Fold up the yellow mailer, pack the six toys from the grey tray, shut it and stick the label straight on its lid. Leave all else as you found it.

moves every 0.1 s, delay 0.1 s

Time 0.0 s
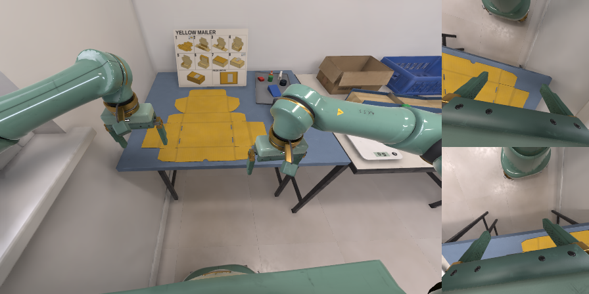C551 R536603314499600500400499491110e607556297 L444594332500600501400500491110e390551284

hold
B501498502
B503493506
R501500500 B507486512
B510479518
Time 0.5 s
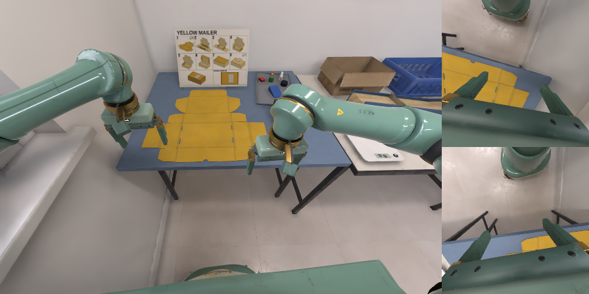C551 R536603314500600501400500491110e607556297 L444594332501600501400501491110e390551285

B514473524
L501499499 B517467529
B520462534
B522457539
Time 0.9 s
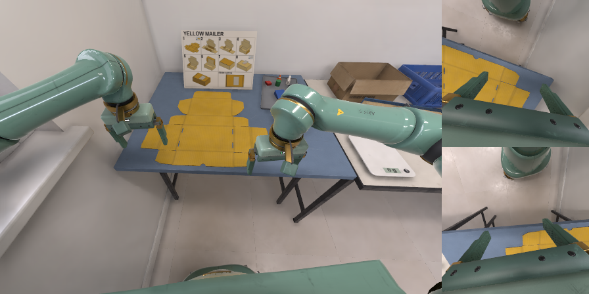C551 R537603314500600500400500491110e606556295 L444594332501600501400501491110e389551285

B525453542
B527449545
B528447548
B529445549
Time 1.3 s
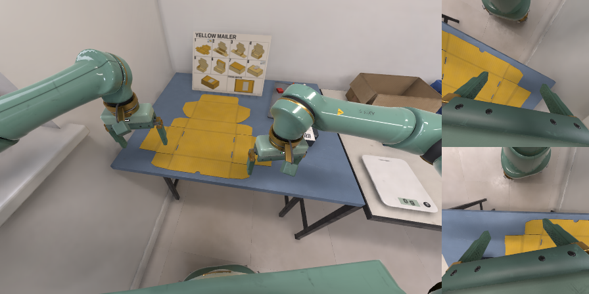C551 R537603314500600501400500491110e606556294 L444594332501600501400501491110e388551285

B529445548
B530444550
B529446548
B528448546
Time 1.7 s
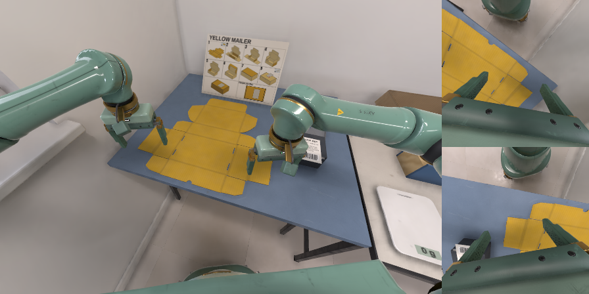C551 R536603314499600500400499491110e605556294 L444594332500600501400500491110e388551285

B526452543
B524455540
B521459536
B518464532
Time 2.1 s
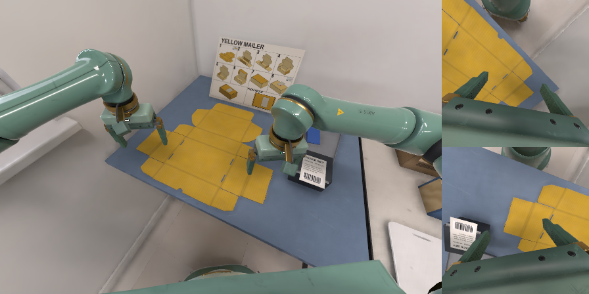C551 R536603314499600500400499491110e606556294 L444594332500600501400500491110e388551284

R499499499 B515470526
B512477521
B508484515
B505490509
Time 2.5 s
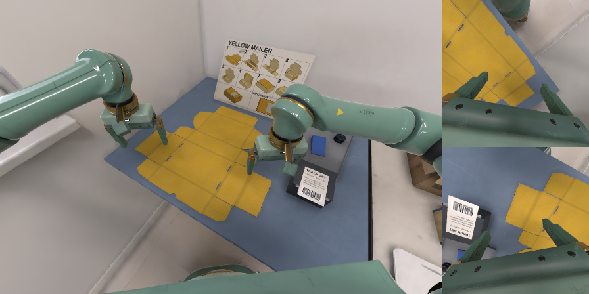C551 R536603313499600500400499491110e606556296 L444594331500600500400500491110e389551284

hold
hold
hold
hold
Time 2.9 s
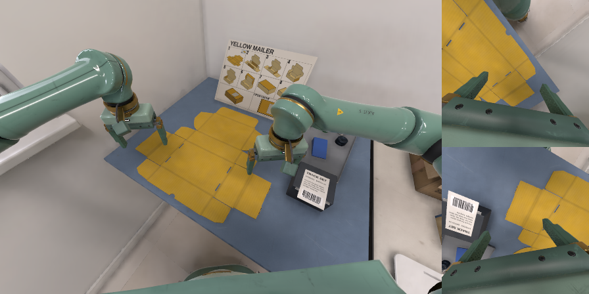C551 R536603314499600500400499491110e607556297 L444594332500600501400500491110e390551284

hold
L493491502500507500460
L485483504500514500460
L481480506500517500460
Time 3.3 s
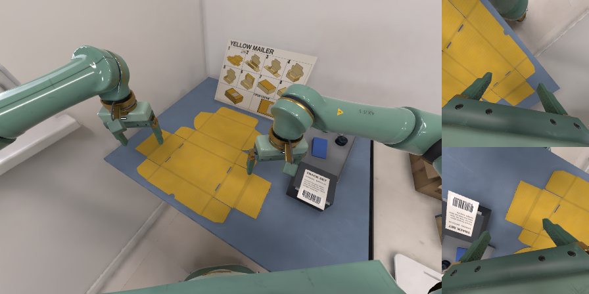C551 R536603314499600500400499491110e607556297 L442591332500600501400500498080e389550284

L481480506500517500460
L481480506500517500460
L481479506500517501470
L483481505500516501500
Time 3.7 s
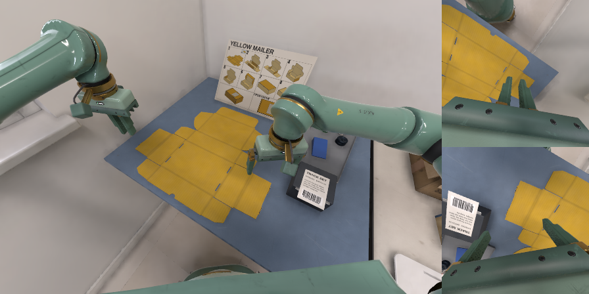C551 R536603314499600500400499491110e607556297 L434583335501600501403501523001e387546282

L485482504500514500500
L490489503499509500500
L496496501
hold
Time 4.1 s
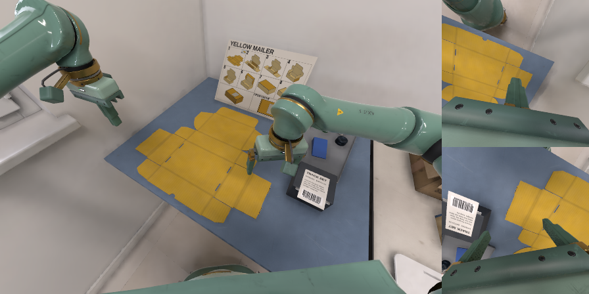C551 R536603314499600500400499491110e607556297 L429577337501600500408501540000e386543282

hold
hold
hold
L500499499
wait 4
R499500499499500501500
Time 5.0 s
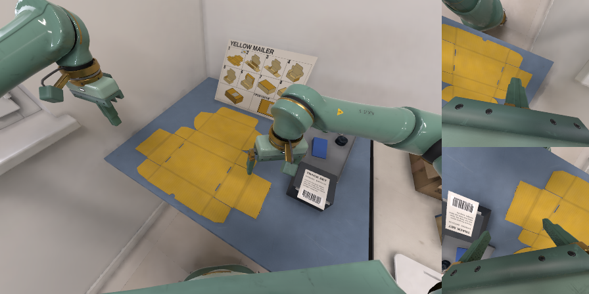C551 R536603314499600500400499491110e607556297 L429577337500600500408500539000e386543282

R497500497498501502500
R494501495497503502500e499500501
R492501493496503503500e497499502
R489501491494504505500e499501501
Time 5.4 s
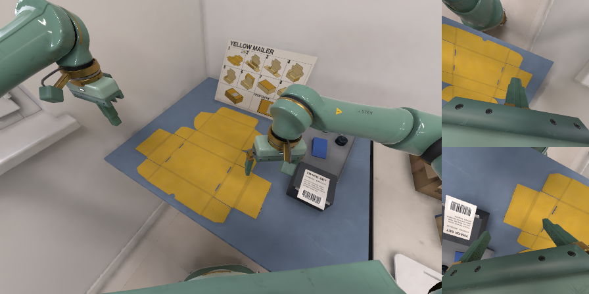C551 R534603312497600497400497494110e607556297 L429577337500600500408500539000e386543282

R487500489492506507500e499502500
R484500488491507507500e497502501
R481499486489508508500e497502501
R478497484487510509500e497503501 L500500499
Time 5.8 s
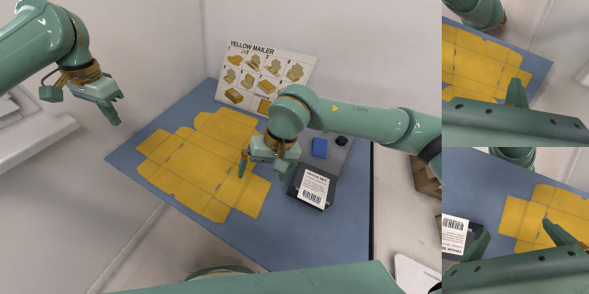C551 R528604308487598486401487503110e606556298 L429577337500600500408500539000e386543282

R476494483485512510500e498504500
R474491483482514511500e498504500
R471488482480516511500e498504500
R468484483478518511500e497505501
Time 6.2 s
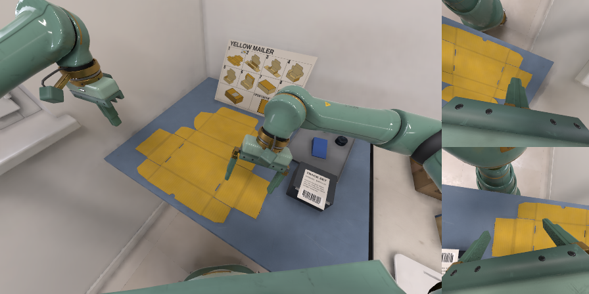C551 R517601301468589468407476526110e605558298 L429577336500600500408500539000e386543282

R466479484475519511500e497505501
R465474487472521511500e496505501
R464470492469523510500e496505500
R464466498465525509500e496506500
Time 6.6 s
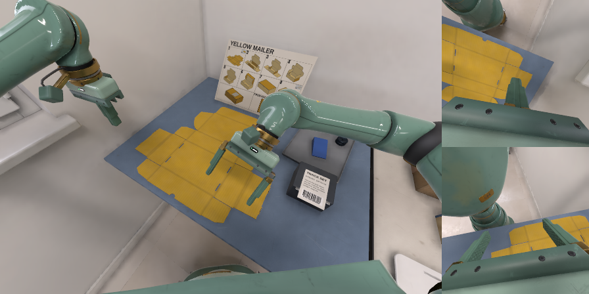C551 R503591295444567451423479560110e603559299 L429577336500600500408500539000e386543282

R464461505462527508500e496507500
R465459514459527507500e496508500
R468459524456527506500e496507500
R471461533453528505500e496507500
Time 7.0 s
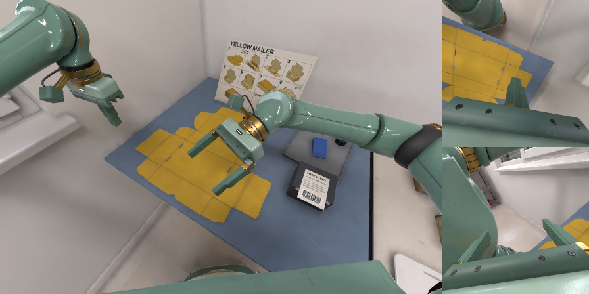C551 R488575299418530450453516587110e601562300 L429577336500600500408500539000e386543282

R476465541450527504500e496508499
R481469550447526504500e496507500
R486475554447525504500e496505500
R490482555446523503500e496503501
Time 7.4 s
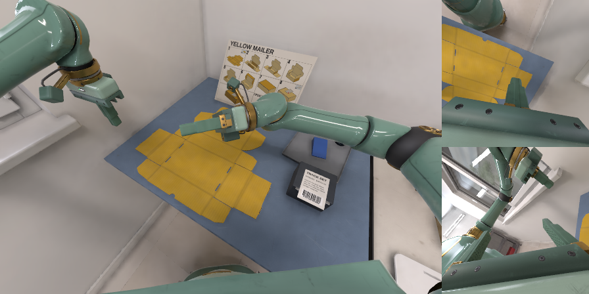C551 R479561318403496476481574565110e598564300 L429577336500600500408500539000e386543282

R493488554445520502500e495500502
R495496552445518502500e495499504
R498505549445517502500e495497504
R501515546444517501500
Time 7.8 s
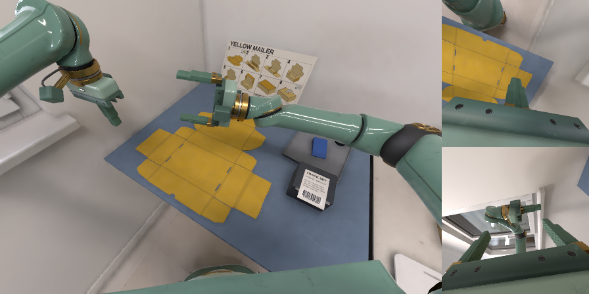C551 R476558340402487513486599495110e596563302 L429577336500600500408500539000e386543282

R503522540444516500500
R504529532445515500500
R505534526446515500500
R507537519446516498500e495496504
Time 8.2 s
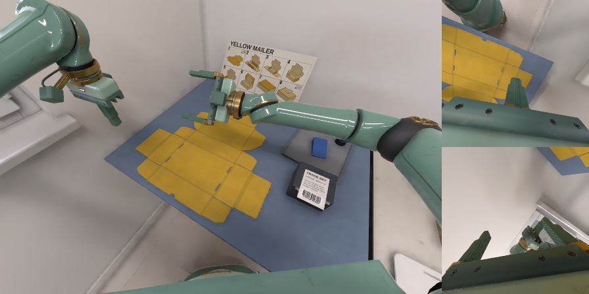C551 R478568356408507538475565428110e594561304 L429577337500600500408500539000e386543282

R512535515449518495500e496490505
R519530511453519491500
R525524507457521488500
R529520501461522486500
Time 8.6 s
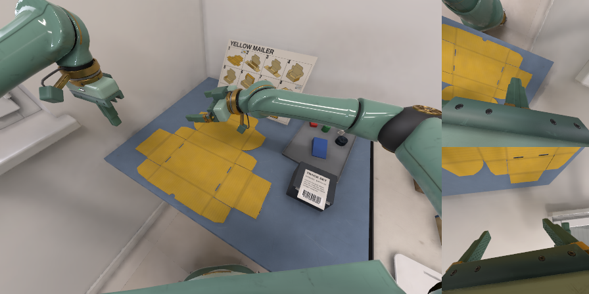C551 R484582362421544543454505411110e592556306 L429577336500600500408500539000e386543282

R532515496465522486500
R534510492468522486500
R535505489471522486500
R534501486475521486500
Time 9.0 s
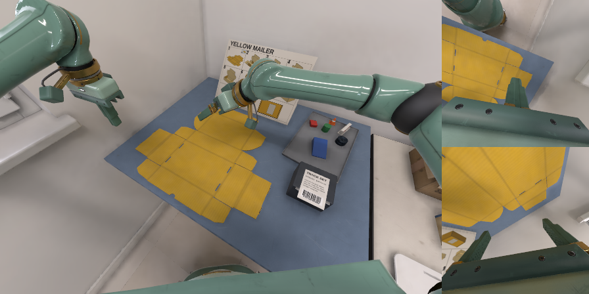C551 R498588360445576534426475437110e592545308 L429577336500600500408500539000e386543282

R533498484478520486500e499477501
R532494483480519486500e497480501
R530492484483517486500e498481500
R529489484486515487500e499481499
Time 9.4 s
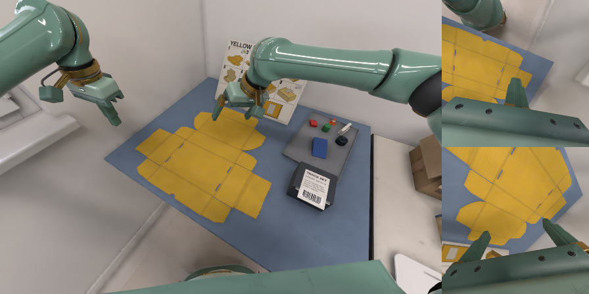C551 R511587353469593520408476470110e592535308 L429577336500600500408500539000e386543282

R526489485488514488500e498482499
R523488487490512489500e498485499
R520489489492510490500e498487499
R518489490493509491500e498488499
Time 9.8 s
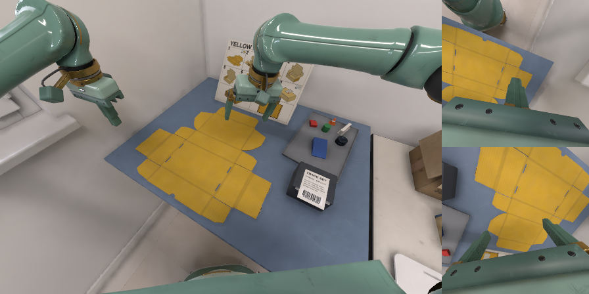C551 R522582347487599508401488492110e592528307 L429577336500600500408500539000e386543282

R515490491494508493500e498489499
R512491493496506494500e499492499
R509493495497504495500e499493499
R506496497498502497500e500496499
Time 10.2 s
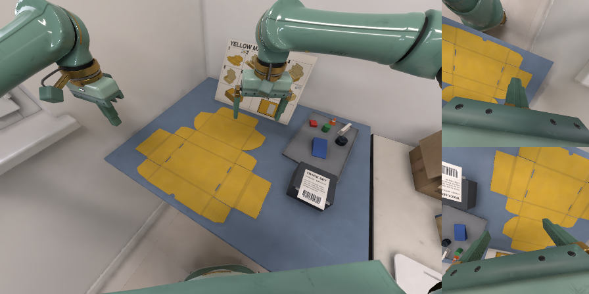C551 R528578344498600501400497504110e592524307 L429577336500600500408500539000e386543282

R503497498499502498500e499498500
hold
hold
hold
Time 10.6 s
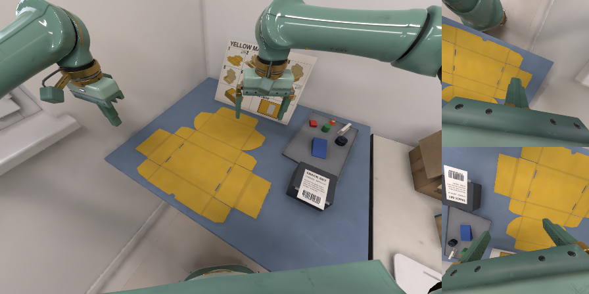C551 R529578343500600500400500506110e592523307 L429577337500600500408500539000e386543282

R501502500 L500501500
R501507500e500504501 L500507500e497499500
R500515500e501509502 L500515500e495500500
R500521500e501514504 L500521500e494505500
R500524500499500500500e501516504 L500524500e495509501
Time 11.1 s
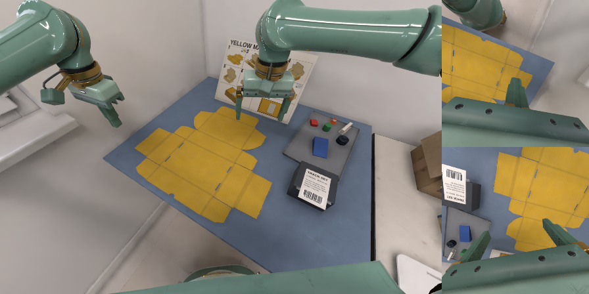C551 R529578342500600500400500506110e592522306 L429578336500600500408500539000e385541281

R500521499e501516504 L500521499e495511502
R500520500e502517505 L500519500e496513503
R500520500e502518505 L500520500e496515503
R500520500e502518505 L500521500e496515503
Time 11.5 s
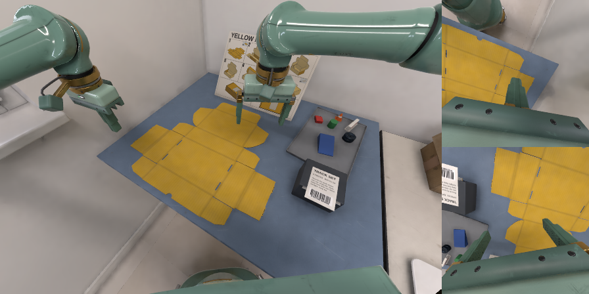C551 R530580339500600499400500506110e593521305 L429579333500600500408500539000e383537278

R500519499e502517505 L500520499e496515503
R500520499e502518505 L500519499e496516504
R500522499e503519505 L500520499e496517504
R501521499e503519505 L500521499e496517504
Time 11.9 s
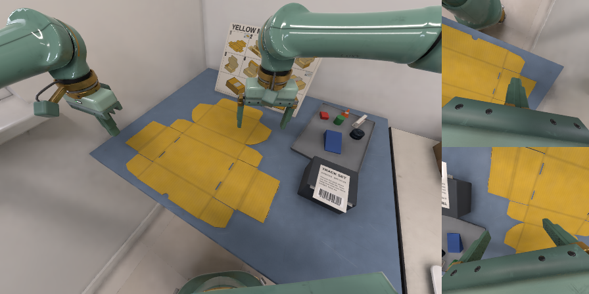C551 R530580335500600499400500506110e594519303 L429579329500600500408500539000e381535275

R500519499e503517505 L500520499e496516504
R500517499e502516505 L500517499e496515504
R500515499e502515505 L500514498e496514504
R501508499501500500500e502507502 L500507499e497507502
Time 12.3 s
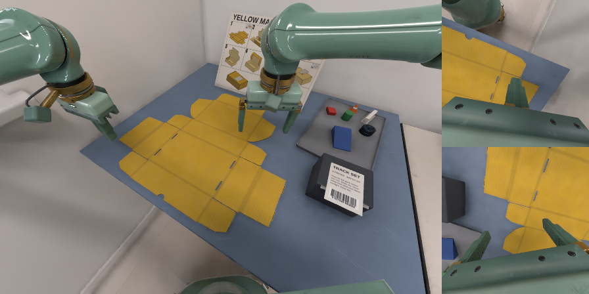C551 R530578330500600499400500506110e596517301 L430578324500600500408500539000e380532272

R501501498 Le499499500
hold
hold
hold
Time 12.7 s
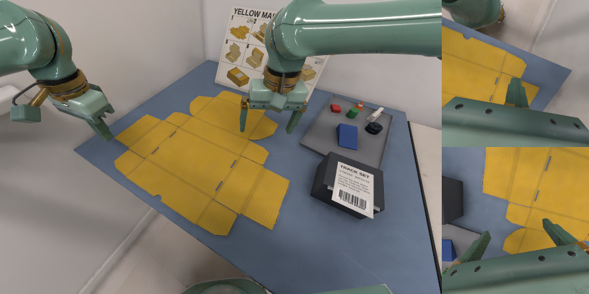C551 R531576328500600500400500506110e597515299 L430576322500600500408500539000e379529270

hold
R499513498500500500460 L501512500
R499526495500499500460 L501526502
R499536495500499500460 L500537504
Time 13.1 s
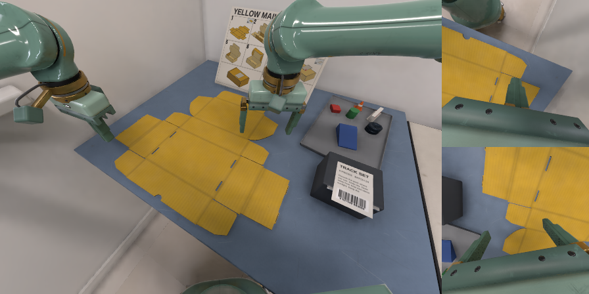C551 R530578328500600500400500506110e597516299 L430578322500600500408500539000e379530271

R500538496500500500460 L500539505
R500534496500500500460 L500534503
R500529496500500501460 L500529501
R500524498 L500524500
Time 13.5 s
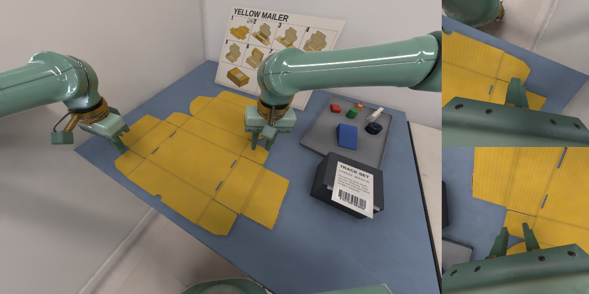C551 R530594326500600500400500505030e597524301 L430594324500600499408500539000e380538272

R500521499500500500500 L500521499
R500512500 L500512499
hold
R500500499
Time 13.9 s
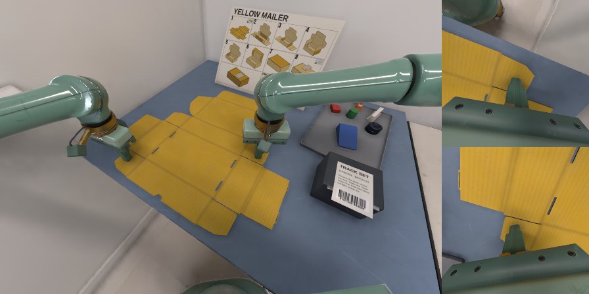C551 R530602326500600499400500505000e596529302 L430602324500600500408500539000e380543272

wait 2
R500502500 L500502499
R500503500 L500503499
R500504500
L500504499
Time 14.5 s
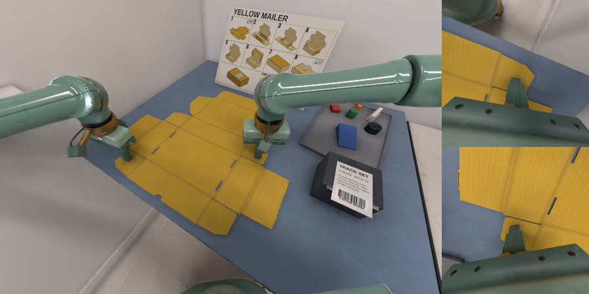C551 R530603326500600500400500505000e596530303 L430602324500600500408500539000e380543272

hold
R500505500
hold
R500504500
hold
R500504502499499500500 L500504497500499500500
R500504513500493500500 L503504488500493500500
R501504526500486500500 L506504477499486500500
R500504534500483500500 L509504471499483500500
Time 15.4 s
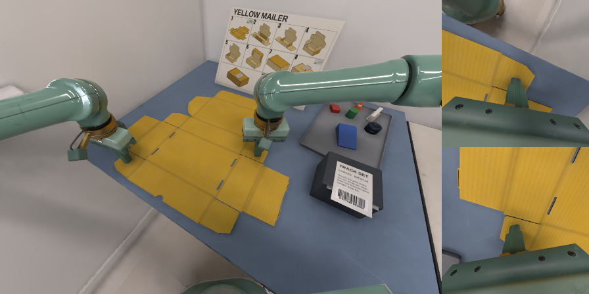C550 R530602329500600500400500498000e596530303 L431602322500600502406499533000e379543271

R498504536500482500500 L512504470499482500500
R496504537501481500500 L515504470499481500500
R500500500500500500514 L497500507500505500500
R499500500500500500505
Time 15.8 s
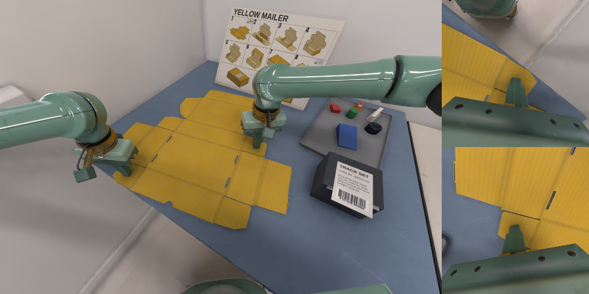C551 R530602336500600499401500487000e594532304 L435602311499600501401499511000e377541268

R499500502500500500500
hold
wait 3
R500501500 L501501499
R500502501 L501502498500499500500
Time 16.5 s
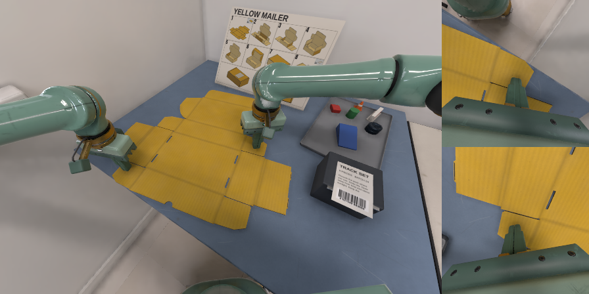C551 R530602336500600499401500487000e593532304 L432602316499600502402499521000e377542268

R500502505500497500500 L503502495500497500500
R499502511500494500500 L504502493500495500500
R499502514500493500500 L505502491500493500500
R499502515500493500500 L506502491499493500500
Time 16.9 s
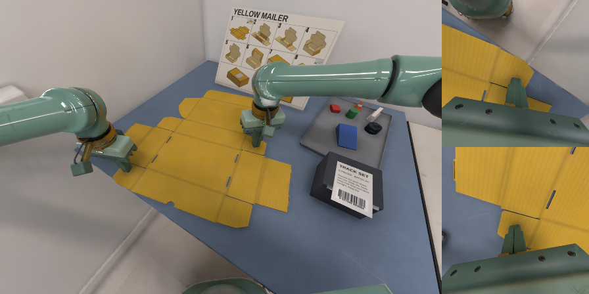C551 R530602338500600499402500482000e592533305 L433602314499600502402499517000e377542268

R499502515500493500500 L507502490499493500500
R498502514500493500500 L507502491500493500500
R498502514500493500500 L507502491500493499500
R498502514501494500500 L506502492500494499500
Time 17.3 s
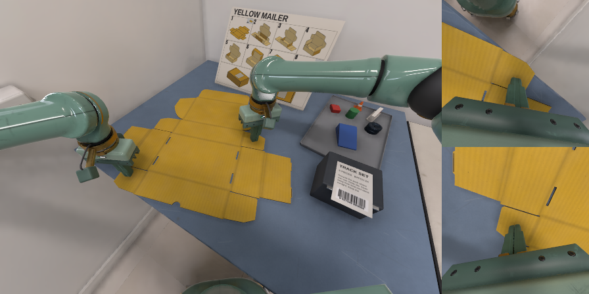C551 R530602344501600499404500472000e589534306 L436602311499600502400499507000e377541268

R499502509 L504502494499496500500
R500502503500499500500
hold
hold
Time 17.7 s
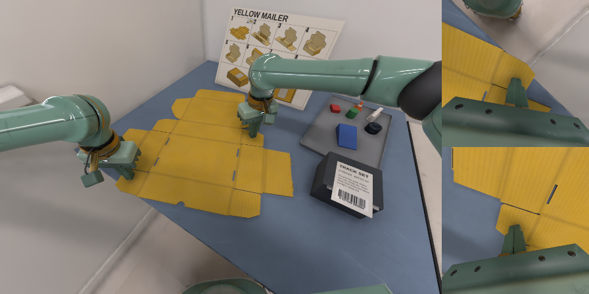C551 R529602348501600499406500467000e587535307 L437602308499600501400499501000e377540268

R499502507500497500500 L504502496500497500500
R497503513500494500500 L507502493500494500500
R495503516501493500500 L508502492500493500500
R495503515501493500500 L508502492500493500500
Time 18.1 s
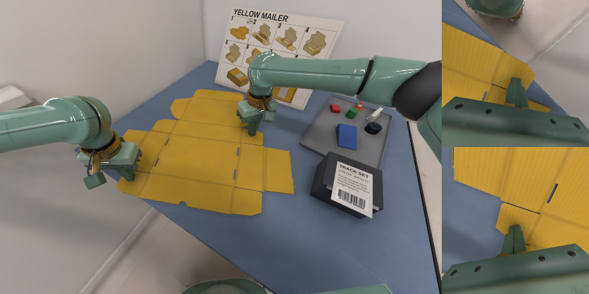C551 R529602351501600499407500463000e585536308 L438602307499600502400499497000e378540269

R495503515500493500500 L509502492500493500500
R495503515500492500500 L509502491500493499500
R495503515500492501500 L509502491499492499500
R495503514500493500500 L509502491499492500500
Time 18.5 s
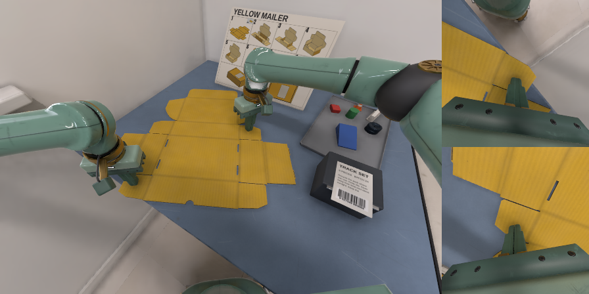C551 R527602357501600499412500453000e579538309 L442602304499600502401499486000e378540270

R494503514501493500500 L510502493500493500500
R493503514501493500500 L510502492500493500500
R493503514501493500500 L511502493500493500500
R493503513500493500500 L510502494500493500500
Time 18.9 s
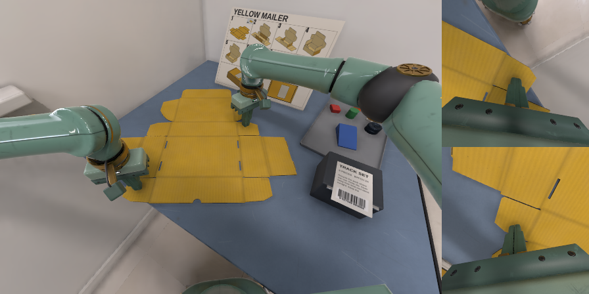C551 R524602362501600499417500444000e573540311 L446602300499600502403499475000e380539272

R496503508 L507502496
L503502498499498499500
hold
L500502500500500500500
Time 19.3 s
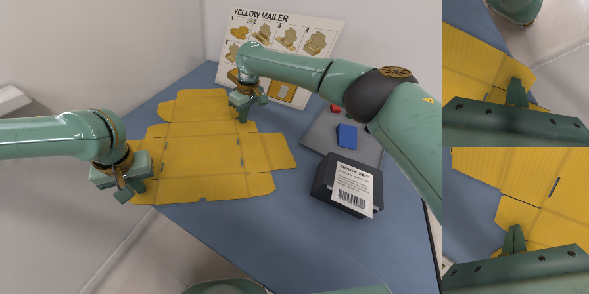C551 R523602366501600499421500438000e569541311 L448602299499600501405499469000e381538274

hold
hold
R502503503500500500500 L502502503
R504503505 L504502505
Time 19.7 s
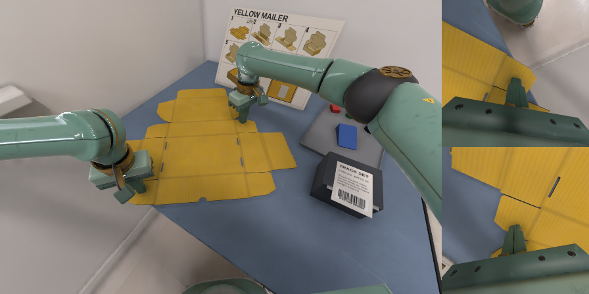C551 R523602366501600499421500438000e569541311 L448602299498600501405499469000e381538274

R505503507 L505502507
R506503507500500500500 L505502508
L504502506
R502500502 L502500503
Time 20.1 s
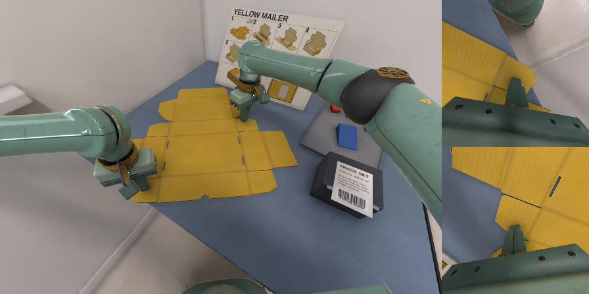C551 R524602368500600499422500438000e568541311 L450602301499600501405499469000e383538276

R501487500 L501490502
R503471498500501500540 L500478503
R508465489501506500540 L495469506500502499500
R514470478500511501540 L489468511500504499540
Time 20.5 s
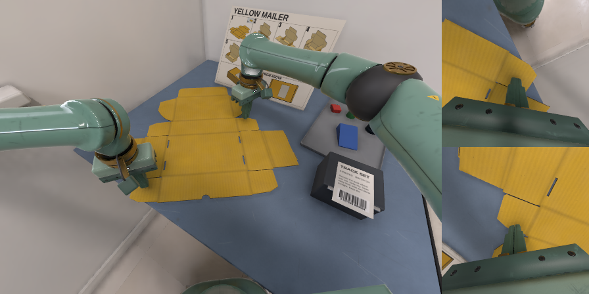C551 R525597368501600499421500438012e569538310 L451598301499600501405499469000e384535275

R521478470499515501540 L483473520500505499540
R524482466499517501540 L479480526500507499540
R525483464499518501531e542480484 L477482528500508499540
R525483464499518501500e540480481 L477482527500508499540
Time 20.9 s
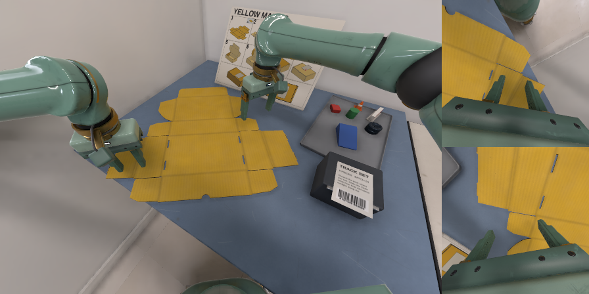C551 R533586357499600500411499455092e586530307 L444586309501600501403501476043e381530272

R525483463498518502500 L477482527500508499538
R525484465498517501500 L477484526500507499500
R523485467498516501500 L480486523500506499500
R519487472499514501500 L485489518501505499500
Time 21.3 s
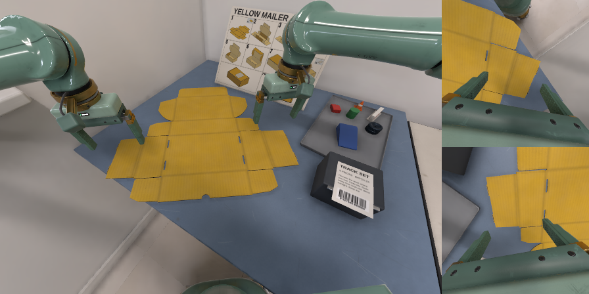C551 R543579342497600500402497479110e602522298 L434579321503600500401503488110e380529271

R511493482499509501500 L492494510501503500500
R504498493 L497498503
hold
hold
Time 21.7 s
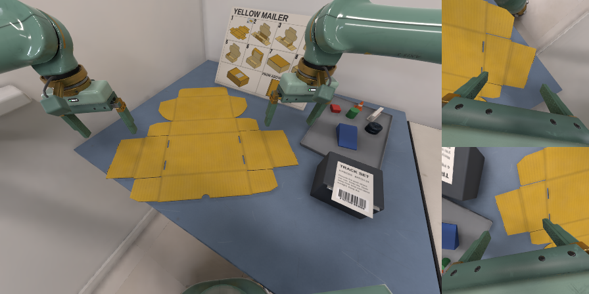C551 R548576334496600501400496493110e609520292 L430576326504600500400504493110e380529271

R500515499 L500516499
R500532499 L500533499500500499500
R499544500500500501500 L500544500
R499544500500500502500 L500544500
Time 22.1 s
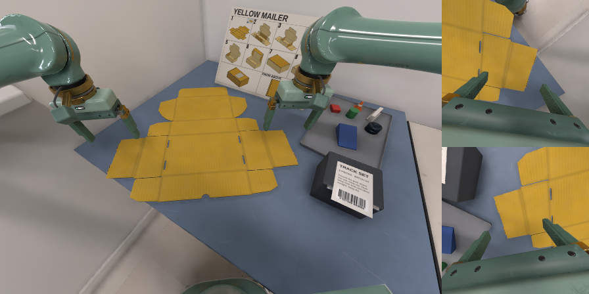C551 R548583335496600500400496493110e609523293 L430583326504600500400504493110e380532271

R500537499 L501537498501500499500
R500529499 L501529498
R499516499 L500516499
hold
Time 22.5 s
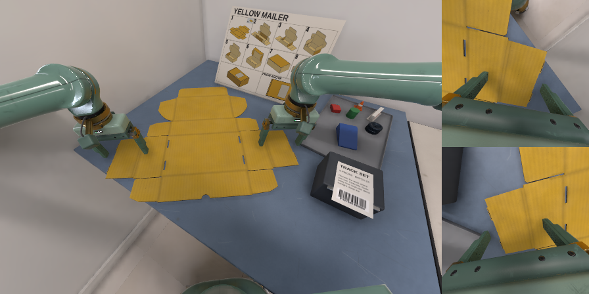C551 R548599335494600500400494493110e610532294 L430599326505600501400505493110e379541271

hold
hold
hold
hold
R500501499 L500500500
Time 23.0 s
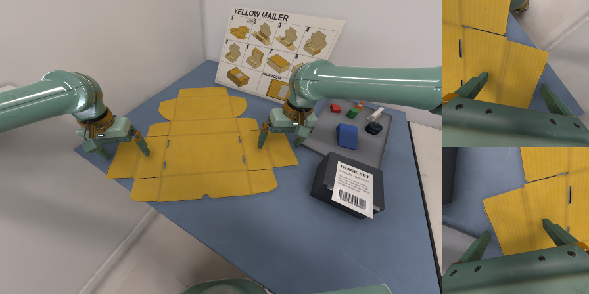C551 R548600335494600500400494493110e610533294 L430600326505600501400506493110e379542271

R500503499 L500503500
R500505500 L500505500
R500505500 L500506499
R500505499 L500505499
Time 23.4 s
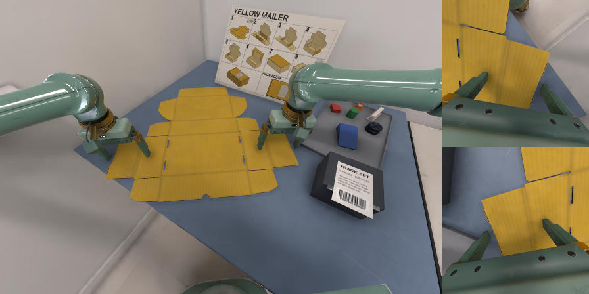C551 R548602335494600500400494493110e610534294 L430602326505600501400505493110e379542271

R500499499 L500499499
hold
hold
hold
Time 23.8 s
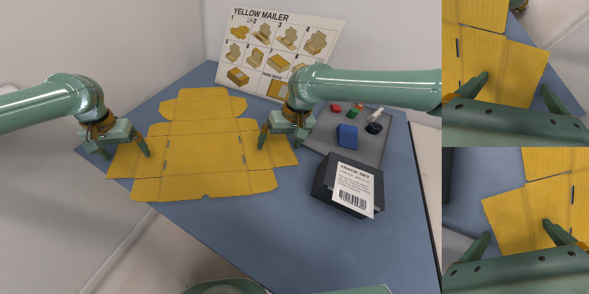C551 R548602334495600500400495493110e610534294 L430602326505600501400505493110e379542271

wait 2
R500500500
R500502500
R500504499
R500499499
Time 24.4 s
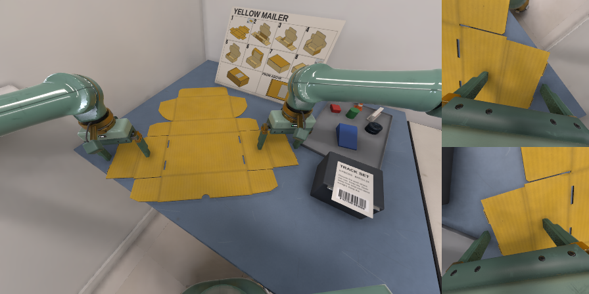C551 R548602335495600500400495493110e610534295 L430602326505600501400506493110e379542271

hold
hold
hold
hold
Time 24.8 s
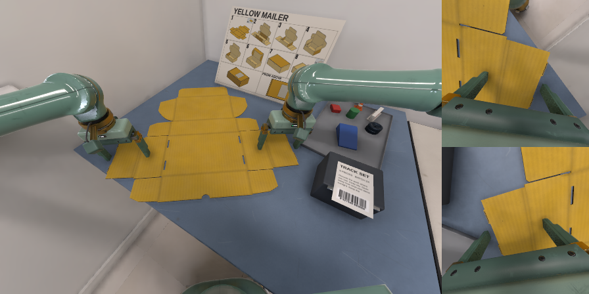C551 R548602335494600500400494493110e610534294 L430602326505600501400505493110e379542271

R500500500
L501500499
R496500499 L504500500
R493501499 L507500500
R492501499 L508500500
R492501499 L507500500
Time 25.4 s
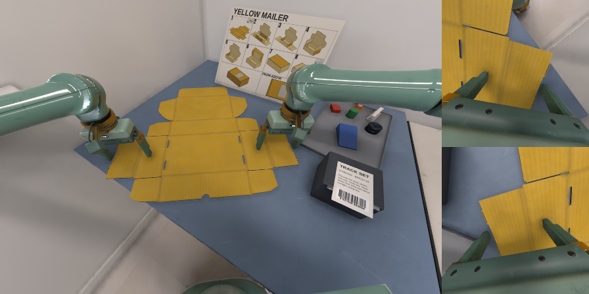C551 R546602335495600500400495493110e609534295 L431602326505600501400505493110e380542272

L505500500
R496500499
hold
hold
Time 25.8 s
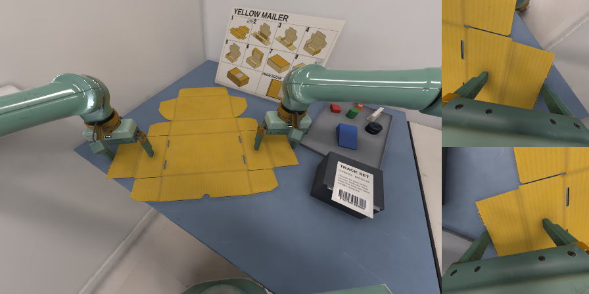C551 R545602334496600500400496493110e607534296 L433602326504600501400504492110e381542273

R496495499 L504495500
R495490499 L505490500
R494485499 L507485500
R492483499 L509483500
R490482498 L511482500
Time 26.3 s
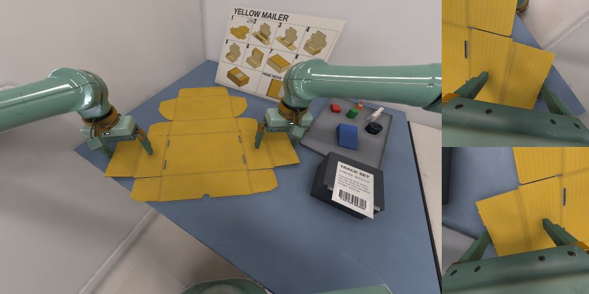C551 R545599335496600500400496493110e607532296 L433599326504600501400504492110e381540273

R488483498 L512483500
R490490498 L511490500
hold
hold
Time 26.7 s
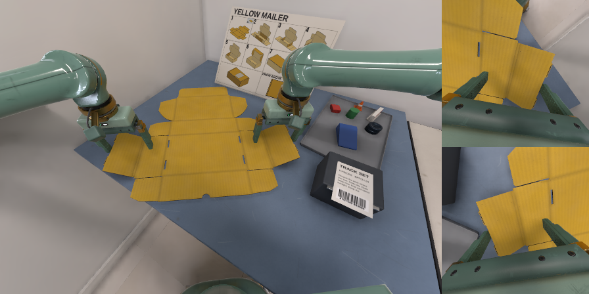C551 R542593334497600500400497493110e606528297 L435592326503600501400503492110e382537275

L505501499
R496502499 L504502499
R500508499 L501509499
R504516500 L497517499
R507519500 L493519498
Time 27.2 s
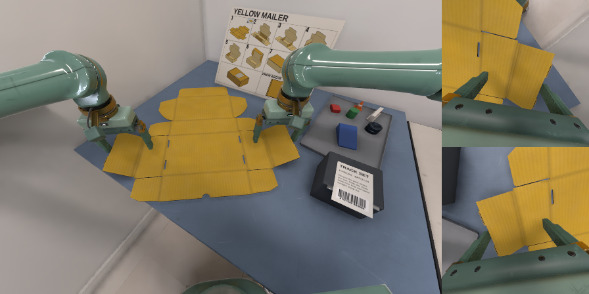C551 R543594335497600500400497493110e606529297 L435593326503600501400503493110e382537275

R509516500 L492517498
R507512500 L493513498
R503510499 L498509499
R496505499 L504505500
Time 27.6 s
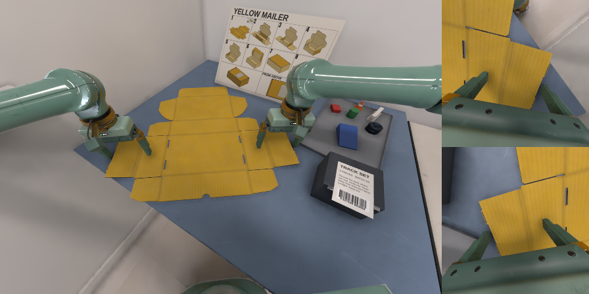C551 R546601335495600500400495493110e609533295 L432600326505600501400505493110e380542272

R492500499 L508501501
R492494499 L507493500
R493486499 L507486500
R491480498500499501500 L510480500
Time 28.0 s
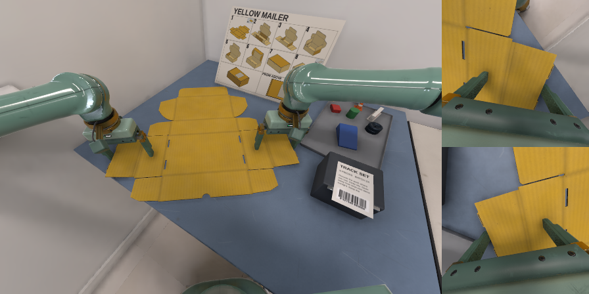C551 R545601334495600500400495493110e608533296 L433601326504600501400505492110e381542273

R487479498 L513479500
R483479498 L518479501
R478480498 L522480501
R471482497 L529483502
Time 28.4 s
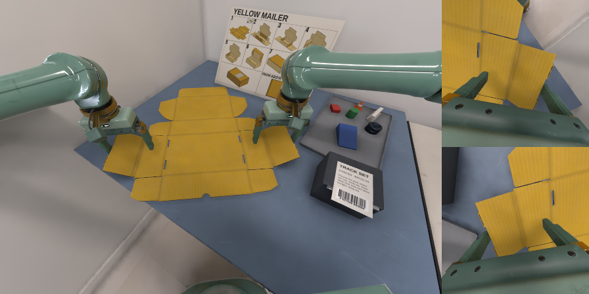C551 R542593334497600500400497493110e605528297 L436592327503600501400503492110e383537275

R472486498 L527487502
R496492500 L503492500
R521498503 L478498499
R522500514 L476500510
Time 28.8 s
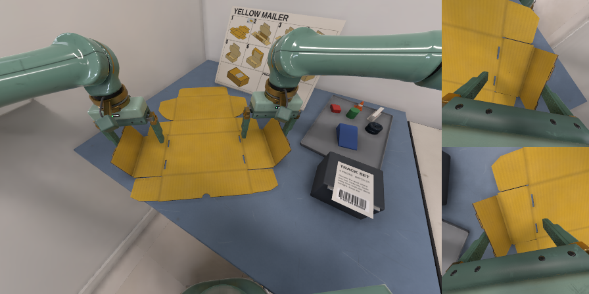C551 R534587334495600500400495492110e600525299 L444586327505600501400505493110e387533278

R509500527 L487501525
R491501538 L503501539
R478501543 L515501546
R472502542 L520502546
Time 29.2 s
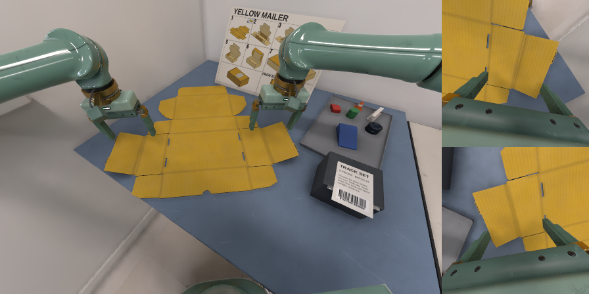C551 R539587344494600499400494492110e599527300 L438587336506600500400506493110e388535280

R473505538 L520506541
R478514526 L517514529
R484523514 L513523516
R489527505 L510527506
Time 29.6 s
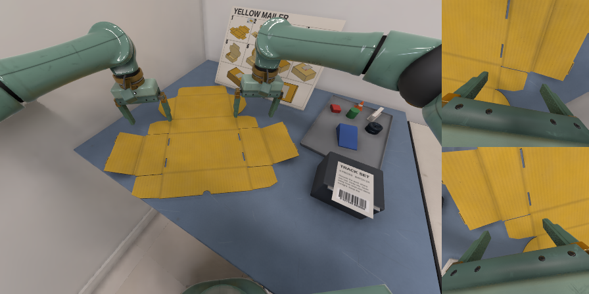C551 R528590359494600498400494492110e582530308 L446590353506600500400506493110e404537291

R492525501 L508525502
R495515499 L505515500
R498504499
L501499499
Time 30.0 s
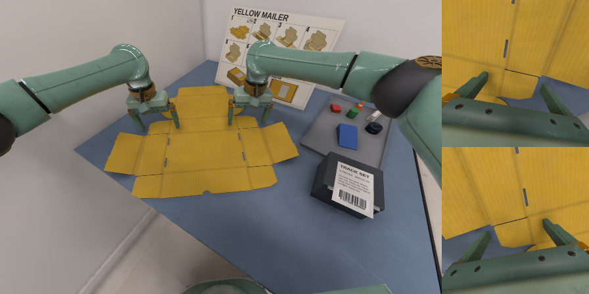C551 R525600361494600499400494492110e578536309 L449600355506600500400506493110e408543293

hold
R500501501 L500500501
R498504506 L500503504500499500500
R496506509500499500500 L501506507
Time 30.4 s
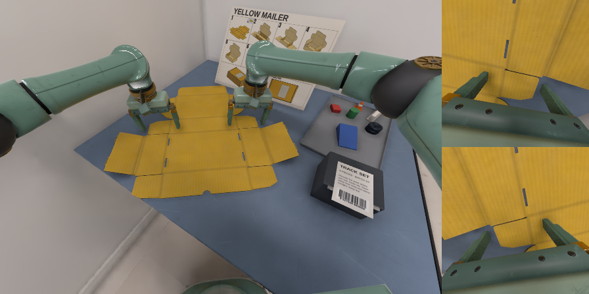C551 R525600361494600499400494492110e578536309 L449600355506600501400506493110e408543293

R492505507 L505506506
R489501502 L510501502
R491497500 L509497501
R494492500 L506492501
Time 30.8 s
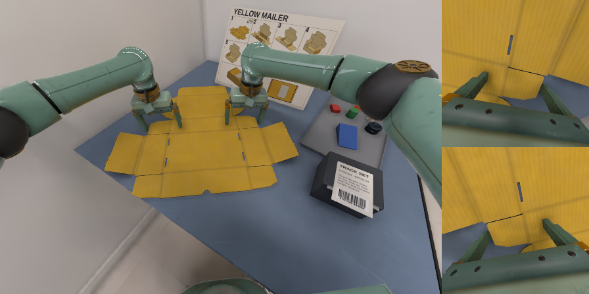C551 R522602364495600499400495492110e573538311 L451602357505600501400505492110e411544295

R493486499 L507486500
R492483497 L509483499
R491483497 L510483499
R492486498 L509486499
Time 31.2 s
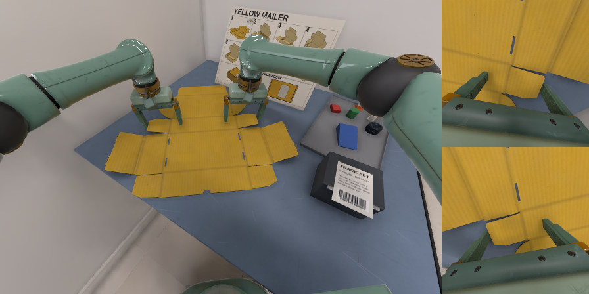C551 R521597364496600500400496492110e572536311 L452597358504600501400504491110e412541295

R502495499 L498495499
R514507500 L487507498
R515518501 L485518498
R507521500 L492522498
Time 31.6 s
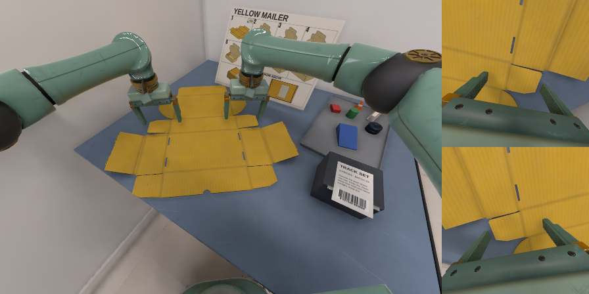C551 R523596364495600499400495491110e574535310 L450595357505600501400505492110e411540295

R499515499e499505500 L501516499
R493506499 L507506500
R490501499 L511501500
R490499499 L509499501
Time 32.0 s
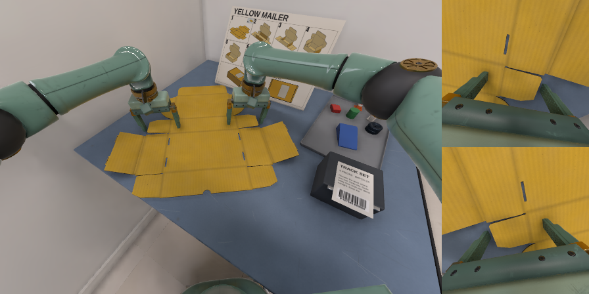C551 R523602364495600499400495492110e574537310 L449602357505600501400505492110e410544294

R493493499 L507493501
R494486499 L506486500
R492480498 L509480499501500499500
R489479498 L512478500
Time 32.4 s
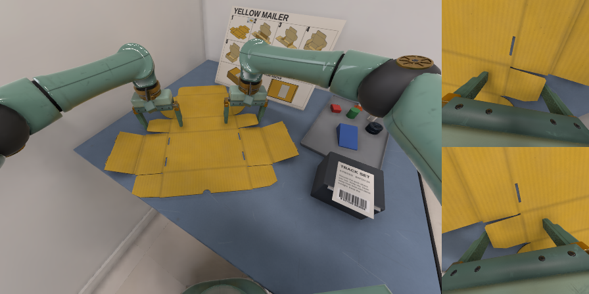C551 R521599364496600499400496492110e572536310 L452599357505600500400505491110e412542295

R485479498 L515480501
R482481497500500502490 L518481501500500498490
R479484497500500503500 L521484501500500497500
R479487498500499505467 L522486502500500495473
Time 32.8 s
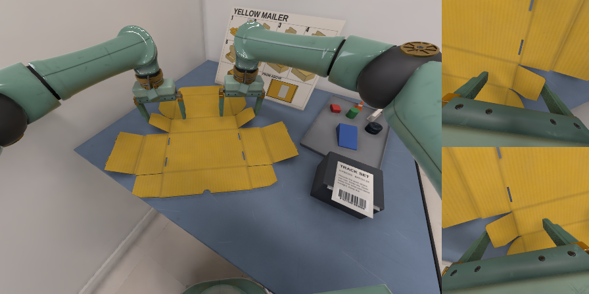C551 R516591363495600500400495492108e569532311 L456591358505600501401505491103e415538296

R482491498499500511500 L518491501501500489500
R485494498498500516480 L515495501502500484479
R486499498498500519500 L514499501502500481500
R485503498499500519494 L515503501502500481495
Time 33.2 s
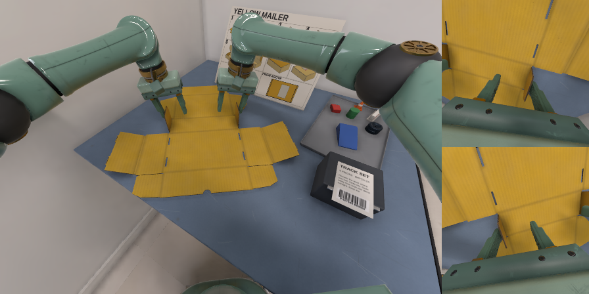C551 R509587362481598498402481492055e569532311 L464587358519598502402519491055e415538296

R484509497498500518500 L517510501502500482500
R483514498498500517500 L517515501502500483500
R485519498499500512500 L515519501501500488500
R488520498500500507500 L512520500501500493500
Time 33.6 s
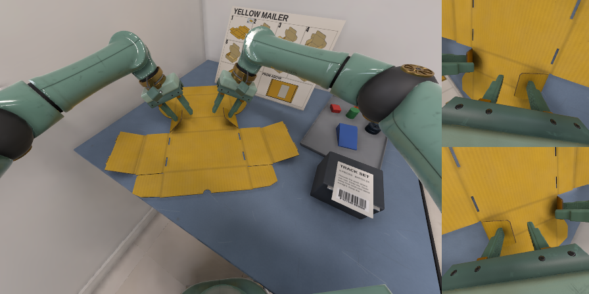C551 R502591362456590496411456492049e574541310 L471590359544590504411544492050e411547294

R493512498 L507512500
R499503499 L501503499500500500500
R508490499501500494500 L492490497499500506500
R518482498501500487510 L483482494499500513510
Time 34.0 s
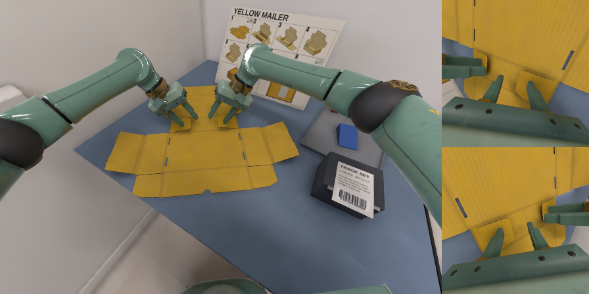C551 R499596361451587496413450492049e574546310 L474596359549587505413549493050e411552294

R526481496502500483500e502470501 L474481492499500517500
R532487495502500481500 L470487489498500518500
R533493492501500481500 L470492486498500518500
R532496487501500483500 L471495482498500517500
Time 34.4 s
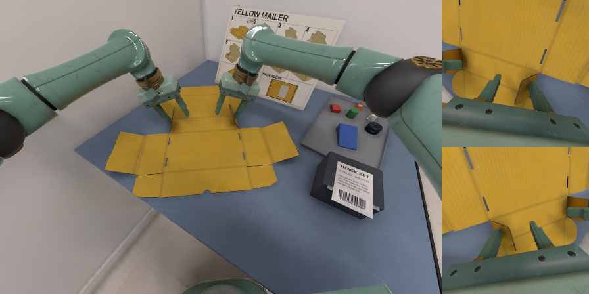C551 R508590360471596498405471491059e576535310 L465589356529596503405529492060e409543294

R528498475501500487500 L477498470498500514500
R524501462501500491540 L485501459498500509540
R520502453500500493540 L490502451499500506540
R517502448499500495540 L493501446499500504540
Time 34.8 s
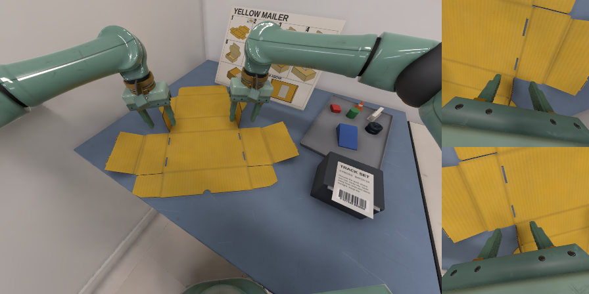C551 R520589351490599500401490491061e584529307 L455589345510600502401510491065e401538290

R513501447499500498518 L497501445499500503514
R511500446499500499500 L501500445
R510499446 L502499445
R509501446 L501500446
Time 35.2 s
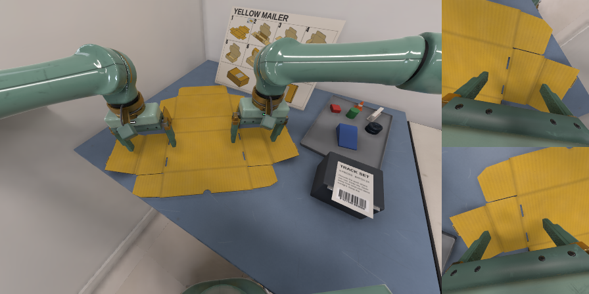C551 R526590329494600501401494491110e596525302 L453589323505600502401505491110e390535282

R507508455 L501508455
R505517467 L502517466
R503524481 L501524481
R501524491 L500524491
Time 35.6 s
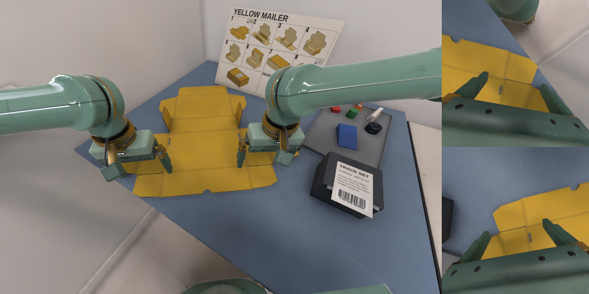C551 R529593311495600501401495491110e602525299 L454593304505600502401505491110e384535276

R500515496 L500515497499500499500
R500505498
L500500499
hold
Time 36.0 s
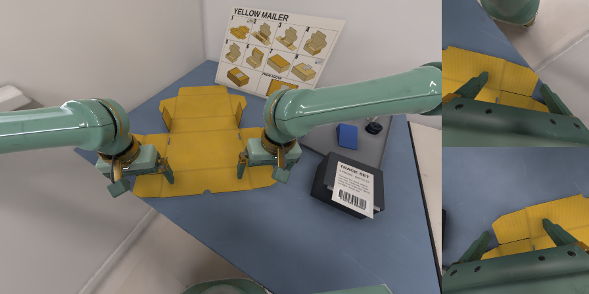C551 R529600308495600500401495491110e602529299 L454600302506600501401506491110e383540275

R500500500 L501501500
R500504501 L502504501
R499507501 L504506502
R494505500 L508505502
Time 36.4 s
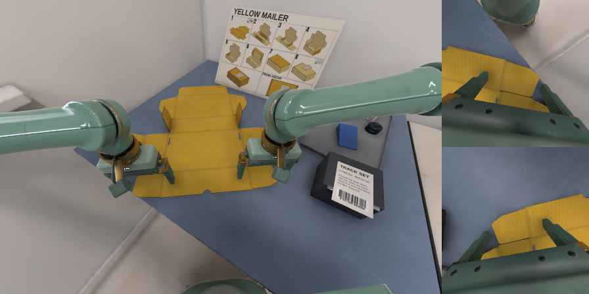C551 R529601309495600500401495491110e602530299 L454601302506600501401506491110e383540276

R490500499 L511501501
R491496499500500501500 L509496500
R495491500 L505491500
R494486499 L506486500
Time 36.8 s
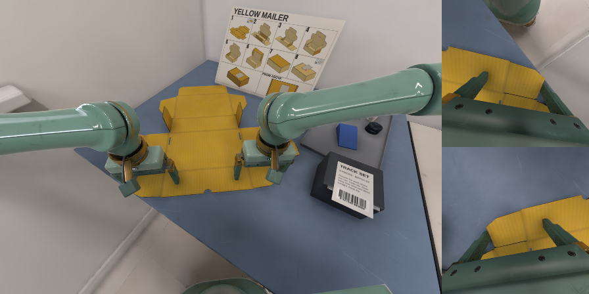C551 R527602309496600500400496491110e599530301 L456602303504600501401504491110e386540278

R493484499 L507484500
R491484499 L509484500
R492487499 L508486500
R503496499 L497496499
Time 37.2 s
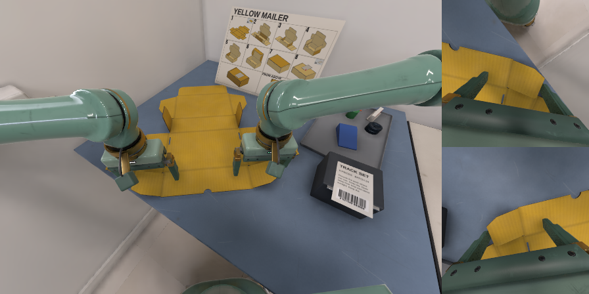C551 R526596309496600500400496491110e598526301 L458595303503600501400504491110e387536280

R515507500 L486507498
R515517501 L485517497
R507521500 L493521498
R498516499 L501516500
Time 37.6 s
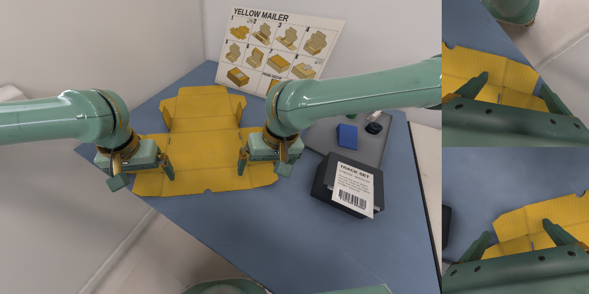C551 R529598309495600500401495491110e603528299 L454597302505600501401505491110e383538276

R493506499 L507507501
R491500499 L510501500
R491499499 L509498500
R494493500 L506492501
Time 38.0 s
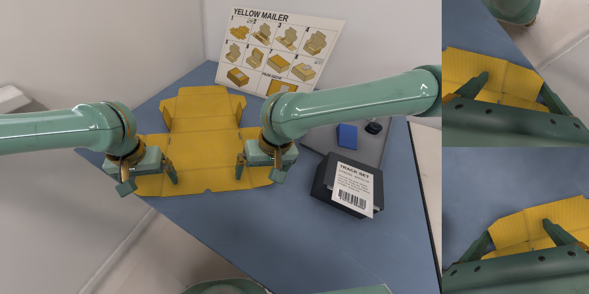C551 R527602309495600500401495491110e600530300 L456602303505600501401505491110e385541278

R495486499 L505485500
R492481498 L508481500
R490479499 L511480500
R486480499 L514480501
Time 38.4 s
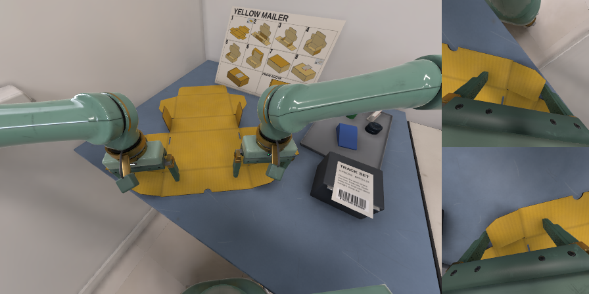C551 R526597309495600500400495491110e599527301 L458597303505600501401505491110e387537279

R483481498500500501490 L517481501500501499490
R480484498500500503500 L519484502500501497500
R480487498499500505473 L520487502501500495474
R483491498499500511500 L518491501501500489500
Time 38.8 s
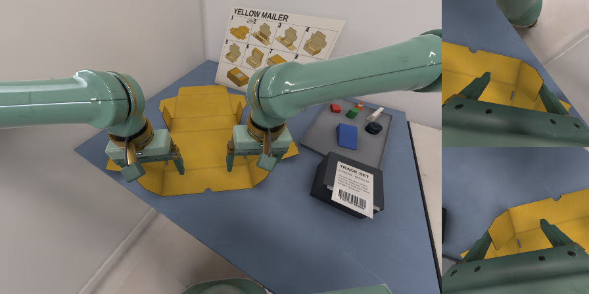C551 R519589308494600500401494491100e593521302 L464589303506600501401506492100e391531283

R485494498499500517480 L515495501502500484480
R486499498498500519500 L514499500502500481500
R485503498498500519495 L515503500502500480495
R484509497498500518500 L516510501502500482500
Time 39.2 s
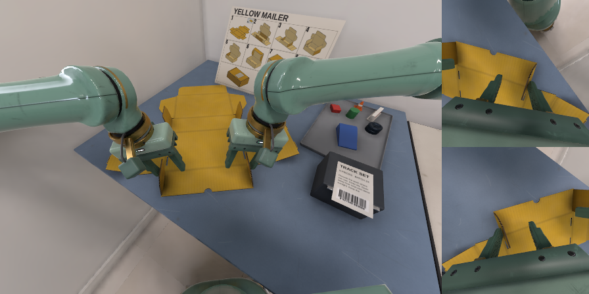C551 R512587308474597498404474492055e598527301 L471587304526597503404526492055e388537280

R483514497499500517500 L517515501502500484500
R484519498499500513500 L516519501501500488500
R488520498499500508500 L512520501500500492500
R493513499 L507513500
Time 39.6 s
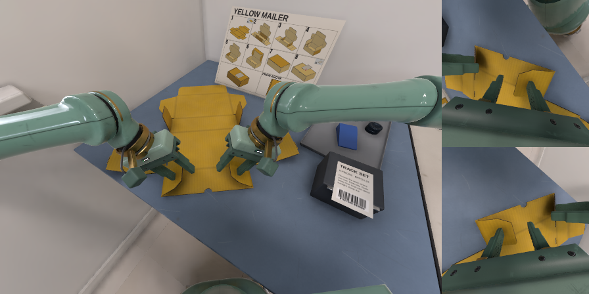C551 R505593307453588496412453492050e603539299 L478592305547588504412547493050e385548276

R499503499500500500500 L501503499500500500500
R508491501501500494500 L492491499500499506500
R515484502502500488490 L485483499500499512490
R517485503506501486500 L483484500503499515500
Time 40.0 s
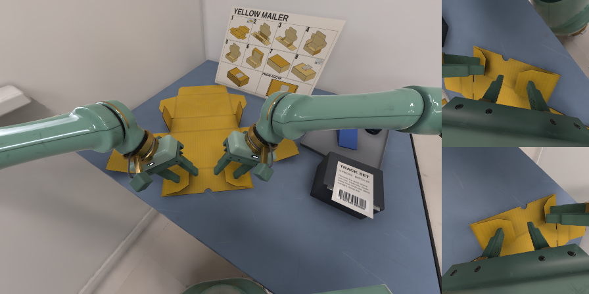C551 R505595307453588496412453492050e602540299 L478594305547588504412547492050e385549276

R516491503510502487500 L484491501507499515500
R516495503512502487500 L484495501509498515500
R516497503513503486500 L484496500510498515500
R516497503513503487500 L483497500511498515500
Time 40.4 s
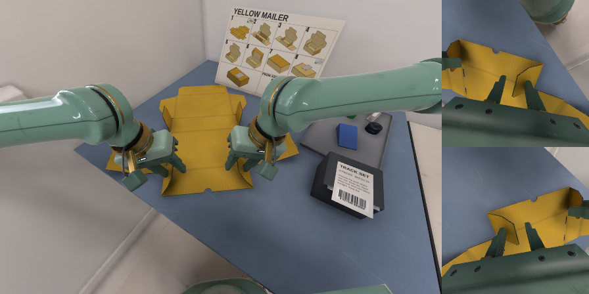C551 R512590308471595508405472490040e600530300 L471590305527595513404528493040e387540279

R517497503513502487500 L483497500511498515500
R518497503513502487500 L483497500511497515500e509486507
R517497503513502488500 L483497500510497514500
R510498502508501492500 L489497499506499509500
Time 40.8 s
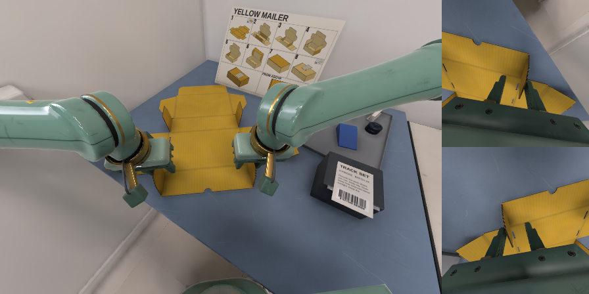C551 R519589310490596527401492490040e595521301 L464589305505595529401508492040e389533281

L496498499502500504500
hold
hold
R501499502500500500485
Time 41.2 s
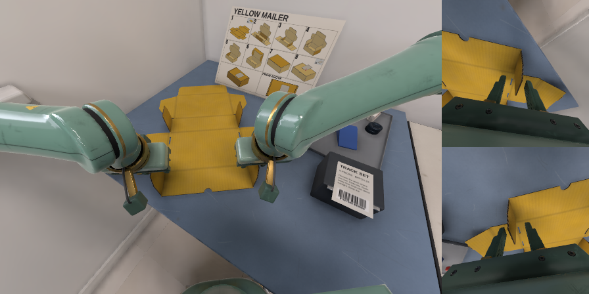C551 R522589311497594534400500491040e592518302 L461588305497594535400500492040e391530282

R501499503500500500460
R501500502
hold
hold
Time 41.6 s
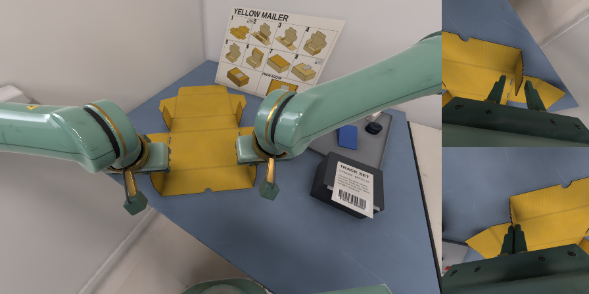C551 R522589311497594534400500491002e593518302 L461588305497594535400500492040e391530282

R500500501499500500500 L501500501500500500505
R500500504493500499500 L500497508
R499499508486500498500 L500495515
R499500509482501498500 L499495519500499500500
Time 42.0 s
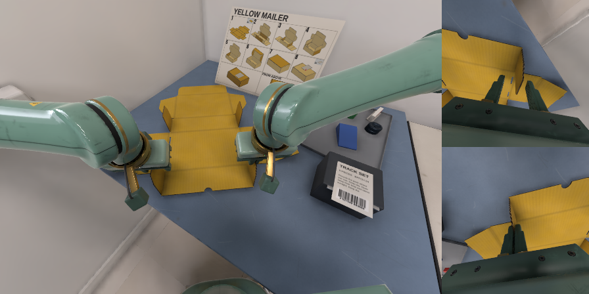C551 R522588313498596527400500490002e594518302 L461588308497594535400500492045e391530283

R499501510481501498500 L498496521
R499502510481501498500 L498497522
R499502510481501498500 L498497523
R499504511482500498500 L498500523
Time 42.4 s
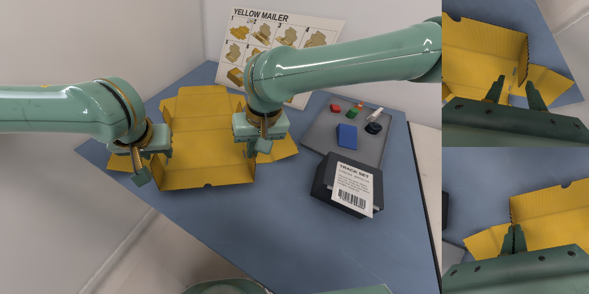C551 R522587317500600499400500491002e592519303 L461586317496594534400500491045e392530283

R499505511482500498500 L497502524501500500500
R499506511482501498500 L497504524502500500500
R499508510483501498500 L498504524
R499510510483501498500 L498504523503501500500
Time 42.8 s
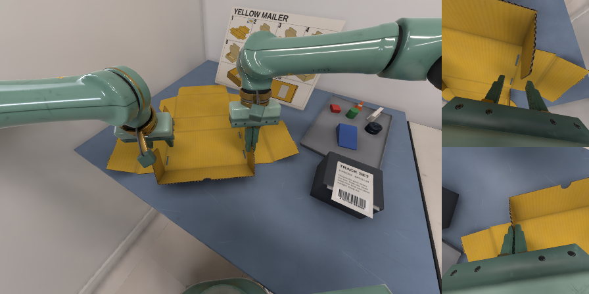C551 R521587321503595470400500491002e585522306 L460587327496594535400500491045e393533284

R499512510485501498500 L498504520505501500500
R499515511492500499500 L498504517507500501500
R499518513499500500500 L499504515509500501500
R499521514 L499505513512500501500
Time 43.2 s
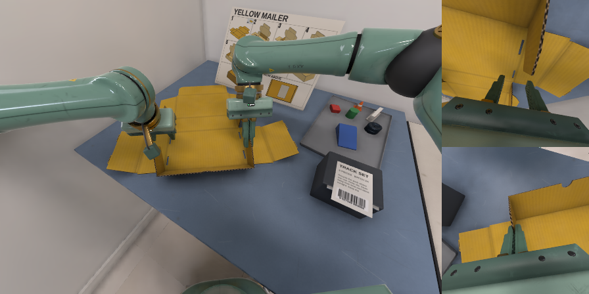C550 R521589326505587451400500490002e576526310 L459589335496591542400499491045e394536286

R499523514 L499506511514500501500
R498523511 L499507507514500501500
R499522508 L500506505514500501500
R499519506 L500506503515500501500
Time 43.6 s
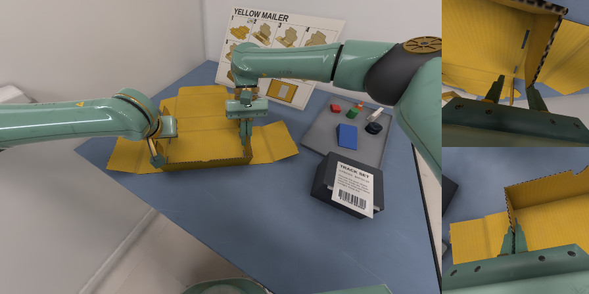C551 R520594331504587452400500490002e571530310 L458592339494581559400500491045e393541284

R500516504 L500507500514500501500
R500512501 L501508499508500501500
L501509500
L500509500
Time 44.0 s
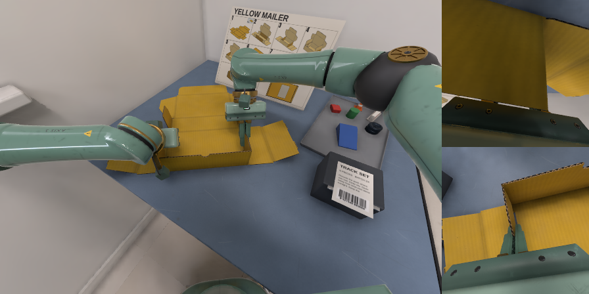C551 R520598333504588452400500491002e569533311 L459595339493571571400500491045e392547283

R500505498502500500538 L500508499500500500500
R500503499
R500498501503500500500
R499490510508500501500
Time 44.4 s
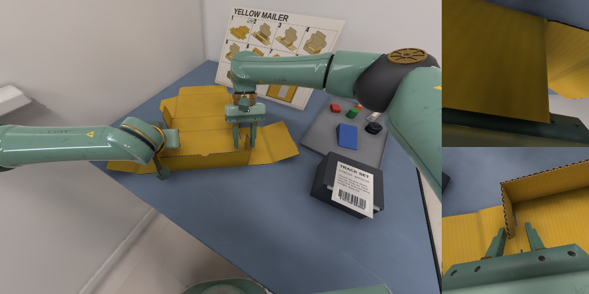C551 R520599333504588453400500491040e569534311 L459596340494571570400500491045e392547283

R498487519514500502500
R497486524517500502500
R497486525517500502500
R497488526515500501500
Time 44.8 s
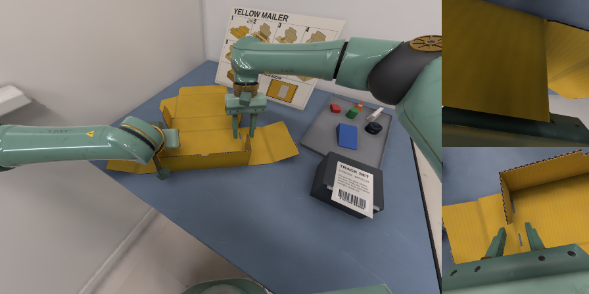C551 R519594341502596471400500491040e572530310 L459596340494572569400500491045e392547283

R497490530511500501500
R496493538506500501500
R495496545
R495499541501500500500
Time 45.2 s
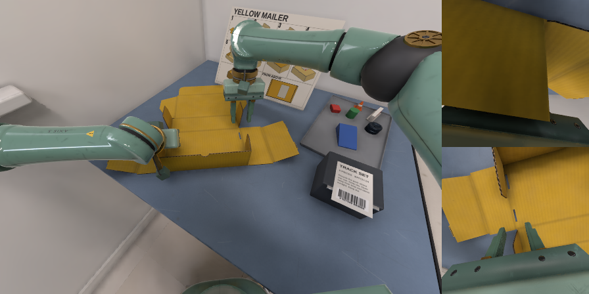C551 R518590355501599484400499491040e568529311 L458596340494572569400500491045e392547284

R495499532
R497499519
R499500507
R500501502
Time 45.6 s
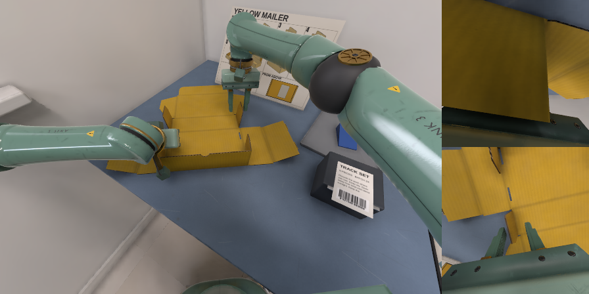C551 R517590366501599484400499491040e549534310 L459596340493572569400500491045e393547283

R500501501501500499460
hold
hold
hold
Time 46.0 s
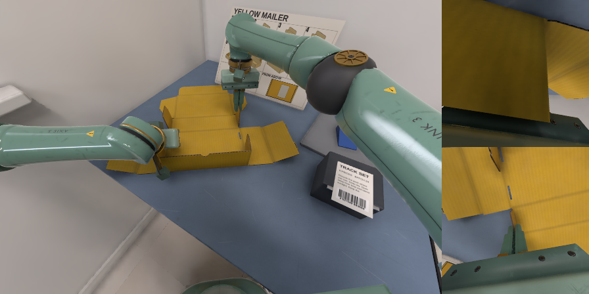C551 R517590367502599485400500491002e548534310 L459596340494572569400500491045e392547283

hold
hold
R500498498505500501500e529495503
R501497494511500502500
R502496492513500503500
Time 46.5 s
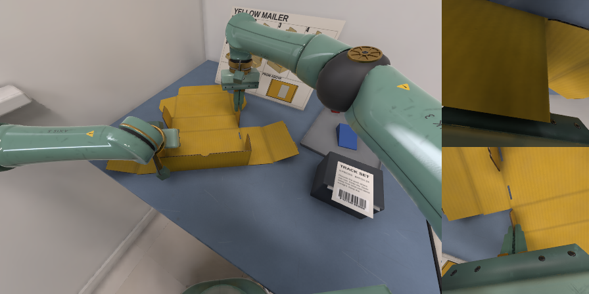C551 R517589366502599490400501491002e552533311 L459596340494572569400500491045e393547283

R502497492512500502500
R500498493511500502500
R500499494510500502500
R500499493511500501500
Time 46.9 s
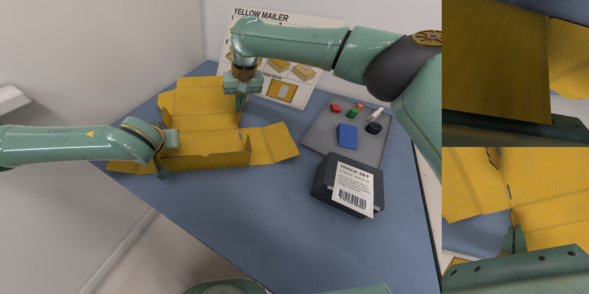C551 R517588363499600508400500491002e570529310 L459596339494572569400500491045e392547283

R501498493515500501500
R501498491517500502500
R501499491514499502500
R501500492512499502500
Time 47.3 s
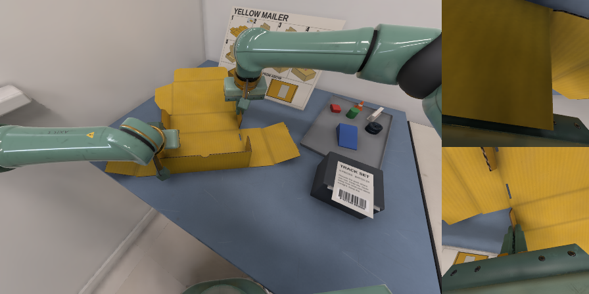C551 R518587360498596529400500492002e580526308 L459596340494571570400500491045e392548283

R500500494511500502500
R501501493511500501500
R501502491514500501500
R501503490515500501500
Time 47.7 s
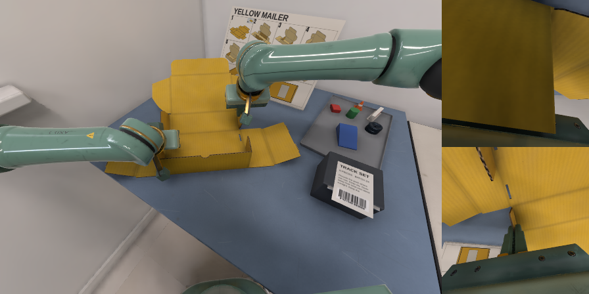C551 R518586358496589546400500491002e586525306 L459596339494571570400500491045e392548283

R501505491512500502500
R500506492509500501500
R500507492508500501500
R500507494506499501500
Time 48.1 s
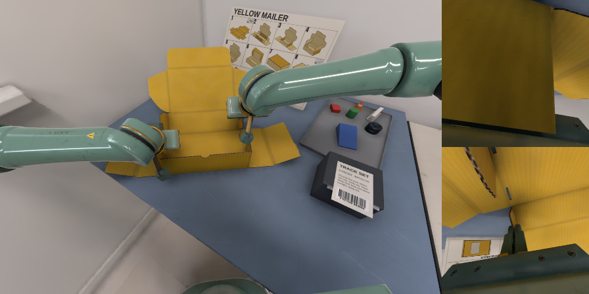C551 R518586355495577564400500492002e590526305 L459596340494571570400500491045e392548284

R500507496502499501500
R500507498499500500500
hold
hold
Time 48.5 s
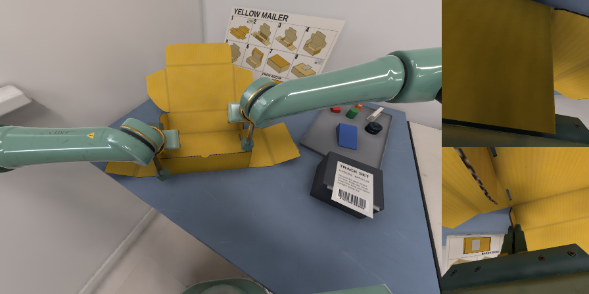C551 R518586354494573568400500492002e591527305 L459596339494571570400500491045e392548284

R499511489497504497504
R498514480498508495500
R497517478497511496500e472494508 L500504498
R496517482496512498500e472495507 L500504496
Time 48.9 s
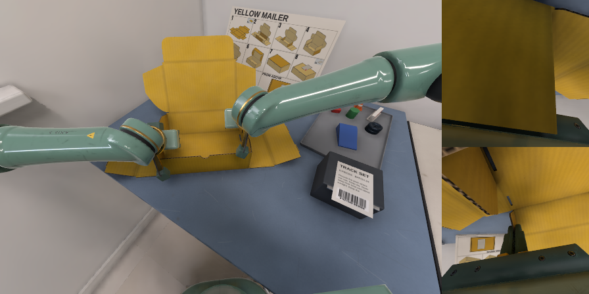C551 R518588349503572570400504499002e587526306 L459596339493571570400500491045e392548284

R497517485496510500500e481501505 L500504496
R499516487497506504500 L500504495
R500515489497503506504
R501512491497502505500
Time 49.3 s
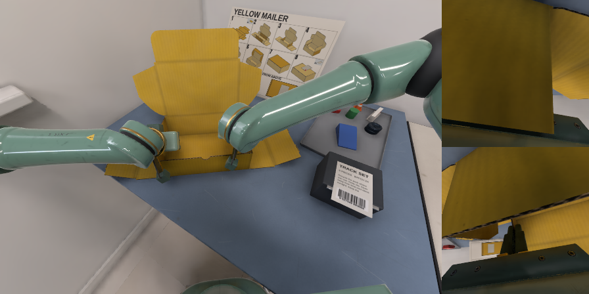C551 R517593343509572568401503510003e578525309 L459597338493571570400500491045e392548284

hold
R500505497
hold
hold
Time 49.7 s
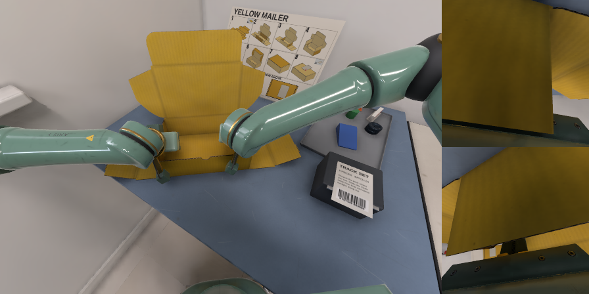C551 R517595341508573568401500511003e579527309 L459597338493571570400500491045e392548283

hold
hold
R500504496499500502500 L500503496
R500506493499499502500 L501503493
hold
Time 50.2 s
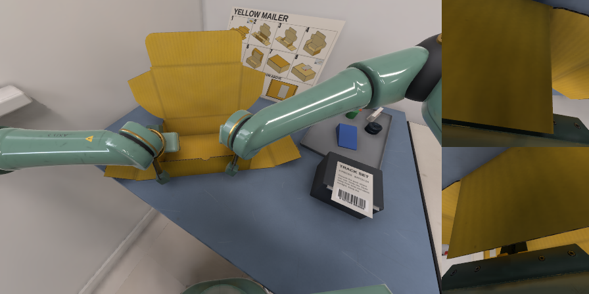C551 R516595340507573568401500511003e579527309 L459596337493571570400500491045e392548283

R500504498
L500504499
hold
R500502499 L500503498
R500502497 L500501496
R500502496498500501500 L500500493
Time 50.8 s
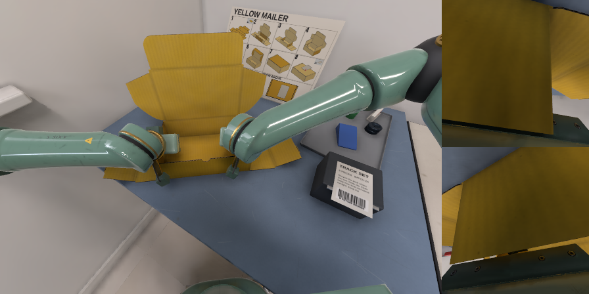C551 R516596339507573568401500510003e580528309 L459597336493571570400500491045e392548283

R500502497 L500500494
hold
R500502499
hold
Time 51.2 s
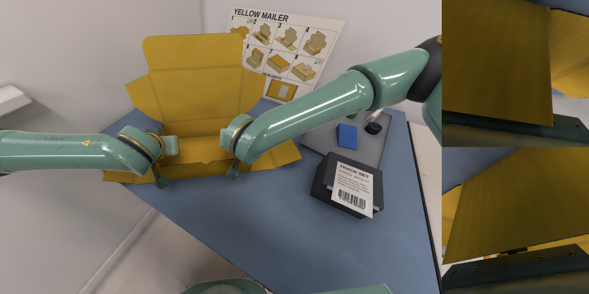C551 R516596338506574567400500510003e580528308 L459596334493571570400500491045e392548283

hold
R500502497499500501500 L500501498
R500502496 L501500497
R500502497
hold
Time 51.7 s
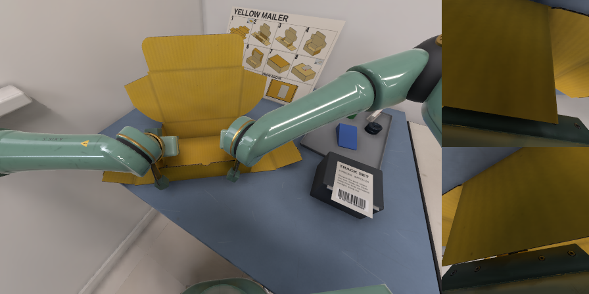C551 R517596338506573568400500510002e580528309 L459595333493571570400500491045e392548283

hold
R500501499498500501490 L499501499501500500460
L499502499501500500460
L500502500500500500472
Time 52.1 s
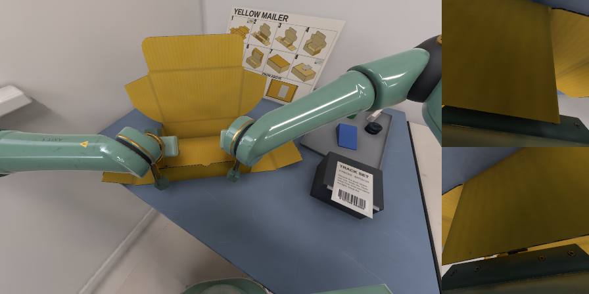C551 R517596337506574567400500509002e580527308 L459595333494571571400500491012e392548283

R499502500
hold
R499502500499499502500
R499502500499499502514
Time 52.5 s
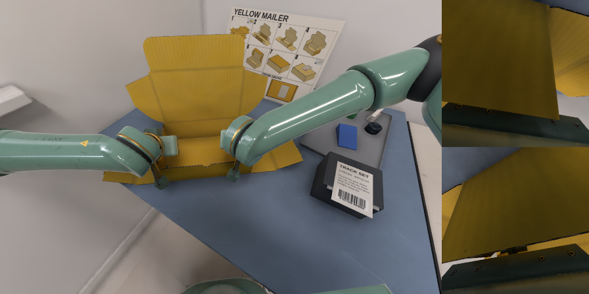C551 R517596337507574567400500510002e579527309 L459595334493571570401500490003e392548283

R499502500499499502510
hold
hold
R500492499499499501500
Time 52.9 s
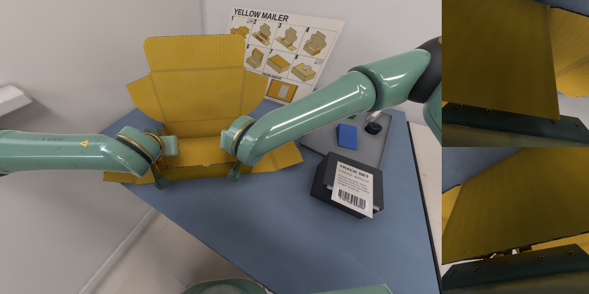C551 R516596337505575566400499509012e580528308 L459595334493571570400500490002e392548283

R501477494495498500500 L501504499
R503463490491497500500
R507456488489496499500
R519464491488495499488
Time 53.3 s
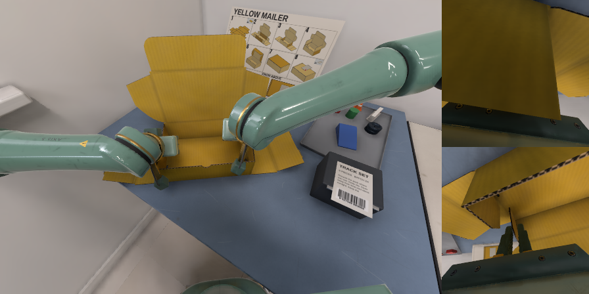C551 R517585334503580560400499506012e584521306 L459595334494571571400500491002e392548283

R535480497487495499500
R547494503488495499500
R552499505488495499500
R551500505489496500500
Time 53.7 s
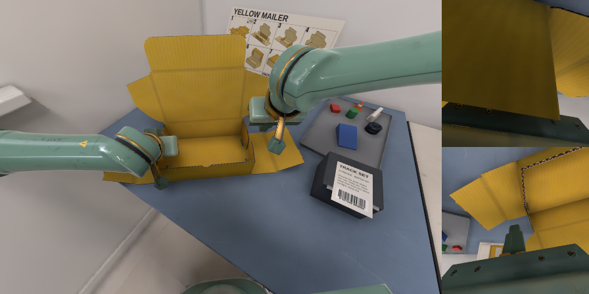C551 R533578333500590545400501498000e601518297 L459595333494571571400500491002e391548283

R551500505489496499500
R550502505489496499500
R548507505488495499500
R538520504490496499500
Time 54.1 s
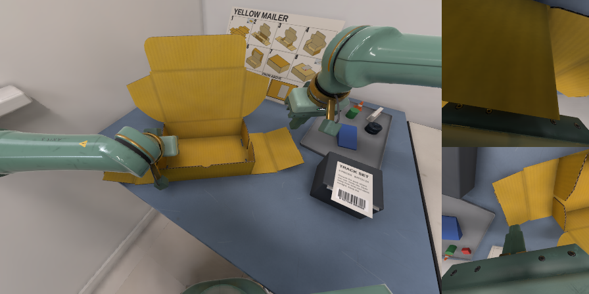C551 R555579335497596529400500491000e618524285 L459595334494571571400500491002e391548283

R522537502
R508544500
R500539499
R498527500
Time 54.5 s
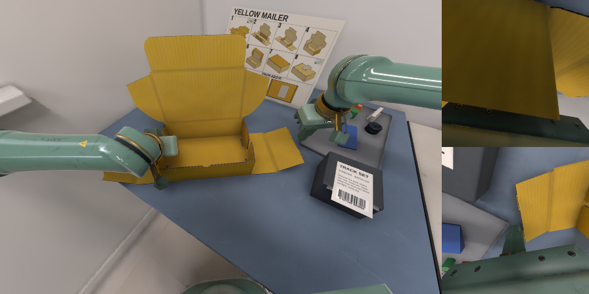C551 R563594335497598522401500488000e623531280 L459595333494571571400500491002e391548283

R499512500
hold
R500500499
hold
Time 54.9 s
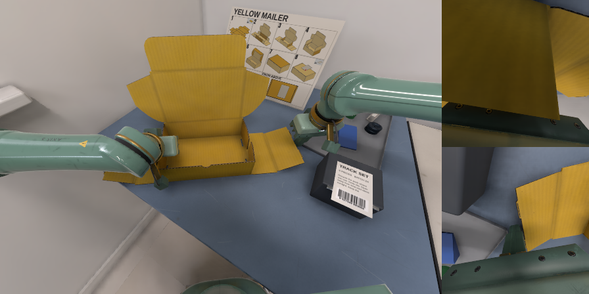C551 R563599335497597522401500489000e623534281 L459595334494571571400500491002e391548283

R499501497499500501500
R497503493498501504500
R492498492498501508500
R486486494498499511500
R481477497498497514500
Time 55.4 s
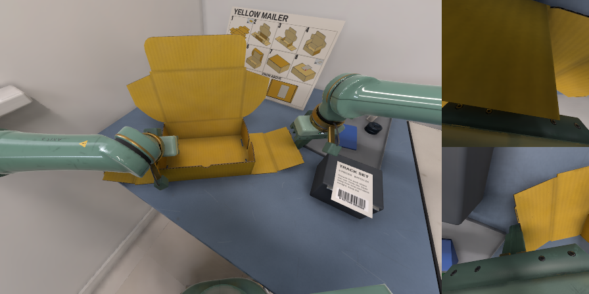C551 R562599333492598520401494490000e624535280 L459595333494571571400500491002e391548283

R476476497497497515500
R475477498496497516520
R476478499496496516500
R478480499497497516540
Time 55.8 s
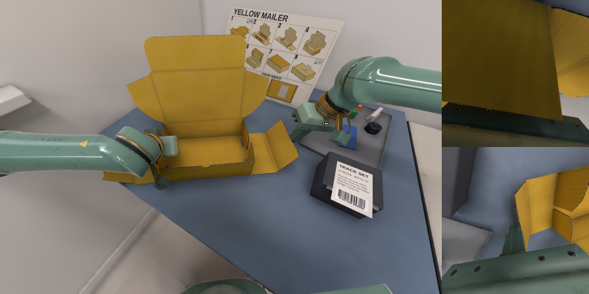C551 R553590332471594516405473486000e625534278 L459595333494571571400500491002e392548283

R478484499498497515530
R478489500498498513540
R476495500499498511500
R471499499499499508506
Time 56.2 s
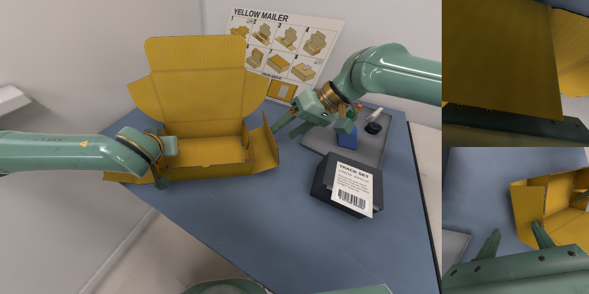C551 R544583332451586511413453484078e625535278 L459595333494571571400500491002e391548283

R466502497500499504500e487499517
R463504496500500501482e484496520
R462505495500500500500
R466506496501500498488
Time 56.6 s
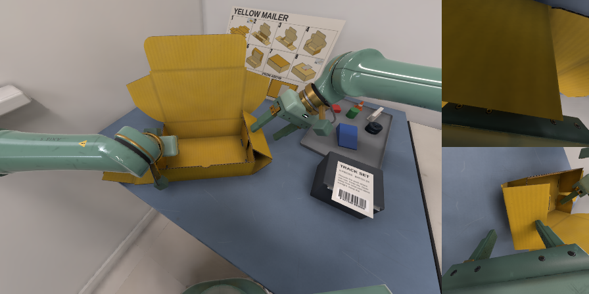C551 R530583331444583510417446483067e620535284 L459595333494571571400500491002e391548283

R473506498504501495500
R483505501504501494500
R492502501
R498502500501500499500
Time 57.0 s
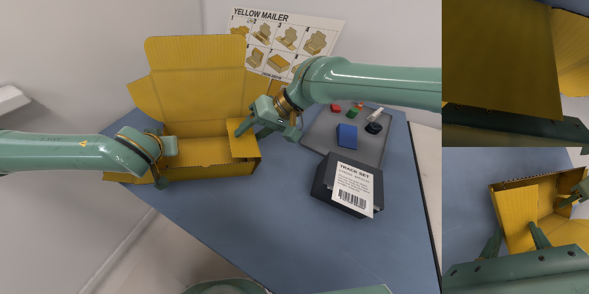C551 R518585330449585514414452482056e612533293 L459595333494571571400500491002e392548283

R500501500
hold
hold
R497506502504501494505
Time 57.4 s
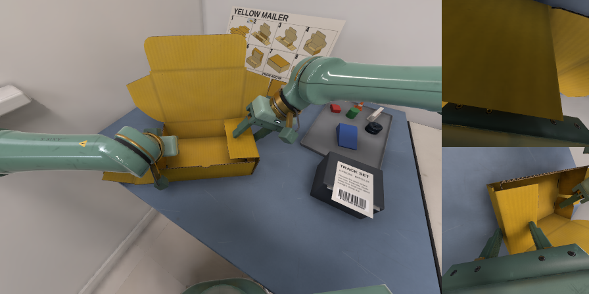C551 R518585330450585514414452482056e611533293 L459595333494571571400500491002e392548283

R495511505508503487500
R495512506511504485500
R497512506512505485484
R500512506512506486500
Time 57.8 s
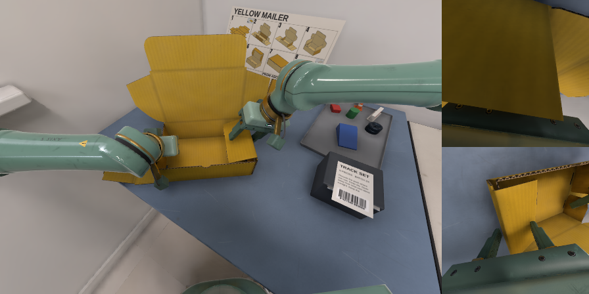C551 R516589332463590524408467481061e606530297 L459595333494571571400500491002e392548283

R501511506512506487490
R503511505513506488489
R503511504512505489490
R505508503511505492490
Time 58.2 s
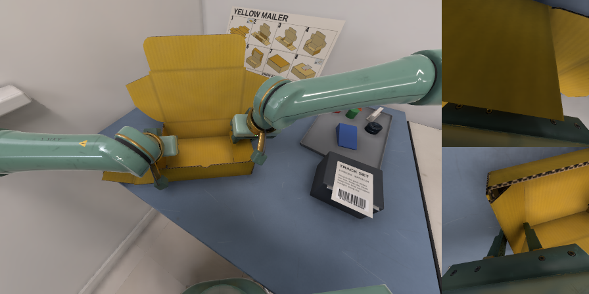C551 R517593334484589543402489486035e596526302 L459595333493571570400500490002e392548283

R506508503508504494490
R507507503504502497490
R507506503501501499490
R506505502499501500491
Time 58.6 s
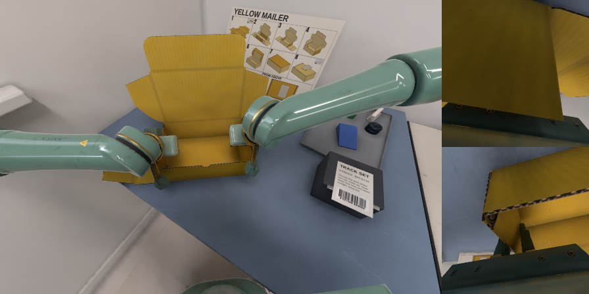C551 R519594335495583555400500490018e591525305 L459595334493571570400500490002e392548283

R503504502499500500493 L501504500
R502503501499500499494
R502503501499501499495
R501503501499501500495
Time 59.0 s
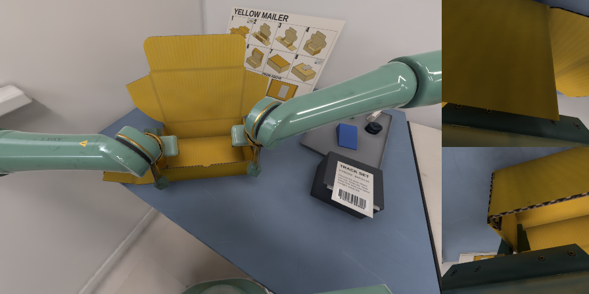C551 R520595335495583555400500490009e592526304 L459595333493571570400500490002e392548283

hold
hold
R501502501
hold
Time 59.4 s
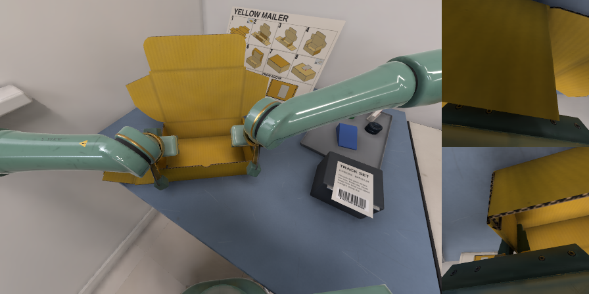C551 R520595335495583555400501491008e591526305 L459595333493571570400500490002e392548283

R501503501499500501508
R501504501
R502507501
R502510501
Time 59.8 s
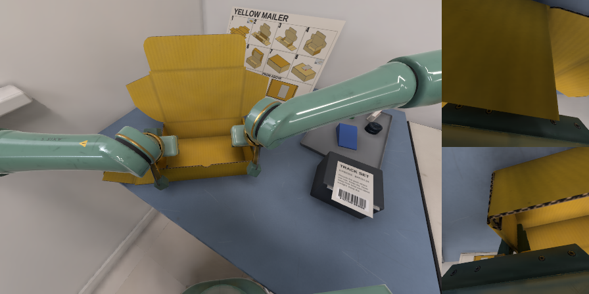C551 R520595336495583555400500490009e592526304 L459595333493571570400500490002e392548283

R502513501499501500508
R502513501
R502512500
R501514500499500500500
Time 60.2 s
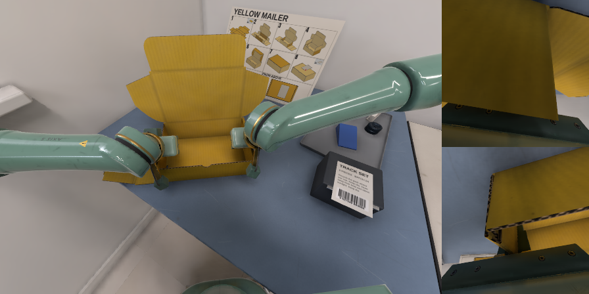C550 R520597336495583555400500491010e592528305 L459595334493571571400500491002e392548283

R501515501
R501514501
hold
hold
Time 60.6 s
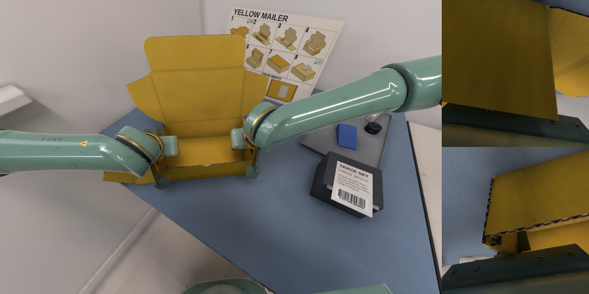C550 R520599336495585553400500491010e591528305 L459595334493571571400500490002e392548283

R501506502502500500490
R501503502e500499500
R501502502
L501504500500500500514
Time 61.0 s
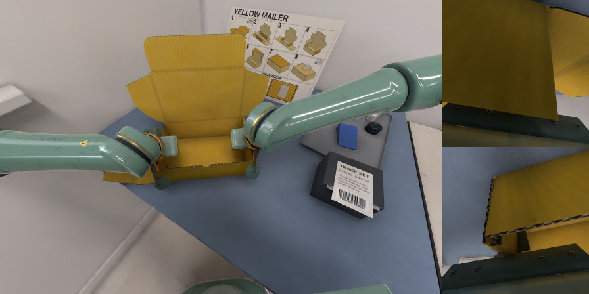C551 R521599335495585553400500491009e591528305 L459595333493571571400500491002e392548283

L501504500500500500510
L500504500
hold
L500501499
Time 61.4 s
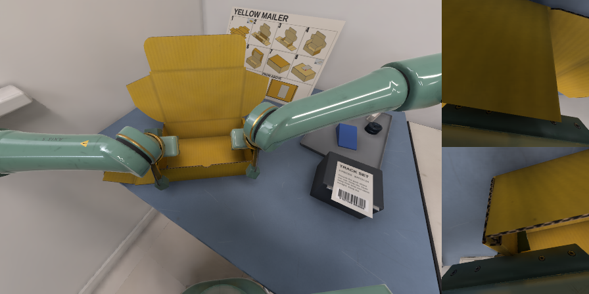C551 R520599335495585553400500491009e591527305 L459595333494571570400500491012e392548283

L500489494498501500500
L501474488494501500500
L501461483491500500500
L497458481488500499488
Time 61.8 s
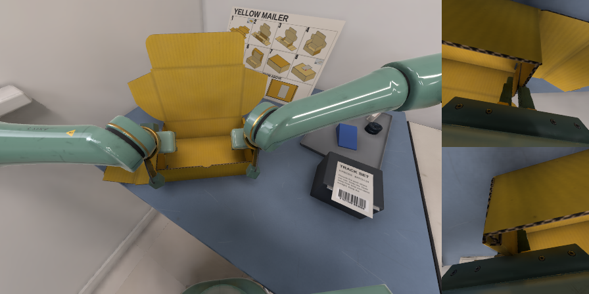C551 R521599335495584553400500491009e591527305 L459588330494575566400500491012e391544283

L480470484486500499500
L462485488485500499500
R500502501 L452494492486499499500
L450498493486499499500
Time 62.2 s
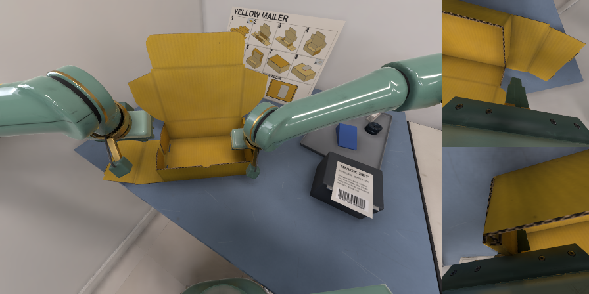C551 R521599335496585553400500491009e591527305 L449578324496586550400500491000e384533276

L449500493486500499500
L449501493486500498500
L451506493486500499500
L457514494487500499500
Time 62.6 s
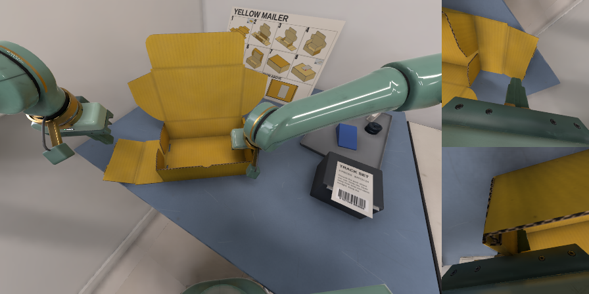C551 R521599335495584553400500491009e591527305 L427578321498595532400501491000e373534261

L472530496492500500500
L488542498
L498542499
L501534500500500500500
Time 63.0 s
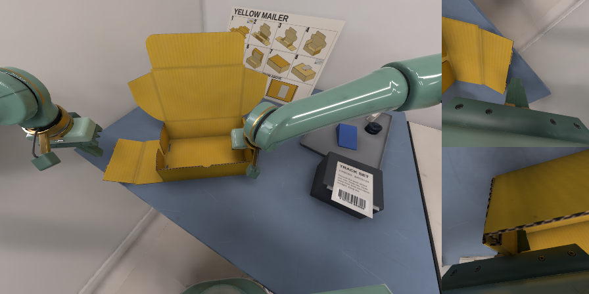C551 R521599335495585553400500491009e591527305 L417592320498597523400500491000e369539254

L505521500500500497500
L509508501500501494500
L513493502500502490500
L517482502500502487500
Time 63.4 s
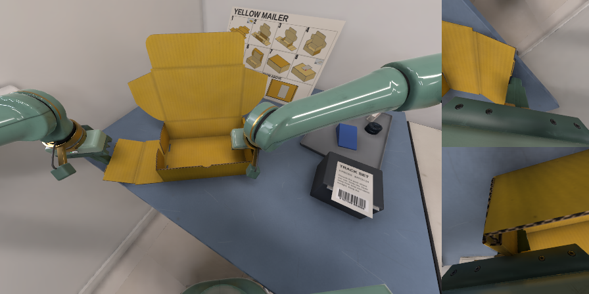C551 R521599335495584553400500491009e591527305 L420599320504597522400506493000e369543254

L522476502500503485500
L526476502500503484520
L526477503499503484500
L523479503499503484540
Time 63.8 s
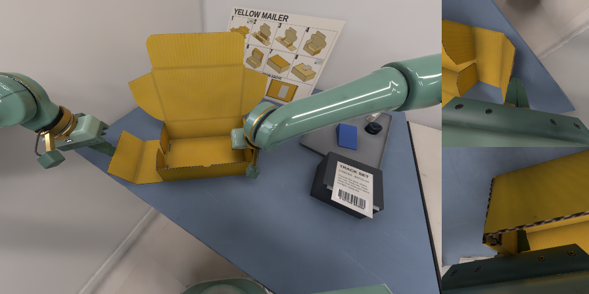C551 R521599336496585553400500491009e591527305 L428589321526594521404527496015e369541253

L521483503500503484530
L521487504501503485540
L523492504502502488500
L527497504501501490507
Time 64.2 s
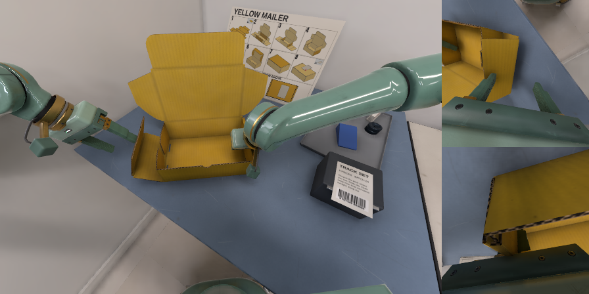C551 R521599336496584553400500491009e591527305 L437582322546586520412547501080e369542253

L532501504501501494500
L535503504501501498481
L538505504500500500500e513501525
L537505503500500501476
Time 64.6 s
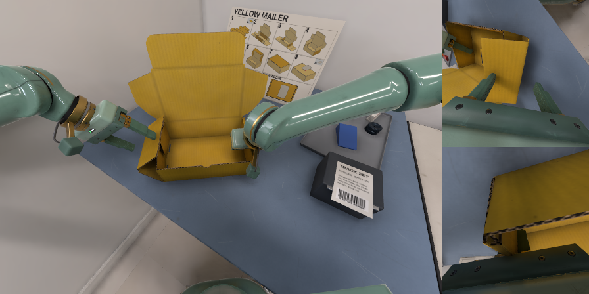C551 R521599336496585553400500491009e591527305 L451583324553583520416554502067e372544259

L531506503502499504500
L522506504503499507500
L512503503502499505500
L504501501501500502500
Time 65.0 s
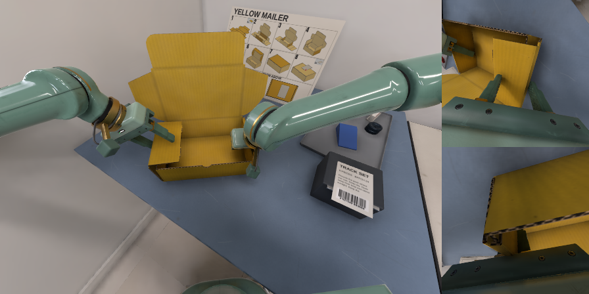C551 R521599335496585553400500491009e591527305 L463585325547585523412548502057e378544269

L500501500
hold
hold
L502506503503498507504
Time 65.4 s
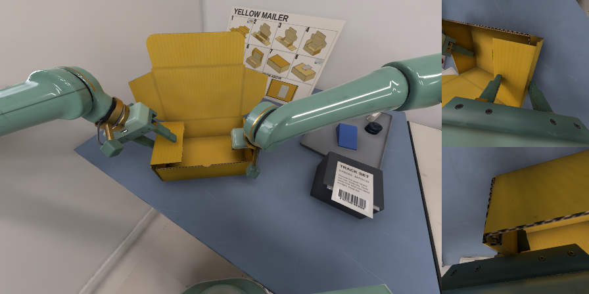C551 R521599335496585553400500491009e591527305 L463585325547585523412547502057e379543270

L504511505506497514500
L504512507508496517493
L501511507508495517484
L499511506509494516500
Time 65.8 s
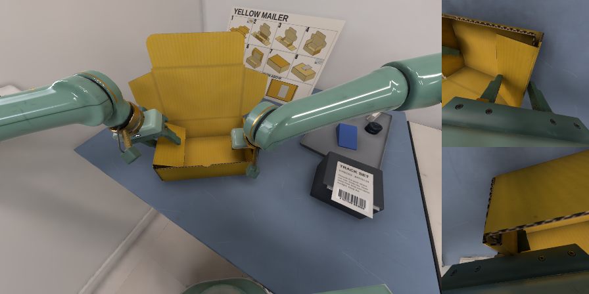C551 R521599336496585553400500492009e591527305 L464589328528590533404530501046e383542276

L498511505510495515489
L496510504511495514500
L497510503510494513490
L495508503509495510487
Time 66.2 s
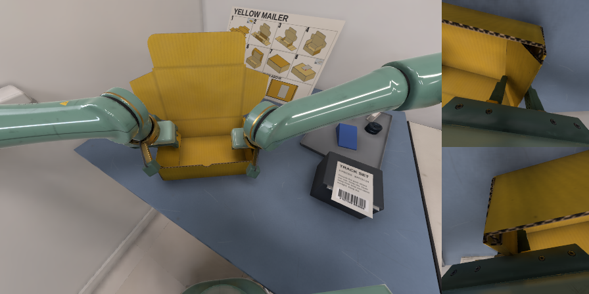C551 R521599336496585553400501492009e591527305 L463593330505588548400508496029e390540282

L494508502507496507490
L493508501503498503490
L494506501500499501490
L495505501499500500492
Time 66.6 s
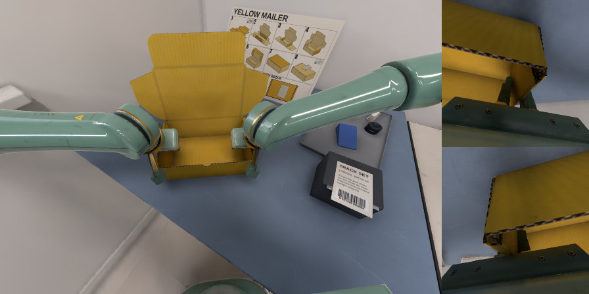C551 R521599336496585553400501492009e591527305 L460594330495583555400500491014e393539285

L497504501499500500493
L498504501500499500494
L498503501500499500495
hold
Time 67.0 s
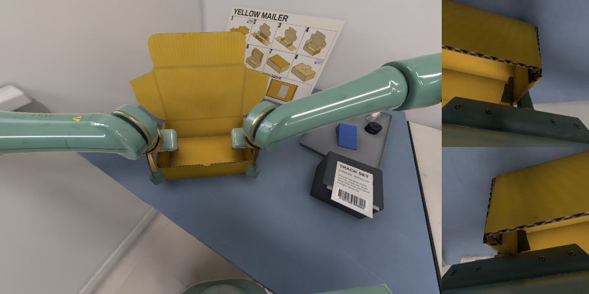C551 R521599336496585553400501492009e591527305 L460595330496583555400500491009e392540284

hold
L499503501
hold
L499504501499500500508
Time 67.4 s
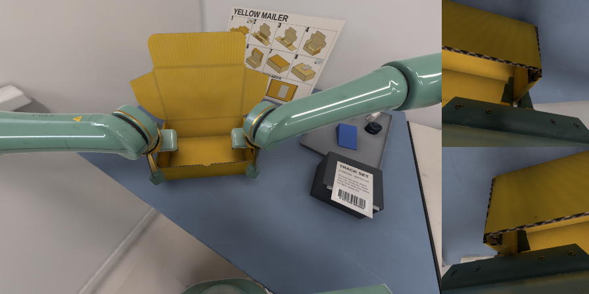C551 R521599336496585553400501492009e591527305 L460595330495583555400500491008e392540284

L498506501
L498509501
L498511501
L498513500499499500500
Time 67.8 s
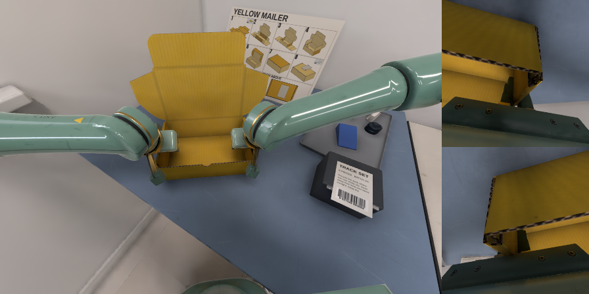C551 R521599336496585553400501492009e591527305 L460596330495583555400500492009e392540284

L499513500
L499513500
L499514500
L499515500
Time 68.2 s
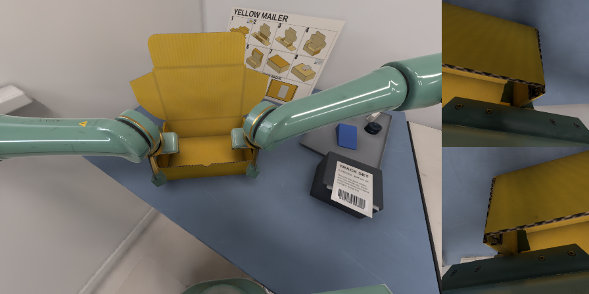C550 R521599336496585553400501492009e591527305 L460598330495583555400500491009e392542284

L499514500500500500508
hold
L498511501
hold
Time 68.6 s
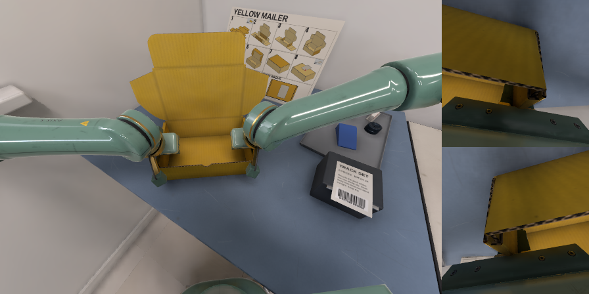C550 R521599336496585553400501492009e591527305 L460599330495585553400500491010e392542284

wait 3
R499501500 L499505501502500500490
R499500500502499501521 L499500501502500500521
L499499501
hold
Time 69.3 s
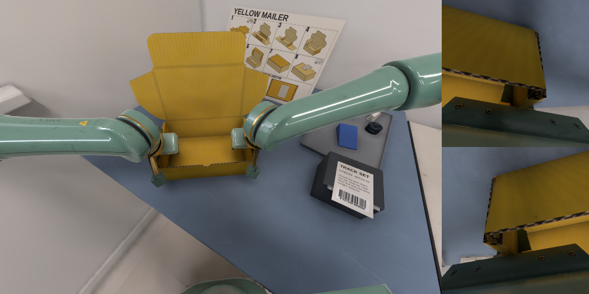C551 R521598335496585553400500492026e591527304 L460598329495585553400500491009e392542284

R500501500
hold
hold
hold
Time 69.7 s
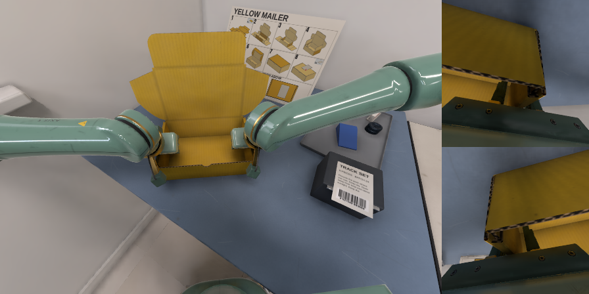C551 R521598336495584554400500491030e591527305 L460598330495584554400500491031e392542284

hold
R500500499 L500501499
R501486494498500500500 L500494497499500500500
R501470489495500499500 L500486494498500500500
R502456485494500499500 L501477492497500500500
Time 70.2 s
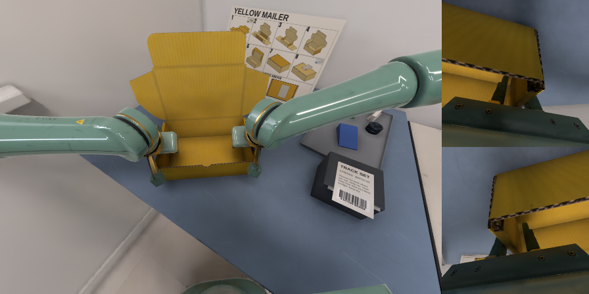C551 R521594334495585552400500491030e592525304 L460596329495584553400500491031e392541283

R504452483493500499500 L501473491496500500500
R513455482492502500500 L501471491496500500500
R525462482491504500540 L501472490495500500500
R538473483492507501540 L501472489495500500500
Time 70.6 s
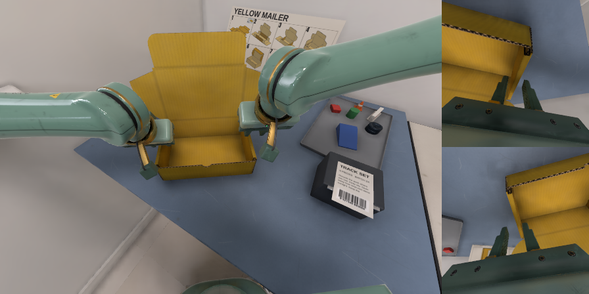C551 R525575327496590544400499493031e596512298 L460585325496587549400500491031e392533283

R547483485494509501539 L499472488495500500510
R551488486494510501500 L494474487496500500500
R551489487494510501500 L488476486496500500500
R551490487494511501500 L482481485
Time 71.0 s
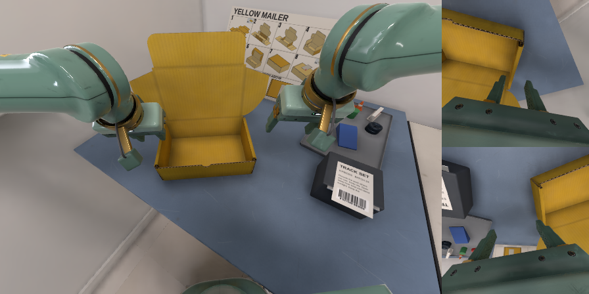C551 R544568321499593536400497506084e612510285 L458573320496590543400500492041e390524281

R552490486494511501500 L479485484498499500500
R552490486494510502500 L477487484
R551489486494510502500 L476488484498500500500
R551490486494510501500 L475488484
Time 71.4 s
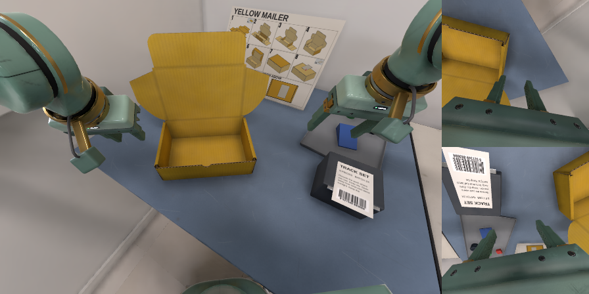C551 R566564315501596529402495521084e628516268 L449567314496591541400500491041e383520272

R551489487494510501500 L475488484498500500500
R551489487494510501500 L476489484
R552489487494510501500 L476489485
R551490487495510501500 L476489484498500500500
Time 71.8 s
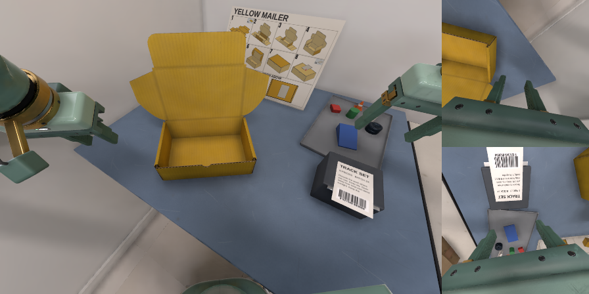C551 R588559310502598521407495535084e636528252 L439562307497592540400500492041e374520260

R549490487495510501500 L476489485
R537492490496507500500 L482492489
R522495494497504500500 L489495493
R516497496497503500500 L492497496
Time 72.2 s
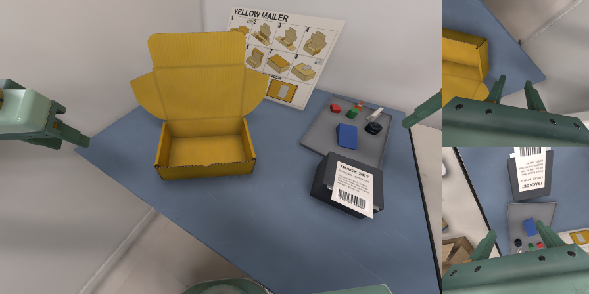C551 R606556305503599515412495546084e639537244 L430558302497592538400500492041e369522249

R515497496498503500500 L493497496499500500500
R515497496498503500500 L493496495
R514497496498503500500 L493496495
R515497495498504500500 L493496495499499500500
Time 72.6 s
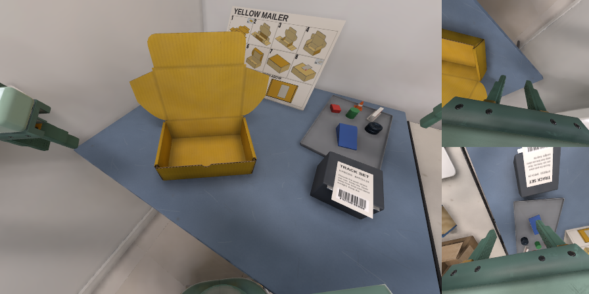C551 R612555303502599512414496550084e639538242 L427556300497593538400500492041e367523245

R518496495498504500500 L491496494
R521495494498504501500 L490495493499500501500
R521495494498504500500 L490495493
R522495494498504500500 L490495493
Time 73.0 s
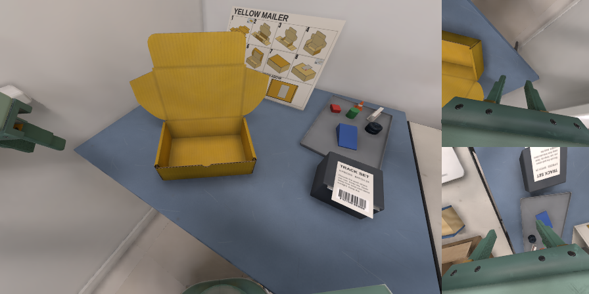C551 R620553301502600509417496555084e639535238 L424555297497593536400500492041e366524241

R527494493498505500500 L488494492499500500500
R538491491496508501500 L483491488
R546489489495509501500 L480490487499500500500
R545490488496509501500 L482492488
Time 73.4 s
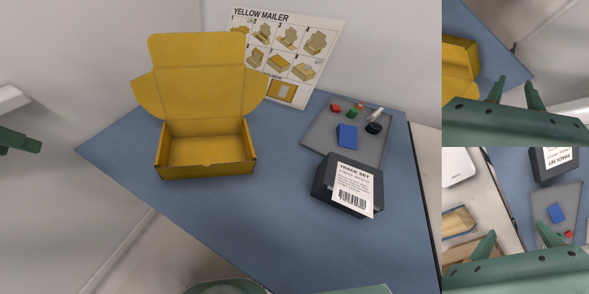C551 R634550298501600504423498563084e639530232 L417552293497593536400500492041e364526235

R535492491497507501500 L487494492499500500500
R518496495 L494497496
hold
hold
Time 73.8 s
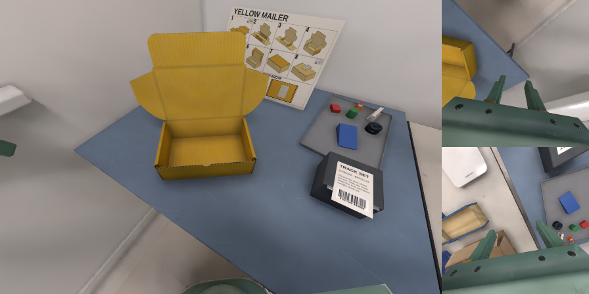C551 R646548294499600500428500569084e638524230 L413550290497594535400500492041e363528229

hold
B500499503
B499497514
B499493529
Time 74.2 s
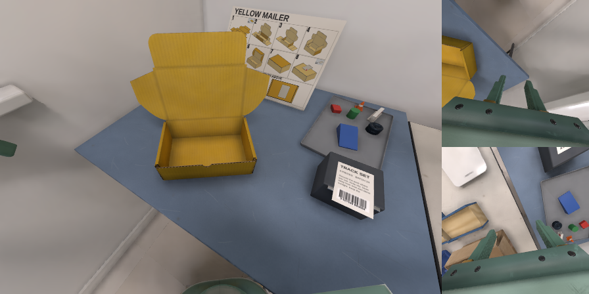C551 R646548294500600500428500569084e638524229 L413550290497594535400500492041e363528230

B498489544
B498486556
B497484565
B497483569
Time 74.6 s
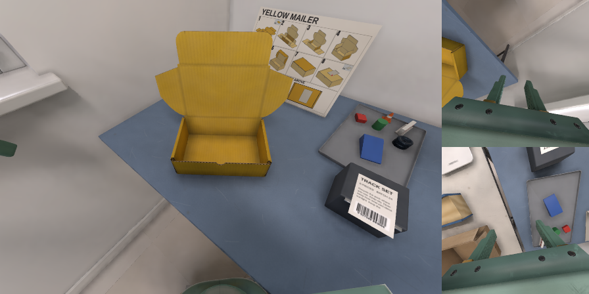C551 R645548295500600500428500569084e638524227 L413550290497594535400500492041e363528233

B497483571
B498484565
B498486557
B498490544
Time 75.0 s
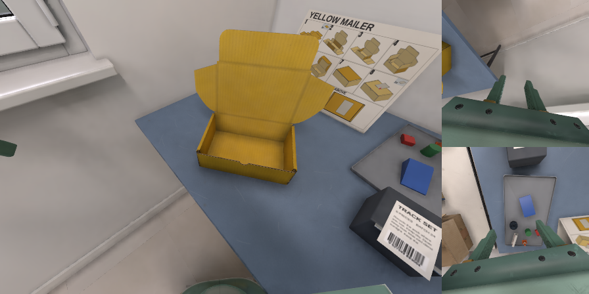C551 R645548295500600500428500569084e638524227 L413550290497594535400500492041e363528233

B499493528
B500497513
hold
hold
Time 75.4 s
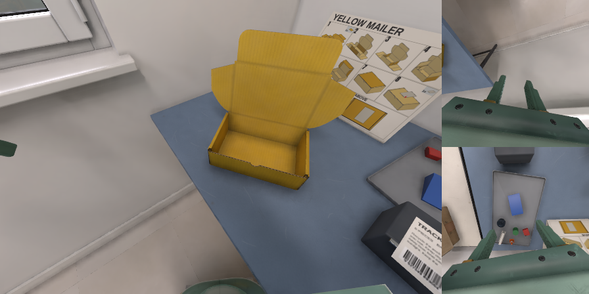C551 R645548294500600500428500569084e638524229 L413550290497594535400500492041e363528229

hold
hold
hold
hold
hold
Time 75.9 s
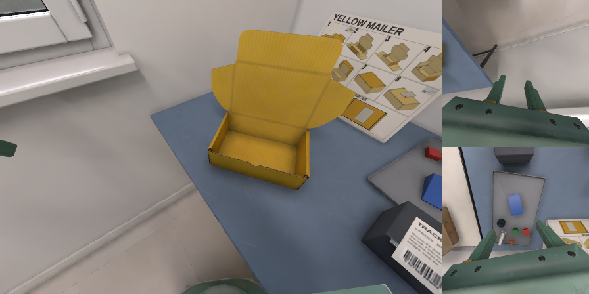C551 R645548294500600500428500569084e638524229 L413550290497594535400500492041e363528229

R500515500
R500531500e501507491
R500540501500501500500e500505487
R500544500
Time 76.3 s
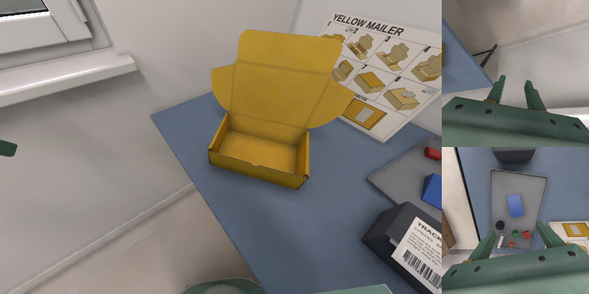C551 R645556295500600500428500569084e638526228 L413550291497594535400500492041e363528229

R499546500
R500545500
R500539500501501500500
R500530500e500506495
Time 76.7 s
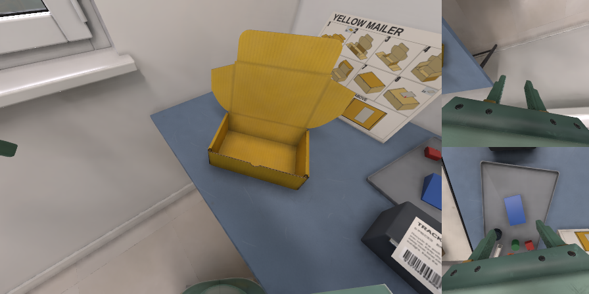C551 R645576295500600499428501570084e638529224 L413550291497594535400500492041e363528230

R500516500e500505497
Re500503499
R500500499
hold
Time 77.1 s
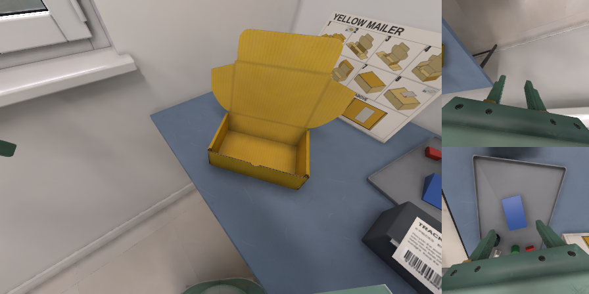C551 R645582295500600500429500570084e638530223 L413550290497594535400500492041e363528229

R499502499
R497513497
R495525494500501500500
R494533493
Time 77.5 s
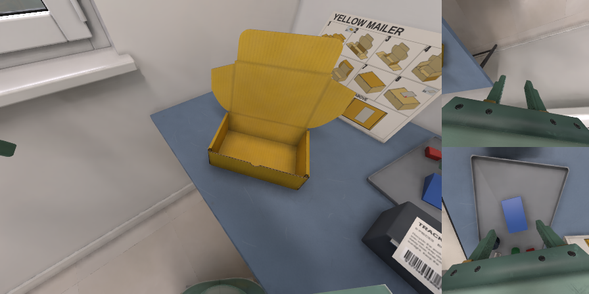C551 R645586294500600500429500570084e638530222 L413550290497594535400500492041e363528229

R495534495
R497528498
R499520499
R500510499
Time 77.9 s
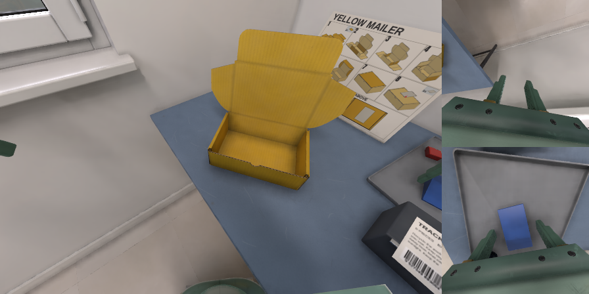C551 R643599293500600500429500571084e638531221 L413550290497594535400500492041e363528229

hold
hold
R500500500500500500460
R500500500500500500460e500503499
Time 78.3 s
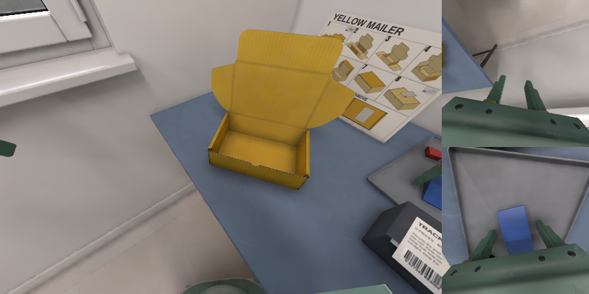C551 R643600293500600500429500571083e638531222 L413550290497594535400500492041e363528230

R500500500500500500460e500503498
R500499500500500500490e500501498
R500499499500500500490e500500498
R500499499500500500490
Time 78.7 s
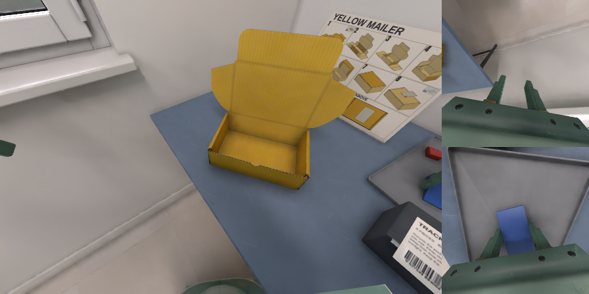C551 R643600293500600500429500571053e638532221 L413549290497594535400500492041e363528230

R500500500
hold
hold
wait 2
R500482499
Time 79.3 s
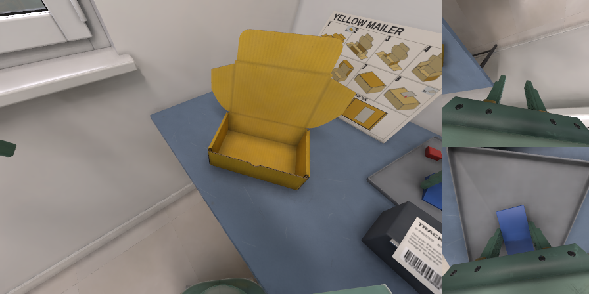C551 R643601293500600500429500571053e638532222 L413550290497594535400500492041e363528230

R499464500
R494456501
R488458503500498500500e500496502
R480468505500492500500e501500505
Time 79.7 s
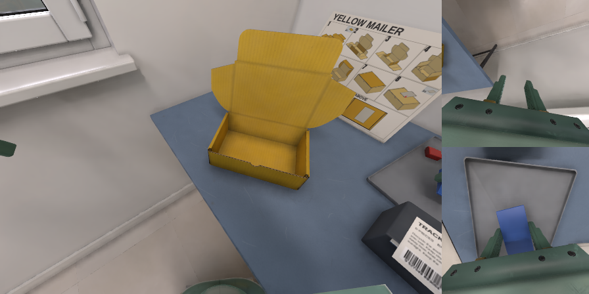C551 R642589293500600500429500571053e638530220 L413550290497594535400500492041e363528230

R474480506499485501500
R468490507499482500500
R463495509500481500500
R460497509500481501500
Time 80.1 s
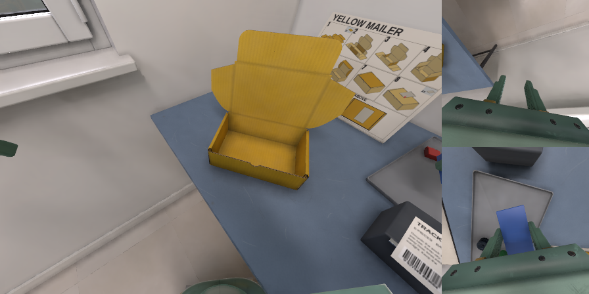C551 R632579296500600500418500557053e638530224 L413550291497594535400500492041e363528230

R460498509500481501500
R459498509500481500500
R460497509500482500500
R460497509500482501500
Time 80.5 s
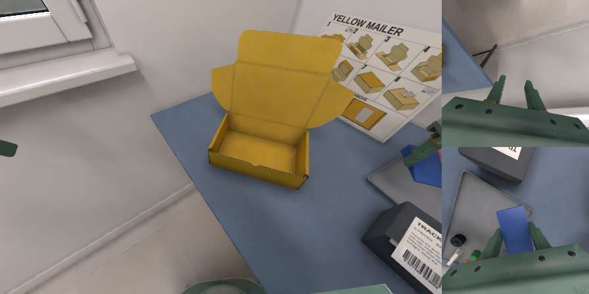C551 R614578300501600500405501531053e639532233 L413550291497594535400500492041e363528230

R460498510500481501500
R460498510500481500500
R460498510500482500500
R460498509500482501500
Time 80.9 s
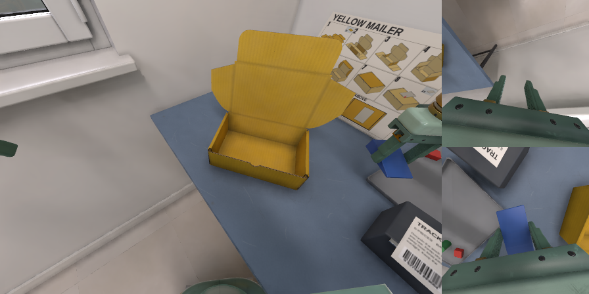C551 R597578305501600500400501504053e638536247 L413550291497594535400500492041e363528230

R460498509500481501500e487508540
R460498509500481500500
R460497509500481500500
R460497509500481501500
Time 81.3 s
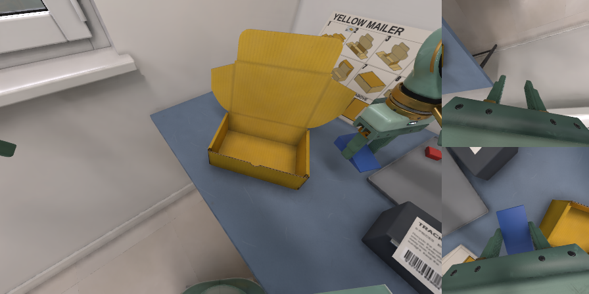C551 R580576309500600500403500477053e633540263 L413549290497594535400500492041e363528229

R460497510500481501500
R460498510500482500500
R459498510501482500500
R459498509501481501500
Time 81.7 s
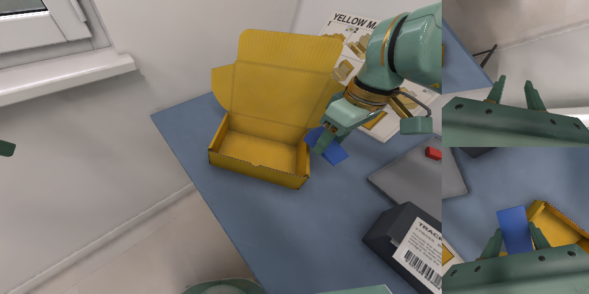C551 R563575313500600499413500451053e623541280 L413549290497594535400500492041e363528230

R460498509500481501500
R461497510500482501500
R460497510501482501500e468495525
R460498509501481500500e467493523
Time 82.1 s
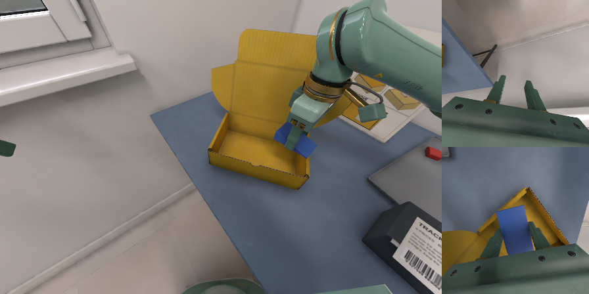C551 R545575318500600499430500429053e610542294 L413549290497594535400500492041e363528230

R461498509501481500500
R462500509500481501500
R464503509500482501500
R471513507501486501500e474509510
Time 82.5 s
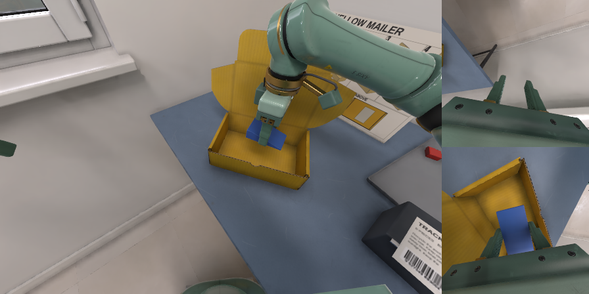C551 R528574322501600499453500412053e595540304 L413550290497594535400500492041e363528230

R479524505501491501500
R488537503
R496546501500499501500
R500541500
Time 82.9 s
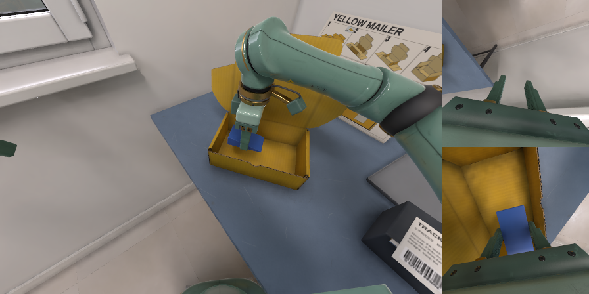C551 R519584325500600500466500406053e586548307 L413550290497594535400500492041e363528230

R501530499e500529493
R501520499
R501515499501500500514
R501508500501500500513
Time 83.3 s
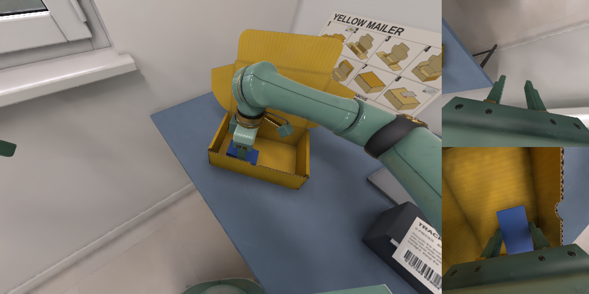C551 R518598325500600500467499406053e586560304 L413550290497594535400500492041e363528229

hold
hold
hold
hold
R500482500
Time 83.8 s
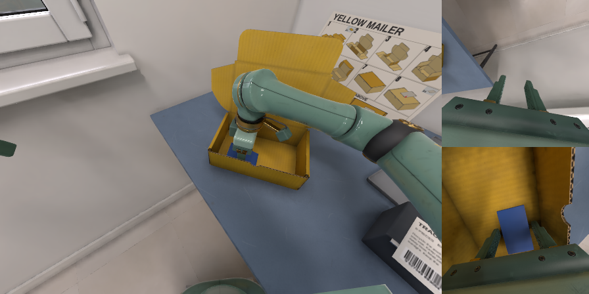C551 R519600325500600500467500406066e586562303 L413550290497594535400500492041e363528229

R500463500
R501451500
R503450499499501500500e501459506
R511457497499504500500e508465501
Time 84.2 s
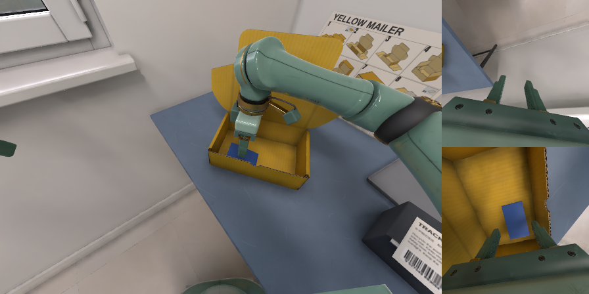C551 R519585325500600501466500406066e587551306 L413550290497594535400500492041e363528230

R520469495500508499500e519473495
R531483492501513499500e529483489
R538493491501517500500
R541499490500519500500
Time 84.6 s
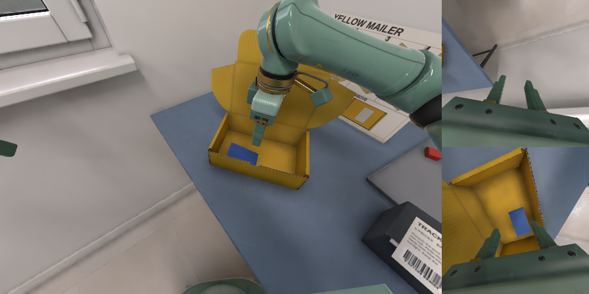C551 R529574322500600502453501412066e594539304 L413550291497594535400500492041e363528229

R543500490501519500500
R543500490501519499500
R543500490500519499500
R543500490500519500500
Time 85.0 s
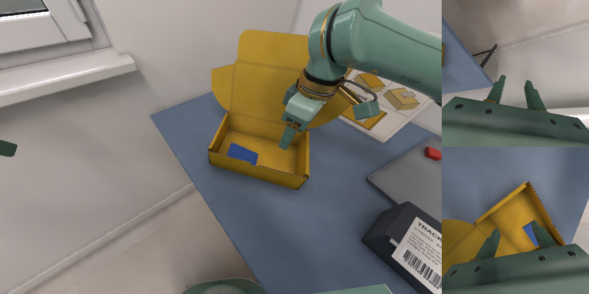C551 R546574318500600503431503428066e610537294 L413550290497594535400500492041e363528229

R544500489501519500500
R543500489501519499500e530503465
R543500490501519499500e526502464
R543501491501519499500
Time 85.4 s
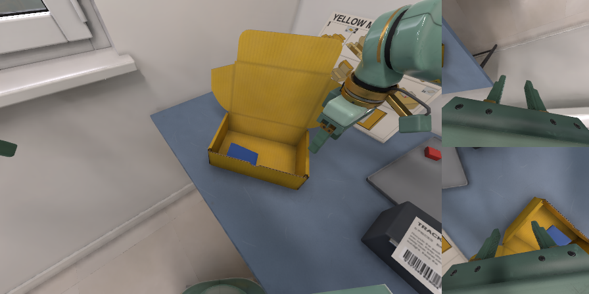C551 R565574314501600504413503450066e624536279 L413550290497594535400500492041e363528230

R543500490501519499500
R543500490500519500500
R543500492501519500500
R543501493501518499500
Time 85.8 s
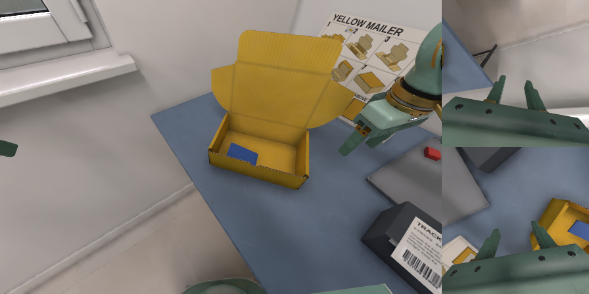C551 R583574310502600505403504477066e634536262 L413550291497594535400500492041e363528229

R543502494501518499476
R543502495501519499500
R543502495501519499500
R544502496501519500500
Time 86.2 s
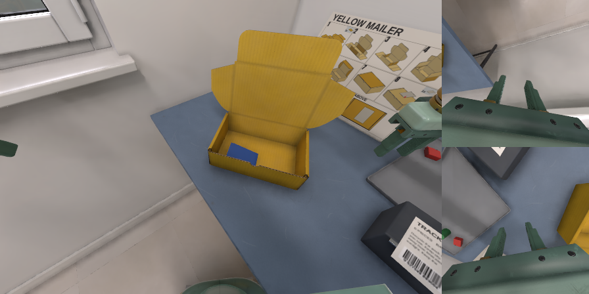C551 R602575307505600506400504504042e638536246 L413550291497594535400500492041e363528229

R544502497501519500500
R543503497501518499500
R543503498501518499500e501502483
R544503498502519499500e500502486
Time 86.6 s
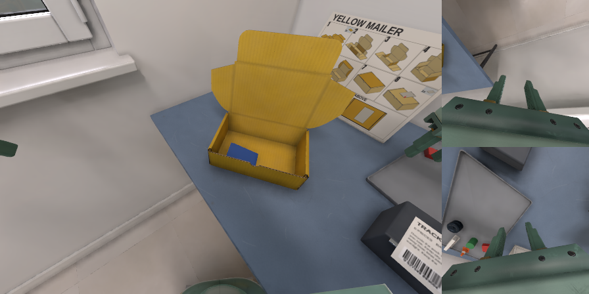C551 R621576306506600506405504532042e639535236 L413550291497594535400500492041e363528229

R544503498502519499500e500502488
R544503498501518499500
R543503498501518500500
R543503498502519499500
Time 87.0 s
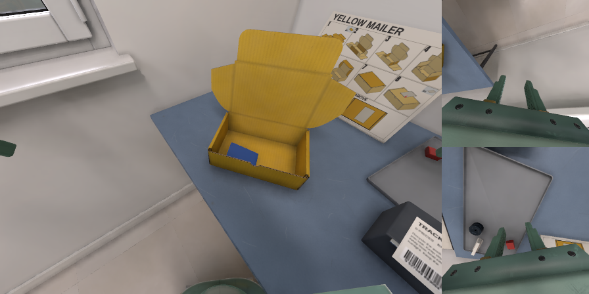C551 R640577304508600505417503556042e639535230 L413549290497594535400500492041e363528230

R544503498502519499500
R544503498501518499500
R544503499501518499500
R544503499502519499500
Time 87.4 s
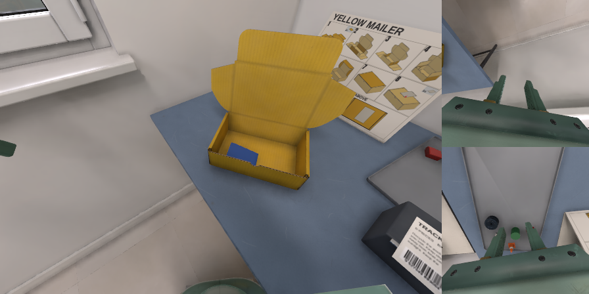C551 R659579303509599504436503577042e639535230 L413550290497594535400500492041e363528230

R544503499502519499500
R544502498502519499500
R544502499501519499500
R542503499501518499500
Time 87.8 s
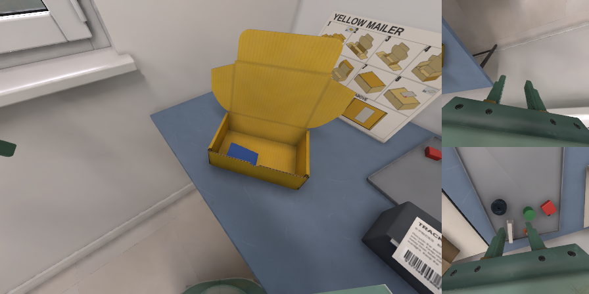C551 R677581302510599504461501592042e639535234 L413550290497594535400500492041e363528229

R538503500501516499500
R524501500501510498500
R508500501501503498500
hold
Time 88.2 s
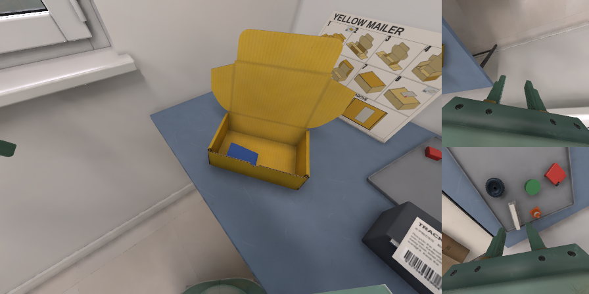C551 R690582301511599502479500598042e639536243 L413550290497594535400500492041e363528229

R499499500
hold
R500502500
R501513500
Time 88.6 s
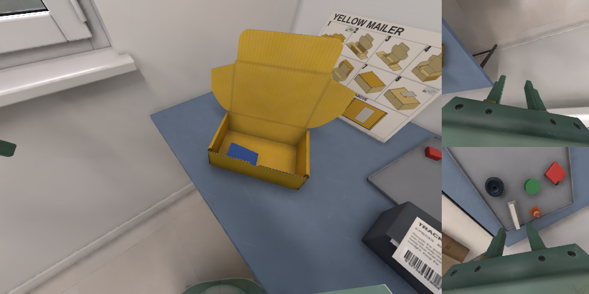C551 R690582301512599503478500598042e639536243 L413550290497594535400500492041e363528229

R501526499500499500500
R501534499
R502534499500499501500
R502527500
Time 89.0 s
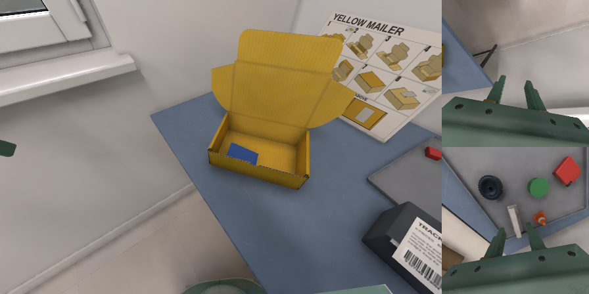C551 R691593301512599502477500597042e639537243 L413550290497594535400500492041e363528230

R501519500
R500510500
hold
hold
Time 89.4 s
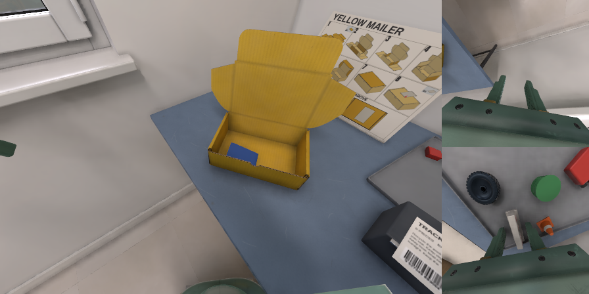C551 R691600301512599503477500597042e639538244 L413550290497594535400500492041e363528230

R500499499500500500460
R500499499500500500460
R500499500500500500476
hold
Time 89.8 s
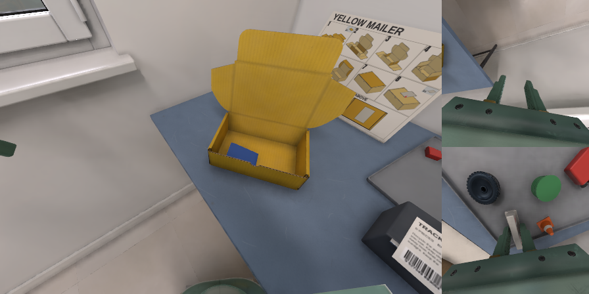C551 R691600301512599502477500597021e639538244 L413550290497594535400500492041e363528230

hold
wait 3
R499482499
R496463499
R487453499501499500500
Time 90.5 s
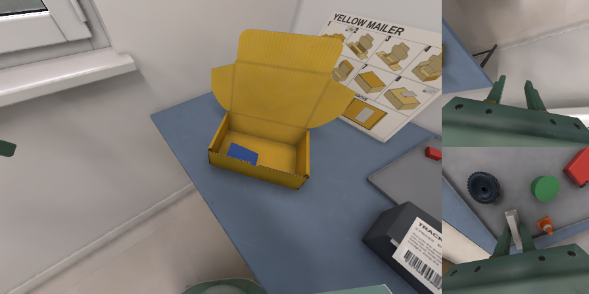C551 R691598301512599502477500597021e639538244 L413550290497594535400500492041e363528229

R477454500500497500500
R464467501499493500500
R452482502499490500500
R444491502500489501500e501498479
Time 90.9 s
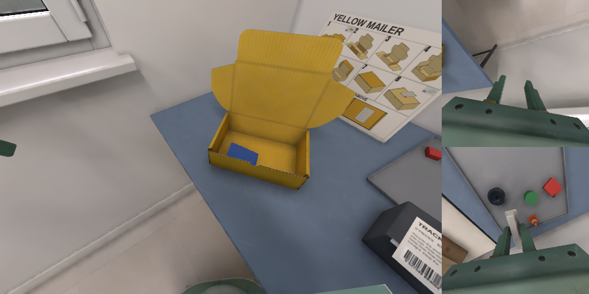C551 R682580302512599504472500596021e639534237 L413550290497594535400500492041e363528230

R442495501500489502500
R442497502500489502500
R443497502499489501500
R442497502499488501500
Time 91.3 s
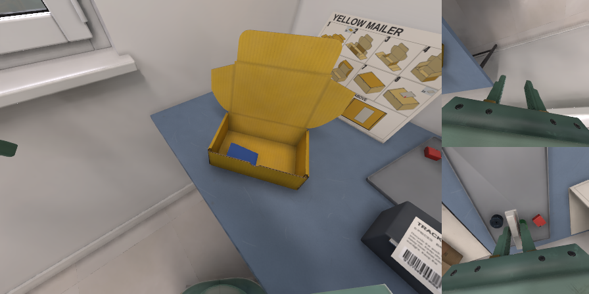C551 R659578303512599506457500590021e639533229 L413550291497594535400500492041e363528230

R442497502499488501500
R442497502500489501500e500503509
R443497502500489501500
R443497503499489501500
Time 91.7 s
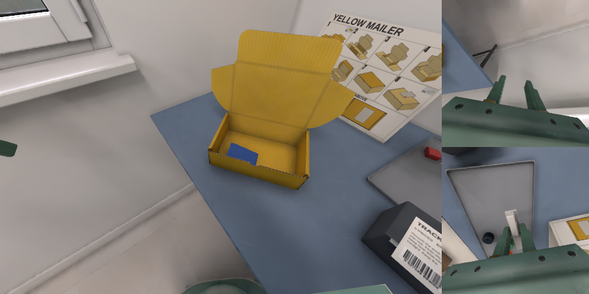C551 R635576305511599507443500582021e639533230 L413550290497594535400500492041e363528230

R443497503499488501500
R443497503500489501500
R443497505500489501500
R444498508499489501500
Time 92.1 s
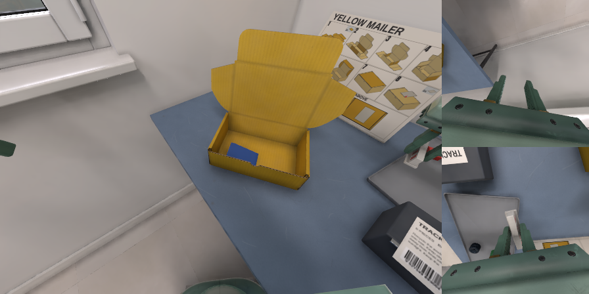C551 R611574306510599509430500571021e639534239 L413549290497594535400500492041e363528230

R444498510499488501500
R444499512500488501500e485507551
R445499514500489501500e480505552
R446498516500489500500
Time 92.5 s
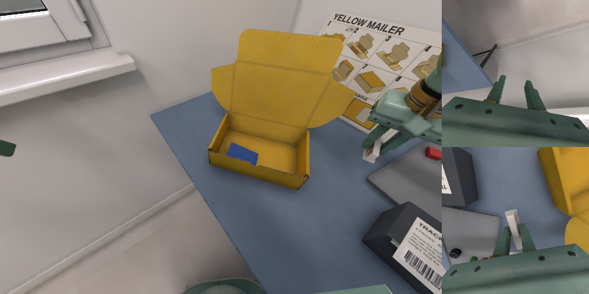C551 R587574311507599510419500559021e635538259 L413550290497594535400500492041e363528229

R447499518500489500500
R447499520501489501500
R448502519501489501500e467499542
R454512517501490501500
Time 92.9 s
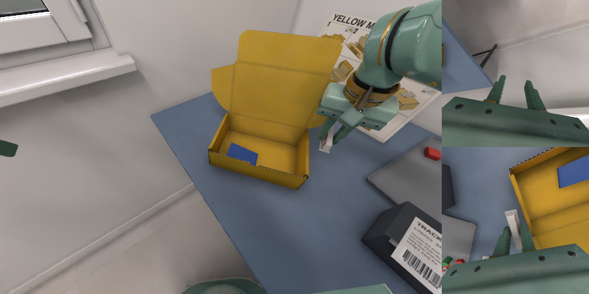C551 R564574319506599510411501545021e623540281 L413550291497594535400500492041e363528229

R461524514500491501500
R476538508500494501500
R490547503
R499542500
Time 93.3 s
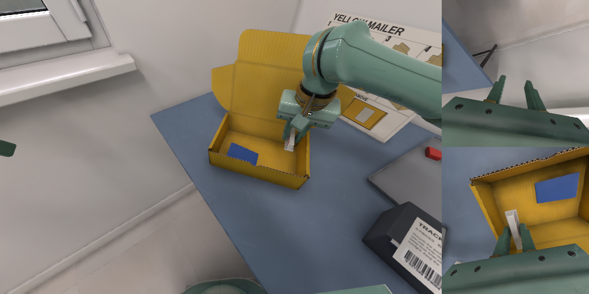C551 R548583325505599511406501534021e611545293 L413550290497594535400500492041e364528229

R501532500e501526493
R501522500e501520494
R501515499501500500515
R501508499501500500513
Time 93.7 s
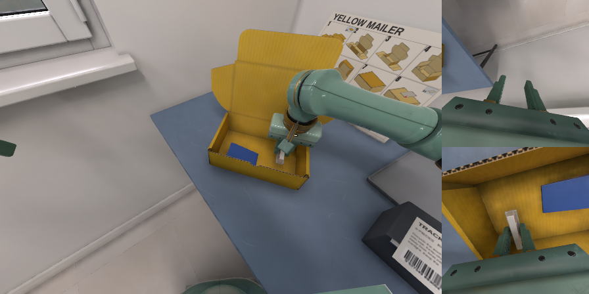C551 R547598325504599511406500533021e611556291 L413550290497594535400500492041e363528229

hold
hold
hold
hold
R500481500
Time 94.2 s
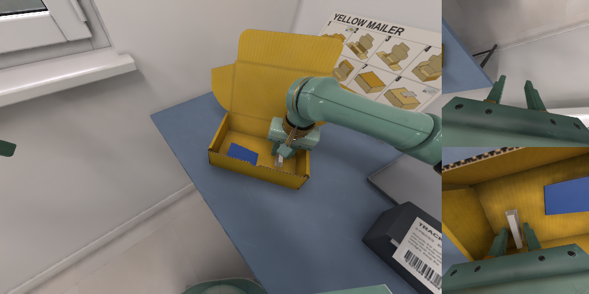C551 R547600325504599512406500533034e611558290 L413550290497594535400500492041e363528229

R500462500
R501449499
R506448497499500500500
R521458492499498500500
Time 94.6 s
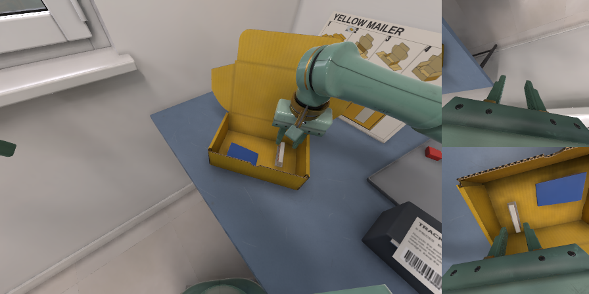C551 R548584325504599512406500533034e611548292 L413550290497594535400500492041e363528230

R536472486498496500500e527486476
R547485482498495500500
R552495480498494500500
R553500479498494500500
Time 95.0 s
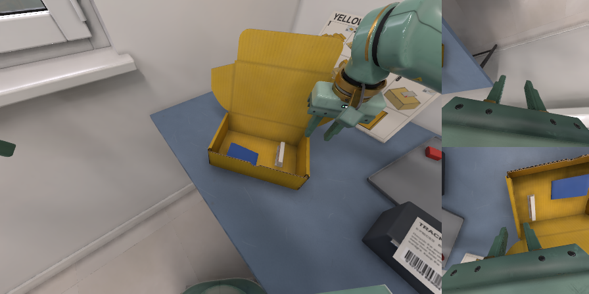C551 R563573319503599511404500527034e621540283 L413549290497594535400500492041e363528229

R554501479498494499500
R554501480498494499500
R554502482498494500538
R555503483498494500500
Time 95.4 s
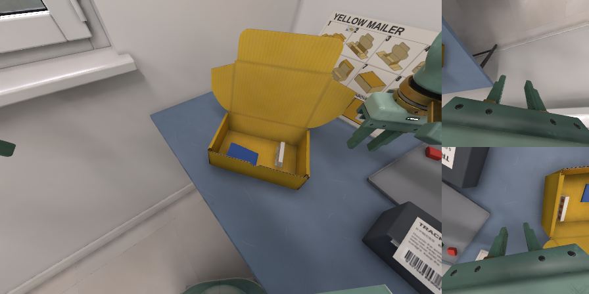C551 R586574310502600509402500518039e635539260 L413549290497594535400500492041e363528229

R556503484498494500500
R555503486498494499500
R555504487498494499500
R555505488499494500500
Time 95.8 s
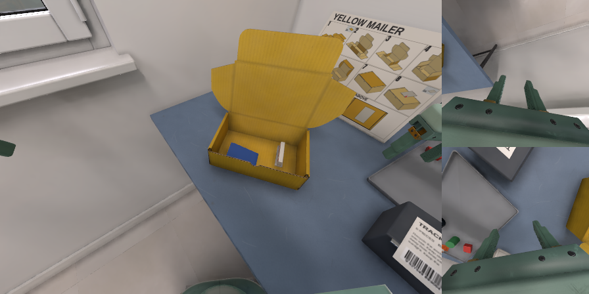C551 R610575304501600506400500509072e639533238 L413549290497594535400500492041e363528230

R556505488499494500500
R555505489499494499500
R556506489498494499500e499502486
R555506489498494499500e500506491
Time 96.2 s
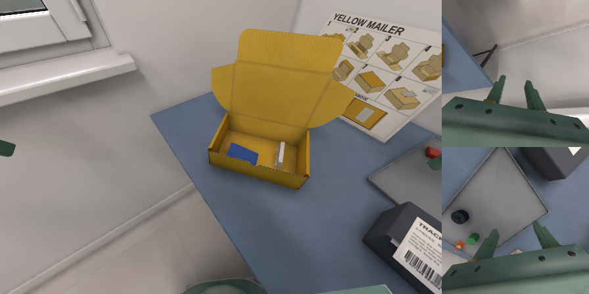C551 R633578298500600504400500500072e639530225 L413549290497594535400500492041e363528229

R555505489499494499500
R556505489499494499500
R555505490498494499500
R550505491498494499500
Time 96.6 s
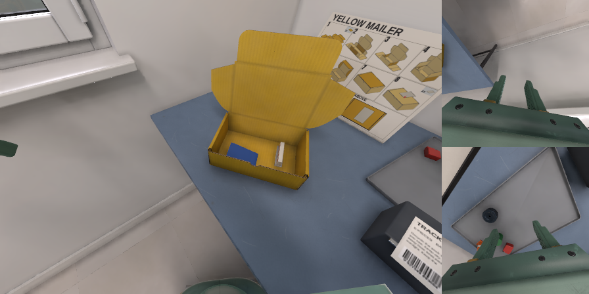C551 R657581294499600502400499492072e639532222 L413550291497594535400500492041e363528230

R543505492499495499500
R526502495e501506507
R509500499500499499500
hold
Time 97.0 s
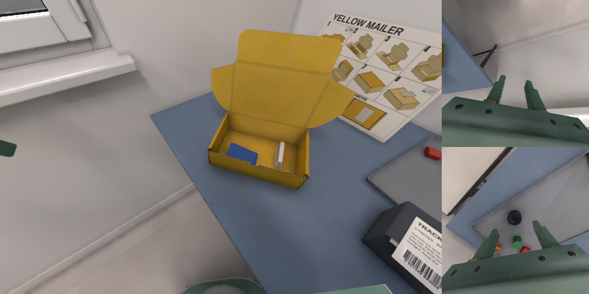C551 R672582290499600500401499486072e639533225 L413549290497594535400500492041e363528229

hold
hold
hold
hold
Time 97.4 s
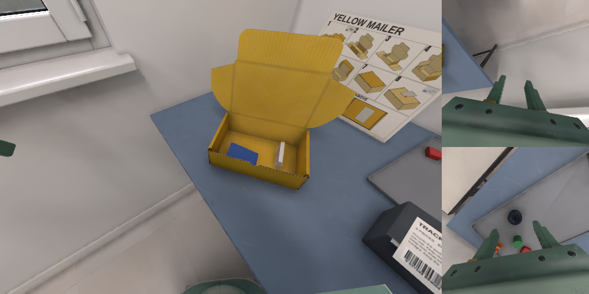C551 R672582290500600500401500486072e639533226 L413549290497594535400500492041e363528230

R499499501
hold
hold
hold
R500514499
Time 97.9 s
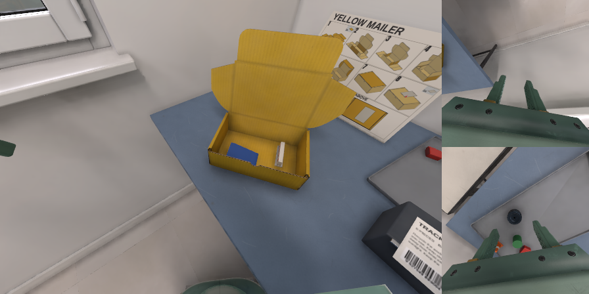C551 R672582290500600500401500486072e639533226 L413549290497594535400500492041e363528230

R501528499
R501534499
R501534499
R500528499
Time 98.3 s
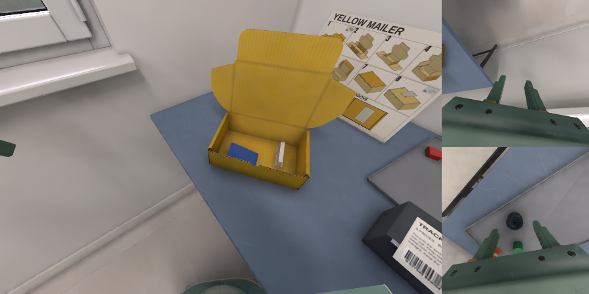C551 R672591290500600500401500486072e639534226 L413549290497594535400500492041e363528229

R500519499
R500510499
hold
hold
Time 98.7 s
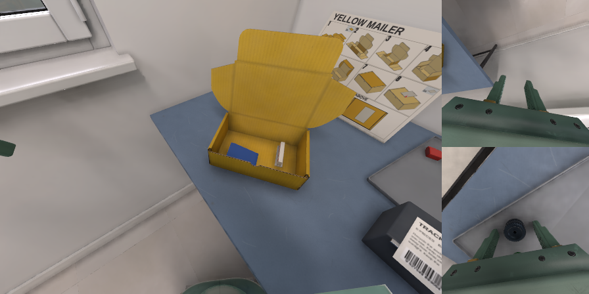C551 R672600290500600500401500486072e639535226 L413549290497594535400500492041e363528229

R500499499500500500460
R500499499500500500460
R500499500500500500460
R500499500500500500490
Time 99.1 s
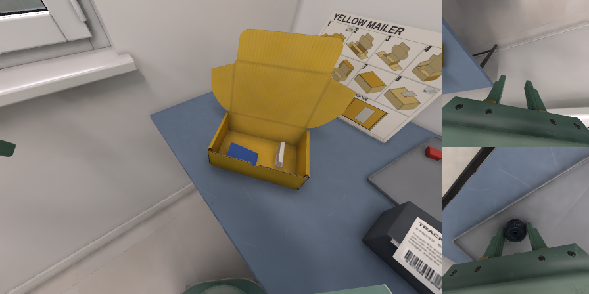C551 R672600290500600500401500486041e639535226 L413549290497594535400500492041e363528229

R499500500500500500490
R500500500500500500490
hold
R500499499
hold
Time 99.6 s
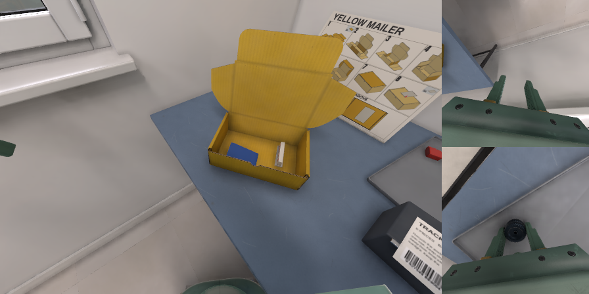C551 R672600290500600500401500486041e639535226 L413549290497594535400500492041e363528230

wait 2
R500500500
R500497500
R500481500
R498463500e500499497
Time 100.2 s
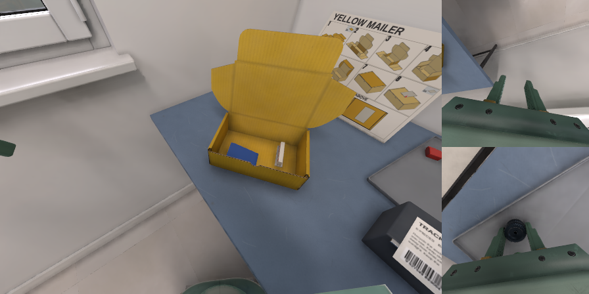C551 R672600290500600500401500486041e639535226 L413549290497594535400500492041e363528230

R490454502500501500500
R479454504
R463467507499503500500
R451481509499505500500
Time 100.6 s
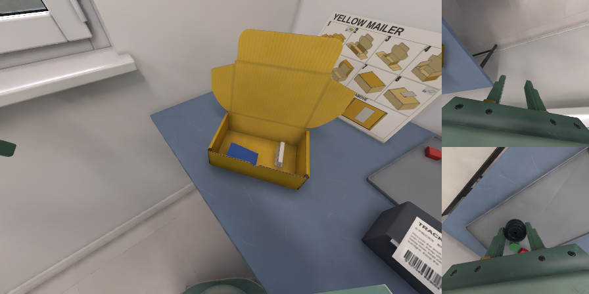C551 R668583291500600501401500487041e639533224 L413549290497594535400500492041e363528230

R444491510499505501500e500498500
R442494510500505502500
R442496510500505501500
R443497510500505501500
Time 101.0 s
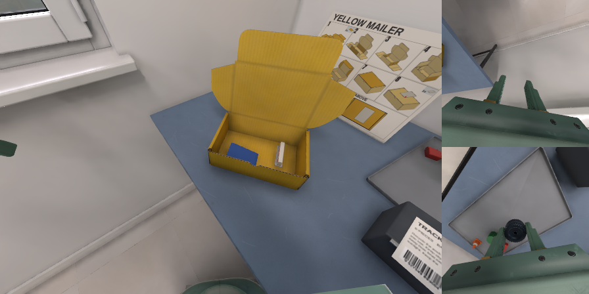C551 R646577296501600500400501494041e639531224 L413550291497594535400500492041e363528230

R443496511500505501500
R443496511500505501500
R442496511499505501500
R442496511499505501500
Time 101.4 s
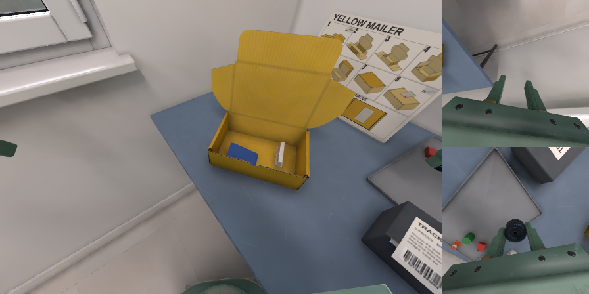C551 R622576301501600501400501501041e639531231 L413550290497594535400500492041e363528230

R443497512500505501500
R444498514500505501500
R445498516500504501500e488519554
R445498517500504500500
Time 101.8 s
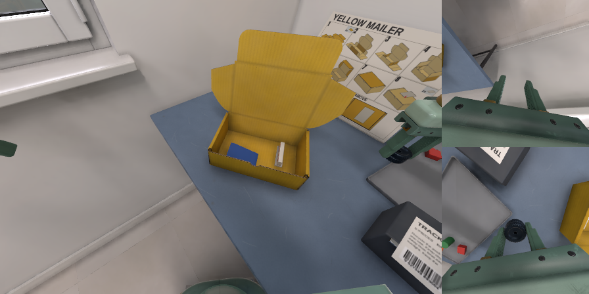C551 R598574307500600500400500509041e638537249 L413550290497594535400500492041e363528230

R445498519500505500500
R446499520500505501500
R447499521501505501500
R447499522501505501500
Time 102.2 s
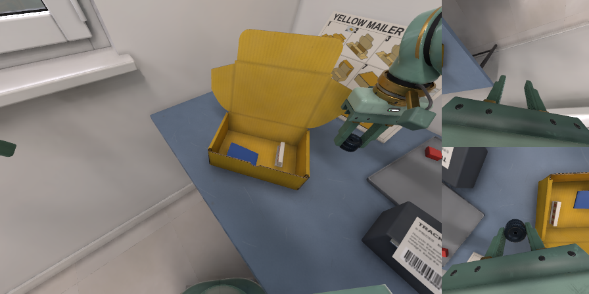C551 R575574315500600499401501515041e629541272 L413550290497594535400500492041e363528230

R448499522500505501500
R448500522500505501500e461492539
R448500523501506500500e458493536
R447499523501506501500
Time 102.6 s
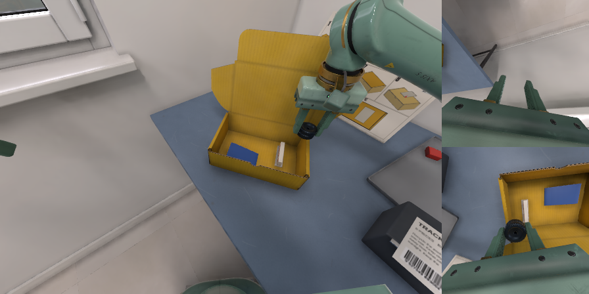C551 R553574324500600499403501522041e613540291 L413550290497594535400500492041e363528230

R448500523501505501500
R449502523501505501500
R451511521501505501500e454509520
R459523518501504501500e462520513
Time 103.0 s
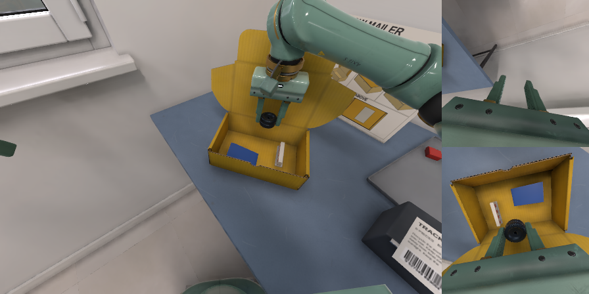C551 R530574335501600499405501530041e593537305 L413550290497594535400500492041e363528230

R474539512e476532505
R490548505e492539498
R499545500e500537495
R501534500
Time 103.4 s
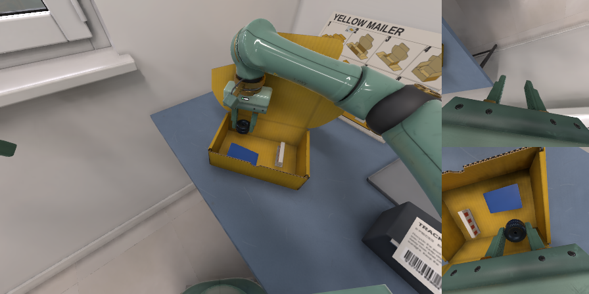C551 R518588340501600499406501533041e581549308 L413550290497594535400500492041e363528230

R501523500
R501516500501500501514
R501509500501500501513
hold
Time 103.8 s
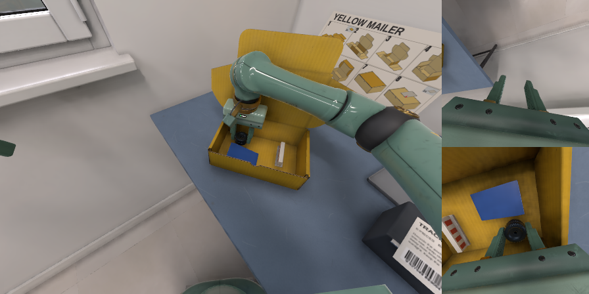C551 R518599340500600500406500533041e581557306 L413549290497594535400500492041e363528229

hold
hold
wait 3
R501499498
hold
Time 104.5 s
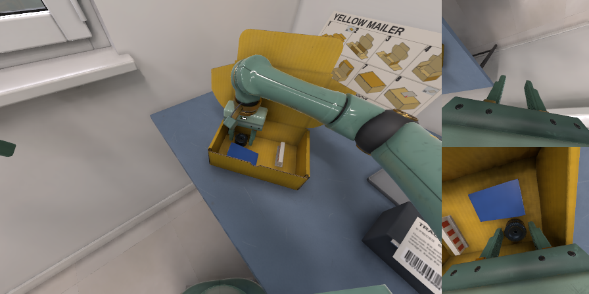C551 R518600340500600500406500533054e582558306 L413549290497594535400500492041e363528229

hold
hold
R500482500
R500464500
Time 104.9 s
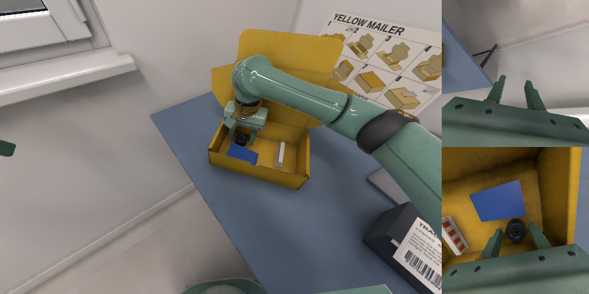C551 R519600339500600500406500533054e582558306 L413549290497594535400500492041e363528229

R501452499
R504450498e501464504
R515456493499497499500e512470499
R529467487499492499500e526479493
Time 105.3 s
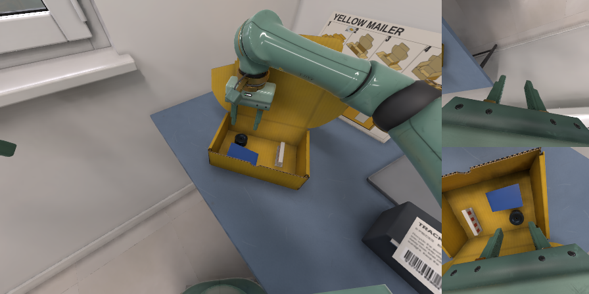C551 R520580339500600501406499533054e583544308 L413550290497594535400500492041e363528230

R541483482499489500500
R548494479500488500500
R550500478500487500500
R551500478499487499500e544506472
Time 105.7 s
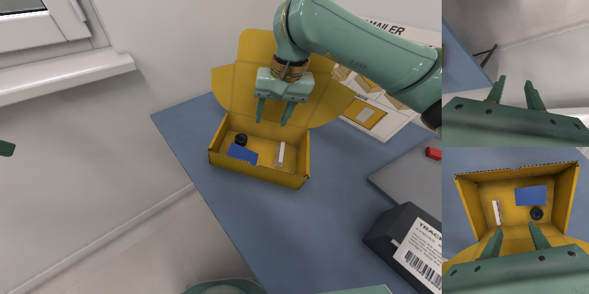C551 R537573331499600501402499517054e598539302 L413549290497594535400500492041e363528229

R550500478499487499500e542502469
R550500478499487499500e541498465
R550501477499487499500
R550501477499487500500
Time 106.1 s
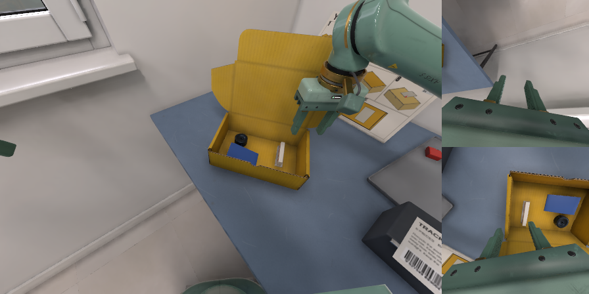C551 R558573322500600501400500498054e616540289 L413550290497594535400500492041e363528229

R550501478499487500500
R551501480499487499500
R552501483499487499500
R552502486500487499497
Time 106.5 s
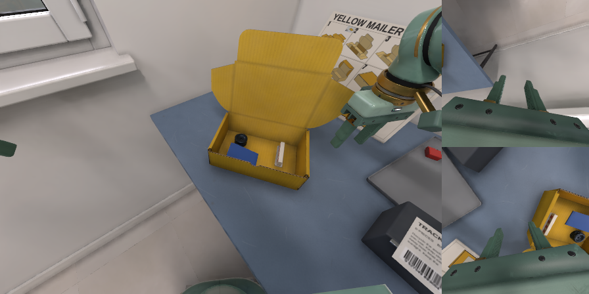C551 R579574313499600500402500479054e630540270 L413550290497594535400500492041e363528229

R554503491500486499500
R554503496500486499500
R553504502500487500500
R553504506500487500500
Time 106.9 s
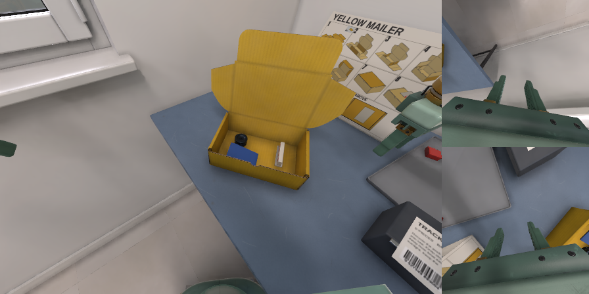C551 R602575310499600500408500460051e637537251 L413550290497594535400500492041e363528229

R553505510500487499500
R552505512500487499500
R552506514500487499500
R552506514501487499500
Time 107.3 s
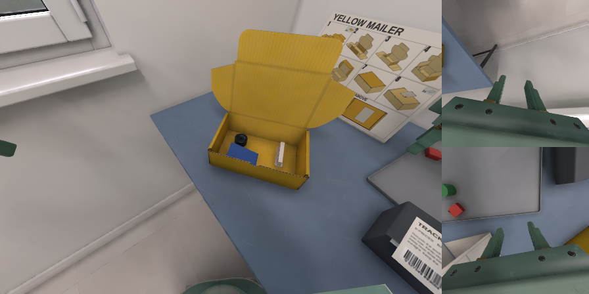C551 R625577314499600500418499443051e639535244 L413550290497594535400500492041e363528229

R552506514501487499500
R552505514501487499500
R553505515500487499500
R552505515501488498500
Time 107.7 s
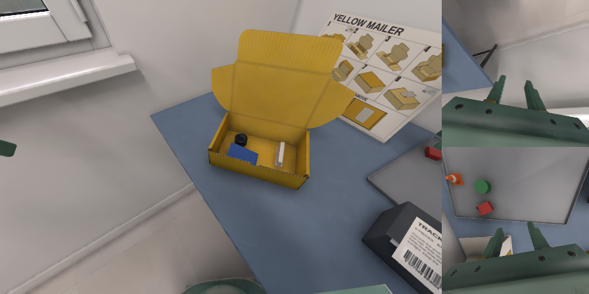C551 R647580319499600500430499429051e638537248 L413550290497594535400500492041e363528229

R548505514501489498500
R539504511501490498500
R523502507
R508500503500498499500
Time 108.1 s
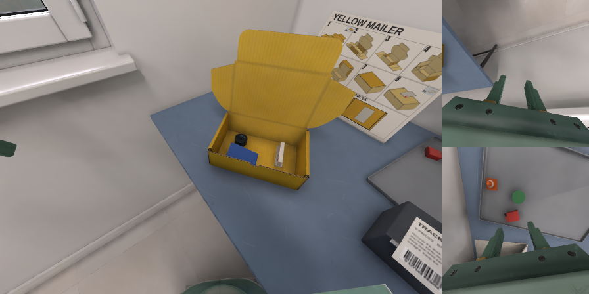C551 R665582324499600500442499419051e635541259 L413550290497594535400500492041e363528229

hold
hold
hold
hold
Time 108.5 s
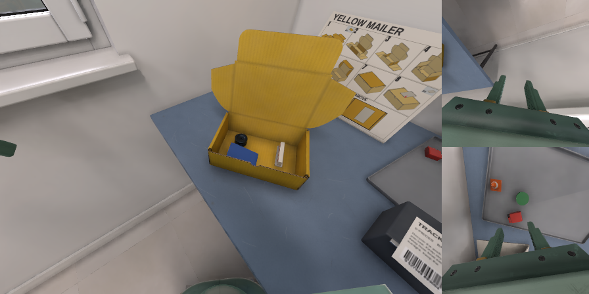C551 R666582324499600500442499418051e634541261 L413550290497594535400500492041e363528229

R500514500500501499500
R500528500
R500535499500502500500
R499534499
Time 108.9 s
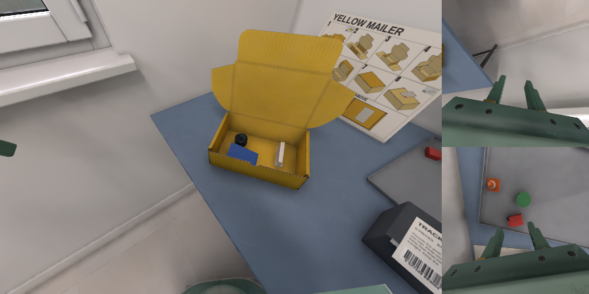C551 R666590324500600499441500419051e634542260 L413550290497594535400500492041e363528229

R499527500
R500519500
R500510500
hold
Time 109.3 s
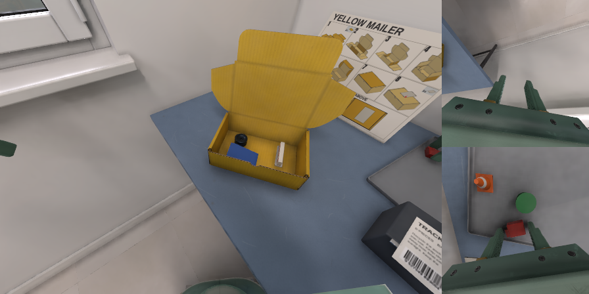C551 R666600324500600500440500420051e635545259 L413550290497594535400500492041e363528229

hold
R500499499500500500460
R500499499500500500460
R500499500500500500460
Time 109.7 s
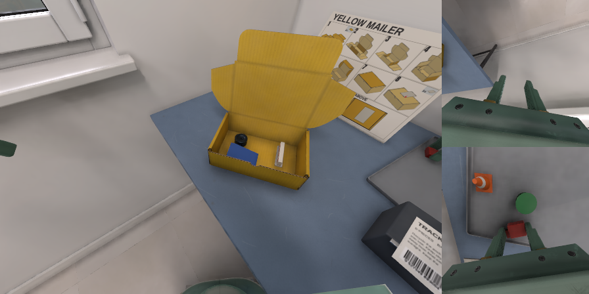C551 R666601324500600500440500420040e635545259 L413550290497594535400500492041e363528229

hold
hold
hold
R500481499
R499462499
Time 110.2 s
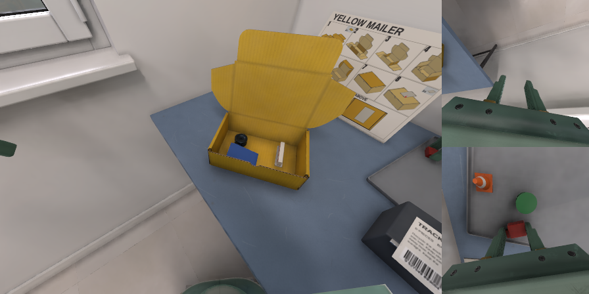C551 R666601325500600500440500420040e634545259 L413550290497594535400500492041e363528229

R491453497
R480454494500499500500
R465467490500498500500
R453481487499497501500
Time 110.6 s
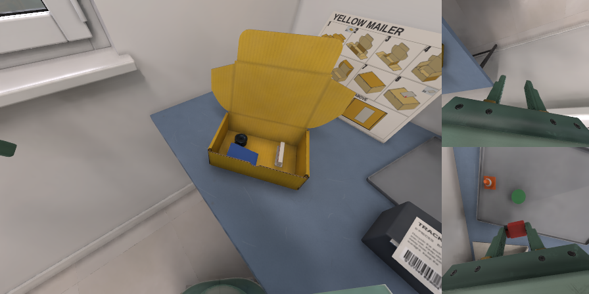C551 R662583324501600500441501419040e636541257 L413550290497594535400500492041e363528229

R446491484499496501500
R444495484499496502500
R444496484499496502500
R444496484499496502500
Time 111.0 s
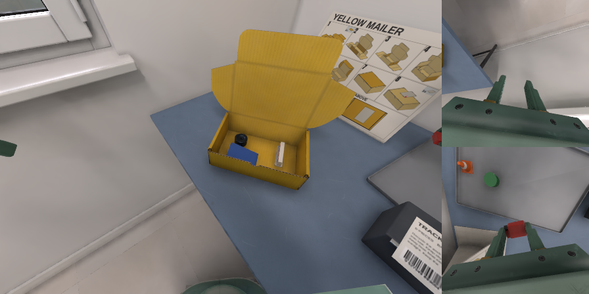C551 R641577318501600501445501417040e638536247 L413550290497594535400500492041e363528230

R444496484499496501500
R444496485499497501500
R444496486499497502500
R444497487499496502500
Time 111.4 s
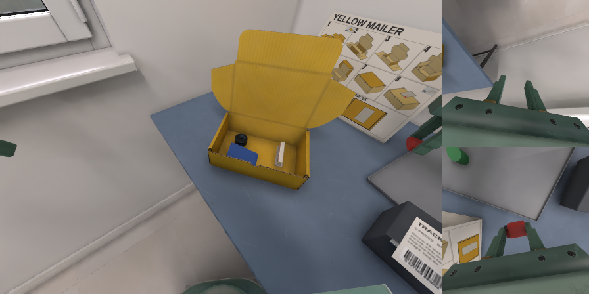C551 R618575313501600501449501414040e639535245 L413550290497594535400500492041e363528230

R444497491499496501500
R443498494499496501500e493511532
R443498498499496501500e488508539
R444498501500496500500e483508545
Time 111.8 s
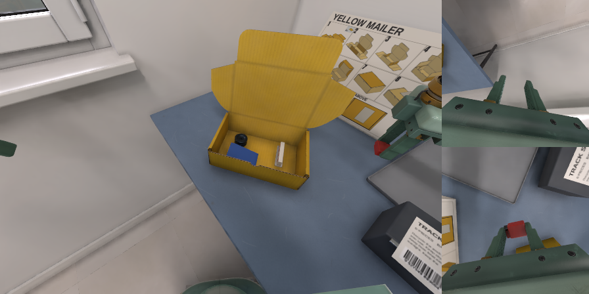C551 R594574309500600500454500411040e637539254 L413550290497594535400500492041e363528230

R443499505500496500500
R443499508500496501500
R444499510500496501500e468498548
R445500510500496501500e466495544
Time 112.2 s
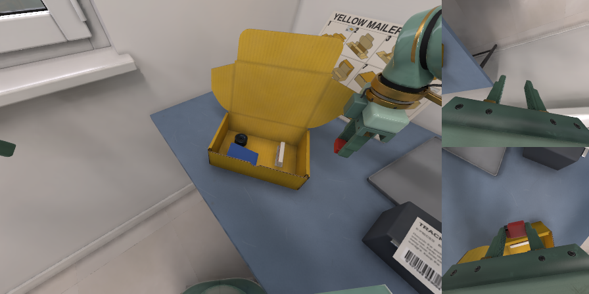C551 R570573311501600500459500409040e627541274 L413549290497594535400500492041e363528229

R445499511500497501500e462496542
R446501511500497501500e459501539
R450512510500497501500
R458525508501497501500
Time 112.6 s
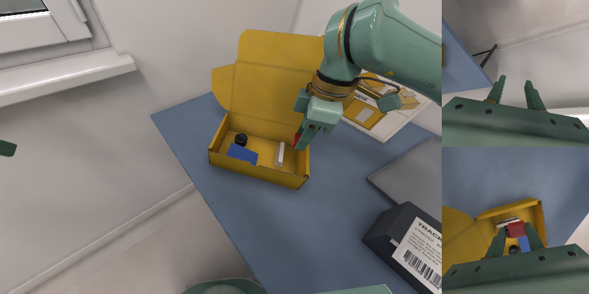C551 R547574317501600500464500407040e611540293 L413550290497594535400500492041e363528230

R474539504501498501500
R490548501
R498544500e499539492
R500533500
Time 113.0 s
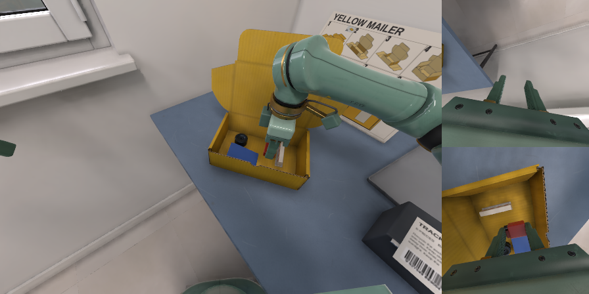C551 R535588319501600500466500406040e602551299 L413549290497594535400500492041e363528230

R500522499
R501515499500500500514
R501508500500500501512
R501503500
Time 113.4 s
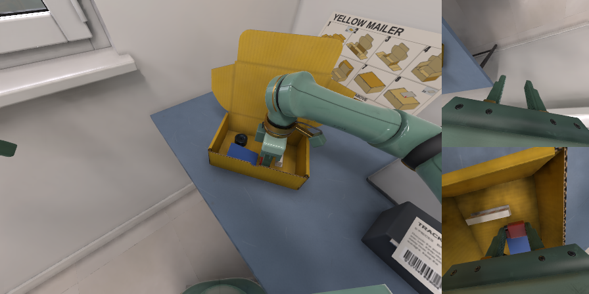C551 R534600319500600500467500406045e602560296 L413550290497594535400500492041e363528230

hold
hold
hold
R500482500
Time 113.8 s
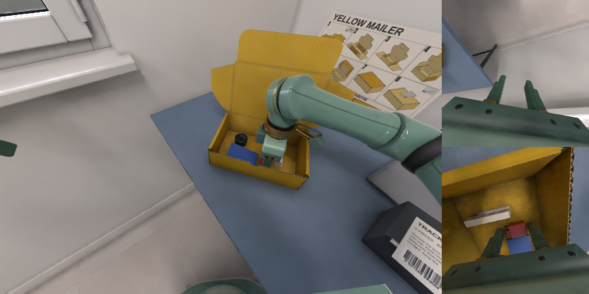C551 R535601319500600500466500406052e602561296 L413550290497594535400500492041e363528229

R500463500
R501451499500500499500
R503449499e501461507
R512457497500504500500e508468499
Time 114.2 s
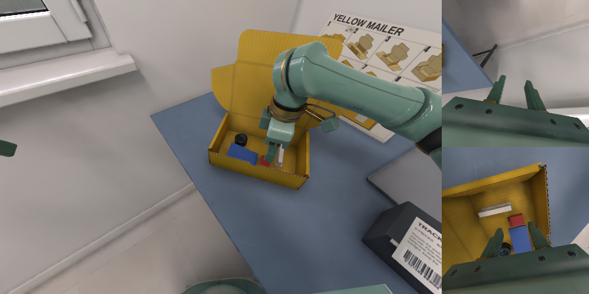C551 R535585319500600500466500406052e602551298 L413550290497594535400500492041e363528230

R522469495500509500500
R534483493499514500500
R543493491499517500500
R546499490500519500500
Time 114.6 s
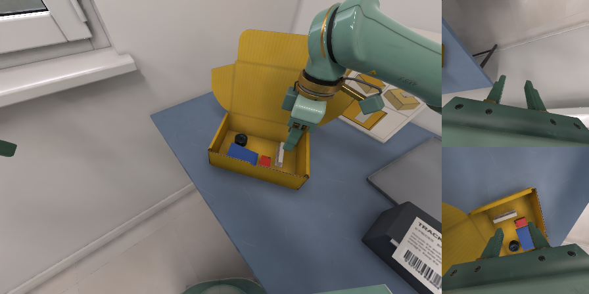C551 R546573317499600500453500412052e610539294 L413550290497594535400500492041e363528229

R547500490500519499500
R547500490499519499500
R548501490499519500500
R548501490500519500500
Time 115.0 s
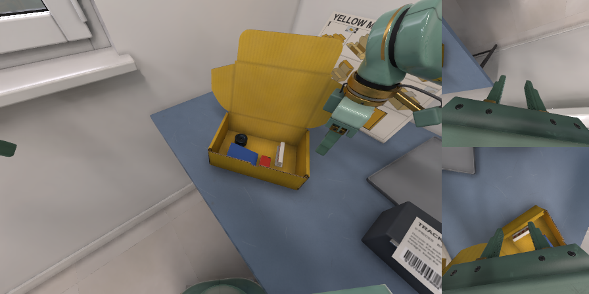C551 R566573312499600500430500429052e625537279 L413550290497594535400500492041e363528229

R547500491500519499500
R547501493499519499500
R547502494499518499508
R548502496500518499500
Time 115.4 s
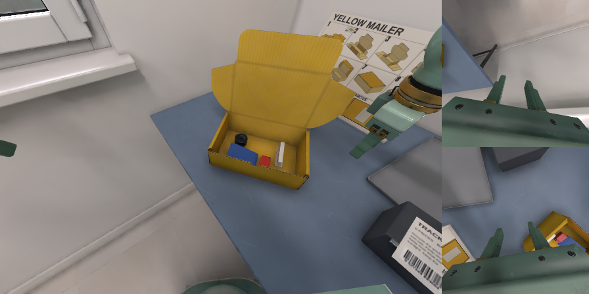C551 R586574309499600500413499451052e635537260 L413550290497594535400500492041e363528229

R548502497500519499500
R547503499500519500500
R547503501500519500500
R548503502500519499500
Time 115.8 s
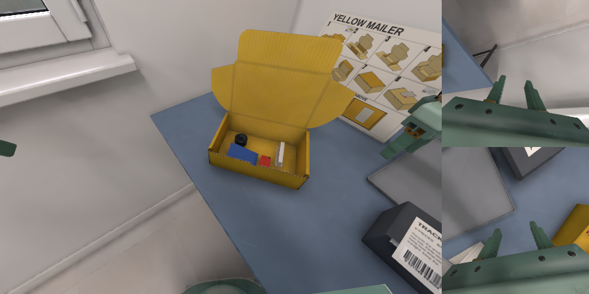C551 R606575308499600500403499476060e638536246 L413550290497594535400500492041e363528229

R548504503500519499500
R548505504500518499500
R548505504500518499500
R548505504501519499500
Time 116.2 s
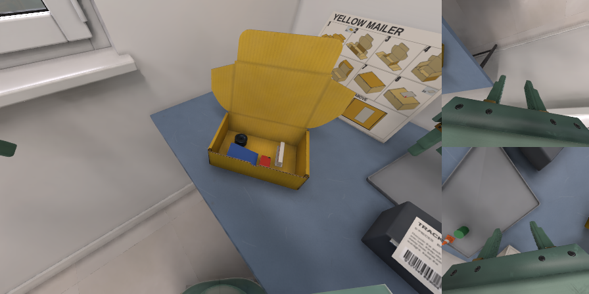C551 R627577309499600499400499504060e639535239 L413550290497594535400500492041e363528230

R548504504501519499500
R548504504500519499500
R548504505500519499500
R548505505501518499500
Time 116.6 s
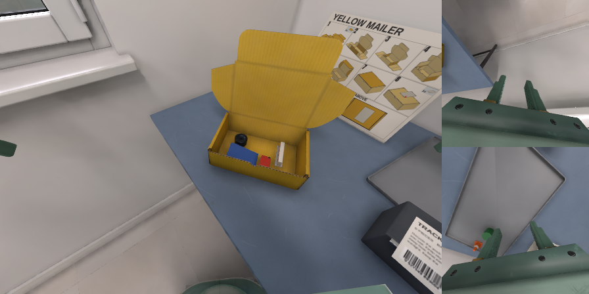C551 R648579310499600499405499532060e639535238 L413550290497594535400500492041e363528230

R547505504501518499500
R544504505500517499500
R539503505500515499500
R524502503500509499500
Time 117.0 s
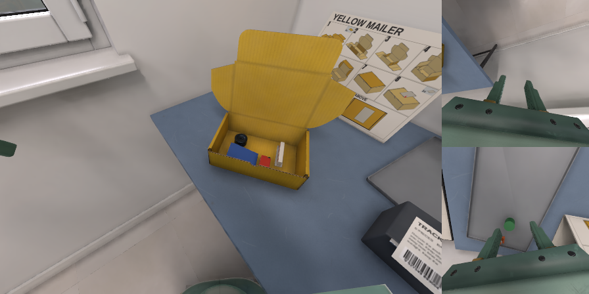C551 R667581311499600500417499555060e639536245 L413550290497594535400500492041e363528230

hold
hold
R499499501501500499500
hold
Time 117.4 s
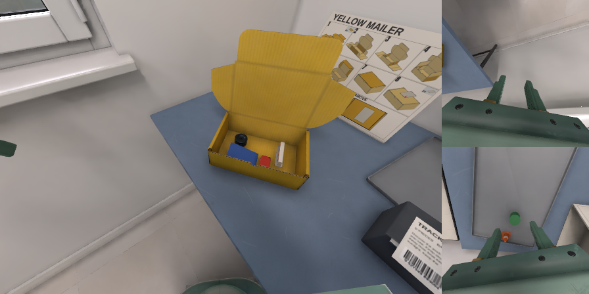C551 R671582312499600500420500560060e638537248 L413550290497594535400500492041e363528230

hold
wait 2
R501514499
R501528498
R501535498
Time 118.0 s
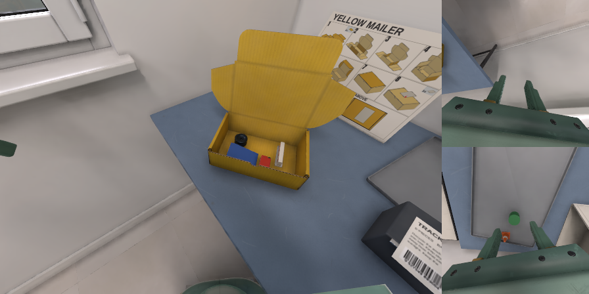C551 R671584312500600500420500560060e638537247 L413550290497594535400500492041e363528230

R501534498
R501528499
R500519499
R499509499
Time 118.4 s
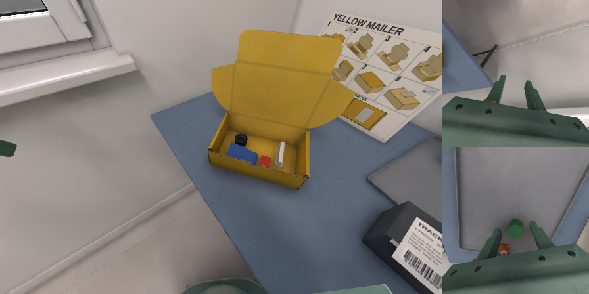C551 R672598311500600500420500560060e638538247 L413550290497594535400500492041e363528230

R500502500500500500500
R500500500
R500500500500500500460
R500499499500500500460
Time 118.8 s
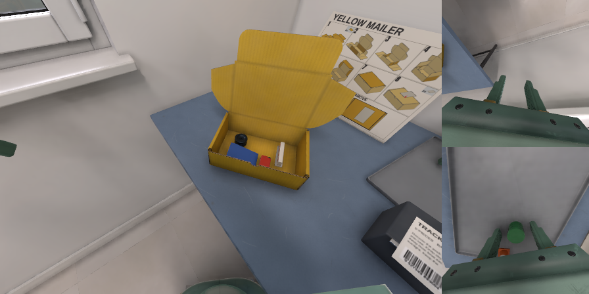C551 R672601311500600500420500560060e638539247 L413550290497594535400500492041e363528230

R500499499500500500460
R500499500500500500471
hold
hold
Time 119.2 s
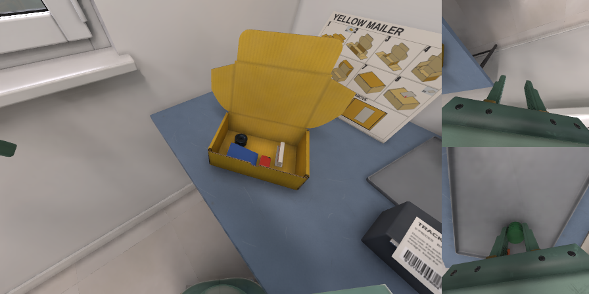C551 R672601311500600500420500560029e638539247 L413550290497594535400500492041e363528230

hold
R499482500
R498464500
R491453499
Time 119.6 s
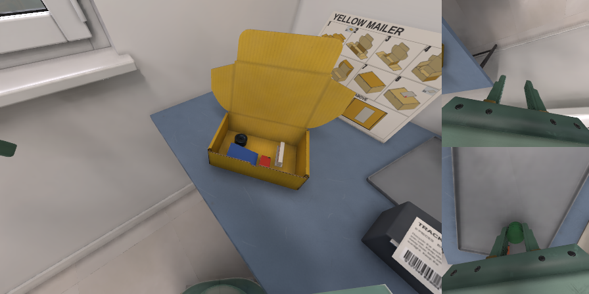C551 R671596311500600500420500560029e638538247 L413550290497594535400500492041e363528229

R482454497
R467466496500498500500
R454480496500497500500e503497485
R447490495499496501500e502499486
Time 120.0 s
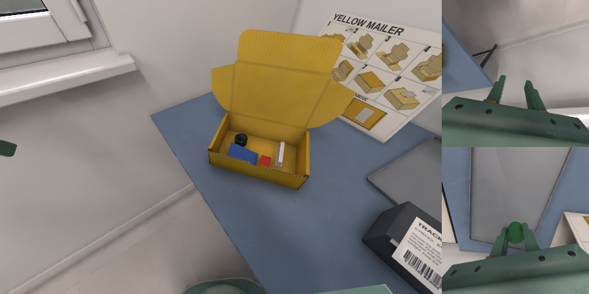C551 R661579311501600501419500558029e639535243 L413550290497594535400500492041e363528230

R444494495499496502500e502500490
R444496495499497501500
R444496494499497501500
R444497495499497501500
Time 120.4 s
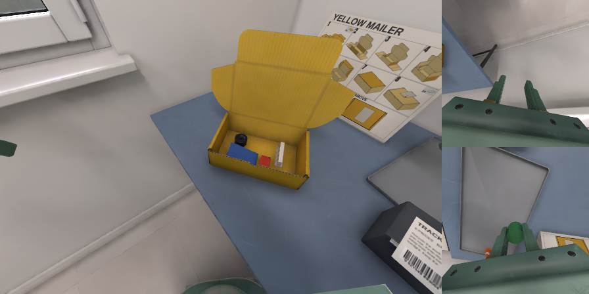C551 R638577309501600501416501554029e639535238 L413550290497594535400500492041e363528230

R444496496499497501500
R444497495499496502500
R445497496500496501500
R445497499500497501500
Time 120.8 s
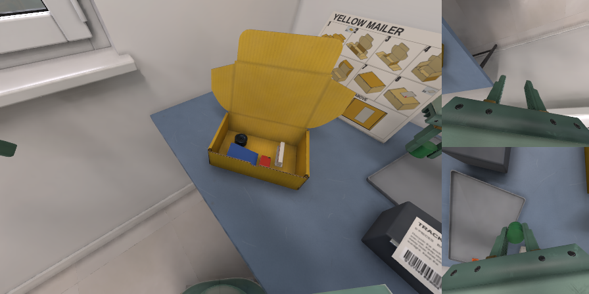C551 R615575308501600500413500550029e639535240 L413550290497594535400500492041e363528230

R444497502499497501500
R444497506499496501500
R446498509500496501500e487505544
R447498513500496501500
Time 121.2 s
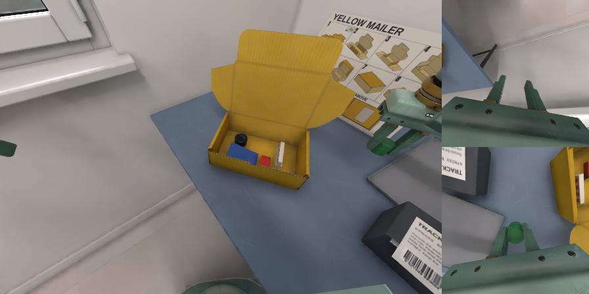C551 R591574310500600500411500545029e637537254 L413550290497594535400500492041e363528230

R448498516500497500500
R450499519500497500500
R450500522501497501500
R450500523501496501500
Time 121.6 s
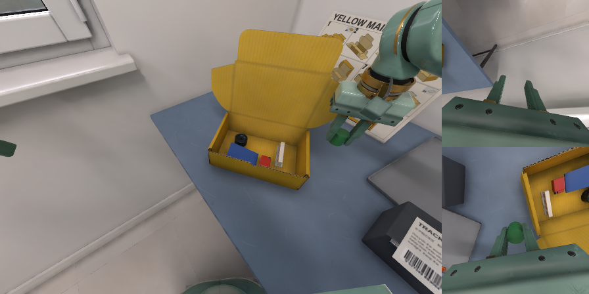C551 R569573318501600499409501541029e627538275 L413550290497594535400500492041e363528230

R450499522501496501500
R450499522500497501500
R452502522501497501500e458504534
R457514520501497501500
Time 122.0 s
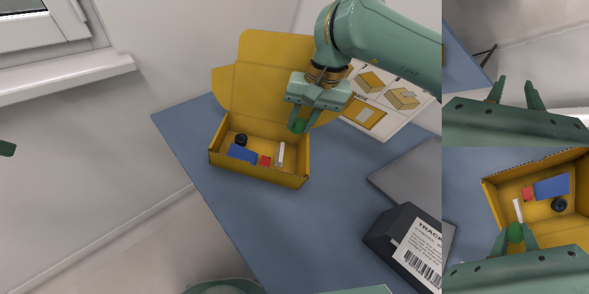C551 R548573328500600499407501537029e612537293 L413550290497594535400500492041e363528230

R464528517501497501500
R479540510
R493547503e494538498
R500542500e499534494
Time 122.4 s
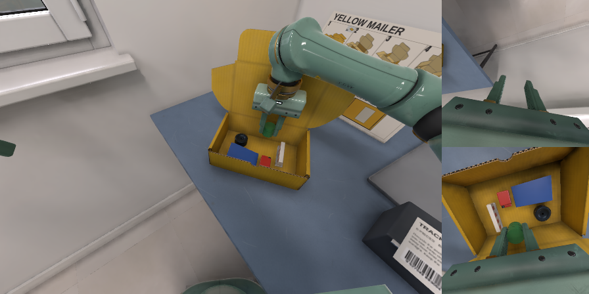C551 R535586333500600500406500533029e599545301 L413549290497594535400500492041e364528229

R501531500e500524494
R501521499e500516496
R501515499500500500514
R501508500
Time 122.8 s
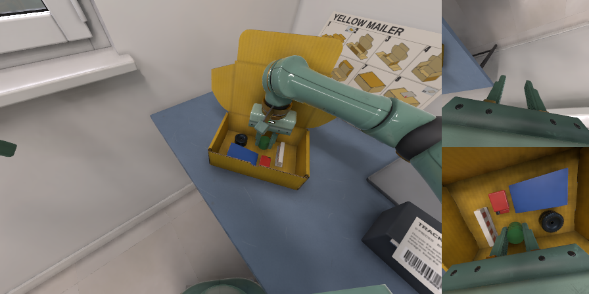C551 R535599333500600500406500533029e598556299 L413550290497594535400500492041e363528229

hold
hold
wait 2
R500482499
R500464499
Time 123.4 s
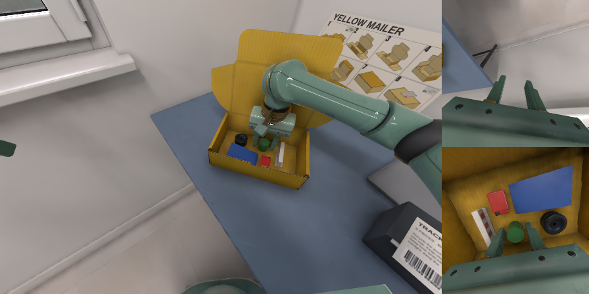C551 R536600334500600500406500534043e598558299 L413550290497594535400500492041e363528229

R501452500
R504450498e502464504
R516456493501502499500e513469496
R530468486501504499500e525476486
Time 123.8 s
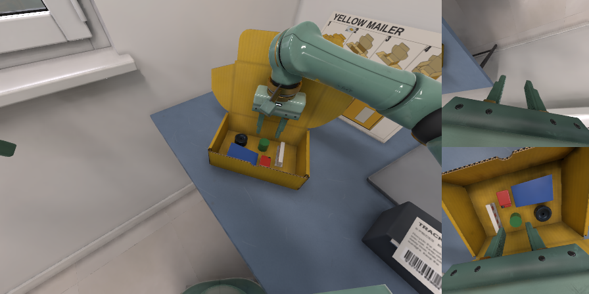C551 R536582333500600500406500533043e599545301 L413550290497594535400500492041e363528229

R541483481501505499500e535486477
R548493479501505498500e541494469
R550500477501505498500e541499464
R550500477501505498500e538499461
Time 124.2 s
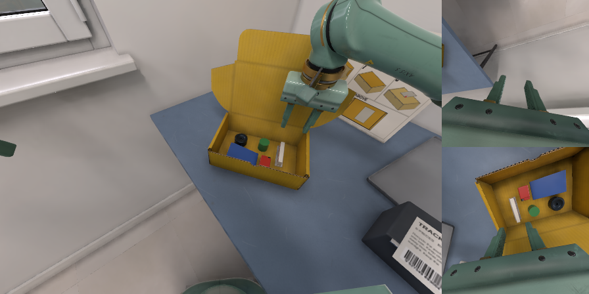C551 R552573326501600503408500539043e613538292 L413550290497594535400500492041e363528229

R550500477501506498500
R550500478501506498500
R551501479502506498500
R552501481502506498500
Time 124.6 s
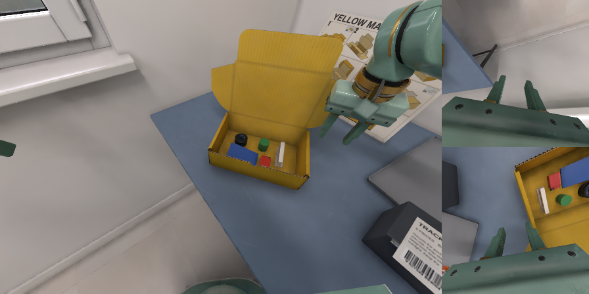C551 R573573317504600505412501547043e628537274 L413549290497594535400500492041e363528229

R553501485501506498500
R553502488501506498511
R554503492502506498500
R554503496502505498500
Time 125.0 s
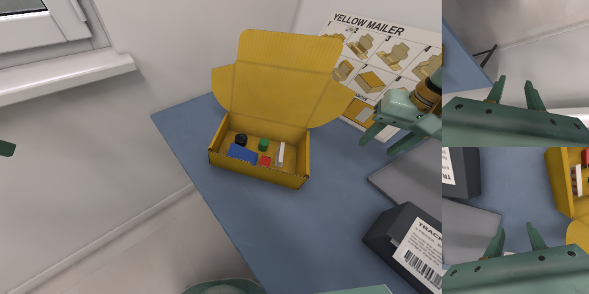C551 R595574310506600508416501554054e637536252 L413549290497594535400500492041e363528229

R554502500502505498500
R554503502502506498500
R555503504502506498500
R554503505502506498500
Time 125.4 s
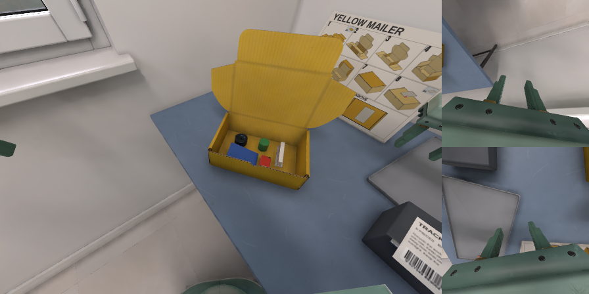C551 R618575309509599510421501561054e639534237 L413549290497594535400500492041e363528229

R554503505502506498500
R554503505503505498500
R555503506503505497500e501505498
R554503506503506497500
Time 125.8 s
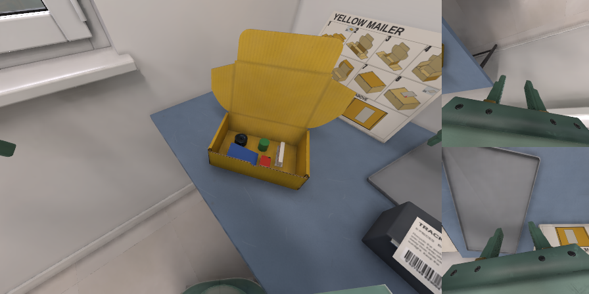C551 R641577311512599512426501567054e639534233 L413549290497594535400500492041e363528229

R554503506502506498500
R555504505502506498500
R554503506503506497500
R554502506503505497500
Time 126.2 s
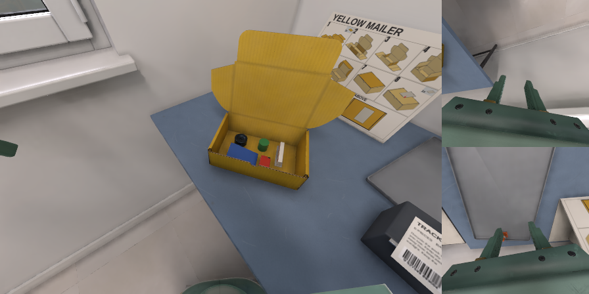C551 R665579313515598513432500573054e639536236 L413550291497594535400500492041e363528229

R550502506502505498500
R543502506502505498500
R525501504
R508499502
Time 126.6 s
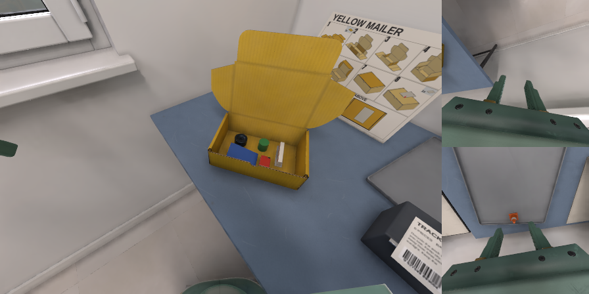C551 R686580314517597514438500578054e638536245 L413550291497594535400500492041e363528229

hold
hold
hold
R500500500
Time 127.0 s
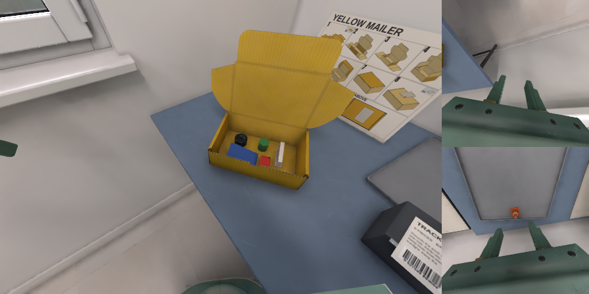C551 R688580315519597515438500579054e638536246 L413550291497594535400500492041e363528230

R501507501
R502520502
R503530503
R503534503
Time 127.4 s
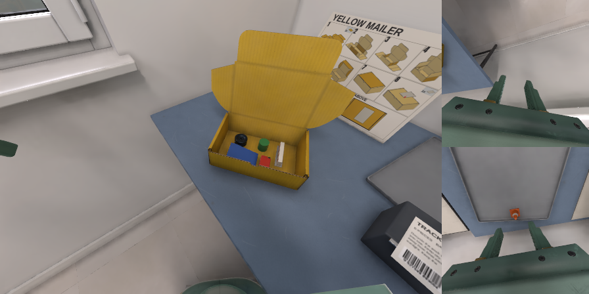C551 R688584315519597515438500579054e638537247 L413550291497594535400500492041e363528230

R502530503
R502523502
R501514501
hold
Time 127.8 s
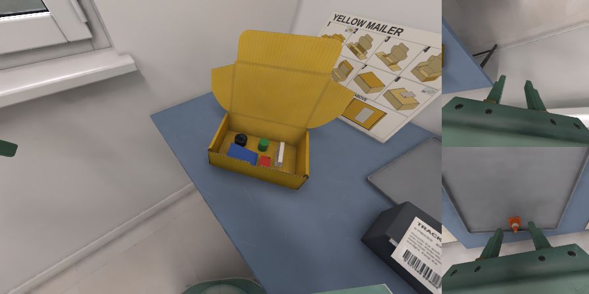C551 R689597317519597515438500579054e638539249 L413550291497594535400500492041e363528229

R500500499
hold
R500499500500500500460
R500500500500500500460
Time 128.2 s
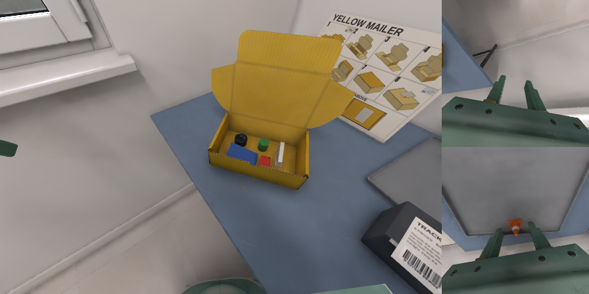C551 R690598317519597515438500579054e638539249 L413550291497594535400500492041e363528230

R500500500500500500460
R500499499500500500482
hold
hold
R500500500
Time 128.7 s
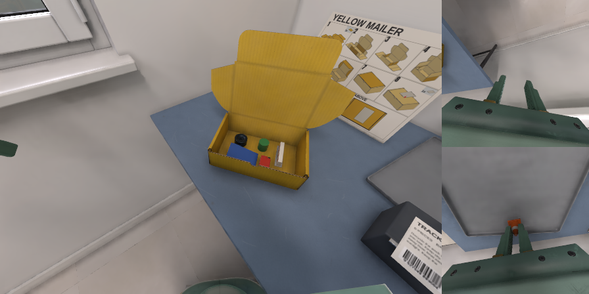C551 R690598317519597515438500579013e638539249 L413550291497594535400500492041e363528230

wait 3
R498482498
R495464497
R487454495
R477456494500498500500
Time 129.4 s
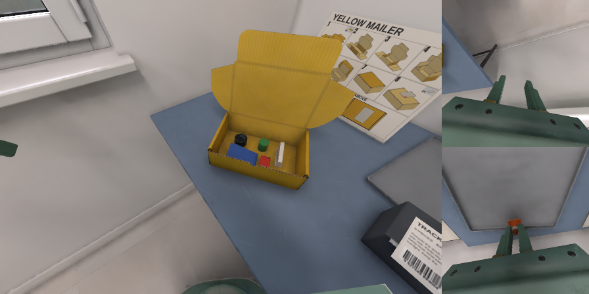C551 R689591316519597515438500579013e638538247 L413550291497594535400500492041e363528229

R463468494500496500500
R451482494499494501500e503499476
R446492494499494501500
R445496495499494501500
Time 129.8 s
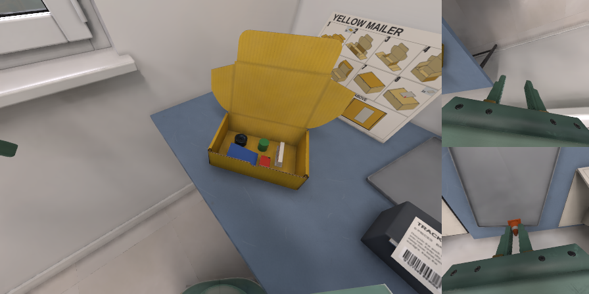C551 R674577314519597516434500575013e639535238 L413550290497594535400500492041e363528230

R444498494499494502500
R443498494500493502500
R443498494500493501500
R444499494499494501500e500501500
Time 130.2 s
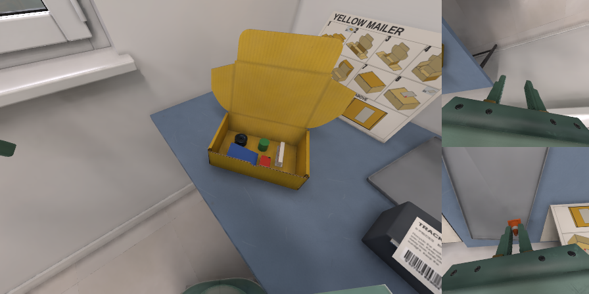C551 R651575312518597518428500569013e639534231 L413549290497594535400500492041e363528230

R444499495499494501500
R444498495499493502500
R444498494499493501500
R443498494499494501500
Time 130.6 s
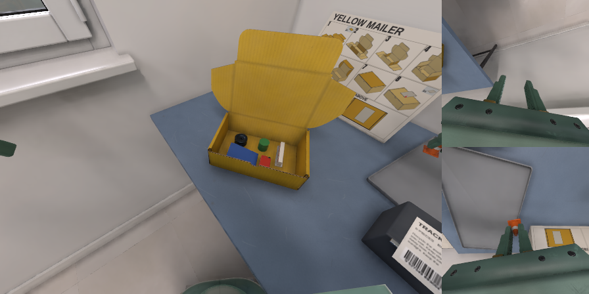C551 R628575311516597520422500562013e639534231 L413550290497594535400500492041e363528230

R443498495500494501500
R444499495499493501500
R445499496499493501500
R445499497499494501500
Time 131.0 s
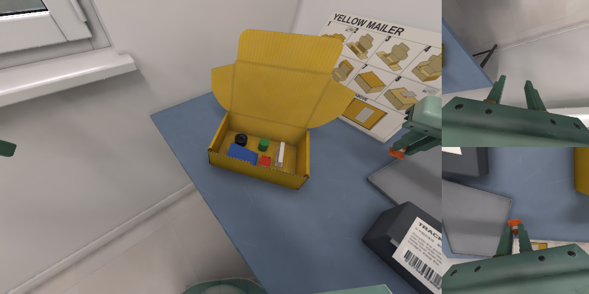C551 R604574309514597521416500554013e639534241 L413550290497594535400500492041e363528230

R444499498500494501500e489506548
R444499498500494500500
R444499499500493500500
R445500500499493501500
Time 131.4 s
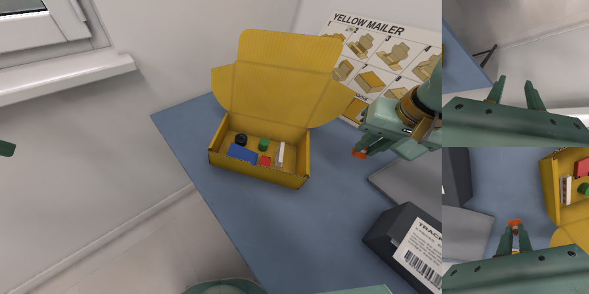C551 R580573309512597522412500547013e634537260 L413549290497594535400500492041e363528230

R445500501500494501500
R445501500500494501500e464490549
R449509500500494501500
R456520500500494501500
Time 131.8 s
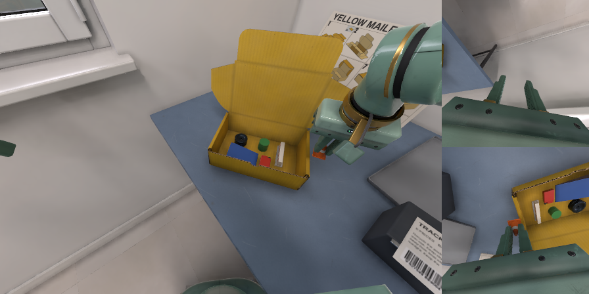C551 R557573309510597523408500539013e621535283 L413549290497594535400500492041e363528230

R472535500
R487545499
R497541499
R500531499
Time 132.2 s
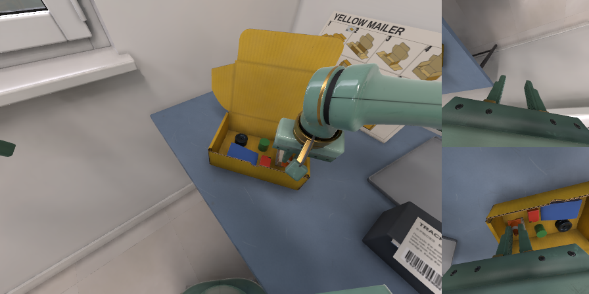C551 R544586309509597523406501534013e611542293 L413549290497594535400500492041e363528229

R500521499e502520495
R500514499500500500516e501516496
R500507499e501509498
Re501503499
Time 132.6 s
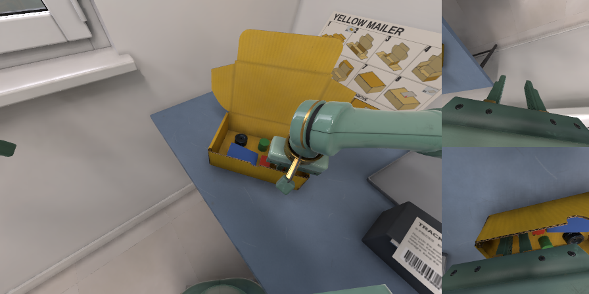C551 R544597309508597523406500534015e611551292 L413550290497594535400500492041e363528229

R500500500
hold
hold
hold
R501482500 L501502502500504499515
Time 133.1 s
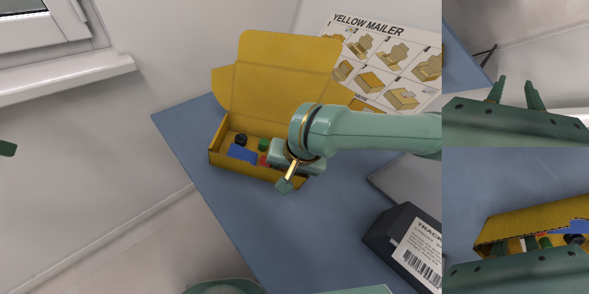C551 R544598310508597523406500534029e611552292 L413550290497594535400500492041e363528230

R501463500 L501504505500509499500
R499452500 L501504506501511499500
R498451501 L501504505501511499500
R495459502500498500500 L501504505501510498500
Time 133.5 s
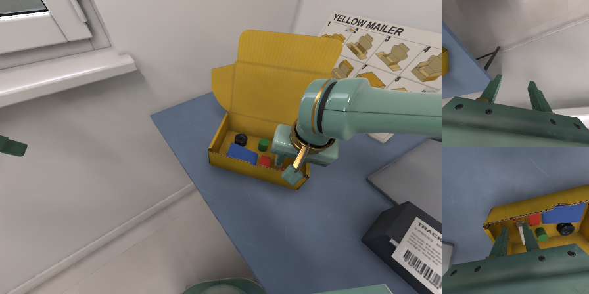C551 R544585310508597523406500534029e611541293 L413551292501594535400501502056e363529229

R492472503500495500526e494477504 L501505506500510498500
R491484504500489501500e497490502 L501505506500510499500
R491491504501484502500 L501505506501511499500
R492494503502482503500 L502504505501511498500
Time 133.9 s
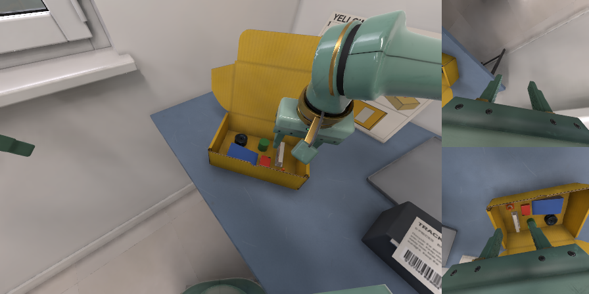C551 R541572311505597524403499525055e609531294 L414553295509593534402503517056e363531228

R491495502502482503500 L501504505501510498500
R490496503501482503500 L501504505500510499500
R490496503501481503500 L501504506500510499500
R489497503502481503500 L502505505501510498500
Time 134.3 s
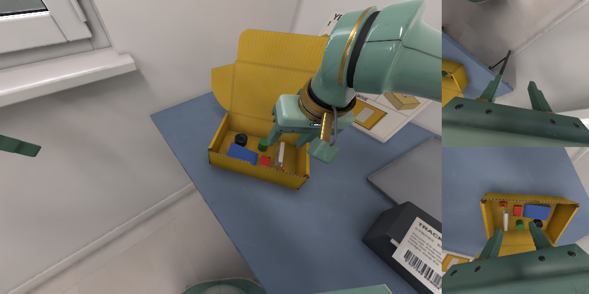C551 R537570312495596526400495499055e610535294 L414555297516593533406505533056e363532227

R489497503502481503500e497517502 L501505505501511498500
R488497503502481502500e495517503 L500504505501511499500
R488498504502482502500e495516503 L501504505500510499500
R488498504502482503500 L501504505500510499500
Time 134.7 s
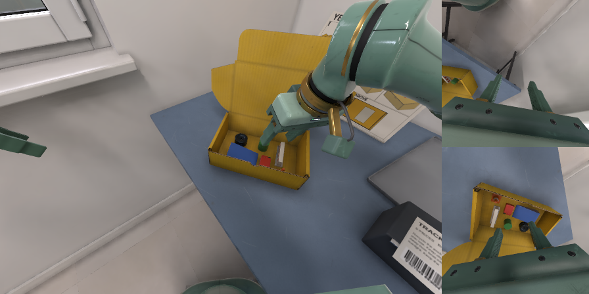C551 R532569314484595525405492470055e609542295 L415557300523592531412506548056e363532228

R488498503501481503500 L501505505501510499500
R488497503502481503500 L501505505501510498500
R488497502502481503500 L501504505500511498500
R488498502502482503500 L501504505500511499500
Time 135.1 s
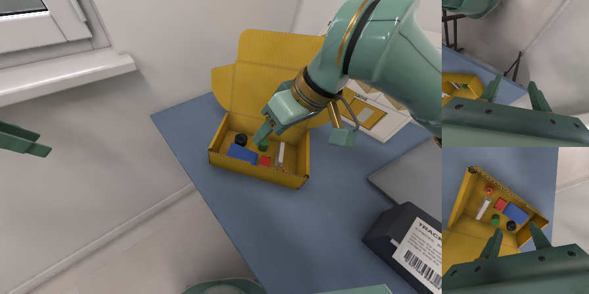C551 R527568315474594521417489445055e606548296 L415560302529592527421508560056e363533229

R488498503501482502500e489515504 L502505505501510499500
R489497503502481502500e488515504 L501504505501510498500
R489497502502481503500 L500504505500510498500
R489498502502482503500 L501505505500510499500
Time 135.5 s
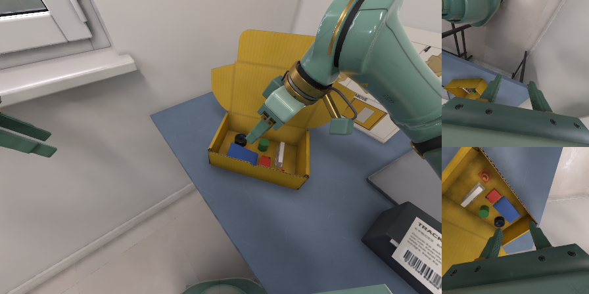C551 R522567317465593515436488424055e602554298 L415562305535591523431509572056e363533231

R488498502501482503500 L501505505501510499500
R488497502501481502500 L501504504501511499500
R489497502502481502500 L501504504501511499500
R490497502502482503500e485510505 L501504505500510499500
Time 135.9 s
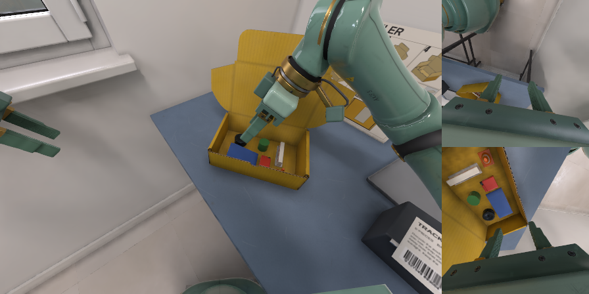C551 R517567318459591505460487409055e597558300 L416564307540590517444510582056e364533234

R490498502502482503500e484511505 L500504505500510498500
R489498502502482503500e484507505 L500505505500510498500
R489498501501483502500e485504504 L500504504501510499500
R494498501501489501500 L501502502
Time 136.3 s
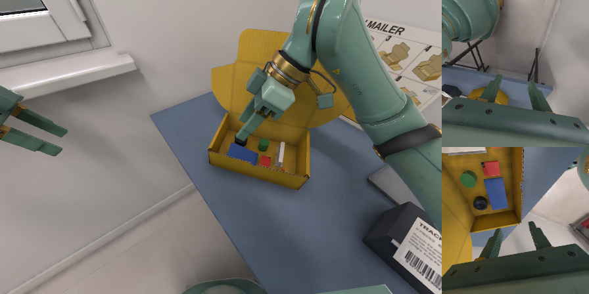C551 R512565319455589496487489401055e591561301 L416566309544589511457511590056e364533238

L501500500500502500500
hold
hold
R500499499
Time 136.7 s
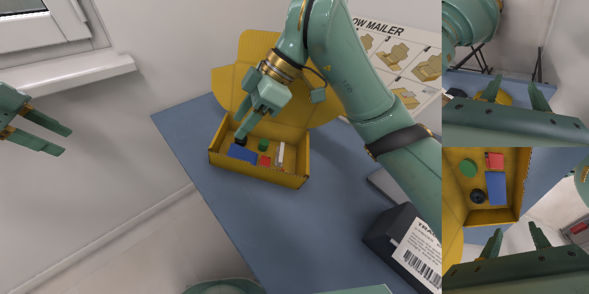C551 R511565319455589492497490401055e588562302 L416567310545589508463511592056e364533240

R500495498e509486499 L500495499e500497499
R500488498e516468496 L500488499501500500500e501494498
R501480498e517457493 L500480498e502488498
R501475498501500501500e514454492 L500475498e502484499
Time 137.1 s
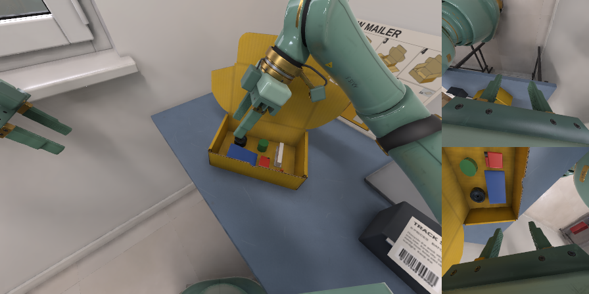C551 R511565320455589492496490401055e591558303 L416566311545589509463510592056e365535241

R500473499e510456493 L500472499e503484501
R500477500e505464493 L500477500e503485501
R501478500e503468493 L500479500e503484500
R501480499e502472493 L500480499e502484499
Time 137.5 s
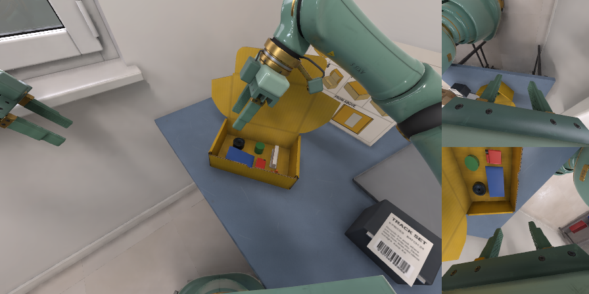C551 R510563324455589493497491401055e595548304 L415565315545589509463510592056e365537245

R500480499500500500500e501472493 L501480499e503484499
R500479500e500471493 L501479500e503482499
R500477500e500470493 L500478500e503481500
R500479500e501471493 L500479500e503481499
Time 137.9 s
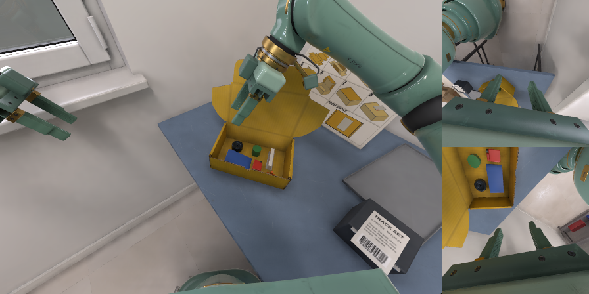C551 R510563329455589493497490401055e596546306 L415565320545589509463510592056e366539250

R500480500e500472494 L500480500e503482500
R500481500e500473494 L500480500e503484500
R500484500e500476494 L500484500e503485500
R500491501499500500500e501482495 L500491501e502490500
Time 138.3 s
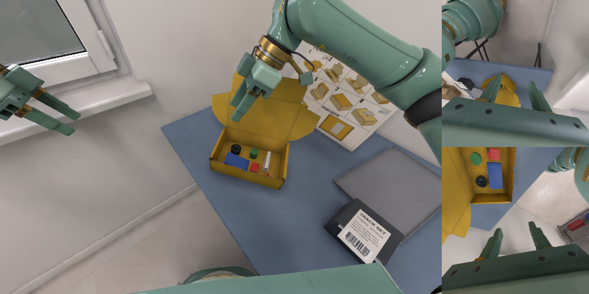C551 R510564333455589493497490401055e595543307 L415566324545589509463510592056e367541254

Le501497500
hold
hold
hold
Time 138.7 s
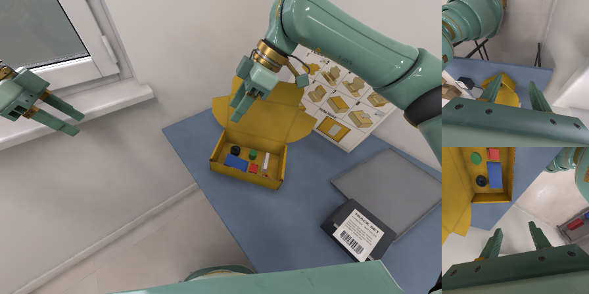C551 R509566334455589492497489401055e595541306 L415568325545589509463510592056e368541254

hold
B500500497
B499500488
B498499474
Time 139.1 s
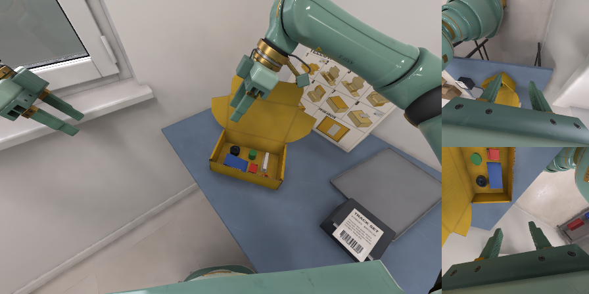C551 R509566334455589492497489401055e595541307 L415568325545589509462510592056e368541254

L501499499 B498499460
R502499499 B497499447
B497499437
B496499430
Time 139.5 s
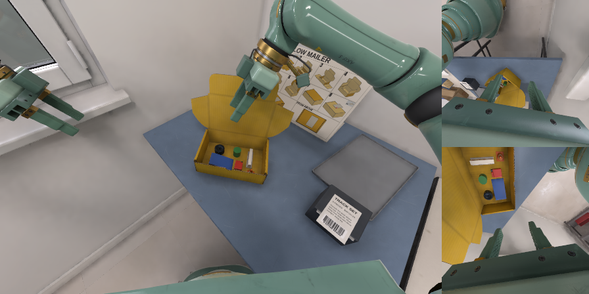C551 R510566334455589492497489401055e593541309 L415568325545589509463510592056e367541251

B496498427
B496498425
B496499429
B496499434
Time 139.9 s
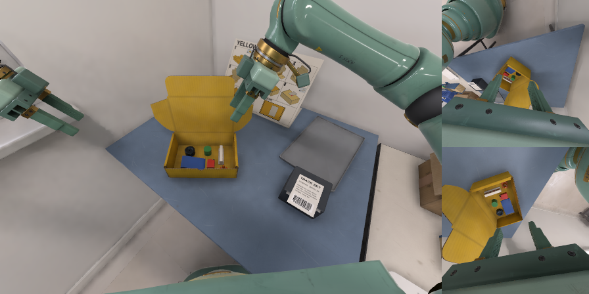C551 R509566334455589492497489401055e592541309 L415567325545589509463510592056e366541251

B497499445
B498499457
B499499469
B499499485
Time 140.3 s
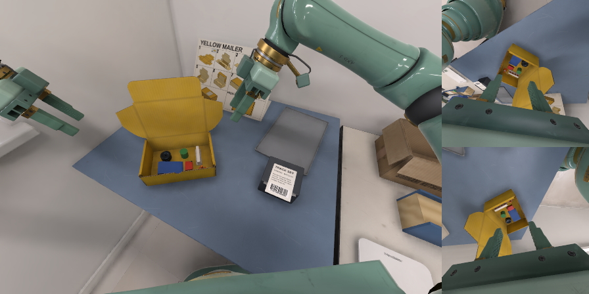C551 R509566334454589492497489401055e594541308 L415567325545589509463510592056e367541253

hold
hold
hold
hold
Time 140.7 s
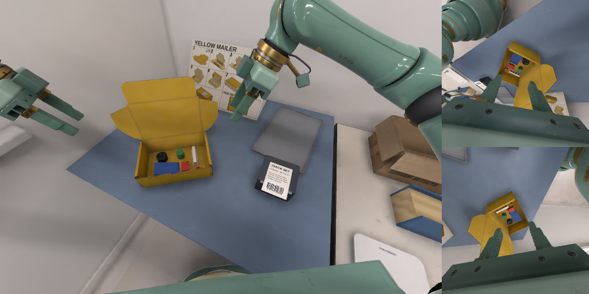C551 R509566334455589492497489401055e595541307 L415567325545589509462510592056e368541255

hold
hold
R495503514 L499503512
R490507530 L498506525
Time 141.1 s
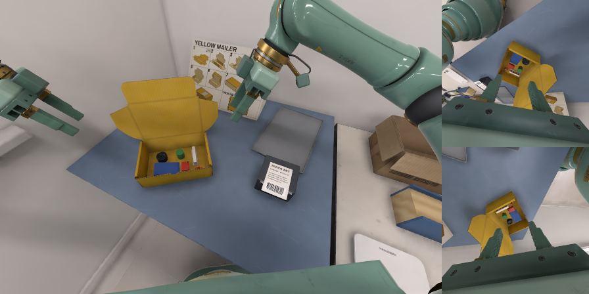C551 R509566335455589492497490401055e595541307 L415568325545589509462510592056e368541255

R487510541 L497509536
R485511544 L497510540
R485511545 L497510541
R485510545 L498510539
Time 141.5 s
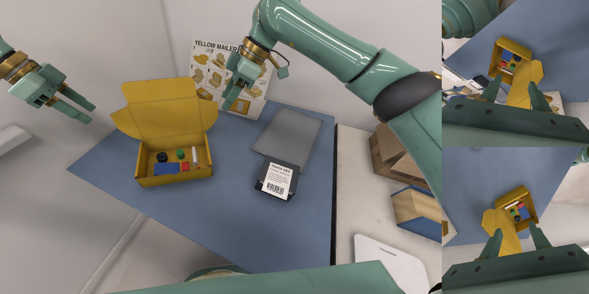C551 R504571351455589491497488401055e584542311 L413572340546589508463511592056e373543266

R484512545 L501515536
R482517540 L505521531
R482525524 L509525520
R482530508502501500480 L512526508500499500480
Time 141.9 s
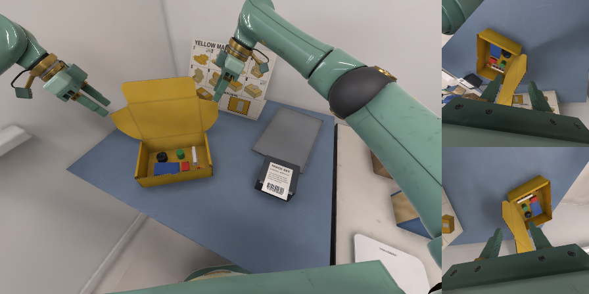C551 R497577369455589490498488401055e564542314 L415579355546589508463511592056e383545278

R485528500 L512522502
R489521498 L510517501501500501500
R494512499 L506510501
hold
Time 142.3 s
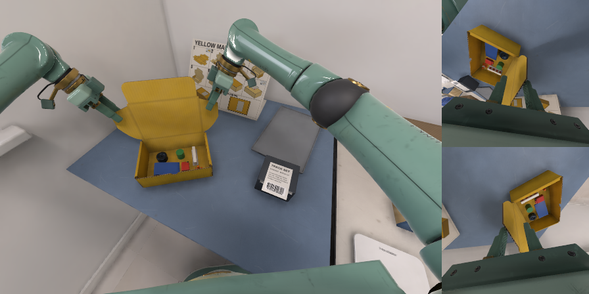C551 R491588369455589492497489401035e557547314 L419588356545589508462511592036e386550280

hold
R500499499500500500465 L500499499500500500465
hold
hold
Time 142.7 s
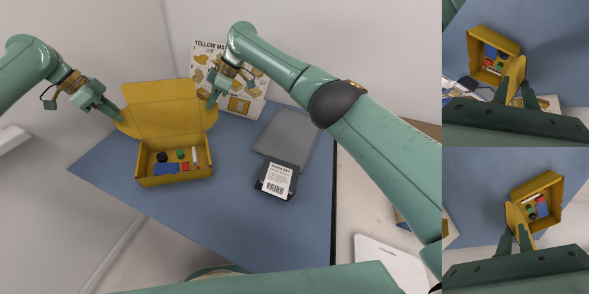C551 R491589369455589492497489401003e556548314 L419588356545589508462510592012e386551281

hold
R501499499501501500500 L500499498500498500500
R501500495502508500500 L501500495502492501500
R501501491504515499500 L502501491504485502500
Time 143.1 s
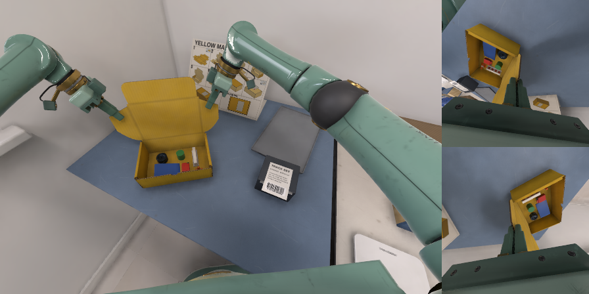C551 R491588369455589493495490401002e557548314 L420588356545589510461510591002e386551280

R501501488505518500500 L503501489504482502500
R501502487504519500500 L504501489504481501500
R500502488503519500500 L504501490503481501500
R500502488503519500500 L504502489503481501500
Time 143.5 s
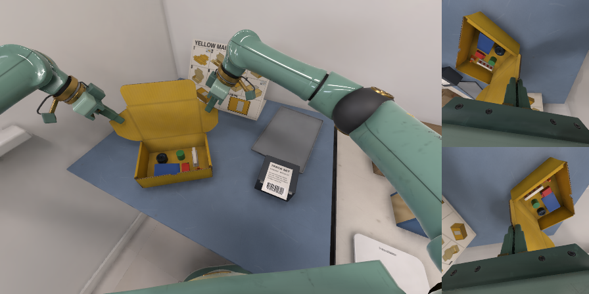C551 R491588365456589513469498405002e570551313 L421588352537589527438502578002e378552271

R499502488502518501500 L504502490503482501500
R499503489503518501500 L505502490503481501500
R499503489503518501500 L505502491503481500500
R498503489503519501500e504495500 L505502491503481500500
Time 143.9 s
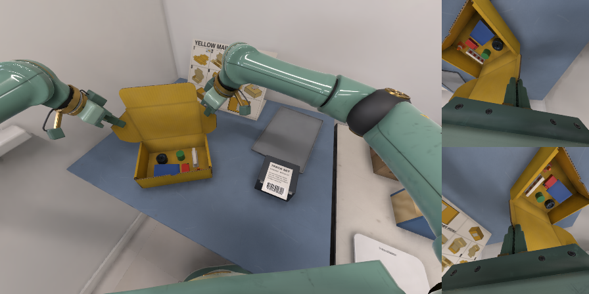C551 R490589361460586531444504417002e576551312 L423589349527586543419497558002e373552263

R498503490502518502500e500495501 L505502491503482500500
R498504490502518502500 L506503491504482500500
R498504490502518503500 L506503492503482499500
R497504491502518503500 L506503493503482499500
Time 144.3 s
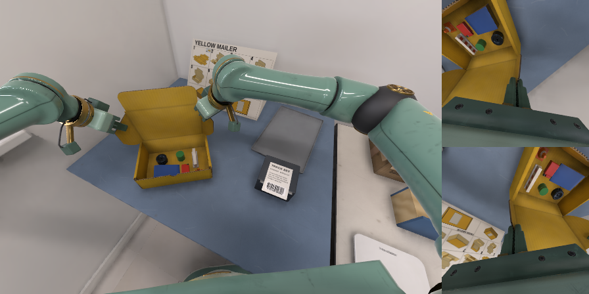C551 R489589357468583546424506435002e577549312 L425589345514583555406494533002e371552260

R497504491502518503500 L506503494503482499500
R497505492502518504500 L506503494504482498500
R496505492502518504500 L506503494504482498500
R496505492502518504500 L506503495504482498500
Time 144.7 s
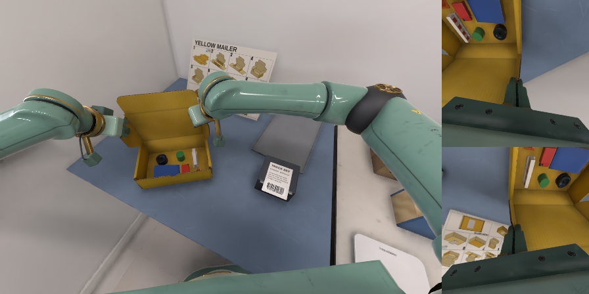C551 R488590353477578558409505458002e573549313 L427590342501578563400496507002e372554261

R496505493502518505500 L506503495504482497500
R497506492502517505500 L506504495505484497500e508505511
R499509490507511505500 L505507492509490499500
R501512487512504504500 L504510488513497502500
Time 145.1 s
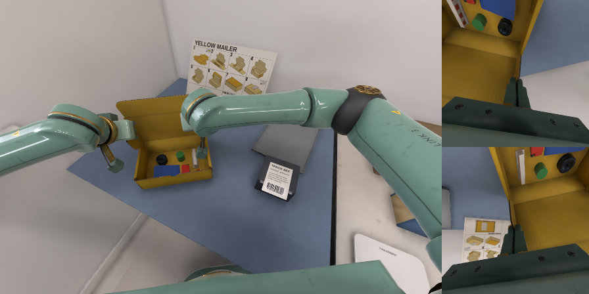C551 R487591350488572568402500483002e566550314 L430592340487572568402500482002e375557265

R503514485514500503500 L503511486514500503500
R503515485514500503500 L503512486514500503500
R503516487514500504500e499519495 L503513487514500503500
R502516488513500503500e498519494 L502514488514500503500
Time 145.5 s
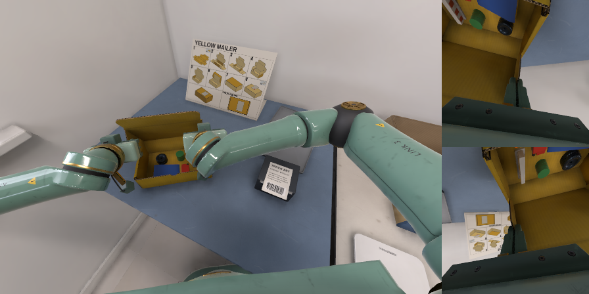C551 R488596345486552584401500484002e566558312 L431596335484553583402501480002e374563259

R502517488513500503500e497522493 L502515489515501503500
R502518489514501504500e496524492 L502515490515501503500
R502518490514501504500 L503515491515500503500
R502518491514500503500e498527487 L502516492515500503500
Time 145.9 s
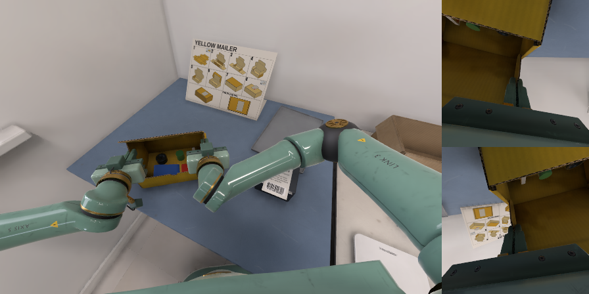C551 R488601340484529594401499484002e565567309 L432602330482530594402501481002e375571253

R502519492514500503500e499530484 L502516493515500503500
R502518493513500503500e499528484 L502515494514500503500
R501512495508500502500e499518490 L502509496509500501500
hold
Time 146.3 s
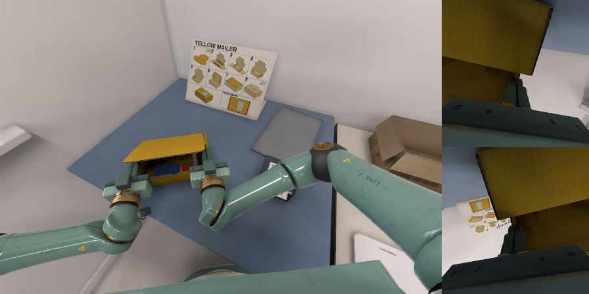C551 R489608338483506598401499483002e564579303 L432609327481507598402501481002e378579251

hold
L500500500
R500500500500500500500
hold
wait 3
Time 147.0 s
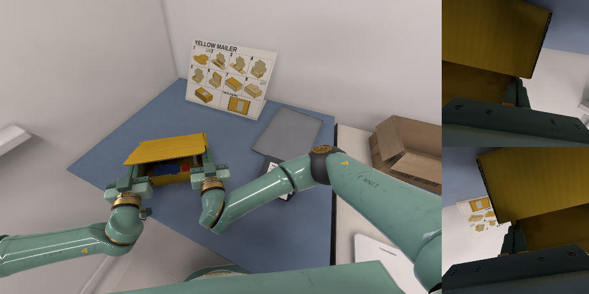C551 R489608337483506598401499483002e563581302 L432609327481506598402501481002e379580250

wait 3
R500500500500500500516 L501500500499501500516
hold
hold
R501499491499500500500 L501498491
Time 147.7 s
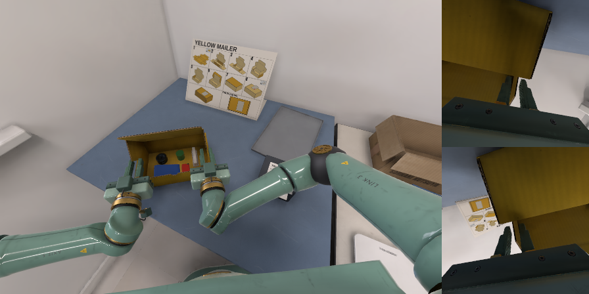C551 R489608337483506598401499483018e563580302 L432609327482507598402501481018e379580250

R504498479e509517488 L504496478
R506496476500499499500 L500497477499502502500
R508495482501497498500 L493499487496504506500
R506495490503495495500 L484502500494507509500
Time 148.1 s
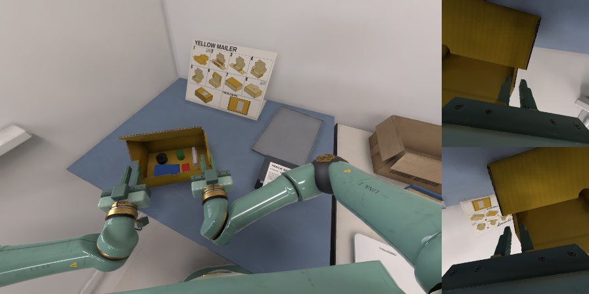C551 R490607330482507598402500482018e566585299 L432608320483508598401499484018e377579247

R505496495504492491500 L478503509492509511500
R504495497505490489500 L475504513491510513500
R505495498505490488500 L477504515491511513482
R506495499506490488500e507473514 L482504516492512512500
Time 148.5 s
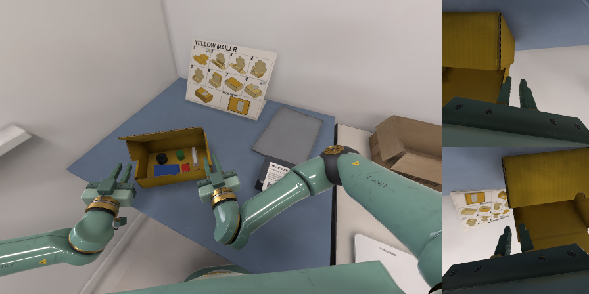C551 R493605328471504596405514471018e571580302 L423610324494517598402480498013e370567244

R506494500505490489500e506470515 L487502516493513510500
R506494501505490489500e509472512 L491502516493514508500
R506495501505490488500e512476508 L495502515494515506500
R506494500505490488500e514478506 L498501515494517505500
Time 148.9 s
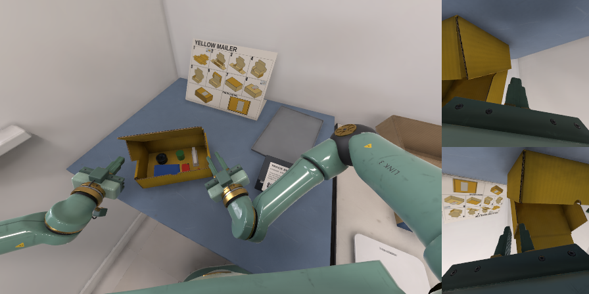C551 R495603328458503591415533459018e574569307 L418611331510527596407467519000e366557241

R505494500505490489500e514478505 L499501515494517505500
R504494500505490489500e513478504 L500501517494517505500
R503494500505490489500e513477503 L501501517494517505500
R503494500505489488500e513477502 L501501517494517505500
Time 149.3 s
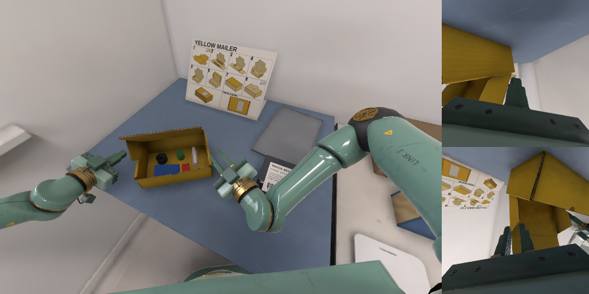C551 R497601328446505584429550451018e580559309 L418611338530537588418463544000e365552241

R502493499506489488540e512477501 L501501516493517505500
R502491500505490489540e512475501 L501501516493517506500
R502487500505490489534e513471500 L500501516494517506500
R500484500505490489500e512470499 L500502515494516505500
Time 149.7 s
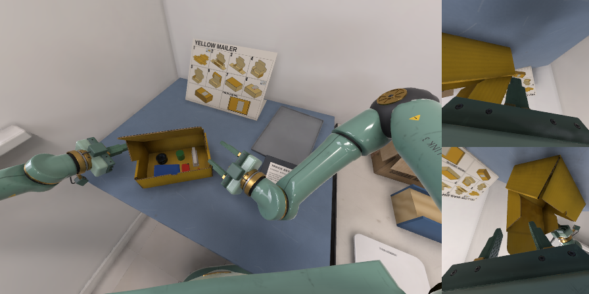C551 R498597328435510575447565445060e585549310 L418611346547547574435461566000e366550246

R498482501505489489500e511469497 L499502515494517505500
R496481501505489489500e509467497 L499501516494517506500
R496481501505490488500e507467496 L500501516494517506500
R495481501506490488500e507468495 L501502514494516505500
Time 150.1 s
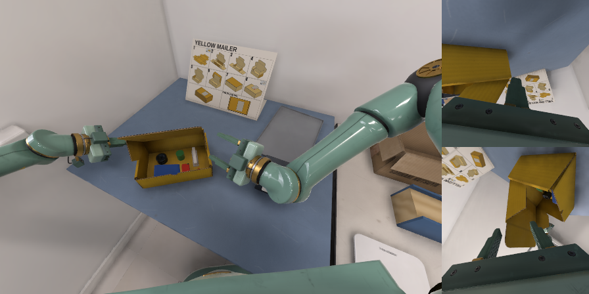C551 R497590328426517565468576444060e590536309 L418612353559557557457463582000e369553255

R495481500506489489500e507470493 L502503512494516505500
R495481500505489489500e505468492 L505505512494514505500
R496481501505489488500 L509506513496511504500
R496482501505490488500e504470490 L513511512497507502500
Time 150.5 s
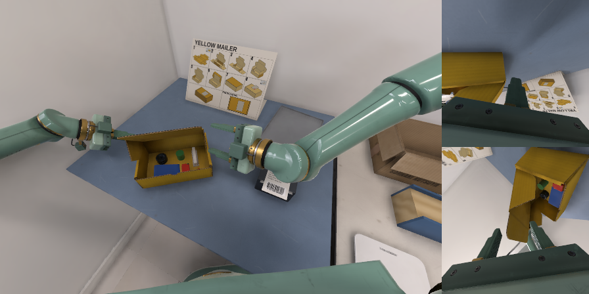C551 R495582329421525555490584447060e592522306 L420614358565565538479468592000e376553268

R496482500505490488500e506475489 L518515511499503501500e517511517
R498487499503493492500e503483492 L517513507500500501500
R499493500
R499497500501499499500
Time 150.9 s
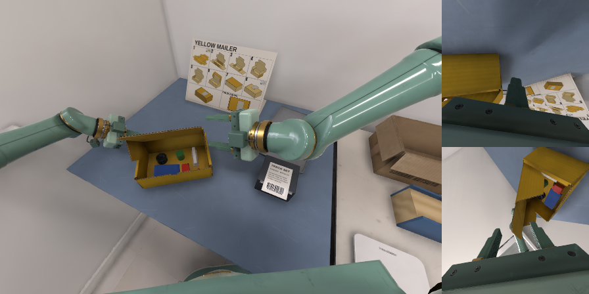C551 R493576329419534547508587452060e594512302 L426620362566567534484469594000e383558276

R500500499
R500500499500500500485 L500500500
R495501503498500500500 L503503499
R487504507497499500490e494508506 L508507498
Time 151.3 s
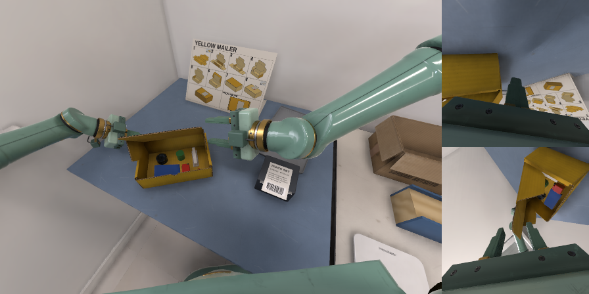C551 R493576329419534547509587452045e593511302 L426620363566567534483469594000e384558276

R483507509497499500500e492515509 L511509498
R483508509e492517510 L511510498500499500500
R485506507499500500500e491512508 L508505498
R487508504499500500465 L504503497
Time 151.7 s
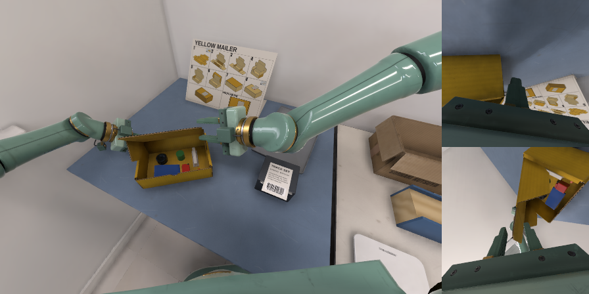C551 R486579333418536545509586449035e590516305 L430624362566567535482469593000e384559276

R491509501
R496509495 L500498501
R501508493
hold
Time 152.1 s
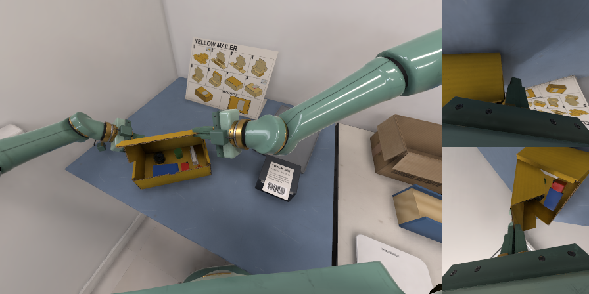C551 R483581332418537544510585448002e587518307 L431623361565567535482469593000e384559275

R500502499505500501500e504513501
R500502499513500503500
R501503498518501505500e509537503
R501504498520501505500e509544502
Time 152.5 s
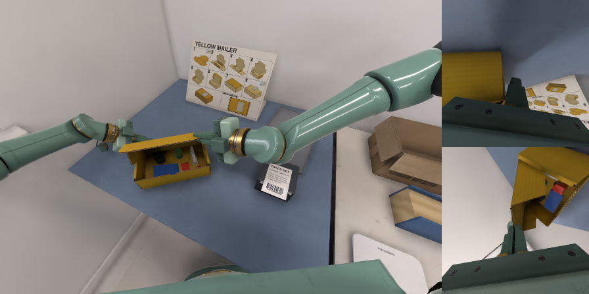C551 R483585332417530547509590458002e588526309 L431625362566567535482469593000e385560277

R500503500520501505500e507541500
R500502500520502505500
R500503499520502505500
R500504500520502505500
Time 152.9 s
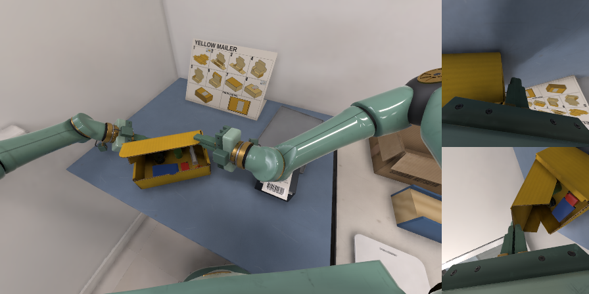C551 R483586331416511553503599484002e591540309 L431624362565567535482469593000e384559276

R500504501519501504500
R500504502519501504500e493523499
R500504501519502504500e491520500
R500504501520502504500e490521499
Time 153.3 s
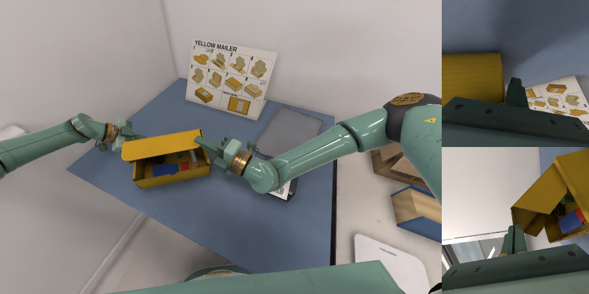C551 R483588331416492553498599512002e590550308 L431624361565567535482469593000e384560276

R500504502519501504500e490520499
R500504503519501504500e490519499
R499504503519502504500e489519498
R499504503519502504500e488518498
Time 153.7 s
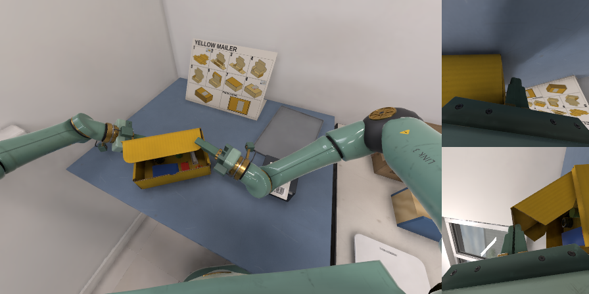C551 R483590332417472548492592539002e586558308 L431624361565567535482469593000e384559276

R499504503519501504500
R502509506518501504500
R501501503498500500500 L501501504
hold
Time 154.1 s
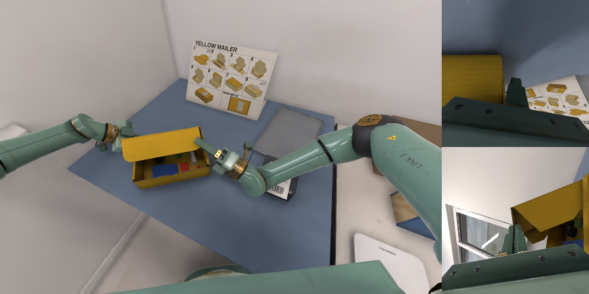C551 R483590333418464545490586550002e583562308 L431624362566567535482469593000e385560276

hold
hold
hold
R502498499493501498500
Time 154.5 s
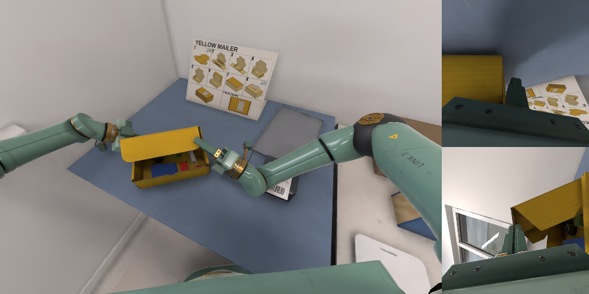C551 R482589332418465545490586549002e583562308 L431624361566567535482469593000e385559276

R503496498485501497500
R503495496482501496500
R502495497482501496515
R501496498482500497506e508481502
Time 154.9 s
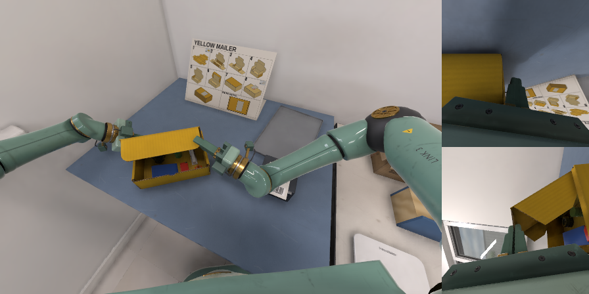C551 R482588332417479552495595530007e586558308 L431623362565567535482469593000e384559276

R501496499482500497497e507480502
R502496499481500496500e508480501
R502496499481500496516e508479500
R501497499482500496500e504478501
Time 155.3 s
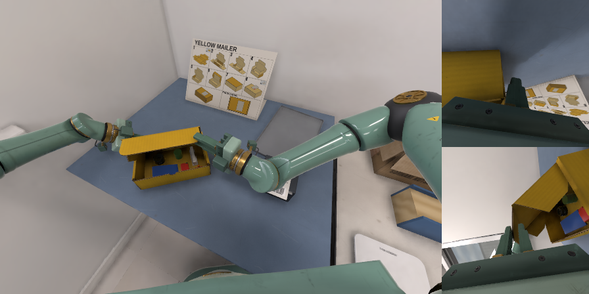C551 R483586331417498555499600502028e590550308 L431623361566567535482469593000e384559276

R501496500484500496500
R501498500489499498500
hold
hold
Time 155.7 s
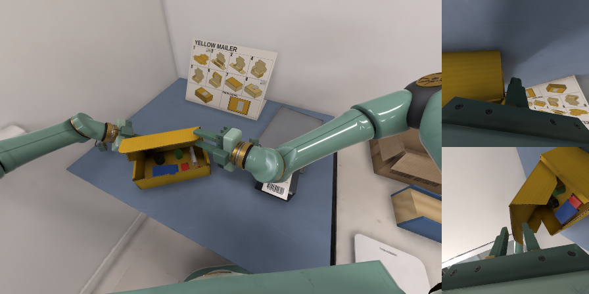C551 R484585332417512554503598483030e592542308 L431624361566567535482469593000e384559276

hold
hold
R500499499
R499499499
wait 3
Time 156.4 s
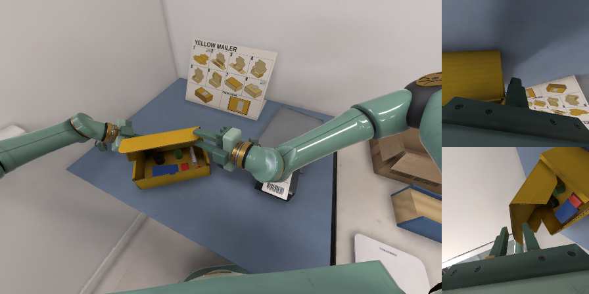C551 R483585332417512554503598483030e591542308 L431624361565567535482469593000e384559276

R511500492505498501500 L493500498500498500500
R521500486508497501510 L487500496500496500500
R519497488503499499500 L490500496
R509491493496502496500 L497500498500499500500
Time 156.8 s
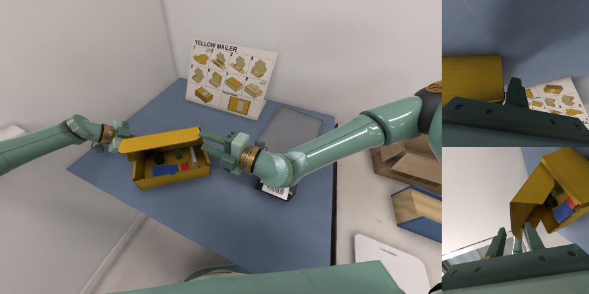C551 R489585328415508553503599489040e596543306 L427624361564567537479469593000e383559274

R500488496490504493500
R495486497487505491500
R494486497485506490500 L500499499
R494486497485506490500
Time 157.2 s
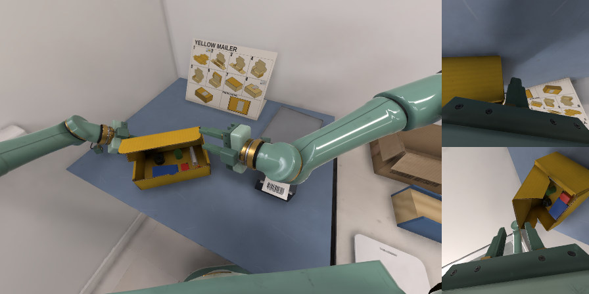C551 R489580327420525555511596474040e596534306 L427624360564567537479469593000e382559274

R493488497485506490500
R492490498485506490500
R489492498485506489500
R485493499485506489528
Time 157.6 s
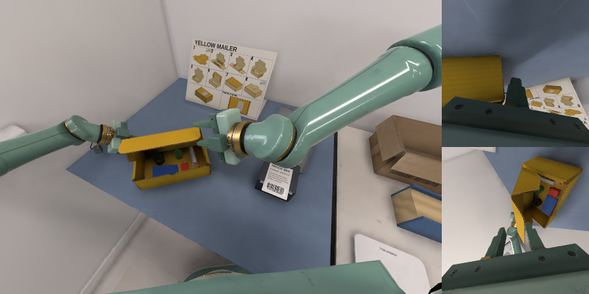C551 R485575326430547554521585452040e587515306 L427624360564567537479469593000e382559274

R480497499485507490500
R475500500485507490500
R472503501485506490500
R471504502485506490500
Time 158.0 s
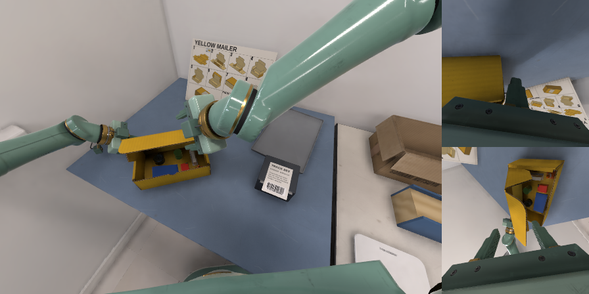C551 R476574326443568547526569432068e569496302 L427624360564567537479469593000e382559274

R470504502486507490500e442478477
R469503502487507491500e458500492
R469504501486506491500e473521510
R470505501485506491500
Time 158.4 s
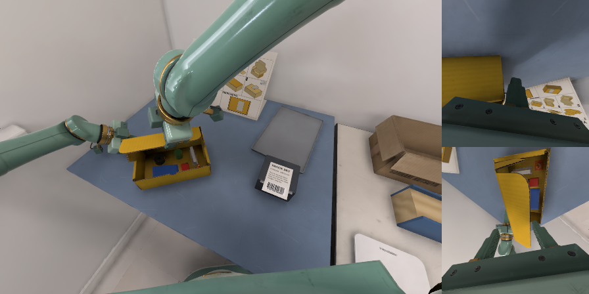C551 R462576327457583536527550418068e546488295 L427624360564567537479469593000e382559274

R470505500485506491500
R468504499485506491500
R468503499486506491500e464541506
R471502499487505492500e464544503
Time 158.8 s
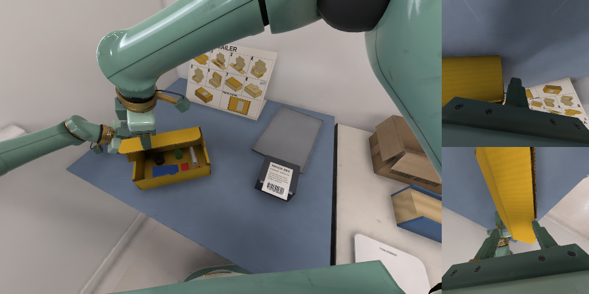C551 R449578327472594518525525407068e534502300 L427624360564567537479469593000e382559274

R483502500492504495500e476530500
Re490510499
R500499500
hold
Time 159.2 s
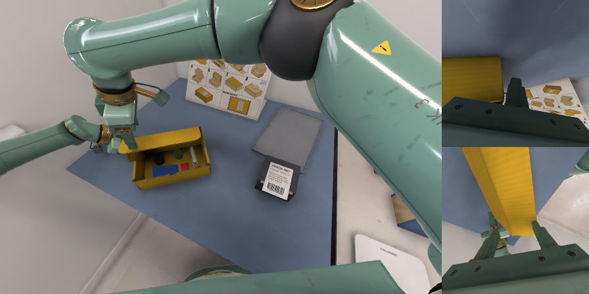C551 R443579327479597509522514404068e523514301 L427624360564567537479469593000e382559274

R500500501500500500500
hold
R501499499 L500499500
hold
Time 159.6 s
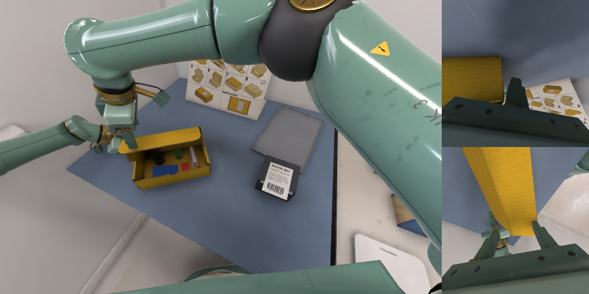C551 R443579327479597509522514404068e523514301 L427624360564567537479469593000e382559273

L500499500
R500500500
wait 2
R500505501499499500500 L500499498500499500500
R501512501 L500499497
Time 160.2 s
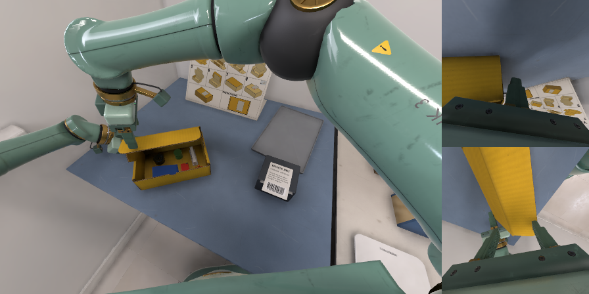C551 R443579327479597509522514404068e523514301 L427624361564567537479469593000e382559274

R503521493e505513508 L500500497500499500500
R505528484501500500500
R505529484503499501500
R503526489504499501500
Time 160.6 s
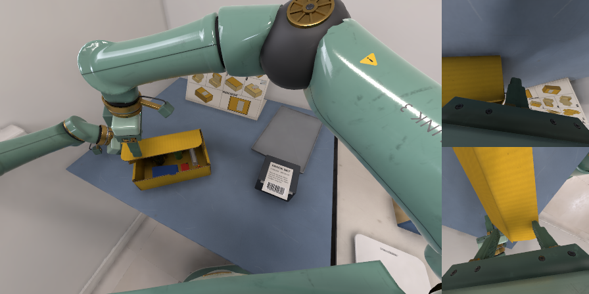C551 R444587324479597509523513404068e525518303 L427624360564567538478469592000e381559273

R502523495504500501500
R501521500503500501500
R499518503504500501500
R498515506506500502500e501510502
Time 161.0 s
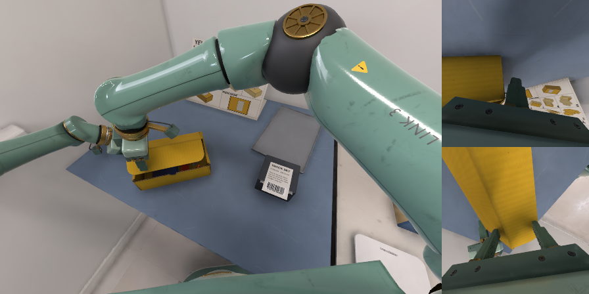C551 R444597322477596513523519405068e525521304 L427623360564567538477469592000e381559273

R497511509506500502500e500513503
R497509511e500516503
R497509512501500500500e499520503
R497509512500500500500e498519502
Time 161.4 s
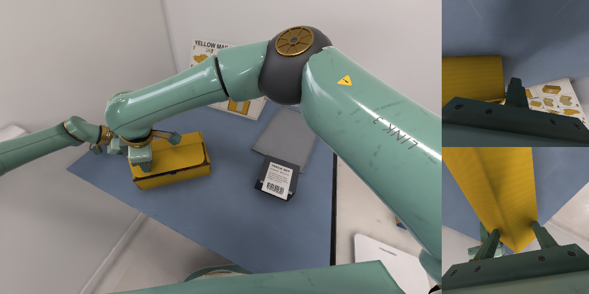C551 R444603325475595519523525406069e525526305 L427624360564567538477469592000e381559273

R498510508502500500500e499514501
R500511503505500501500e501507501
R501510499506500502500e503505502
R501509497505500502500e503505502
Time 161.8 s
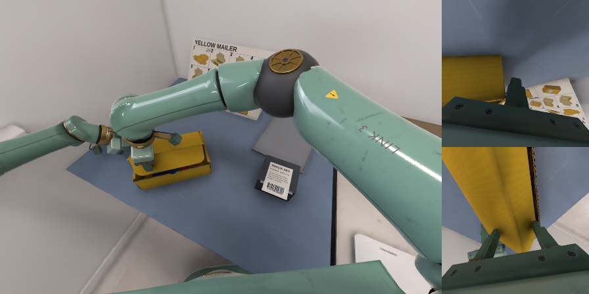C551 R443607327475594522523528407069e525532306 L427623360564567538478469592000e381559273

R501509496501500500500e501507501
R501509495497500499516
R502508493494501498500
R503508490492500498529
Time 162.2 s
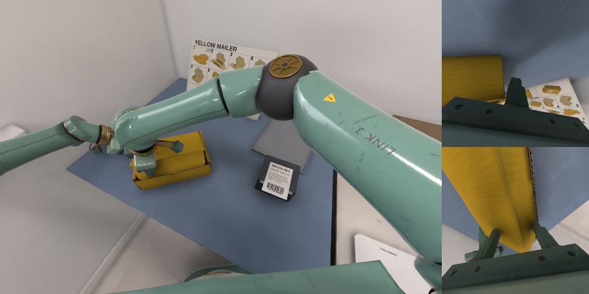C551 R443610326475594524523530408071e525534306 L427623360564567538478469593000e381559273

R503508488492500498500
R503509488494500499500 L500496500
R502510491495500499500 L497483501
R501507495 L495470501
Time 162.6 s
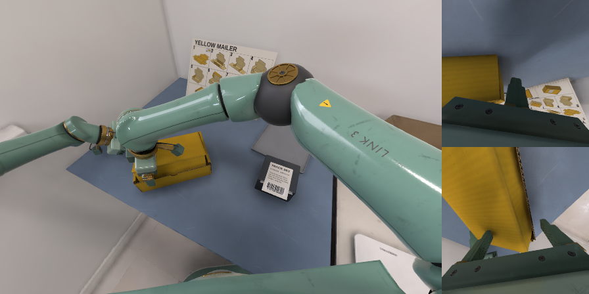C551 R444613322477596516523521405100e526537306 L427623360564567538478469592000e381559273

R501494496500500500500 L494465501
R502480494504500501469 L494468500
R502472494509500502500 L497480500
R502471494512500503500
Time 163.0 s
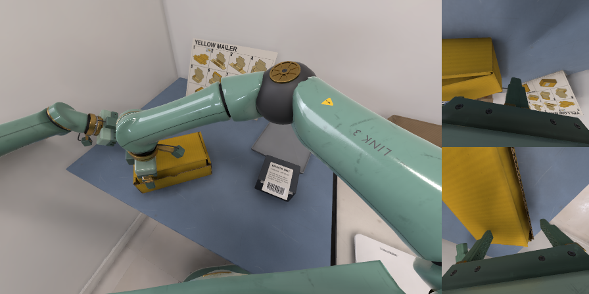C551 R445611320476596516523522405098e527535307 L424610360564567538478469592000e378552271

R502474495513500503500
R502477496512500503500e499471494
R501486497508500502500
hold
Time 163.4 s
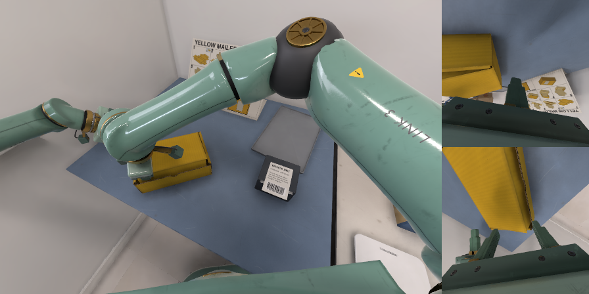C551 R445600318472590534522540411069e527522305 L424609360564567538478469593000e378551271

hold
hold
hold
hold
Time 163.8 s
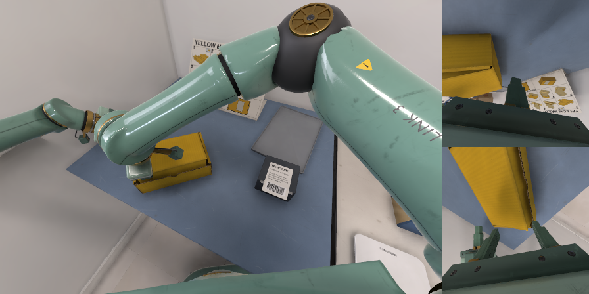C551 R445599318472589536521542412069e527521305 L424609360564567538478469592000e378551271

L500498499
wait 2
L501500499
hold
R503499500501500500490
R517497506504503499500
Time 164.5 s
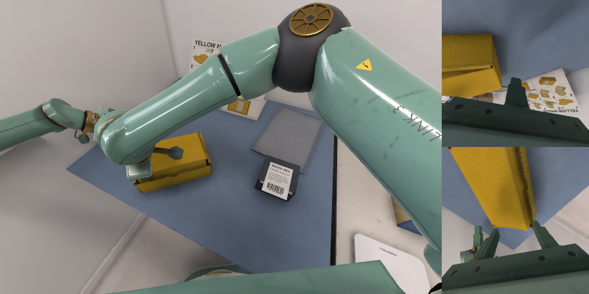C551 R445599318472589536521542412069e527521305 L424609360564567538478469592000e378551271

R533494512508506499500
R543492516511508498500
R548491517512509498500 L503499498500500501500
R550491518513510498500 L514496490500498503500
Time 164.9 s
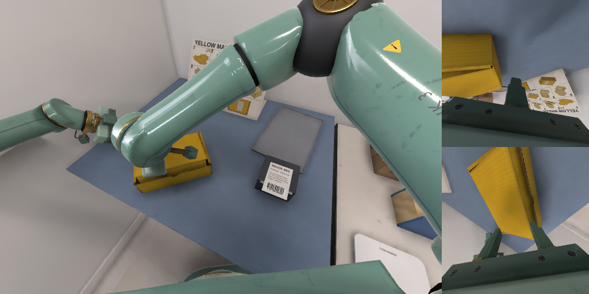C551 R457597322476585547516551416059e533514305 L424609360564567538478469592000e377551271

R551491518513510497500 L527492480500497504500
R552493517513510497500 L537489473501497505500
R553495515513510497476 L540489470501496505500
R553499513513510498500 L542489469501496505500
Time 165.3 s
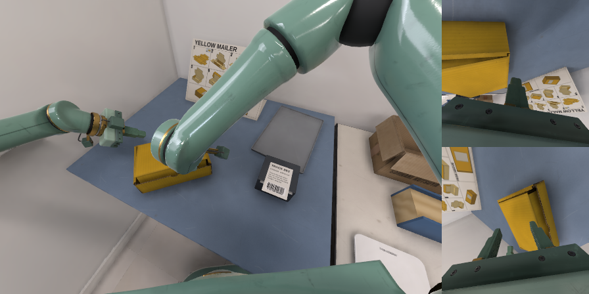C551 R478593329486575565506566425059e541506305 L434606353559570540476467592000e374546267

R553502511513510498500 L542489469500496506500
R553505508513510497500 L542489469500496506500
R553507507513510497500e507512507 L540493470500496505500
R552509506513510497500e519527516 L530509476500497504500e505515508
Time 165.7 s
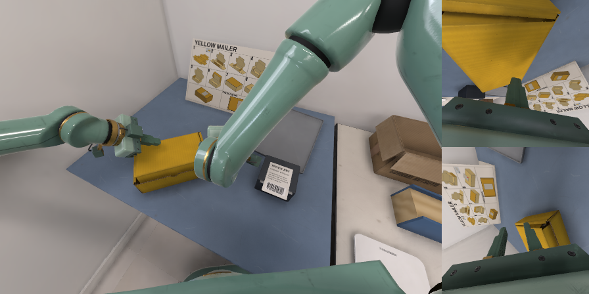C551 R500594334498562579499579438035e545503305 L451602340550575544474464590000e374538268

R551510505513510498500e526536519 L518524484e503530503
R545509504512509498500e527536516 L508528491e502530499
R536507502509507498500e524531511 L502522496e501524497
R521504501506504499500e514519506 L500518498501500500500e501520496
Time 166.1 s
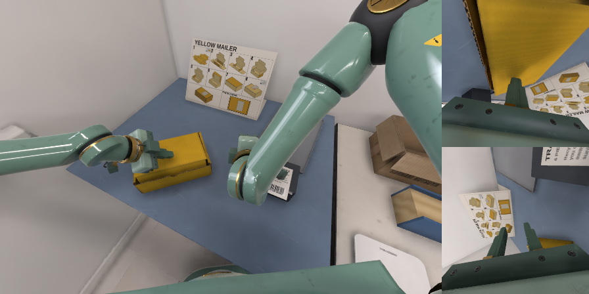C551 R521598336510547588494589454035e555516311 L460609332546576546473463589000e376547270

Re505509502 L500518498e501519496
L499511499
R500500499 L499505499
hold
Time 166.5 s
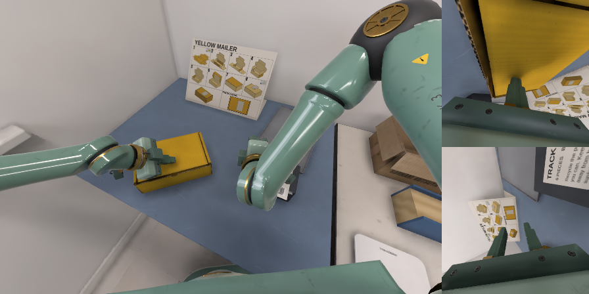C551 R527599337514542590493591459035e559521313 L461615332546576547473462588000e377554268

hold
L499487499e498499497
L499471499e496493496
L500464500
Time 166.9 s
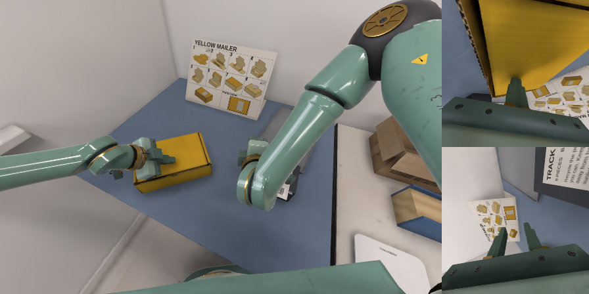C551 R527599336514542590493591459035e559521313 L460613331546576546473462589000e376554268

L500469500
L500481500
hold
hold
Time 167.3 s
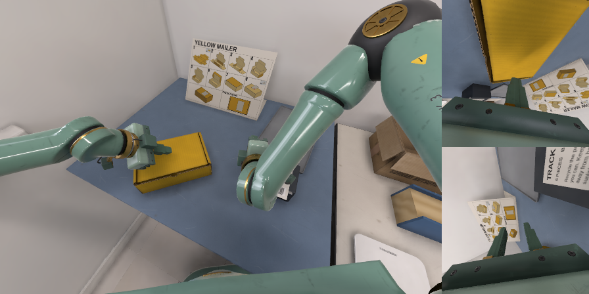C551 R527599336514542590493591459035e559521313 L460601331546576546473463589000e375549267

hold
hold
L500499500
L500500501
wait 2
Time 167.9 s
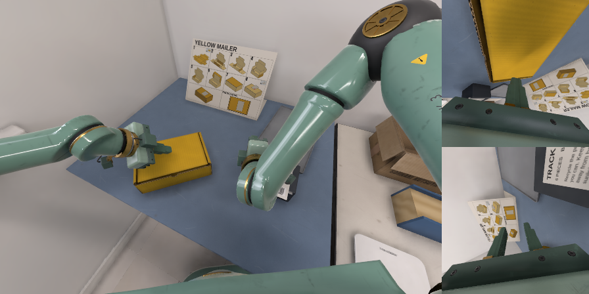C551 R527599336514542590493591459035e559521313 L460601332546576546473463589000e375549267

hold
B498502499
B492506492
B484512483
L500498497 B476517474
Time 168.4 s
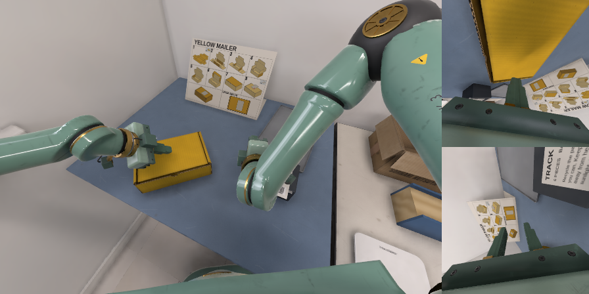C551 R527599336514542590493591459035e559521312 L460601332546576546473463589000e375549266

B470522467
B465527461
B461530457
B461530457
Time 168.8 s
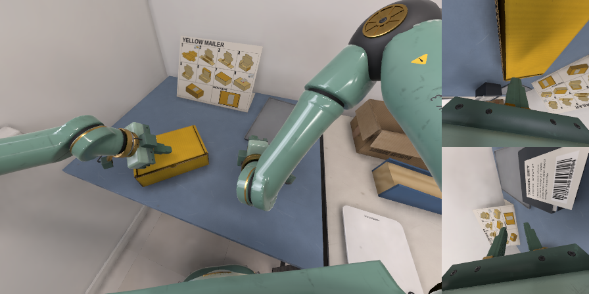C551 R527599336514542590493591459035e558521312 L460601332546576546473463589000e375549267

B462528458
B464527461
B469523467
B477517474
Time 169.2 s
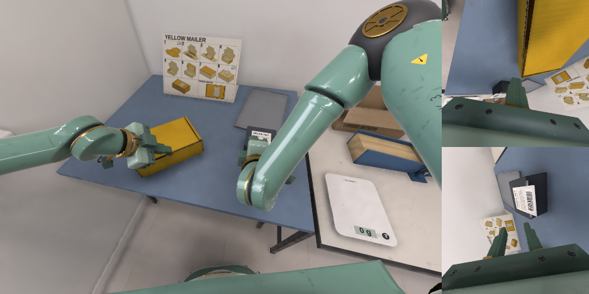C551 R527599336514542590493591459035e559521313 L460601332546576546473463589000e375549267

B484512482
hold
hold
hold
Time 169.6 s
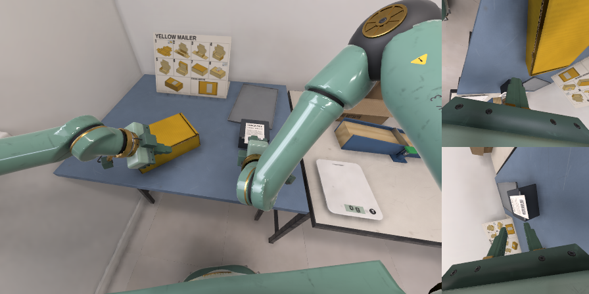C550 R527599337514542590493591459035e559521313 L461601332546576546473462589000e375549268

hold
hold
hold
hold
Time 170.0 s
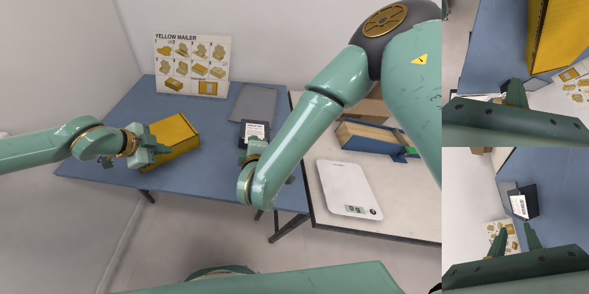C551 R527599337514542590493591459035e559521313 L460601332546576546473463589000e375549267

R505513507505500499500e507524505 L489501511500497500500
R510526513510500498500e514550507 L476503523500494500500
R513534518514500498500e519565504 L468505531500493500500
R513533519514500498500e523564498 L466505533500492500500
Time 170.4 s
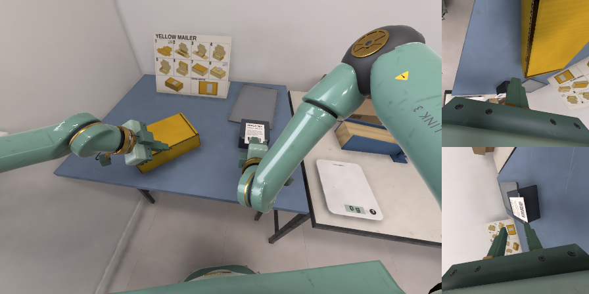C551 R529604339515535592494594465035e562531315 L456602337544576548469463587000e375549267

R512525520510500499500e519543496 L464505533500491500500
R509514521505500499500e512519497 L464504534500491500500
R505506522e508506498 L464505534500491501500
R503503521501500500465e507500499 L465505533500492501500
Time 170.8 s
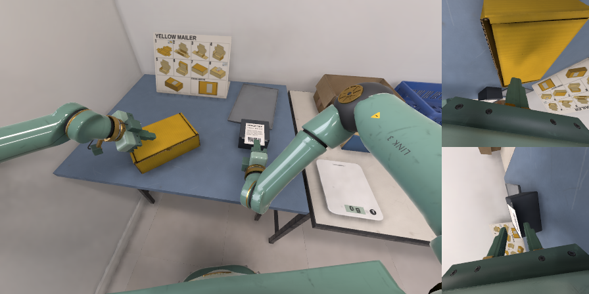C551 R533614348516521596497598479035e569549314 L441604351538576553459463583000e374549267

R503501513e504498500 L469504529501492500500
R501497504e505498500 L475503524501493500500
R499483497e516495499 L485501513
R497469493500499501500e526495496 L495499504
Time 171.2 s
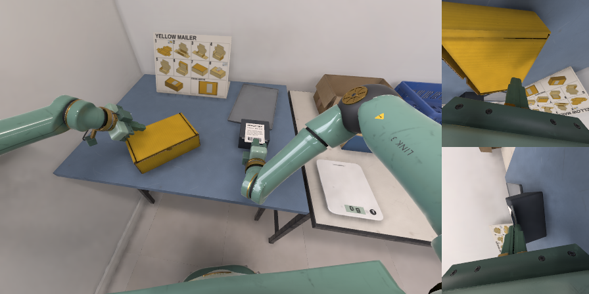C551 R535615354516520597497598480000e571549313 L428606364532576557450463578000e377550270

R489460492500497501500e527497495
R478460495501495500500e519502495
R462472500501491500500e499502500
R450486504501487500500e478494506
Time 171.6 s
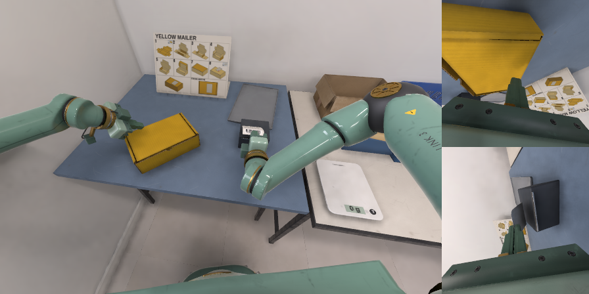C551 R530601352513521597497598479000e581548312 L426606365531576557449463578000e377550270

R445494505501485500500e466488508
R444497505501485500500e463486506
R444498505501485500500e467493503
R443499505501485501500e472497502
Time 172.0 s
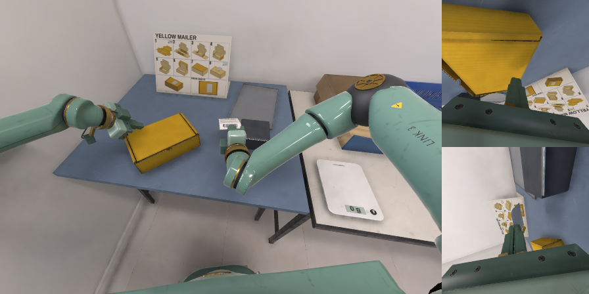C551 R508597354494520598501598480000e569544314 L426606365531576557449463578000e377550270

R444500505501485501500e470496501
R444501504500485500500e471498499
R444503503500484500500e474502498
R444505503500484500500
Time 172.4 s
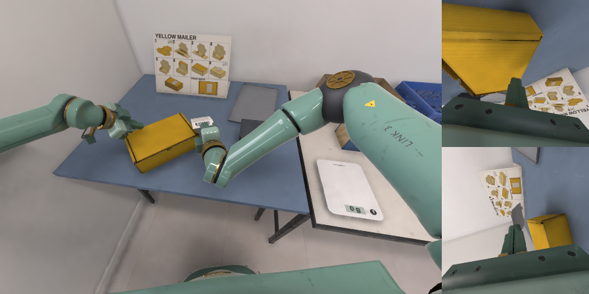C551 R484597357474519595505598482000e556544314 L426606365531576557449463578000e377550270

R445508503501485500500e473509495
R446508503501485501500e473511493
R453507502500487501500e479513493
R462505501500489500500e486515494
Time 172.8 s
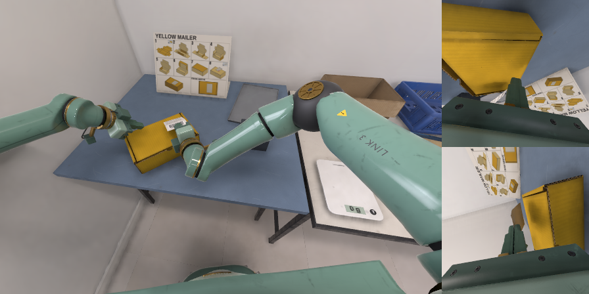C551 R461600359455517587508599485000e544547312 L426606365531576557449463578000e377550270

R478503500e493511497
R493501500500497500500
hold
hold
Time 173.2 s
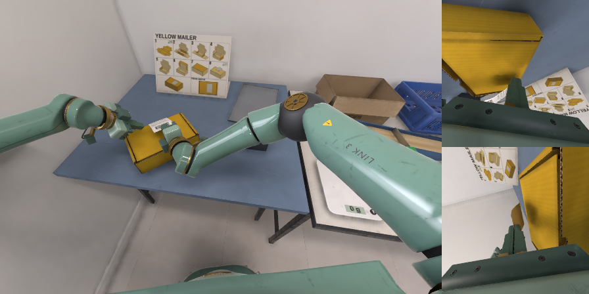C551 R450601360446517583510599486000e540551311 L426606365531576557449463578000e377550270

R500500499
hold
hold
R501500499
hold
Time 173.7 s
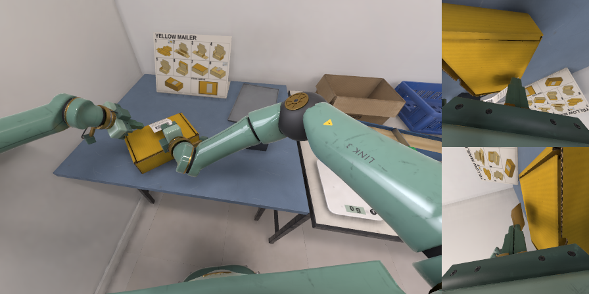C551 R450601360446517582510599486000e540551311 L426606365531576557449463578000e377550270

hold
hold
R504510501 L511503509
R507519501 L522507519
R506521500 L529509526
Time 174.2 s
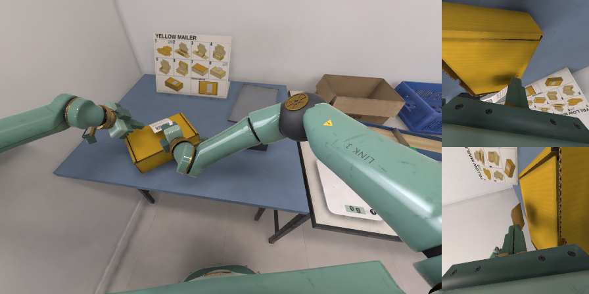C551 R451603360446517582510598486000e541552311 L428606366531576557449463577000e378550272

R503517497e505520496 L528510525
R502513496 L521511518
R503511496 L513512511
R502506497 L506512506
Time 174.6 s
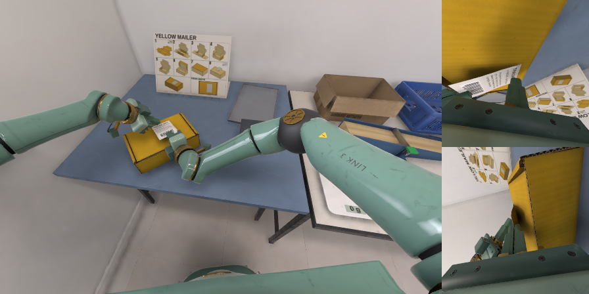C551 R453611359446517582510598486000e542560309 L439611376531576557449463578000e388554282

L503511502
R500500500 L501507500
hold
hold
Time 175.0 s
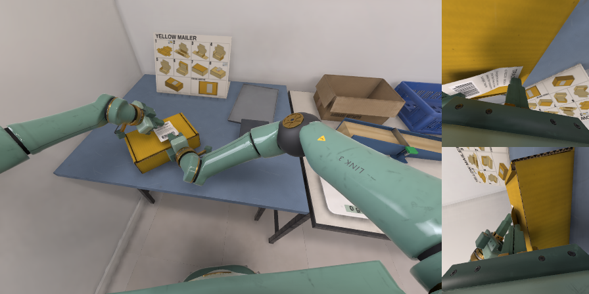C551 R453613359446517582510599486000e542562309 L441614378531575558449462577000e391556284

hold
hold
hold
R500500500499500501514
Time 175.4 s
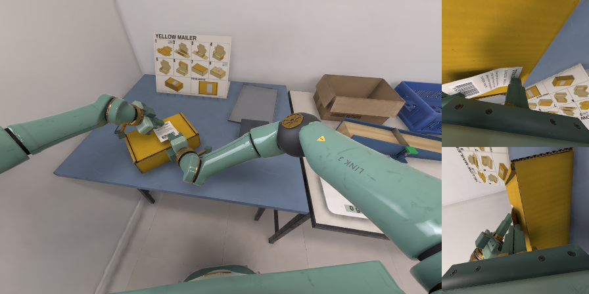C551 R453613359446517583510599486000e542562309 L441614378531575558449462577000e391556284

R500500500499500501509
hold
R500499500500500500500
R503499496500497500500
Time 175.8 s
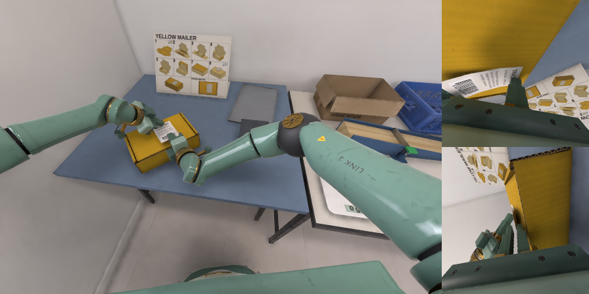C551 R453613359446517582509598485008e542562309 L441614378531575558449462577000e391556284

R509499488500492500500
R513499481500488500500
R514500478499486499500e530492507
R512501479498484498500e531494505 L501502500
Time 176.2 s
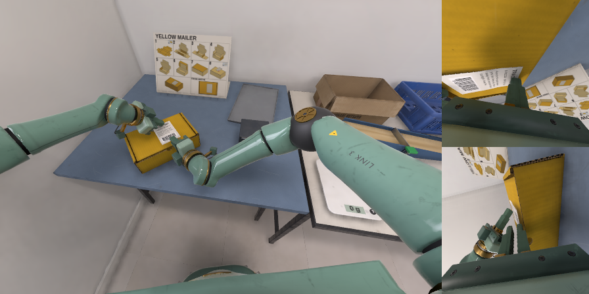C551 R457612353436518575512598487008e548560311 L441614378531575558449462577000e391556284

R511503479497483497500e531494504 L501496500
R509508481496483496492e524494503 L506491493
R506516487496484494500e514496501 L514490480
R502522494496487493500e506502499 L514496476
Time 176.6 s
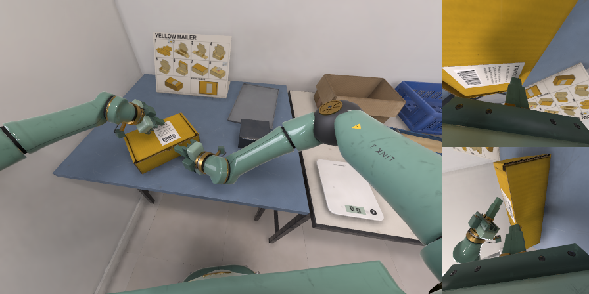C551 R461615344422525557520597485000e560557312 L443612376531576557449463578000e390555283

R497524502496490494500e499507498 L509505485
R496519506497494495500e497506498 L504511494
R498509504498497497500e497502499 L502511498
Re499499500 L500507499
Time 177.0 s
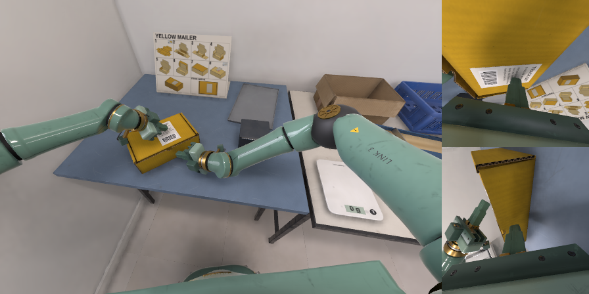C551 R460624345418534546530594484000e561559312 L446614370531576557449463577000e388556281

hold
hold
hold
hold
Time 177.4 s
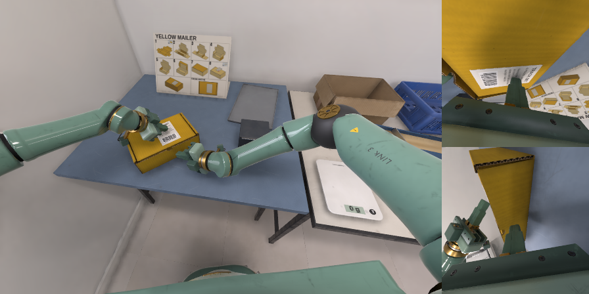C551 R460624346418534545530594484000e561559312 L446615371531575558449462577000e388556281

L500506499
L500507499
hold
L500506499
L500500499
L498493502
L490490514
L483491525
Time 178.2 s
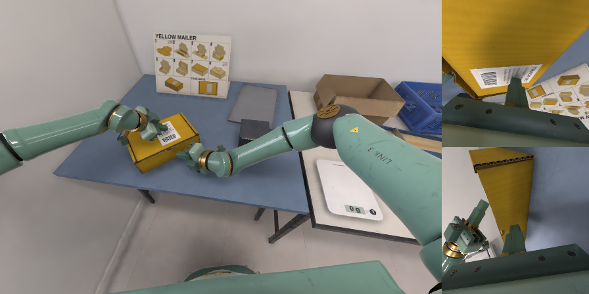C551 R460624345418534545530594483000e561559312 L446614371531576557449463577000e388556281

R499500501 L487500521
R498500503 L493507510
R497500504 L498510502
R497499504 L500508499e502501502
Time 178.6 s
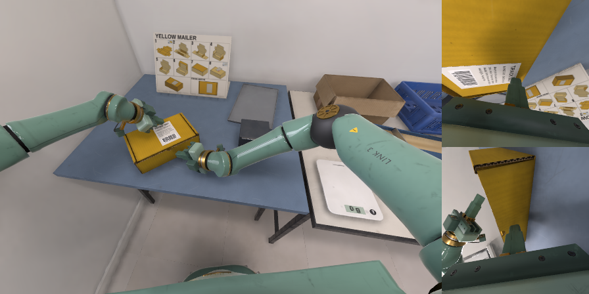C551 R460624346418534545530594483000e560559312 L441613378531576557449463578000e391556284

L506507491
L511506483
L514506478
L516507476
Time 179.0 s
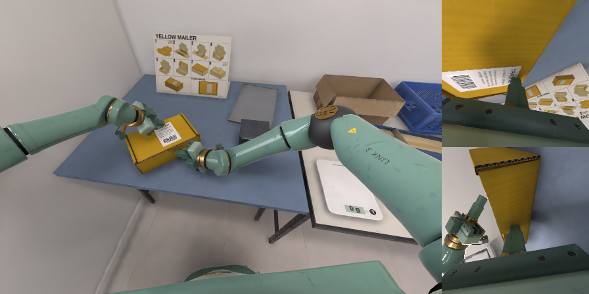C551 R459624347418534545530594484000e560559312 L442614376531575559449461577000e390556283

L516508476
L516508476
L517507476
L518508475
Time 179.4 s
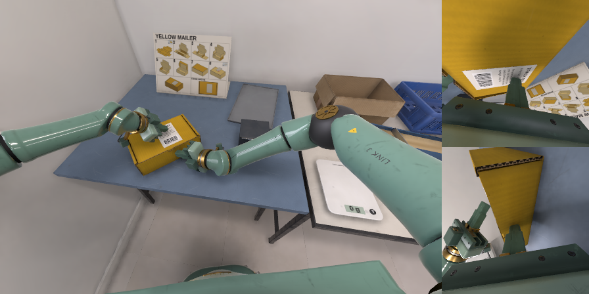C551 R459624347418534545530594484000e560559312 L447614369530575559449460576000e387556280

L517507476e497510494
L515507477e498513493
L511507484e499511494
hold
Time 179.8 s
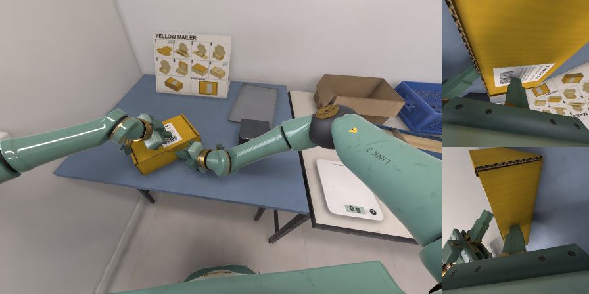C551 R459624347418534545530594483000e560559312 L452614360530575559449461576000e385559278

hold
hold
L508505490e501506498
L511502486e500509496
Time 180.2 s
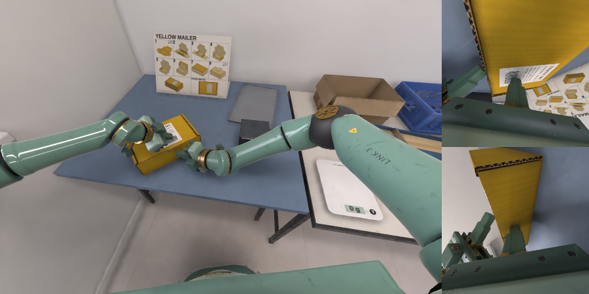C551 R459624347418534545530594484000e560559312 L453615359530575559449461576000e386560277

L508491487
R501498502 L501476492498501499540
R511491502 L485469490499500500540
R523483503500500500540 L471473481500500500540
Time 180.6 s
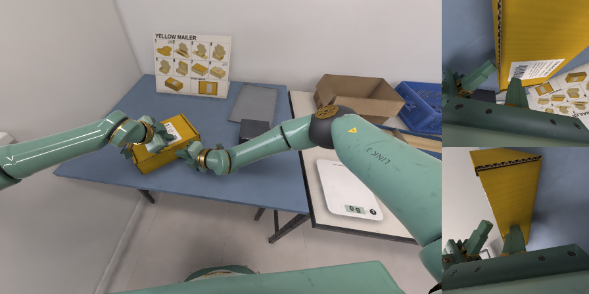C551 R459624347418534545530594484000e560559312 L455610355531576557449462577010e384560275

R531477505499497498540 L464478475500500500521
R534474507498494496540e533467503 L461482474
R536473508498492494523 L460485474
R536472508498492494500 L460485473
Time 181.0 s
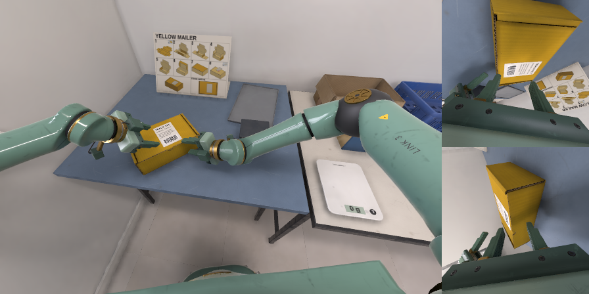C551 R471615350417537542533593483046e572549313 L441600346531576557449462577060e373553263

R536471508497491494500 L459484472
R535472508497491494500 L461485473
R532477508498493495500 L465487477
R526481506499494496500 L471489482
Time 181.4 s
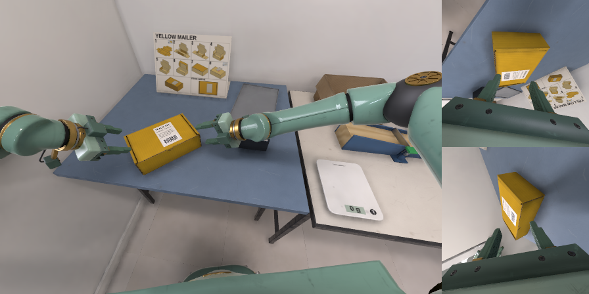C551 R486603353417546530543589485060e590543309 L424594335531576557449462577060e365546245

R515489503 L483493489
hold
hold
hold
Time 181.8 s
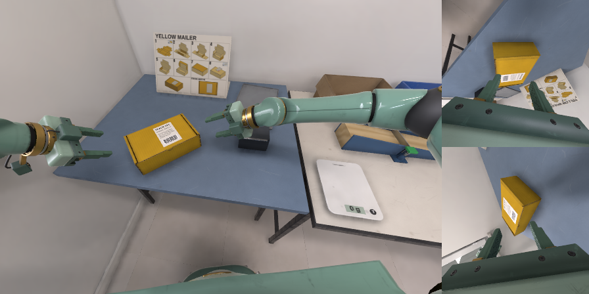C551 R494598355417550526548587486060e597545306 L416591330531576557449462577060e363543236

hold
hold
hold
hold
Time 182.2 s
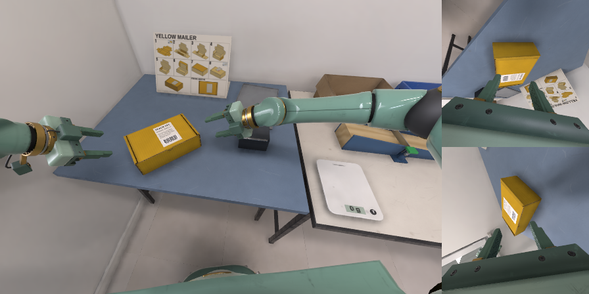C551 R493598355417549525547587486060e597545305 L416591330531576557449462577060e363543236

hold
hold
hold
hold
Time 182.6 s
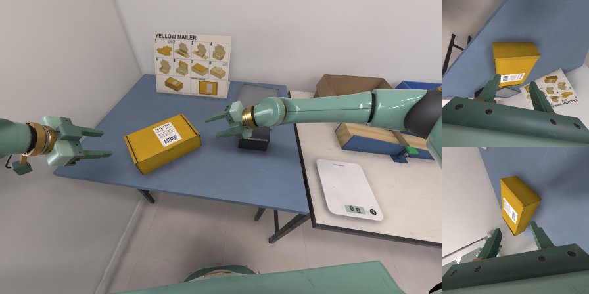C551 R493598355417549525547587486060e597545305 L416591330531576557449462577060e363543236

done
